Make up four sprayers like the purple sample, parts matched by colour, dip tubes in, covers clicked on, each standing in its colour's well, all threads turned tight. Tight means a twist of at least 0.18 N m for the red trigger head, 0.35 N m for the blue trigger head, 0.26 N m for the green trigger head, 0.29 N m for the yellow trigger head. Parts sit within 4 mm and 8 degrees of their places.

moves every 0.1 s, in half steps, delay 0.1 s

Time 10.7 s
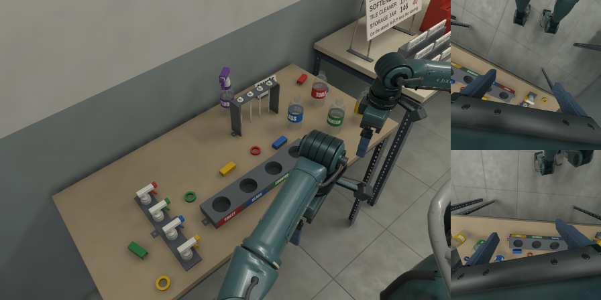C548 R579665402500600500444500417110e652627402 L529660342500600500443500418110e490624281

hold
R500506500 L500506500
R500520500e500518500 L500520500e500518500
R500534500e500536500 L500534500e500536500
R500542500e500544500 L500542500e502544500
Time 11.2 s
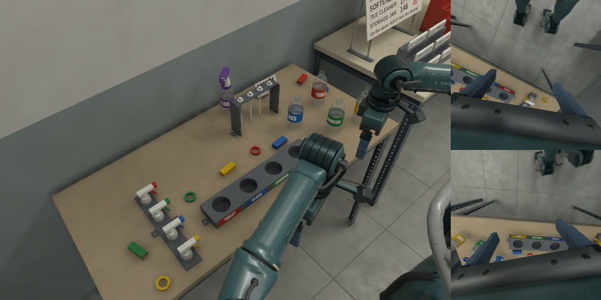C548 R579668402500600500444500417110e653629402 L529663342500600500443500418110e490626281

R500536500e500538500 L500536500e502538500
R500524500e500524500 L500524500e502524500
hold
hold
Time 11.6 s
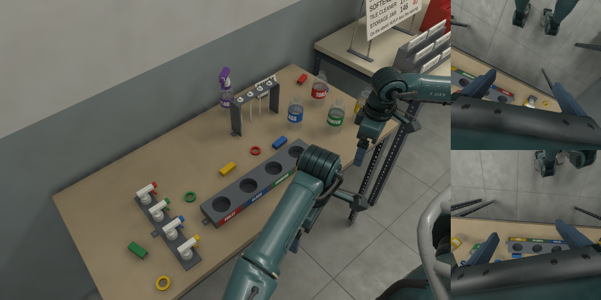C548 R579675402500600500444500417110e652637402 L529669342500600500443500418110e490633281

hold
hold
hold
R500500500 B506499497
B515497492
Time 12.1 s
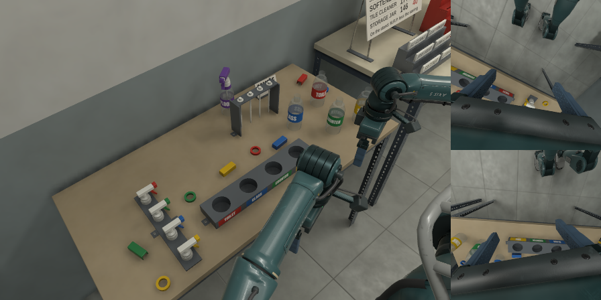C548 R579674403499600500444500417110e652636402 L529669342500600500443500418110e490633282

B527494485
B538491479
B548489474
B556487470
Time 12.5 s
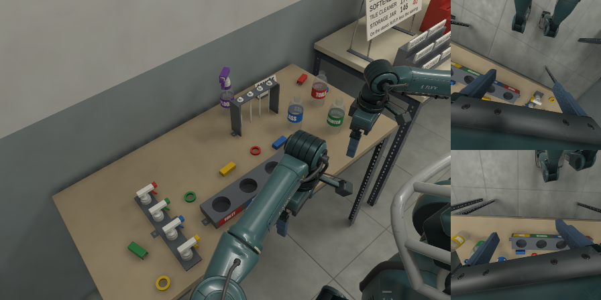C548 R576674412499600500440500420110e650636407 L524669354500600500439500421110e483633292

B561486467
B565485465
B567484463
B567484463
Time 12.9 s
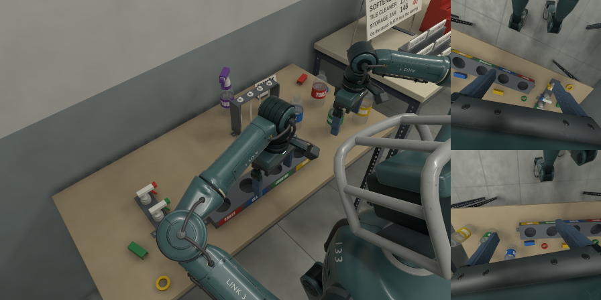C548 R571674433500600500432500426110e645636420 L513669381500600500432500427110e468633321

B565484464
B561485467
B555487470
B548489474
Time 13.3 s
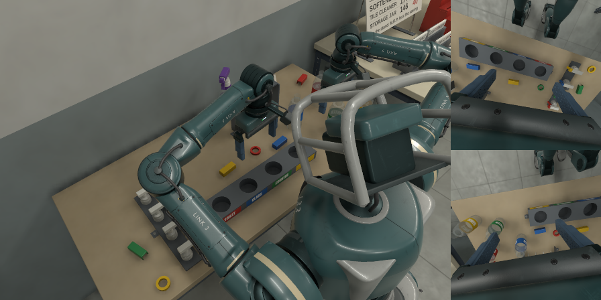C548 R569675456500600500425500433110e640636435 L506669409500600500425500434110e454633355

B539492479
B528494485
B517497491
hold
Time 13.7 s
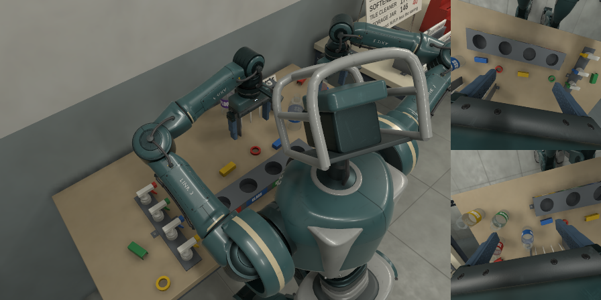C548 R568675469500600500422500438110e638636446 L502669426500600500421500439110e447633379

hold
hold
hold
hold
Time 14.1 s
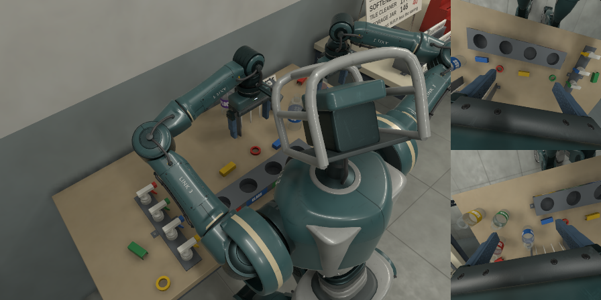C548 R568674468500600500422500438110e638636446 L503669426500600500421500439110e447633379

hold
hold
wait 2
R504502501500502500500
R507502504499504502500
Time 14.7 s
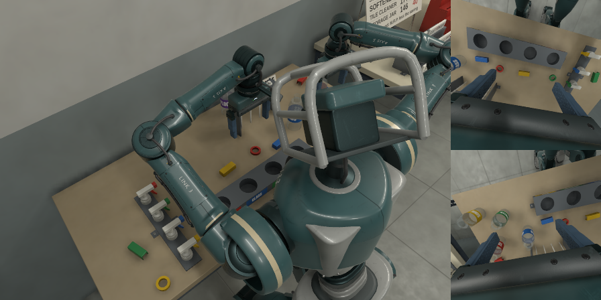C548 R568675469500600500422500438110e638636446 L502669426500600500421500439110e447633379

R512504506499506504500e511512493
R514506507499508504500e514512491
R516506507497510505500e515518492
R516510509495512505500e515524494
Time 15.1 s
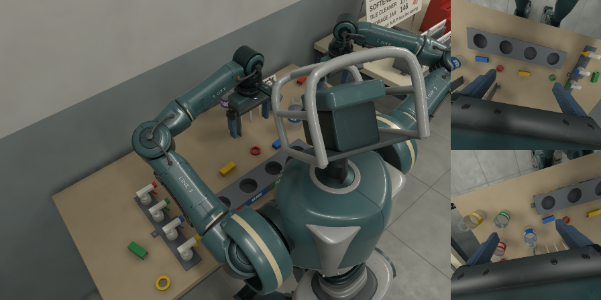C548 R571676470496600499418497443110e641640445 L502669426500600500421500439110e447633379

R517512510496512507500e515530494
R514514509496512507500e515532494
R512518507496510507500e514536497
R510522508494510508500e510538500
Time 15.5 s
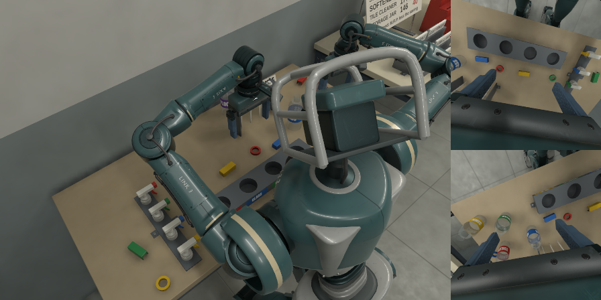C548 R574679472491599496414490450110e644647444 L502669426500600500421500439110e447633379

R506522507492510508500e505544505
R499524506492508510500e503544505
R491526506492506510500e498546511
R484524504494502508500e492542518
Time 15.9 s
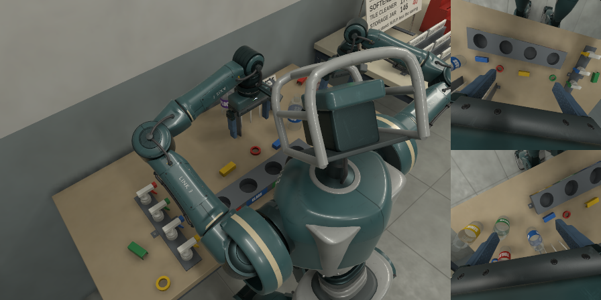C548 R574683473484598492412482456110e645654444 L502669426500600500421500439110e447633379

R478526503493500506500e485544522
R470524503493498506500e479540525 Le500500500
R465520500493496504500e474538531
R459514501497494503500e470530532
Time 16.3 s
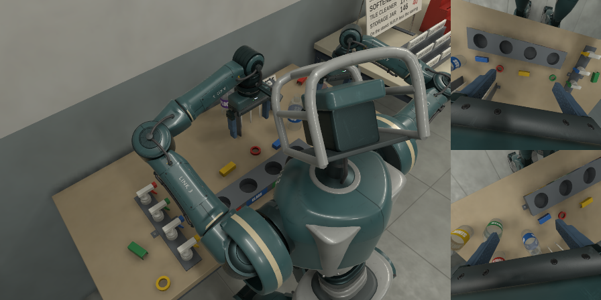C548 R568688474480597486414476456110e640665450 L502669426500600500421500439110e447633379

R457514500498494500500e465520533
R454510498500492498500e463512533
R454504498501490496500e461506534
R454500498503490495500e460498532
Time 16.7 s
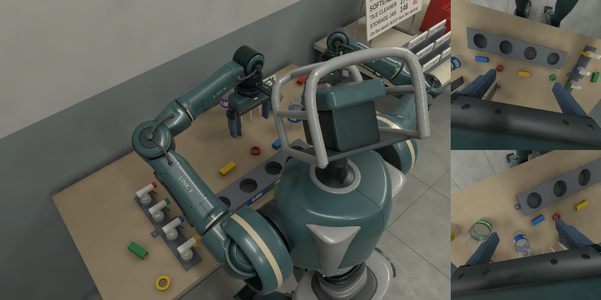C548 R560690474481597484416476452110e635668455 L502669426500600500421500439110e447633379

R456498498505490495500e460492530
R461496499506490492500e461486527
R463494500508490492500e461482526
R467490499510492491500e464478523
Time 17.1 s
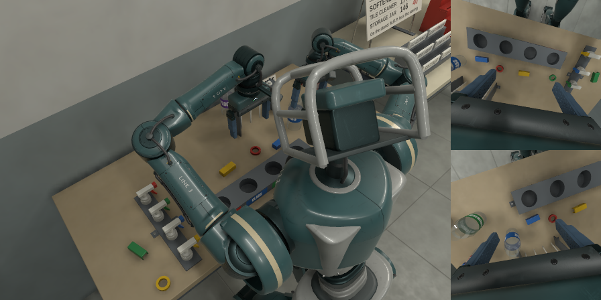C548 R551690473487598486418482445110e626666462 L502669426500600500421500439110e447633379

R471490500510494491500e467474518 Le502500500
R478490501510494491500e471474515 Le502502500
R480488503510496491500e470476513
R484490502508496492500e476476510
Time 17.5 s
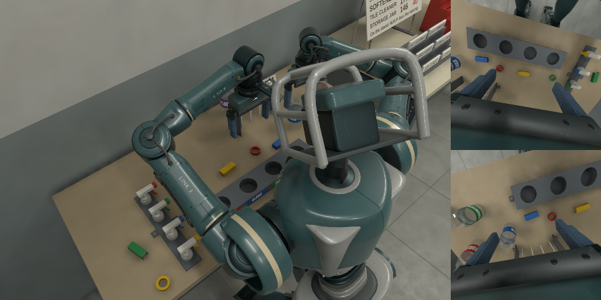C548 R545687474495600494420492440110e617660466 L502669426500600500421500439110e447633379

R486490503508496492500e479474507
R490492502507498494500e485482506
R494494501505500497500e490484502
R496496501503500497500
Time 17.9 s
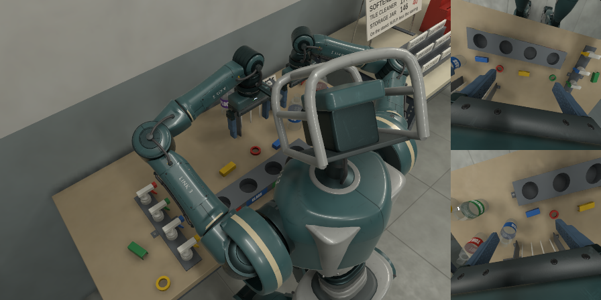C548 R543685474499600499421499439110e614656468 L502669426500600500421500439110e447633379

hold
hold
hold
R509502510500510500460
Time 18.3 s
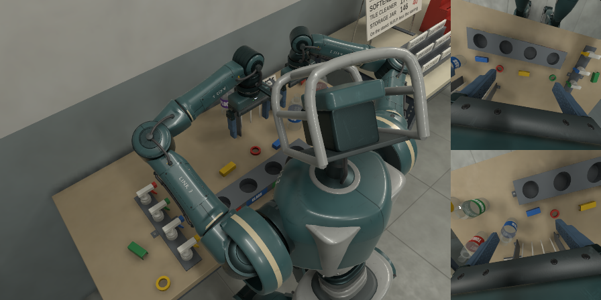C548 R543685474500600500421500439110e613655468 L502669426500600500421500439110e447633379

R516504525500526500460
R527506547500550500460
R538510565500570500460
R546512576500582500464
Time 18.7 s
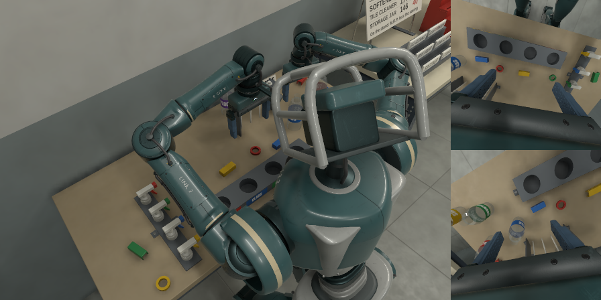C548 R548686483500600500406500467083e617656466 L502669426500600500421500439110e447633379

R547512579500586500500
R547510579502588500500
R547510579502588500500
R549512579502586500500
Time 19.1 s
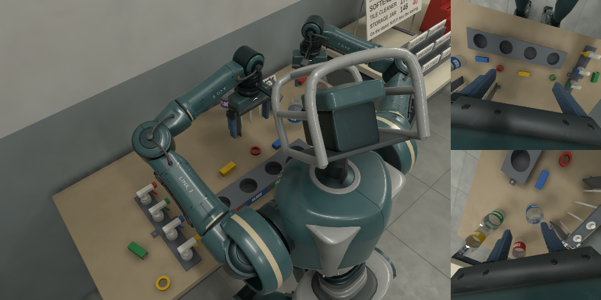C548 R558689500500600499404500529056e620658465 L502669426500600500421500439110e447633379

R547512579502586500500e500498500
R547510579502586500500e496492501
R545510580502586500500
R547512579502586500500
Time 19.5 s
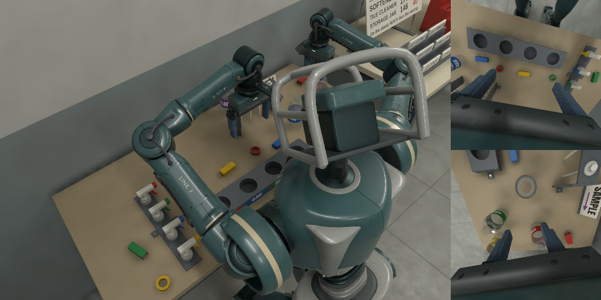C548 R567691514499600500433500575056e620657465 L502669426500600500421500439110e447633379

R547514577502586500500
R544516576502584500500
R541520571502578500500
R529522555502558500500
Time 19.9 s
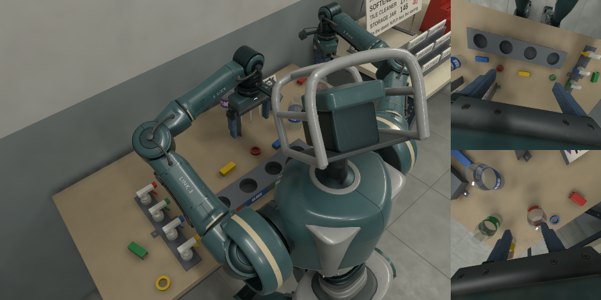C548 R577694532499600500495500600056e613657468 L502669426500600500421500439110e447633379

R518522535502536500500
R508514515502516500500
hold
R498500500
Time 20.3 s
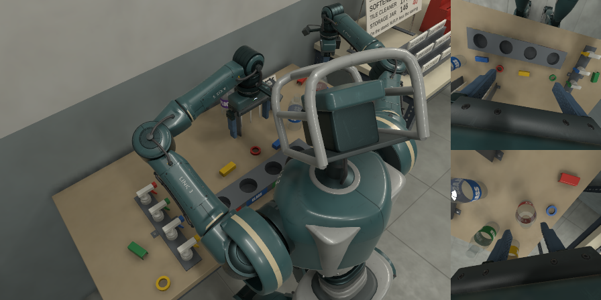C548 R580697536499600500512500599056e610658469 L502669426500600500421500439110e447633379

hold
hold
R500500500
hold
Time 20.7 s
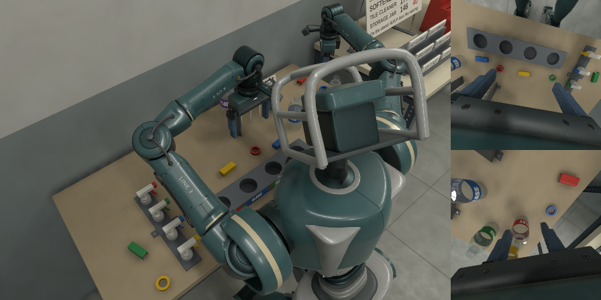C548 R580697536499600501512499599056e610658469 L502669426500600500421500439110e447633379

hold
hold
R514496491500514500500
R530492477500530500500
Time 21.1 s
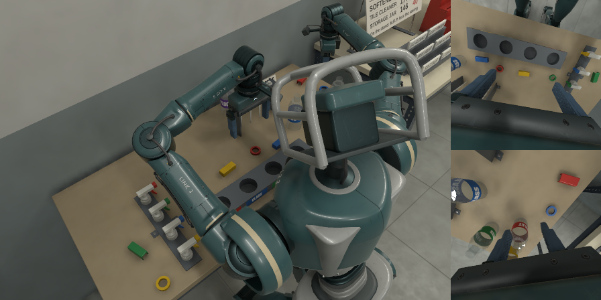C548 R581697536499600501515499599056e612658469 L502669426500600500421500439110e447633379

R553488461500552500500
R566490450500568500500
R559500455500560500500
R540510468500540500500
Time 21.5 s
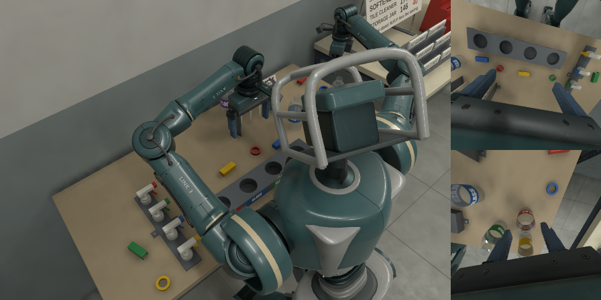C548 R592696527499600501553499585056e626659462 L503669426500600500421500439110e447634379

R517510486498520499500
hold
R500502500
hold
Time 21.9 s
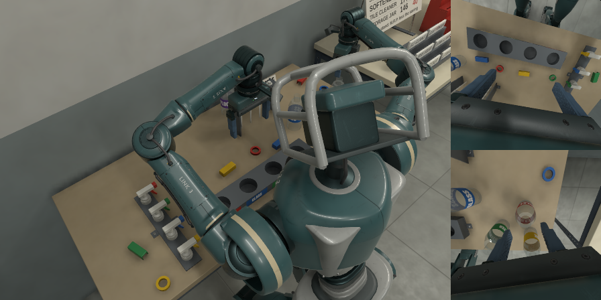C548 R595697525500600500560500580056e628660460 L502669426500600500421500439110e447633379

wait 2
R500512500
R500526500
R500542500500500502500
R500548500
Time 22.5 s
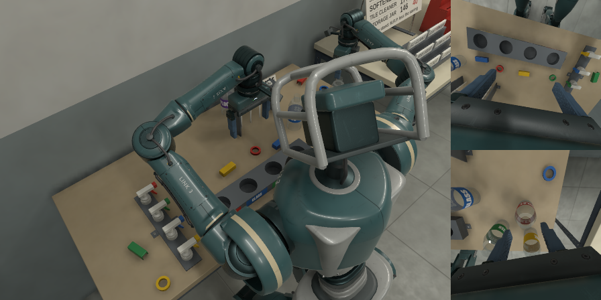C548 R595701525500600500560500580056e629661460 L502669426500600500421500439110e447633379

R500544500
R500532500
R500516500
R500506500
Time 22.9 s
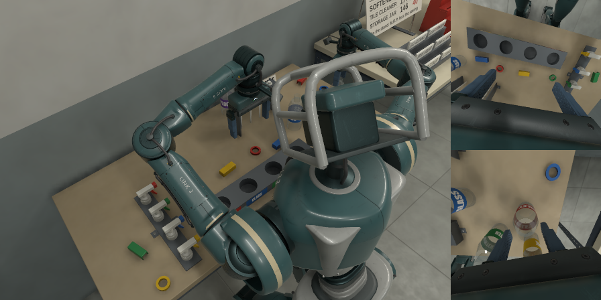C548 R594709525499600500560500580056e630663459 L502669426500600500421500439110e447633379

hold
R500500500500500500460
R500500500500500500460
R500500500502500500460
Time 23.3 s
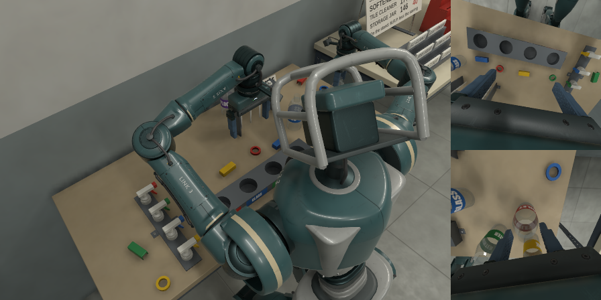C548 R594709525499600500560500580043e630663459 L502669426500600500421500439110e447633379

R500500500502500500460
R500500500500500500466
hold
hold
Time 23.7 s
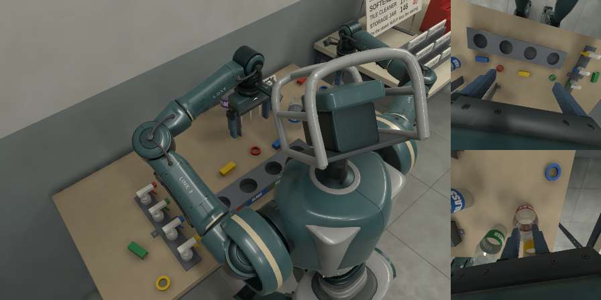C548 R595709525499600501560500580024e630663459 L502669426500600500421500439110e447633379

hold
L490504492500488500500e491488486
L477510481498474499500e478478468
L456516463497452495500e457486448
L441522450496432493500e441500434
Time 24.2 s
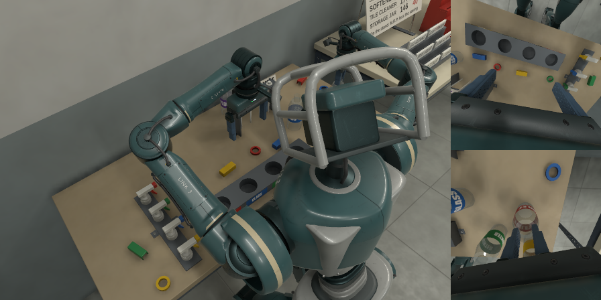C548 R594709525499600501560500580024e630662459 L499670423500600499429500429110e442631373

L431526442496420493500
L428528439496416493500
L426530439496416493500
L426530439498414490500
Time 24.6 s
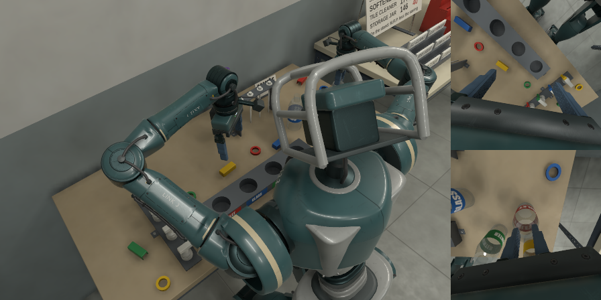C548 R594709525499600501560500580024e630662459 L485676411506600500479501402110e429634355

L427528441500414490500
L427528441500416492500
L427528441503416493500
L425528443503416493500
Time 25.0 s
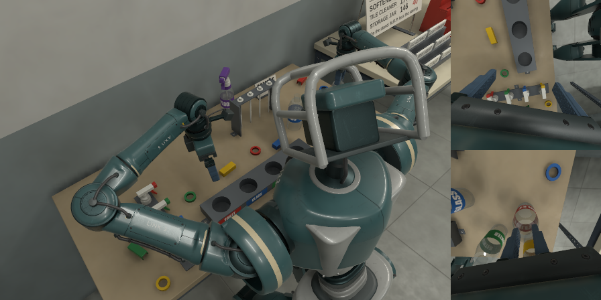C548 R594709525499600501560500580024e630662459 L470682399512599506539501408110e420640332

L423528444504416493500
L423530444505416495500
L423530442507416496500
L423528442507416496500
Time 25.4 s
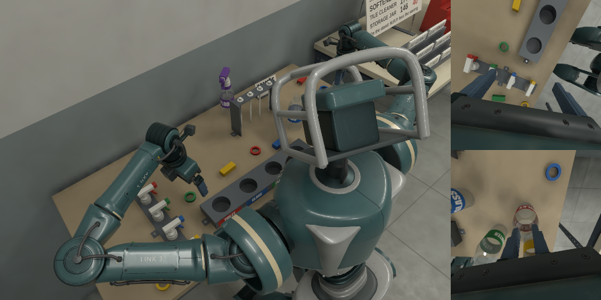C548 R594709525499600501560500580024e630662459 L456687389511598516580501441110e419647313

L425528443505418497500
L428526447506424499500
L445518459504442501500
L465512473502462501500
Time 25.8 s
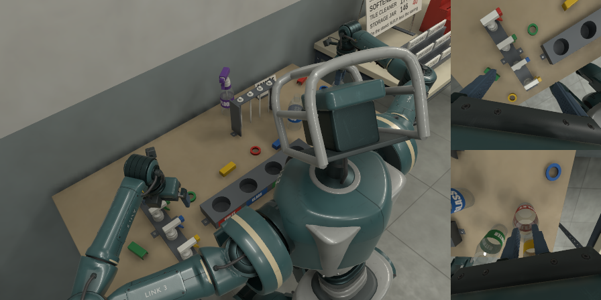C548 R594709525499600501560500580024e630662459 L439694376500597525600500501110e426658289

L483506488500480500500
hold
L498500500500500500500
hold
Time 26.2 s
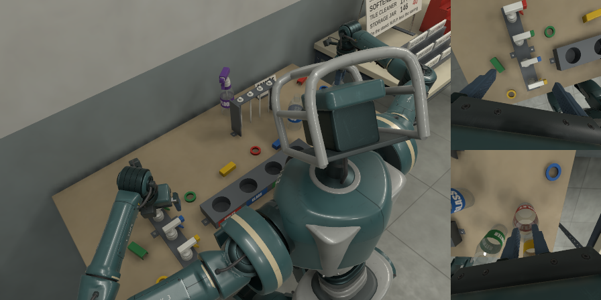C548 R594709525499600501560500580024e630662459 L436695373496597526599500514110e427659287

hold
R500480500
R498456499
R492418494
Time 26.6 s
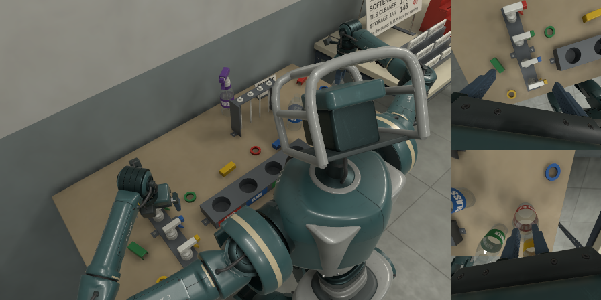C548 R594705525499600501560500580024e630662459 L436695374496597526599500513110e427659287

R486390485500496500500
R473376471500492500500
R457382455500490498500e480466511
R438400438500486498500e490454500
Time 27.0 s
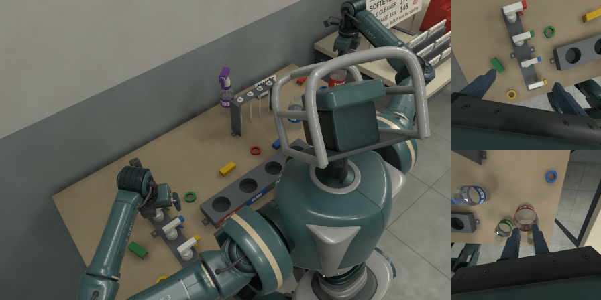C548 R589682519499600501556499583024e627656461 L436695374496597526599500513110e427659287

R427420425500482500500e497446495
R417444415498478500500e495454495
R408466406498476500500e488466501
R403484401498476500500e483480506
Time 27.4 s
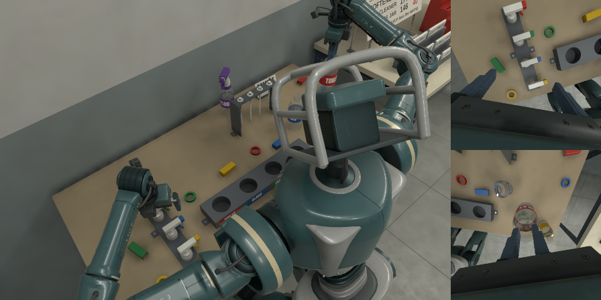C548 R572669502500600502543499590024e625647460 L436695374496597526599500513110e427659287

R400494398498476500500e476482510
R400502398498474500500e466480514
R398502398498474500500
R398502398499474502500
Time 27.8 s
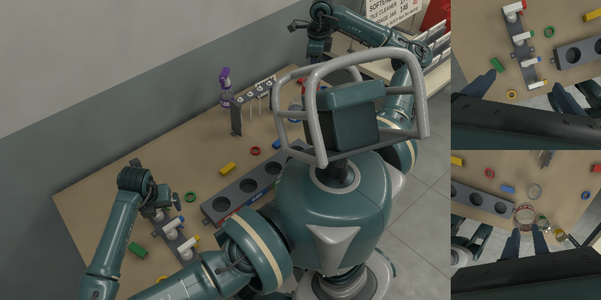C548 R552668481500600502527498596024e619643463 L436695374496597526599500513110e427659287

R398504398499474502500
R400504398499476502500e426464515
R398502398496476501500e414458512
R398500396498474500500
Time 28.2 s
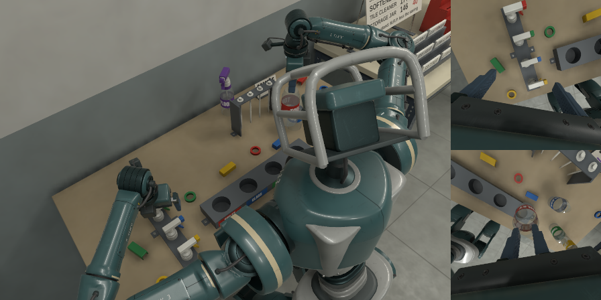C548 R532668461500600501509499600024e604635466 L436695374496597526599500513110e427659287

R398502396499474502500
R398502396499474502500
R400502398496476501500
R398502396498474500500e382470476
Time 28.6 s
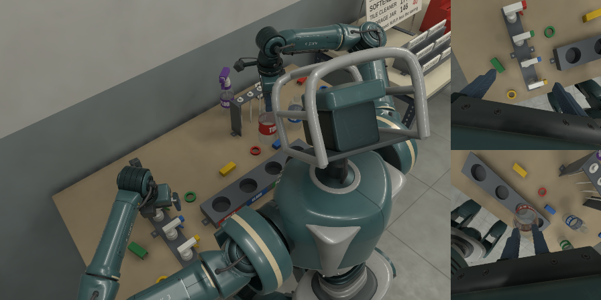C548 R512668440500600501491499600024e581628465 L436695374496597526599500513110e427659287

R398506398499474502500e381474466
R400514398499474502500e382484460
R403526399499476502500e382498453
R406546405499478502500e388510452
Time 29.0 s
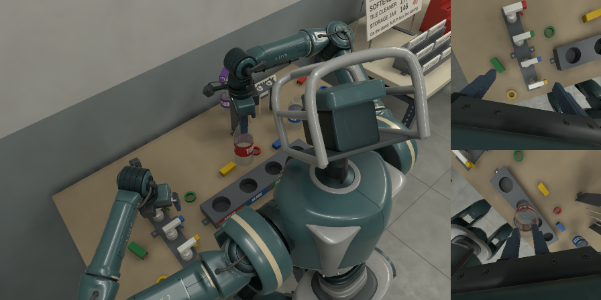C548 R492670419500600501474499596024e556624457 L436695374496597526599500513110e427659287

R412566412499478502500e397524452
R430592430496482501500e416538466
R451608450498488500500e438548480
R473594473499494502500
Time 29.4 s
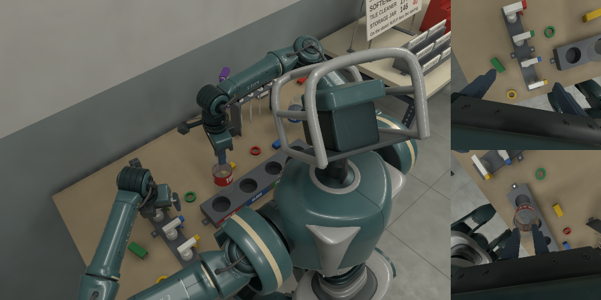C548 R479684405500600501462499593024e541628450 L436695374496597526599500513110e427659287

R487566489
R495534497
hold
R500502500
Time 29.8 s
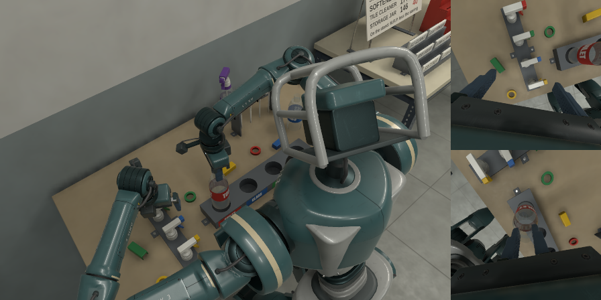C548 R476696403499600500461499592024e536635449 L436695374496597526599500513110e427659287

hold
hold
R500508500
R500516502
R500520502
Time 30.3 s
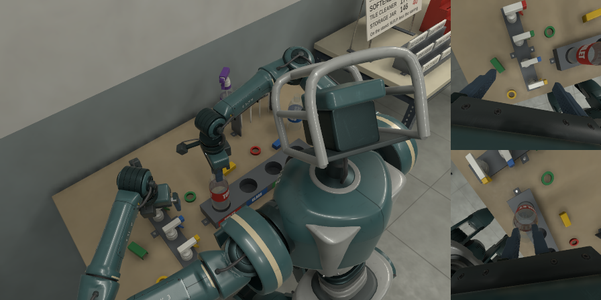C548 R477698403499600500461499592024e536636450 L436695374496597526599500513110e427659287

R498518500
R500516500
R500514500
R500510500
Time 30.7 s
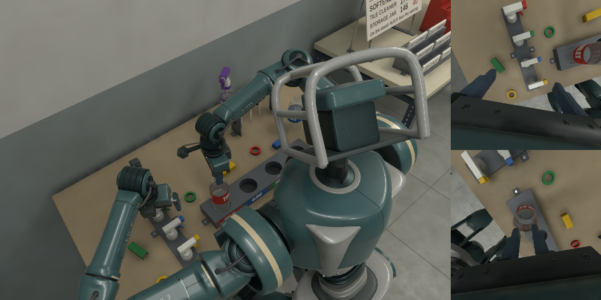C548 R476701403499600500461499592024e535637450 L436695374496597526599500513110e427659287

hold
hold
hold
R500512500
R500526500
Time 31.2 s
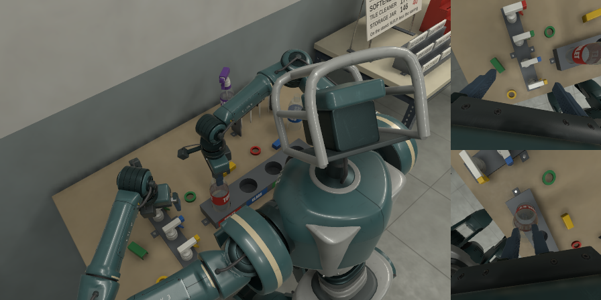C548 R476703403499600500461499592024e535638450 L436695374496597526599500513110e427659287

R500530500
R500526500500500500522
R500516500
hold
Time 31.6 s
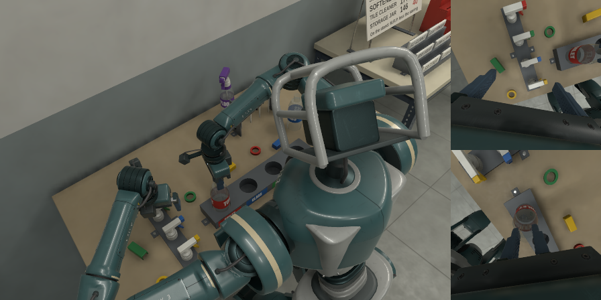C548 R476708403499600500461499592033e534641450 L436695374496597526599500513110e427659287

hold
hold
hold
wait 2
R500474500
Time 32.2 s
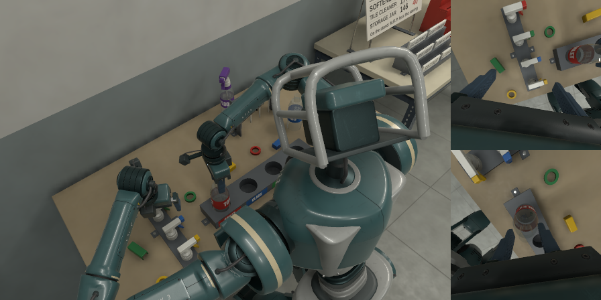C548 R476708403499600500461499592046e534641450 L436695374496597526599500513110e427659287

R502452501 L501500504500500500460
R517446512500504502500 L504504518500502500460
R535458529499510502500 L509510537500506502460
R561470550497518505500 L516518570502512501464
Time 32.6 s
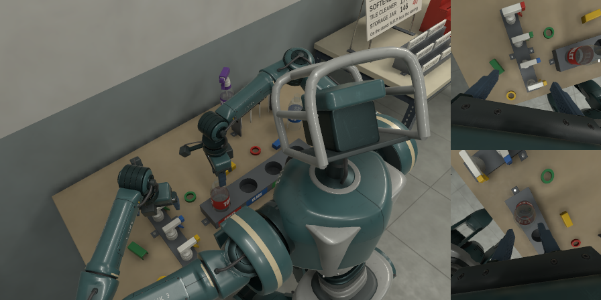C548 R480698406498600500464499593046e539636453 L436696377497597526599500511091e425657291

R583480567497524507500 L523526599502518500500e464470594
R595488574498528509500 L531532618502522500500e465466617
R596492576498528509500 L537532623502524501500
R596496578498528509500e639504542 L543534622504524501500
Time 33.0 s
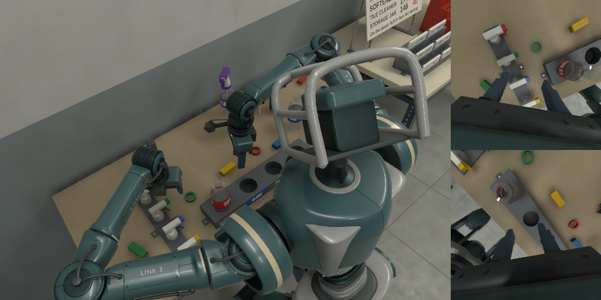C548 R498695420491600499482499598046e563635465 L442702400501596527600500497064e419652313

R596498578498530509500 L546536621504524501500
R598500578498530509500 L552536617504524499500
R598500578499528506500 L560534616504524499500
R598500578501528506500 L567534612504524499500e524508622
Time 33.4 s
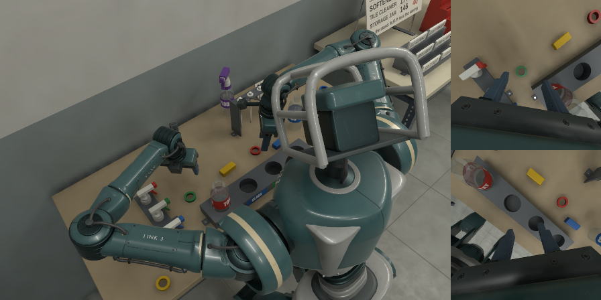C548 R518695436484599500503500600046e594639469 L453709424506596528598500480064e419652340

R596500578502528508500 L572536607504524501500e533512617
R596500578502530508500 L581536600504524501500e543516613
R596500578502530508500 L590536594504524499500e549522606
R593500575502528508500 L596534587504524499500e556522598
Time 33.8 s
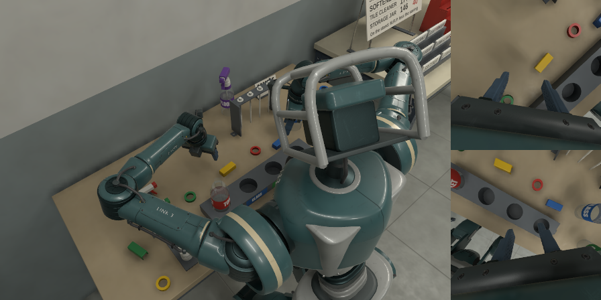C548 R538695452479598505523500597046e623649462 L470716445511595528593500463064e428655364

R586500568502524508500 L602534579506524499500e562524592
R564500553503518505500 L611534571504524499500
R541500534502512501500 L611534564504522499500
R519500518502506500500 L608536559504522499500
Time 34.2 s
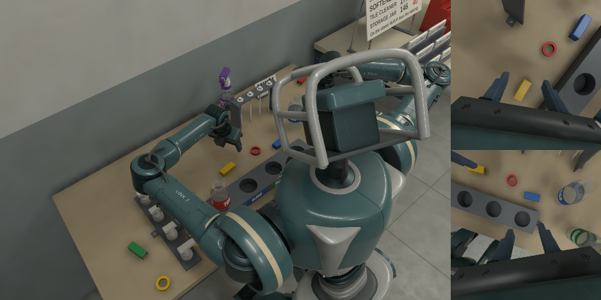C548 R551695463475596510536500593046e638658452 L492724460517595528586500448064e442661382

L599538553504520499500
L573536541504514499500
L543530525502508500500
L517516510
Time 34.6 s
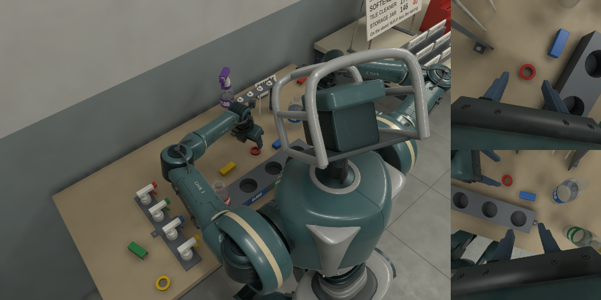C548 R552695464475596510537500593046e639658452 L508731468520594527580501439064e455667392

hold
hold
hold
L500510502
L503524503
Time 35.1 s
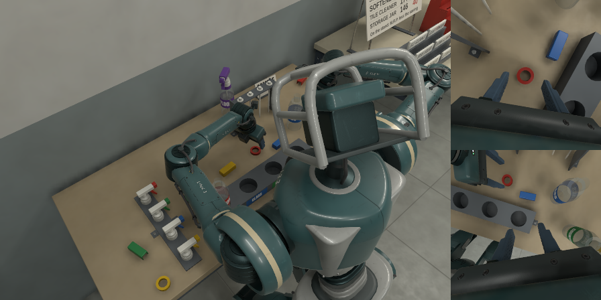C548 R552695464475596510537500593046e638658452 L508732469520594527579501439064e456668392

L505542505
L506552507500500498500
L506546507
L503532505
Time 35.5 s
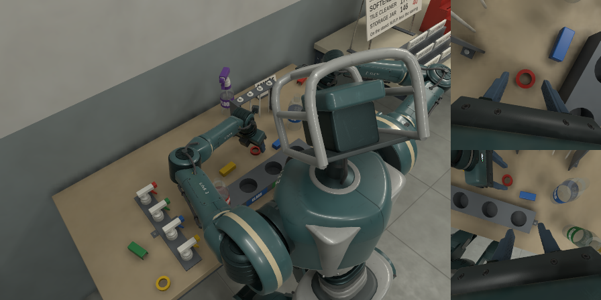C548 R552695464475596510537500593046e638658452 L509739470521594527579500439064e458672393

L500516502
hold
hold
L500498500500500500460
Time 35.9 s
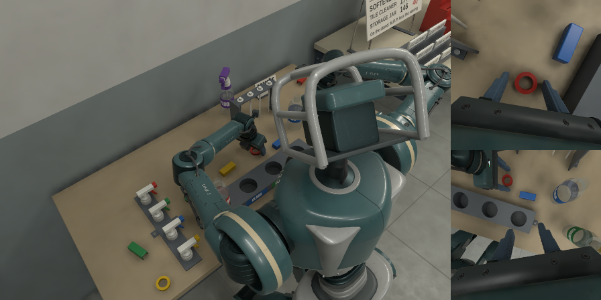C548 R552695464475596510537500593046e638658452 L510743470521594527579500439064e459675393

L500500500500500500460
L500500500500500500460
L500500500500500500460
L500500500500500500460
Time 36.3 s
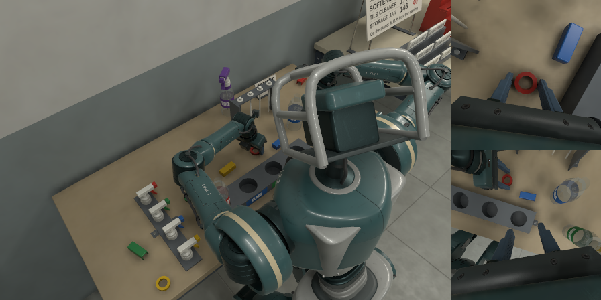C548 R552695464475596510537500593046e638658452 L510743470521594527579500439040e459675393

L500500500500500500490
L500500500500500500490
L500500500500500500490
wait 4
L500482500
L500460500
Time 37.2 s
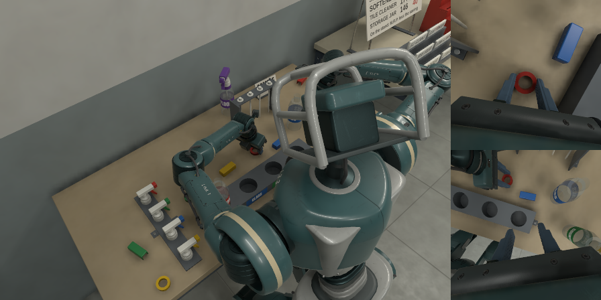C548 R552695464475596510537500593046e638658452 L510743470521594527579500439038e459674393

L497424495
L495398487
L487382472
L480382457
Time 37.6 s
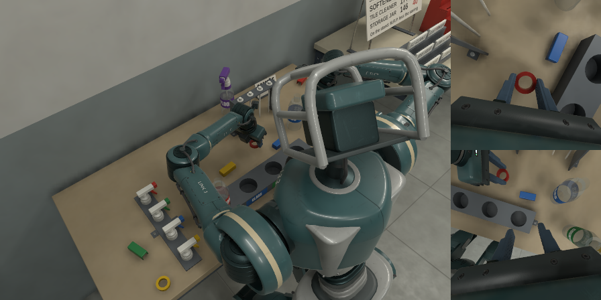C548 R552695464475596510537500593046e638658452 L509726468521594528579500439038e453663391

L470392439
L461404421
L455426404
L448444393e427462416
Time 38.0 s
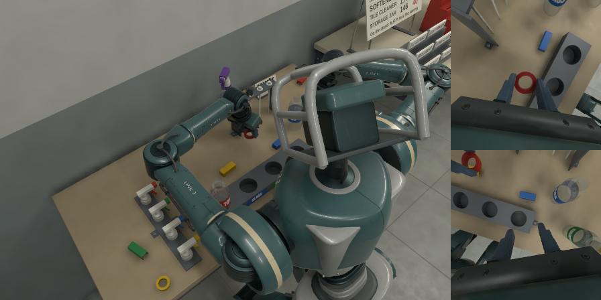C548 R552695464475596510537500593046e638658452 L502705455521594528579501439038e440651380

L445464387e426470402
L442476384e430484395
L441486380e437498387
L441488380e443504378
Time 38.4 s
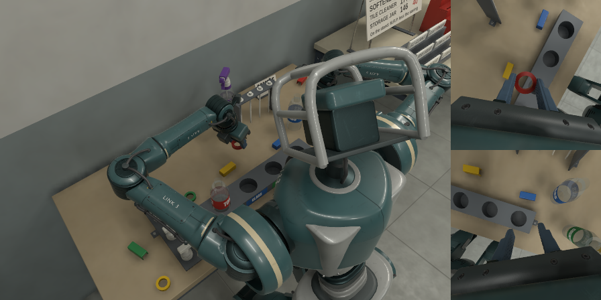C548 R552695464475596510537500593046e639658452 L492698434521594528579501439038e429647364

L444494384e455508377
L448498393e466510379
L461508421
L476512450
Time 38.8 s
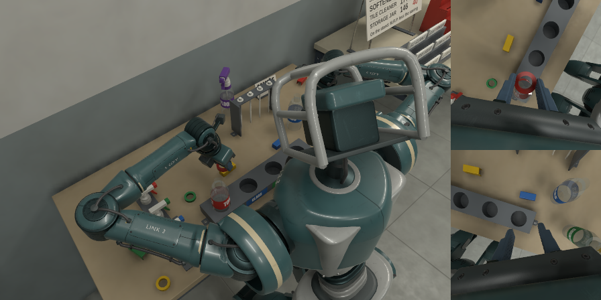C548 R552695464475596510537500593046e639658452 L479696409520594528579501439038e419649335

L489512478
L496506493500500500500
hold
hold
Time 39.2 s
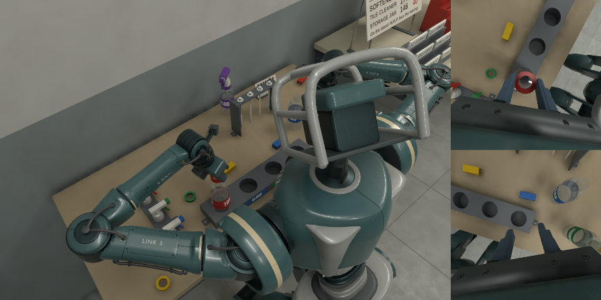C548 R552695464475596510537500593046e639658452 L477698404520594528579501439038e418651331

L500508500
L500516498
L500520498
L500518500
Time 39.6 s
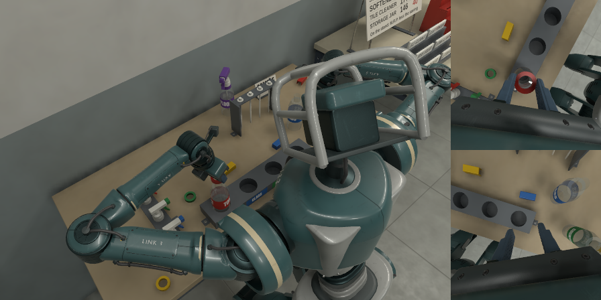C548 R552695464475596510537500593046e638658452 L477700404520594528579501439038e418652331

L500516500
L500512500
L500508500
hold
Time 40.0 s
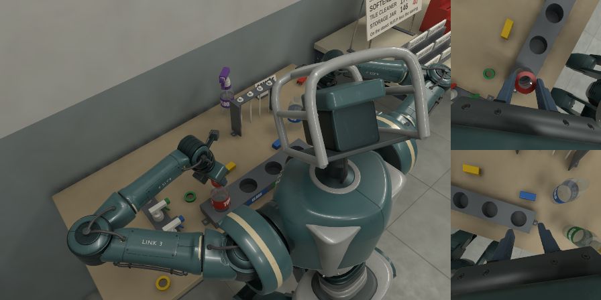C548 R552695464475596510537500593046e638658452 L477703404520594528579501439038e418653331

hold
hold
L500510500
L500518500
L500522500501500498500
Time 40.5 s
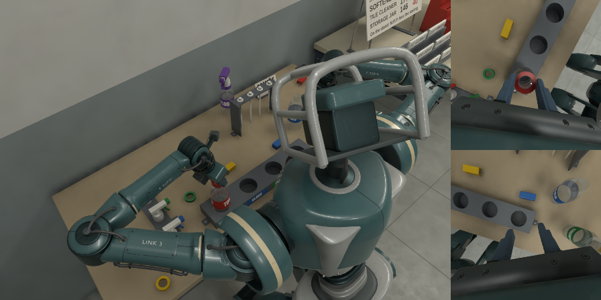C548 R552695464475596510537500593046e638658452 L477704404520594528579501439038e418654331

L500518500501500498525
hold
L498504500
hold
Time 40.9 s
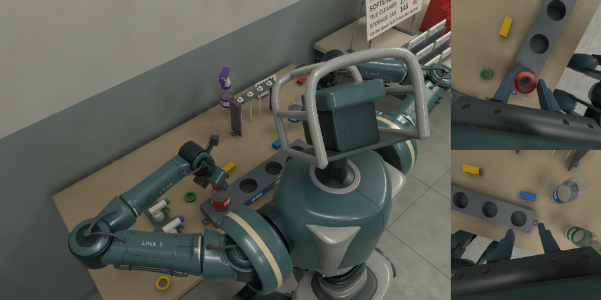C548 R552695464475596510537500593046e638658452 L477707404521593529579501439049e417656331

hold
hold
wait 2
R484498510500498500488 L502486500500500500479
R463496525500496502500 L498474499
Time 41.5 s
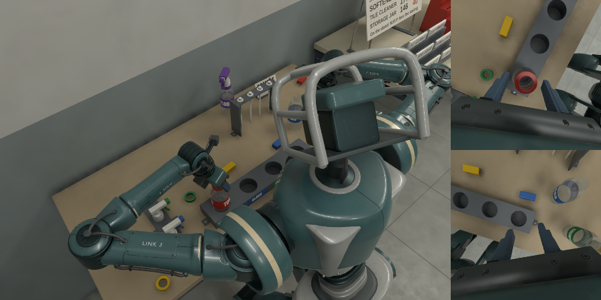C548 R552695464475596510537500593046e639658452 L477707404521593529579501439063e417656330

R431492547501490504500 L477466489497502503500
R406488563501486504500e420460553 L451470474495504503500
R388486573501484506500e402458556 L416486456491508506500
R382486577503486505500e396462549 L388508442488510509500
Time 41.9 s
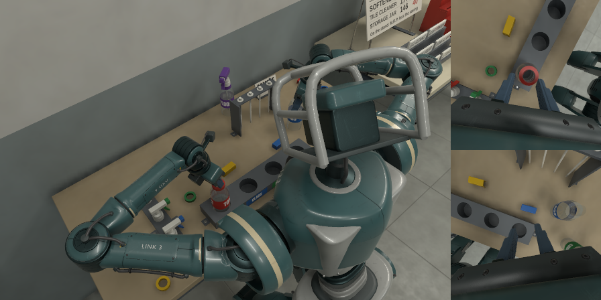C548 R536693475473596508530500595034e622650463 L470701401520594526578501438042e417654322

R383488579503484505500 L374524443486512511500
R383488579501484506500 L369532457487514513500
R384492576502484508500 L366536488485514514500e502508489
R391498570503486505500 L367538521485514516500e495498530
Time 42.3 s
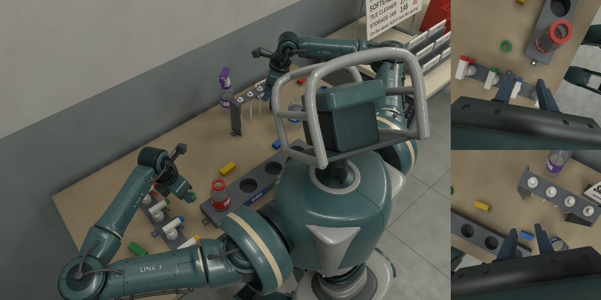C548 R512690491469595505519501598034e599646470 L444706391514598516572501431042e419658310

R418506554503490505500 L380536557485514516500
R447510535501494504500 L392536583487514515500
R475508518 L407536595489512515500
L417538595491512514500
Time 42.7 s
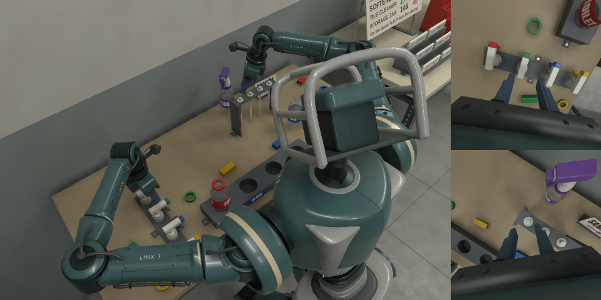C548 R497692500466594504512500599034e585647472 L420713403506600505565500424042e417658328

L441536571493508512500
L465532545496504509500
L484520520
hold
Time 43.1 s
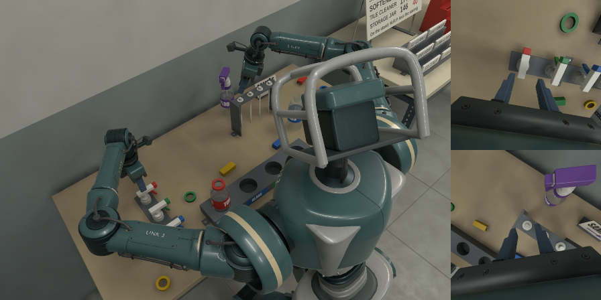C548 R497692501466594504512500599034e585647472 L410720416500600500561500421042e419660341

hold
hold
R498510500
R496524501
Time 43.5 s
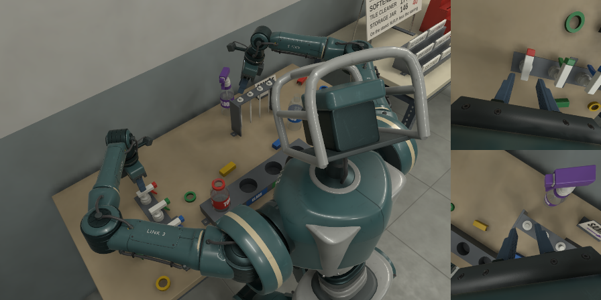C548 R497692501465594504512500599034e585647472 L409720416500600500561500421042e419660341

R494542501
R492552502
R492546502
R494532501
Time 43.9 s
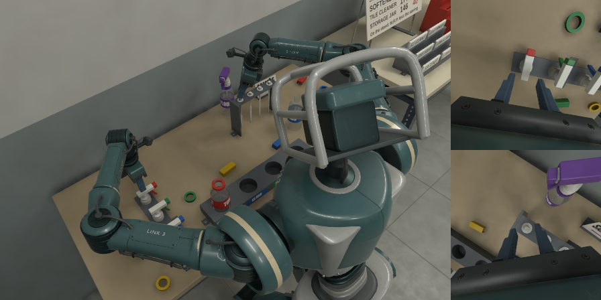C548 R495699501465594504512500599034e585650472 L409720416500600500561501421042e419660341

R496516501
hold
hold
R502498500500500500466
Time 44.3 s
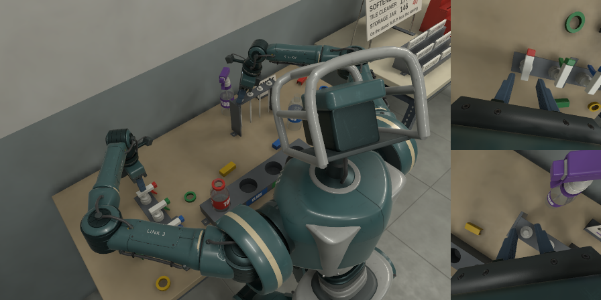C548 R494704501465594504512500599034e584652473 L409720416500600501561501421042e419660341

hold
R500500500
hold
hold
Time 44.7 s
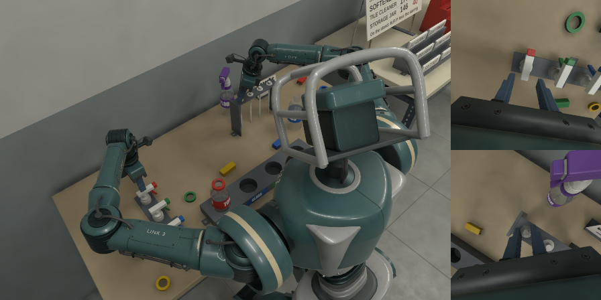C548 R495703501465594504512500599011e584652473 L409720416500600500561501421042e419660341

hold
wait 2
R500482500 L500512502
R500458500 L500526502
R500430500 L500542500
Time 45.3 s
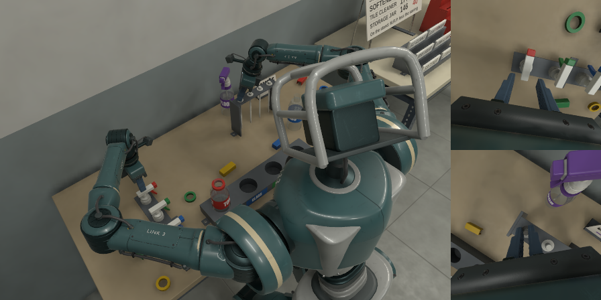C548 R495701501465594504512500599011e584650472 L409722416500600501561501421042e419661342

R500414498 L500550498e499514504
R500404500 L500544500
R500402500e487454489 L500532502500500500460
R500402500e486452485 L500518500500500500460
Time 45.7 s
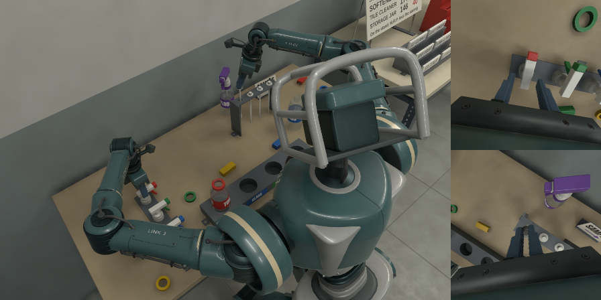C548 R495686501465594504512500599011e583645471 L409730416500600500561500421042e419663342

R500404498 L500506500500500500463
R500408498
R497416497
R494434475500496500500
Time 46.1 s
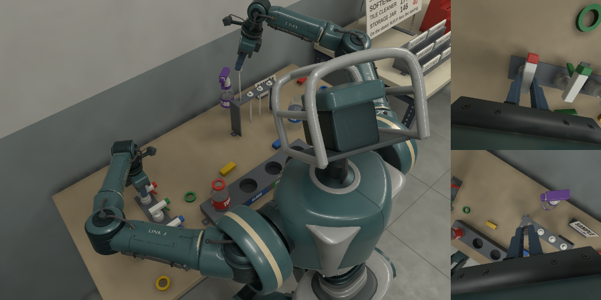C548 R495664501466594504512500599011e578634468 L409732416500600500561500421017e419664343

R489454445502490500500
R481470408502486500500 L500500500
R474480379500482500500
R472488363498478500500
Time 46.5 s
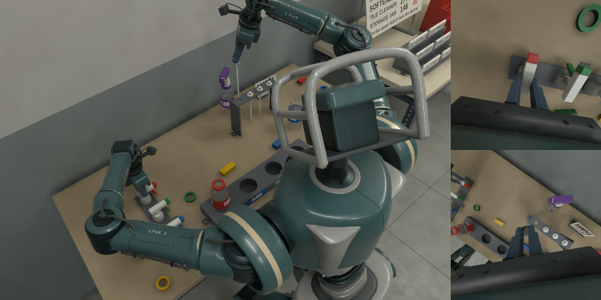C548 R492655487465594503505499600011e578630466 L409732416500600500561500421017e419664343

R472494361498478500500
R472500363498478500500e485480489
R472500361498478500500
R474502360500478500500
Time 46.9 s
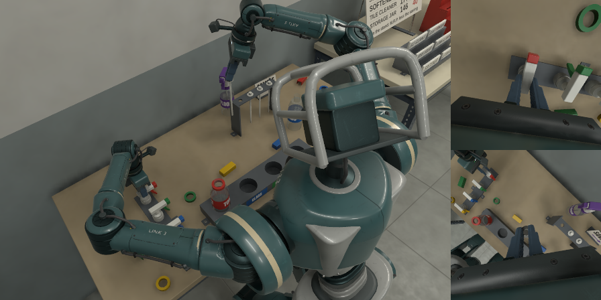C548 R486654458465594497489499599011e575626464 L409732416500600500561500421017e419664343

R472502361500478500500
R472502361498478500500
R472502361498480500500
R472502363500480500500e442474462
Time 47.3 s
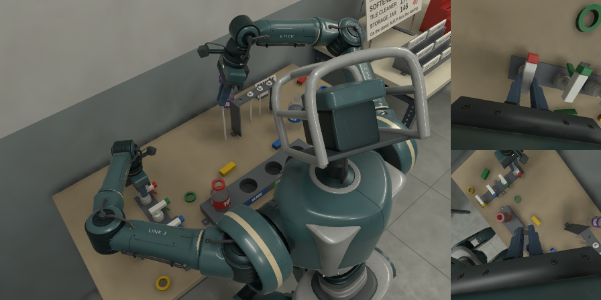C548 R481654429466594492474499597011e565622459 L409732416500600500561500421017e419664343

R474504371500480500500e441474458
R480508398498484500500
R486514429498488500500
R494530464
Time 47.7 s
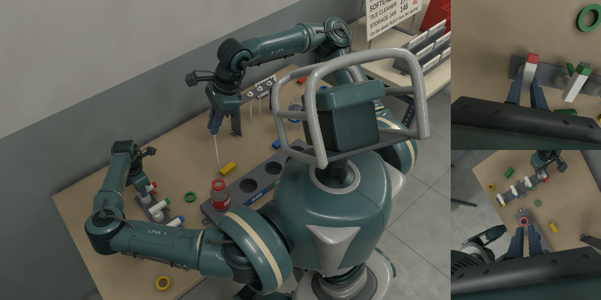C548 R476655407468594488463499593011e557618453 L409732416500600500561500421017e419664343

R497546488
R500552500
R501554504
R500572502
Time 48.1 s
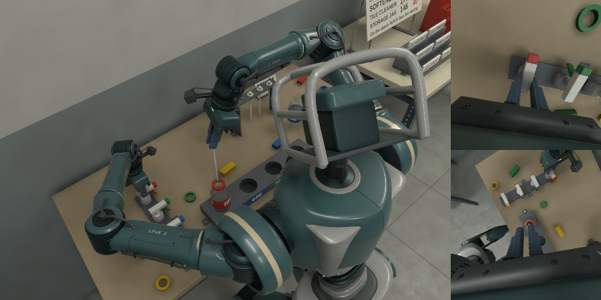C548 R475665402468594487461500592011e554621454 L409732416500600500561500421017e419664343

R499596502
R498614500e487536515
R500614500
R502590500
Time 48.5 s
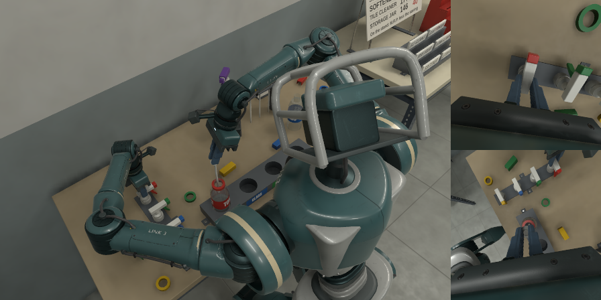C548 R475682403468594487461500592011e552627456 L409732416500600500561500421017e419664343

R502560500
R500530500
hold
hold
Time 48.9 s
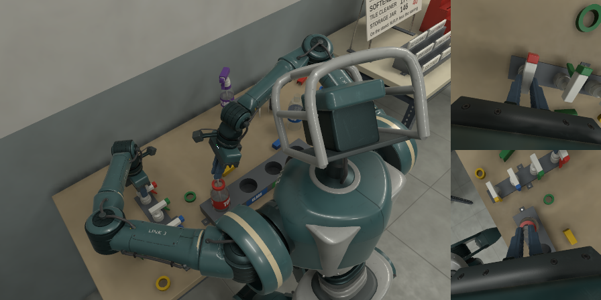C548 R475696403468594487461500592011e550632458 L409732416500600500561500421017e419664343

hold
hold
R500510500
R500520502
R502524500
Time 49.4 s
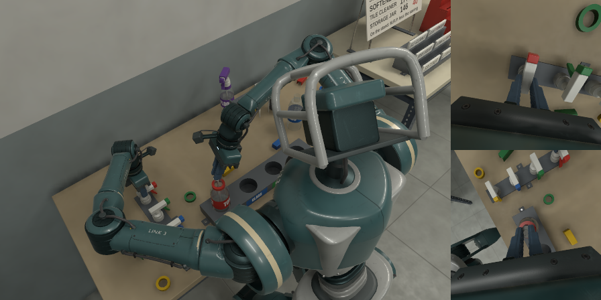C548 R475698403468594487461500592011e549633458 L409732416500600500561500421017e419664343

R500520500500500500522
R500512500
hold
hold
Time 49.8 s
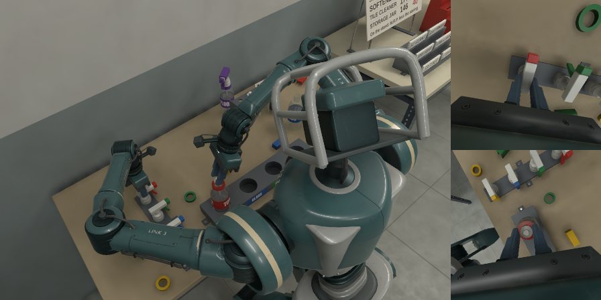C548 R475701403468594487461500592033e549634458 L409732416500600500561500421017e419664343

hold
hold
R500486500500500500540 L500476500
R500474502500498502540 L500450500
R501470504496492511540 L506414499502494500500
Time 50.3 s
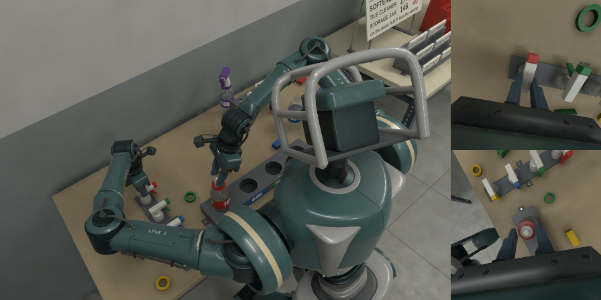C548 R475699403468594487461500592043e549633458 L409729416500600500561501421017e419662342

R502478508488482521540 L516394496500486500500
R504484516478470536500 L532384495500468500500
R505488519470460548500 L548390493500452498500
R508490519463456552500 L561410490500438498500e504454491
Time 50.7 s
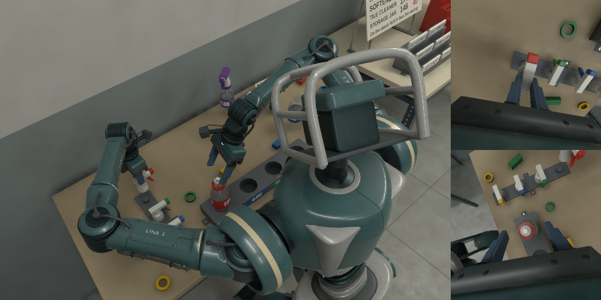C548 R476694405454584471447500585079e563644468 L414708415499600501573501432017e419653339

R510492518460456548500 L569432488500428498500
R510500518457458545500 L573454485500424498500
R512510518454458541500 L574468485500422498500
R511538514455460535500 L577476486500420500500
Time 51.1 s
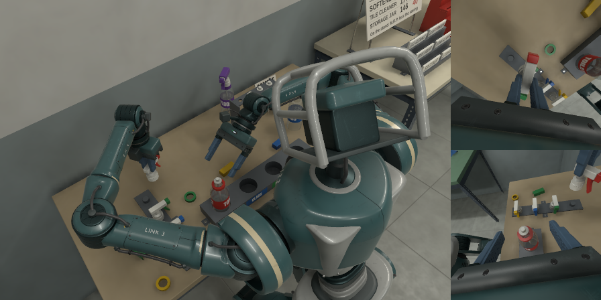C548 R478693409445552435424500565088e579674472 L428694412499600501597501476017e419647338

R510568508457464528500 L579478488500418500500
R503592495468474520500 L581480485501416498500e507474504
R494604481482486510500 L581480485501414498500e510470506
R486590466 L581480485500414498500e511468512
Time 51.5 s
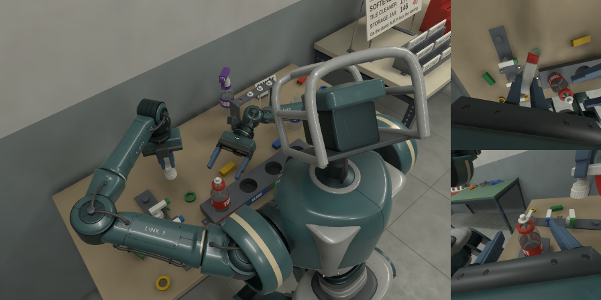C548 R479705411454525415412500548088e579695466 L442690410499600501596501526017e420644338

R480566459 L581480485500414500500e514466517
R481542461 L581482485500414500500
R484532467502500500465 L581484485500414500500
R489520480 L579486486501416498500
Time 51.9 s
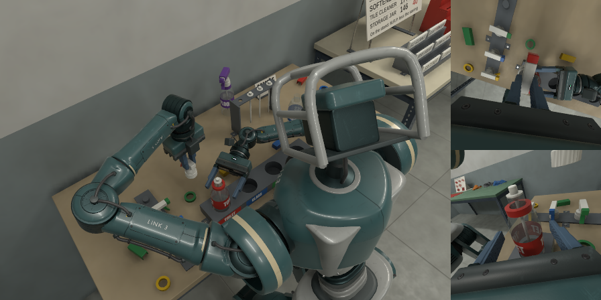C548 R475721402455522413411500546088e574704460 L461686406498600501558500582017e424635342

L575490487501420498500
L559498488500436498500
L539508493500456500500
R500500500 L519510495500476500500
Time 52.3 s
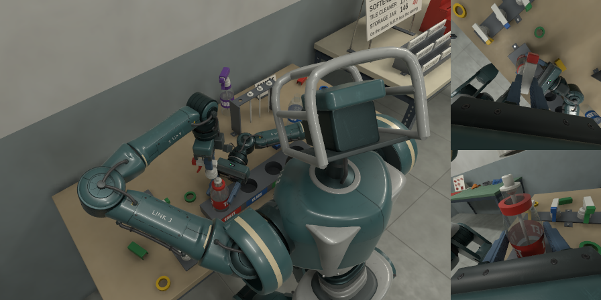C548 R475722401455523413411500546058e573705460 L475685404498600501511500599017e428629346

L506504499
L502500500
R500500500500500500494
hold
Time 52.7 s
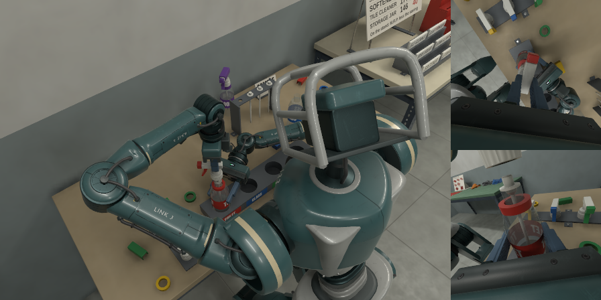C548 R475722400455523413411500546057e573705460 L476686403498600501504499600017e428629347

L500510500
L500522500
L502528500e499504502
L500524500
L500520500
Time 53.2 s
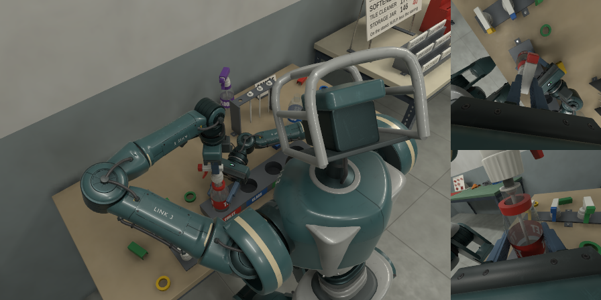C548 R475722400455523413411500546057e573705460 L477689403498600501504500600017e428630347

L500518500
L500518500
hold
hold
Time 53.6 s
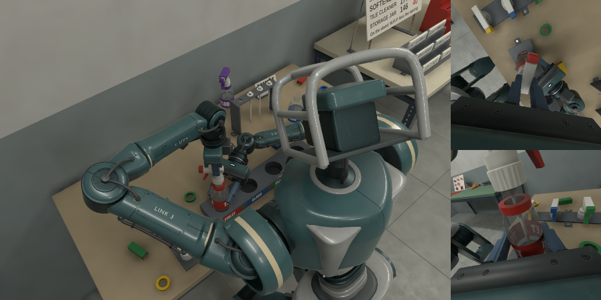C548 R475722400455522413411499546057e573705460 L477691403498600501504499600017e427630348

L498504499
L498490499
L500476500
L502466500
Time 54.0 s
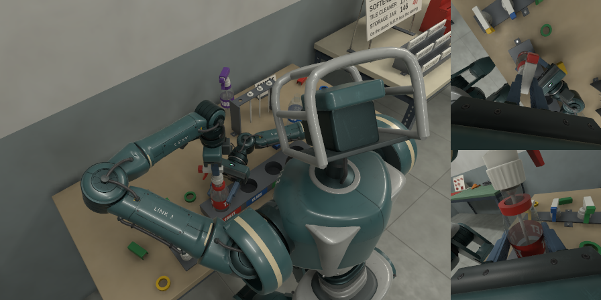C548 R475722400456523413411500546057e573705460 L477689403498600501504499600017e428630347

L500476500
hold
hold
hold
L500514500
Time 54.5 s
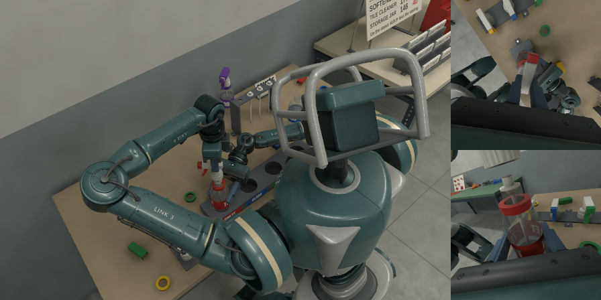C548 R475722400455523413411500546057e573705460 L477686403498600501504499600017e428629346

L500526500
L500528500
L500524500
L500520500
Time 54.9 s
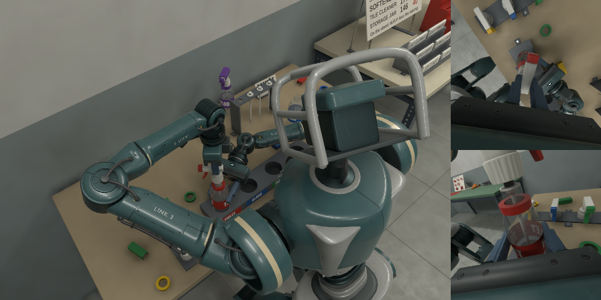C548 R475722400455523413411500546057e573705460 L477690403498600501504499600017e427631347

L500518500
hold
hold
L500504500500500500500
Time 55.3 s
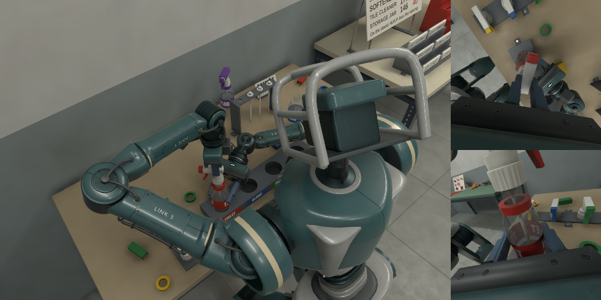C548 R475722400455522413411499546057e573705460 L477691403498600501504499600017e427631348

L500490500
L500476500
L500466500
L500476500
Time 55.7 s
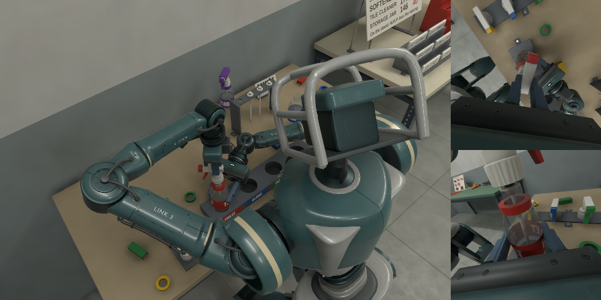C548 R475722400455523413411500546057e573705460 L477689403498600501504499600017e428630347

hold
hold
hold
L498514500
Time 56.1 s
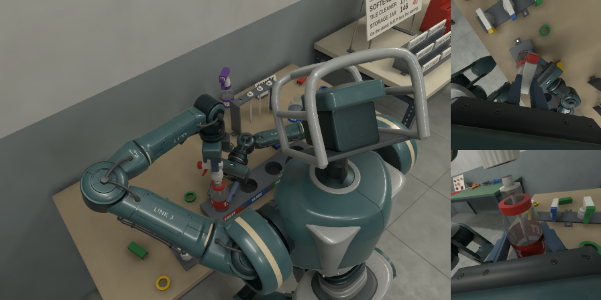C548 R475722400455523413411500546057e573705460 L477686403498600501504499600017e428629347

L498526500500500498500
L498528499
L498524500
L500520500
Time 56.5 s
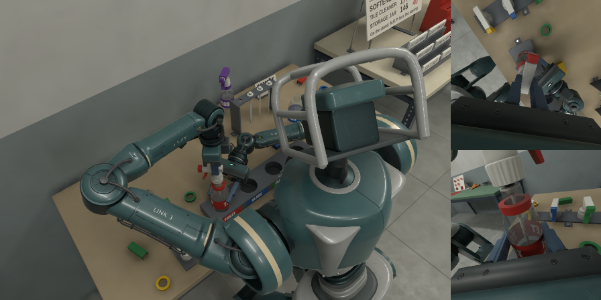C548 R475722400455523413411500546057e573705460 L476691403499600501504499600017e427632347

L500518500
hold
hold
L500504500
L500490500
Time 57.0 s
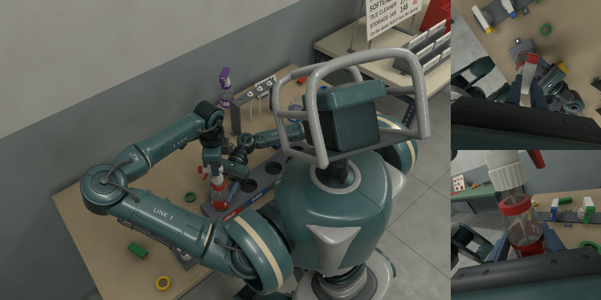C548 R475722400455523413411499546057e573705460 L476691403499600500504500600017e427632347

L500476500e507482494
L500466500
L500478500
L500492500
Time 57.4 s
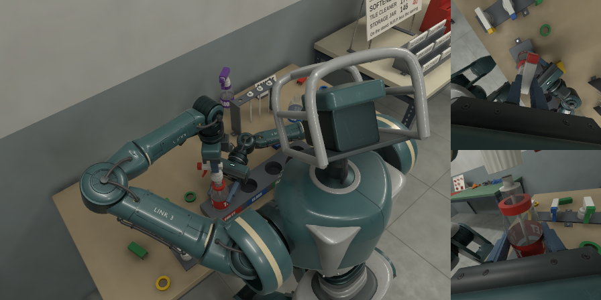C548 R475722400455523413411500546057e573705460 L476686403499600501504499600017e428629346

hold
hold
L502512500500500502500
L504524499
L504530499
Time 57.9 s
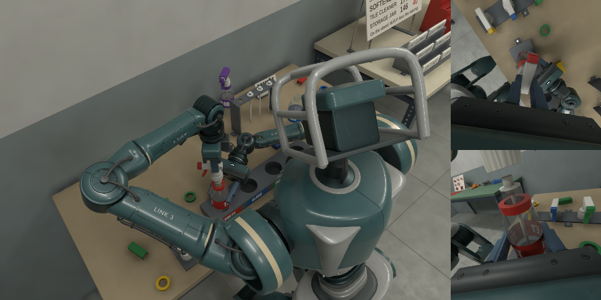C548 R475722400455523413411500546057e573705460 L477688403498600501504499600017e428629347

L502526500
L500520500
L500516500
hold
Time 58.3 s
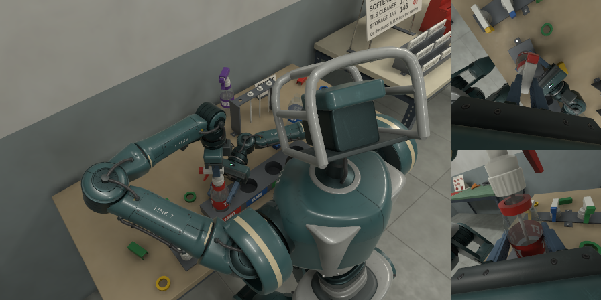C548 R475722400455523413411500546057e573705460 L477692403498600501504499600017e427631348

hold
L500504500500528502500
L500504500500558502500
L500504500500586500500
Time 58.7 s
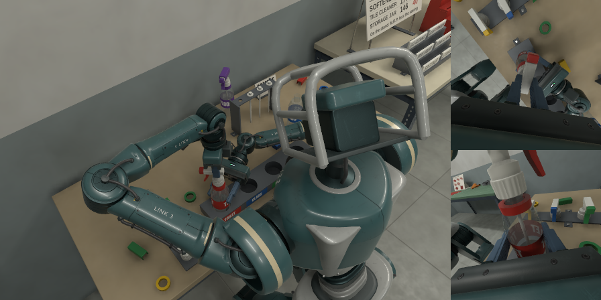C548 R475722400455523413411499546057e573705460 L477693403498600501517500599017e427632348

L500504502500602500500
L500504502502612500500e492520500
L500504502502614500500
L502504500502616500500
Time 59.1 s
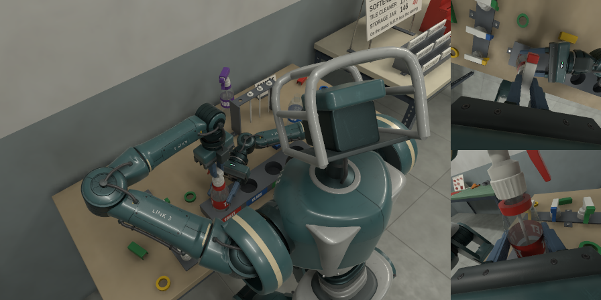C548 R475722400455523414411499546057e573705460 L477693403499600501583501555017e425637349

L502504501502616500500
L502504501502616500500
L500504502501616498500e494520499
L500504502501616498500
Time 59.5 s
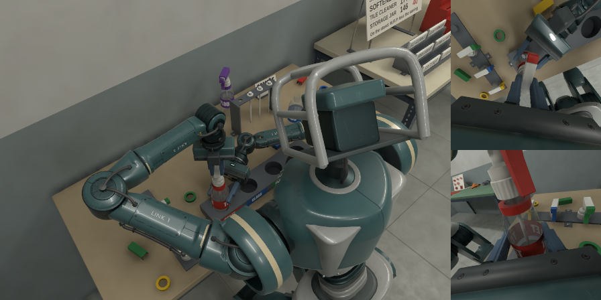C548 R475722400455523414411499546057e573705460 L477693403499600501597501477017e424641350

L502504501501614498500
L502504500501614498500
L502504500501616498500
L502504500501616496500
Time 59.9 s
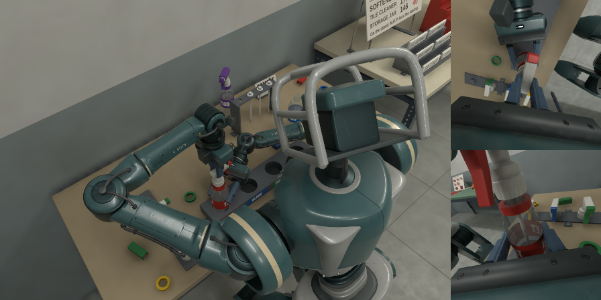C548 R475722400455523414411499546057e573705460 L477693403499600501551501414017e423646351

L502504501501616496500e496520501
L504504501499616496500
L504504499499616496500
L504504499499616496500
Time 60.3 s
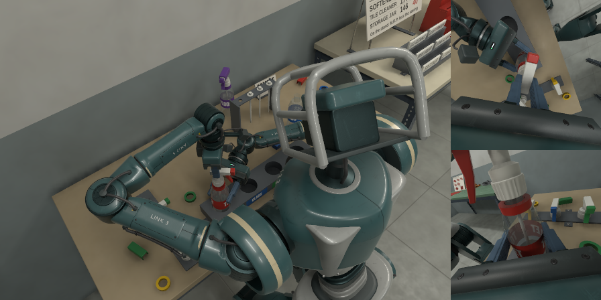C548 R475722401455523413411500546057e573705460 L477693403499600500482500402017e423648352

L502504500499616496500e499518504
L502504500499614496500
L502504500498614499500
L502504500498616499500
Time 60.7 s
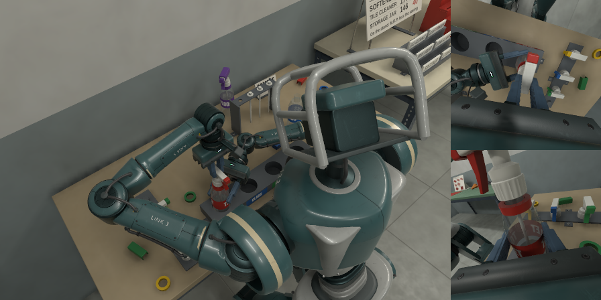C548 R475722400456523413411500546057e573705460 L477693403499600500412499453017e423653353

L502504500498616499500e501508506
L501504498498616499500e499490496
L501504498498612499500
L501504498498598500500
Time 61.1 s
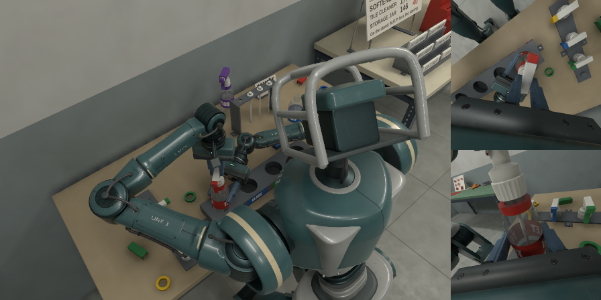C548 R475722400455523413411500546057e573705460 L477693403498600500403499522017e423653354

L500504500498578500529e501508506
L500504500498546500500
hold
hold
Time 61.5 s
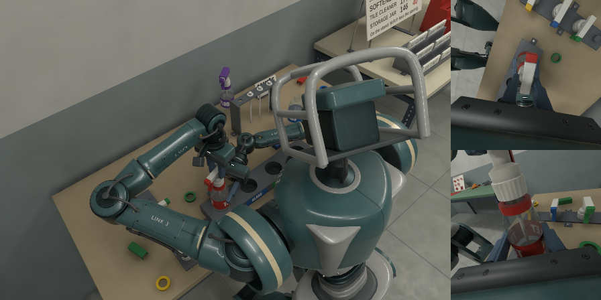C548 R474722400455523413411500546057e573705460 L477694403498600500423499563035e423654354

hold
hold
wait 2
L500478500500476500500
L500460500500450500500
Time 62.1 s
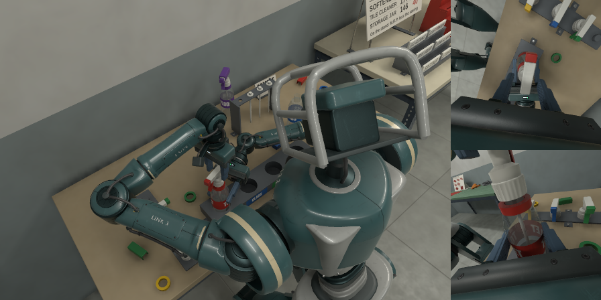C548 R474722400455523413411500546057e573705460 L477694403498600499423499563046e423654354

L500462500500418500500
L500480498500396498500e504470493
L500492498500384498500e501472487
L500498500502382500500e501476487
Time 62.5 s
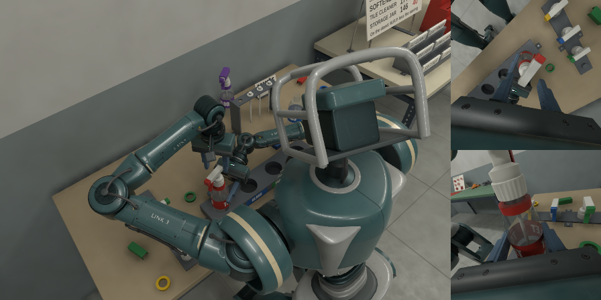C548 R475722400455523413411500546057e573705460 L477687403499600499400499505046e424647353

L502500500500380500500
L502500500500380500500
L500500500500380500500e502478489
L500500500500380500500
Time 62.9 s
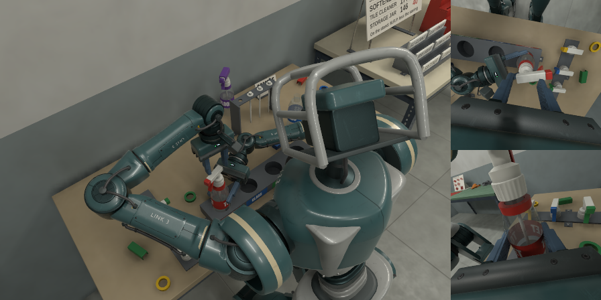C548 R475722400455523413411500546057e573705460 L477687403500600499430500428046e424643351

L500500500500382500500
L500500502502382500500e503476487
L500500502502380500500
L500500500500380500500
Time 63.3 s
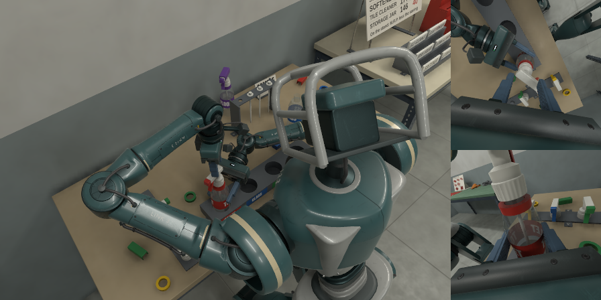C548 R475722401455523413411500546057e573705460 L477687403501600501508500400046e425638349

L500500500500382498500e506474488
L500500500500382500500
L500500500500380500500
L500500500500380500500
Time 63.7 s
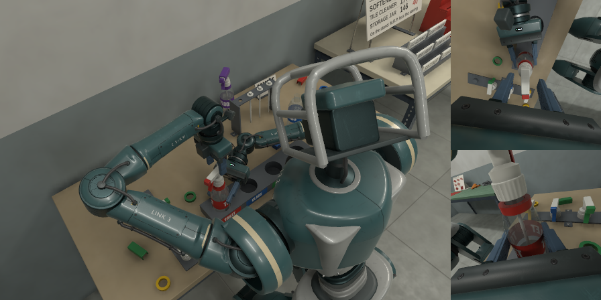C548 R475722400455523413411500546057e573705460 L477687403501600501573500432046e426634347

L498500500502380500500e512470489
L500500500502382500500
L500500500500382500500
L500500500500380500500
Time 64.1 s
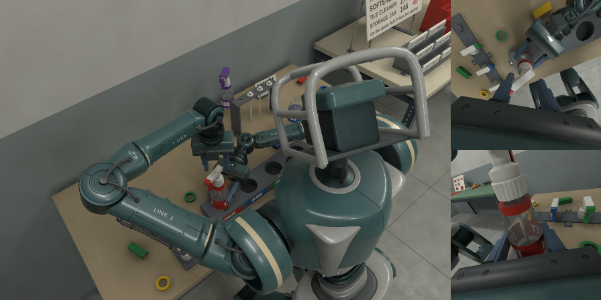C548 R475722400455523413411500546057e573705460 L477687403499600502598500521046e429627345

L498500500500380500500e519466494
L500498500500380500500
L500498500500382500500
L500500500500382500500
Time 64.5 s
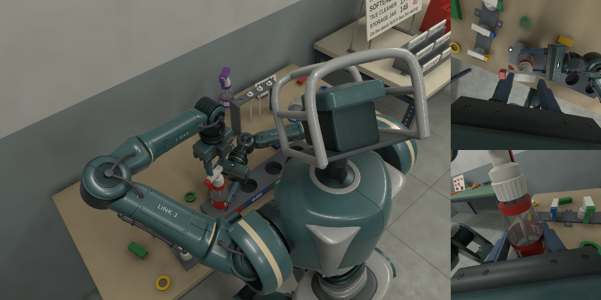C548 R475722400455523413411500546057e573705460 L477687403498600501548500588046e432620344

L500500500500380500500e523464495
L500500500502384500500
L500508500502402500500
L500518498500424500500
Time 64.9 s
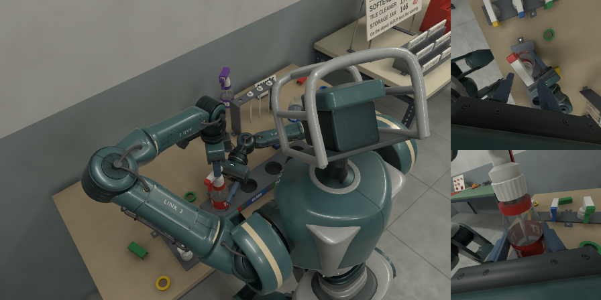C548 R475722401455523413411500546057e573705460 L477687403497600500468499595046e437614343

L500528498500456498500
L500532500500484500460
L500526500500498500460
L500514500500502500460
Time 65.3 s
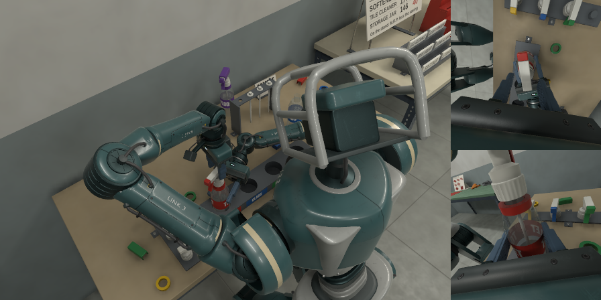C548 R475722400455523413411500546057e573705460 L477692403498600500444499583045e437614345

L500504500500502500464
hold
hold
hold
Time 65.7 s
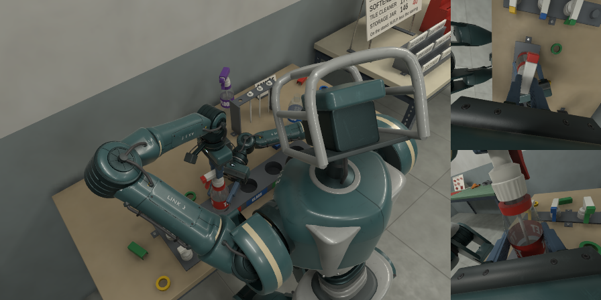C548 R475722400455523413411499546057e573705460 L477694403498600499444499583017e437614345

hold
hold
L500500500500528500500
L500500500500558500500
L500500500500588500500e484522502
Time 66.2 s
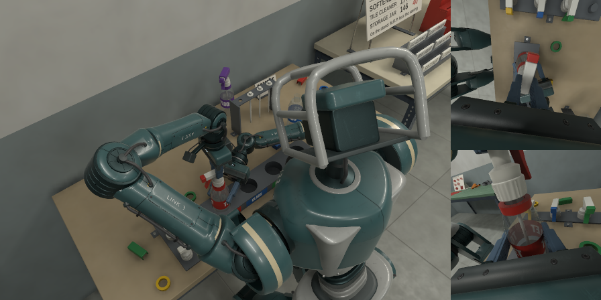C548 R475722400455523413411499546057e573705460 L477694403498600500461499592017e436616346

L500500500500606500500
L500500500500616500500
L500502502500618500500
L500500502500618500500e482528502
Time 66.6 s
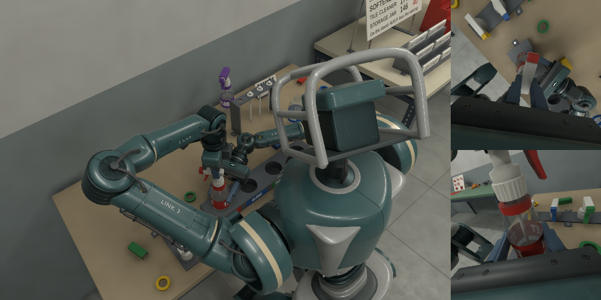C548 R475722401455523413411500546057e573705460 L477694403498600501539500592017e432622346

L500500502500616500500
L500502502500618500500
L500502500500618500500
L500500500500618498500e485526499
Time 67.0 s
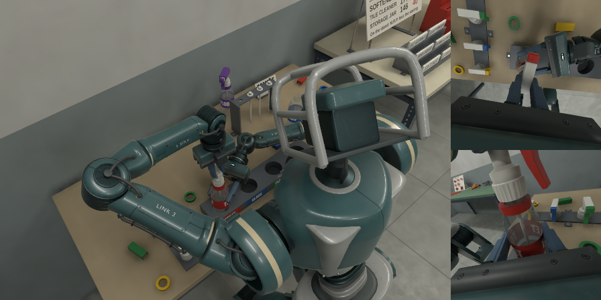C548 R475722401455522413411500546057e573705460 L477694403498600501590501543017e429627347

L502500500501618498500
L502500501502618500500
L502500501500618500500
L502500501500618498500e491526504
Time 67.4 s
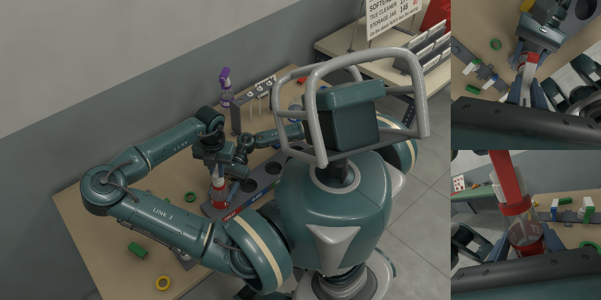C548 R475722401455522413411499546057e573705460 L477694403499600502592501461017e426632347

L502502501500618498500
L502500500500618498500e492520502
L502500500500618498500
L502500500500618498500
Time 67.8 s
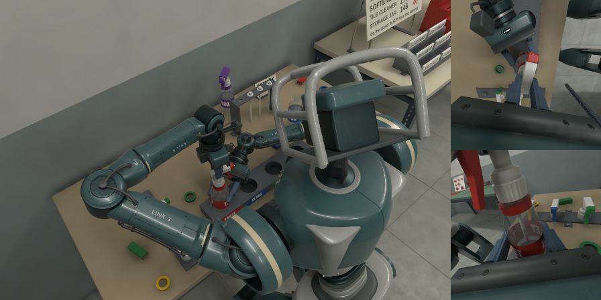C548 R475722401455522413411499546057e573705460 L477694403500600500522500403017e425638349

L502502500500618498500e495520505
L502502500500618498500
L502500500500618498500
L502500500500618498500
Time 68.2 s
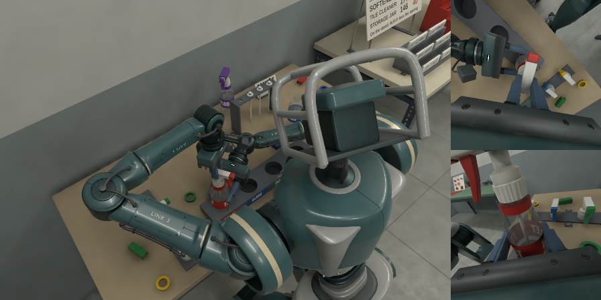C548 R475722400455523413411499546057e573705460 L477694403500600499442500418017e424643350

L502500500500618498500e497518507
L502500500500618500500
L502500500500618500500
L502502500500618500500e499516506
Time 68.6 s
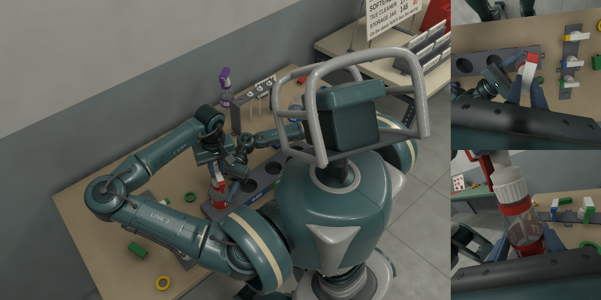C548 R475722400455523413411499546057e573705460 L477694403499600499401499488017e423647352

L502502500498614500500
L502500500500598500500
L500500500500578498529
L500500500500546498500
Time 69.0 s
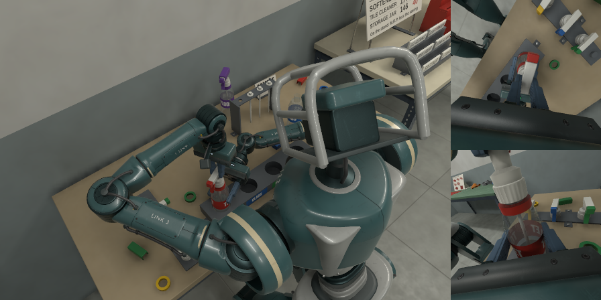C548 R475722400455523413411499546057e573705460 L477695403498600500417499555017e423650353

hold
L500500500500502500500
hold
hold
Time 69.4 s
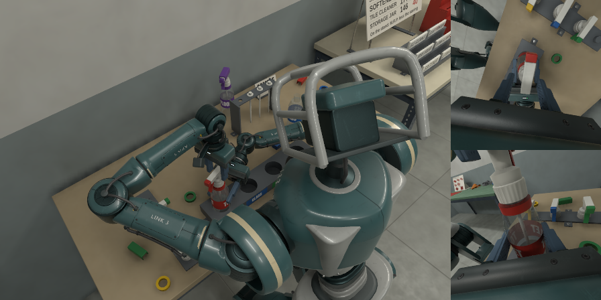C548 R475722401455523413411500546057e573705460 L477694403498600499421499562046e423650353

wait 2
L500478500500476500500
L500460500500450500500e505468497
L502462500500418500500e507460494
L500480500500396500500
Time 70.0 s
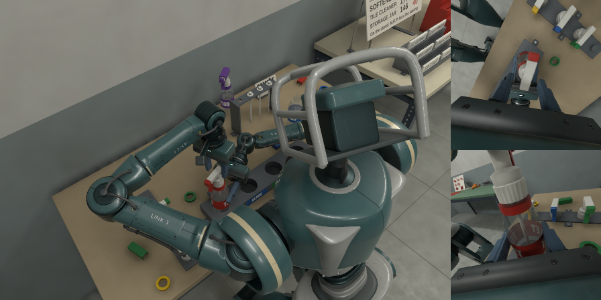C548 R475722400455523413411500546057e573705460 L477689403499600499409499542046e424645352

L500492500500382500500
L500498500500380500500
L500500500500380500500e504476489
L500500500500380500500
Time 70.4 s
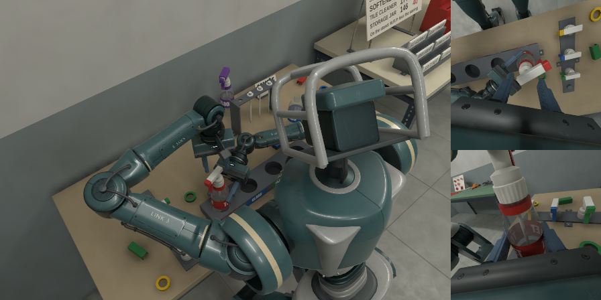C548 R475722400455523413411500546057e573705460 L477688403500600499408499461046e425641351

L500500500502380500500
L500500500501380498500e506476488
L500500500500380498500
L500500500500380500500
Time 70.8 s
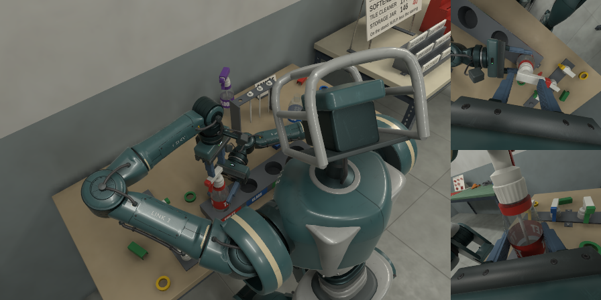C548 R475722400455523413411500546057e573705460 L477688403501600500469500405046e425636348

L500500500500380500500e508474490
L500500500500380500500
L500500500500380500500
L500500500502380500500e512472491
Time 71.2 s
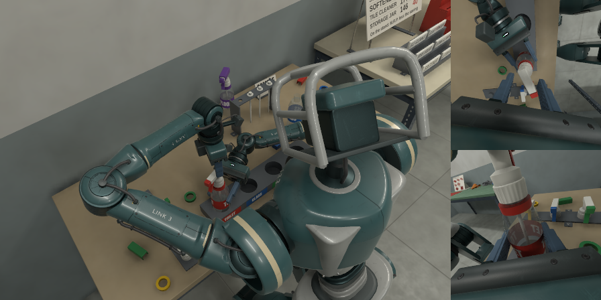C548 R475722400455523413411500546057e573705460 L477688403501600501552500415046e427631346

L500500502502380500500
L500500500500380500500
L500500500500380500500e517468494
L500498500500380500500
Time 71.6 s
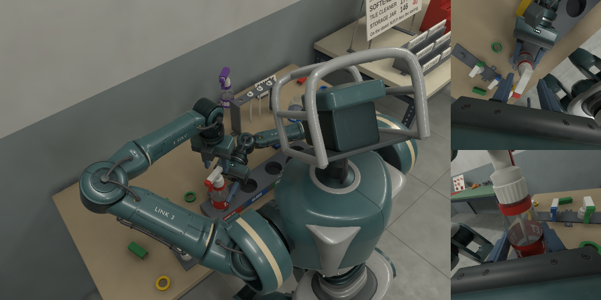C548 R475722400455523413411500546057e573705460 L477688403500600502596500473046e429627345

L500498500500380500500
L498500500500380500500e519466494
L498500500502380500500
L500500500502380500500e527462494
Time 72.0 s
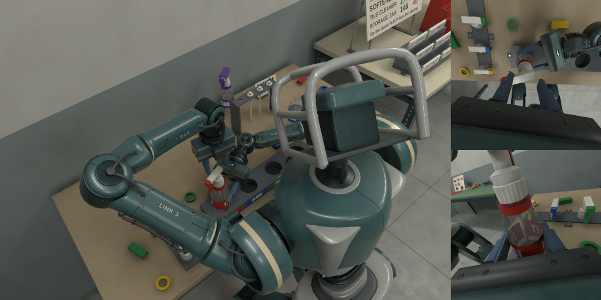C548 R474722400455523413411500546057e573705460 L477688403498600501577500564046e434618343

L500500500500380500500
L500500500500380498500
L500500500500380498500
L500500500500384500500e536462496
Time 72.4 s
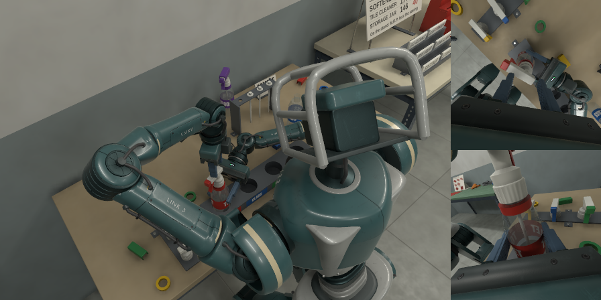C548 R475722401455523413411500546057e573705460 L477688403498600500502500600046e439611342

L500506500500400500500
L500516500500424500500
L500528498500458500500
L500534500500484500460
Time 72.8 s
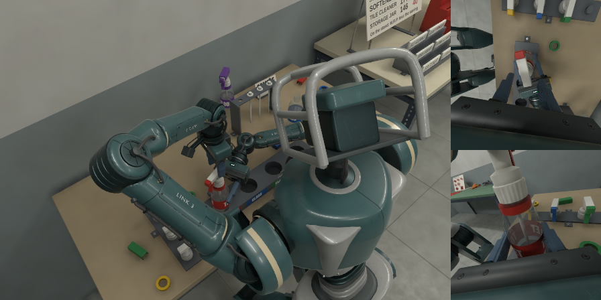C548 R475722400455523413411500546057e573705460 L477690403498600499441500581046e445606343

L500526500500498500460
L500514500500500500460
L500504500500500500467
hold
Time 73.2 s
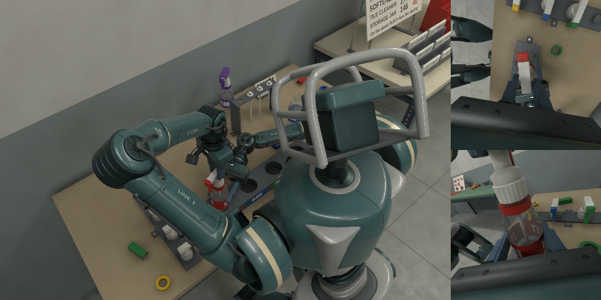C548 R475722400455523413411500546057e573705460 L477695403498600499439500579020e445607345

hold
hold
L500500500500530500500
L500500500500560500500
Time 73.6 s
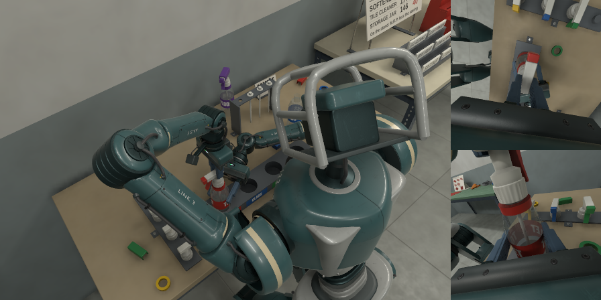C548 R475722400455523413411500546057e573705460 L477695403498600499440500580017e444607345

L500502500500588500500
L500502500500606500500
L500502500500616500500e469532501
L500502500500618500500
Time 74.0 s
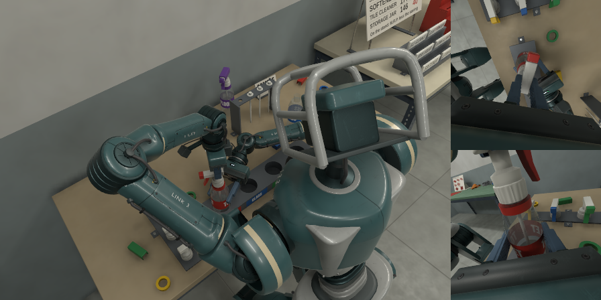C548 R475722401455522413411500546057e573705460 L477695403498600500502500600017e438614345

L500502500500618500500
L500502502500618500500
L500502502500616500500e478532501
L500502502502618500500
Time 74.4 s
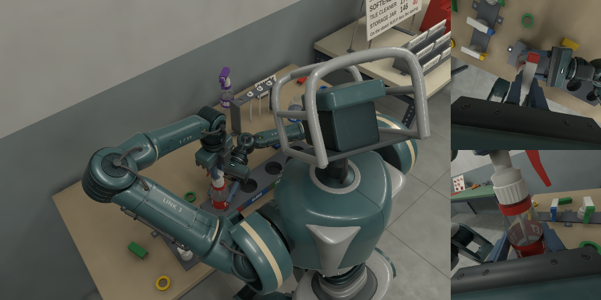C548 R475722401455522413411500546057e573705460 L477695403498600501576501565017e433621346

L500502502502618500500
L500502502502618500500e482530502
L502500501500618500500
L502500501500618498500
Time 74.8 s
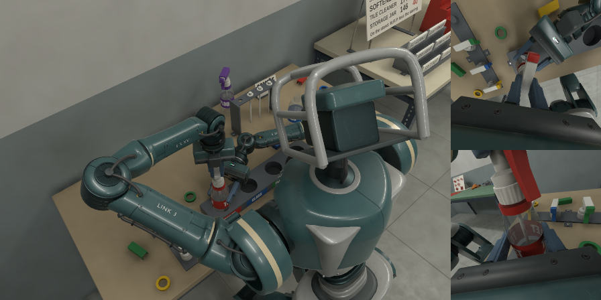C548 R475722401455522413411499546057e573705460 L477695403499600501599501487017e429627346

L500500502500618498500e486528503
L502500501501618498500
L502500501501618498500
L502500501500618498500e491526506
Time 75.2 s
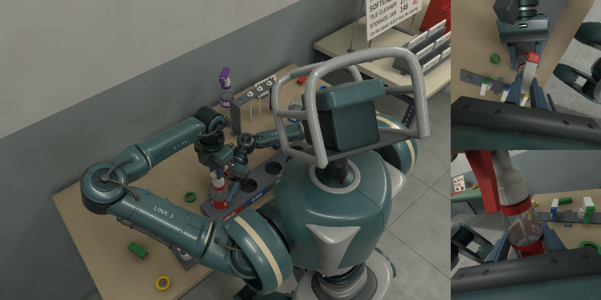C548 R475722401455522413411499546057e573705460 L477695403500600501565501424017e427631347

L502500501500618498500
L504500499500618498500
L504500499500618498500e493520506
L502500500500616498500
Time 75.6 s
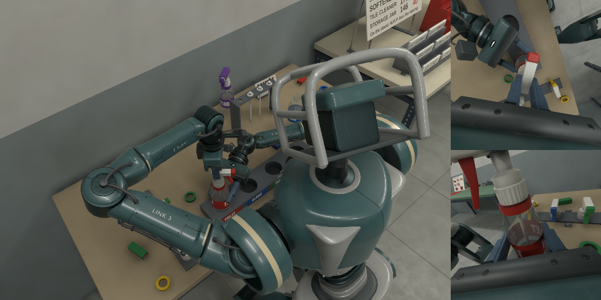C548 R475722401455522414411499546057e573705460 L477695403500600500487500401017e425637349

L502500500500602498500
L504500499500584498500
L501500498500554500500
hold
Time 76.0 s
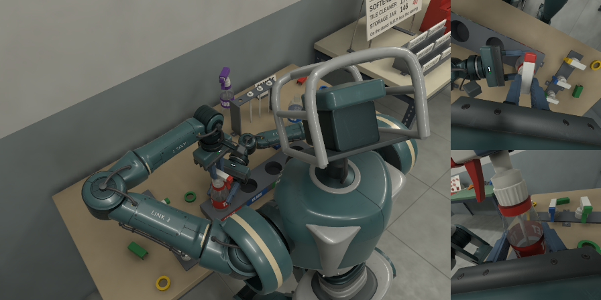C548 R474722400452523415413499549059e574705460 L477695403500600499425500433018e424641350

R502500500498492500490
hold
hold
hold
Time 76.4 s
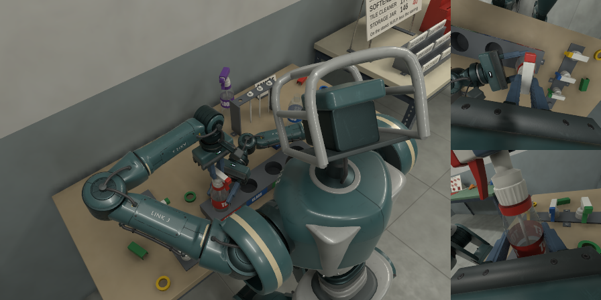C548 R474722401453522414412499548059e574705460 L477695403500600500423500437018e424641350

hold
R502500500500494498527 L502500500498502500526
L502500500498498500500
hold
hold
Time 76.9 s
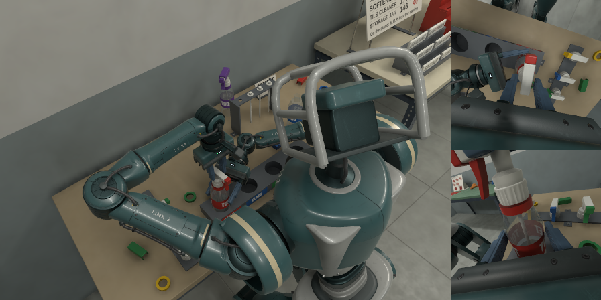C548 R475723401455523413411500546079e573705460 L477695403500600499423499436040e424641350

hold
hold
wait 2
R505490511 L500478500
R512476524 L498460499500498500500e504476491
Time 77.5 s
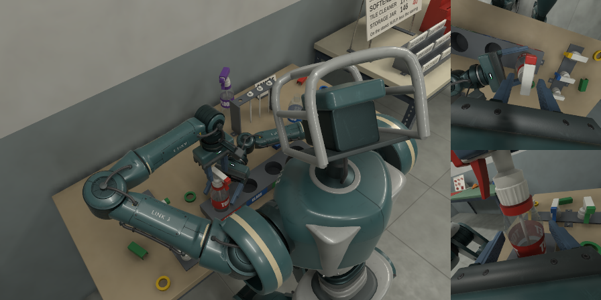C548 R475722401456523413411500545086e573705460 L477695403500600499423499436044e424640350

R519458539 L490454492500482498500
R525442546500502500500 L480466484497462497500
R522426540500504500500 L467480473497438495500
R522418532502510500500 L459492464496420493500
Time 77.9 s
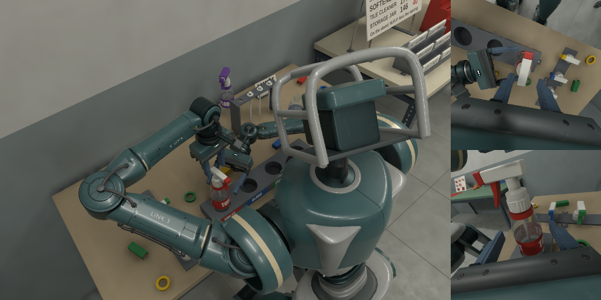C548 R479713409455523414411500546086e579698464 L474687401502600498436500423044e424637344

R537428545507530496500 L454502459496410493500e484506422
R561446568512550491500e629424524 L452508462498408492500e487510419
R578468587514562489500e656414507 L453510464500408492500e488516414
R583484594513566485500 L453514464500408490500e492522414
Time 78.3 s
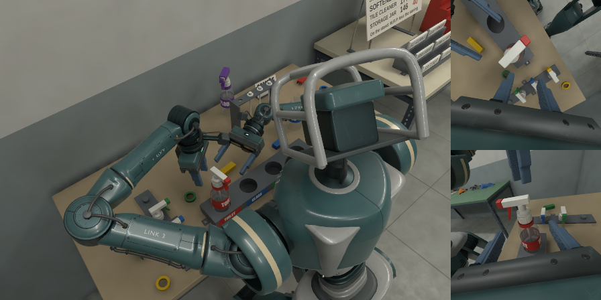C548 R486700418440529426422499563086e594689469 L466687394508600499486500401044e421638331

R586496595510566483500 L448516463502406491500
R588500597510568481500 L449514465502406491500
R590504598508568482500 L449512465504408493500
R593506600504568481500 L449514465505408495500
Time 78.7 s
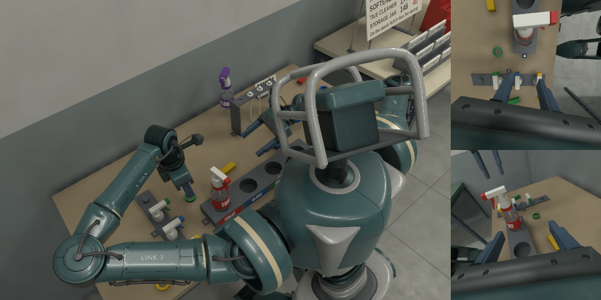C548 R506698439415543469466499594086e631669458 L454690386513599509558500418044e421646309

R595506599501568479500 L447514465507408494500
R597506599499570478500 L447514465507408496500
R599506598497570478500 L447514465508410498500
R603506599495570479500 L449514467508416498500
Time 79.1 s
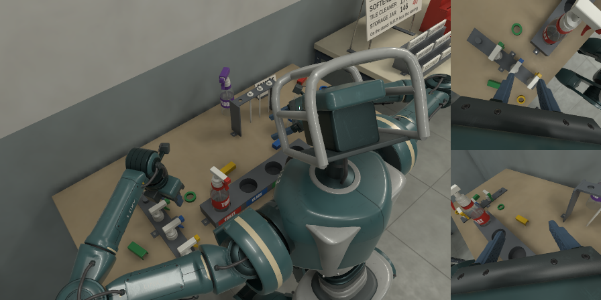C548 R523699457416554506507500600086e644663446 L445692379507598520593501463044e423652296

R605506599493570479500 L459510475506434499500
R607506596491570479500 L474506484504456499500
R607506596488570482500e515500476 L488502493500480502500
R608506594486570483500 L495502497500494502500
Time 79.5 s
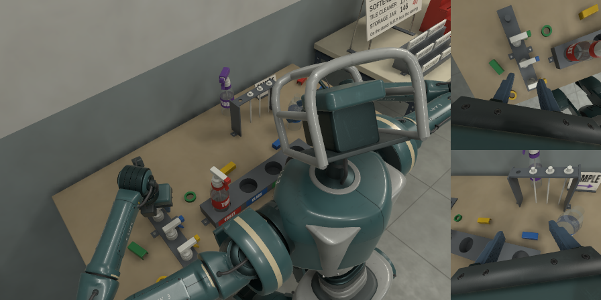C548 R547700479440567543559501581086e653659433 L436695374496596526599500513044e427658287

R610506592484570485500 L500500500
R609506588482570486500
R608506586479570488500
R608506584477570491500
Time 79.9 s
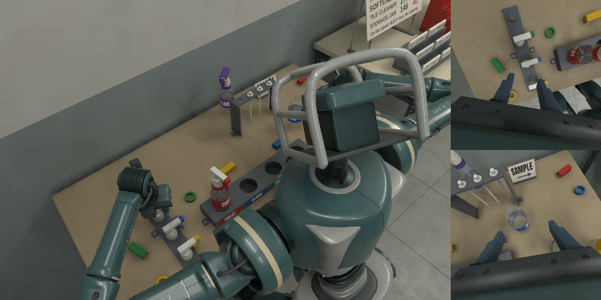C548 R569701497472577557590501544086e652659434 L436695374495596526599501514044e427658287

R607506582478570495500
R607504580479570497500
R604504578479570499500
R602506577478568501500
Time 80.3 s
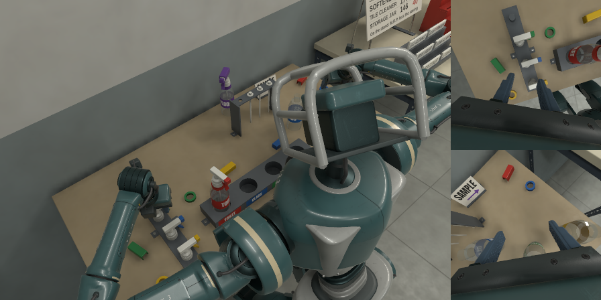C548 R589702512498585552600502501086e650660438 L436695374495596526599501514044e427658287

R602508577479568505500
R600514575479568507500
R593526573481568508500
R585542566484564510500
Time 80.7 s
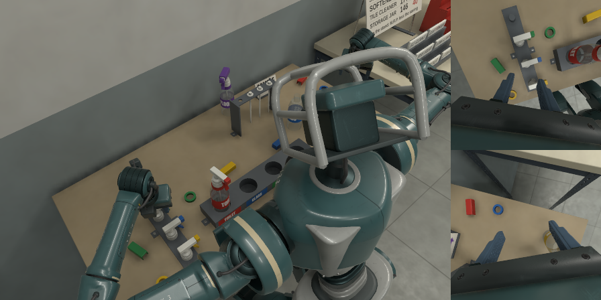C548 R610703528517592535589502454086e643662447 L436695374495596526599501514044e427658287

R573568557488554509500e448514549
R556590547490542509500e446514543
R533584529495526505500
R513564513
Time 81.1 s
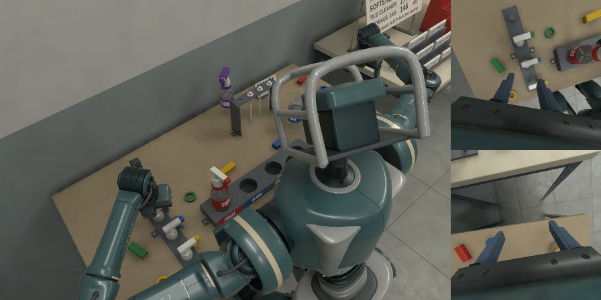C548 R627718541520596517562501421086e630666459 L436695374495596526599501514044e427658287

R500536502500502500500
hold
hold
hold
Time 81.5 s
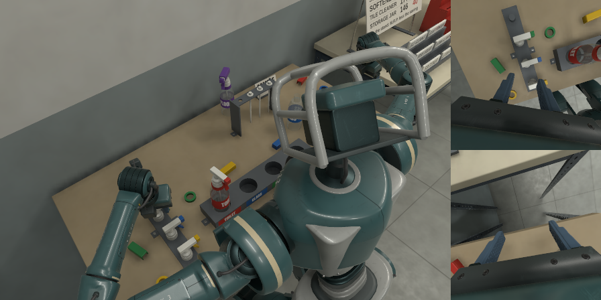C548 R628724542521596516560501420086e629667459 L436695374496596526599501514044e427658287

B500500501
B500496508
B502490523
B505482541
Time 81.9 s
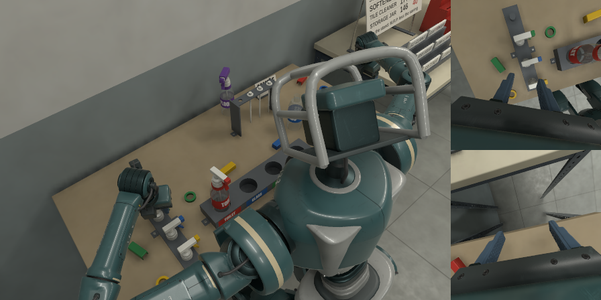C548 R624724545520596517562501422086e628667462 L436695372495596526599501516044e430658285

B507476556
B508472565
B509470569
B509471567
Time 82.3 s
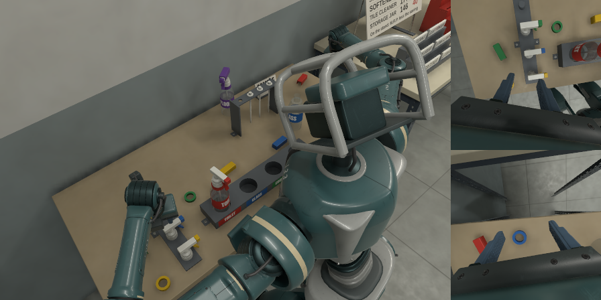C548 R599724563517596520573501432086e618667478 L440695363491596525595501531044e444658277

B508474560
B505480547
R500498500 B503487530
hold
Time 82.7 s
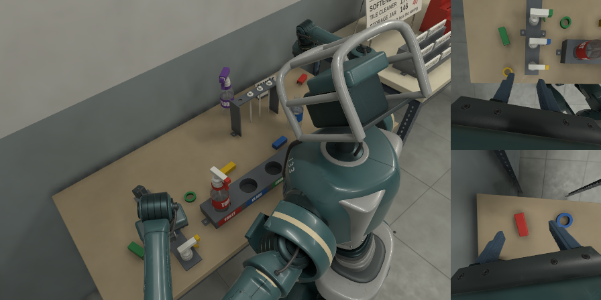C548 R570724577514596522583501444086e601667498 L445695354487596523589501546044e465658270

hold
hold
hold
hold
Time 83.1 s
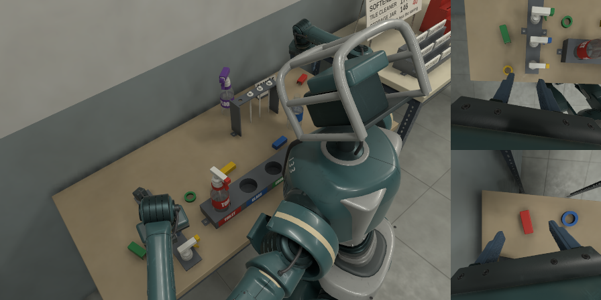C548 R569724577514596523584501445086e598667500 L445695353487596523589501546044e467658269

hold
hold
R500514500500500500460
R500528500
R500536500
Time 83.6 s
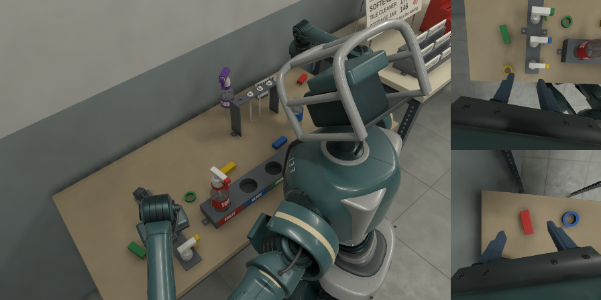C548 R569727578514596522584501445071e598668500 L445695354487596523589501546044e467658269

R500534502
R500522502
hold
hold
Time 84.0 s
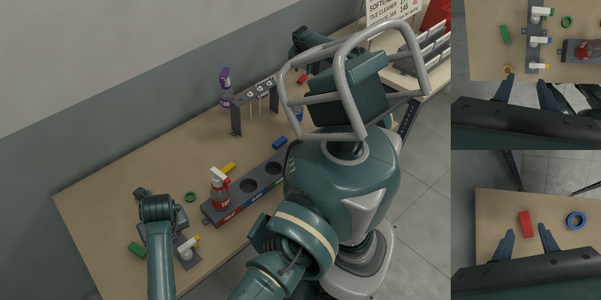C548 R569731578514596522584501445046e597670500 L445695354487596523589501546044e467658269

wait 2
R500510502
R500524502
R503542503
R503550505
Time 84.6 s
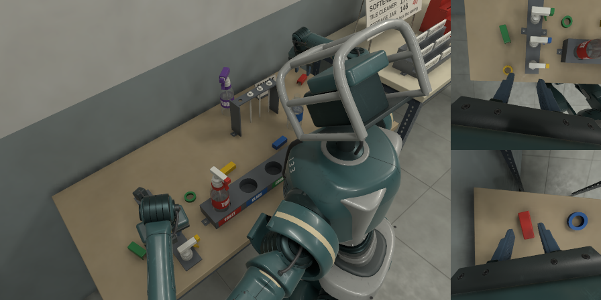C548 R569735578514596522584501445046e596671500 L445695354487596523589501546044e467658269

R503544505
R501532504
R500518502500500502500
R500506500
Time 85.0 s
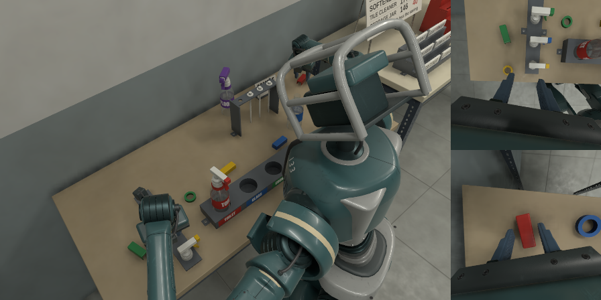C548 R569743579514597522584501445046e593674501 L445695354487596523589501546044e467658269

hold
R500498500500500500460
R500500500500500500460
R500502500500500500460
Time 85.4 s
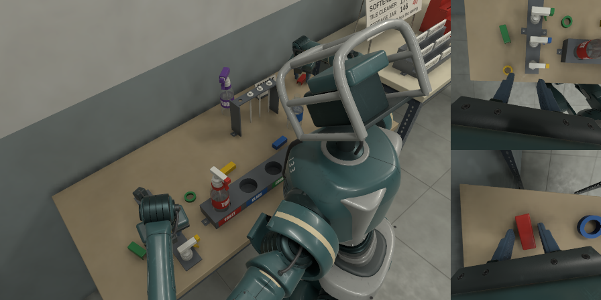C548 R570743579513597522584502445041e594674500 L445695354487596523589501546044e467658269

hold
hold
hold
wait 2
R500480500
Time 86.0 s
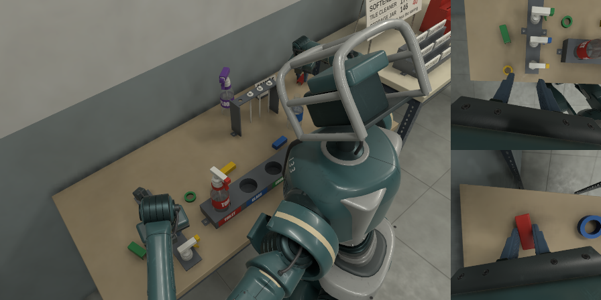C548 R570743579513597523584502445025e594674500 L445695354487596523589501546044e467658269

R500456498
R496416493500498500500
R490390482498496500500
R482376465500494500500
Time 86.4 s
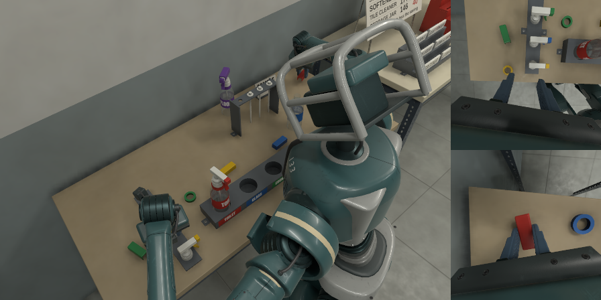C548 R569734579513597523584502446025e597671500 L445695354487596523589501546044e467658269

R474378449500490500500
R462392427500484498500
R450410409498478499500
R443432394498476500500
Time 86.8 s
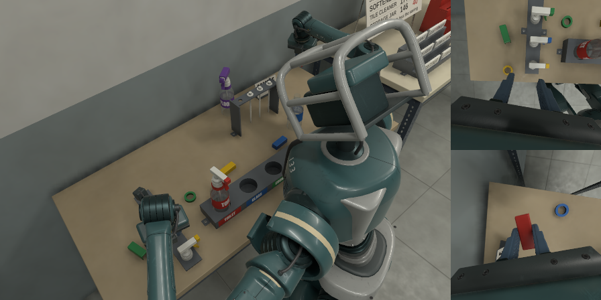C548 R563707566511596524589501454025e608663497 L445695354487596523589501546044e467658269

R438450385498474500500
R435468378498474500500
R432480376498472500500
R432486374498472500500
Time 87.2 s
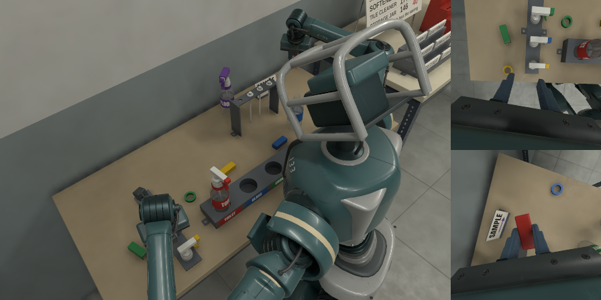C548 R552698545507596526595502469025e612662495 L445695354487596523589501546044e467658269

R432488374498472499500
R430488375498472499500
R430486375498472500500e455498519
R432486374496472501500e443494521 Le502494501
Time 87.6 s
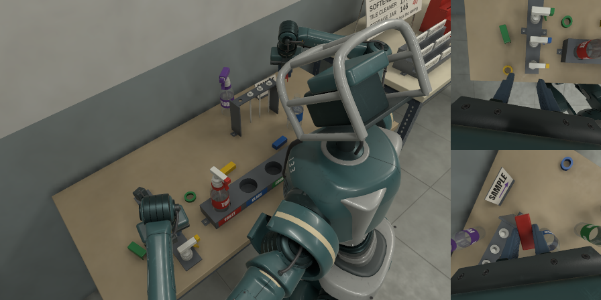C548 R536695516502596527600501490025e606662498 L445695354487596523589501546044e467658269

R431486372498472500500e427498521
R429488373498470500500e409498523 Le500502502
R429488373498470500500e397486518
R431486372498472499500e390466513
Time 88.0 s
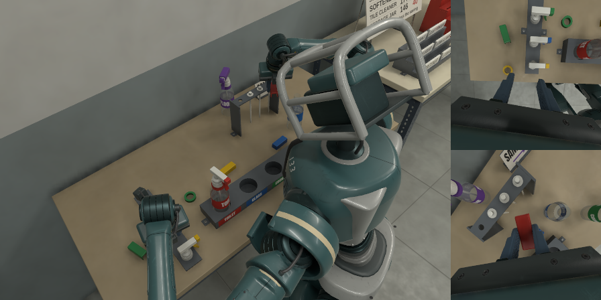C548 R523692491496596527599501511025e589661502 L445695354487596523589501546044e467657269

R431486372498472499500e385442502
R431484372498472500500e388418487
R431486372498472500500e385414473
R432486374498472500500e378432461
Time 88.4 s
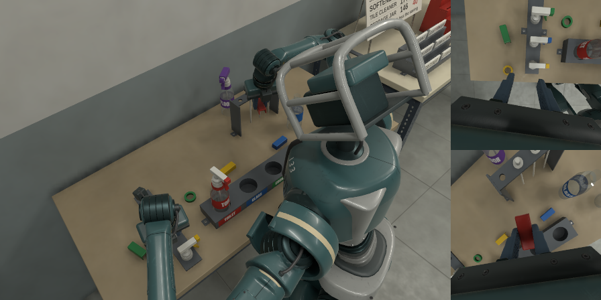C548 R509689465491596526595501530025e565646500 L445695354487596523589501546044e467658269

R431486372498472500500
R431486370498472500500
R431486370498470500500
R431488372498470500500
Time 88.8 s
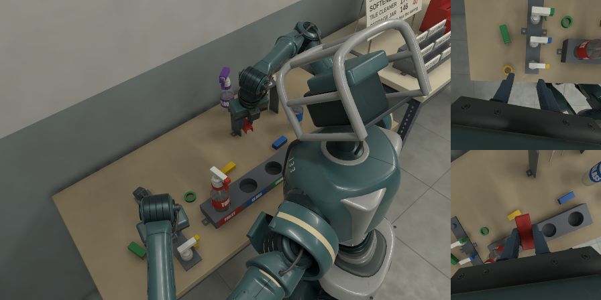C548 R497686443487596524589500546025e546639492 L445695354487596523589501546044e467658269

R433490372498472500500
R434492374498472500500
R438498381498474500500
R453506410498480500500
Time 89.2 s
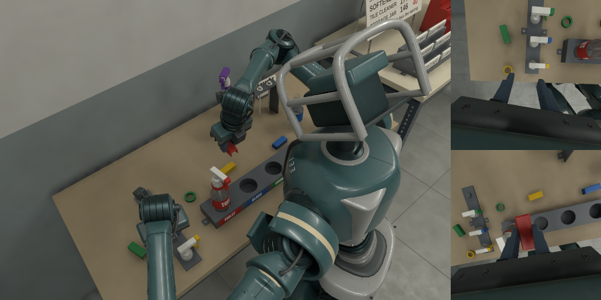C548 R484683417483596521578500563025e524635474 L445695354487596523589501546044e467658269

R470512441498488500500
R485510473499494502500
hold
hold
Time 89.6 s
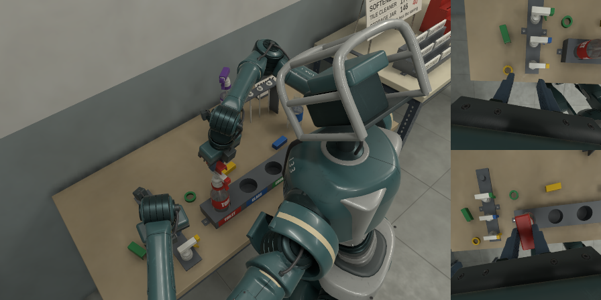C548 R477685403480596519571501570025e516636463 L445695354487596523589501546044e467658269

hold
R500508500488500511500
R502514501476500522500
R505516505473500525500
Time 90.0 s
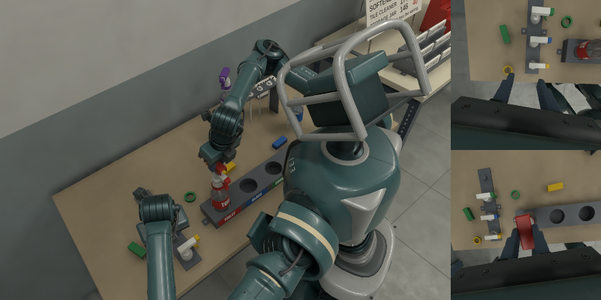C548 R477686403476596514571508570025e518638468 L445695353487596523589501546044e467658269

R505514503478500521500
R502512500487500513500
R500512498
R496508499
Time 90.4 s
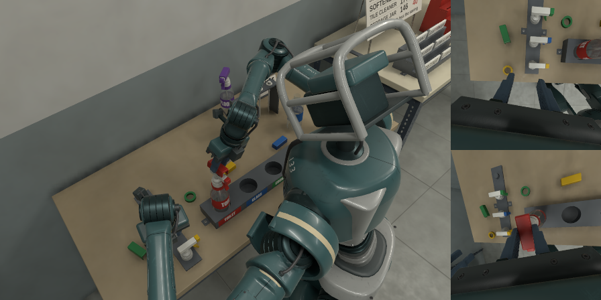C548 R477689404463593501569527568025e522642474 L445695354487596523589501546044e467658269

R495504495503500497500
R495500495510500489500
R497502497518500481500
R498504499525500476500
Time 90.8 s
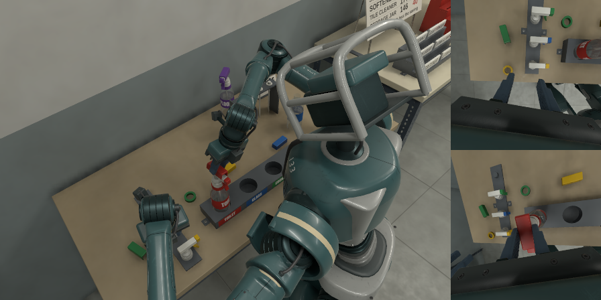C548 R477690403468595505570520569025e519641470 L445695354487596523589501546044e467658269

R500506498525500476500
R500506500517500484500
R502506501
hold
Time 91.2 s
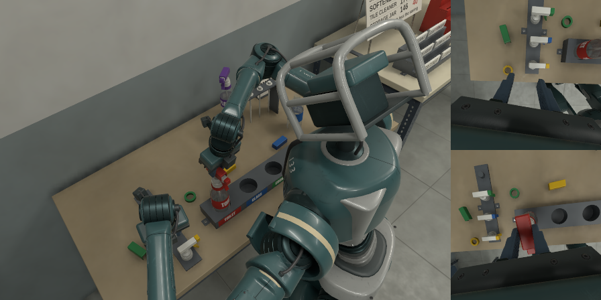C548 R476691403481596519571500570025e514638462 L445695353487596523589501546044e467658269

hold
hold
R501506498
R503512497
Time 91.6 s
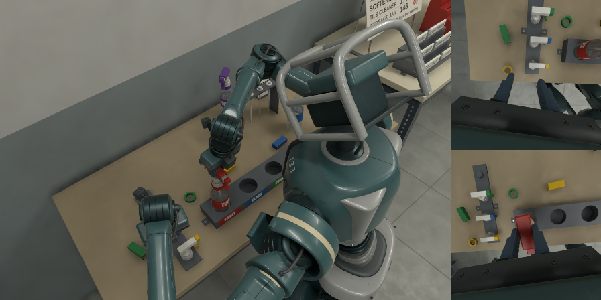C548 R477691403481596519571500570025e514639463 L445695354487596523589501546044e467658269

R501518498
R500518500
R502524500
R502528500
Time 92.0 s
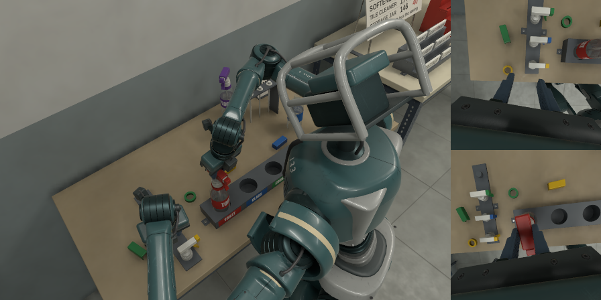C548 R477693403480596519571501570025e514639463 L446695354487596523589501546044e467658269

R500528500
hold
R500520500
R500512500
R500504502
R500494502
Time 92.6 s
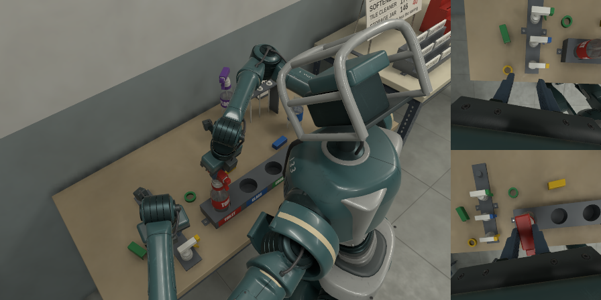C548 R477693403480596519571501570025e514639462 L446695354487596523589501546044e467658269

R500486502
R500480500
R500486500
hold
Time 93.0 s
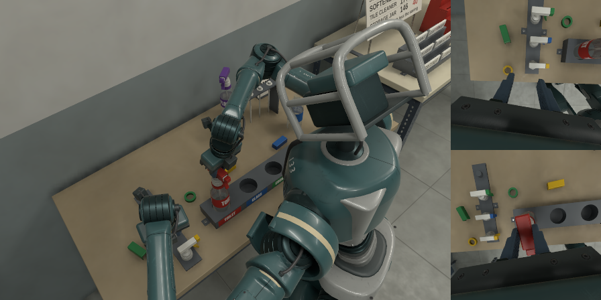C548 R477691403481596519571500570025e515638463 L445695354487596523589501546044e467658269

R498498500
hold
hold
R500510500
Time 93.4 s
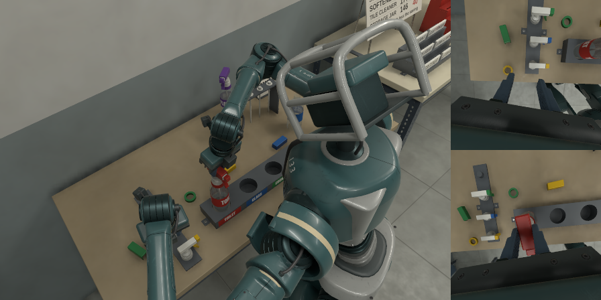C548 R477690403481596518571500570025e515638462 L445695354487596523589501546044e467658269

R500520500500500500522
R500518500
R500508500
hold
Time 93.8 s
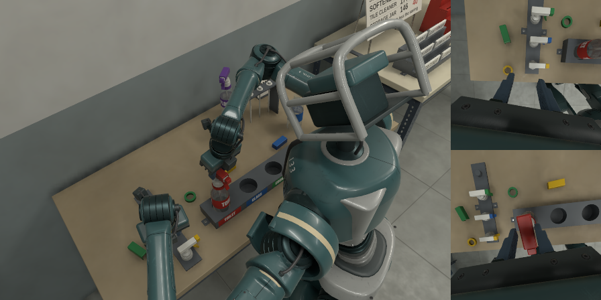C548 R477693403481597518571500570042e514639463 L445695354487596523589501546044e467658269

hold
hold
R500480500
R503462503500498500500
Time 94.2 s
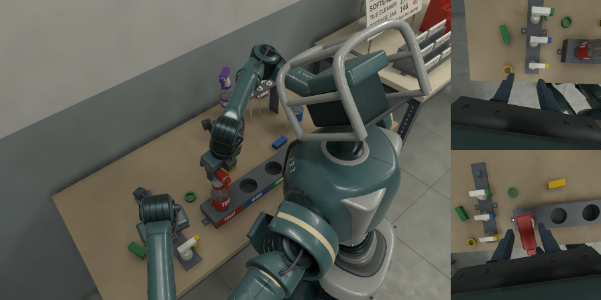C548 R477692403481597518571500570047e514639463 L445695354487596523589501546044e467658269

R511458520500494500500
R526470541500488500500
R543484572500480500500
R559496595500474500500
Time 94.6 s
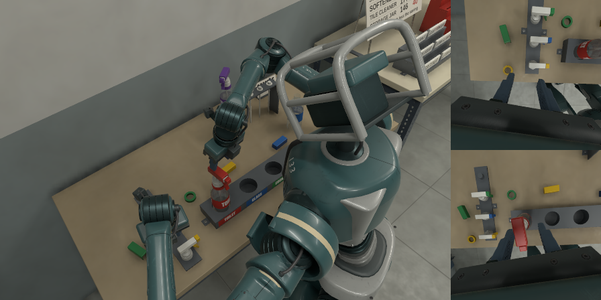C548 R482685411479596517565501576047e521637471 L445695354487596523589501546044e467658269

R567506610500470500500
R569512611500468498500e616530602
R569518611501468498500
R568520609501468498500
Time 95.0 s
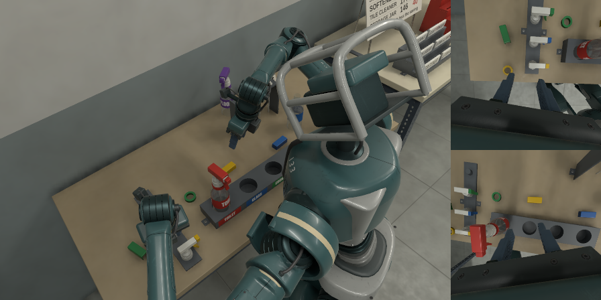C548 R496687433476596512546501589047e545643492 L445695354487596523589501546044e468658269

R568520609500468500500
R569520611500470500500
R569520611501470498500
R568520609501468498500
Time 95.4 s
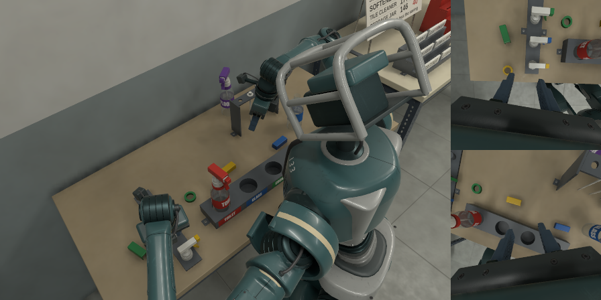C548 R508690453474596507528501596047e569652502 L445695354487596523589501546044e468658269

R568518605502470500500
R564518598500472500500
R548514575500478498500
R530508549502486500500
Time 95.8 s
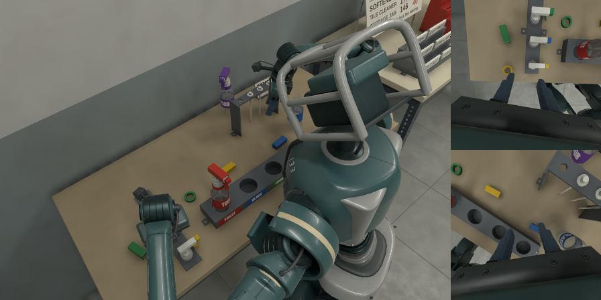C548 R522694475473596501506501600047e606660498 L446695354487596523589501546044e467658269

R514504524502492500500
hold
hold
hold
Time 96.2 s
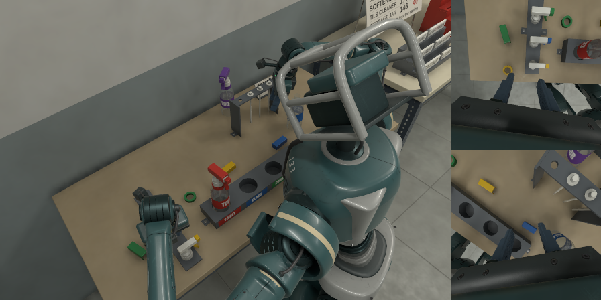C548 R524695479473596501503500600047e609661496 L445695354487596523589501546044e467658269

hold
B499500499
B494498491
B484493475
B473488457
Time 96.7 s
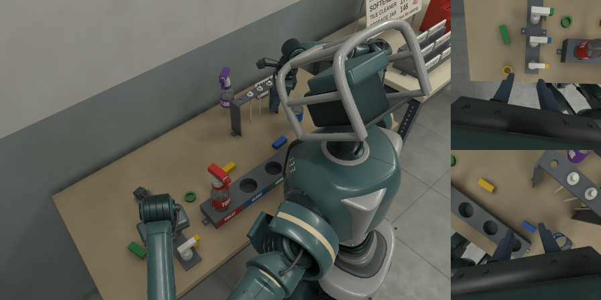C548 R527695479474596501505500600047e615661494 L446695355487596523589501545044e467658271

R504498501 B463485443
B457483434
B455482431
B457483433
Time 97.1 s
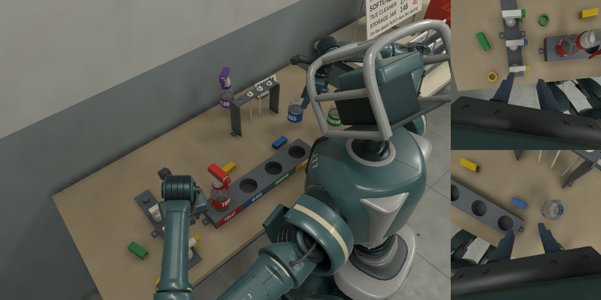C548 R562695479474596506521500598047e654661479 L462695371491596525596501530044e469658285

B462485441
B471488454
B481492470
hold
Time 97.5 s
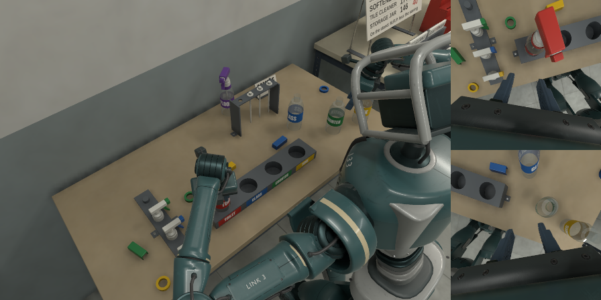C548 R595695474475596510536500593047e682661461 L479694382495596526599501514044e471658296

hold
hold
hold
hold
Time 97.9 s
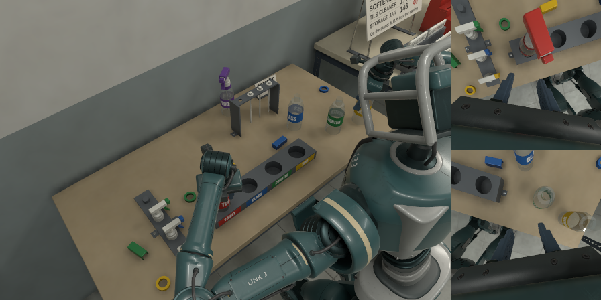C548 R596695473475596510537500593047e682661461 L479695383496596526599501513044e471658296

hold
hold
R498500519500504500517 L507482504500500500512
R497500542500512502500 L519464512502502500500
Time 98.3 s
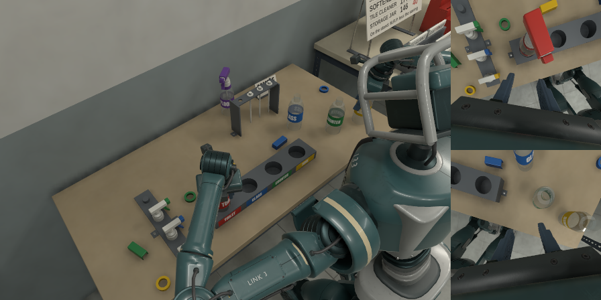C548 R596695474475596510538500593047e682661461 L480694383496596526599501513048e471657296

R496502579500522502500 L549456536508508500500
R494502608501530504500 L581460559513512501500
R493502629503534503500 L605472574517514502500
R495504637503536503500 L613484581519516502500e480440591
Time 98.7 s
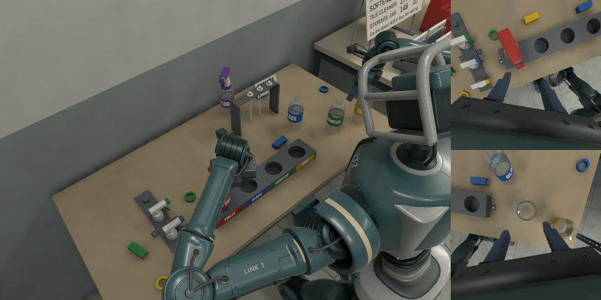C548 R595695495476596515555501584064e678661465 L495686394497594534600501506056e467649308

R493502639505538503500 L614494586520516499500e486438606
R493504639505538503500 L611498591520516497500e495438618
R493510637505536503500 L605498601520518497500e503446629
R494520635505536503500 L597498609520518497500e512456633
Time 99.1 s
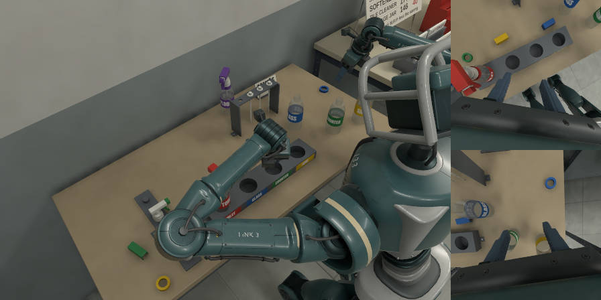C548 R594696523479595523575501566064e667662472 L518685412501589546600501495056e466636332

R493536631505536503500 L589498617522518497500e520472631
R494554625504534501500 L578498624522518497500e525488624
R496578608504528501500 L565498631521518495500e528502613
R496598587504524501500 L554496635521518495500e530512602
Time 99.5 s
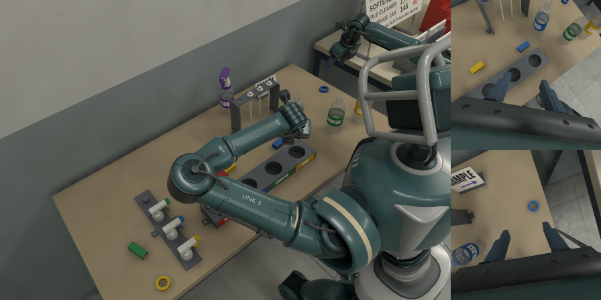C548 R592707548483594528588501547064e653664479 L535684437510581558598500482056e471632358

R498612562504518501500 L540496638521518495500e531522591
R497612540504510501500 L531498641521516495500e530532583
R499590521 L523504643521516493500e533540581
R498560509502502500500 L520510641519516494500
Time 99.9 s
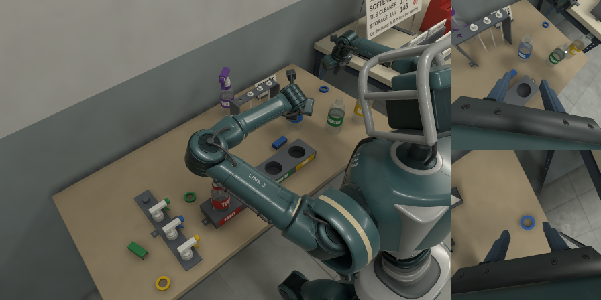C548 R592728558485594531592501540064e644672480 L543684465521572566595500470056e478638376

R500528502 L516530630518514496500
R500510500 L514548614516510496500
L510554578510506498500
L504544542506504499500
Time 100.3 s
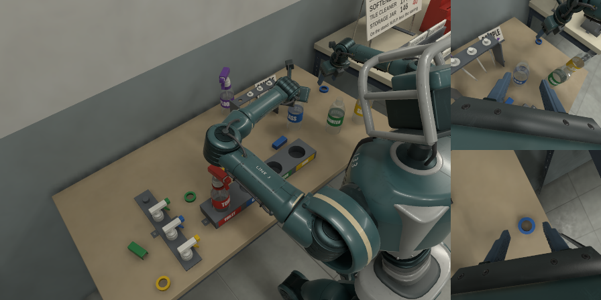C548 R592732558486594532592501539064e644673480 L546691487529566570593499463056e484646387

L497526515
hold
L498502500
hold
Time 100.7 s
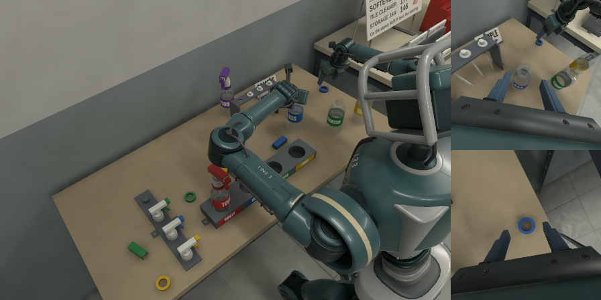C548 R592732558486594532592501539064e644673480 L546695490530564571592500462056e486651391

hold
hold
R498500500 L498500500
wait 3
L506514517
L512528532
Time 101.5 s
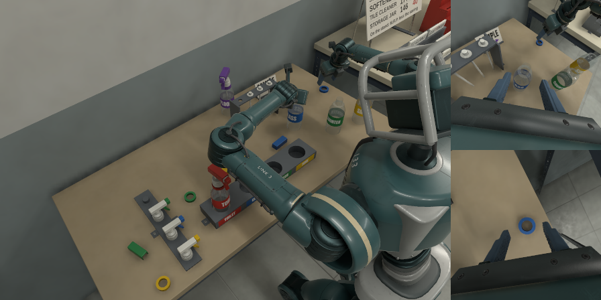C548 R592732558486594532592501539064e643673480 L546695490529564571592500462056e487652392

L519544547
R500500500 L521548555
L520542549502498500500
L514530536
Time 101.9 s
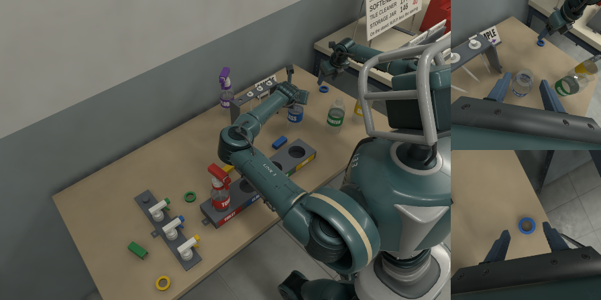C548 R592732558486594532592500539064e643673480 L550704500530565570592499462056e495659399

L508516519
L503506505500500500500
L500500500
L498498500500500500460
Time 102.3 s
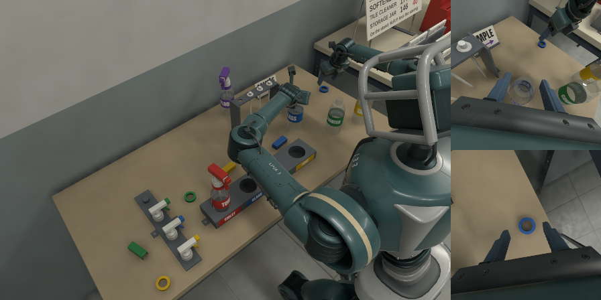C548 R592732558486594532592500539064e643673480 L552707503529564571593499462056e498661401

L498498500500500500460
L500500500500500500460
L500500500500500500460
L500500500500500500462
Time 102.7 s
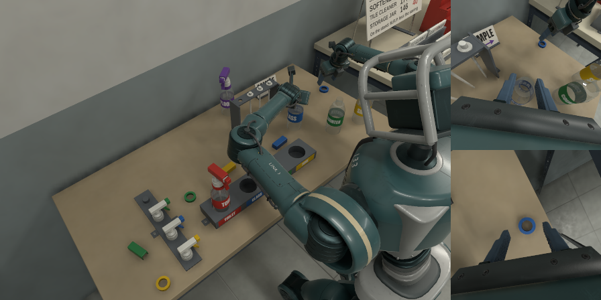C548 R592732558486594532592501539064e643673480 L551707504529564571593499462028e498661401

hold
hold
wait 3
R499524504 L500482500e500482498
R496546507 L497458495500504500500
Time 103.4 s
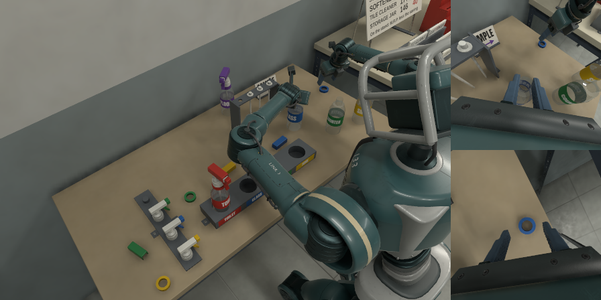C548 R592732558486594532592501539064e643674480 L551707503529564571593499462024e498660400

R496558509 L485432473500516500500
R496550509502500500460 L471424447500530500500
R497530505502500500460 L452434419500546500500
R498512500500500500460 L443454396500558500500
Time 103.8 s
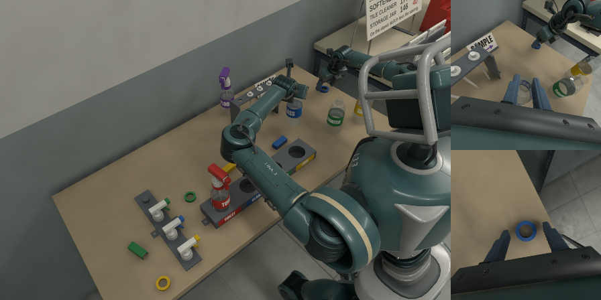C548 R591743560486594532592500539057e638678480 L547693496539564566586500449024e487656392

R500500500500500502460 L435474386500564498500
R498498500500500502460 L434486382500566498500
R500500500500500500490 L433496380500568500500
R500500500500500500490 L433500378500568500500
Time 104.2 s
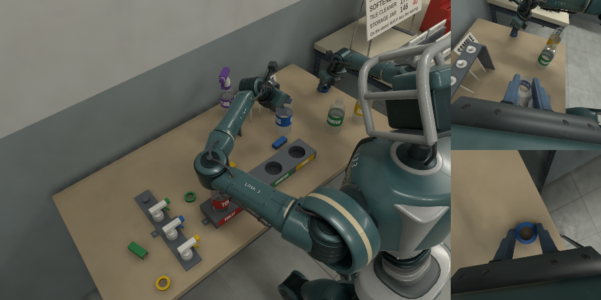C548 R591743560485594532592501539041e638678480 L534688473563564543556500417024e474665377

R500500500500500500490 L430502377498568500500
L428502377498568500500
L426504377498568500500
L424506376498568500500
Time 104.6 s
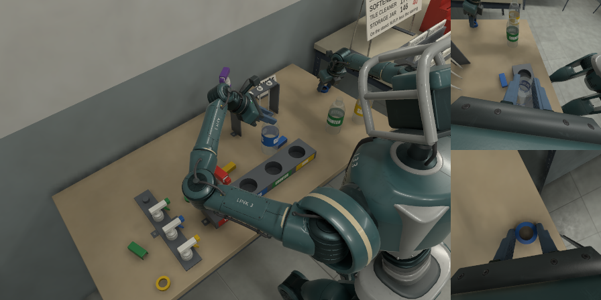C548 R591743560486594532592501539041e638678480 L519688448576565510512501401024e469669369

L425512380498566500500
L429520389498560499500e488498476
L446526418498544499500e490496476
L468526450498526500500e493492487
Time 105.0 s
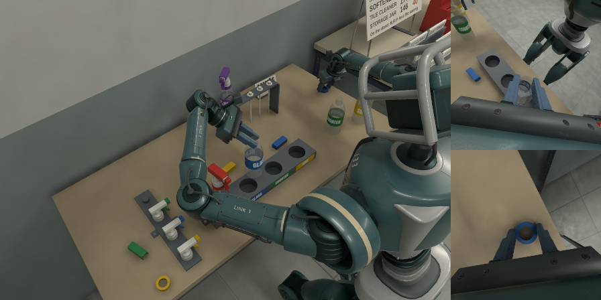C548 R591743560486594532592501539041e638678480 L506690427574565480474501404024e467669364

L487518478499514502500e498492492
hold
L498502500
hold
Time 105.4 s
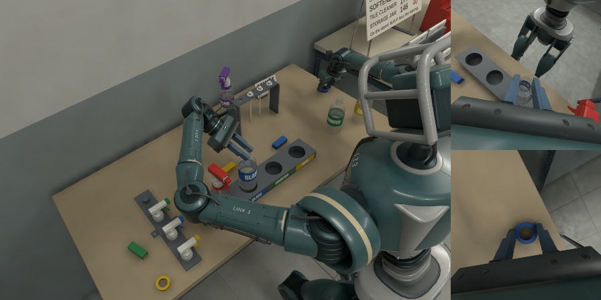C548 R591743560486594532592501539041e638678480 L502694421570565471462500408024e466668362

L500502500
L502508500
L502516500
L500520500
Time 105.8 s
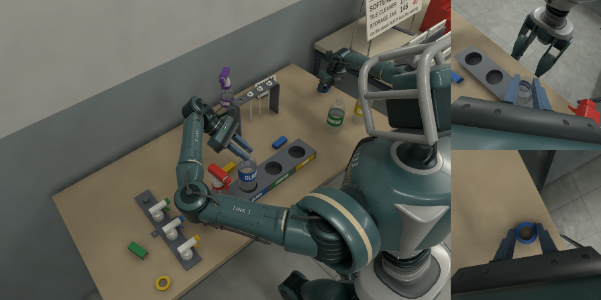C548 R591743560486594532592501539041e638678480 L502695421570565471462500408024e466668362

L500520500
L500516500
L500520500
hold
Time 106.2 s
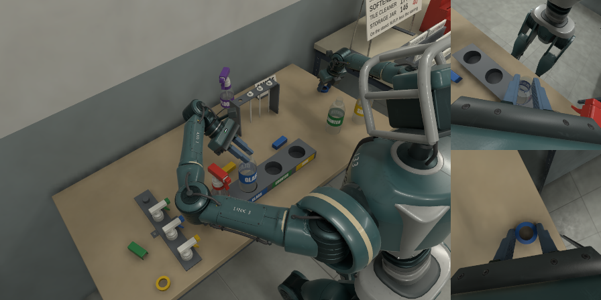C548 R591743560485594532592501539041e638678480 L502698421570565471462500408024e466670362

hold
hold
L498502499
L498492499
L498480499
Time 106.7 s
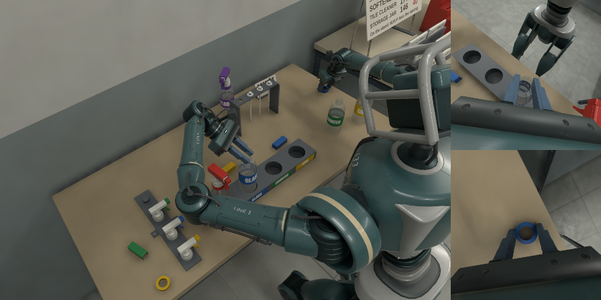C548 R591743560486594532592501539041e638678480 L502698421571564471462500408024e466670362

L500474500500500500500
L500482500
hold
hold
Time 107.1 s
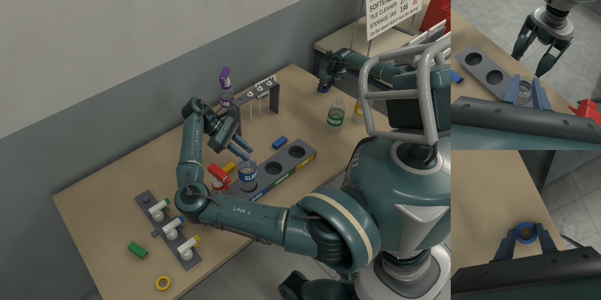C548 R591743560486594532592501539041e638678480 L502694421571564471462500408024e466669362

hold
L502508500
L502516500
L502520500
L500518500
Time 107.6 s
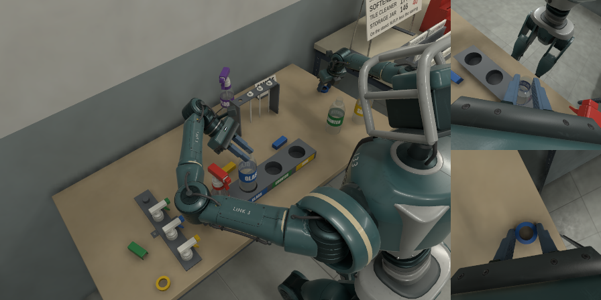C548 R591743560486594532592501539041e638678480 L502696420571564471462500408024e466670362

L500516500
L500514500
hold
hold
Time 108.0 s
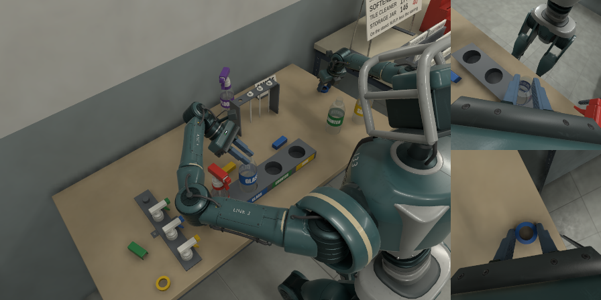C548 R591743560486594532592501539041e638678480 L502699421571564471462500408024e466671362

hold
L498514500
L498528500
L500532500
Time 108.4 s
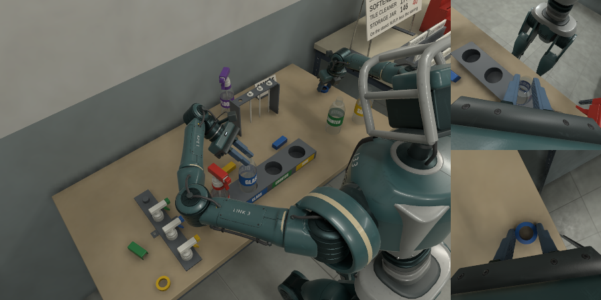C548 R591743560486594532592501539041e638678480 L502702421571564471462500408024e466672362

L500524500500500500522
L500514500
hold
hold
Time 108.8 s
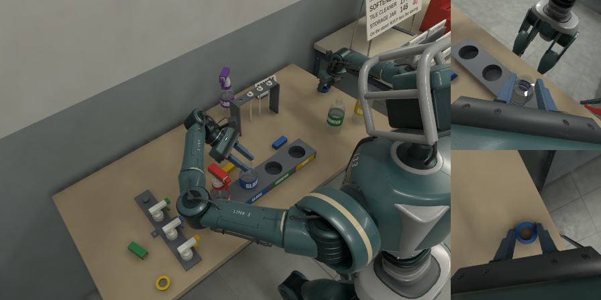C548 R591743560486594532592501539041e638678480 L502706421571564471462500408046e467674362

L500500500
hold
hold
R500480498 L500474500500500500496
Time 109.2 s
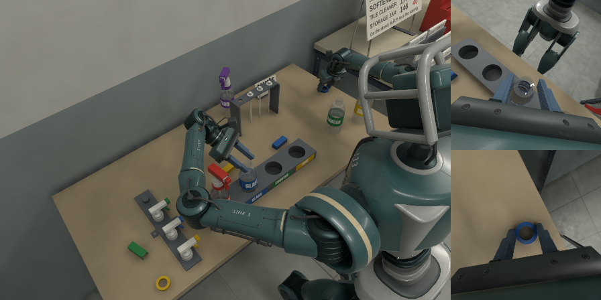C548 R591743560486594532592501539041e638678480 L502706421571564471462500408046e467674362

R497458495500498500500 L498448499500498500500
R482430473500490500500 L486420493503492505500e489456486
R464416449500482500500 L469412482505486511500e483446463
R445418422500474500500 L443420466507474521500
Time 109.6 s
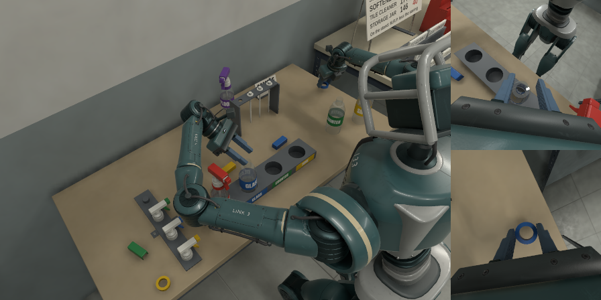C548 R588733557484594532590501543041e642675480 L500694420570566474465501406042e466669360

R435432404500470500500e534468496 L419442453507462531500
R428450392500466500500 L401466445507454537500
R424460386498464500500 L394484440503452540500
R422470385498462499500 L393496438499452541500
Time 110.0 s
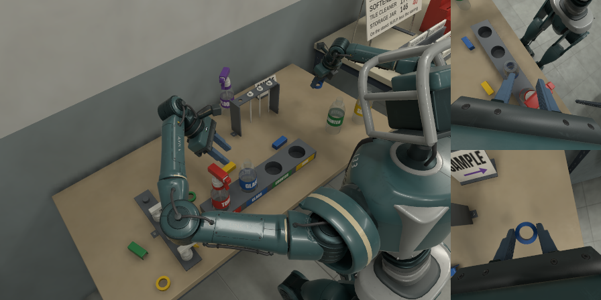C548 R573719534477593528577500564041e650668479 L480683408554584498496500400042e461659338

R420472385498462499500 L393502438497452542500
R420474385498462500500 L391508437493452541500
R420474385498462500500 L390516433489452540500
R422476385500462500500 L396536434486452538500e509500442
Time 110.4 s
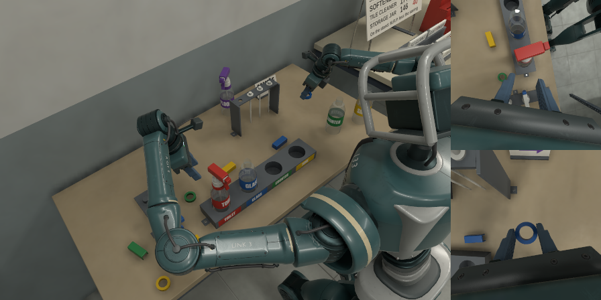C548 R559714513471593521559500581041e647668480 L460684397530595509527500404042e462657325

R422476385500462500500 L401556437485456534500e511502448
R422476385500462500500 L415582444484462528500
R422476387498462500500e436490507 L432602454487470522500
R422474385498464500500e429482504 L456616469489480515500
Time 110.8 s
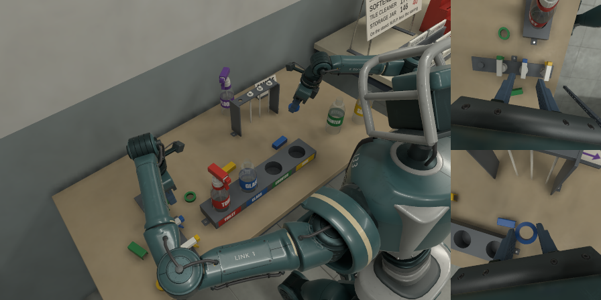C548 R543709489467594513535499593041e637667482 L441697385506600504555500416042e464658315

R424474384500464500500e420484500 L473614482494488510500e502518491
R424474386500462500500 L488588493497494505500e503518493
R424474386500462500500 L495558497
R424476386500464500500 L500528498500500502500
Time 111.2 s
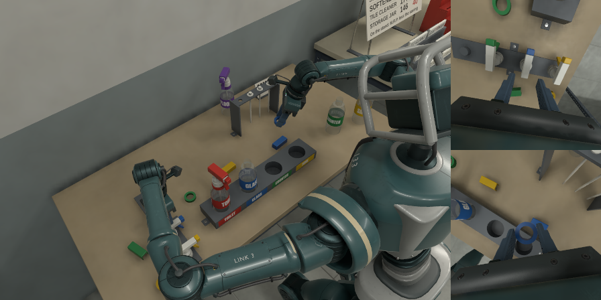C548 R527704465465594504509499600041e621664482 L436718381500600500561500421042e464663312

R424474386500464502500 L500508500
R424474386499462502500
R426476386498462500500
R427482388500464500500
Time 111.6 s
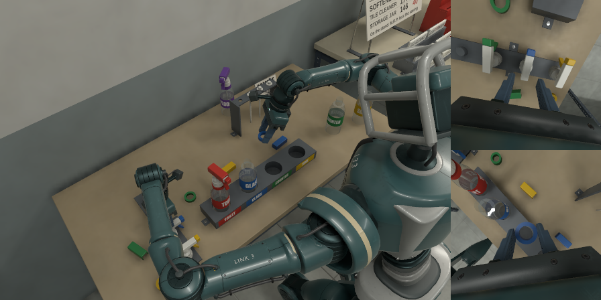C548 R510698438466594493479500598041e595661474 L436720381499600501561501421042e464664311

R432488395500466502500
R449498422500476502500
R468506452499484502500
R485506479
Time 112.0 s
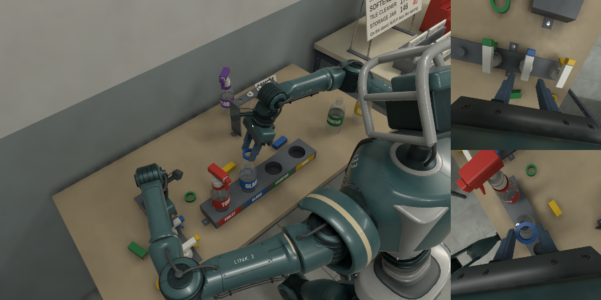C548 R499697421467594487462499592041e581660465 L436720381499600501561501421042e464664311

R497504495500498500500
R500500500
hold
R500502500
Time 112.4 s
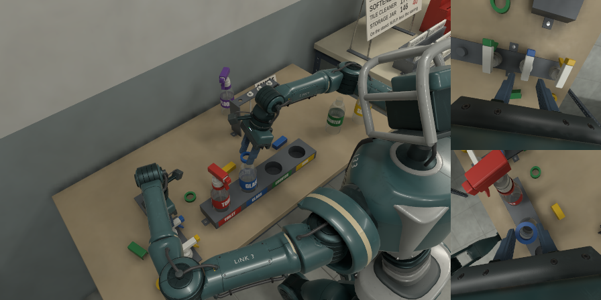C548 R498698421467594487461499592041e580660465 L436720381499600501561501421042e464664311

R500508502
R500516502500500502500
R500518500
R500518500
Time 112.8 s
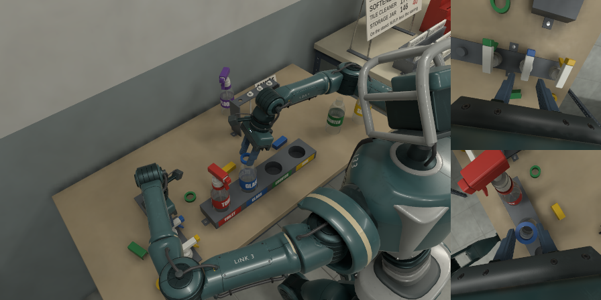C548 R498700421466593487461499592041e580661465 L436720381499600501561501421042e464664311

R500516500
R500514502
hold
hold
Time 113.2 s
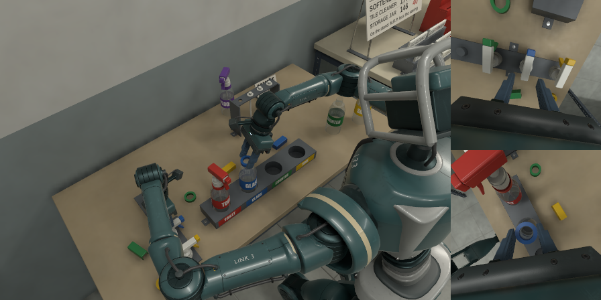C548 R498703421466593487461499592041e581663465 L436720381499600501561501421042e464664311

hold
R500510498
R500520500
R500522500
R500516500500500500522
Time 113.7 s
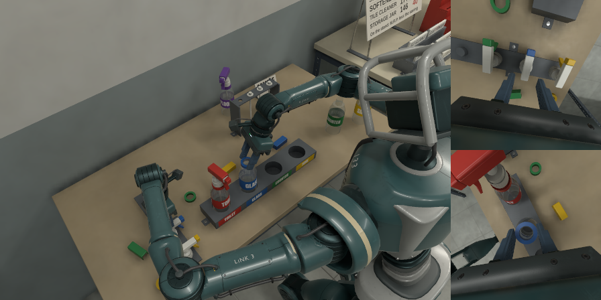C548 R498705421466593487461499592041e581664466 L436720381499600501561501421042e464664311

R500510500
R500506500
hold
hold
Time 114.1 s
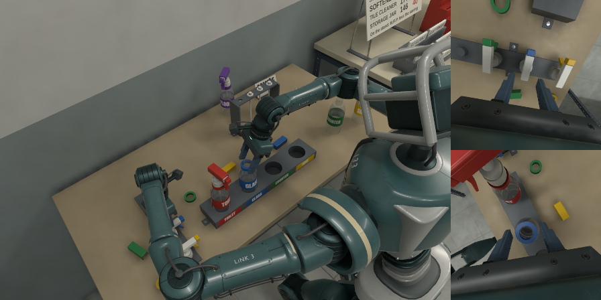C548 R498707421466593487461499592062e581665466 L436720381499600501561501421042e464664311

hold
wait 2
R500486500500500500471
R501468504
R503440522499506502500
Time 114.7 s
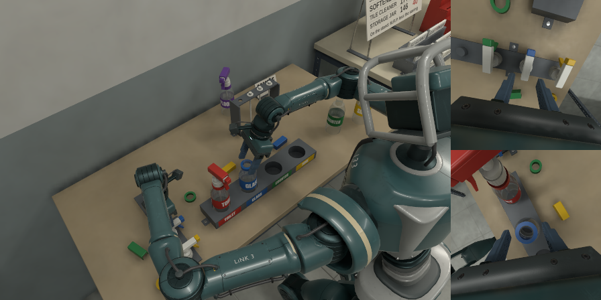C548 R498706421466593487461499592052e581664466 L436720381499600501561501421042e464664311

R505420550497514505500
R511422590497524507500
R514442624496532509500
R517466644496538511500
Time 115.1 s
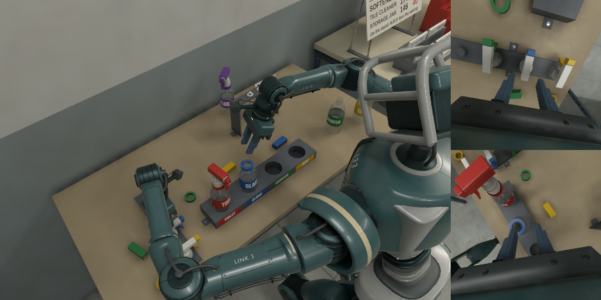C548 R500691434462592490472499596034e589658471 L436720381499600501561501421042e464664311

R516482648499538513500
R516492648499538513500
R518496650499538513500
R519500652501540512500
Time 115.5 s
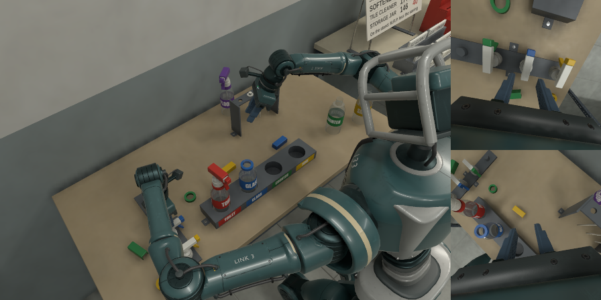C548 R503687465452588500500500600034e602659477 L436720381499600501561501421042e464664311

R518504650503540512500
R515508646503538512500
R514512638503536512500
R510518604504526507500
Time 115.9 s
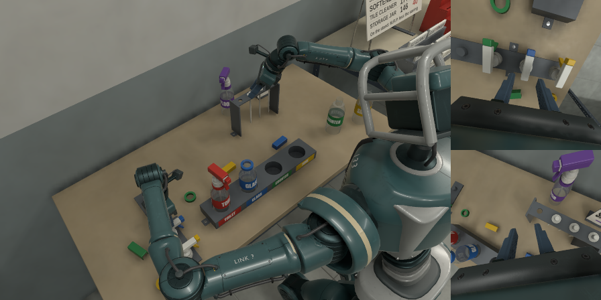C548 R506688492447584513524500597034e608661479 L436720381499600501561501421042e464664311

R505520565503516505500
R499514529503508503500
R498506509
hold
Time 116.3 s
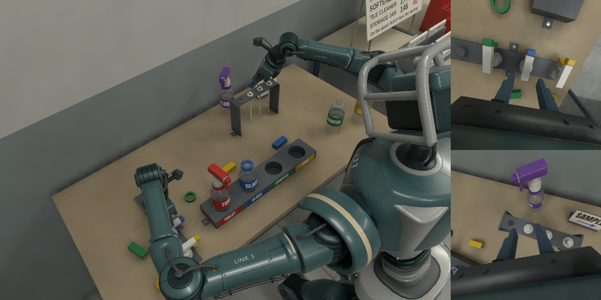C548 R507691508446581522537500593034e609663480 L436720381499600501561501421042e464664311

hold
R498510500
R495524503
R489540505
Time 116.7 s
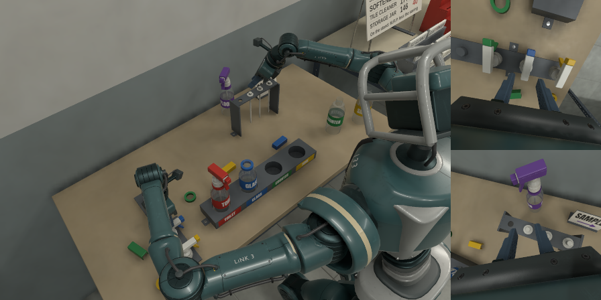C548 R507692508446581522537500593034e608664479 L436720381499600501561501421042e464664311

R485550506
R484544504
R488530503
R496514501
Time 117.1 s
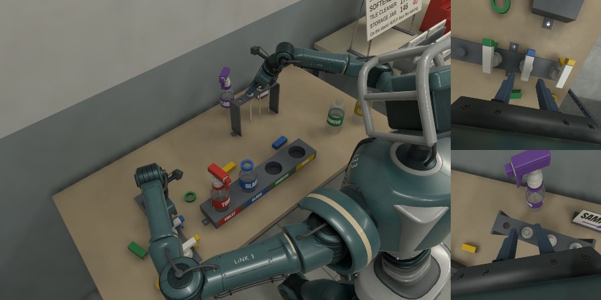C548 R504701509446581522537500593034e606668479 L436720381499600501561501421042e464664311

R500506500
hold
R500500500500500500466
hold
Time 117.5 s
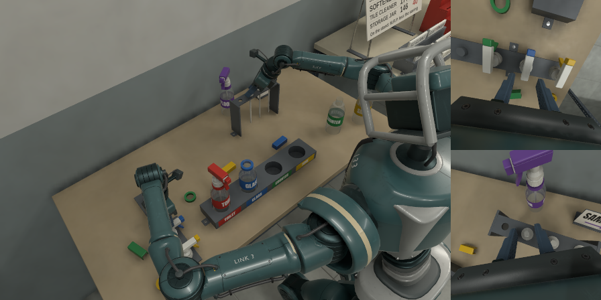C548 R504703509446581522537500593033e606668479 L436720381499600501561501421042e464664311

R500500500
hold
hold
hold
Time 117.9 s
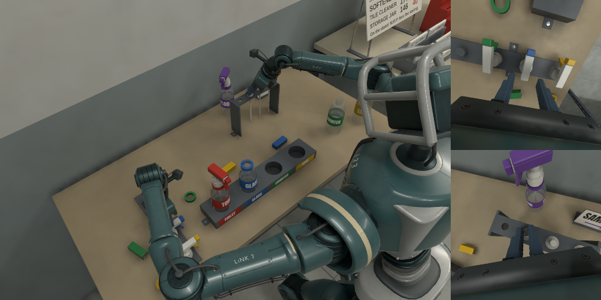C548 R504703509446581522537500593011e606668479 L436720381499600501561501421042e464664311

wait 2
R500480500 L500512500
R500458500 L500526500
R498430500 L500542500
R500414500 L500550500
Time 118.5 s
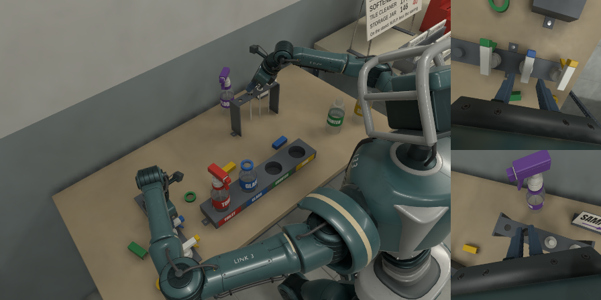C548 R504695509446581522537500593011e605664479 L436725381499600501561501421042e464665312

R500402500 L500546500
R500404500 L500532498500500500460
R500404500 L500516500500500500460
R500404500 L500506500500500500462
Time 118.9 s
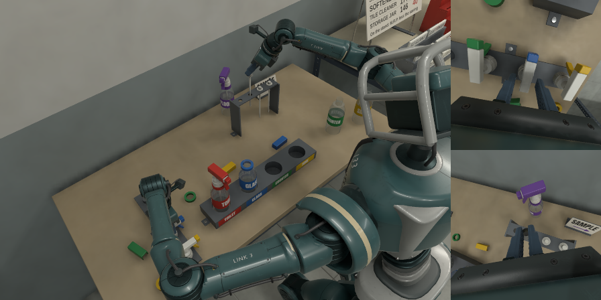C548 R504677509446581522537500593011e603657478 L436732381500600500561500421034e464667312

R500408500
R499414496
R498432472500494500500
R495452442500486500500
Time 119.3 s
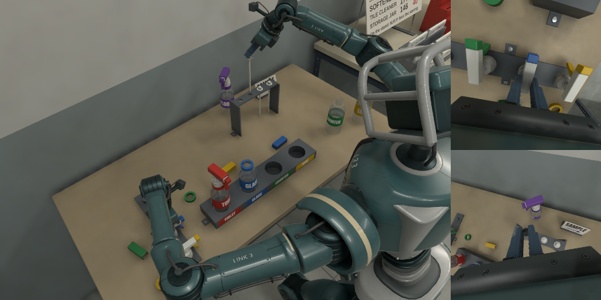C548 R504659508446581522537500593011e599647474 L436732381500600500561501421017e464667312

R492470403500474500500
R490480375500468500500
R487490357500464500500 L500500500
R488496353500462500500e498498500
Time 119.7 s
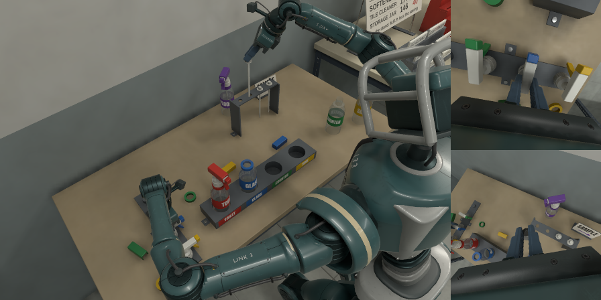C548 R502653487442581512519499598011e600644474 L436732381500600500561501421017e464667312

R488500353498462500500e489498496
R489502355498462500500
R488504353498462500500
R488504353500462500500
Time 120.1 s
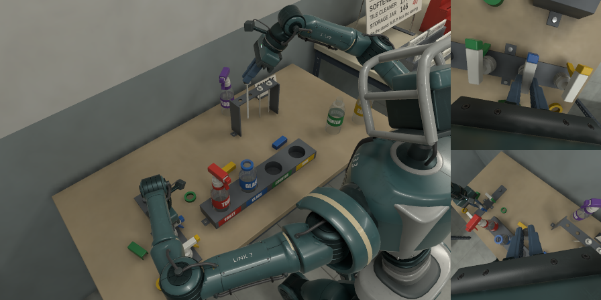C548 R500653453441581494489499599011e596644473 L436732381500600500561501421017e464666312

R491504356500462500500
R491506363498464500500
R493508389498472500500
R496514421498480500500
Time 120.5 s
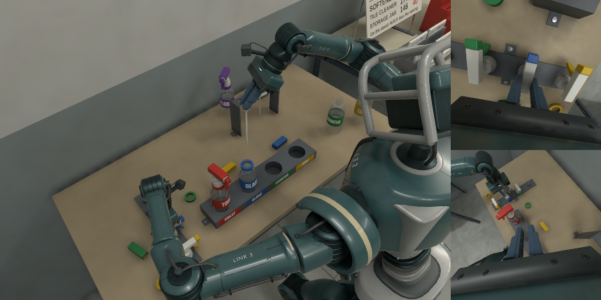C548 R498654426444581480465499594011e588644468 L436732381500600500561501421017e464666312

R499528459500488500500
R499546486
R500550500
R500554502
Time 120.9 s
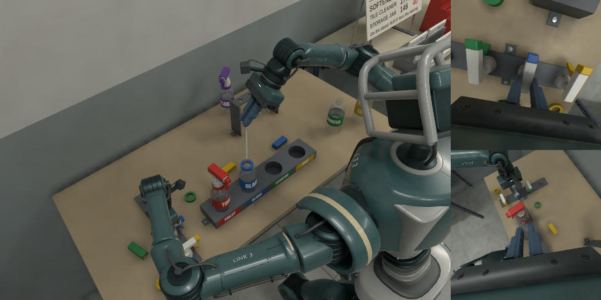C548 R498662420446581477461499592011e587648468 L436732381500600500561501421017e464666312

R500572500
R499598502
R500614502
R500614500
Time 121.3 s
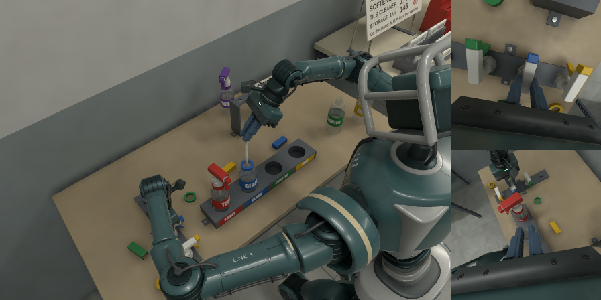C548 R498677420446581477461499592011e588655470 L436732381500600500561501421017e464666312

R502592500
R500562500
R500530500
R500510500
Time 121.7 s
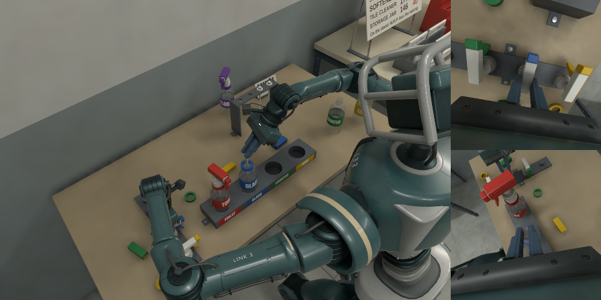C548 R498695420445581477461499592011e590666472 L436732381500600500561501421017e464666312

hold
hold
R500510500
R500522500
R502526500
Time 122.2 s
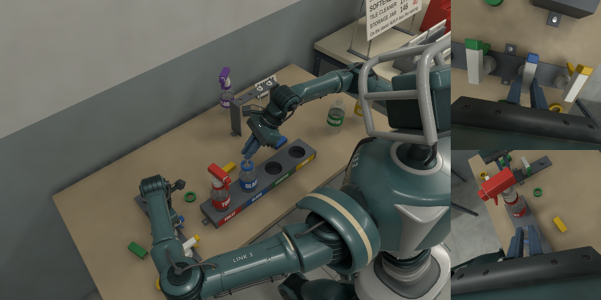C548 R498695420446581477461499592011e590666472 L436732381500600500561501421017e464666312

R500518500498500500522
R500510500
hold
hold
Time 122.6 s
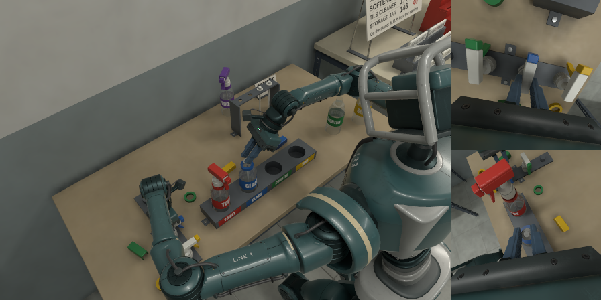C548 R498700420445580477461500592027e591669472 L436732381500600500561501421017e464666312

hold
hold
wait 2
R500486500500500500540 L500476500
R500474502500500502540 L500450502500498500500
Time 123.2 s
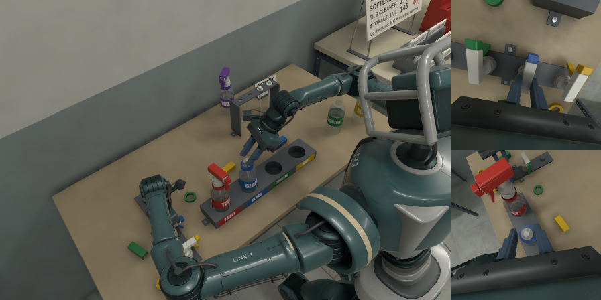C548 R498700420445580477461500592033e591669472 L436732381500600500561501421017e464666312

R503470505496494511540 L505418513500490500500
R509476510489484523540 L513400528500478500500
R514482517478472536533 L523402554500458500500
R521486520470464548500 L530418575500440498500
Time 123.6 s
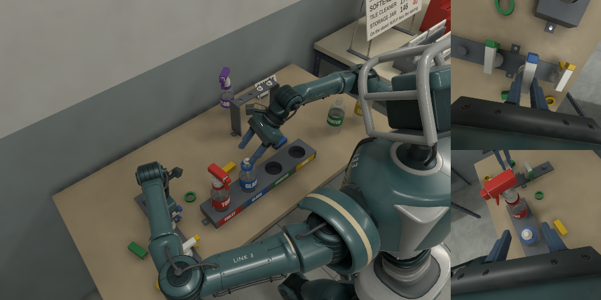C548 R499694422439573468454500589068e599673475 L438714385499600501570501428017e463662316

R524496523463462554500 L535442588500428498500
R524512523461462552500 L538456594500424500500
R519550518465468543500 L546466590502420500500
R510584508470476532500 L550468583502418500500e500478570
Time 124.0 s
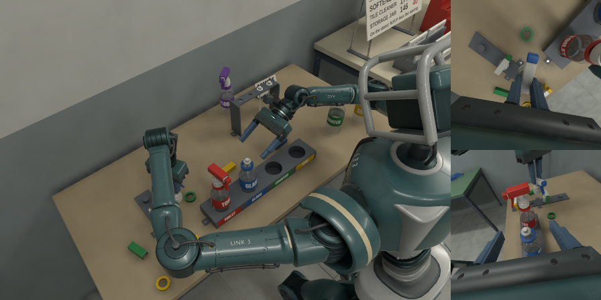C548 R504694427432537437432500574088e614697472 L445702403500600500596500471017e461660332

R496604493482486519500 L557468571502418500500e502478563
R485600481 L566466563502418500500
R477580470499498502500 L573468551502416500500
R471556466 L579468539502416500500
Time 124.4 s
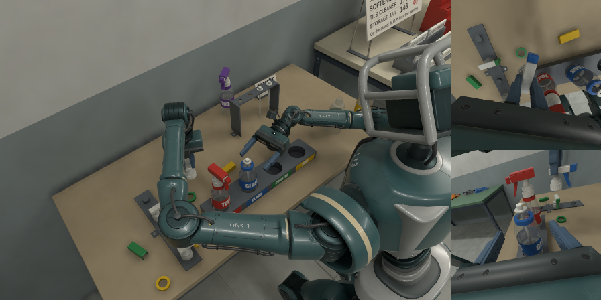C548 R502714425434522428426499568088e613712462 L458696418500600502596500530017e462656344

R472538467 L586466527500416500500
R478526474502500500465 L592466518500416500500
R487516487 L598468508500418500500
L600470499500420500500e509472522
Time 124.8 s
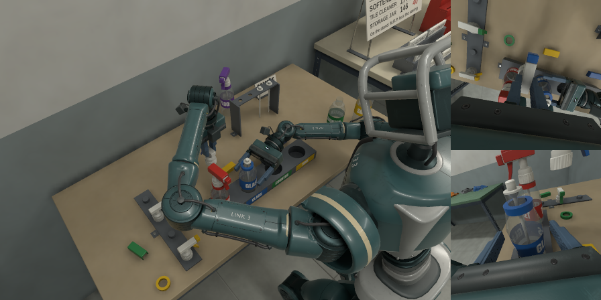C548 R498721420434522428426499567085e609714459 L474690422498600502568500573017e463653350

L601476495500422500500
L595482492500428500500
L570496494500446498500
L542508496501464498500
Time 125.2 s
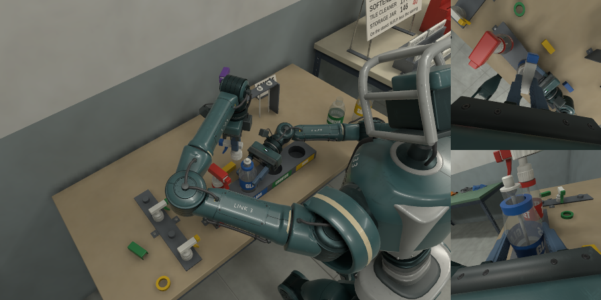C548 R497722419434522428426499567058e608714459 L496684421497600501515500599017e466647356

R500500500500500500493 L518510500
R500500500500500500504 L506504501500494500500
hold
hold
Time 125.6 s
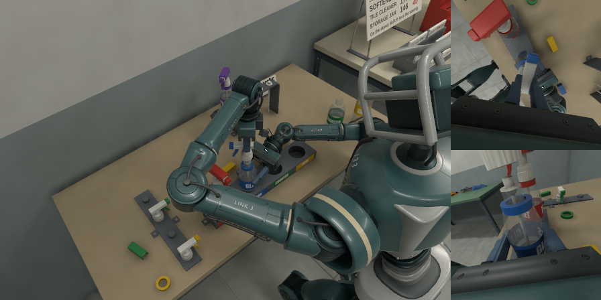C548 R497722419434522428426499567058e608714459 L500686421497600501504499600017e466647357

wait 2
L500512500
L500524500
L500528500
L500524500
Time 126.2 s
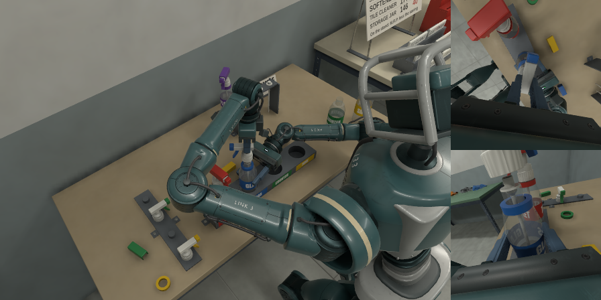C548 R497722419434522428426499567058e608714459 L500689421497600501504499600017e465649357

L500520500
L500516500
L498518500
hold
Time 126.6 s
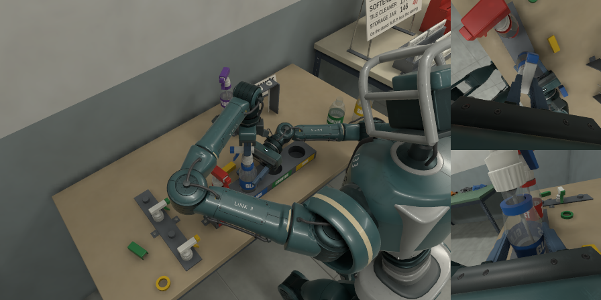C548 R497722419434522428426499567058e608714459 L500691421497600501504499600017e465649356

hold
L500502498500500500500
hold
L500502500500504500500
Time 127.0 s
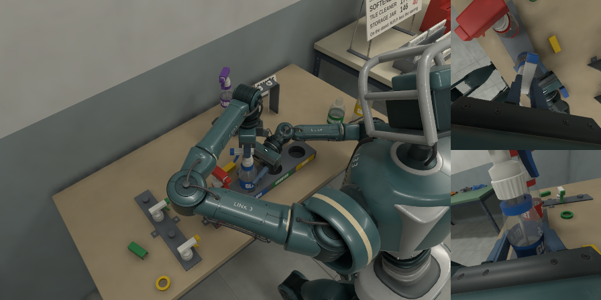C548 R497722419434522428426499567058e608714459 L500693421498600501504499600017e465650356

L500502500500526500500
L500502500500556500500
L500502500500586500500
L500502500500606500500
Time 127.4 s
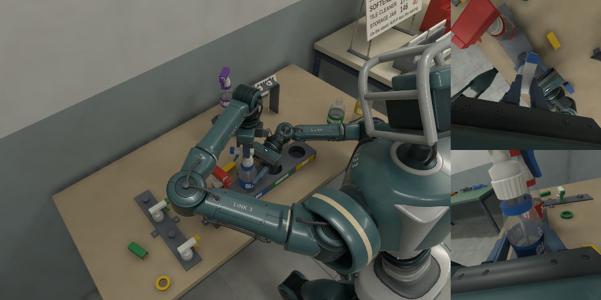C548 R497722419434522428426499567058e608714459 L500693421498600501530499595017e465652356

L500502500500614500500e500504500
L500502500500616500500
L500502500500618500500
L500502500500616500500
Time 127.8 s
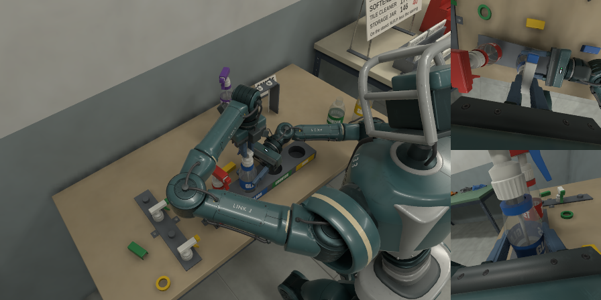C548 R497722419434522428426499567058e608714459 L500693421499600502589500545017e464653356

L500502500500616500500
L500502500500616500500
L502502500500618500500
L502502500500616500500
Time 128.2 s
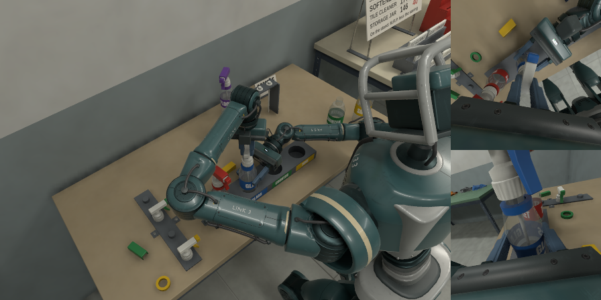C548 R497722419434522428426499567058e608714459 L500693421500600502594500465017e464656356

L502502500500616500500e501506504
L500504500500616500500
L500504500500616498500e500500500
L500502500500616498500e502484500
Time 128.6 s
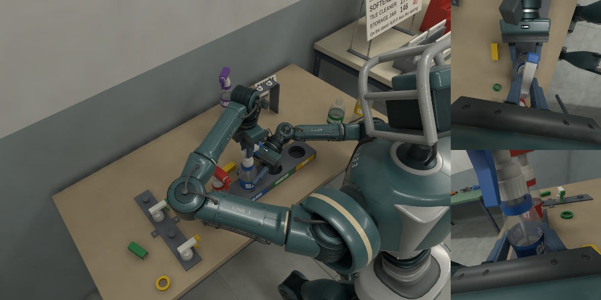C548 R497722419434522428426499567058e608714459 L500693421501600501547501412017e464657357

L500502500500618500500
L502502500500618500500
L500502500500616500500
L500502500500616498500e500494498
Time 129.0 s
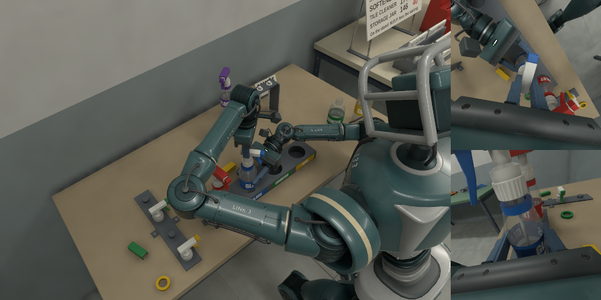C548 R497722419434522428426499567058e608714459 L500693421501600500457500409017e465656357

L500502498500616498500e502484500
L500502498500616500500
L500502500500616500500
L500502500498612500500
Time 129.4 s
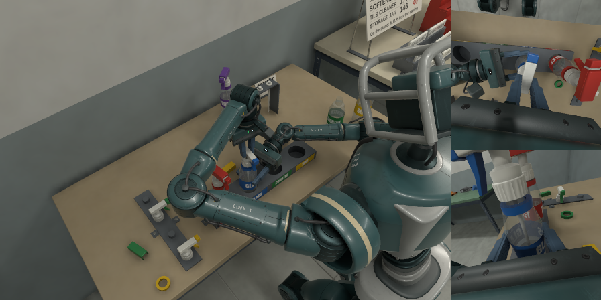C548 R497722419434522428426499567058e608714459 L500693421500600499405500470017e465655357

L500502500498598500500e501502504
L500502498500576500529
L500502498500544500500
hold
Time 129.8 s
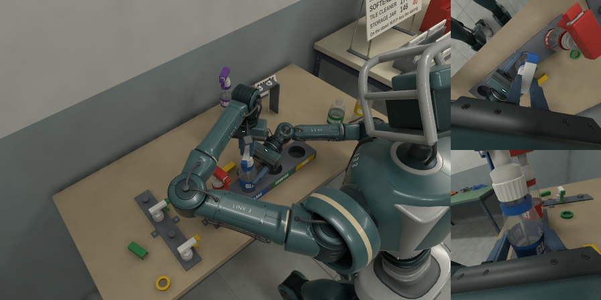C548 R497722419434522428426499567058e608714459 L500693421499600499405499532023e465656358

hold
hold
L500500500500500500500
hold
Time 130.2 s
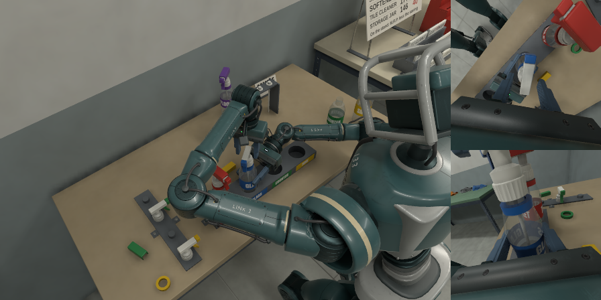C548 R497722419434522428426499567058e608714459 L500694421499600499406499535046e465656358

hold
L500478500500476500500
L500460500500450500500
L500462502500420500500e505456497
L500480500500398500500e504456491
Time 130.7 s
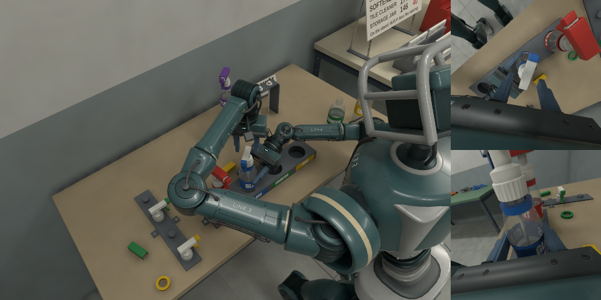C548 R497722419434522428426499567058e608714459 L500689421499600499401499512046e465654358

L500492500500384500500e502472489
L500498500500382498500e500486492
L500500502500382498500
L500498500500384500500
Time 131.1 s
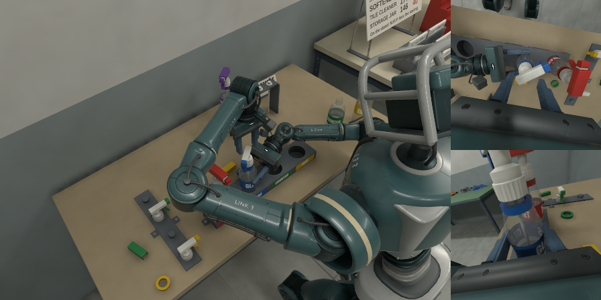C548 R497722419434522428426499567058e608714459 L500687421501600499430500429046e466646356

L500498500500384500500e502482491
L500500500500384500500
L500500500500382500500
L500500500500382500500
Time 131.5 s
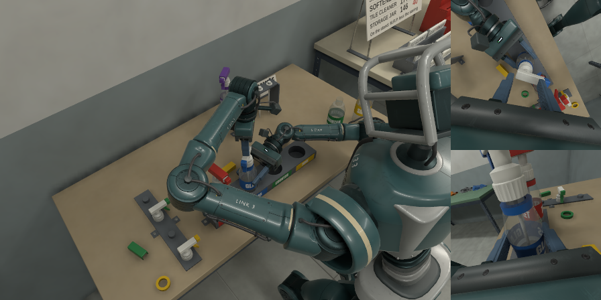C548 R497722419434522428426499567058e608714459 L500687421502600500506500400046e466643355

L500500500502382500500
L500500502500384500500e503482493
L500500502500384500500
L500500502500384500500
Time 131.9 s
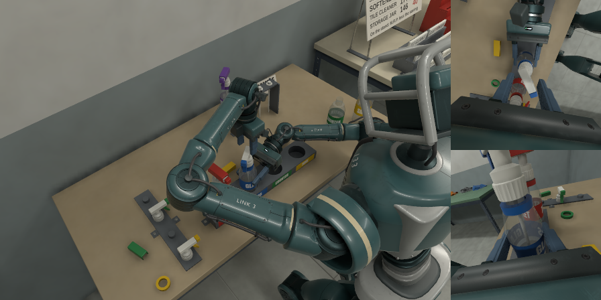C548 R497722419434522428426499567058e608714459 L500687421501600501571500430046e466641354

L500500500500384500500
L498500499500382500500e507478494
L500500500500382500500
L500500500500382500500
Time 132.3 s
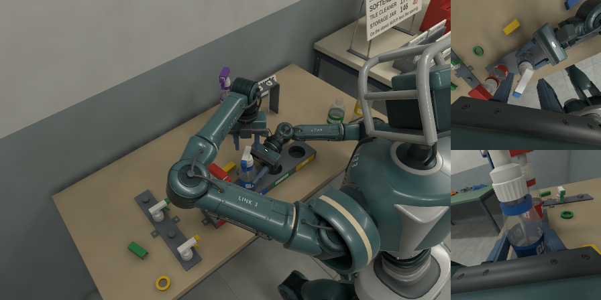C548 R497722419434522428426499567058e608714459 L500687421499600502599500516046e468636353

L500498500500384500500
L498500500500384500500
L500500500500382500500e510476498
L500500498500382500500
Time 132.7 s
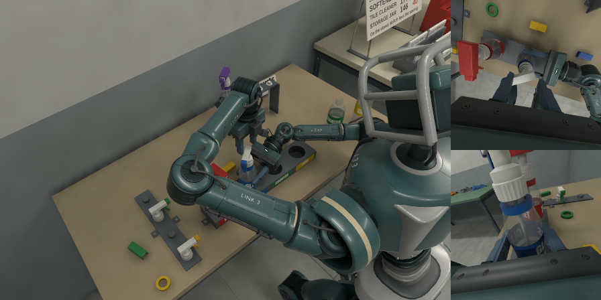C548 R497722419434522428426499567058e608714459 L500687421498600501554500584046e469633353

L500498500500384500500
L500500500500384500500
L500500500500382500500
L500502498500386500500e512474499
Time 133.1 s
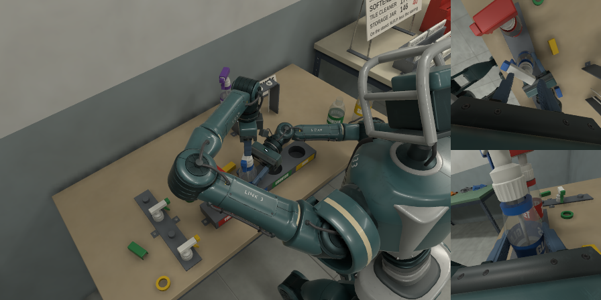C548 R497722419434522428426499567058e608714459 L500687421498600500485500599046e471630353

L500508498500402500500
L500516500500424500500
L500528500500458500500
L500534500500484500460
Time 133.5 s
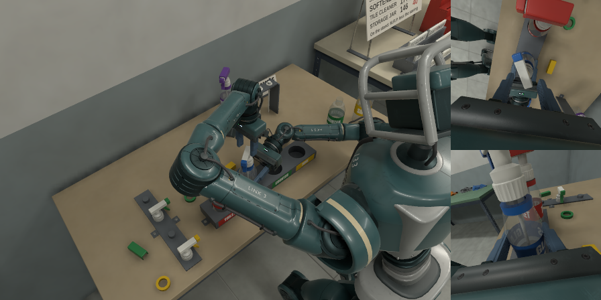C548 R497722419434522428426499567058e608714459 L500690421498600499428500569046e472626353

L500526500500498500460
L500512500500500500460
L500504500500500500463
hold
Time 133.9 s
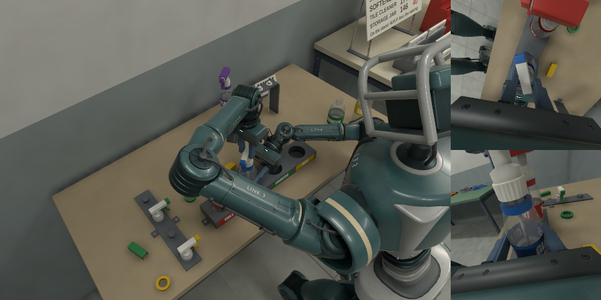C548 R497722419434522428426499567058e608714459 L500693421498600499427500568025e472627353

hold
hold
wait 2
L500500500500528500500
L500502500500560500500
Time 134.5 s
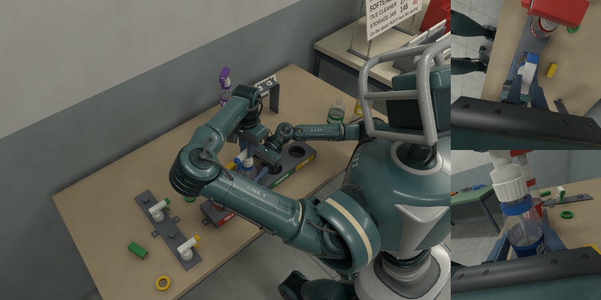C548 R497722419434522428426499567058e608714459 L500694421498600499427500569017e472628354

L500502500500588500500
L500502500500604500500
L500502500500614500500e491518498
L500502500500616500500
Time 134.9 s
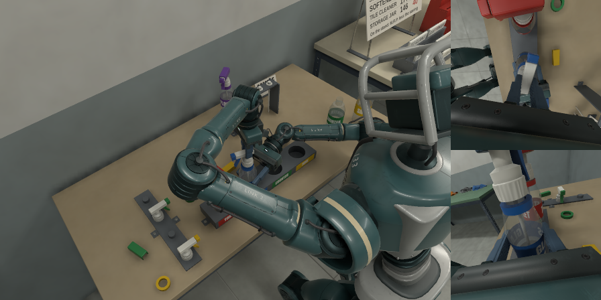C548 R497722419434522428426499567058e608714459 L500694421498600500474500597017e470631353

L500502500500616500500
L500502500500616500500
L500502500500616500500e494516499
L500502500500616500500
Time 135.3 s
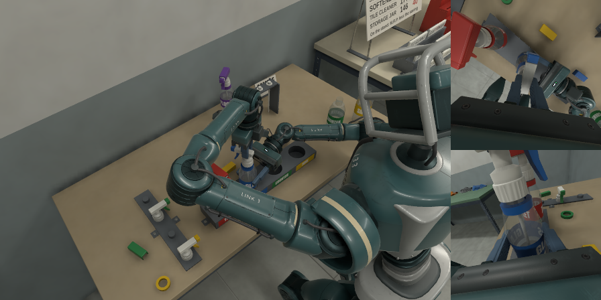C548 R497722419434522428426499567058e608714459 L500694421498600502553500585017e468635353

L500502500500616500500
L500500500500616500500
L500500500498614500500
L502500500498616500500e497512503
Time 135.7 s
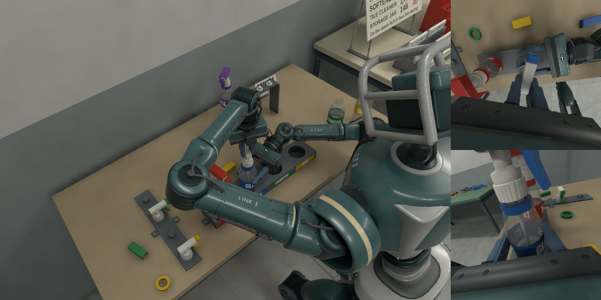C548 R497722419434522428426499567058e608714459 L500694421500600503598500518017e467639353

L502502500500616500500
L502500500500616500500
L500502500498616500500
L500502500498616500500e499508504
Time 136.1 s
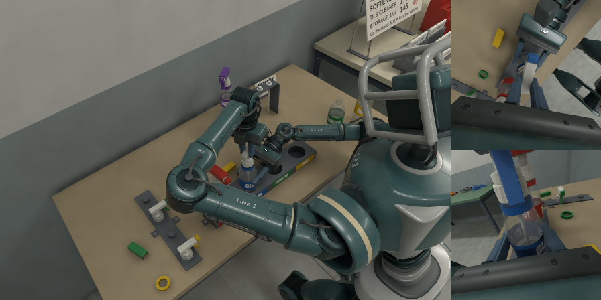C548 R497722419434522428426499567058e608714459 L500694421501600502580501440017e466642353

L500502498500616500500
L500502498500616500500
L500502500500616500500
L500502500500616500500
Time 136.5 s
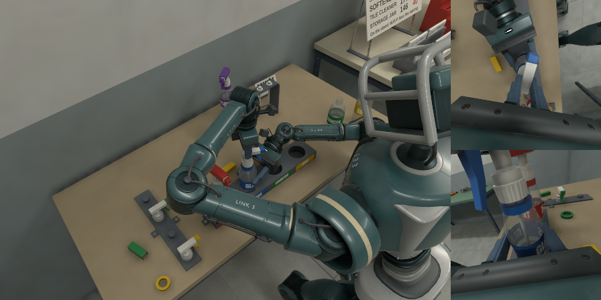C548 R497722419434522428426499567058e608714459 L500694421502600500500500400017e465646354

L500502500500616502500e499510506
L500502500500616502500
L500502500500616500500
L498502500500616500500e499510502
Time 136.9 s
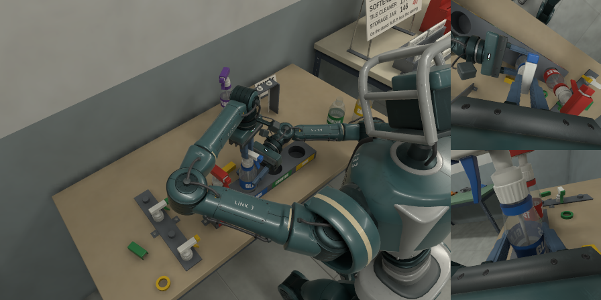C548 R497722419434522428426499567058e608714459 L500694421501600499434500425017e465647355

L498502500500616500500
L500502500500612500500
L500502500500598500500
L500502500500576500529
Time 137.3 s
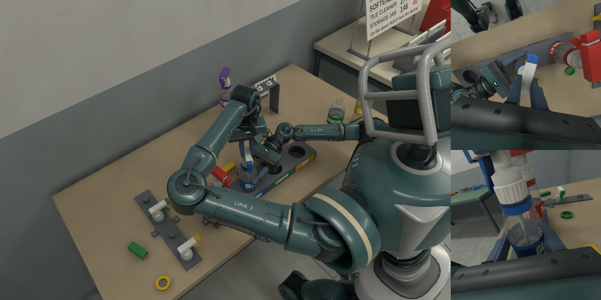C548 R497722419434522428426499567058e608714459 L500694421500600498400500497017e465650356

L500500500500544500500
L500500500
hold
hold
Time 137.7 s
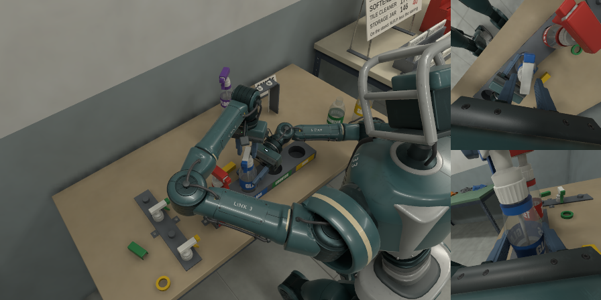C548 R497722419434522428426499567058e608714459 L500694421499600498405499533039e465651357

L500500500500500500500
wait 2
L500478500500476500500e504478499
L500460500500450500500
L500462500502420500500
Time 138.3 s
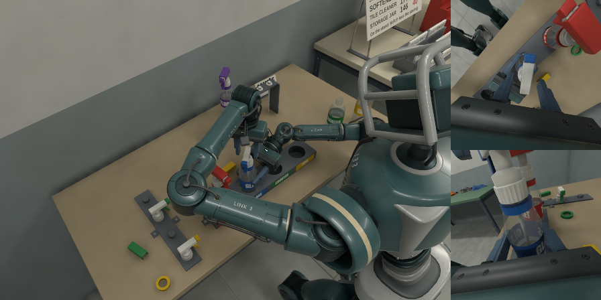C548 R497722419434522428426499567058e608714459 L500691421499600498402499522046e466648357

L500480500500398500500
L500492500500384500500
L502498501500382500500e503482495
L502500500500382500500
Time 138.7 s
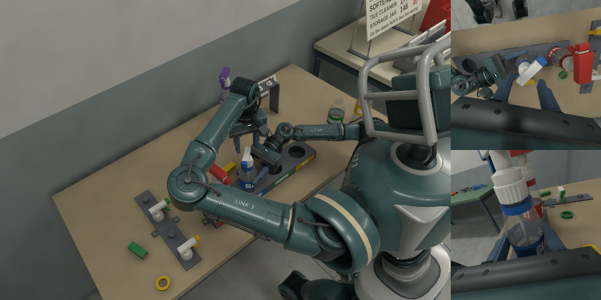C548 R497722419434522428426499567058e608714459 L500688421500600499413500452046e466645356

L500498500500382500500
L500500500500382500500
L500500500502382500500e502484491
L500500500502382500500
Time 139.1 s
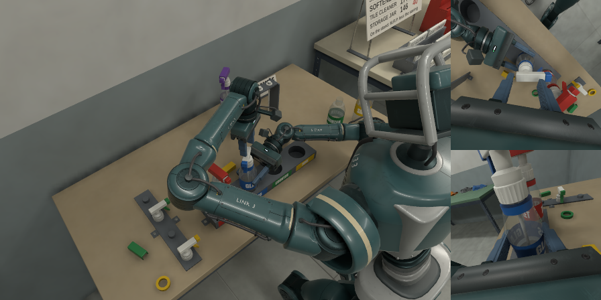C548 R497722419434522428426499567058e608714459 L500687421501600499468500405046e466643355

L500500500500384500500
L500500502500384498500e505482495
L500500502500384500500
L498498500500382500500
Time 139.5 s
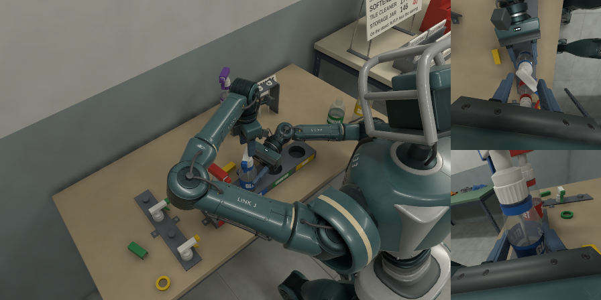C548 R497722419434522428426499567058e608714459 L500687421501600501557500418046e467638353

L500500500500382500500
L498500500502382500500e507478494
L500500500502382500500
L500500500500382500500
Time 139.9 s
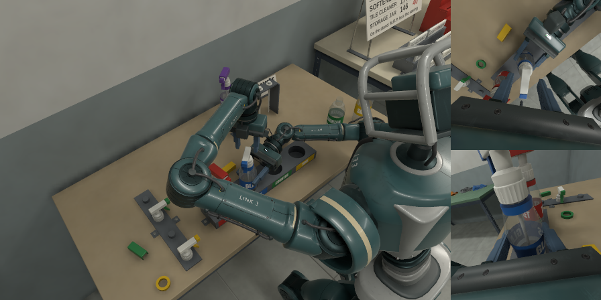C548 R497722419434522428426499567058e608714459 L500687421500600502599500488046e468634352

L500500500500382500500
L498500500500384500500e510476500
L500500500500384500500
L500500500500382500500
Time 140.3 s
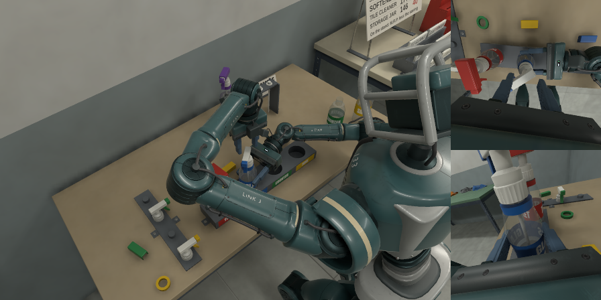C548 R497722419434522428426499567058e608714459 L500688421499600502582500558046e470631352

L500500500500382500500
L500500498500382500500e514474499
L500500498500382500500
L500500500500382500500
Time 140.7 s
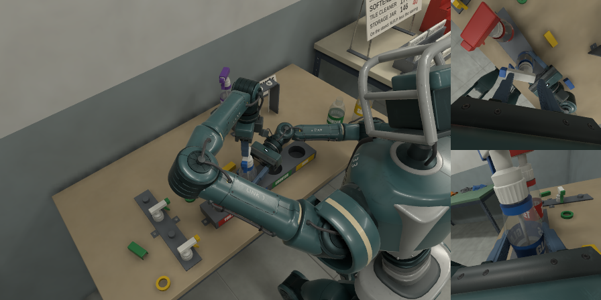C548 R497722419434522428426499567058e608714459 L500688421498600500501500600046e473625352

L500500500500386500500
L500508500502402500500
L500516500502426500500e509486502
L500528498500458500500e505494505
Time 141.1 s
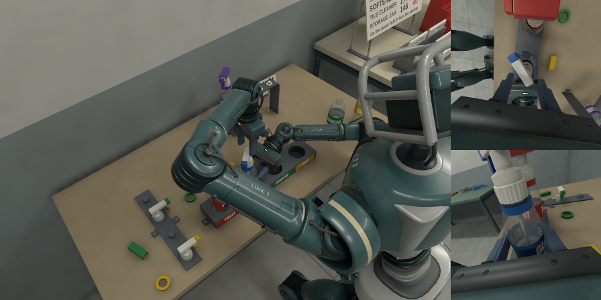C548 R497722419434522428426499567058e608714459 L500689421498600499432499574046e475622352

L500532500500484500460
L500526500500498498460
L500514500500500498460
L500504500500500500466
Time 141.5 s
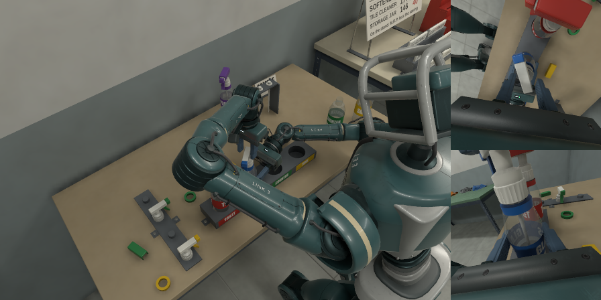C548 R497722419434522428426499567058e608714459 L500694421499600499424500565030e475623353

hold
hold
hold
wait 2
L500500500500528500500
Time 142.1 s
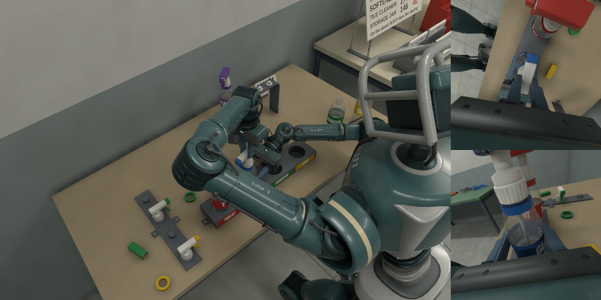C548 R497722419434522428426499567058e608714459 L500694421499600499424500565017e475623353

L500502500500558500500
L500502500500586500500
L500502500500602500500
L500502500500610500500
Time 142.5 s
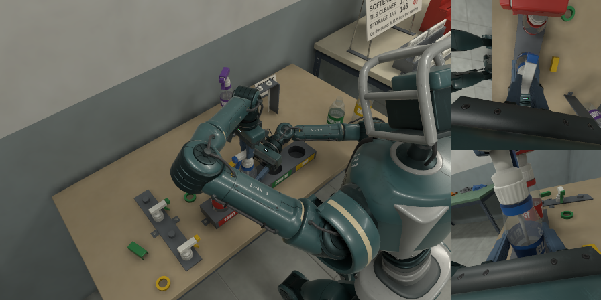C548 R497722419434522428426499567058e608714459 L500694421498600499460500591017e472626353

L500502500500612500500e489518498
L500502500500612500500
L500502500500612500500
L500502500500614500500
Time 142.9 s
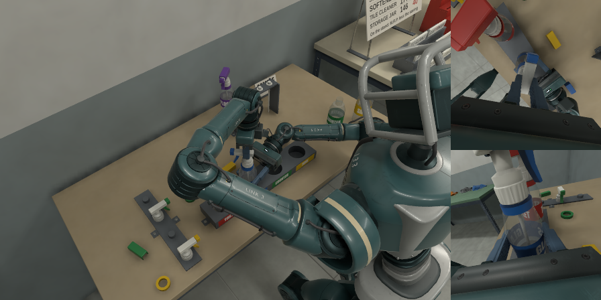C548 R497722419434522428426499567058e608714459 L500694421498600501537500593017e470631353

L500502500500614500500
L500502500500614500500e494516499
L500502500500612500500
L500502500500612500500
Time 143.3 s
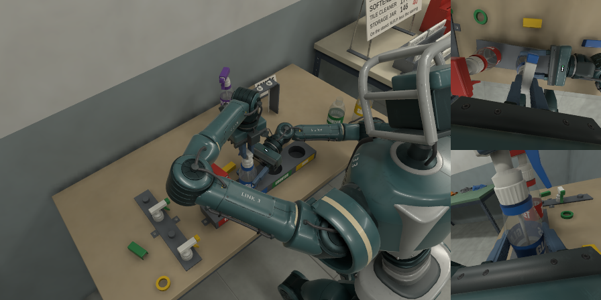C548 R497722419434522428426499567058e608714459 L500694421499600502593500537017e468635352

L500502500500614500500
L500500500500614500500
L500500500500612500500e497512503
L502500500500612500500
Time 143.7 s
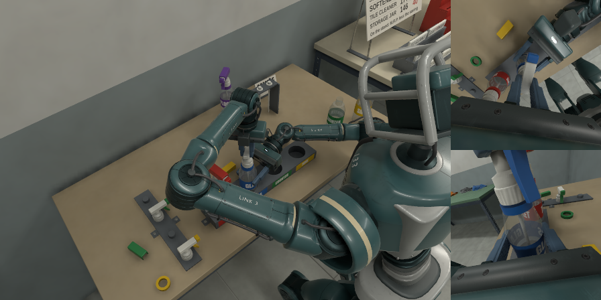C548 R497722419434522428426499567058e608714459 L500694421501600502595500468017e467638353

L502500500500614500500
L500502500500614500500
L500500500500614500500e499510506
L500500500500612500500
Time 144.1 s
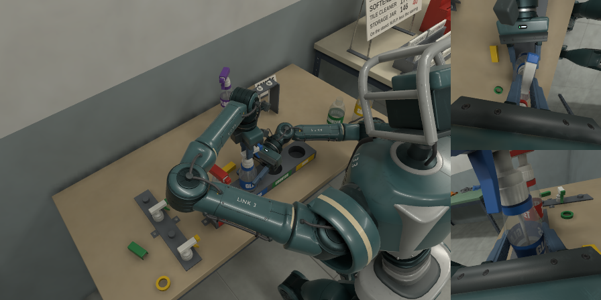C548 R497722419434522428426499567058e608714459 L500695421502600501534500406017e466642353

L500500500500614500500
L500500498498616500500
L500500498498614500500
L501500498500600500500e499508502
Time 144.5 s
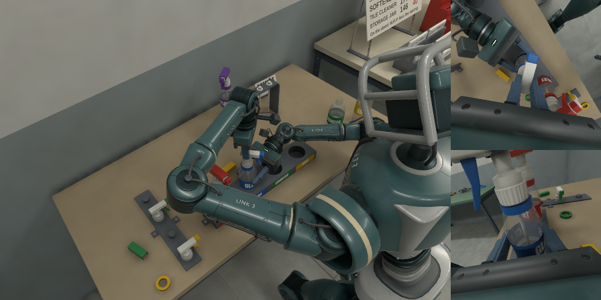C548 R497722419433522429427499569058e609714459 L500695421502600500466500406017e466644354

L502500500500580500500
L502500500500550500500
R501500498500494500490
R501500498500494500490
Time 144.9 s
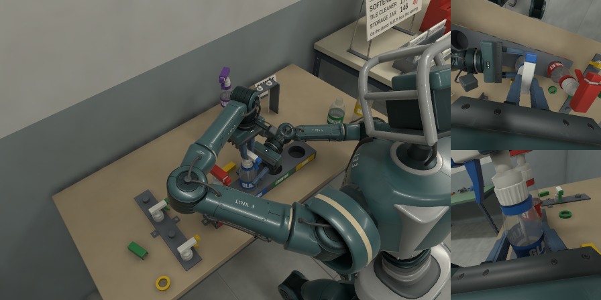C548 R497722419433522429428499569059e609714459 L500695421501600499423500437017e466646355

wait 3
R502498500500496500500
hold
hold
L501500498
hold
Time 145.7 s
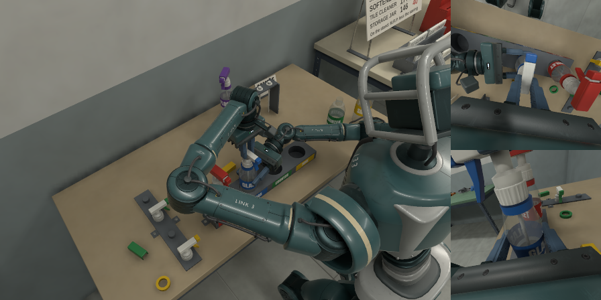C548 R497722419433522429427499569059e609714459 L500694421501600499422500437017e466646355

R500500500
R500500500
L500502500498508500500
L500500500498518500500
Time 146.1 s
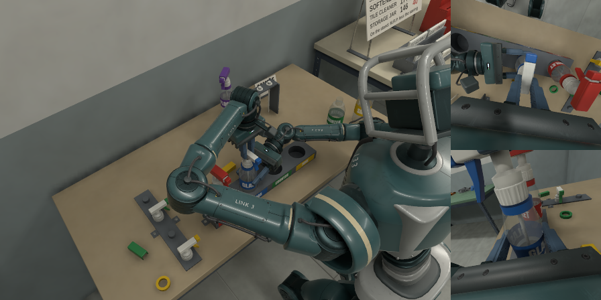C548 R497722419433522429427499569059e609714459 L500694421501600499422500437017e466646355

L501500498498530500500
L501500498500538500500
L501500498500538500500
L500500500498524500500
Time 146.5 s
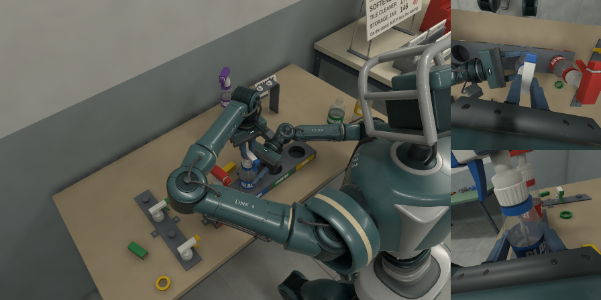C548 R497722419433522429427498568058e609714459 L500694421500600499412500452017e465646355

hold
hold
hold
R502500500500492498529 L500500498498504500526
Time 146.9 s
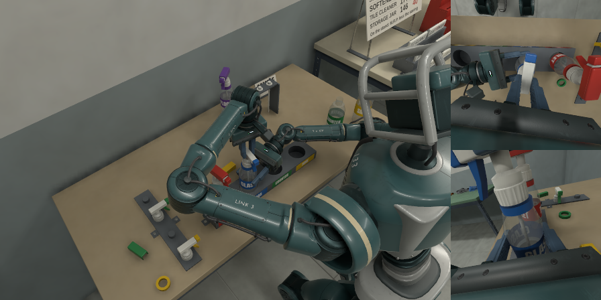C548 R497722419432522430428498570057e609715459 L500694421500600499410500456018e466646356

L500500498498500500500
hold
hold
hold
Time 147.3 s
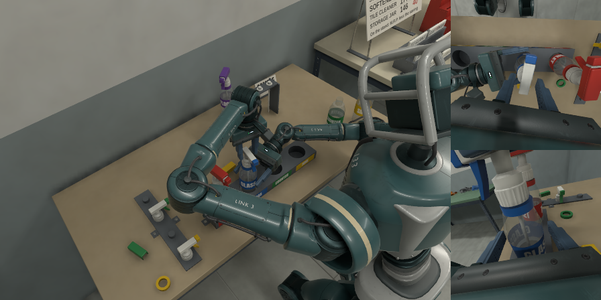C548 R497722419434522428426499567086e608714459 L500694421500600498410499456044e466646356

hold
hold
hold
R511490510 L500480500500500500520
R519476520 L498460499500498500500
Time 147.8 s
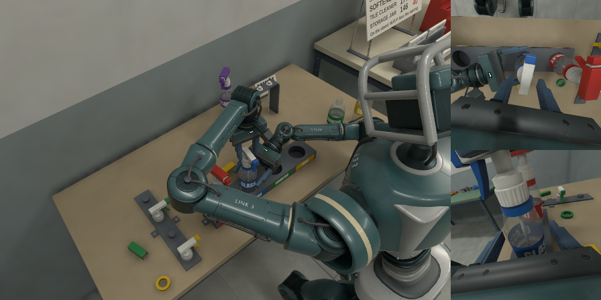C548 R497722420435522428426499567086e609714459 L500693421500600498410499456048e466646356

R530458534 L487454499502484500500e504474489
R536446539500500500460 L471460499502466500500
R528450533 L448472498500442500500
R518466525505500495500 L434482497500426500500
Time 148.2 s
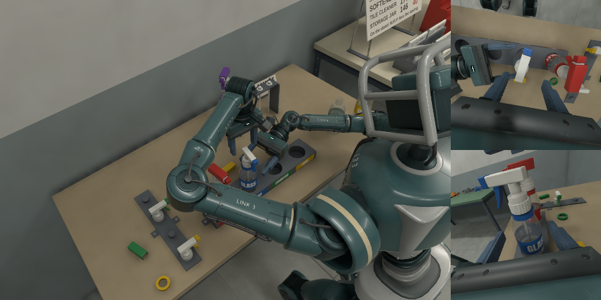C548 R504712427434523428426499567074e614710465 L494685421500600499422500437064e466642353

R521488536515502486500 L425492495500416500500
R532508560527504475500 L422496493500414500500
R545524580535504467500 L423500495500414502500e497496476
R552532593540504460500 L423502495500414502500e497496480
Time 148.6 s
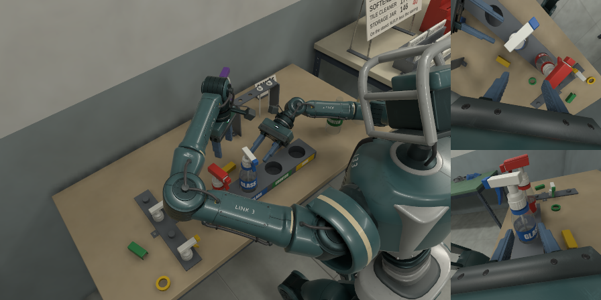C548 R510712438438544435427499569046e619699472 L479684420501600500472500404064e465642347

R556538600543504457500 L425504495500414502500e498498482
R556540602543504457500 L425510495500414502500
R558540601543504457500 L425526495500416502500
R558540601543504457500 L425548495500418500500
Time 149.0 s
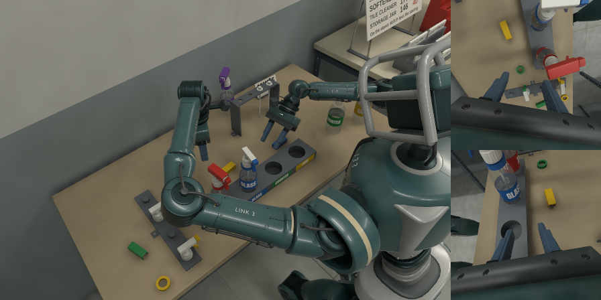C548 R520720456452574453429499571046e621689477 L465685419500600500526500403064e464642345

R556542598541504458500 L433576495500426500500
R551542589536504461500 L444600497500436502500
R537538561526504471500 L458616497500452502500
R521530536517502484500 L469624499500466502500e494542501
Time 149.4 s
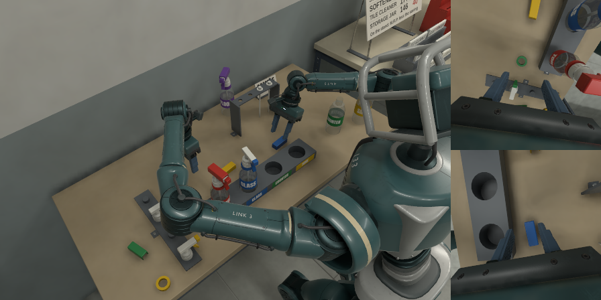C548 R532729476477595479432500573046e619679480 L451705418500600500572500431064e462651344

R510516516508500492500 L481624498500478500500e496538509
R503506505 L490616500500488500500e498540509
L496590499
L500558500502498501500
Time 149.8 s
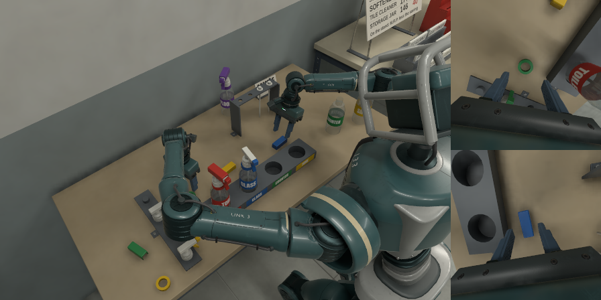C548 R533731478480596482432499573046e619679480 L448729418501600500579499439064e462659346

L500526500
L500508500
hold
hold
hold
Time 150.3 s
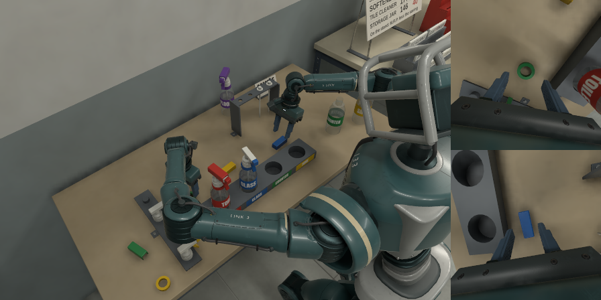C548 R533731478480596482432499573046e619679480 L448732418500600501580501440064e462660346

R498512499
R498524499
R497542497
R495548495
R495544495
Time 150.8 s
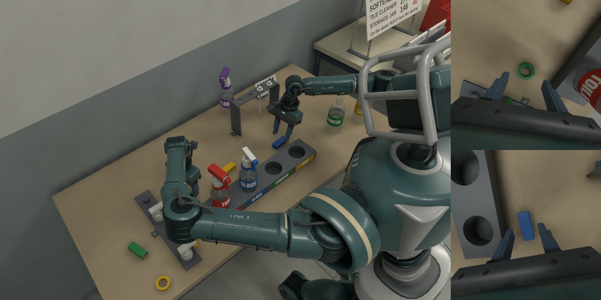C548 R533737477480596482432500573046e618682479 L448732418500600501580501440064e462660346

R496532499
R500518500
hold
hold
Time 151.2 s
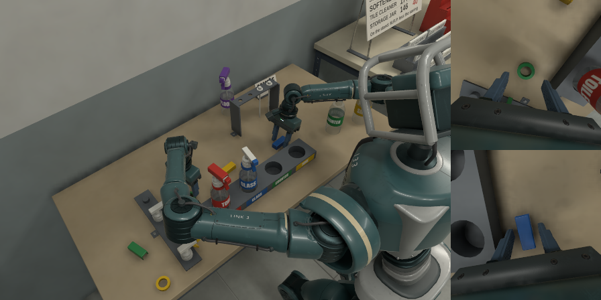C548 R532743477480596482432500573046e617684478 L448732418500600501580501440064e462660346

R500500500500500500460
R500500500500500500460
R500500500500500500460
R500500500500500500464
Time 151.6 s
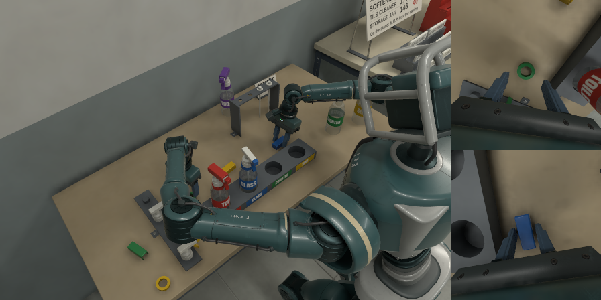C548 R532743477480596482432499573027e617684478 L448732418500600501580501440064e462660346

hold
hold
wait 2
R500480500
R500454498
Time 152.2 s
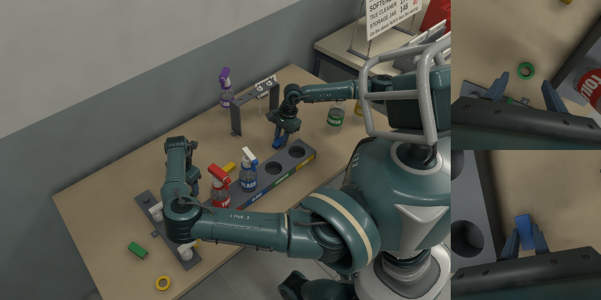C548 R532743477480596482432500573025e617684478 L448732418500600501580501440064e462660346

R497416497500504500500
R496388493500506500500
R491368488500512500500
R487366478500520500500
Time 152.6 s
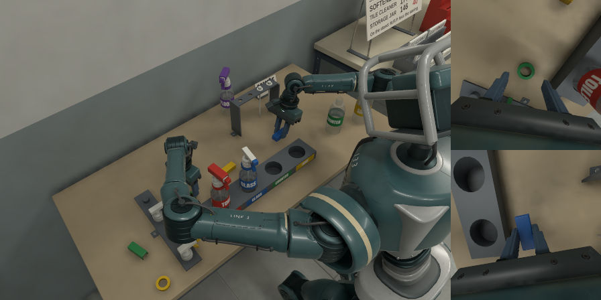C548 R532728476479596483433499575025e618678480 L448732418500600501580500440064e462660346

R477370464500532500500
R471376453500544500500
R461394439500556498500
R455416428500568500500
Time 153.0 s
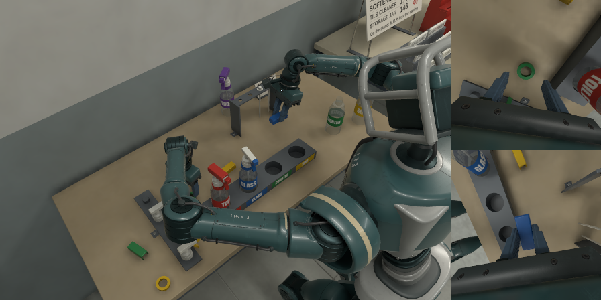C548 R527698468476596489455499590025e611662480 L448732418500600501580500440064e462660346

R450444417500578500500
R449466413498582500500e432454473
R447480412498584500500
R447484414500586502500
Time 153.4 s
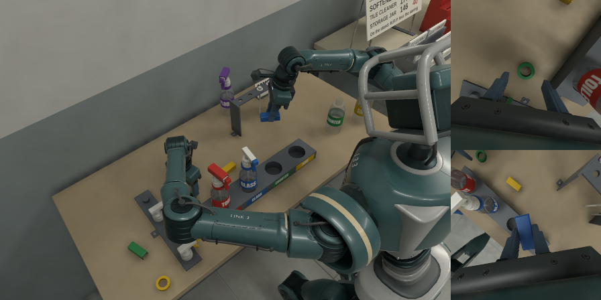C548 R517687451474596502508500600025e596653474 L448732418500600501580500440064e462660346

R449486411500586502500
R451488411500586500500
R451492413500584500500
R454498418500578502500
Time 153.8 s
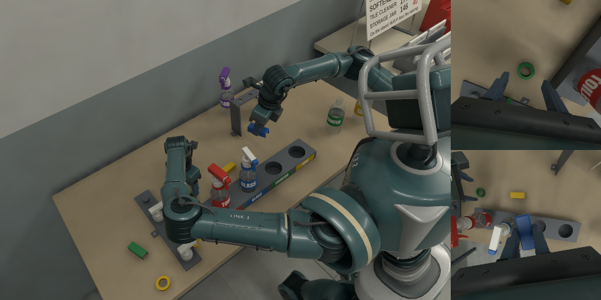C548 R506684433480596517564500577025e577646460 L448732418500600501580501440064e462660346

R467504438500558502500e445478433
R481510461500536502500e471478455
R492508483499518502500e487486478
Re496494493
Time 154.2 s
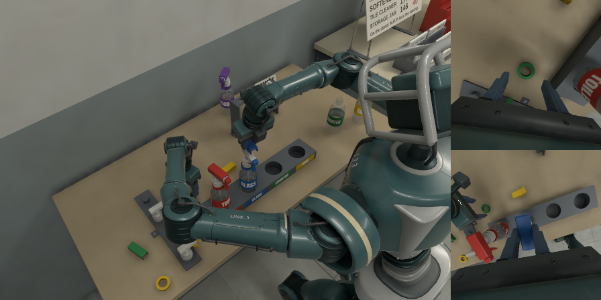C548 R500686421487596524587500548025e569642449 L448732418500600501580501440064e462660346

hold
hold
R501504504500502518500
R503508505500502537500
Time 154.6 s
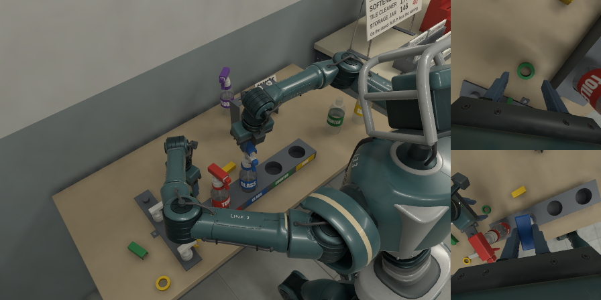C548 R500686421486596523588502547025e571642451 L448732418500600501580501440064e462660346

R505512505494502538500
R505512503488500529500
R502512500491500514500
R500510500497500505500
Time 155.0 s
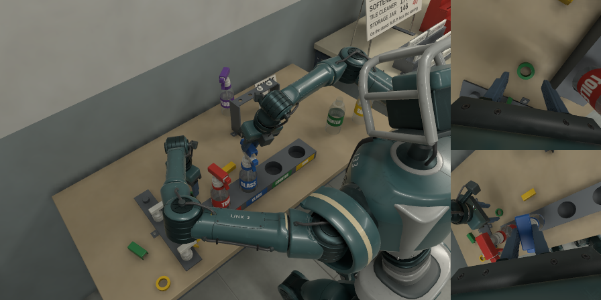C548 R501688422465591520586523546025e577644459 L448732418500600501580501440064e462660346

R496508499
R493504497
R493502497506500488500
R495502497513500476500
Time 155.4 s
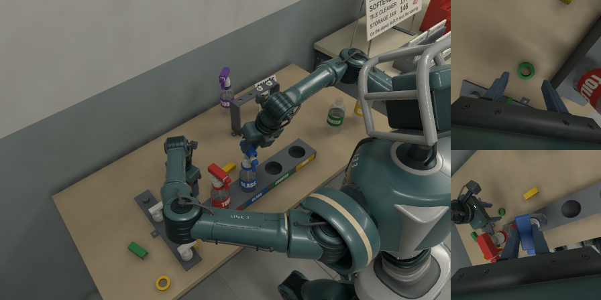C548 R500689422463591519585526545025e577646460 L448732418500600501580501440064e462660346

R495504497518500469500
R498506499518500469500
R502506500512500479500
R504504501
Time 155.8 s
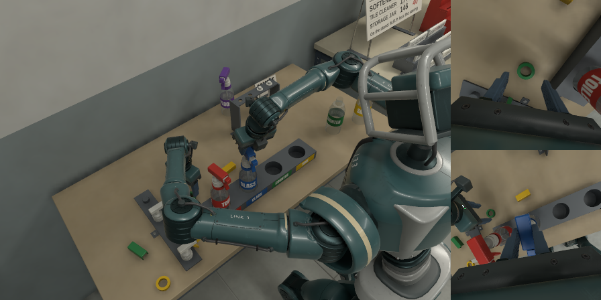C548 R499690421483594530588502547025e569643449 L448732418500600501580501440064e462660346

R503502503
hold
hold
hold
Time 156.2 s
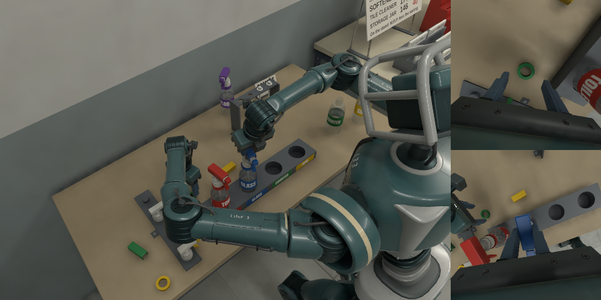C548 R500691422484594530588500547025e569643449 L448732418500600501580501440064e462660346

R501506498
R503512495
R501516496
R500518498
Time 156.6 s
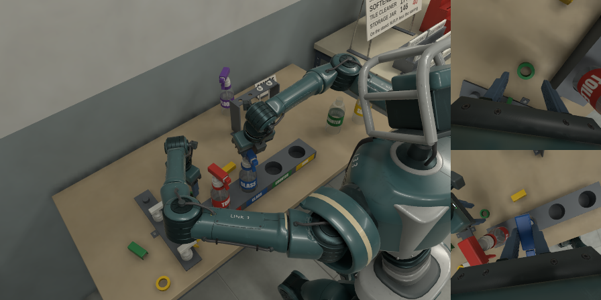C548 R500692421484594530588500547025e569643449 L448732418500600501580501440064e462660346

R500524502
R500528502
R500528502
R500526502
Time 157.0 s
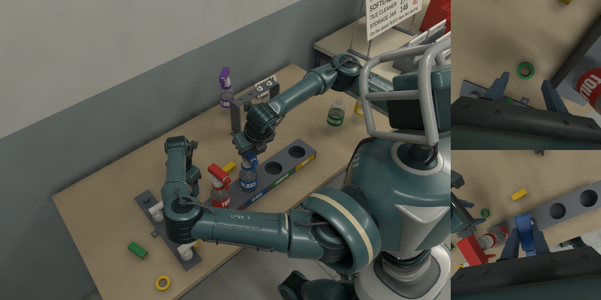C548 R500693421483594530588501547025e569644450 L449732418500600501580501440064e462660346

R499518502
R499508502
R500500502
R500490502
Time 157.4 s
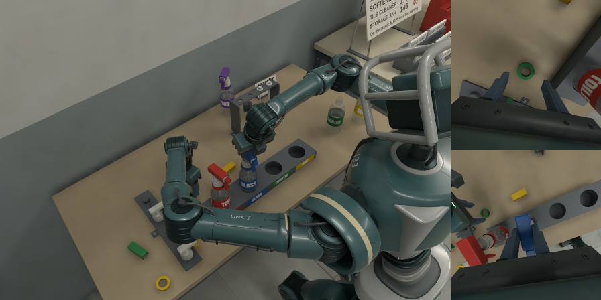C548 R500693421484594530588500547025e569644450 L448732418500600501580501440064e462660346

R500482502
R500478502
R500486502
hold
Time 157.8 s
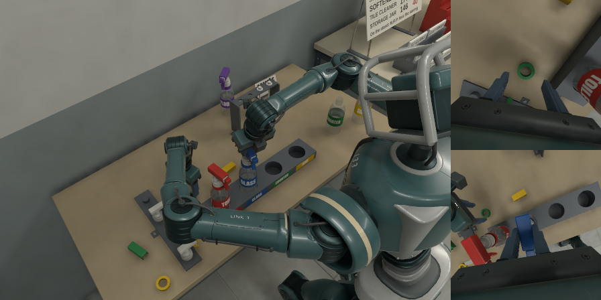C548 R500690421484594530588500547025e569642449 L448732418500600501580501440064e462660346

hold
hold
R500510500
R500520500502500500522
R500518500
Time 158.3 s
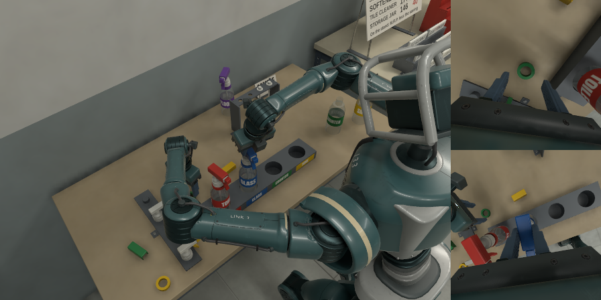C548 R500691421484594530588500547025e569642449 L448732418500600501580501440064e462660346

hold
hold
hold
hold
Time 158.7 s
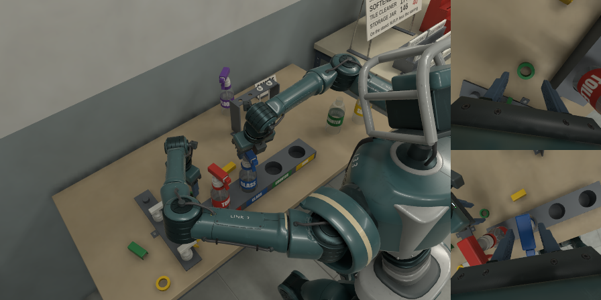C548 R500692421484594530588500547047e569643449 L448732418500600501580501440064e462660346

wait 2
R500482500500500500509
R503462503
R516458515498500500500
R536466531496502499500
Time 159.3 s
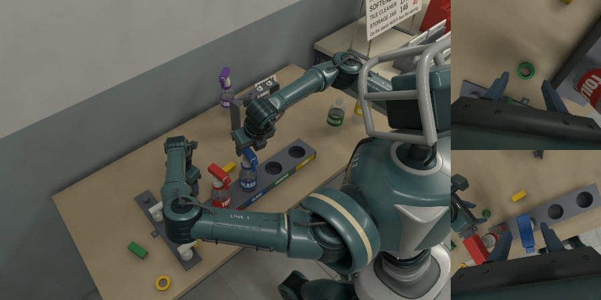C548 R501687422484594530588500547056e570640450 L448732418500600501580501440064e462660346

R566480554493502496500
R587490572491502496500
R599502580490502494500
R599508582490504494500
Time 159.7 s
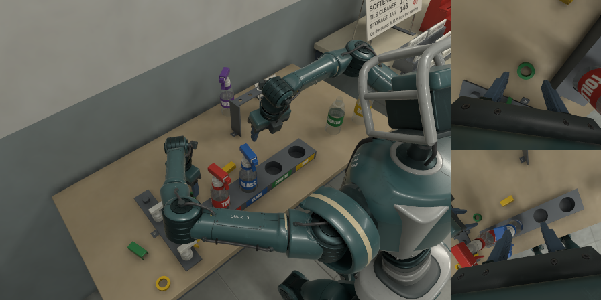C548 R517684435486596525589501546056e585641465 L448732418500600501580501440064e462660346

R601512581488504494500
R601514583488502494500
R601516583490502492500
R599514582490504492500
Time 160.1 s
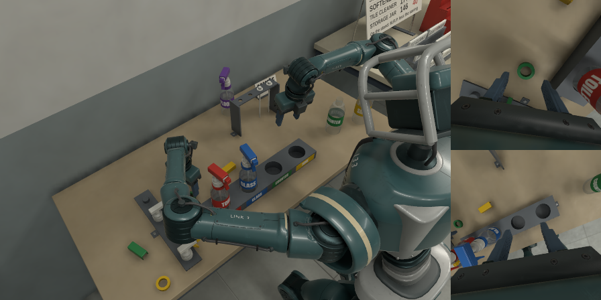C548 R535686450490598519590501544056e602644475 L448732418500600501580501440064e462660346

R599514580488504494500
R601514581488502494500
R601516581490502494500
R599516582490502494500
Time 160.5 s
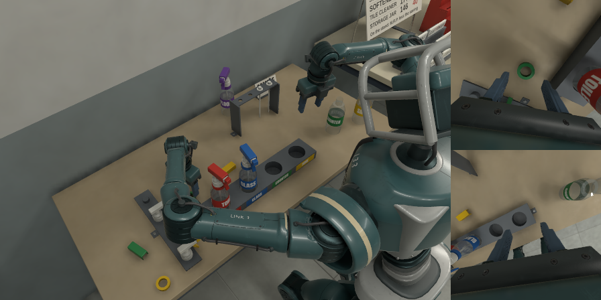C548 R558689469494599510591501542056e633652481 L448732418500600501580501440064e462660346

R599516582490504494500e602516489
R597518580490504494500
R594520577491502496500
R586524570491502496500
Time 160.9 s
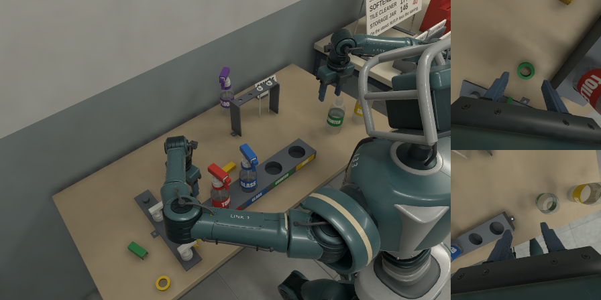C548 R578693486497600503592501540056e653656478 L448732418500600501580501440064e462660346

R564522553
R538520530497502497500
R515512513
hold
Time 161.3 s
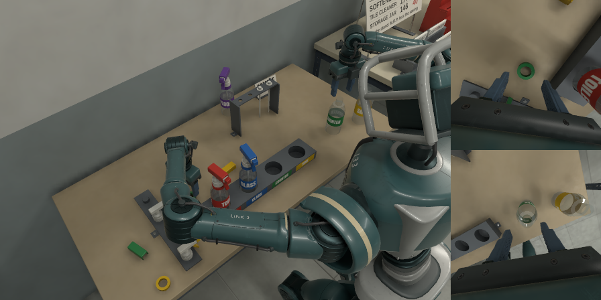C548 R588697493499600500592501539056e659658476 L448732418500600501580501440064e462660346

hold
hold
R498512500
R498528500
R500542500
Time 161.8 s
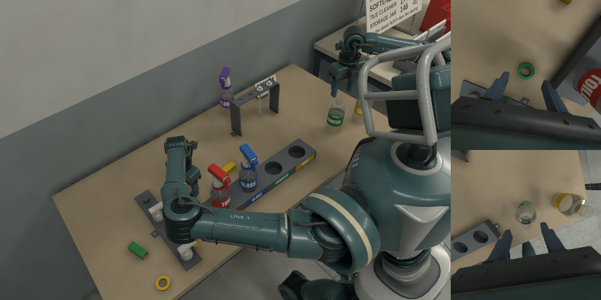C548 R588700493499600501592501539056e660659476 L448732418500600501580501440064e462660346

R502546500
R500544500
R500534500
R500518500
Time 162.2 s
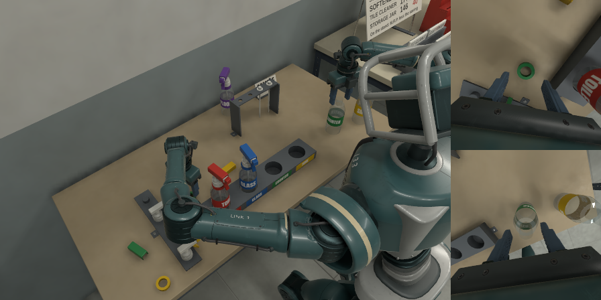C548 R588708493499600500592500539056e661662476 L448732418500600501580501440064e462660346

hold
hold
R500500500500500500460
R500500500500500500460
R500500500500500500460
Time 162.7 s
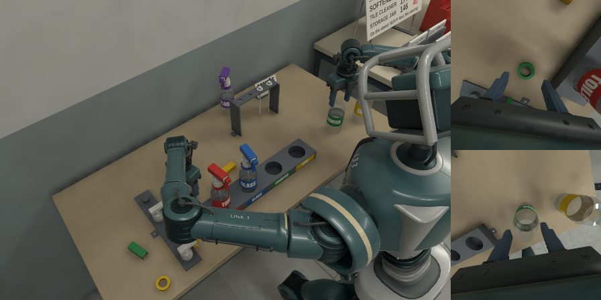C548 R588709493499600501592500539047e661662476 L448732418500600501580501440064e462660346

R500500500500500500460
R500500500500500500467
hold
hold
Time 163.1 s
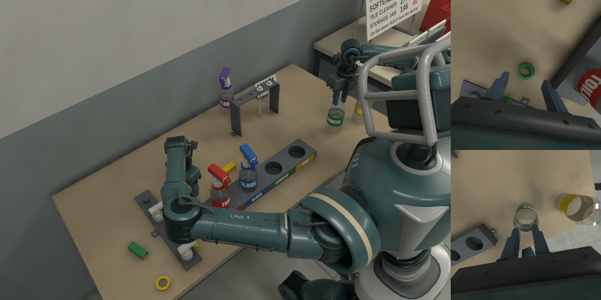C548 R588709493499600501592500539024e661662476 L448732418500600501580501440064e462660346

hold
R500484500 L500512500
R495464497500498500500 L500524500
R480438484500488500500 L500542500
R460424468500476500500e462466513 L500552500
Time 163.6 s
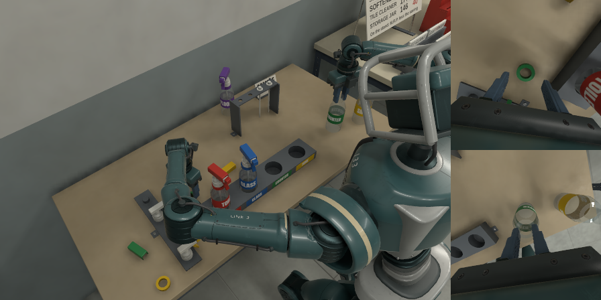C548 R587704493499600501592501540024e660661476 L448735418500600501580500440064e462661346

R436432447500464500500e443468519 L500548500
R419450433500454500500e425474522 L500532500500500500460
R409472425500448498500 L500516500500500500460
R404486422500444500500 L500508500500500500460
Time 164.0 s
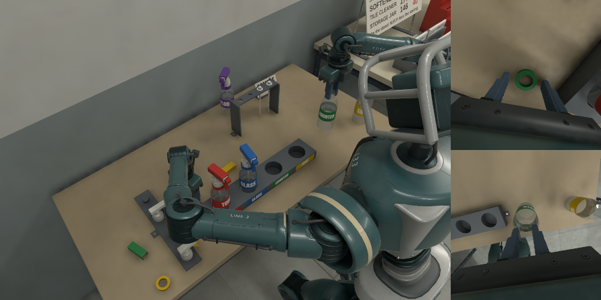C548 R573692481499600501577500564024e649655479 L448744418500600500580500440057e462665348

R401492420498444500500 L500500500500500500460
R403498420498444500500 L500498500500500500460
R403500420500446502500 L500500500500500500490
R403500420500446502500 L500500500500500500490
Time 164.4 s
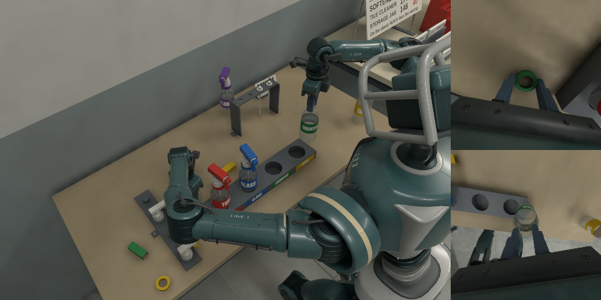C548 R551690463500600500542500591024e622653481 L448744418500600500580500440040e462666348

R406502421500444502500 L500500500500500500490
R406506421500444500500
R409514425500448500500e399496464
R416520431498454500500e411496461
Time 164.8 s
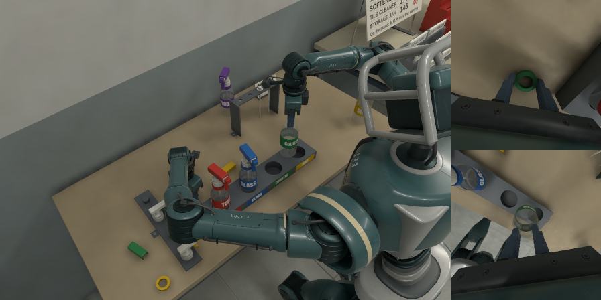C548 R534691448500600500508500600024e605652478 L448744418500600500580500440040e462666348

R439522450499466502500e442506472
R467522473500480502500
R488516491500492502500
hold
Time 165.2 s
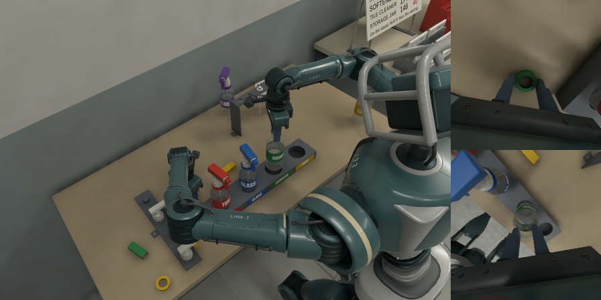C548 R523696439499600500486500599024e590653471 L448744418500600500580500440040e462666348

R500500500
R500500500
R500502500
R500508500
R500516500
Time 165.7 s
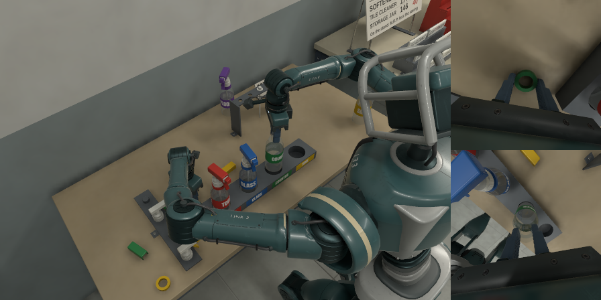C548 R523697439499600500486500599024e590653471 L448744418500600500580500440040e462666348

R500520502
R500518502
R500516500
R500514500
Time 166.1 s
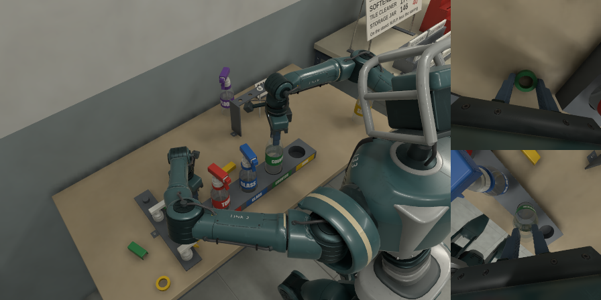C548 R523700439499600500486500599024e590655472 L448744418500600500580500440040e462666348

R500508500
R500502500
hold
hold
R500514500
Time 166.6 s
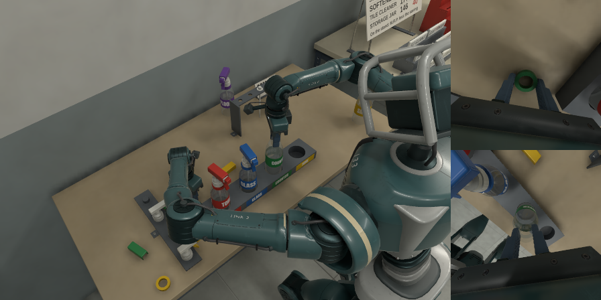C548 R523702439499600500486500599024e590656472 L448744418500600500580500440040e462666348

R500526500
R500532500
R500526500500500500522
R502516500
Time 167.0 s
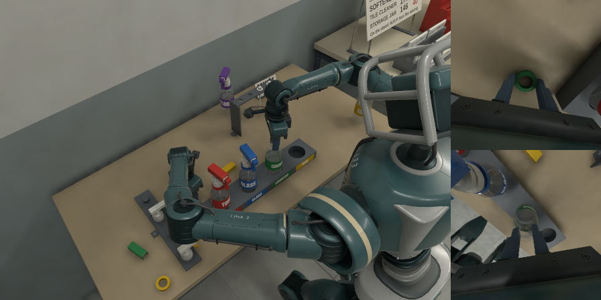C548 R523707439499600500486500599024e590658472 L448744418500600500580500440040e462666348

hold
R500500500
hold
hold
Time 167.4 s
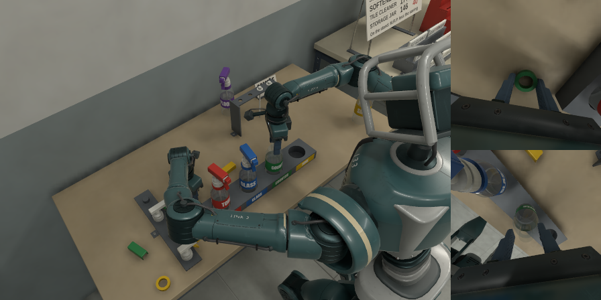C548 R523708439499600500486500599046e591659472 L448744418500600500580500440040e462666348

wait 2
R500474500500500500488 L500484500
R499450504 L500462502
R497444523499502506500 L506426507
R497454550498504511500 L511400514
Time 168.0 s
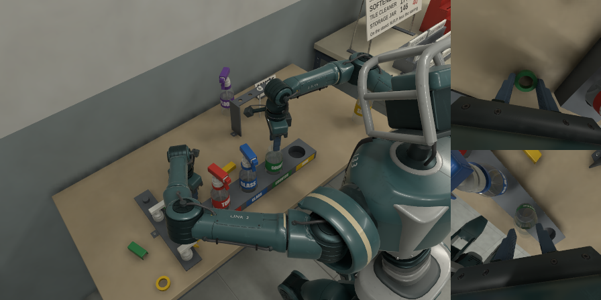C548 R523701440499600500486500599034e591655472 L448739418500600500580500440040e462663347

R498464587496508519500 L523388530500498500500e505448511
R495472612498512525500 L538392547500494498500
R493478629499514529500 L555410567500492498500
R493482629499512531500 L568430583500492500500
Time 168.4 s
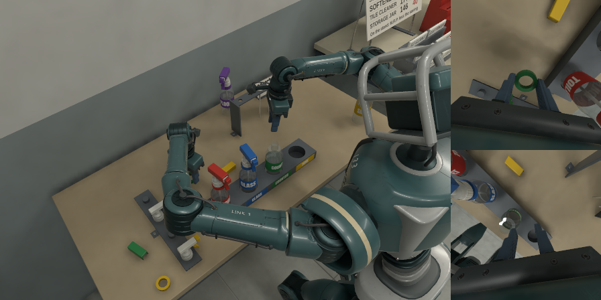C548 R522694459484599499493500600034e603656478 L454717426500600501581500442040e464653353

R491486631499512531500 L578452589500492500500
R493488631501514531500 L588466586500490500500
R492490633501514531500 L600470575500488498500
R491492631501512531500 L610468557500488500500
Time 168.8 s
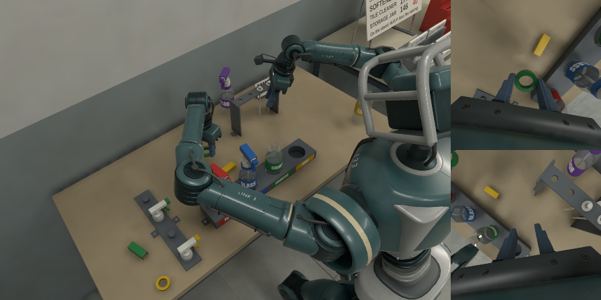C548 R520691482465594500501500600034e612659480 L469708441500600500584500446040e469650366

R493496629502512528500 L618468532502488500500e527470537
R492498617504512526500 L625470508502488500500
R491504586503510520500 L624472484501490498500
R490510554503506514500 L622474470501490498500
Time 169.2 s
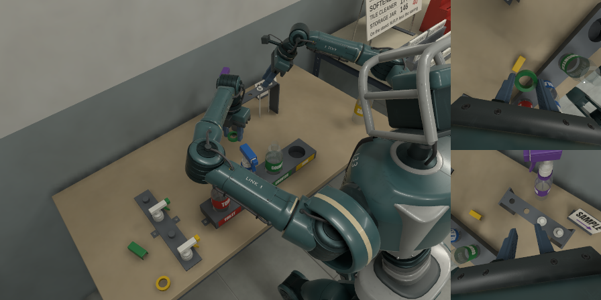C548 R518690511446584506510500599034e616663481 L496701448500600501589500455040e475643375

R493510522 L617478463500490498500
L608484463500490498500
L580498471
L547510483500496498500
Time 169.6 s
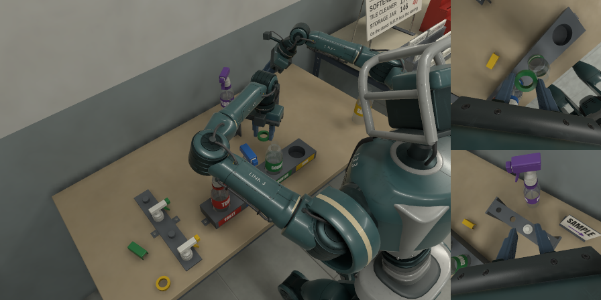C548 R517691516442581507512499599034e615664481 L517697442501600502592500460040e477640377

R498500500 L521510493
hold
hold
hold
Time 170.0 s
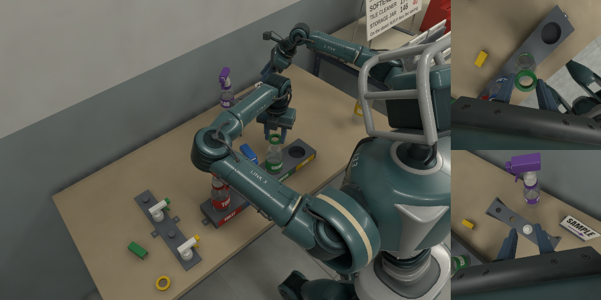C548 R517691516443582508512499599034e615664481 L523698439501600502592499462040e478639378

hold
hold
L498500500
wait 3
R496510501 L500510500499500502500
R492522500 L500518500
R488542501 L502520500
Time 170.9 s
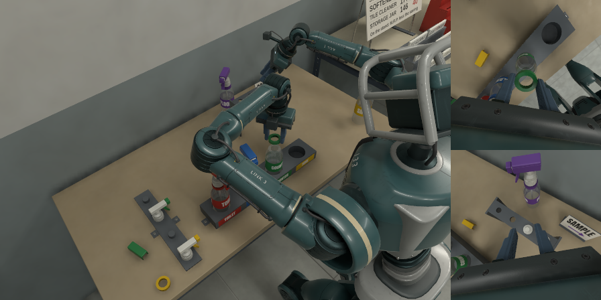C548 R517692516443581508512499599034e615664481 L523699439501600501592500462040e478640378

R486550501 L500518500
R486546503 L500516500
R490530502 L500514500
R496516501
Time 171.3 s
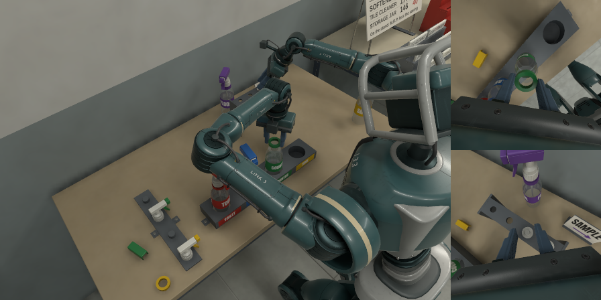C548 R514701517443582507512499599034e612669480 L523703439500600501592500462040e478642379

hold
hold
R500498500500500500466
hold
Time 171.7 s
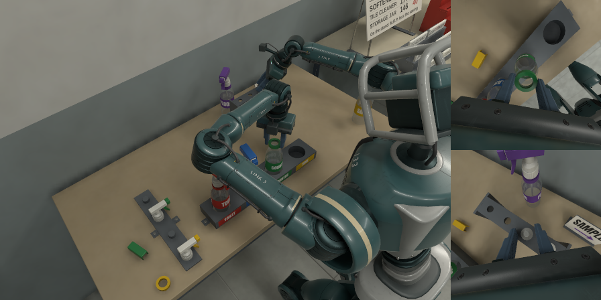C548 R514703517443582508512499599034e612669480 L523704439500600501592500462040e478642379

R500500500
hold
hold
hold
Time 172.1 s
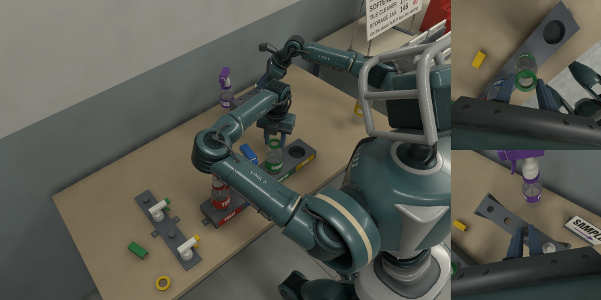C548 R514702517443581508512499599011e612669480 L523704439500600501592500462040e478642379

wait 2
L500510500
L500520500
L500524500
L500518502500500500522
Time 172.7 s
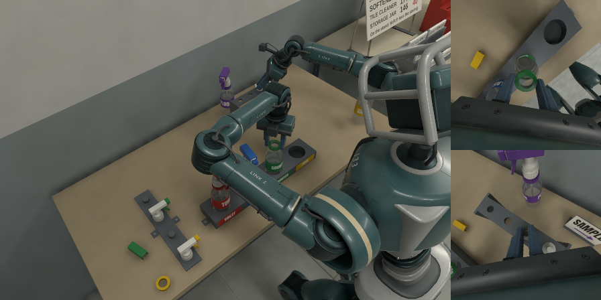C548 R514702517443582507512499599011e612669480 L523707439500600501593500462040e478643379

L500510500
L500504500
hold
hold
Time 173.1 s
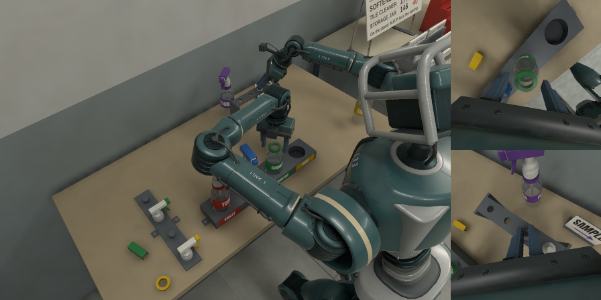C548 R514702517443581507512499599011e612669480 L523708439500600501593500462062e478644380

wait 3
R498482500 L500486500500500500479e504486499
R498458500 L494472501
R500428500 L472450502500504500500
R501414498 L443440503500508500500
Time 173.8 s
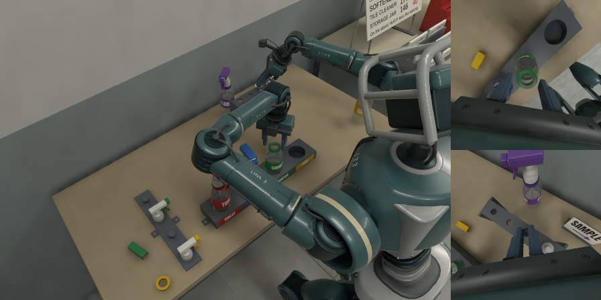C548 R514695517443582508512499599011e611665480 L521703440500600501592500461041e478641378

R500404498 L403448508500512500500
R498404500 L373470511500516500500
R498402500 L356488509498518500500
R500404500 L355498503499518502500
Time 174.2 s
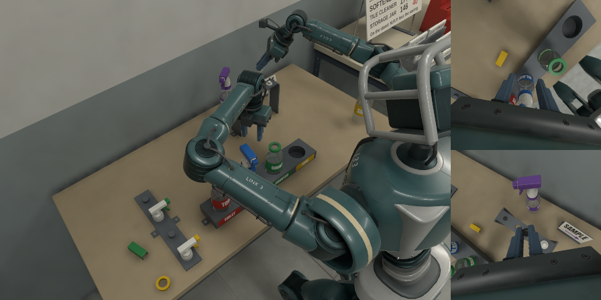C548 R514675517443582507512499599011e608655479 L497695441501600500588500452041e473641370

R500408500 L356500490500518502500
R501416496 L355500478500520502500
R500432475500498500500 L359500461500520500500
R504452448500496500500 L365500447500520502500e480506449
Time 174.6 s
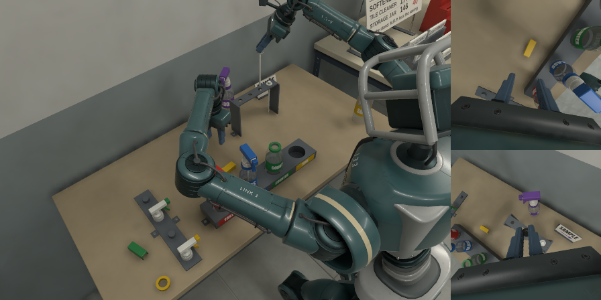C548 R514658515443582507511499599011e604645476 L468695437501600500580499440041e468645362

R509470414500492500500 L373500431500520502500
R510480385500488500500 L383498418500520502500
R512488368498486500500 L390502406500520500500
R514496363498486500500 L398506398498518500500
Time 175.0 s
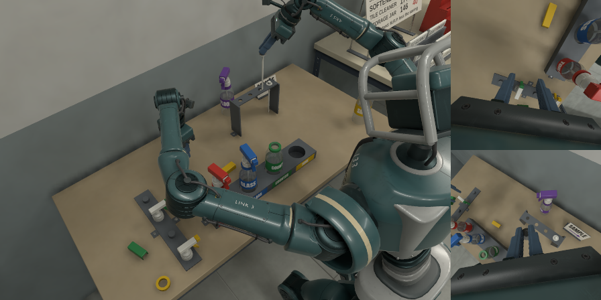C548 R516653497442581504506499600011e610645478 L446695424500600501572500431041e465646353

R514500363498486500500 L407526398499518502500
R512502366498486500500 L416552404500516502500
R512504366498486499500 L436586427500512500500
R512504366498486499500 L455606449498508500500e497536468
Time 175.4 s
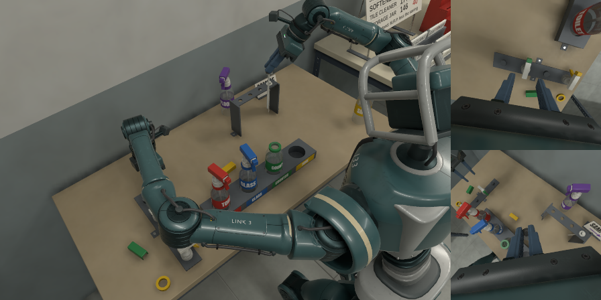C548 R519653465442581498495499600011e615646479 L426705402500600501563500422041e461653336

R511506372500486500500e488484494 L480594476e499528488
R512508382500488500500 L493566489
R509512414498492500500 L500532498
R505518450498494499500 L500512500
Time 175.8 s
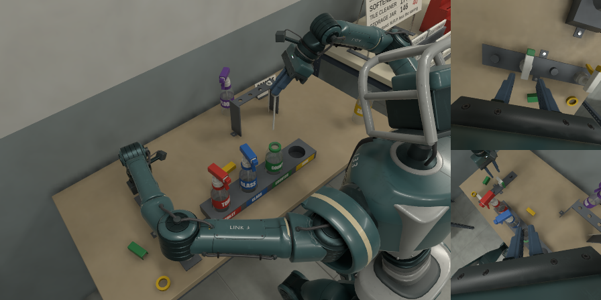C548 R521655442442581493487499599011e612643478 L423720399500600500561500421041e461658335

R501534479
R500550492
R500554500
R500556502
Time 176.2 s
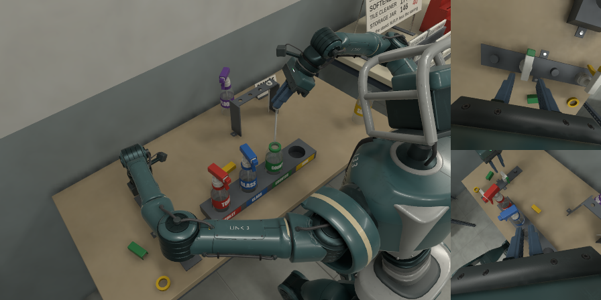C548 R521662439443582492486500599011e612646479 L423720399500600500561500421041e461658335

R500574502
R500598500
R500610500
R500608500
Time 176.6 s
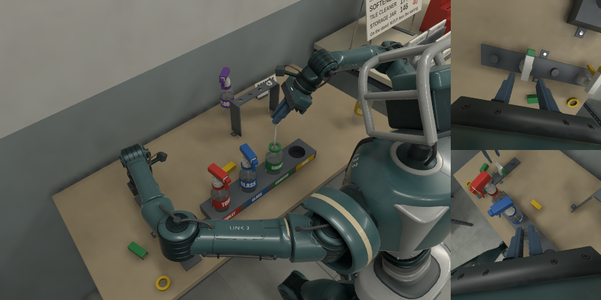C548 R521682439443582492486500599011e615657481 L423720399500600500561500421041e461658335

R500584500
R500556500
R500526500
R500510500
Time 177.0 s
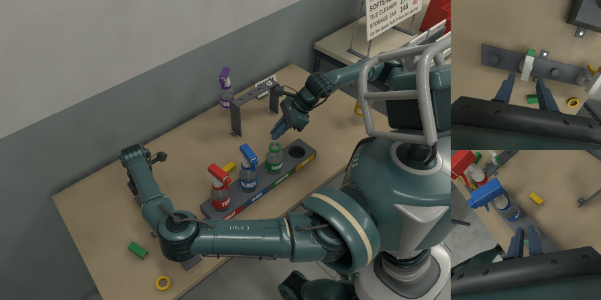C548 R521695439443581492486500599011e616665481 L423720399500600500561500421041e461658335

hold
hold
R500510500 L500512500
R502520500 L500526500
R502524500e509506502 L500542500
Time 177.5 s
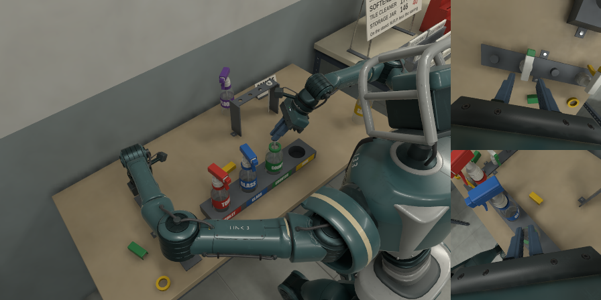C548 R521696439443582492486500599011e616665481 L423721399500600500561500421041e461658335

R500520502500500500522 L500548500
R500512500 L500544500
R500506500 L498534499
L498518500
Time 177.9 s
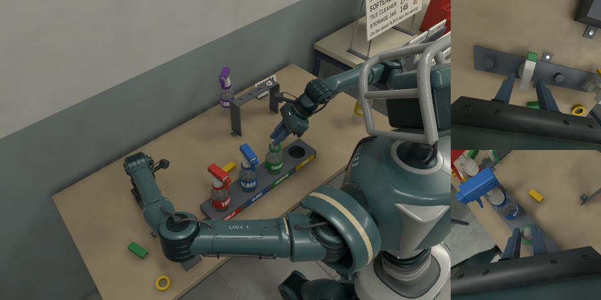C548 R521700439443582492486500599025e617666481 L423730399500600500561500421041e461661336

L500506500
hold
L500498500502500500460
L500500500502500500460
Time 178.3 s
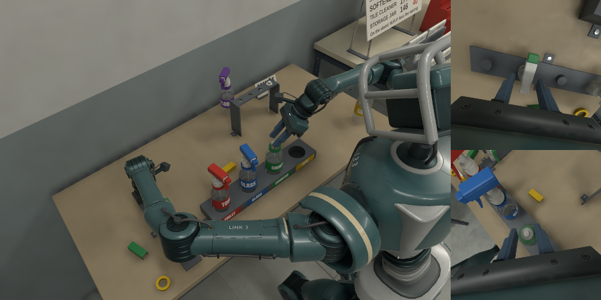C548 R521700439443582492486500599033e617666481 L423732399500600500561500421040e461662336

L500500500500500500465
hold
L500500500
hold
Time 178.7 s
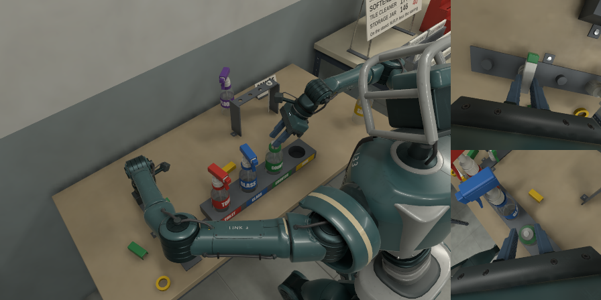C548 R521700439443582492486500599033e617666481 L423732399500600500561500421017e461662336

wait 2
R500486500500500500540 L500476500
R500474500500498502540 L502454501500498500500
R505470503499494513540 L514438517500488500500
R510476508496486526540 L531440536500474500500
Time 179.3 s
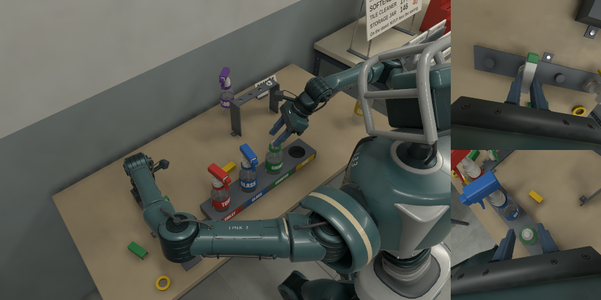C548 R521697439442581491485500599047e617665481 L423727399500600501562500421017e461660335

R518482514489474542532 L553442562500456500500
R526486515484464553500 L567448577500442500500
R528496514480464556500 L568458579500442500500
R525504513479468552500e590572473 L564466571500446498500
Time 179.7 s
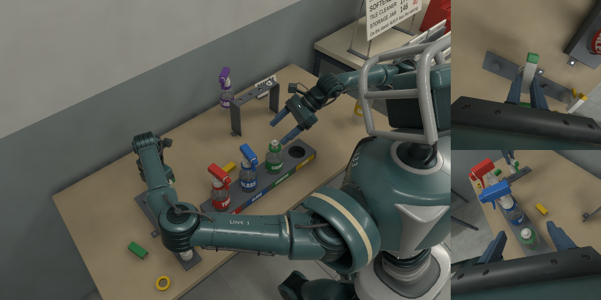C548 R525693441426563475469501595083e634673481 L432716410500600500581501442017e461656341

R519522512480472546500e564592465 L562470566501446498500e509478547
R514558509480476539500e541610454 L572468570502438500500e514472550
R507590503485480532500e519610448 L583462573502432500500
R492604492490488519500 L592462569500428500500
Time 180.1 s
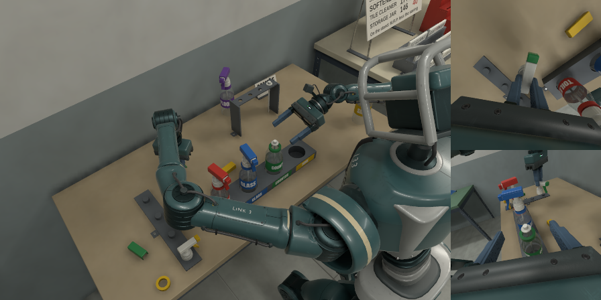C548 R529700444417528451449500586088e649697472 L448708426500600501599500485017e464650354

R477596483 L596462560500428500500
R466574477 L602462548502426500500
R464550476 L606460539502426500500
R468534477 L608460530502426500500
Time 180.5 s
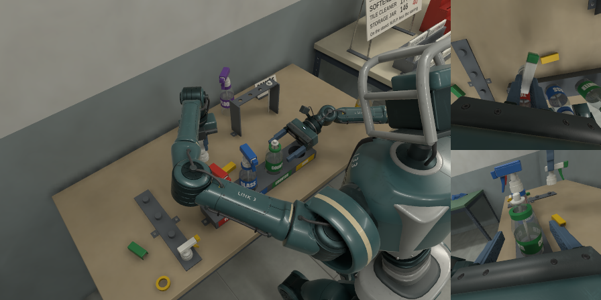C548 R524718441418522447446500584088e643707467 L469700438499600501593500536017e469644363

R476524483502500500465 L610460522500428498500
R488512493 L613462511500428498500e527458529
R498504499500500500500 L616464504500428500500
L616464498500430500500
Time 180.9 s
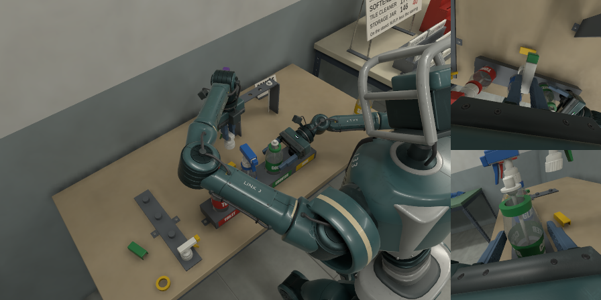C548 R520722438418522447446499584074e640709466 L489693442499600501568500573017e473639368

R500500500 L617466491500432498500
L613470490500432498500
L599480492500440500500
R500500500500500500492 L572496493500458500500
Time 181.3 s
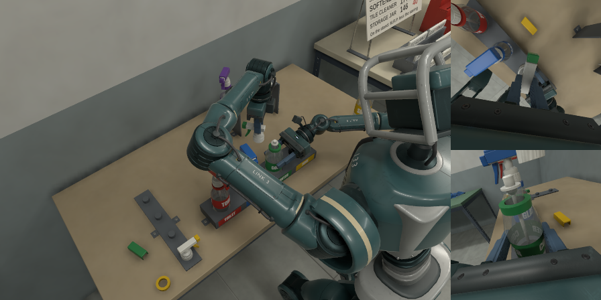C548 R520722438418522447446500584059e640709466 L516685440498600500520500598017e482628374

L542506496500476498500
L516506498500488498500
hold
hold
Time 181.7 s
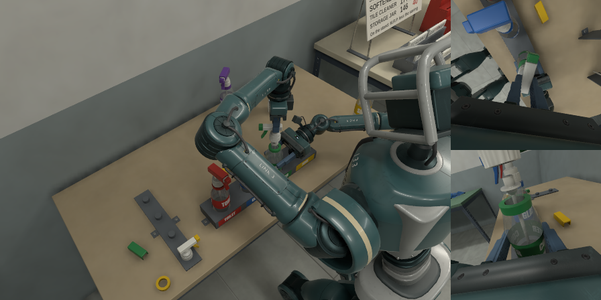C548 R520722438418522447446500584058e640709466 L523686439499600500504500600017e483627376

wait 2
L500512500
L500524500500500502500
L500530500
L500524500
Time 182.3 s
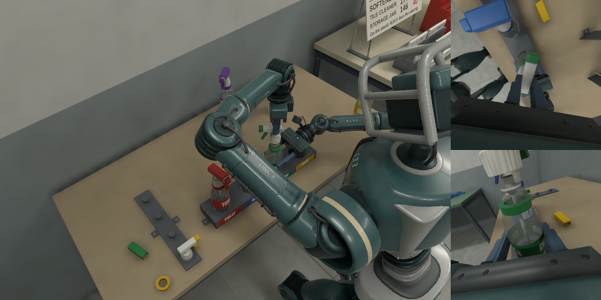C548 R520722438418522447446500584058e640709466 L523689439498600500504500600017e483628377

L500520500
L500516500
L500510500
hold
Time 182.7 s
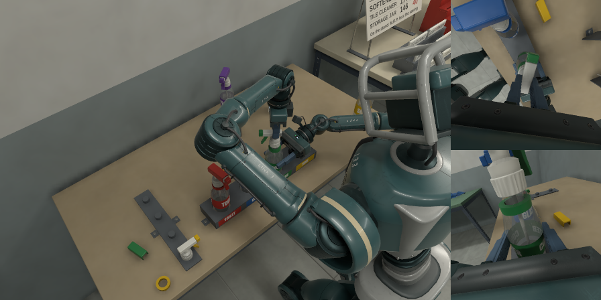C548 R520722438418522447446499584059e640709466 L524693439498600500504500600017e483630377

hold
L498502500500528502500
L498502500500560502500
L498502500500590502500e492514500
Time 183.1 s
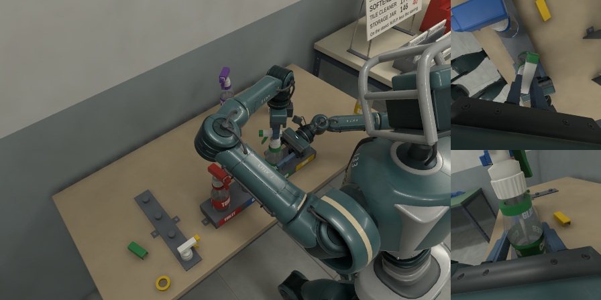C548 R520722438418522447446499584058e640709466 L524693439498600500517500599017e482631378

L499502502502608500500
L499502502502618500500
L500502502502620501500
L500502502502620501500
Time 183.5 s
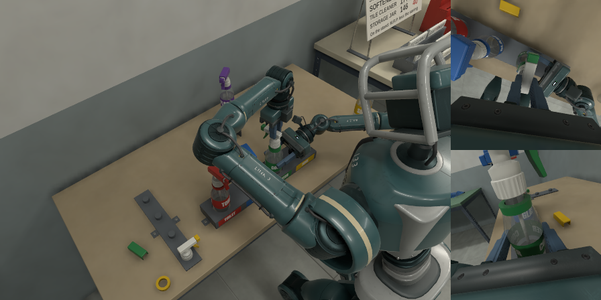C548 R520722438418522448446500584058e640709466 L523693439499600501580500560017e480635378

L500502502502620500500
L500502502502620500500e492520500
L500502502502620500500
L502502501502620500500
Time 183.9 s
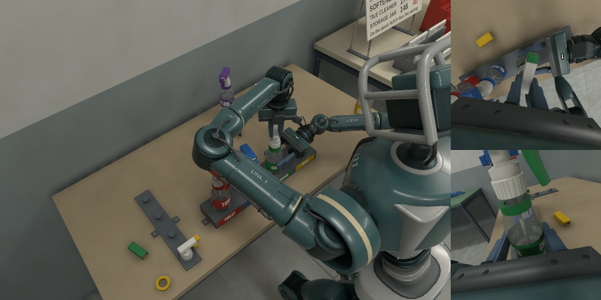C548 R520722438418522448446499584058e640709466 L523693439499600501598501480017e479640379

L500502502501620498500
L500502502501622498500
L502502500501622498500
L502502500501620498500e499514502
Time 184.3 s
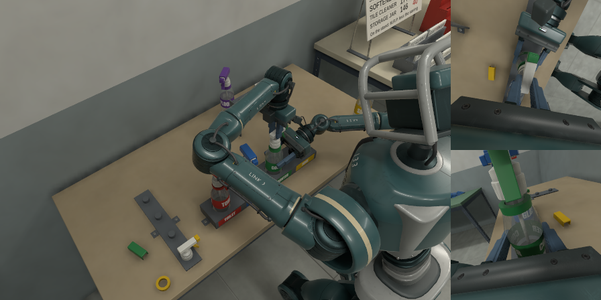C548 R520722438418522447446500584058e640709466 L523693439500600501559500419017e478643379

L502502500500618498500
L502502500500620498500
L502502500500620498500
L502502500500620498500
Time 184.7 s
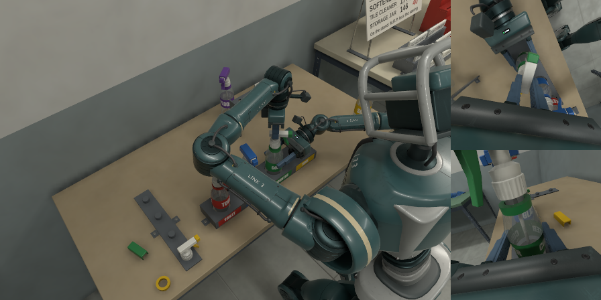C548 R520722438418522447446500584058e640709466 L523693439501600500467500406017e478647380

L500502500500620498500
L500502500498620500500
L500502500498618500500e501508504
L501502498498618500500
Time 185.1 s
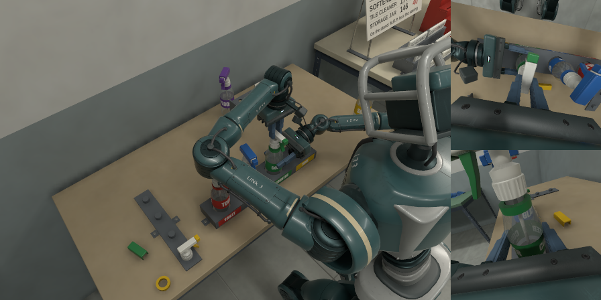C548 R520722438418522447446500584058e640709466 L523693439500600499412500453017e478650381

L500502498500616500500
L500502500500600500500
L500502500498580500529
L500502500498546500500
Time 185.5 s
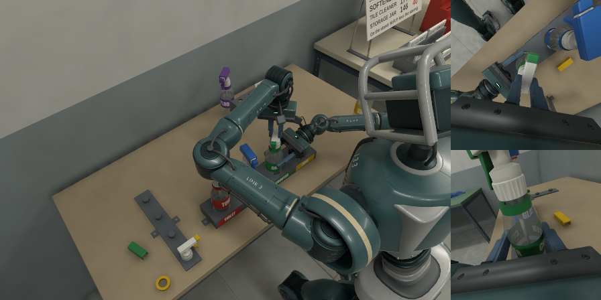C548 R520722438418522447446500584058e640709466 L523693439499600499407500536017e478652382

hold
hold
hold
hold
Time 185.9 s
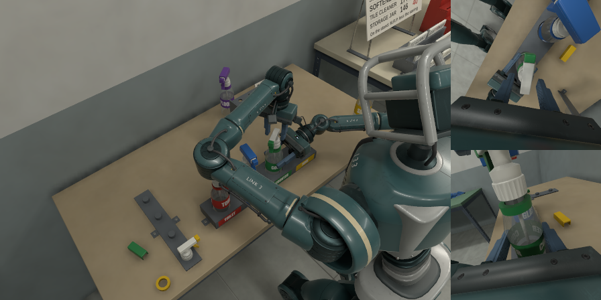C548 R520722438418522447446500584058e640709466 L523693439499600499413500549046e478652382

hold
hold
L500478500500478500500
L500460500500450500500
L502462500500418500500
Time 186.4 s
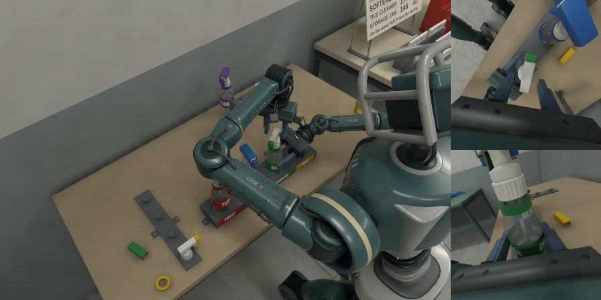C548 R520722438418522447446500584058e640709466 L523689439499600499406500534046e478650382

L500480500500396500500e503474495
L500492500500386500500e501478494
L500496500500382500500e498482492
L500500500500382500500
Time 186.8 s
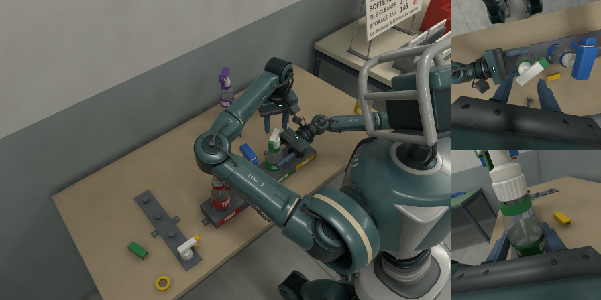C548 R520722438418522447446500584058e640709466 L523686439500600498409500458046e479645381

L500502502500382500500
L500500500500382500500
L500500500502382500500
L500500500502382500500e499478488
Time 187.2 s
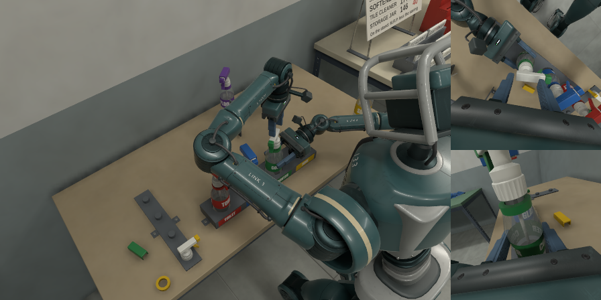C548 R520722438418522447446500584058e640709466 L523687439501600499462500408046e479643380

L500500500500382500500
L500498502500382500500
L500500502500382500500
L500500500500382500500
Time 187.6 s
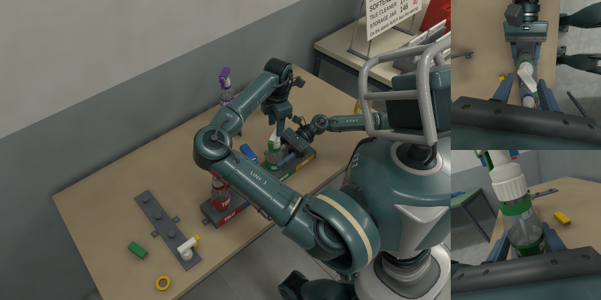C548 R520722438418522447446500584058e640709466 L523687440501600501553500415046e479638378

L500500500502382500500e504476491
L500500500502382500500
L500500500500382500500
L500500500500382498500
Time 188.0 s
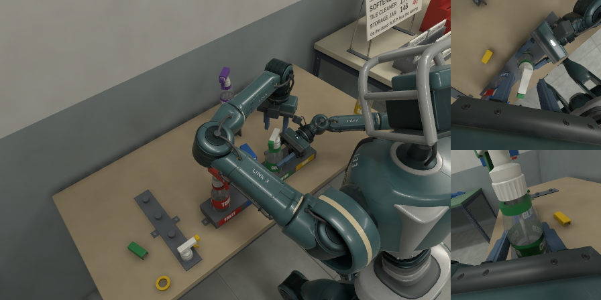C548 R520722438418522447446500584058e640709466 L523687439500600502598500483046e480634377

L500500500500382500500e511472493
L500500498500382500500
L500498500500382500500
L500498500500382500500
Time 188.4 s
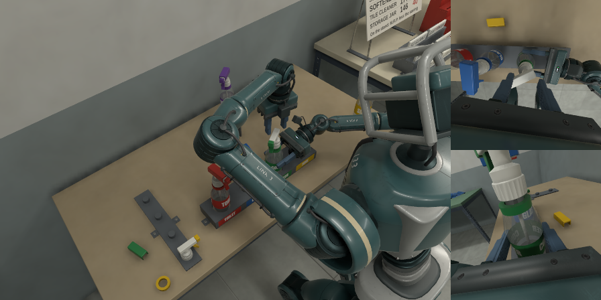C548 R520722438418522447446500584058e640710466 L523687439499600501578500562046e483628376

L500500500500382500500
L500500500500382500500e518468496
L500500500502382500500
L500500500500382500500
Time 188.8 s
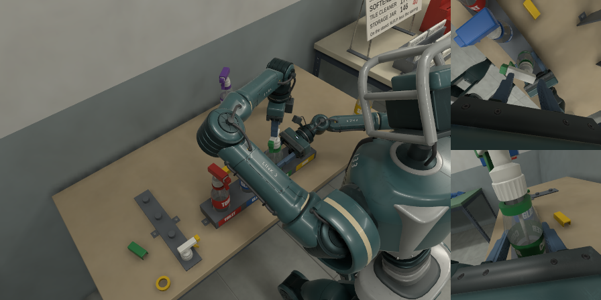C548 R520722438418522447446500584058e640709466 L524687439498600500506500600046e486622375

L500502498500386500500
L500506500500402500500
L500516498500424500500
L500528500500456500500
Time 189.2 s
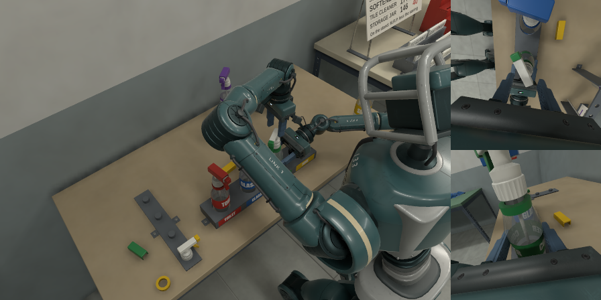C548 R520722438418522447446500584058e640709466 L524688439498600499444500583046e489619375

L500534500500484500460
L500526500500498500460
L500514500500502500460
L500504500500502500463
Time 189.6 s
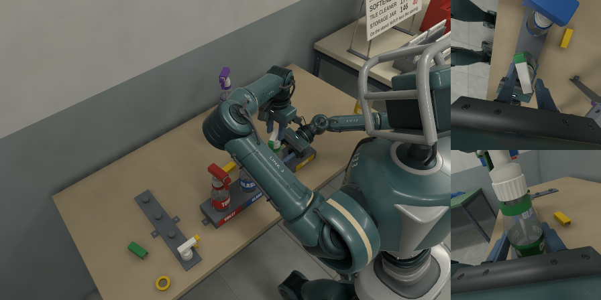C548 R520722438418522447446500584058e640709466 L523694439498600499434500575029e489620376

hold
hold
hold
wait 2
L500500500500528500500
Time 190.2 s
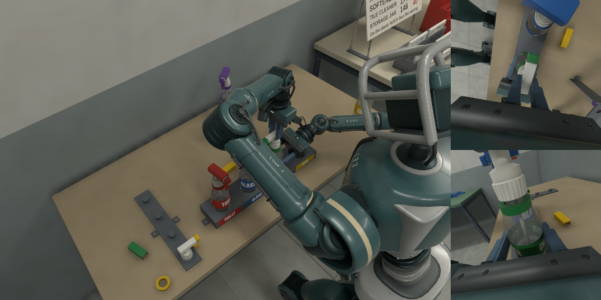C548 R520722438418522447446500584058e640709466 L524694439498600499435500576017e489620376

L500500500500558500500
L500500500500588500500
L500500500500606500500
L500500500500614500500e484524500
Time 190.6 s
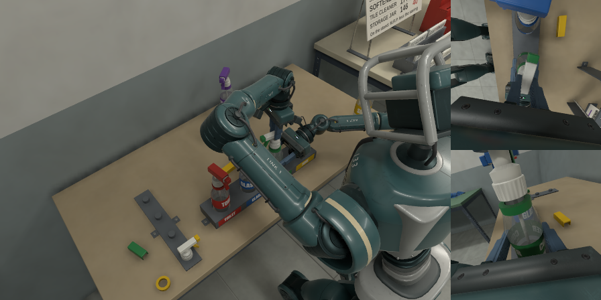C548 R520722438418522447446500584058e640709466 L523694439498600499465500594017e487622377

L500500502500616500500
L500500502500616500500
L500500502500618500500
L500500500500618500500
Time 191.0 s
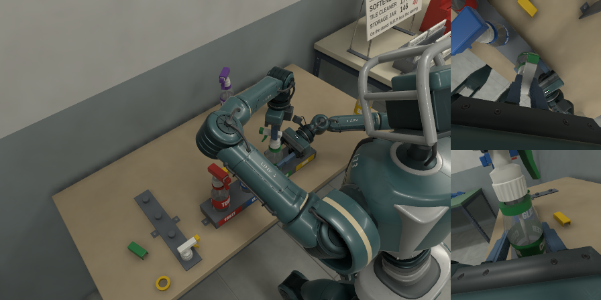C548 R520722438418522447446500584058e640710466 L523694439498600501545500589017e484628377

L500500500500616500500
L500500500500616500500e487520499
L500500500500618500500
L502500500500618500500
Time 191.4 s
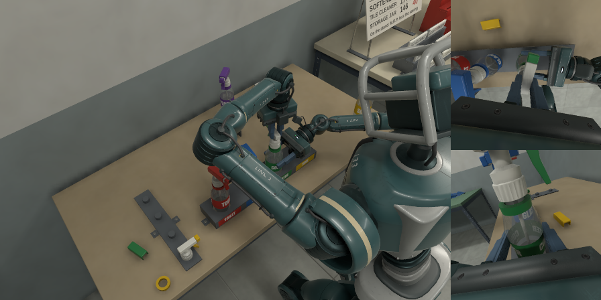C548 R520722438418522447446500584058e640709466 L523694439499600502599500516017e480634377

L502502500500616500500
L500500502500616500500
L500500500500618498500e495518503
L500500500500618498500
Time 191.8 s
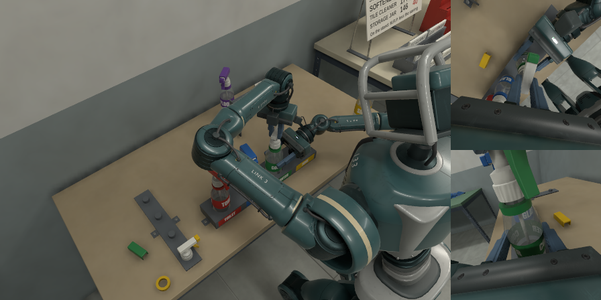C548 R520722438418522447446500584058e640709466 L524694439500600501584501446017e479638378

L502500500500618500500
L502500500500616500500
L500500500500616500500
L500500500500616498500
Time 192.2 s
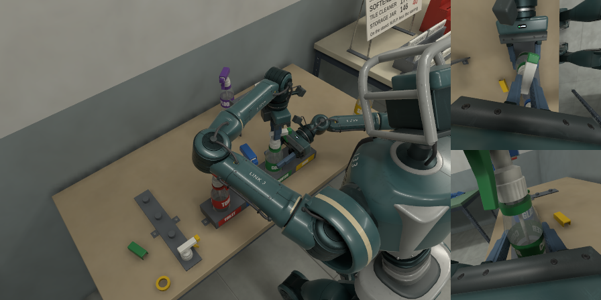C548 R520722438418522447446500584058e640709465 L524694439501600500506500400017e478643379

L500500500500618498500e499512502
L502500500500618500500
L502500500500618500500
L500500500500618500500
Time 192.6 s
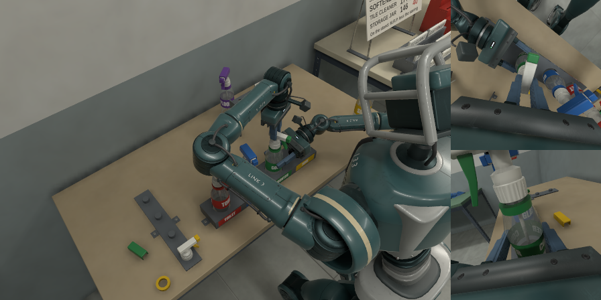C548 R520722438418522447446499584058e640709466 L523694439500600499430500428017e478646380

L500500500500616500500
L500500500500618500500
L500500500500614500500
L500500500500598500500
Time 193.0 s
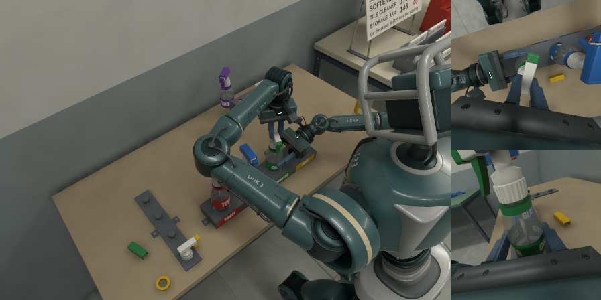C548 R520722438418522447446500584058e640709466 L523694439499600499400499504017e478649381

L500500500500578500529e500500500
L500500500500546500500
hold
hold
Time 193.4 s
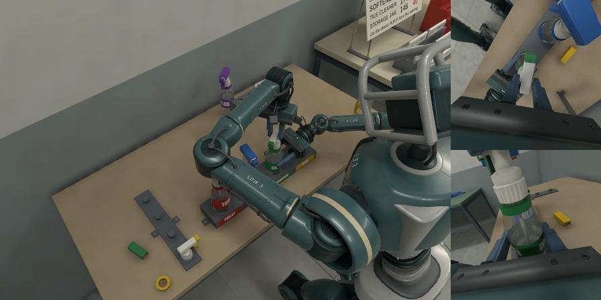C548 R520722438418522447446500584058e640709466 L523694439499600499412499548034e478649381

hold
hold
hold
hold
L500478500500476500500
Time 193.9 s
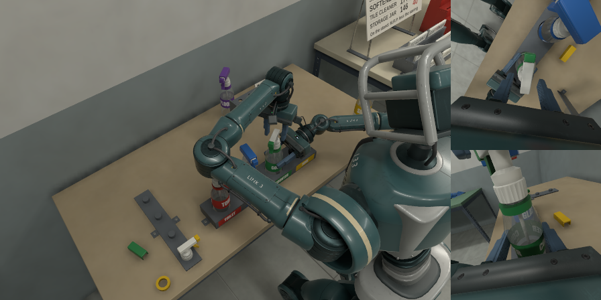C548 R520722438418522447446500584058e640709466 L523694439499600499412499548046e478650381

L500460500500450500500
L502462500500418500500
L502480500500396500500
L500492500500384500500
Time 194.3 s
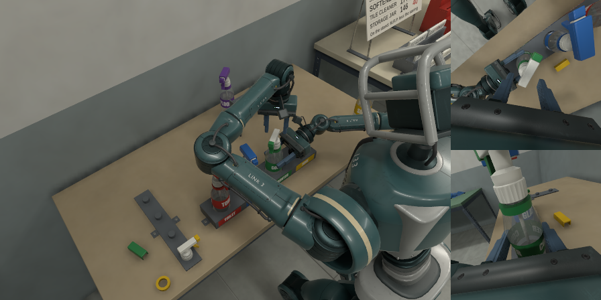C548 R520722438418522447446500584058e640709466 L523688439499600499400499497046e479645381

L500498500500380500500e500480492
L500500500500380500500
L500498500502382500500
L500500500502382500500
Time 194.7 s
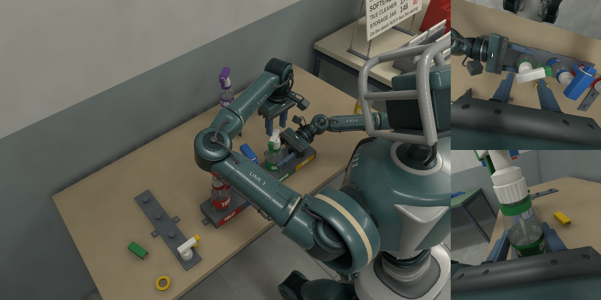C548 R520722438418522447446500584058e640709466 L523687439501600499436500423046e479642380

L500500500500380500500
L500500500500380498500e503480493
L500500502502380500500
L500500500500382500500
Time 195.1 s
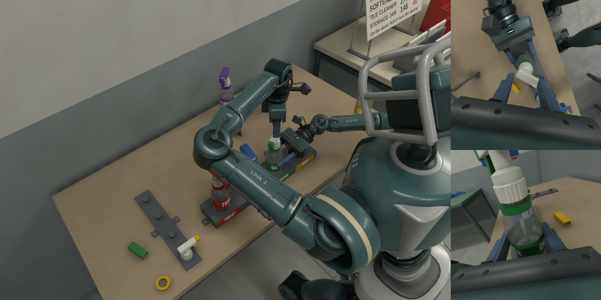C548 R520722438418522447446500584058e640709466 L524687439501600500516500401046e479638378

L500500500500382500500e506474492
L500500502500380500500
L500500500500380500500
L500500500502382500500
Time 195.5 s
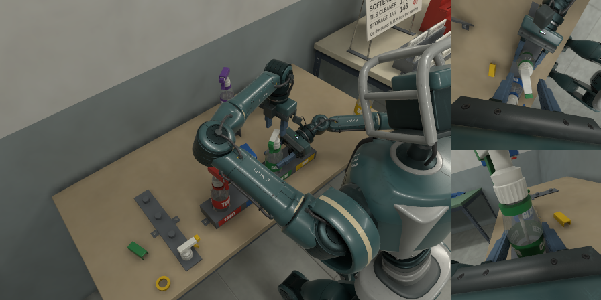C548 R520722438418522447446500584058e640709466 L524688440501600501585500447046e481633377

L498500500502382500500
L500498500500380500500e513470493
L500500500500380500500
L500500500500382500500
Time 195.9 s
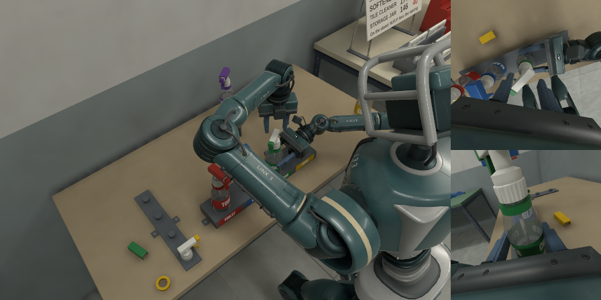C548 R520722438418522447446500584058e640709466 L523687439499600502598500518046e482629376

L500500500500382500500
L500500498500380500500e519466495
L500500500500380500500
L500498500500382500500
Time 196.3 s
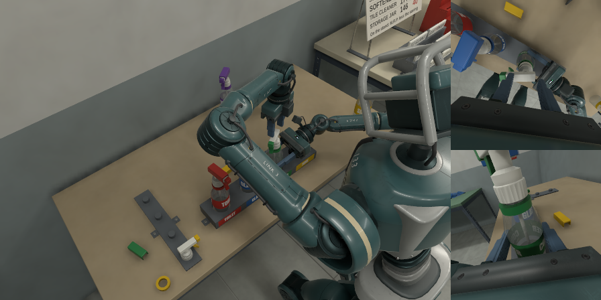C548 R520722438418522447446500584058e640709466 L524688439498600501542500591046e487621375

L500500500500382500500
L500500498502380500500
L500500498500384500500e528468496
L500506500500402500500
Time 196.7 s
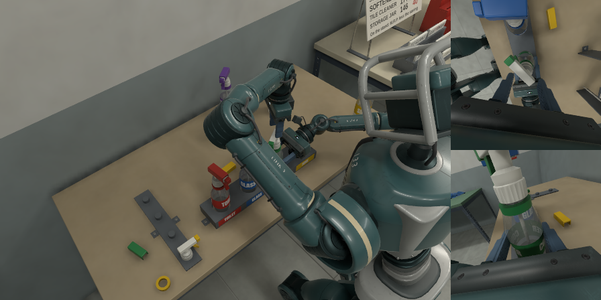C548 R520722438418522447446500584058e640709466 L524688439498600500469500595046e490617375

L500516502500424500500
L500528500500456500500
L500534498500484500460
L500526500500498500460
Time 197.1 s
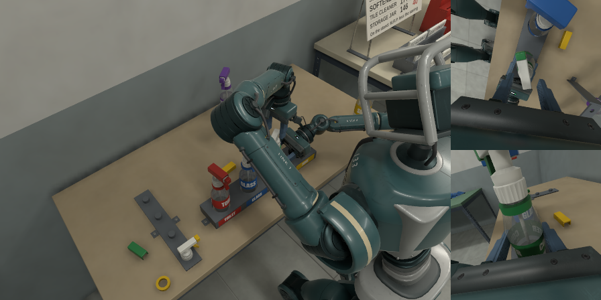C548 R520722438418522447446500584058e640709466 L524692439498600498430500571046e494613375

L500514500500502500460
L500504500500500500467
hold
hold
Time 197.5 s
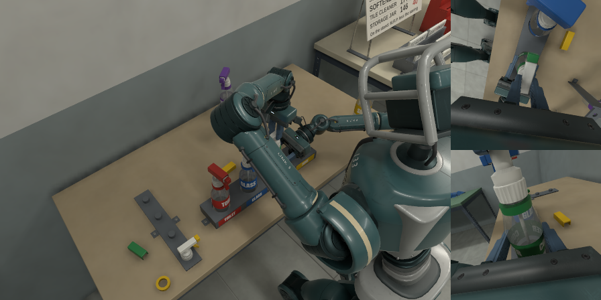C548 R520722438418522447446500584058e640709466 L524694439498600498430500571017e494614376

L500500500500530500500
L500500500500562500500
L500502500500592500500
L500502500500608500500
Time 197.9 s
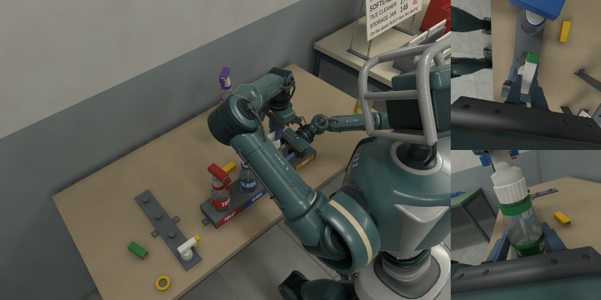C548 R520722438418522447446500584058e640709466 L524694439498600499453500588017e492616376

L500502500500618500500
L500502500500620500500
L500500502500620500500
L500500502500620500500e482526500
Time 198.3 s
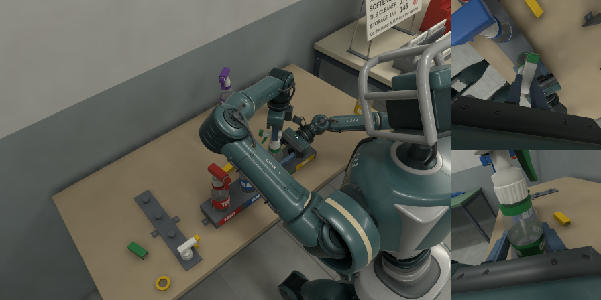C548 R520722438418522447446500584058e640709466 L524694439498600500534500594017e487622376

L500502500500620500500
L500502500500622500500
L500500500500622500500
L500500502500620500500
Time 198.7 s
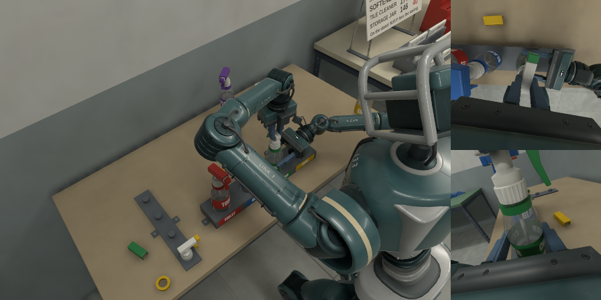C548 R520722438418522447446500584058e640709466 L523694439499600502597501525017e482630377

L500502502500620500500e488524503
L502502500500622500500
L502500500500620500500
L502502500500620500500
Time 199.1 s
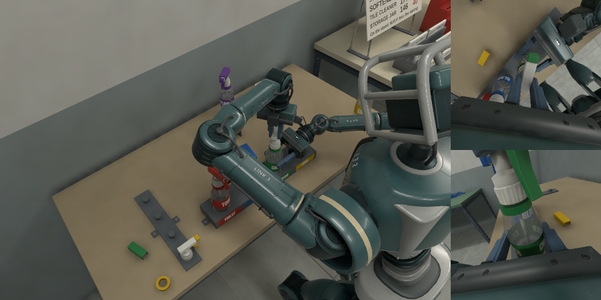C548 R520722438418522447446500584058e640710465 L524694439500600501582501443017e480635377

L500502500500620498500
L500502500500622498500e495520503
L500500500500622500500
L502500500500622500500
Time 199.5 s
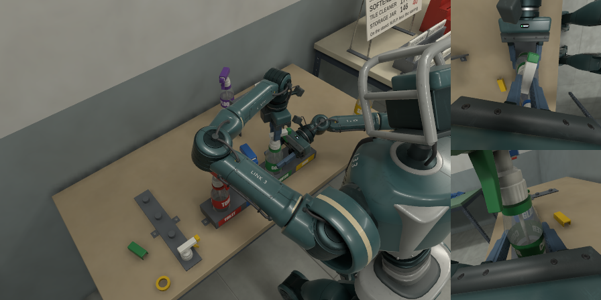C548 R520722438418522448446500584058e640709466 L523694439501600500511500401017e479640378

L502502500500622500500
L500502500500620500500
L501500498500606500500
L501500498500586500500e501506504
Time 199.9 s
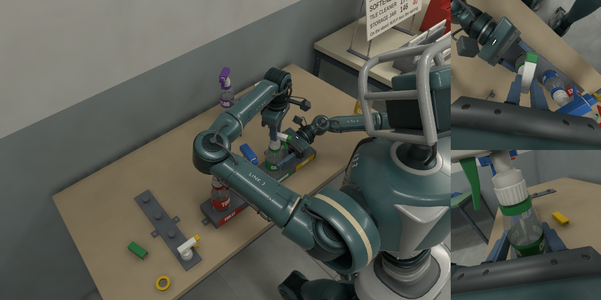C548 R520722438416522450449499586059e641709466 L523694439501600500438500422017e478644380

L502502500498554500500
L500502500498524500500
R500498498498496500504
hold
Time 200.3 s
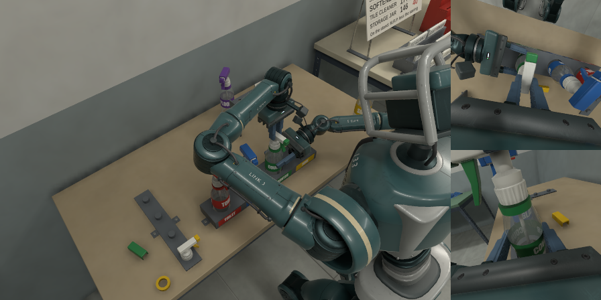C548 R520722438417522449448499585057e641709466 L523694439500600499422499437017e478644380

hold
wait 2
R501498498500496500529 L502502500500500498527
L502502500500498498500
R500502500 L500500500500496500500
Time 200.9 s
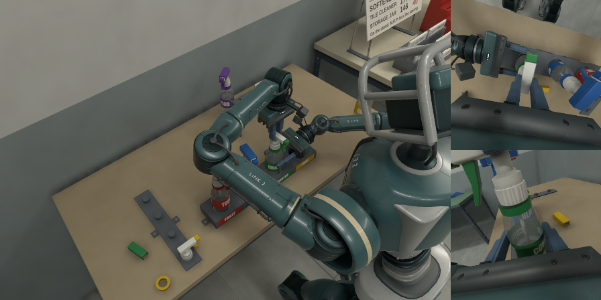C548 R520722438417522448447499585071e641709466 L524695439501600499422500437026e478644380

hold
hold
hold
hold
hold
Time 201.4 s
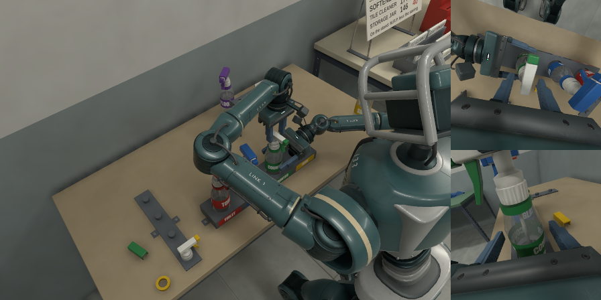C548 R520722438418522448446499584086e640709466 L524695439501600499423500436044e478644380

R512488506 L500480500
R524476515 L496460501500498500500
R539458526 L482452510502488500500
R544446529500500500470 L460460522500472500500
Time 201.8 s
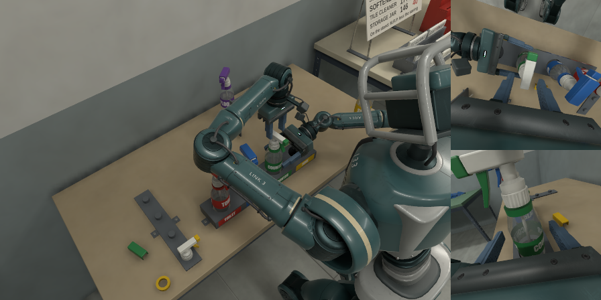C548 R523719440418522448446499584086e643708466 L523689439501600499424500435044e479642380

R536448524500500498500 L430480537500452500500
R529458518503502495500 L408500546500436500500
R540468532509508486500 L395516543500424500500
R561474550515514476500 L392524529500420500500
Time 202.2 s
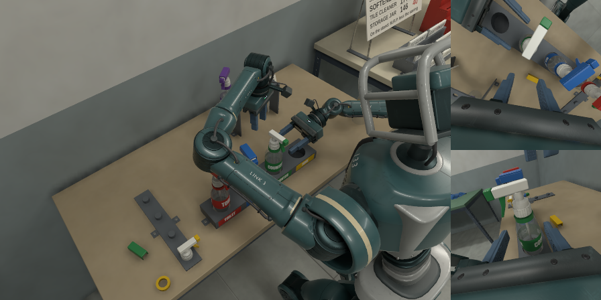C548 R532708446418528450448499586059e653698470 L505687448502600499459500409044e478642379

R583478565517520467500 L394528504500420502500
R594482571520522461500 L397532483500418502500e472506459
R600484575519524457500 L401534461500418502500e465508447
R602486577517524457500 L406534450502420501500e462510435
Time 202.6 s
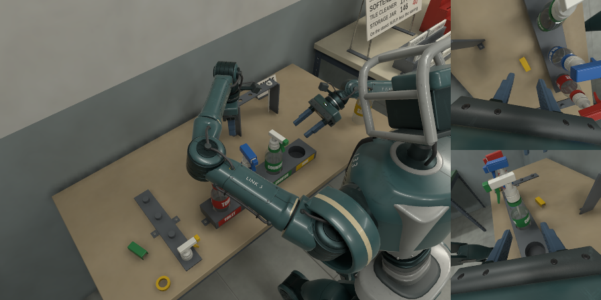C548 R551704460422554468462500593056e668679470 L484693446501600500517500401044e473644372

R604486576514524456500 L410538439500422502500
R606484576514522456500 L414536430500422500500
R606484578512522454500 L416536423500424500500
R606484578510524453500 L419538416500426500500
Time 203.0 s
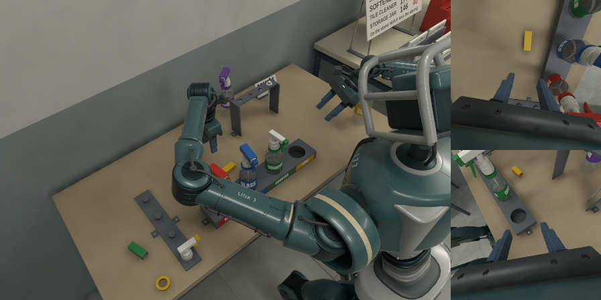C548 R573701476439578487478499598056e678669465 L466701432501600501567500426044e466647356

R606484576508524453500 L422540413498428500500
R607484574506524454500 L422538413498428500500
R610484575503524452500 L422538411500428500500
R611484573501522452500 L424536411500428500500
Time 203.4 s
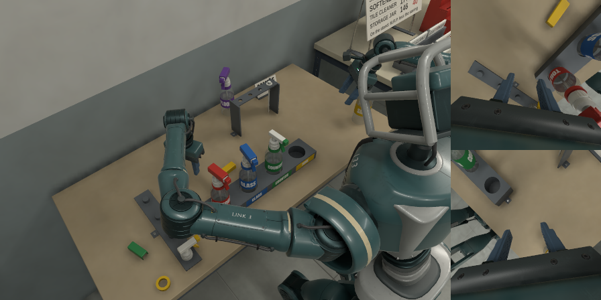C548 R595698491467594499496499600056e680666463 L449709414500600501595500469044e462652340

R607488570499522453500e486492511 L424538411500428500500e498512431
R599492563498520457500 L424538411498428500500
R572500547496516466500 L422536411498428500500
R546508528497510478500 L422538409498428500500
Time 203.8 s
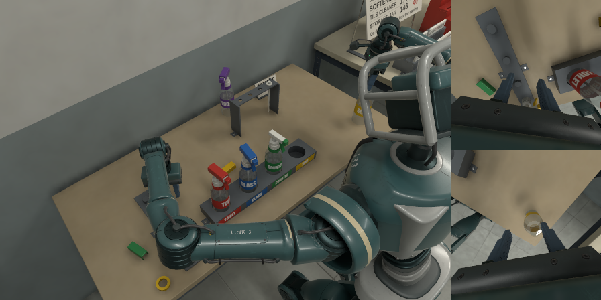C548 R615696504494600501511499599056e678665465 L433716396500600501598500521044e462655326

R520510514 L422540411500428500500
R507506504499500496500 L424540411500428502500
R500502500 L427542414500430502500
L432544421500436500500
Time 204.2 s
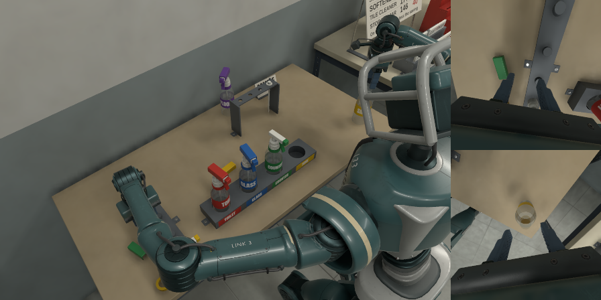C548 R617697506499600500512500599056e677665466 L418725378500600501575499567044e463659318

L450540442500454500500
L470530466498472500500
L489516486
L497506497
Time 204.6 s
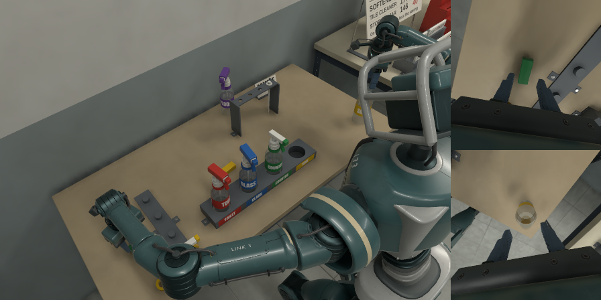C548 R617697506499600500512500599056e677665466 L410731369500600500557500582044e463661317

L500500500500500502500
hold
hold
L500512502
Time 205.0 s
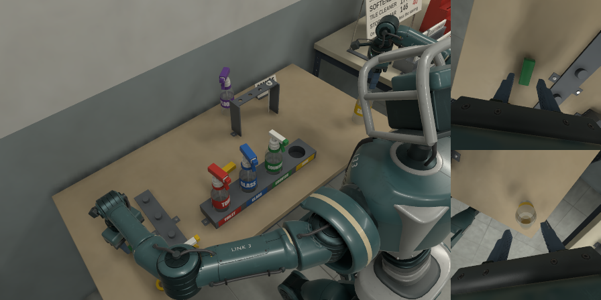C548 R617697506499600500512500599056e677665466 L410732369500600500556500583044e463662317

L500526502
L500542500
L500550500e495506513
L500546500e499506513
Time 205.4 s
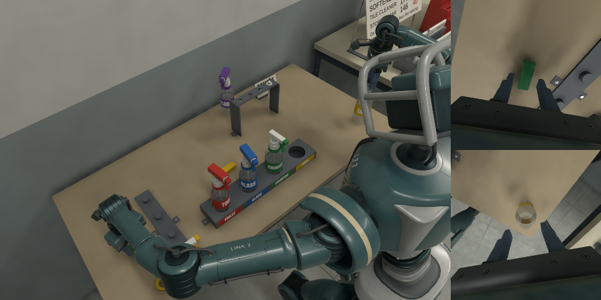C548 R617697506499600500512500599056e677665466 L410739369500600500556500583044e462663319

L500532500
L500518500
hold
L500500500
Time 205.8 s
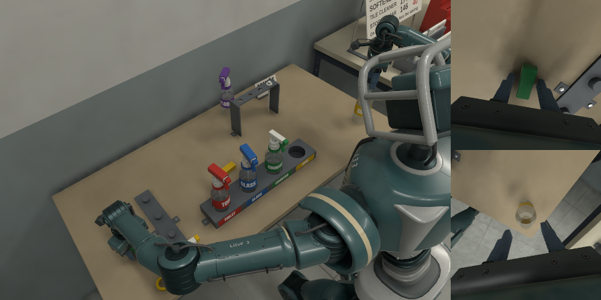C548 R617697506499600500512500599056e677665466 L410744369500600500556500583044e462664321

L500500500500500500460
L500500500500500500460
L500500500500500500460
L500500500500500500467
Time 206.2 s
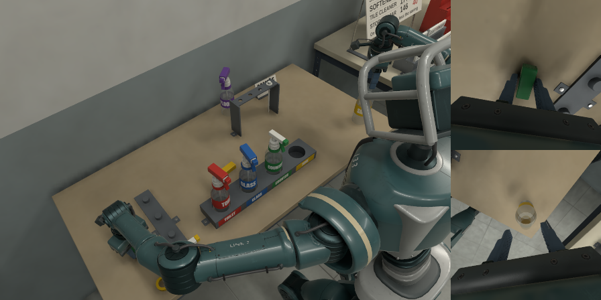C548 R617697506499600500512500599056e677665466 L410744369500600500556500583028e462665321

hold
hold
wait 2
R500512500 L502480500
R500528500 L505456505
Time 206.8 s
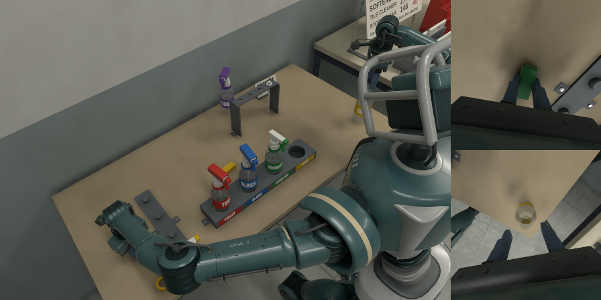C548 R617697506499600500512500599056e677665466 L410744369500600500556500583025e462664320

R500542500 L522426526500502500500
R500546500 L542410550500504498500
R502544500 L561410570500504498500
R502532500500500500460 L573422584500506500500
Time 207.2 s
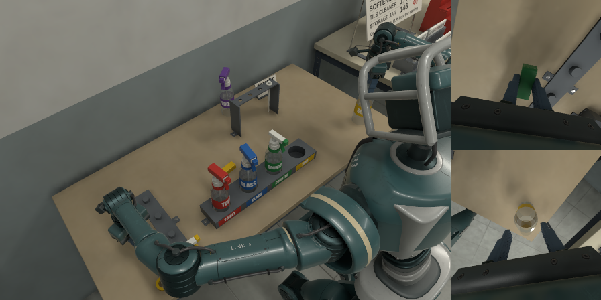C548 R617705506499600500512500599056e678666465 L414730374500600501558500582025e463660318

R500518500500500500460 L581436594500506500500
R498508500500500500460 L585444599500506498500e495474548
R498502500500500500460 L587452601500506498500e497470556
R500500500500500500464 L587456601500508500500e497472568
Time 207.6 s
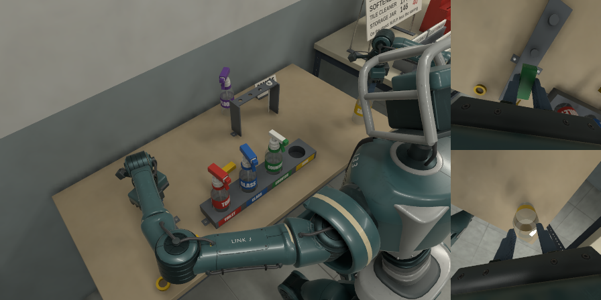C548 R617709506499600500512500599031e679666464 L433715395500600500561500579025e462654327

L589458600500508500500e501476574
L589458602502506500500e505474577
L589458600502506500500
L591458600502508500500
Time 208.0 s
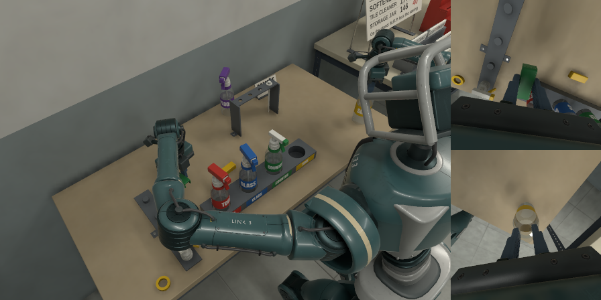C548 R617709506499600500512500599023e679666464 L451706416499600501565500576025e463648343

L594460597500508498500
L597458592500506500500
L600458588500506500500
L605456582502508500500e544468584
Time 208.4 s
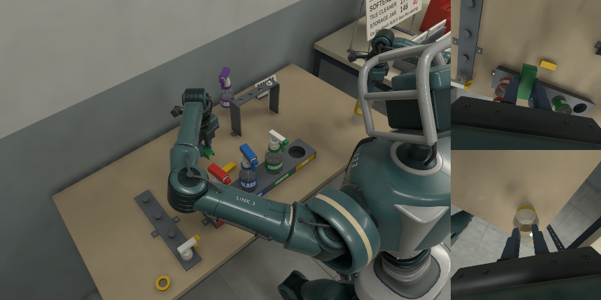C548 R617709506499600500512500599023e679666464 L471697435499600500569500573025e469643363

L613456572502508500500
L618458557500508500500
L623462525500508500500
L626468493500508500500
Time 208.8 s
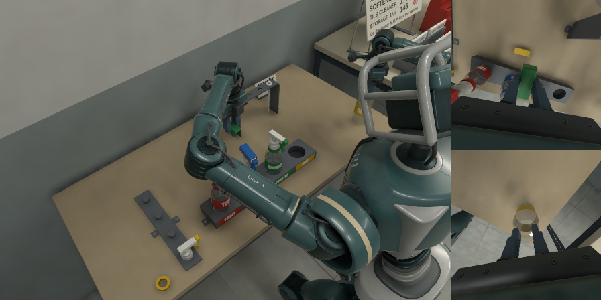C548 R617709506499600500512500599023e679666464 L495689449499600500573500569025e478637376

L623476463502508500500
L613488447500506500500
L582502454500504498500
L550512470500504498500
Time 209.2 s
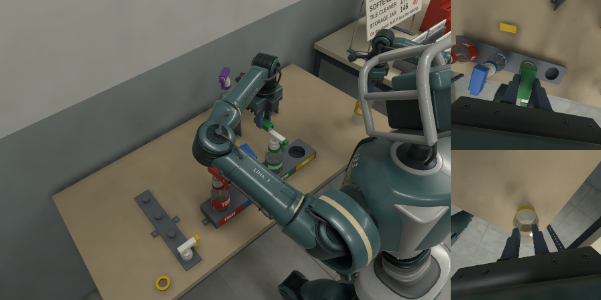C548 R617709506499600500512500599023e679666464 L519684441498600501576501565025e481632377

L522512487
hold
L500500500
hold
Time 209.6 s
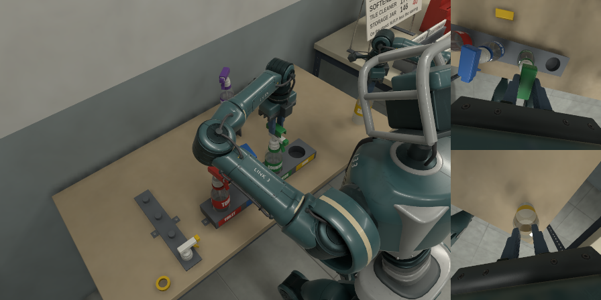C548 R617709506499600500512500599023e679666464 L523686439499600501577500564025e481633377

L500500500501500498500
L498504499511500487500
L495510497521500475500
L495512497522500470500
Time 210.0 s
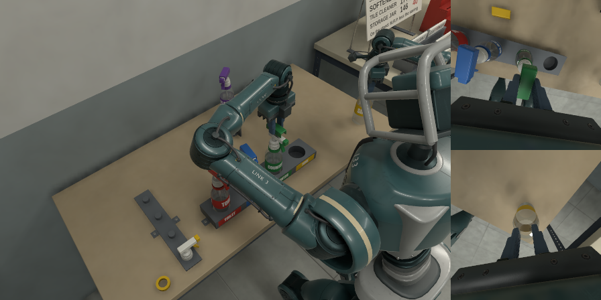C548 R617709506499600500512500599023e679666464 L523687438508599508576489563025e476636372

L498512499519500475500
L500510500511500487500
L500510500
L503506503
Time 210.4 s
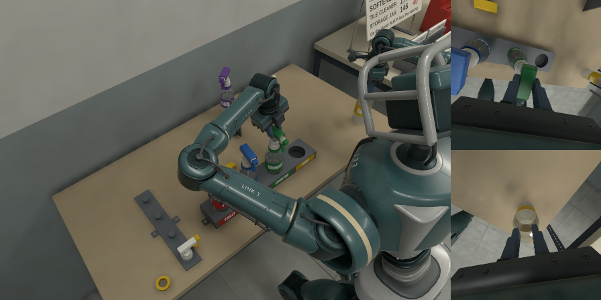C548 R617709506499600500512500599023e679666464 L523689438519597517574474562025e471641366

L505504505
L505502503492500510500
L502504501482500521500
L503504503478498528500e545462551
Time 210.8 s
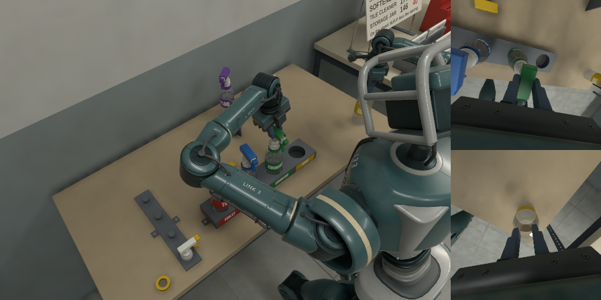C548 R617709506499600500512500599023e679666464 L524690439512599511576483563025e474639371

L502506501478498528500
L500506498486500518500
L495506497
hold
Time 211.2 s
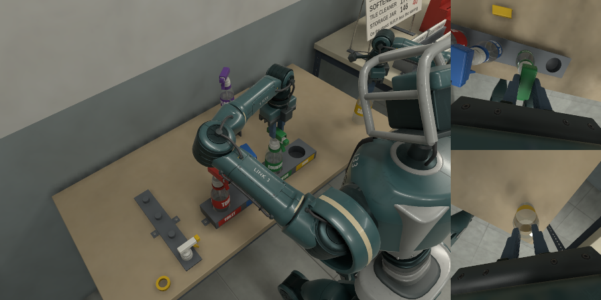C548 R617709506499600500512500599023e679666464 L524691439499600501577500564025e480634377

L500502500500500500500
hold
L500500500
hold
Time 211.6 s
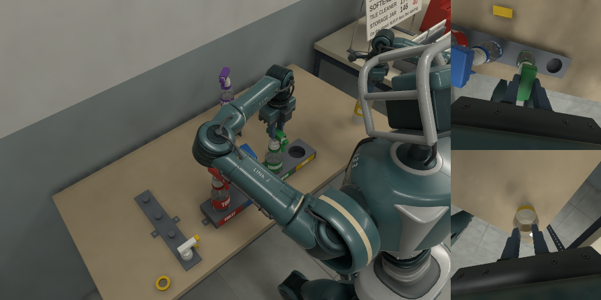C548 R617709506499600500512500599023e679666464 L524692439499600501577500564025e480635377

L501504498
L503512497
L501518498
L500520498
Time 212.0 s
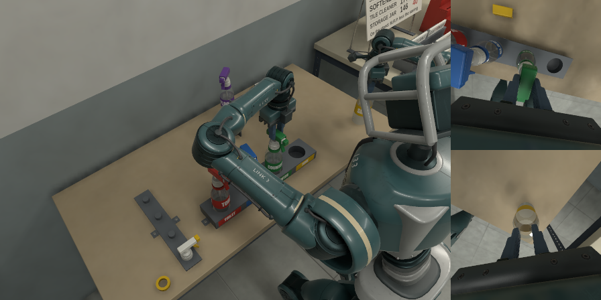C548 R617709506499600500512500599023e679666464 L524693438499600501577500564025e480635377

L500522498
L500528498
hold
hold
L500520500
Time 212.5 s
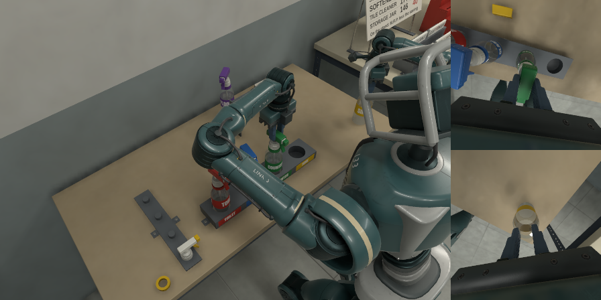C548 R617709506499600500512500599023e679666464 L524693438499600502577500564025e480635377

R499500502 L500512500
L500502498
L500492498
L500484500
L500480500
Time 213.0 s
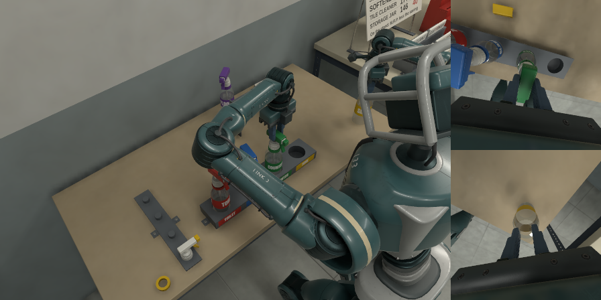C548 R617709506499600500512500599023e679666464 L524693438499600501577500564025e480635377

L500486500
hold
hold
hold
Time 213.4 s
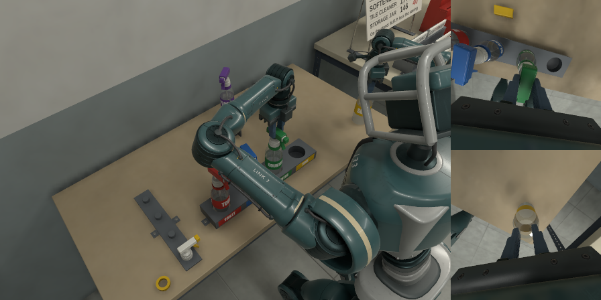C548 R617709506499600500512500599023e679666464 L524690438499600501577500564025e480634377

L500510500
L500520500500500500522
L500518500
hold
hold
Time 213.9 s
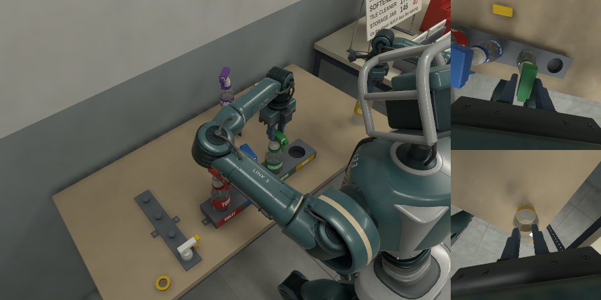C548 R617709506499600500512500599023e679666464 L524693438499600501577500564041e480635377

hold
hold
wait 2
R498484499 L500482500500500500517
R490470494500498500500 L498462499
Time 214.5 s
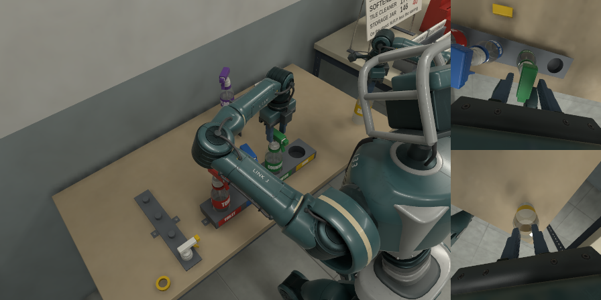C548 R617708506499600500512500599023e679666464 L524692438500600501577500564048e480635377

R464460476500496500500 L484454483502492501500
R434460456500492500500 L465462463503482503500
R405464436500490500500 L440472436503470505500
R391472427500490500500 L419482418505462505500
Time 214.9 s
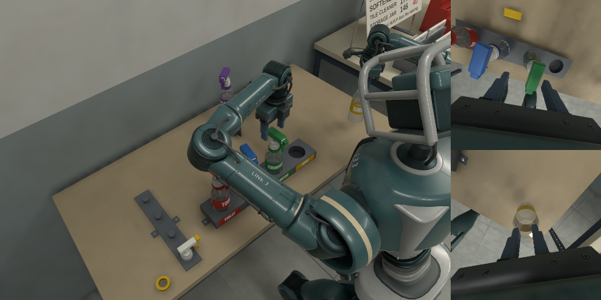C548 R608701500499600500508500600023e675667467 L519684433498600502571500570064e478632372

R386478424500488500500e418498546 L409490408506456507500
R385482422500488500500e415476542 L408498404504454509500
R385484422500488500500 L408500404504454509500
R383488422500488502500e399458532 L408502402502454510500e478520380
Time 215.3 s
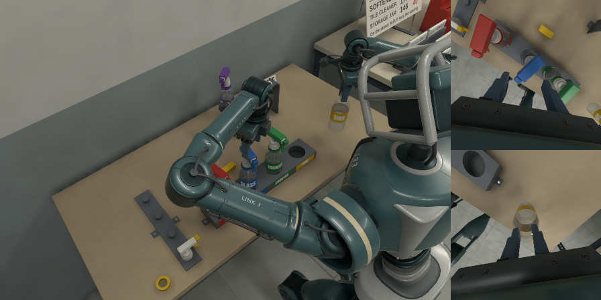C548 R584697483500600501500499600023e658666477 L501683414491599505546500589064e469632350

R383490422499488502500e394452522 L406502403502454510500e487524384
R386490424498488500500e387462516 L408502402500456510500e495532388
R388494425498488500500e384466506 L408504402500456510500
R395498430500488502500e390468497 L408504402500454510500
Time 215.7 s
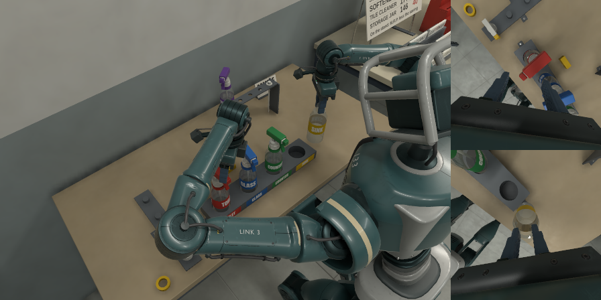C548 R561695467500600500491500600023e635658482 L481683394483599503515499599064e466637325

R422506448500492502500e418480492 L407502400498454511500
R451512466500494502500e447500494 L407502398496454511500
R476510487e477504497 L407506400496454511500
L410514402496456511500
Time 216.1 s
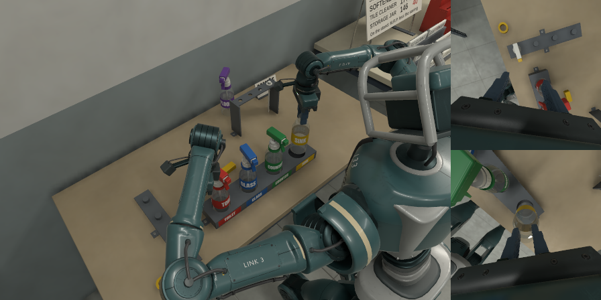C548 R546696457499600500486500599023e616654481 L460684371476597495478499598064e469651302

L412530403494456512500
L415550409494458510500
L424574421496464509500
L437594431496470507500
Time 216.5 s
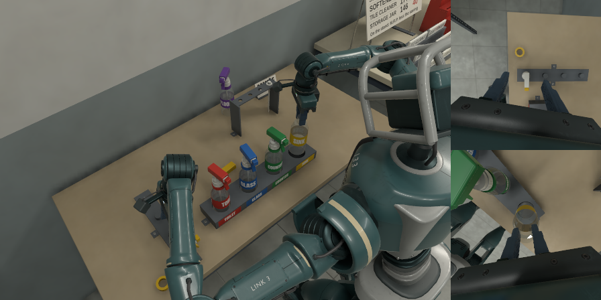C548 R546696457499600500486500599023e617654481 L443694353473595486451499587064e475662290

L450610446495478505500
L462620460495484505500
L476624475497490505500
L484618485499494502500
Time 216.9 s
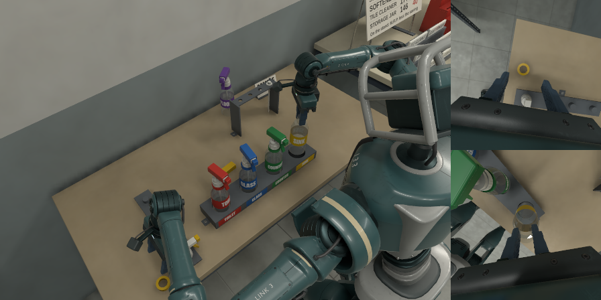C548 R546696457499600500486500599023e617654481 L435717344473594480440500580064e478666286

L492592494
L495560497
L498528500
L500510500
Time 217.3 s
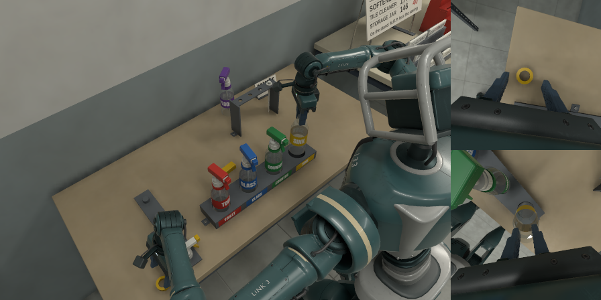C548 R546696458499600500486500599023e617654481 L434731343473594479439500579064e478665286

hold
hold
R500508498 L498510500
R501516498 L498524499500498500500
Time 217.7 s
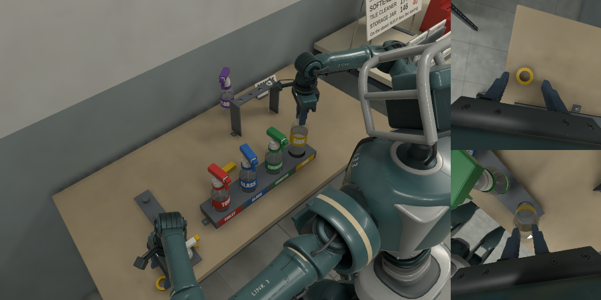C548 R546697457499600500486500599023e617654481 L434732343472594480439499579064e477665287

R502520500 L495542497
R500520500 L493550496
R500518500 L493546496
R500514500 L495532497
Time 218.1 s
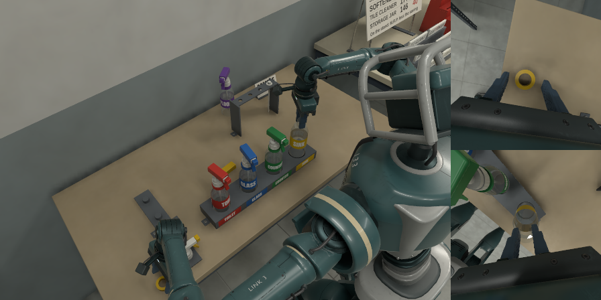C548 R546700457499600500486500599023e617656481 L433740343473594479438500579064e476665288

R500508500
L500504500
hold
L500500500500500500460
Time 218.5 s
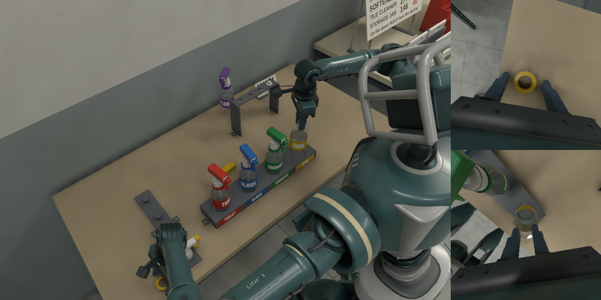C548 R546702457499600500486500599023e617657481 L433743343473594479438500579064e475665290

L500500500500500500460
L500500500500500500460
L500500500500500500460
L500500500500500500460
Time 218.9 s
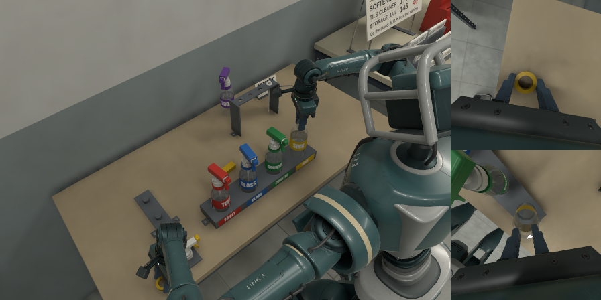C548 R546702457499600500486500599023e617657481 L433743343473594479438500579040e475665290

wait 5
L502500500
hold
hold
hold
R500514500
R500526500
R500530500
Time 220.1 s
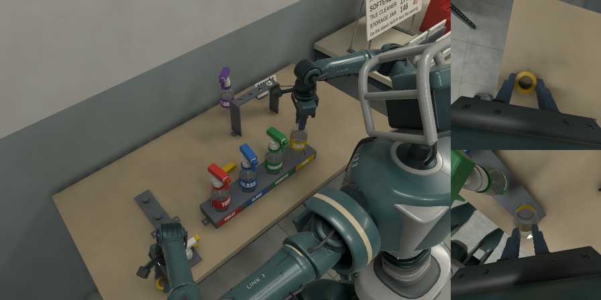C548 R546703457499600500486500599023e617657481 L433743343473594479438500579040e475665290

R500524500500500500522
R500516500
hold
hold
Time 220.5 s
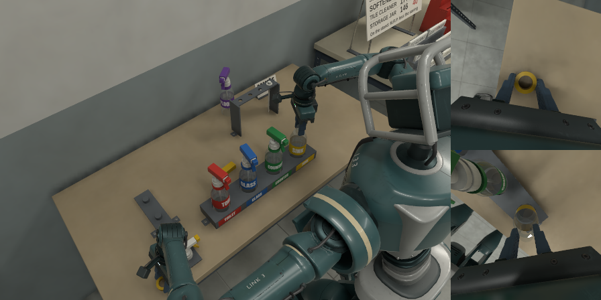C548 R546708457499600500486500599032e617660481 L433743343473594479438500579040e475665290

hold
hold
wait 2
R500474500500500500489 L500482500
R499450504500502500500 L500456500
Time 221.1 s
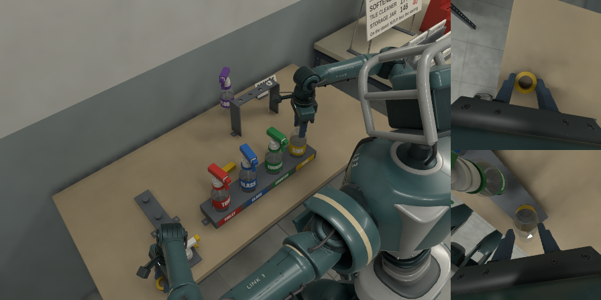C548 R546708457499600500486500599045e617659481 L433743343473594479438500579040e476665289

R494444518499508504500 L499418502500502500500
R488454538498514511500 L496390509500504500500
R479464569498524519500 L492372520500510500500
R473470595500534527500 L489372533500516500500
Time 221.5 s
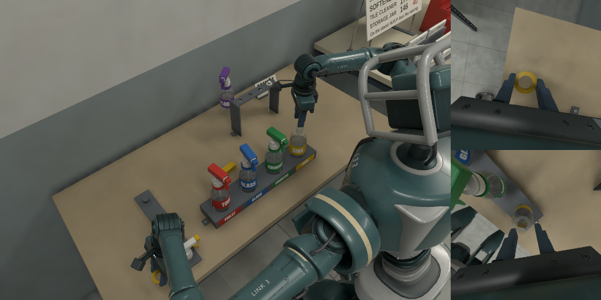C548 R545698461496600500491500600034e618656481 L432728343472594480440499580040e478665286

R468478608501538531500 L481386558500528500500
R467482612503540532500 L474408584498540500500
R467486614507540531500 L480444609498552500500
R467488616509540531500 L494476625500560500500
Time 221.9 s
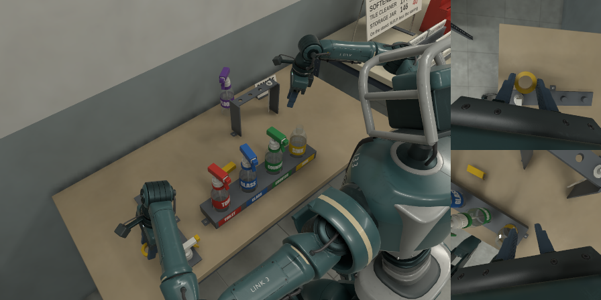C548 R537692485474596505520501598034e625657482 L428703357468594487460500592040e471659296

R467490616511540530500 L520492629500562500500
R467492616513540530500 L545494625500560500500e476470563
R468496612515538527500e490504500 L565492620502556501500
R472500601516534523500 L576490616502554500500
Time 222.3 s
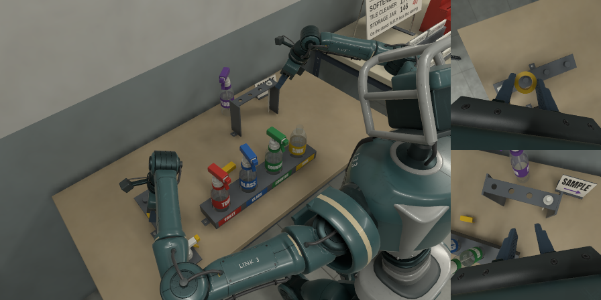C548 R531690509458588522547501588034e625659482 L434701383465594501502500600040e465654310

R478504573512524516500 L583494612500552500500
R486510544509514510500 L587494609500550500500
R492510520 L592492606502548500500e492474580
L596490603502546500500e497472583
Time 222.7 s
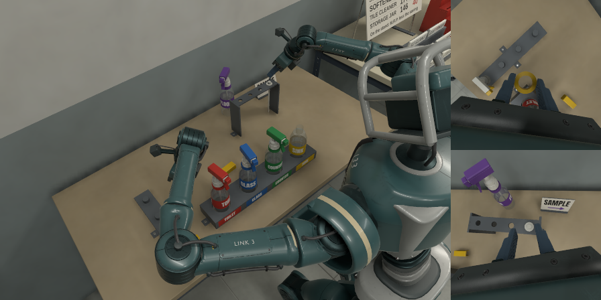C548 R527691522454582534559500581034e623660482 L449700403467594512534500594040e463650322

L597492601500546500500e502474588
L597494601500546498500
L597492601500546498500
L599492600502546500500
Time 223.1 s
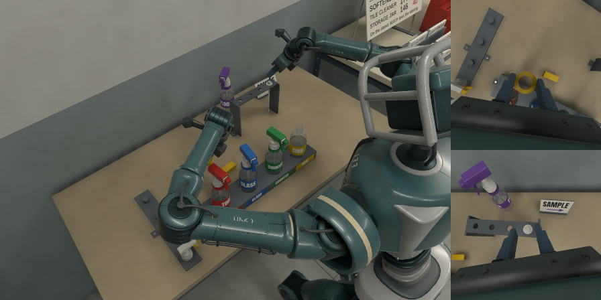C548 R527691523453581535560500580034e623661482 L469698424473594521563501577040e463645340

L602492595502546500500
L604492593502548500500e529490590
L607492588502550500500e537488590
L612492585502552500500
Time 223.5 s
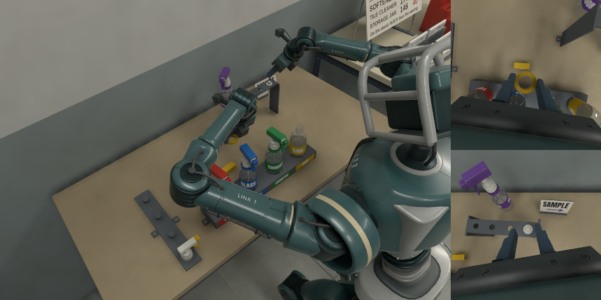C548 R527691523453581535559500580034e623660482 L493696447483594530588500548040e470643365

L616492576500554500500
L620492567500556500500
L625492543502558500500
L630494519502562500500
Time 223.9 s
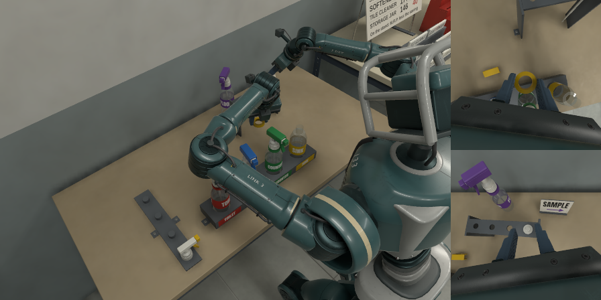C548 R527691523453581535559500580034e623660482 L518695462496594534599500511040e480643381

L628498493502562500500
L617506475500558500500
L584514474500542498500
L552520484500526498500
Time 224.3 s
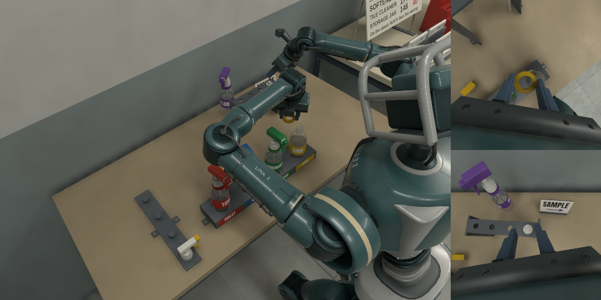C548 R527691523453581535559500580034e623660482 L543695459510594533595501469040e485645388

L521514493
hold
L500500500500500500500
hold
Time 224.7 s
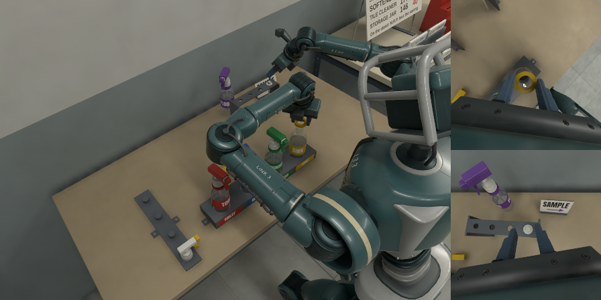C548 R527691523453581535559500580034e623660482 L547697458513594532592500462040e485646389

R498502500 L500502500
R497510503 L498508500
R495522503 L498516500
R489540507 L498520500
R488550509 L498518500
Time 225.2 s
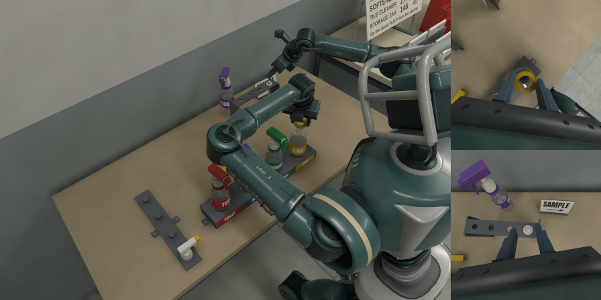C548 R526693523453581535559500580034e623661482 L547699458513594532592500462040e485647389

R490546509500502500500 L498516500
R491530506 L500512500
R497516503 L500508500
hold
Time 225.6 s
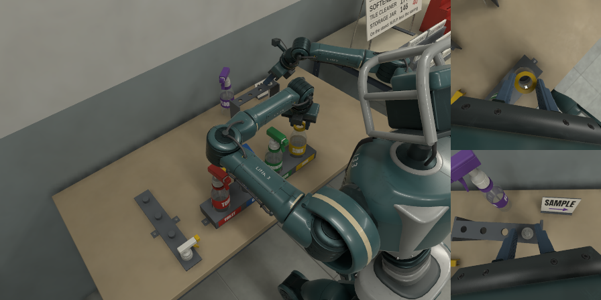C548 R524702525453581535560500580034e620665482 L547702458513594532592500462040e485649389

L500500500
R500500500500500500466
hold
hold
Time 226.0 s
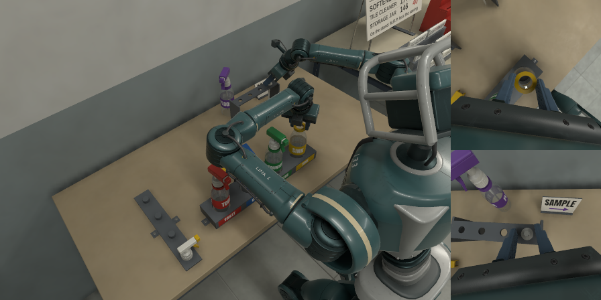C548 R524703525453581535560500580025e620665482 L547702458513594532592500462040e485649389

hold
hold
hold
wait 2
L502510500
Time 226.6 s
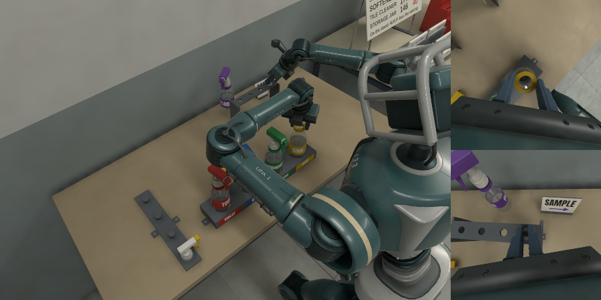C548 R524703525453581535560500580010e620665482 L547702458513594532592500462040e485649389

L502520500502500500500
L502522500
L498518500502500500523e498502499
hold
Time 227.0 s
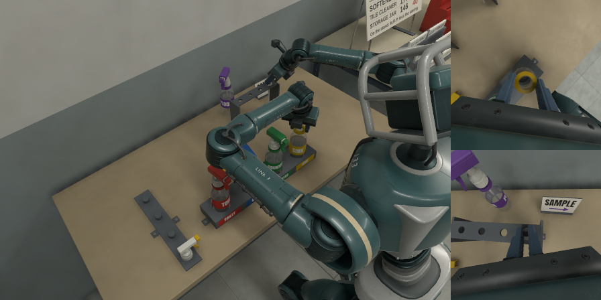C548 R524703525453581535560500580010e620665482 L547706458514593533592500462043e485650389

L500504500
hold
hold
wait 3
R500480500 L500488500500500500479
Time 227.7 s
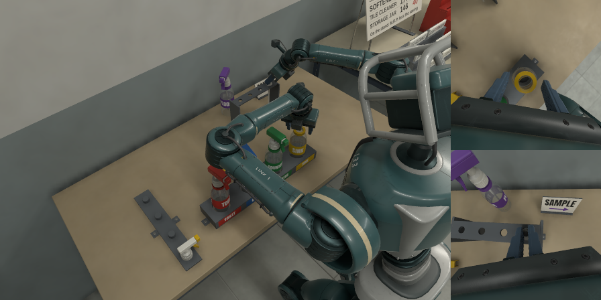C548 R524703525453581535560500580010e620665482 L547707458514593533592500462063e484650389

R500458500 L498468499
R498430500 L487434495498500500500
R500414500 L471408488498502500500
R500402500 L438408473497508503500
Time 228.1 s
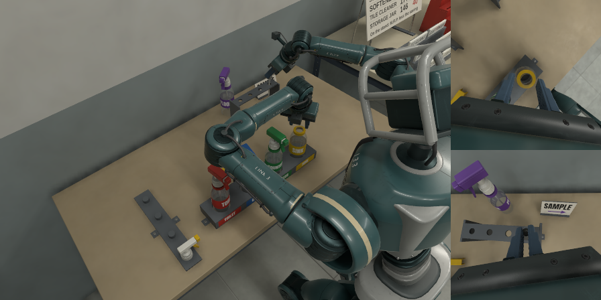C548 R524690525453581535560500580010e619660482 L544695457514594532592500461042e483645386

R500402498 L407424460493512504500
R498404499 L384452451491514504500
R498406500 L375476449491514504500
R500408500 L372494443491514504500
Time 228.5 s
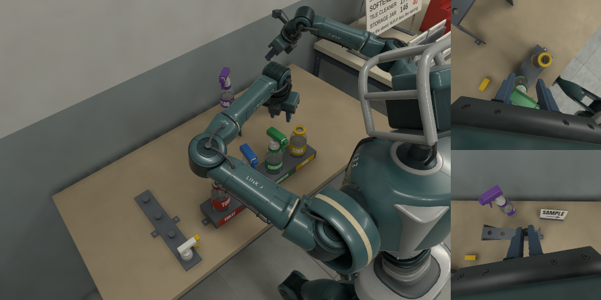C548 R524673525453581535560500580010e617653481 L525684449514595527589501454042e476642376

R501414496500498500500 L373500439491514504500
R509432475500492500500 L377502430489514507500
R514450447500482500500 L381502423489516507500e470510417
R527468412500470500500 L390500415489516507500e475508411
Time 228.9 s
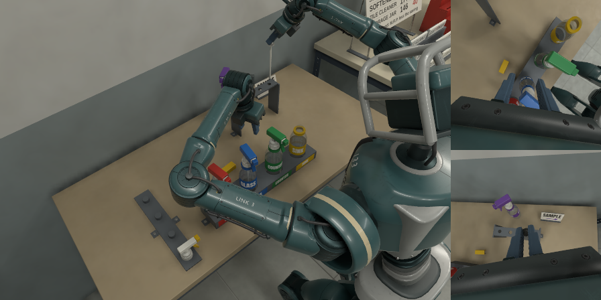C548 R525656520451581532555500583010e615644479 L497684434512597519583500444042e465646354

R535480383500460500500 L394500407492516508500e481508410
R539492368500456500500 L400502398492514508500
R540498363498454500500 L407502392490514509500
R540502361498454500500 L416500386490516509500
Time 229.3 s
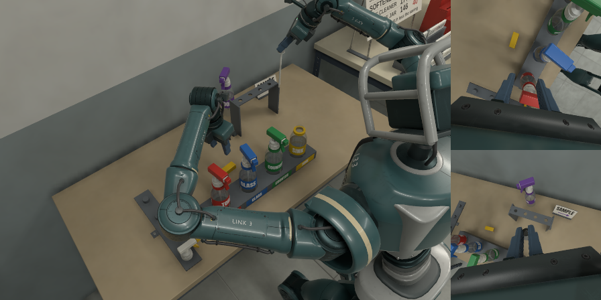C548 R533653494444581518529499596010e629646481 L476684413509599512576501435042e462649335

R542504361498454500500e545508500 L423500382492516508500
R540506363498454500500 L430502377492514508500
R538508372498456500500 L436506375492514508500
R532512398498464499500 L443524378492514508500
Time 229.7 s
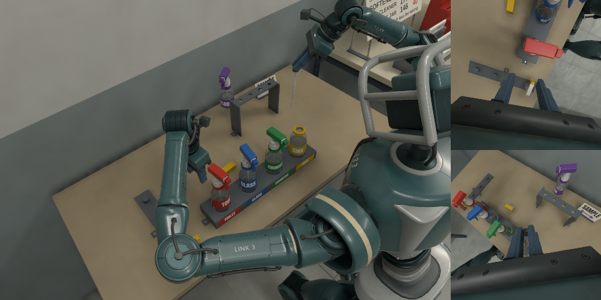C548 R541654466440580499497499600010e637648481 L461684388505600506569501427042e464654314

R523516431498476499500 L448548383492514508500
R510532465498488500500 L457580401493510506500
R501548487 L466602424495508505500
R500554498 L477618452497506503500
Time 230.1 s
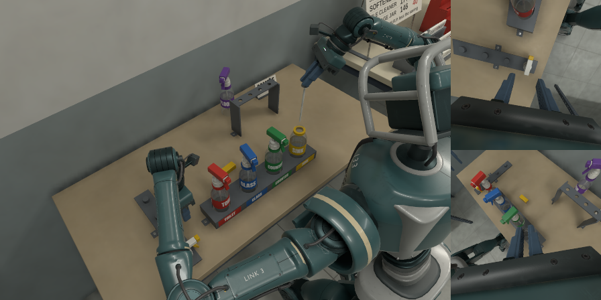C548 R544658457441580492486499599010e639650481 L452696369501600502563501422042e469659300

R500554500 L485618471499504502500
R500574500 L494594485
R500598502 L499562494
R500614502e526542496 L500530502
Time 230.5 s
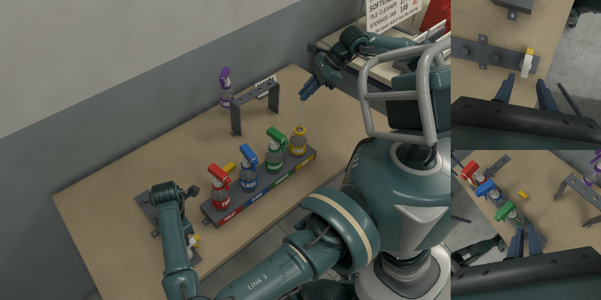C548 R544675457441580492486500599010e643659481 L450719364500600501561501421042e474663292

R500614500
R500590500 L500500500
R502560500
R502528500
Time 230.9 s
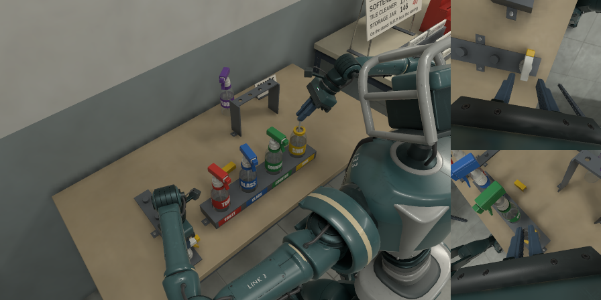C548 R544693457441580492486500599010e647666480 L450720364500600501561501421042e474663292

R500508500
hold
R500500500500498498500
hold
R500500500500500500500
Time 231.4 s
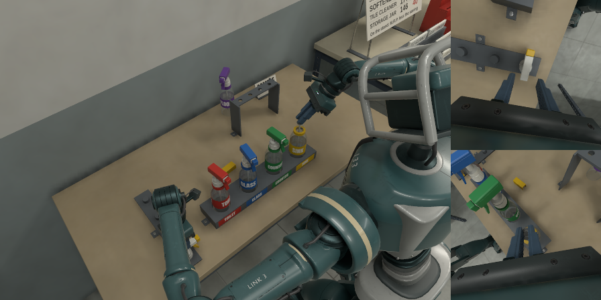C548 R544695457442581491486500599010e647667480 L450720364500600501561501421042e474663292

hold
hold
R500512502 L500512500
R500522502 L500526500
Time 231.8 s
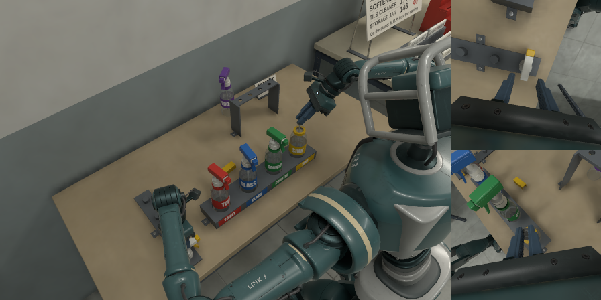C548 R544695457441580492486500599010e648667480 L450720364499600501561501421042e474663292

R500524500 L500542500
R500518500500500500522 L500550500
R500512500 L500544500
L498532500
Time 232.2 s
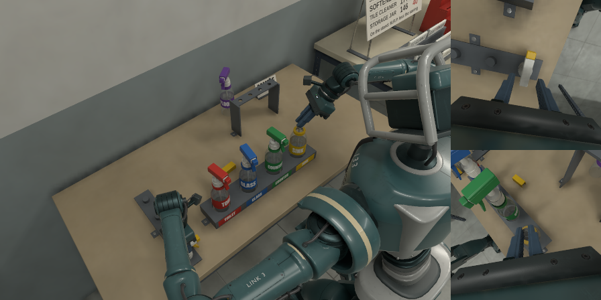C548 R544700457441581492486500599015e648669480 L450729364500600501561501421042e473664293

L500518500
hold
hold
L500498500500500500460
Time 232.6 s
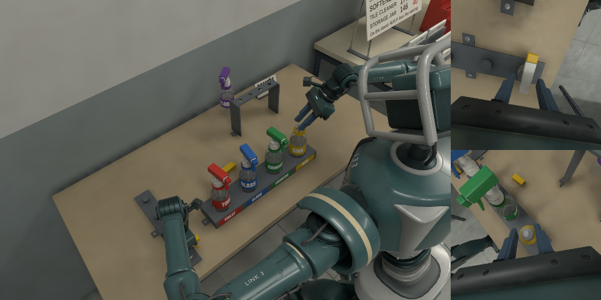C548 R544700457441581492486500599032e648669480 L450732364500600501561501421042e473664293

L500500500500500500460
L500500500500500500460
L500500500500500500467
hold
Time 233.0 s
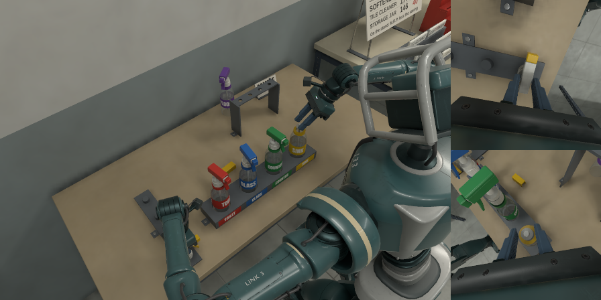C548 R544700457441581492486500599032e648669480 L450732364500600501561501421018e473664293

hold
hold
hold
R500486500500500500540 L500476500
R500474500500498502540 L499450502
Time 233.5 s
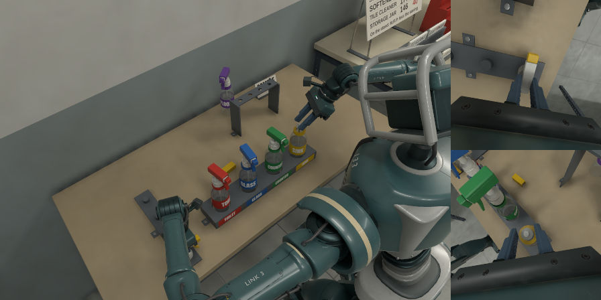C548 R544699457441581492486500599036e648669480 L450730364500600501561501421017e473664293

R505470503499492513540 L495420513500494500500
R510476508495486524540 L490404529500486500500
R519482512489474540533 L481412558498472500500
R524486513485466551500 L472434584498458500500
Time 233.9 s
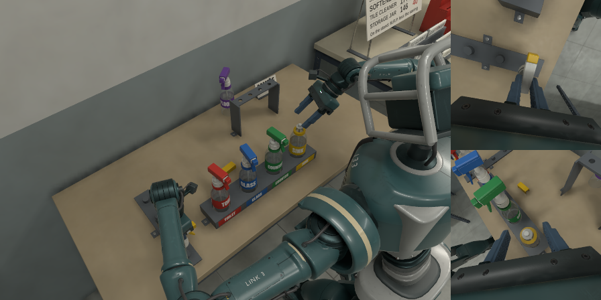C548 R546694458431570482475501597072e657670477 L447713370499600501569501428017e470662298

R526496516482466555500e580540455 L477460598500452498500e460472593
R524504517479468552500 L490476599502452500500
R524526513478470548500 L507482599502450501500
R516560509481474541500 L533482605500446500500
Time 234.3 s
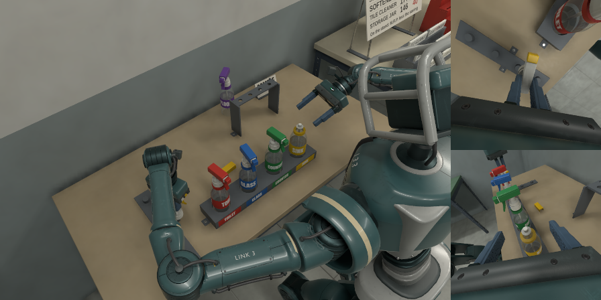C548 R551694461418541460456501590087e669676470 L445707387500600501588500452017e464658312

R504592501484480530500 L554478611500444500500
R489604490491488516500 L570474607500444500500
R475594481 L577474601502446501500e501476592
R465570475 L580474598502448500500e508472595
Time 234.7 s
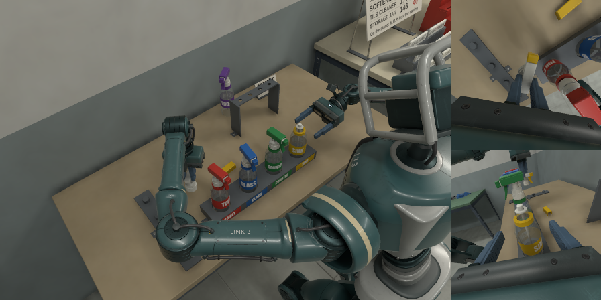C548 R550714460418522447446500584087e666693466 L459701412500600500600500494017e461654337

R464546476 L586474595502450500500
R468532479 L590472594502450500500
R478522485500500500465 L591472592502452500500
R488512493 L593472589502452500500
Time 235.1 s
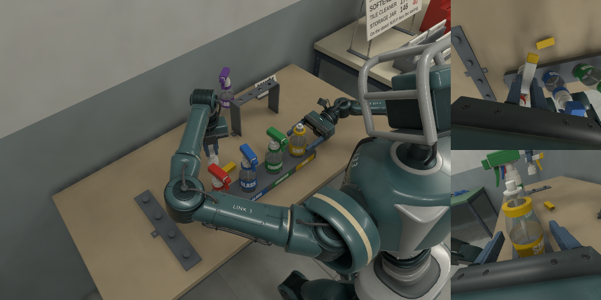C548 R543722456418522447446500584081e660698466 L477696432500600501596500529017e465649357

L594474587500450500500
L596474585500450500500
L599474584502450500500
L602472579502448501500
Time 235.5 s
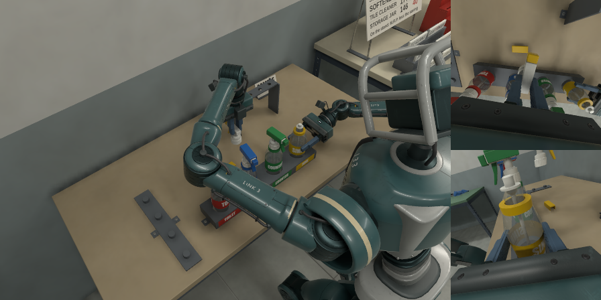C548 R543722456418522447446500584058e660699466 L497690449500600501580500560017e476645377

L605472572502446501500e576470579
R500498500500500500492 L609474563502444500500
L612478548502442500500
R500500500 L617480524500440500500
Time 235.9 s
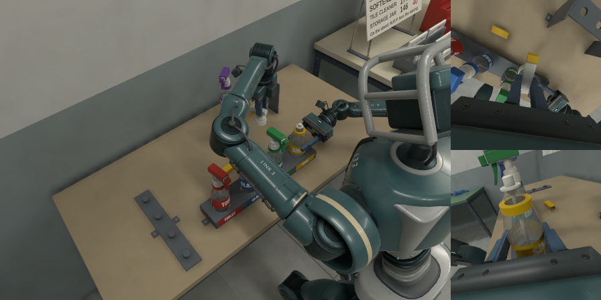C548 R543722456418522447446500584058e660699466 L519685462499600501550500587017e492639393

L617484500500440500500
L613492476500442500500
L595502466500452500500
L564512473500468498500
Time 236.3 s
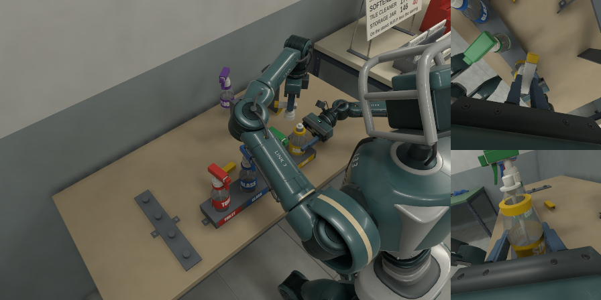C548 R543722456418522447446500584058e660699466 L542683459497600500513500599017e501635397

L534516486500482498500
R500500500 L513512495500492500500
L503504497500498500500
hold
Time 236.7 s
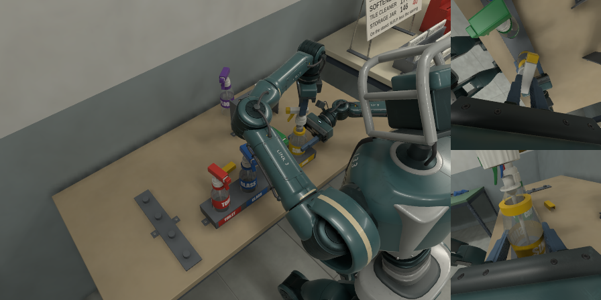C548 R543722456418522447446500584058e660699466 L547686457498600500504500600017e502635398

hold
hold
L499512502
L499524502
L500530502
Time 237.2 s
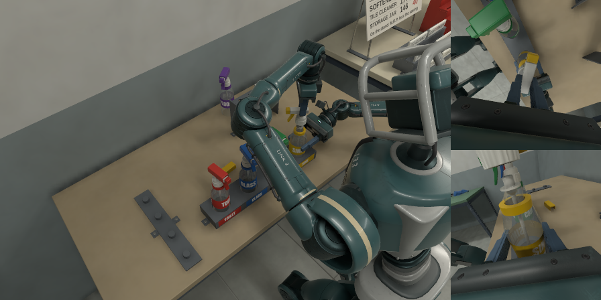C548 R543722456418522447446500584058e660699466 L546687457498600500504500600017e502636398

L500524500
L500520500
L500516500
L500510500
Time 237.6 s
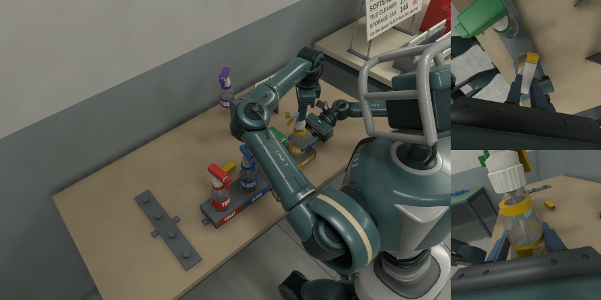C548 R543722456418522447446500584058e660699466 L547691457498600500504500600017e501638398

hold
hold
L500502500500528502500
L500502500500560502500
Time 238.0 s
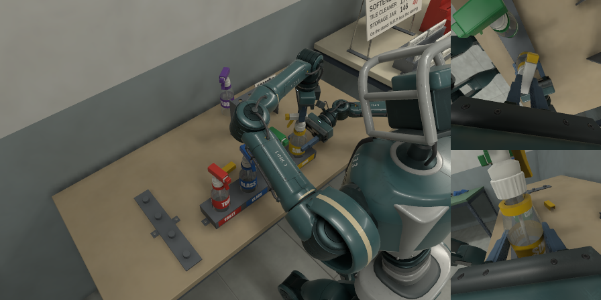C548 R543722456418522447446500584058e660699466 L547693457499600500504500600017e501639398

L500502500500590502500
L499502502500608502500
L499502502500618502500
L500502502502620501500
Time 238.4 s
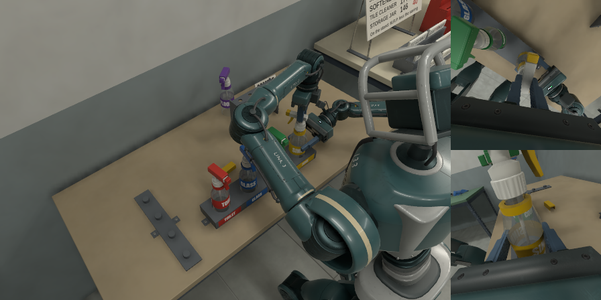C548 R543722456418522447446499584058e660699466 L547693457499600501558500582017e500641399

R500500500500500500500 L500502500502620500500
L500502502502620500500
L500502502502620500500
L500502502502618500500
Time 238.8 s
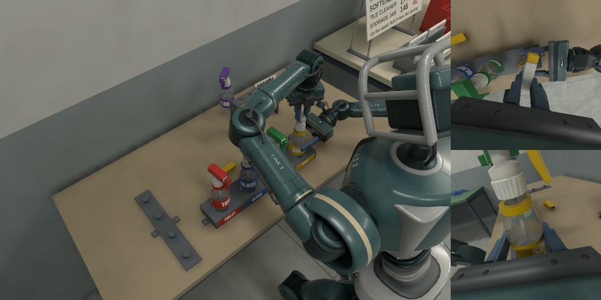C548 R543722456418522447446499584058e660699466 L547693457500600501600500500017e499645399

L500502502502618500500
L502502501501620498500
L502502501501620498500
L502502500501620498500
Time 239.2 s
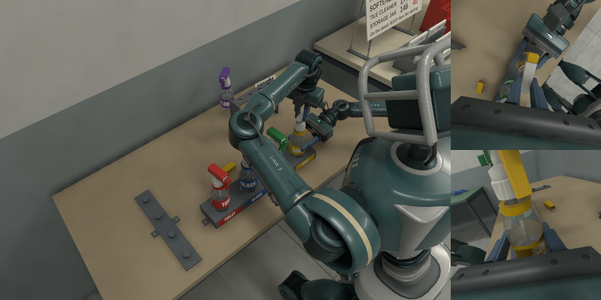C548 R543722456418522447446500584058e660699466 L547693458501600501566500425017e499647400

L502502500501620498500
L502502500501620498500
L502502500500620498500
L502502500500620498500
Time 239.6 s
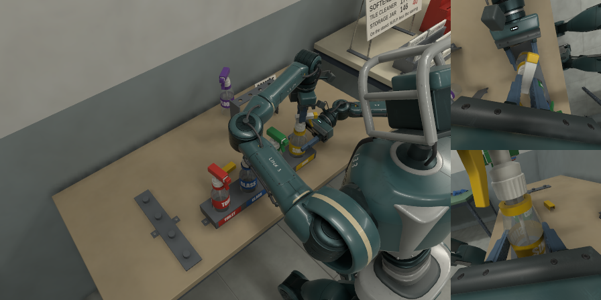C548 R543722456418523447446499584058e660699466 L547693457501600500487500401017e499650400

L502502500500620498500
L502502500500620498500
L502502500498618499500
L500502500498618499500
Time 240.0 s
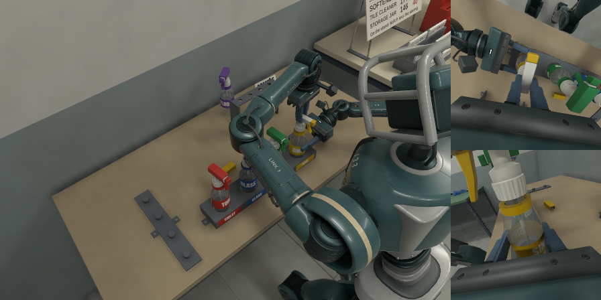C548 R543722456418522447446500584058e660699466 L547693457501600499417500445017e500651401

L500502498498620499500
L500502498498618499500
L500502498498602500500
L500502500498578500529
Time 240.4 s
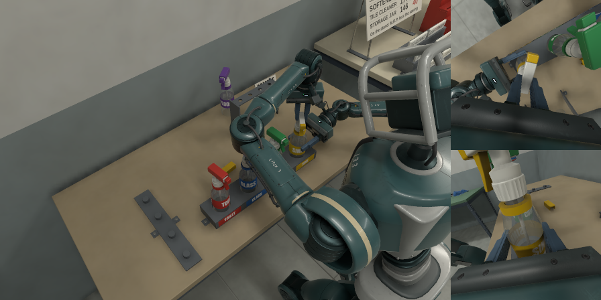C548 R543722456418522447446500584058e660699466 L547693457500600499403500524017e500652401

L500502500498544500500
L500502500498516500500
hold
L500498500500500500500
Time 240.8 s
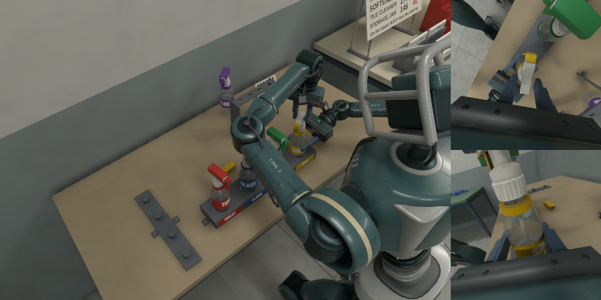C548 R543722456418522447446500584058e660699466 L547693457499600498413500550041e500652401

hold
hold
hold
L500480500500476500500
L500460500500450500500
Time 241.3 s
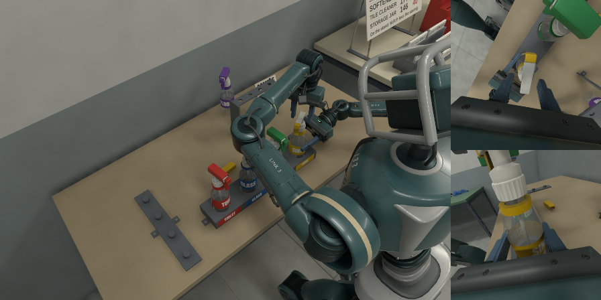C548 R543722456418522447446500584058e660699466 L547693457499600498413500549046e501652401

L500462500500420500500e503464493
L500478500500398500500e500460490
L500492500500386500500e498470490
L500498500500384500500
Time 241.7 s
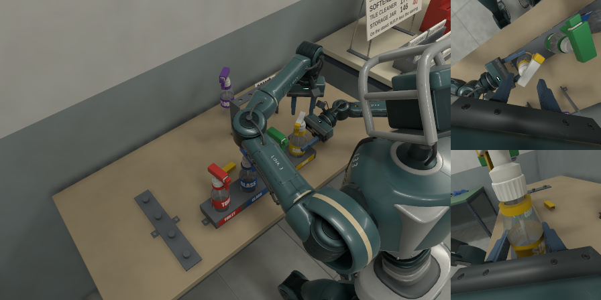C548 R543722456418522447446500584058e660699466 L547687457500600498400500500046e501646401

L500500500500382500500
L500500500500384500500
L500500500502384500500
L502500500502384500500
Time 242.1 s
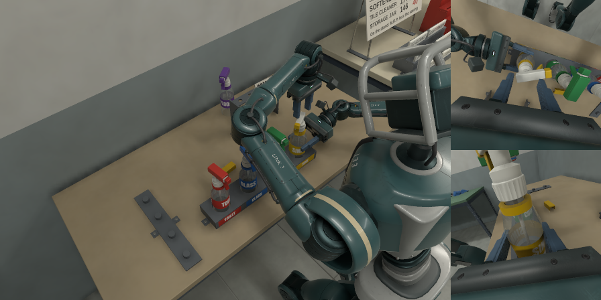C548 R543722456418522447446500584058e660699466 L547687457501600499440500420046e500642399

L502500500500384498500
L500500502500384498500
L499500502500382500500
L500498500500382500500
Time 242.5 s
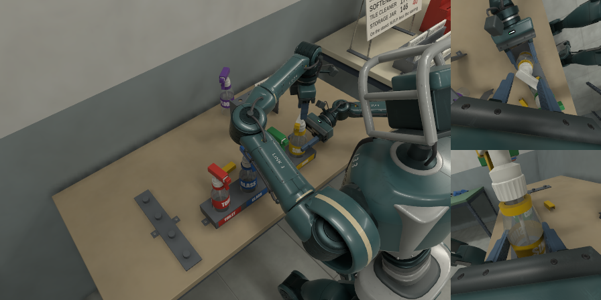C548 R543722456418522447446500584058e660699466 L547687457502600500509500400046e500641398

L500500500500384500500e502476491
L498500500500384500500
L498500500500384500500
L500500500500384500500
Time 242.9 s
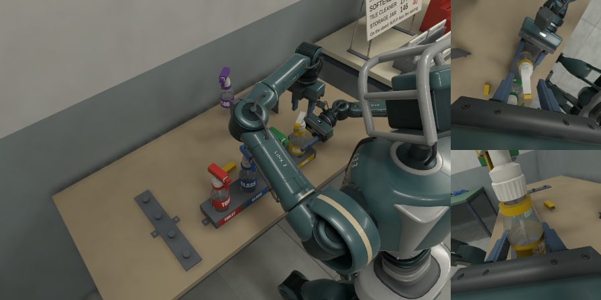C548 R543722456418522447446500584058e660699466 L547687458501600502586500448046e501635397

L500500500500384500500
L500500500500384500500
L500500500500384500500
L500498500500384500500
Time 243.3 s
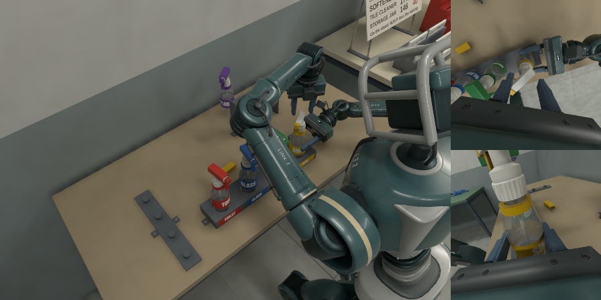C548 R543722456418522447446500584058e660699466 L547687458499600502598500518046e502632396

L498500500500382500500e515474494
L500500500500382500500
L500500500500384500500
L500498500500384500500
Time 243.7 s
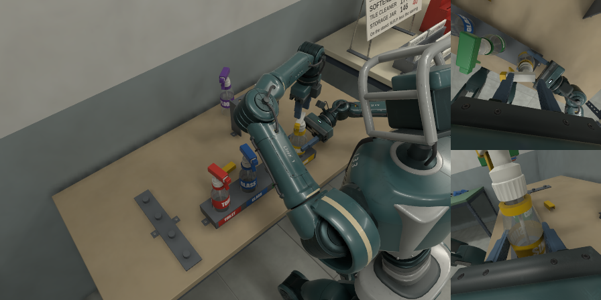C548 R543722456418522447446500584058e660699466 L547687458498600501552500585046e505627395

L500498498500384500500
L500502498500386500500
L500508500500402500500
L500516500500424500500
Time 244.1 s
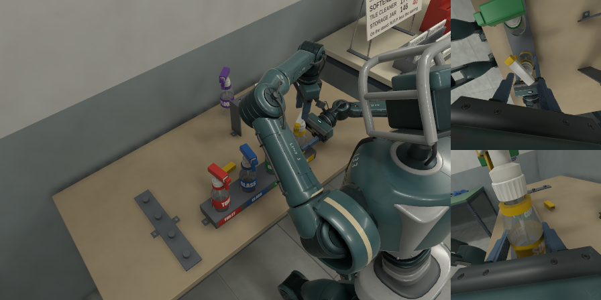C548 R543722456418522447446500584058e660699466 L547687457498600499473501596046e509623394

L500528500500458500500
L500534500500484500460
L500526500500498500460
L500514500500500500460
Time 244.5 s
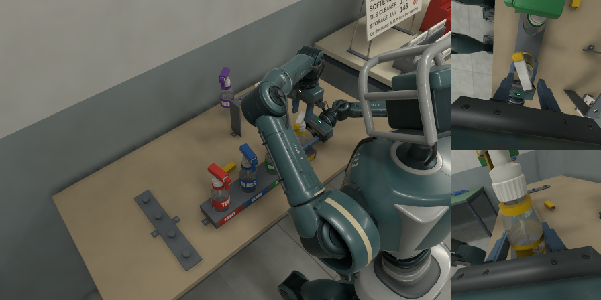C548 R543722456418522447446500584058e660699466 L547693457498600498441501580036e510624395

hold
hold
hold
hold
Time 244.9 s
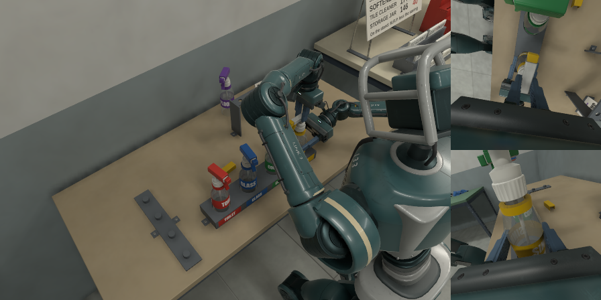C548 R543722456418522447446500584058e660699466 L547693457498600498441501580017e510624395

L500500500500528500500
L500500500500560500500
L500502500500588500500
L500502500500604500500
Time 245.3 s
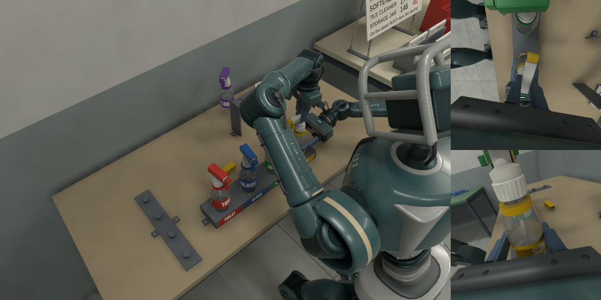C548 R543722456418522447446500584058e660699466 L547693457498600499465501594017e509625396

L500502500500612500500
L500502502500614500500
L500502502500616500500
L500502502500616498500
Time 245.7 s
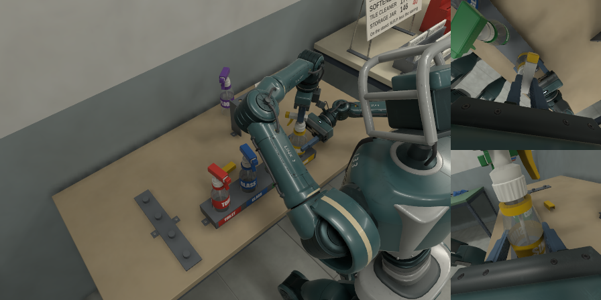C548 R543722456418522447446500584058e660699466 L547693457498600500542501591017e505629396

L500502502500616498500
L500502500500616498500e488516501
L502502500502616500500
L502502500502616500500
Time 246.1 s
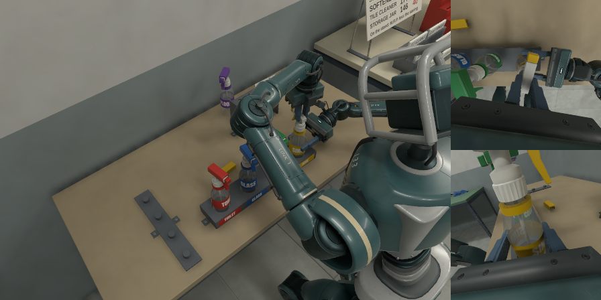C548 R543722456418522447446500584058e660699466 L547693458499600502598500520017e502634397

L502502501500616500500
L500502502500616498500
L500502500500616498500
L500502500500616500500
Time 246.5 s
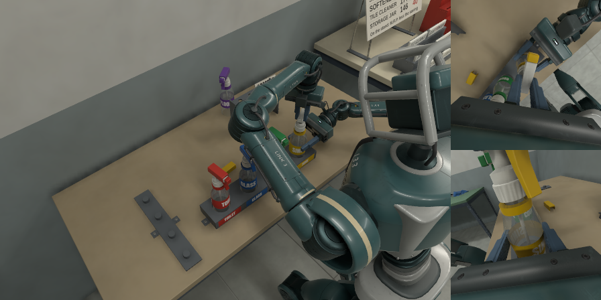C548 R543722456418522447446500584058e660699466 L547693458501600502581500442017e500639398

L502502500500616500500
L502502500500616500500
L500502500500616500500
L500502500500616500500
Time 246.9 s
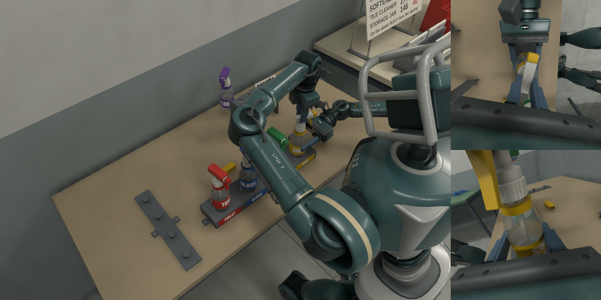C548 R543722456418522447446499584058e660699466 L547693457502600500512500401017e499643399

L500502500500614500500
L500502500500614500500
L500502500500616500500
L500502500500616500500
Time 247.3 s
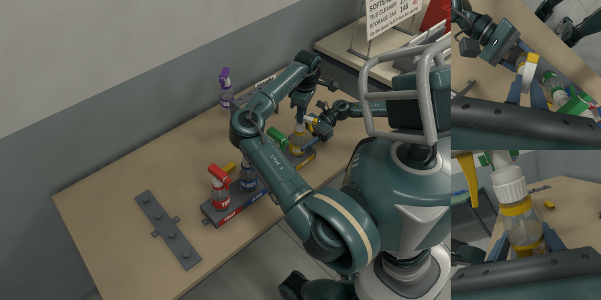C548 R543722456418522447446499584058e660699466 L547694457501600499435500424017e499646400

L500502500500616500500
L500502500500616500500
L500502500500616500500
L500502500500612500500
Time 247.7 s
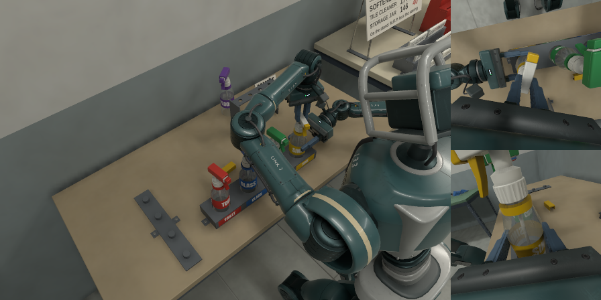C548 R543722456418522447446499584058e660699466 L547694457500600498400500495017e500648400

L500502500500598500500
L500502500500576500529
L500500500500544500500
L500500500500518500500
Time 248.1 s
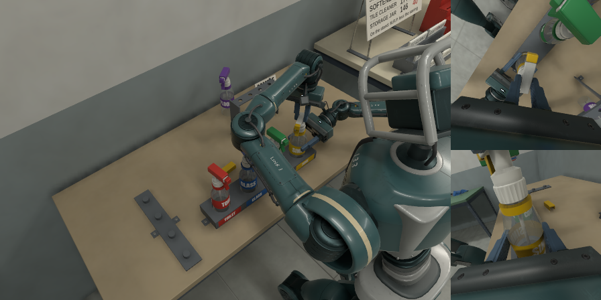C548 R543722456418522447446500584058e660699466 L547694457499600498412500548028e500649401

hold
hold
hold
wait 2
L500478500500476500500
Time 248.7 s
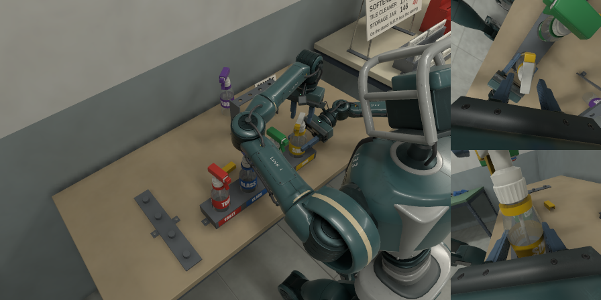C548 R543722456418522447446500584058e660699466 L547694457499600498413500550046e500649401

L500460500500448500500
L500462500500418500500e505468495
L500480500500398500500
L500492500500386500500
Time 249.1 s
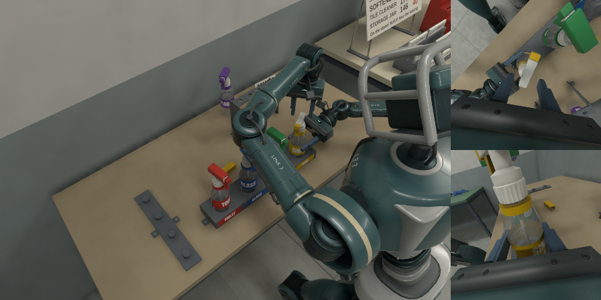C548 R543722456418522447446500584058e660699466 L547688457500600498400500509046e501644400

L500498500500382500500
L500500500500380500500
L502500501502382500500
L502500501500382500500
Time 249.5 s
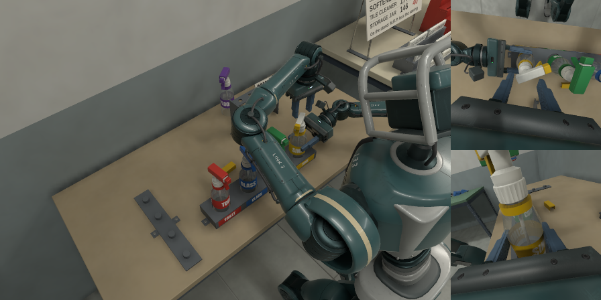C548 R543722456418522447446500584058e660699466 L547687457501600498427500432046e501642399

L500500500500382500500
L500500500500382500500
L500500500500382500500e500478492
L500500502500382500500
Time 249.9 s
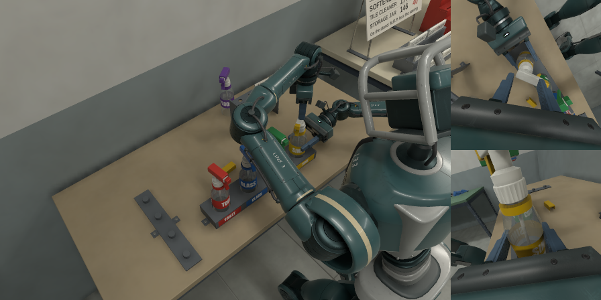C548 R543722456418522447446500584058e660699466 L547687457502600500502500400046e501639398

L500498500502382500500
L500500500502382500500
L498500500500382500500
L500500500500382500500
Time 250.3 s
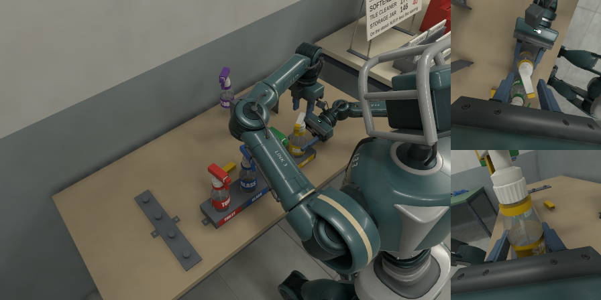C548 R543722456418522447446500584058e660699466 L547687458501600502569500427046e501636397

L500500500500382500500
L500500500500382500500
L498500500500382500500e513472493
L500500500500382500500
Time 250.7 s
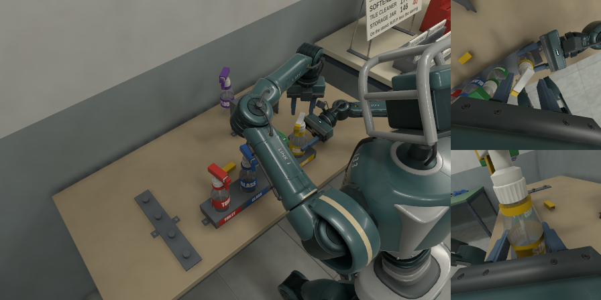C548 R543722456418522447446500584058e660699466 L547687458500600502599500514046e503630396

L500498500500382500500
L500500500500382500500
L500500500500382500500
L500500500502382500500
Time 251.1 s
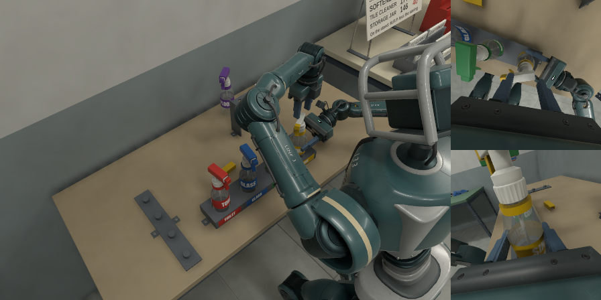C548 R543722456418522447446500584058e660699466 L547687458498600501556500583046e507625395

L500500498500382500500
L500500498500382500500
L500500500500386500500e525474494
L500508500500402500500
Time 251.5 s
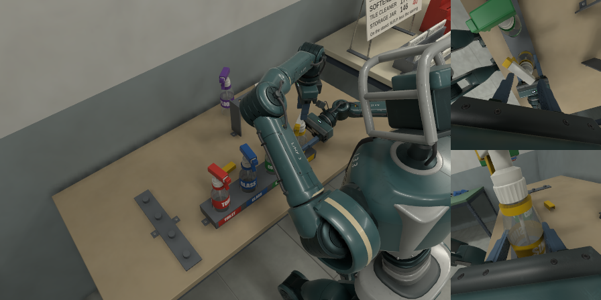C548 R543722456418522447446500584058e660699466 L547687457498600499485500599046e509622394

L500516500500424500500
L500528500500456500500
L500534500500484500460
L500526500500498500460
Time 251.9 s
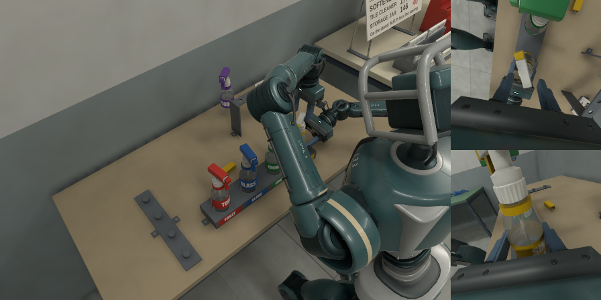C548 R543722456418522447446500584058e660699466 L547692457498600498435500576046e513620394

L500512500500502500460
L500504498500502500464
hold
hold
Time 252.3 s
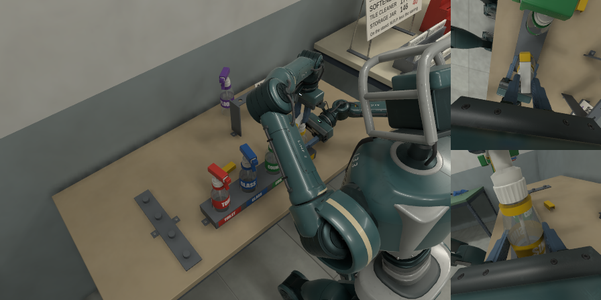C548 R543722456418522447446500584058e660699466 L547694457498600498435500576017e512620394

hold
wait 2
L500500500500528500500
L500502500500560500500
L500502502500590500500
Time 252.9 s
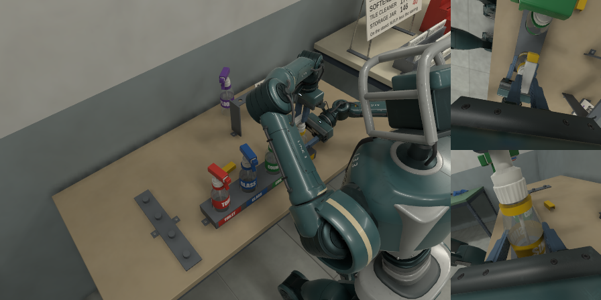C548 R543722456418522447446499584058e660699466 L547694457498600499445500584017e511622395

L500502502500608500500
L500502502500616500500
L500502500500618500500
L500502500500620500500
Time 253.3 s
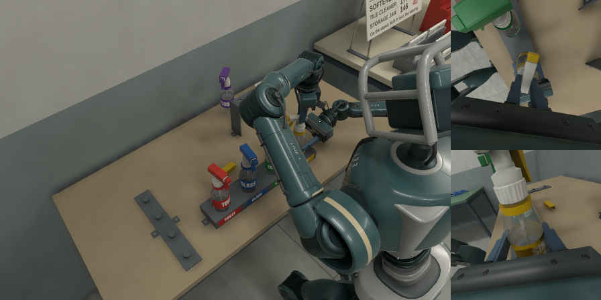C548 R543722456418522447446500584058e660699466 L547694457498600500518500598017e507626396

L499502502500620500500
L500502502500620500500
L500502502500618500500
L500502502500618500500
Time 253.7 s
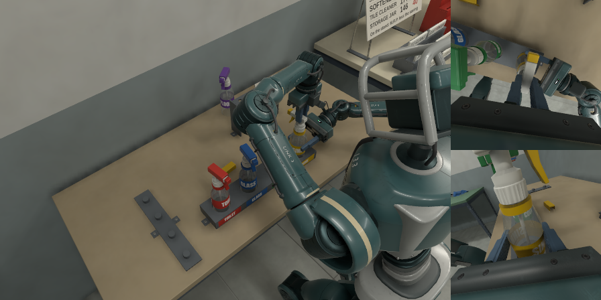C548 R543722456418522447446500584058e660699466 L547694458499600502586500551017e503632396

L500502502500620500500
L500502500500620500500
L500502500500620500500
L502502500500620500500e495516503
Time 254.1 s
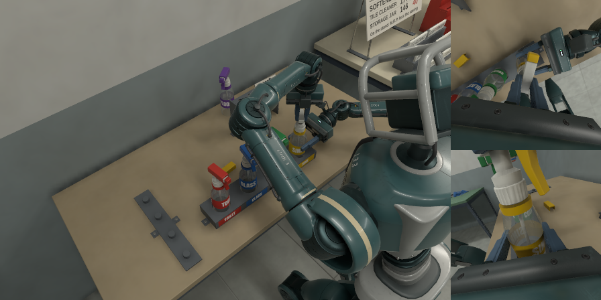C548 R543722456418522447446500584058e660699466 L547694458501600502595500469017e500637397

L502502501500618500500
L502502500500618500500
L500502500500620500500
L500502500500620498500
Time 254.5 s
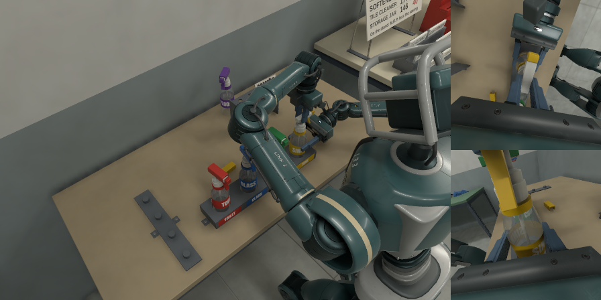C548 R543722456418522447446499584058e660699466 L547694457501600501540500408017e500641398

L500502500500620498500
L502502500500620500500
L502502500500618500500
L500502500500604500500
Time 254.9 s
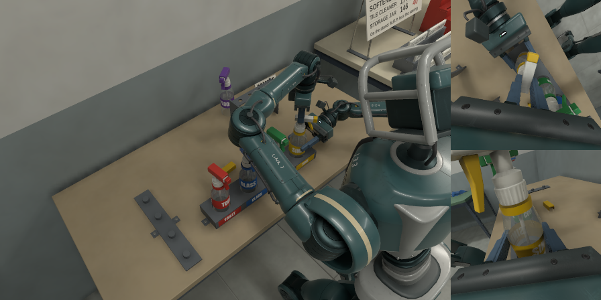C548 R543722456417522449447499585057e660699466 L547694458502600499459500409017e500644399

L500502498500584500500
L501502498500554500500
hold
hold
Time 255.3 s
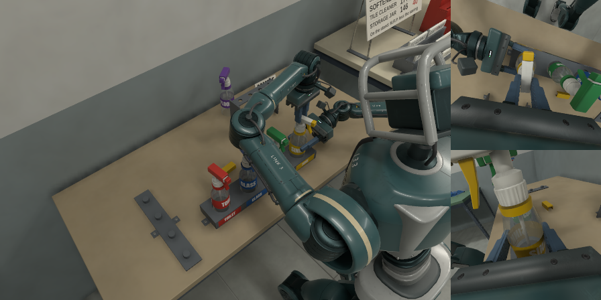C548 R543722456416522450449499586058e661698466 L547694458502600499424501435020e499646400

R501498498500492500504 L501502498498510500500
hold
hold
R501498498498492500528 L501502498498504500524
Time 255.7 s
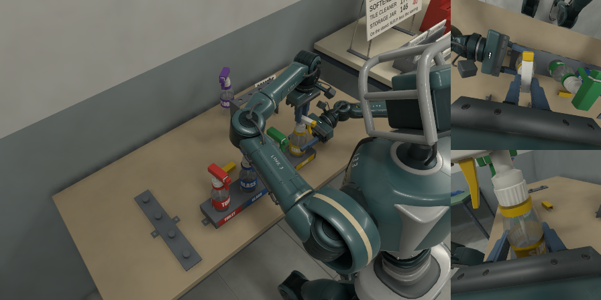C548 R543722456416522450449499586058e661698466 L547694458501600499423500437020e500646400

L501502498498500500500
hold
L498500500500498500500
R500502500
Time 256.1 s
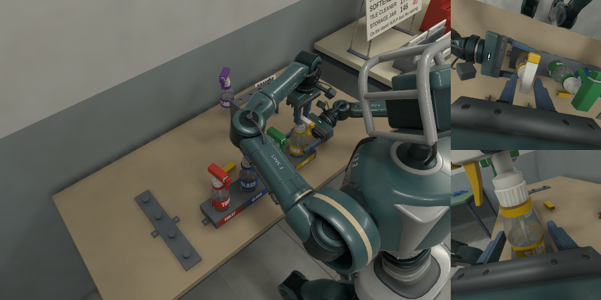C548 R543722456418522448446500584085e660699466 L547695457501600498423500436037e500646400

hold
hold
hold
R512490507 L500478500
R524476515 L498460500500498500503
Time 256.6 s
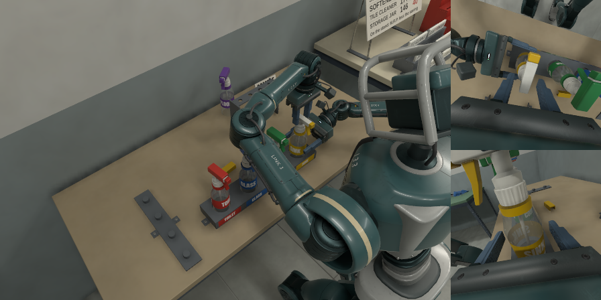C548 R543722456418522447446500584086e660698466 L547694457501600498423500436044e500645400

R538458524 L486458509500490500500
R544446529 L466472520500480500500
R536446524501502498500 L439496537500462500500
R526456515504508493500 L417520548500446500500
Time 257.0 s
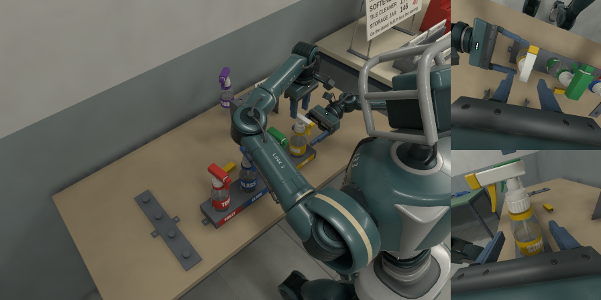C548 R551713461418522447446500584086e667691466 L542687460501600498430500429047e500643399

R531466511512520479500 L403538551500438500500
R547470518517534465500 L400546546502436501500
R565472522518542455500 L400548529502434501500
R573474522517546451500 L400550513500434502500
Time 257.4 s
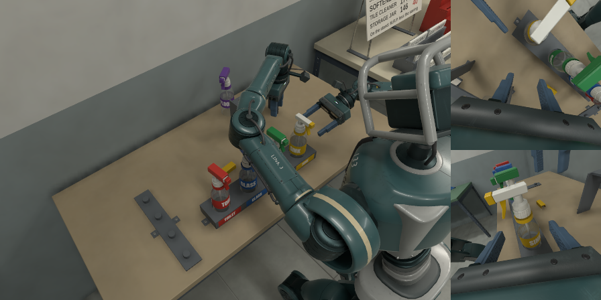C548 R557707464416537461458500591086e676679465 L525693469502600499462500408047e499646400

R578474525514548445500 L400552494500432502500
R580476525509550442500 L406552475500430502500
R584476526503552442500 L411552453500432502500e432512444
R586476525499554443500 L415550435500434502500
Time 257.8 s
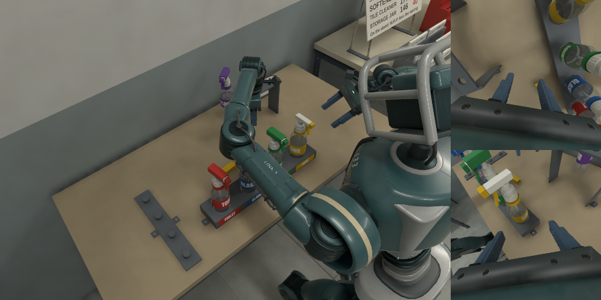C548 R575701468432573496495500600086e687663457 L503705468501600500517499401047e487652392

R587476523493552444500 L423552425500438502500
R582476518489548445500 L431560422500440500500
R564480512488538458500 L441576430500450500500
R543486507489524472500 L454586445500462500500
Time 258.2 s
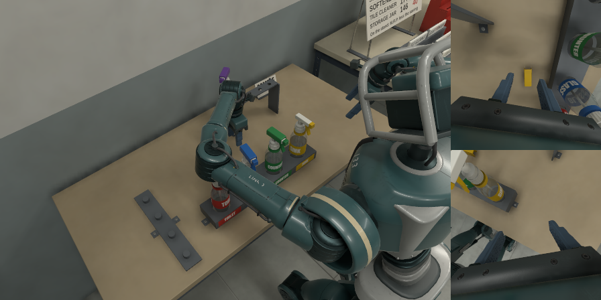C548 R592696473466593511530499595086e683664460 L487717453501600500557500418047e474656377

R521494501492512485500 L474576467498478500500
L489556486498490500500
L498528499500496500500
L500510500
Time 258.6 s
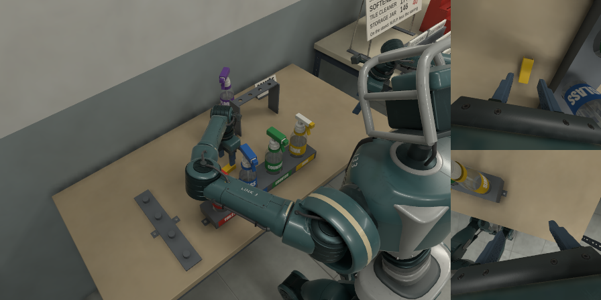C548 R596695473475596510538500593086e681665462 L482731447500600500568500427047e471662374

hold
hold
L500512500
R502500500 L500526500
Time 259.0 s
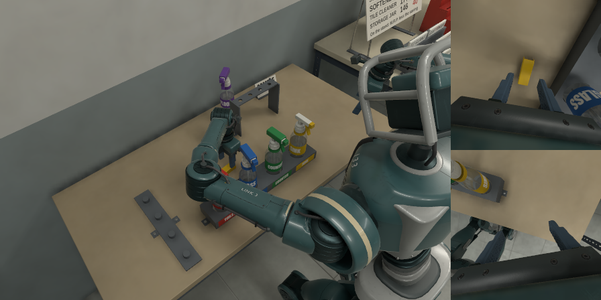C548 R596695473475596510538500593086e681665462 L482732447500600500569500427047e471662374

L500542500
R500500500 L500550500
L500546500
L500532500
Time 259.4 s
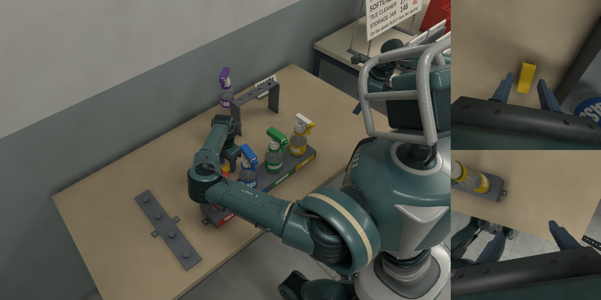C548 R596695473475596510538500593086e681665462 L482742447501600500569500427047e472667375

L500516500
L500506500
hold
L500500500500500500460
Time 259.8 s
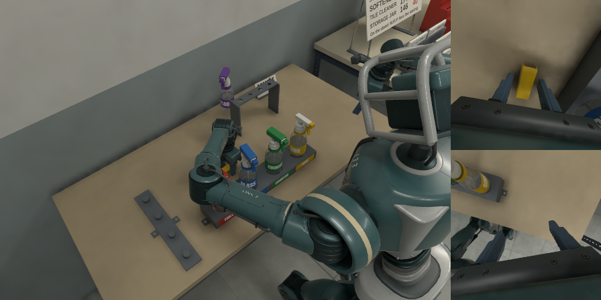C548 R596695473475596510538500593086e681665462 L482744447500600500569500427047e472668375

L500500500500500500460
L500500500500500500460
L500500500500500500466
L500500500
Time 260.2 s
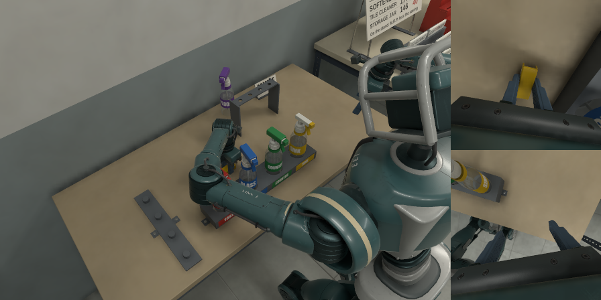C548 R596695473475596510538500593086e681665462 L482744447500600500569500427025e472668375

hold
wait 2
L500480500
L500454500
L502414501500502500500
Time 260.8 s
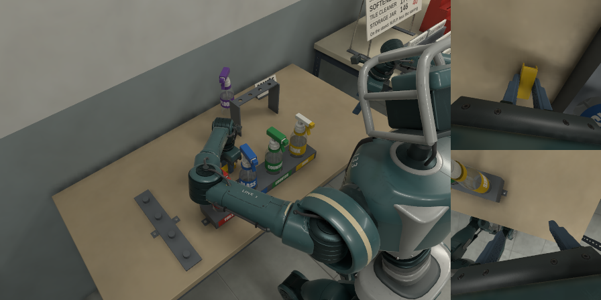C548 R596695473475596510538500593086e681665462 L482741447500600500569500427025e472668375

L506386501500504500500
L513364503500508500500e501426496
L519362502498514500500e506430499
L528362504498520500500e513432503
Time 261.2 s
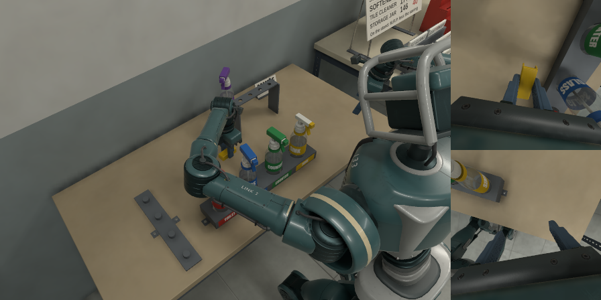C548 R596695473475596510538500593086e681665462 L484717447500600501566501424025e471657373

L540366505500528500500
L558376509500540500500
L575390513500552500500
L592420516498564500500
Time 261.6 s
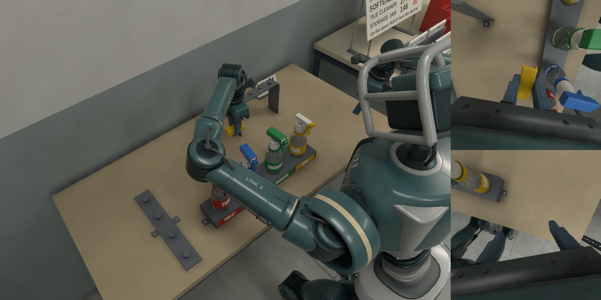C548 R596695473475596510538500593086e681665462 L495688449500600501541501409025e477641376

L605448517498574500500
L613476517500578500500
L617490518500580498500
L617500518500580498500
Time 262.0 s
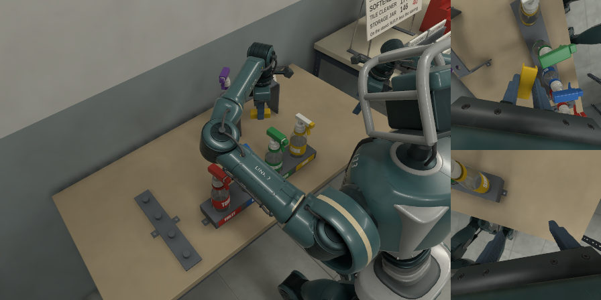C548 R596695473475596510538500593086e681665462 L515681451499600500494500400025e483638383

L615506518500582500500
L611512517500580500500
L605518517500572498500
L577524513500554498500
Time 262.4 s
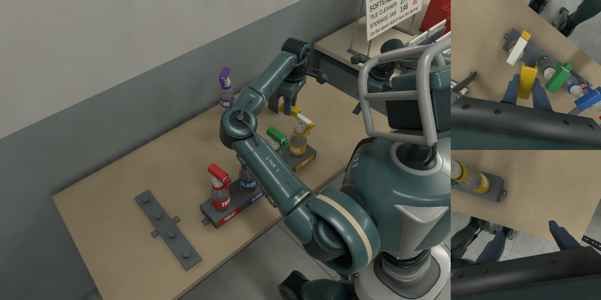C548 R596695473475596510538500593086e681665462 L541683455500600500436500423025e497640396

L547526508502532500500
L519518504502514500500
hold
L500500500
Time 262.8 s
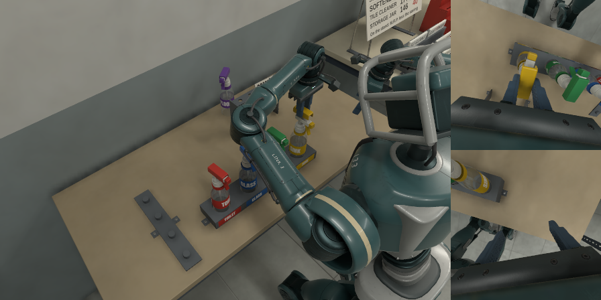C548 R596695473475596510538500593086e681665462 L547686457500600500425500434025e500642399

L500498500500500500500
L500500500501500498500
L498504499511500487500
L495508495521500477500e438518463
L493510496524500472500e433524458
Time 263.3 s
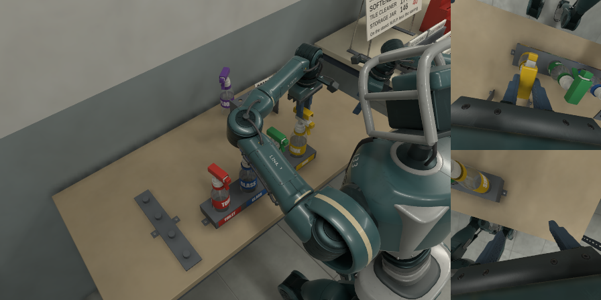C548 R596695473475596510538500593086e681665462 L547687456508599508426512434025e494644395

L495510497521500477500
L500512500511500487500
L502512501
L503508503
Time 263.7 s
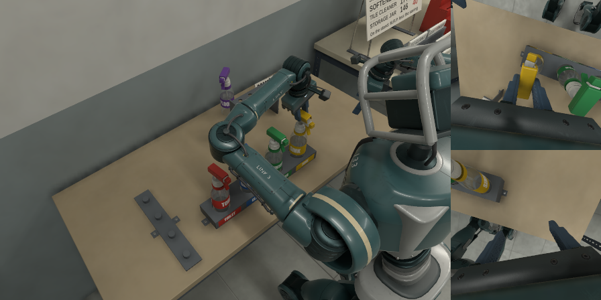C548 R596695473475596510538500593086e682665462 L547689456519597517428526436025e487647391

L505504505498500500500
L503500503492500510500
L503502503482500521500
L505504503477500526500
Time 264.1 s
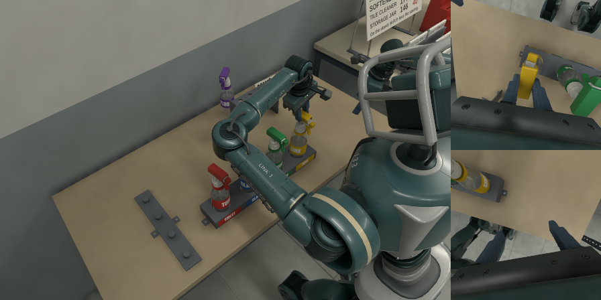C548 R596695473475596510538500593086e681665462 L547690457513599511426517435025e492646394

L502506501477500526500
L498506499486500518500
L497506497
hold
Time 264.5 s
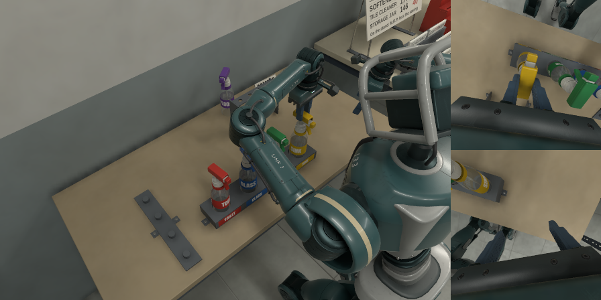C548 R596695473475596510538500593086e681665462 L547691457500600500425500434025e500643399

hold
hold
L501506498
L501512498
L501518498
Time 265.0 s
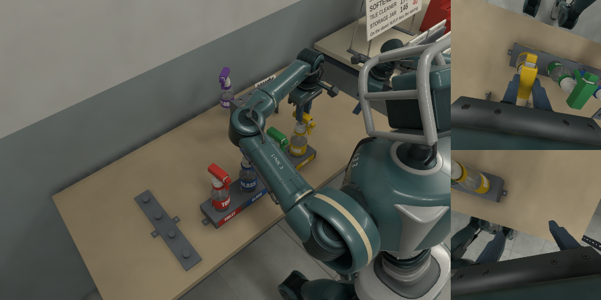C548 R596695473475596510538500593086e682665462 L547692456500600501425501434025e499643399

L500518500
L500522500
L500526500
L500526500
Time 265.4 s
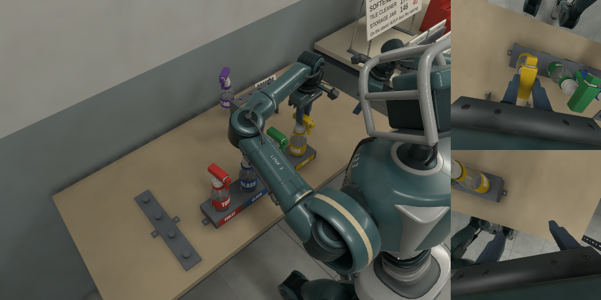C548 R597695473475596510538500593086e682664462 L548693456500600501425501434025e499644399

hold
L500518500
L500510500
L500502500
L500492500
L500484500
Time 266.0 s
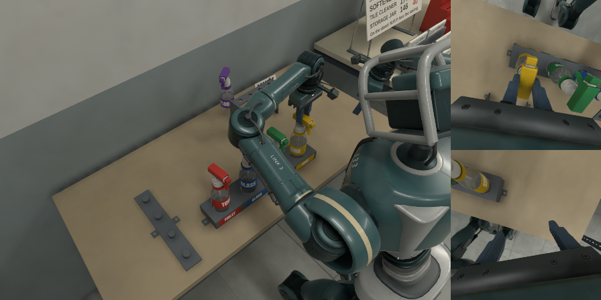C548 R596695473475596510538500593086e682665462 L548693456500600500425500434025e499644399

L502478500500500500500
hold
hold
hold
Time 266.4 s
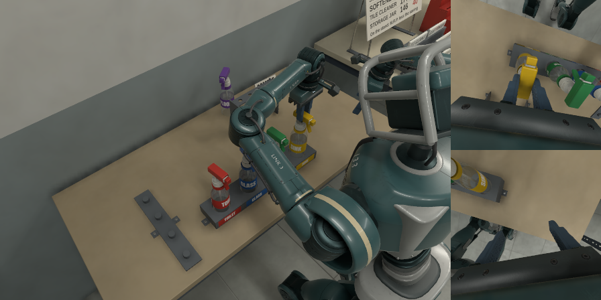C548 R596695473475596510538500593086e681665462 L548690456500600500425500434025e499643399

L500510500
L500520500500500500522
hold
L498506500
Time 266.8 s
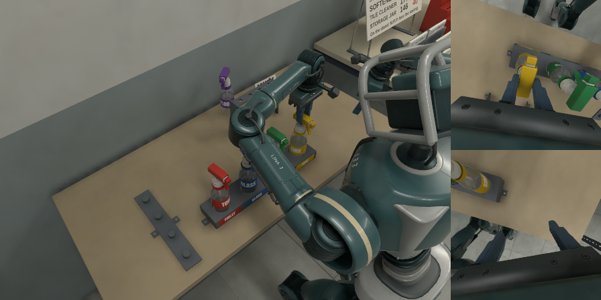C548 R596695473475596510538500593086e681665462 L548693456500600500425500434036e499644399

hold
hold
hold
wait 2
L500482500
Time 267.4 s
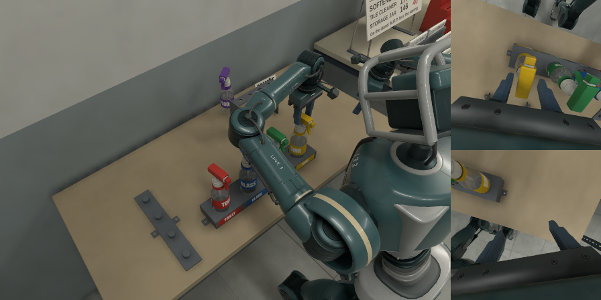C548 R596695473475596510538500593086e682665462 L548693456500600500425500434047e499644399

L500462498500498500500
L488452484498486499500
L472458467497468497500
L450468444497446495500
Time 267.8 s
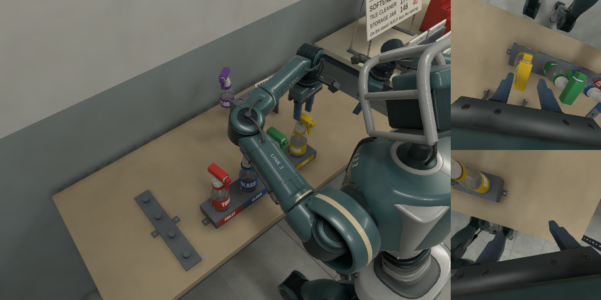C548 R597695473475596510538500593086e682665462 L545685453501600499433500426047e497640396

L436478427497430495500
L430486418496422493500e419486416
L429492416496418493500
L427496416498418490500
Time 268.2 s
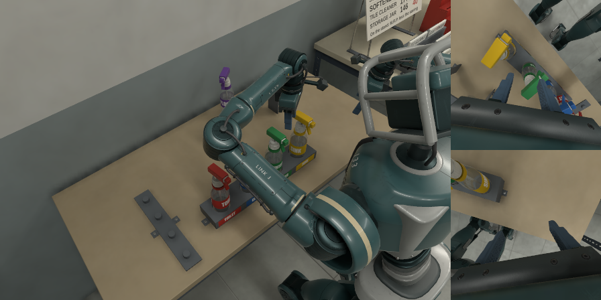C548 R596695473475596510538500593086e682665462 L531681437506600500479501402047e481637380

L427498416498418490500
L427498416500418490500
L428498418500418492500
L426498421503418493500e462506373
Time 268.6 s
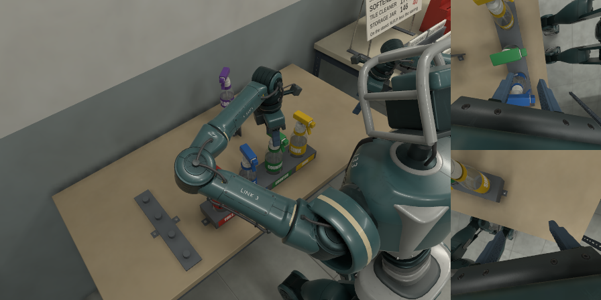C548 R596695473475596510538500593086e682665462 L516681420512599506537501407047e468639356

L426498421503420493500e474508371
L426498421504420493500
L424498419505420495500
L422498422505420495500
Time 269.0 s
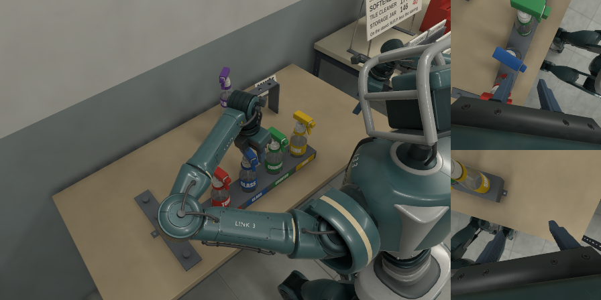C548 R596695473475596510538500593086e682665462 L503680406511598515578501437047e464641335

L424498421505420497500
L425498423506420499500
L429496426506426501500
L446498445506444499500
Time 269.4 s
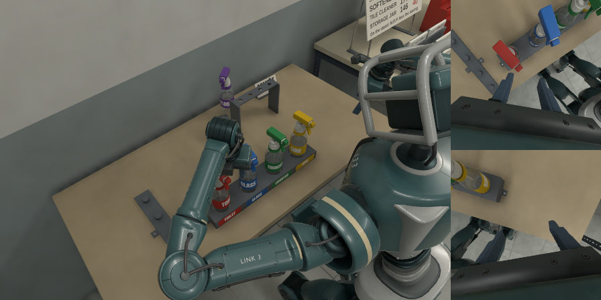C548 R596695473475596510538500593086e682665462 L487680389502597524600501490047e466649310

L463498463502464500500
L482500484500482502500
hold
L500500500
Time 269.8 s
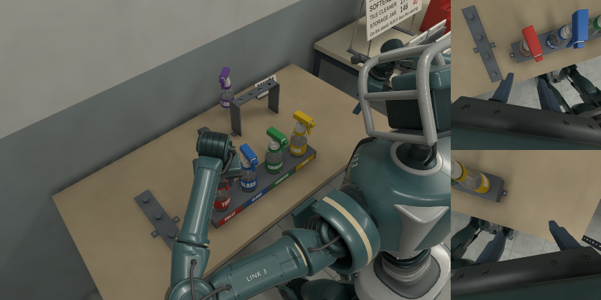C548 R596695473475596510538500593086e682665462 L480680383496596526599501514047e470654300

hold
hold
hold
hold
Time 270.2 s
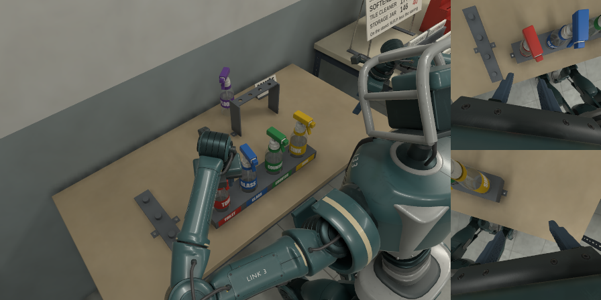C548 R596695473475596510538500593086e681665462 L480680383495596526599501513047e470654300

hold
hold
hold
hold
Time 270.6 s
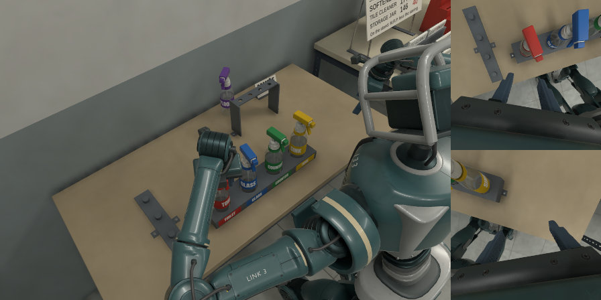C548 R596695473475596510538500593086e681665462 L480680383495596526599501513047e470654300

done
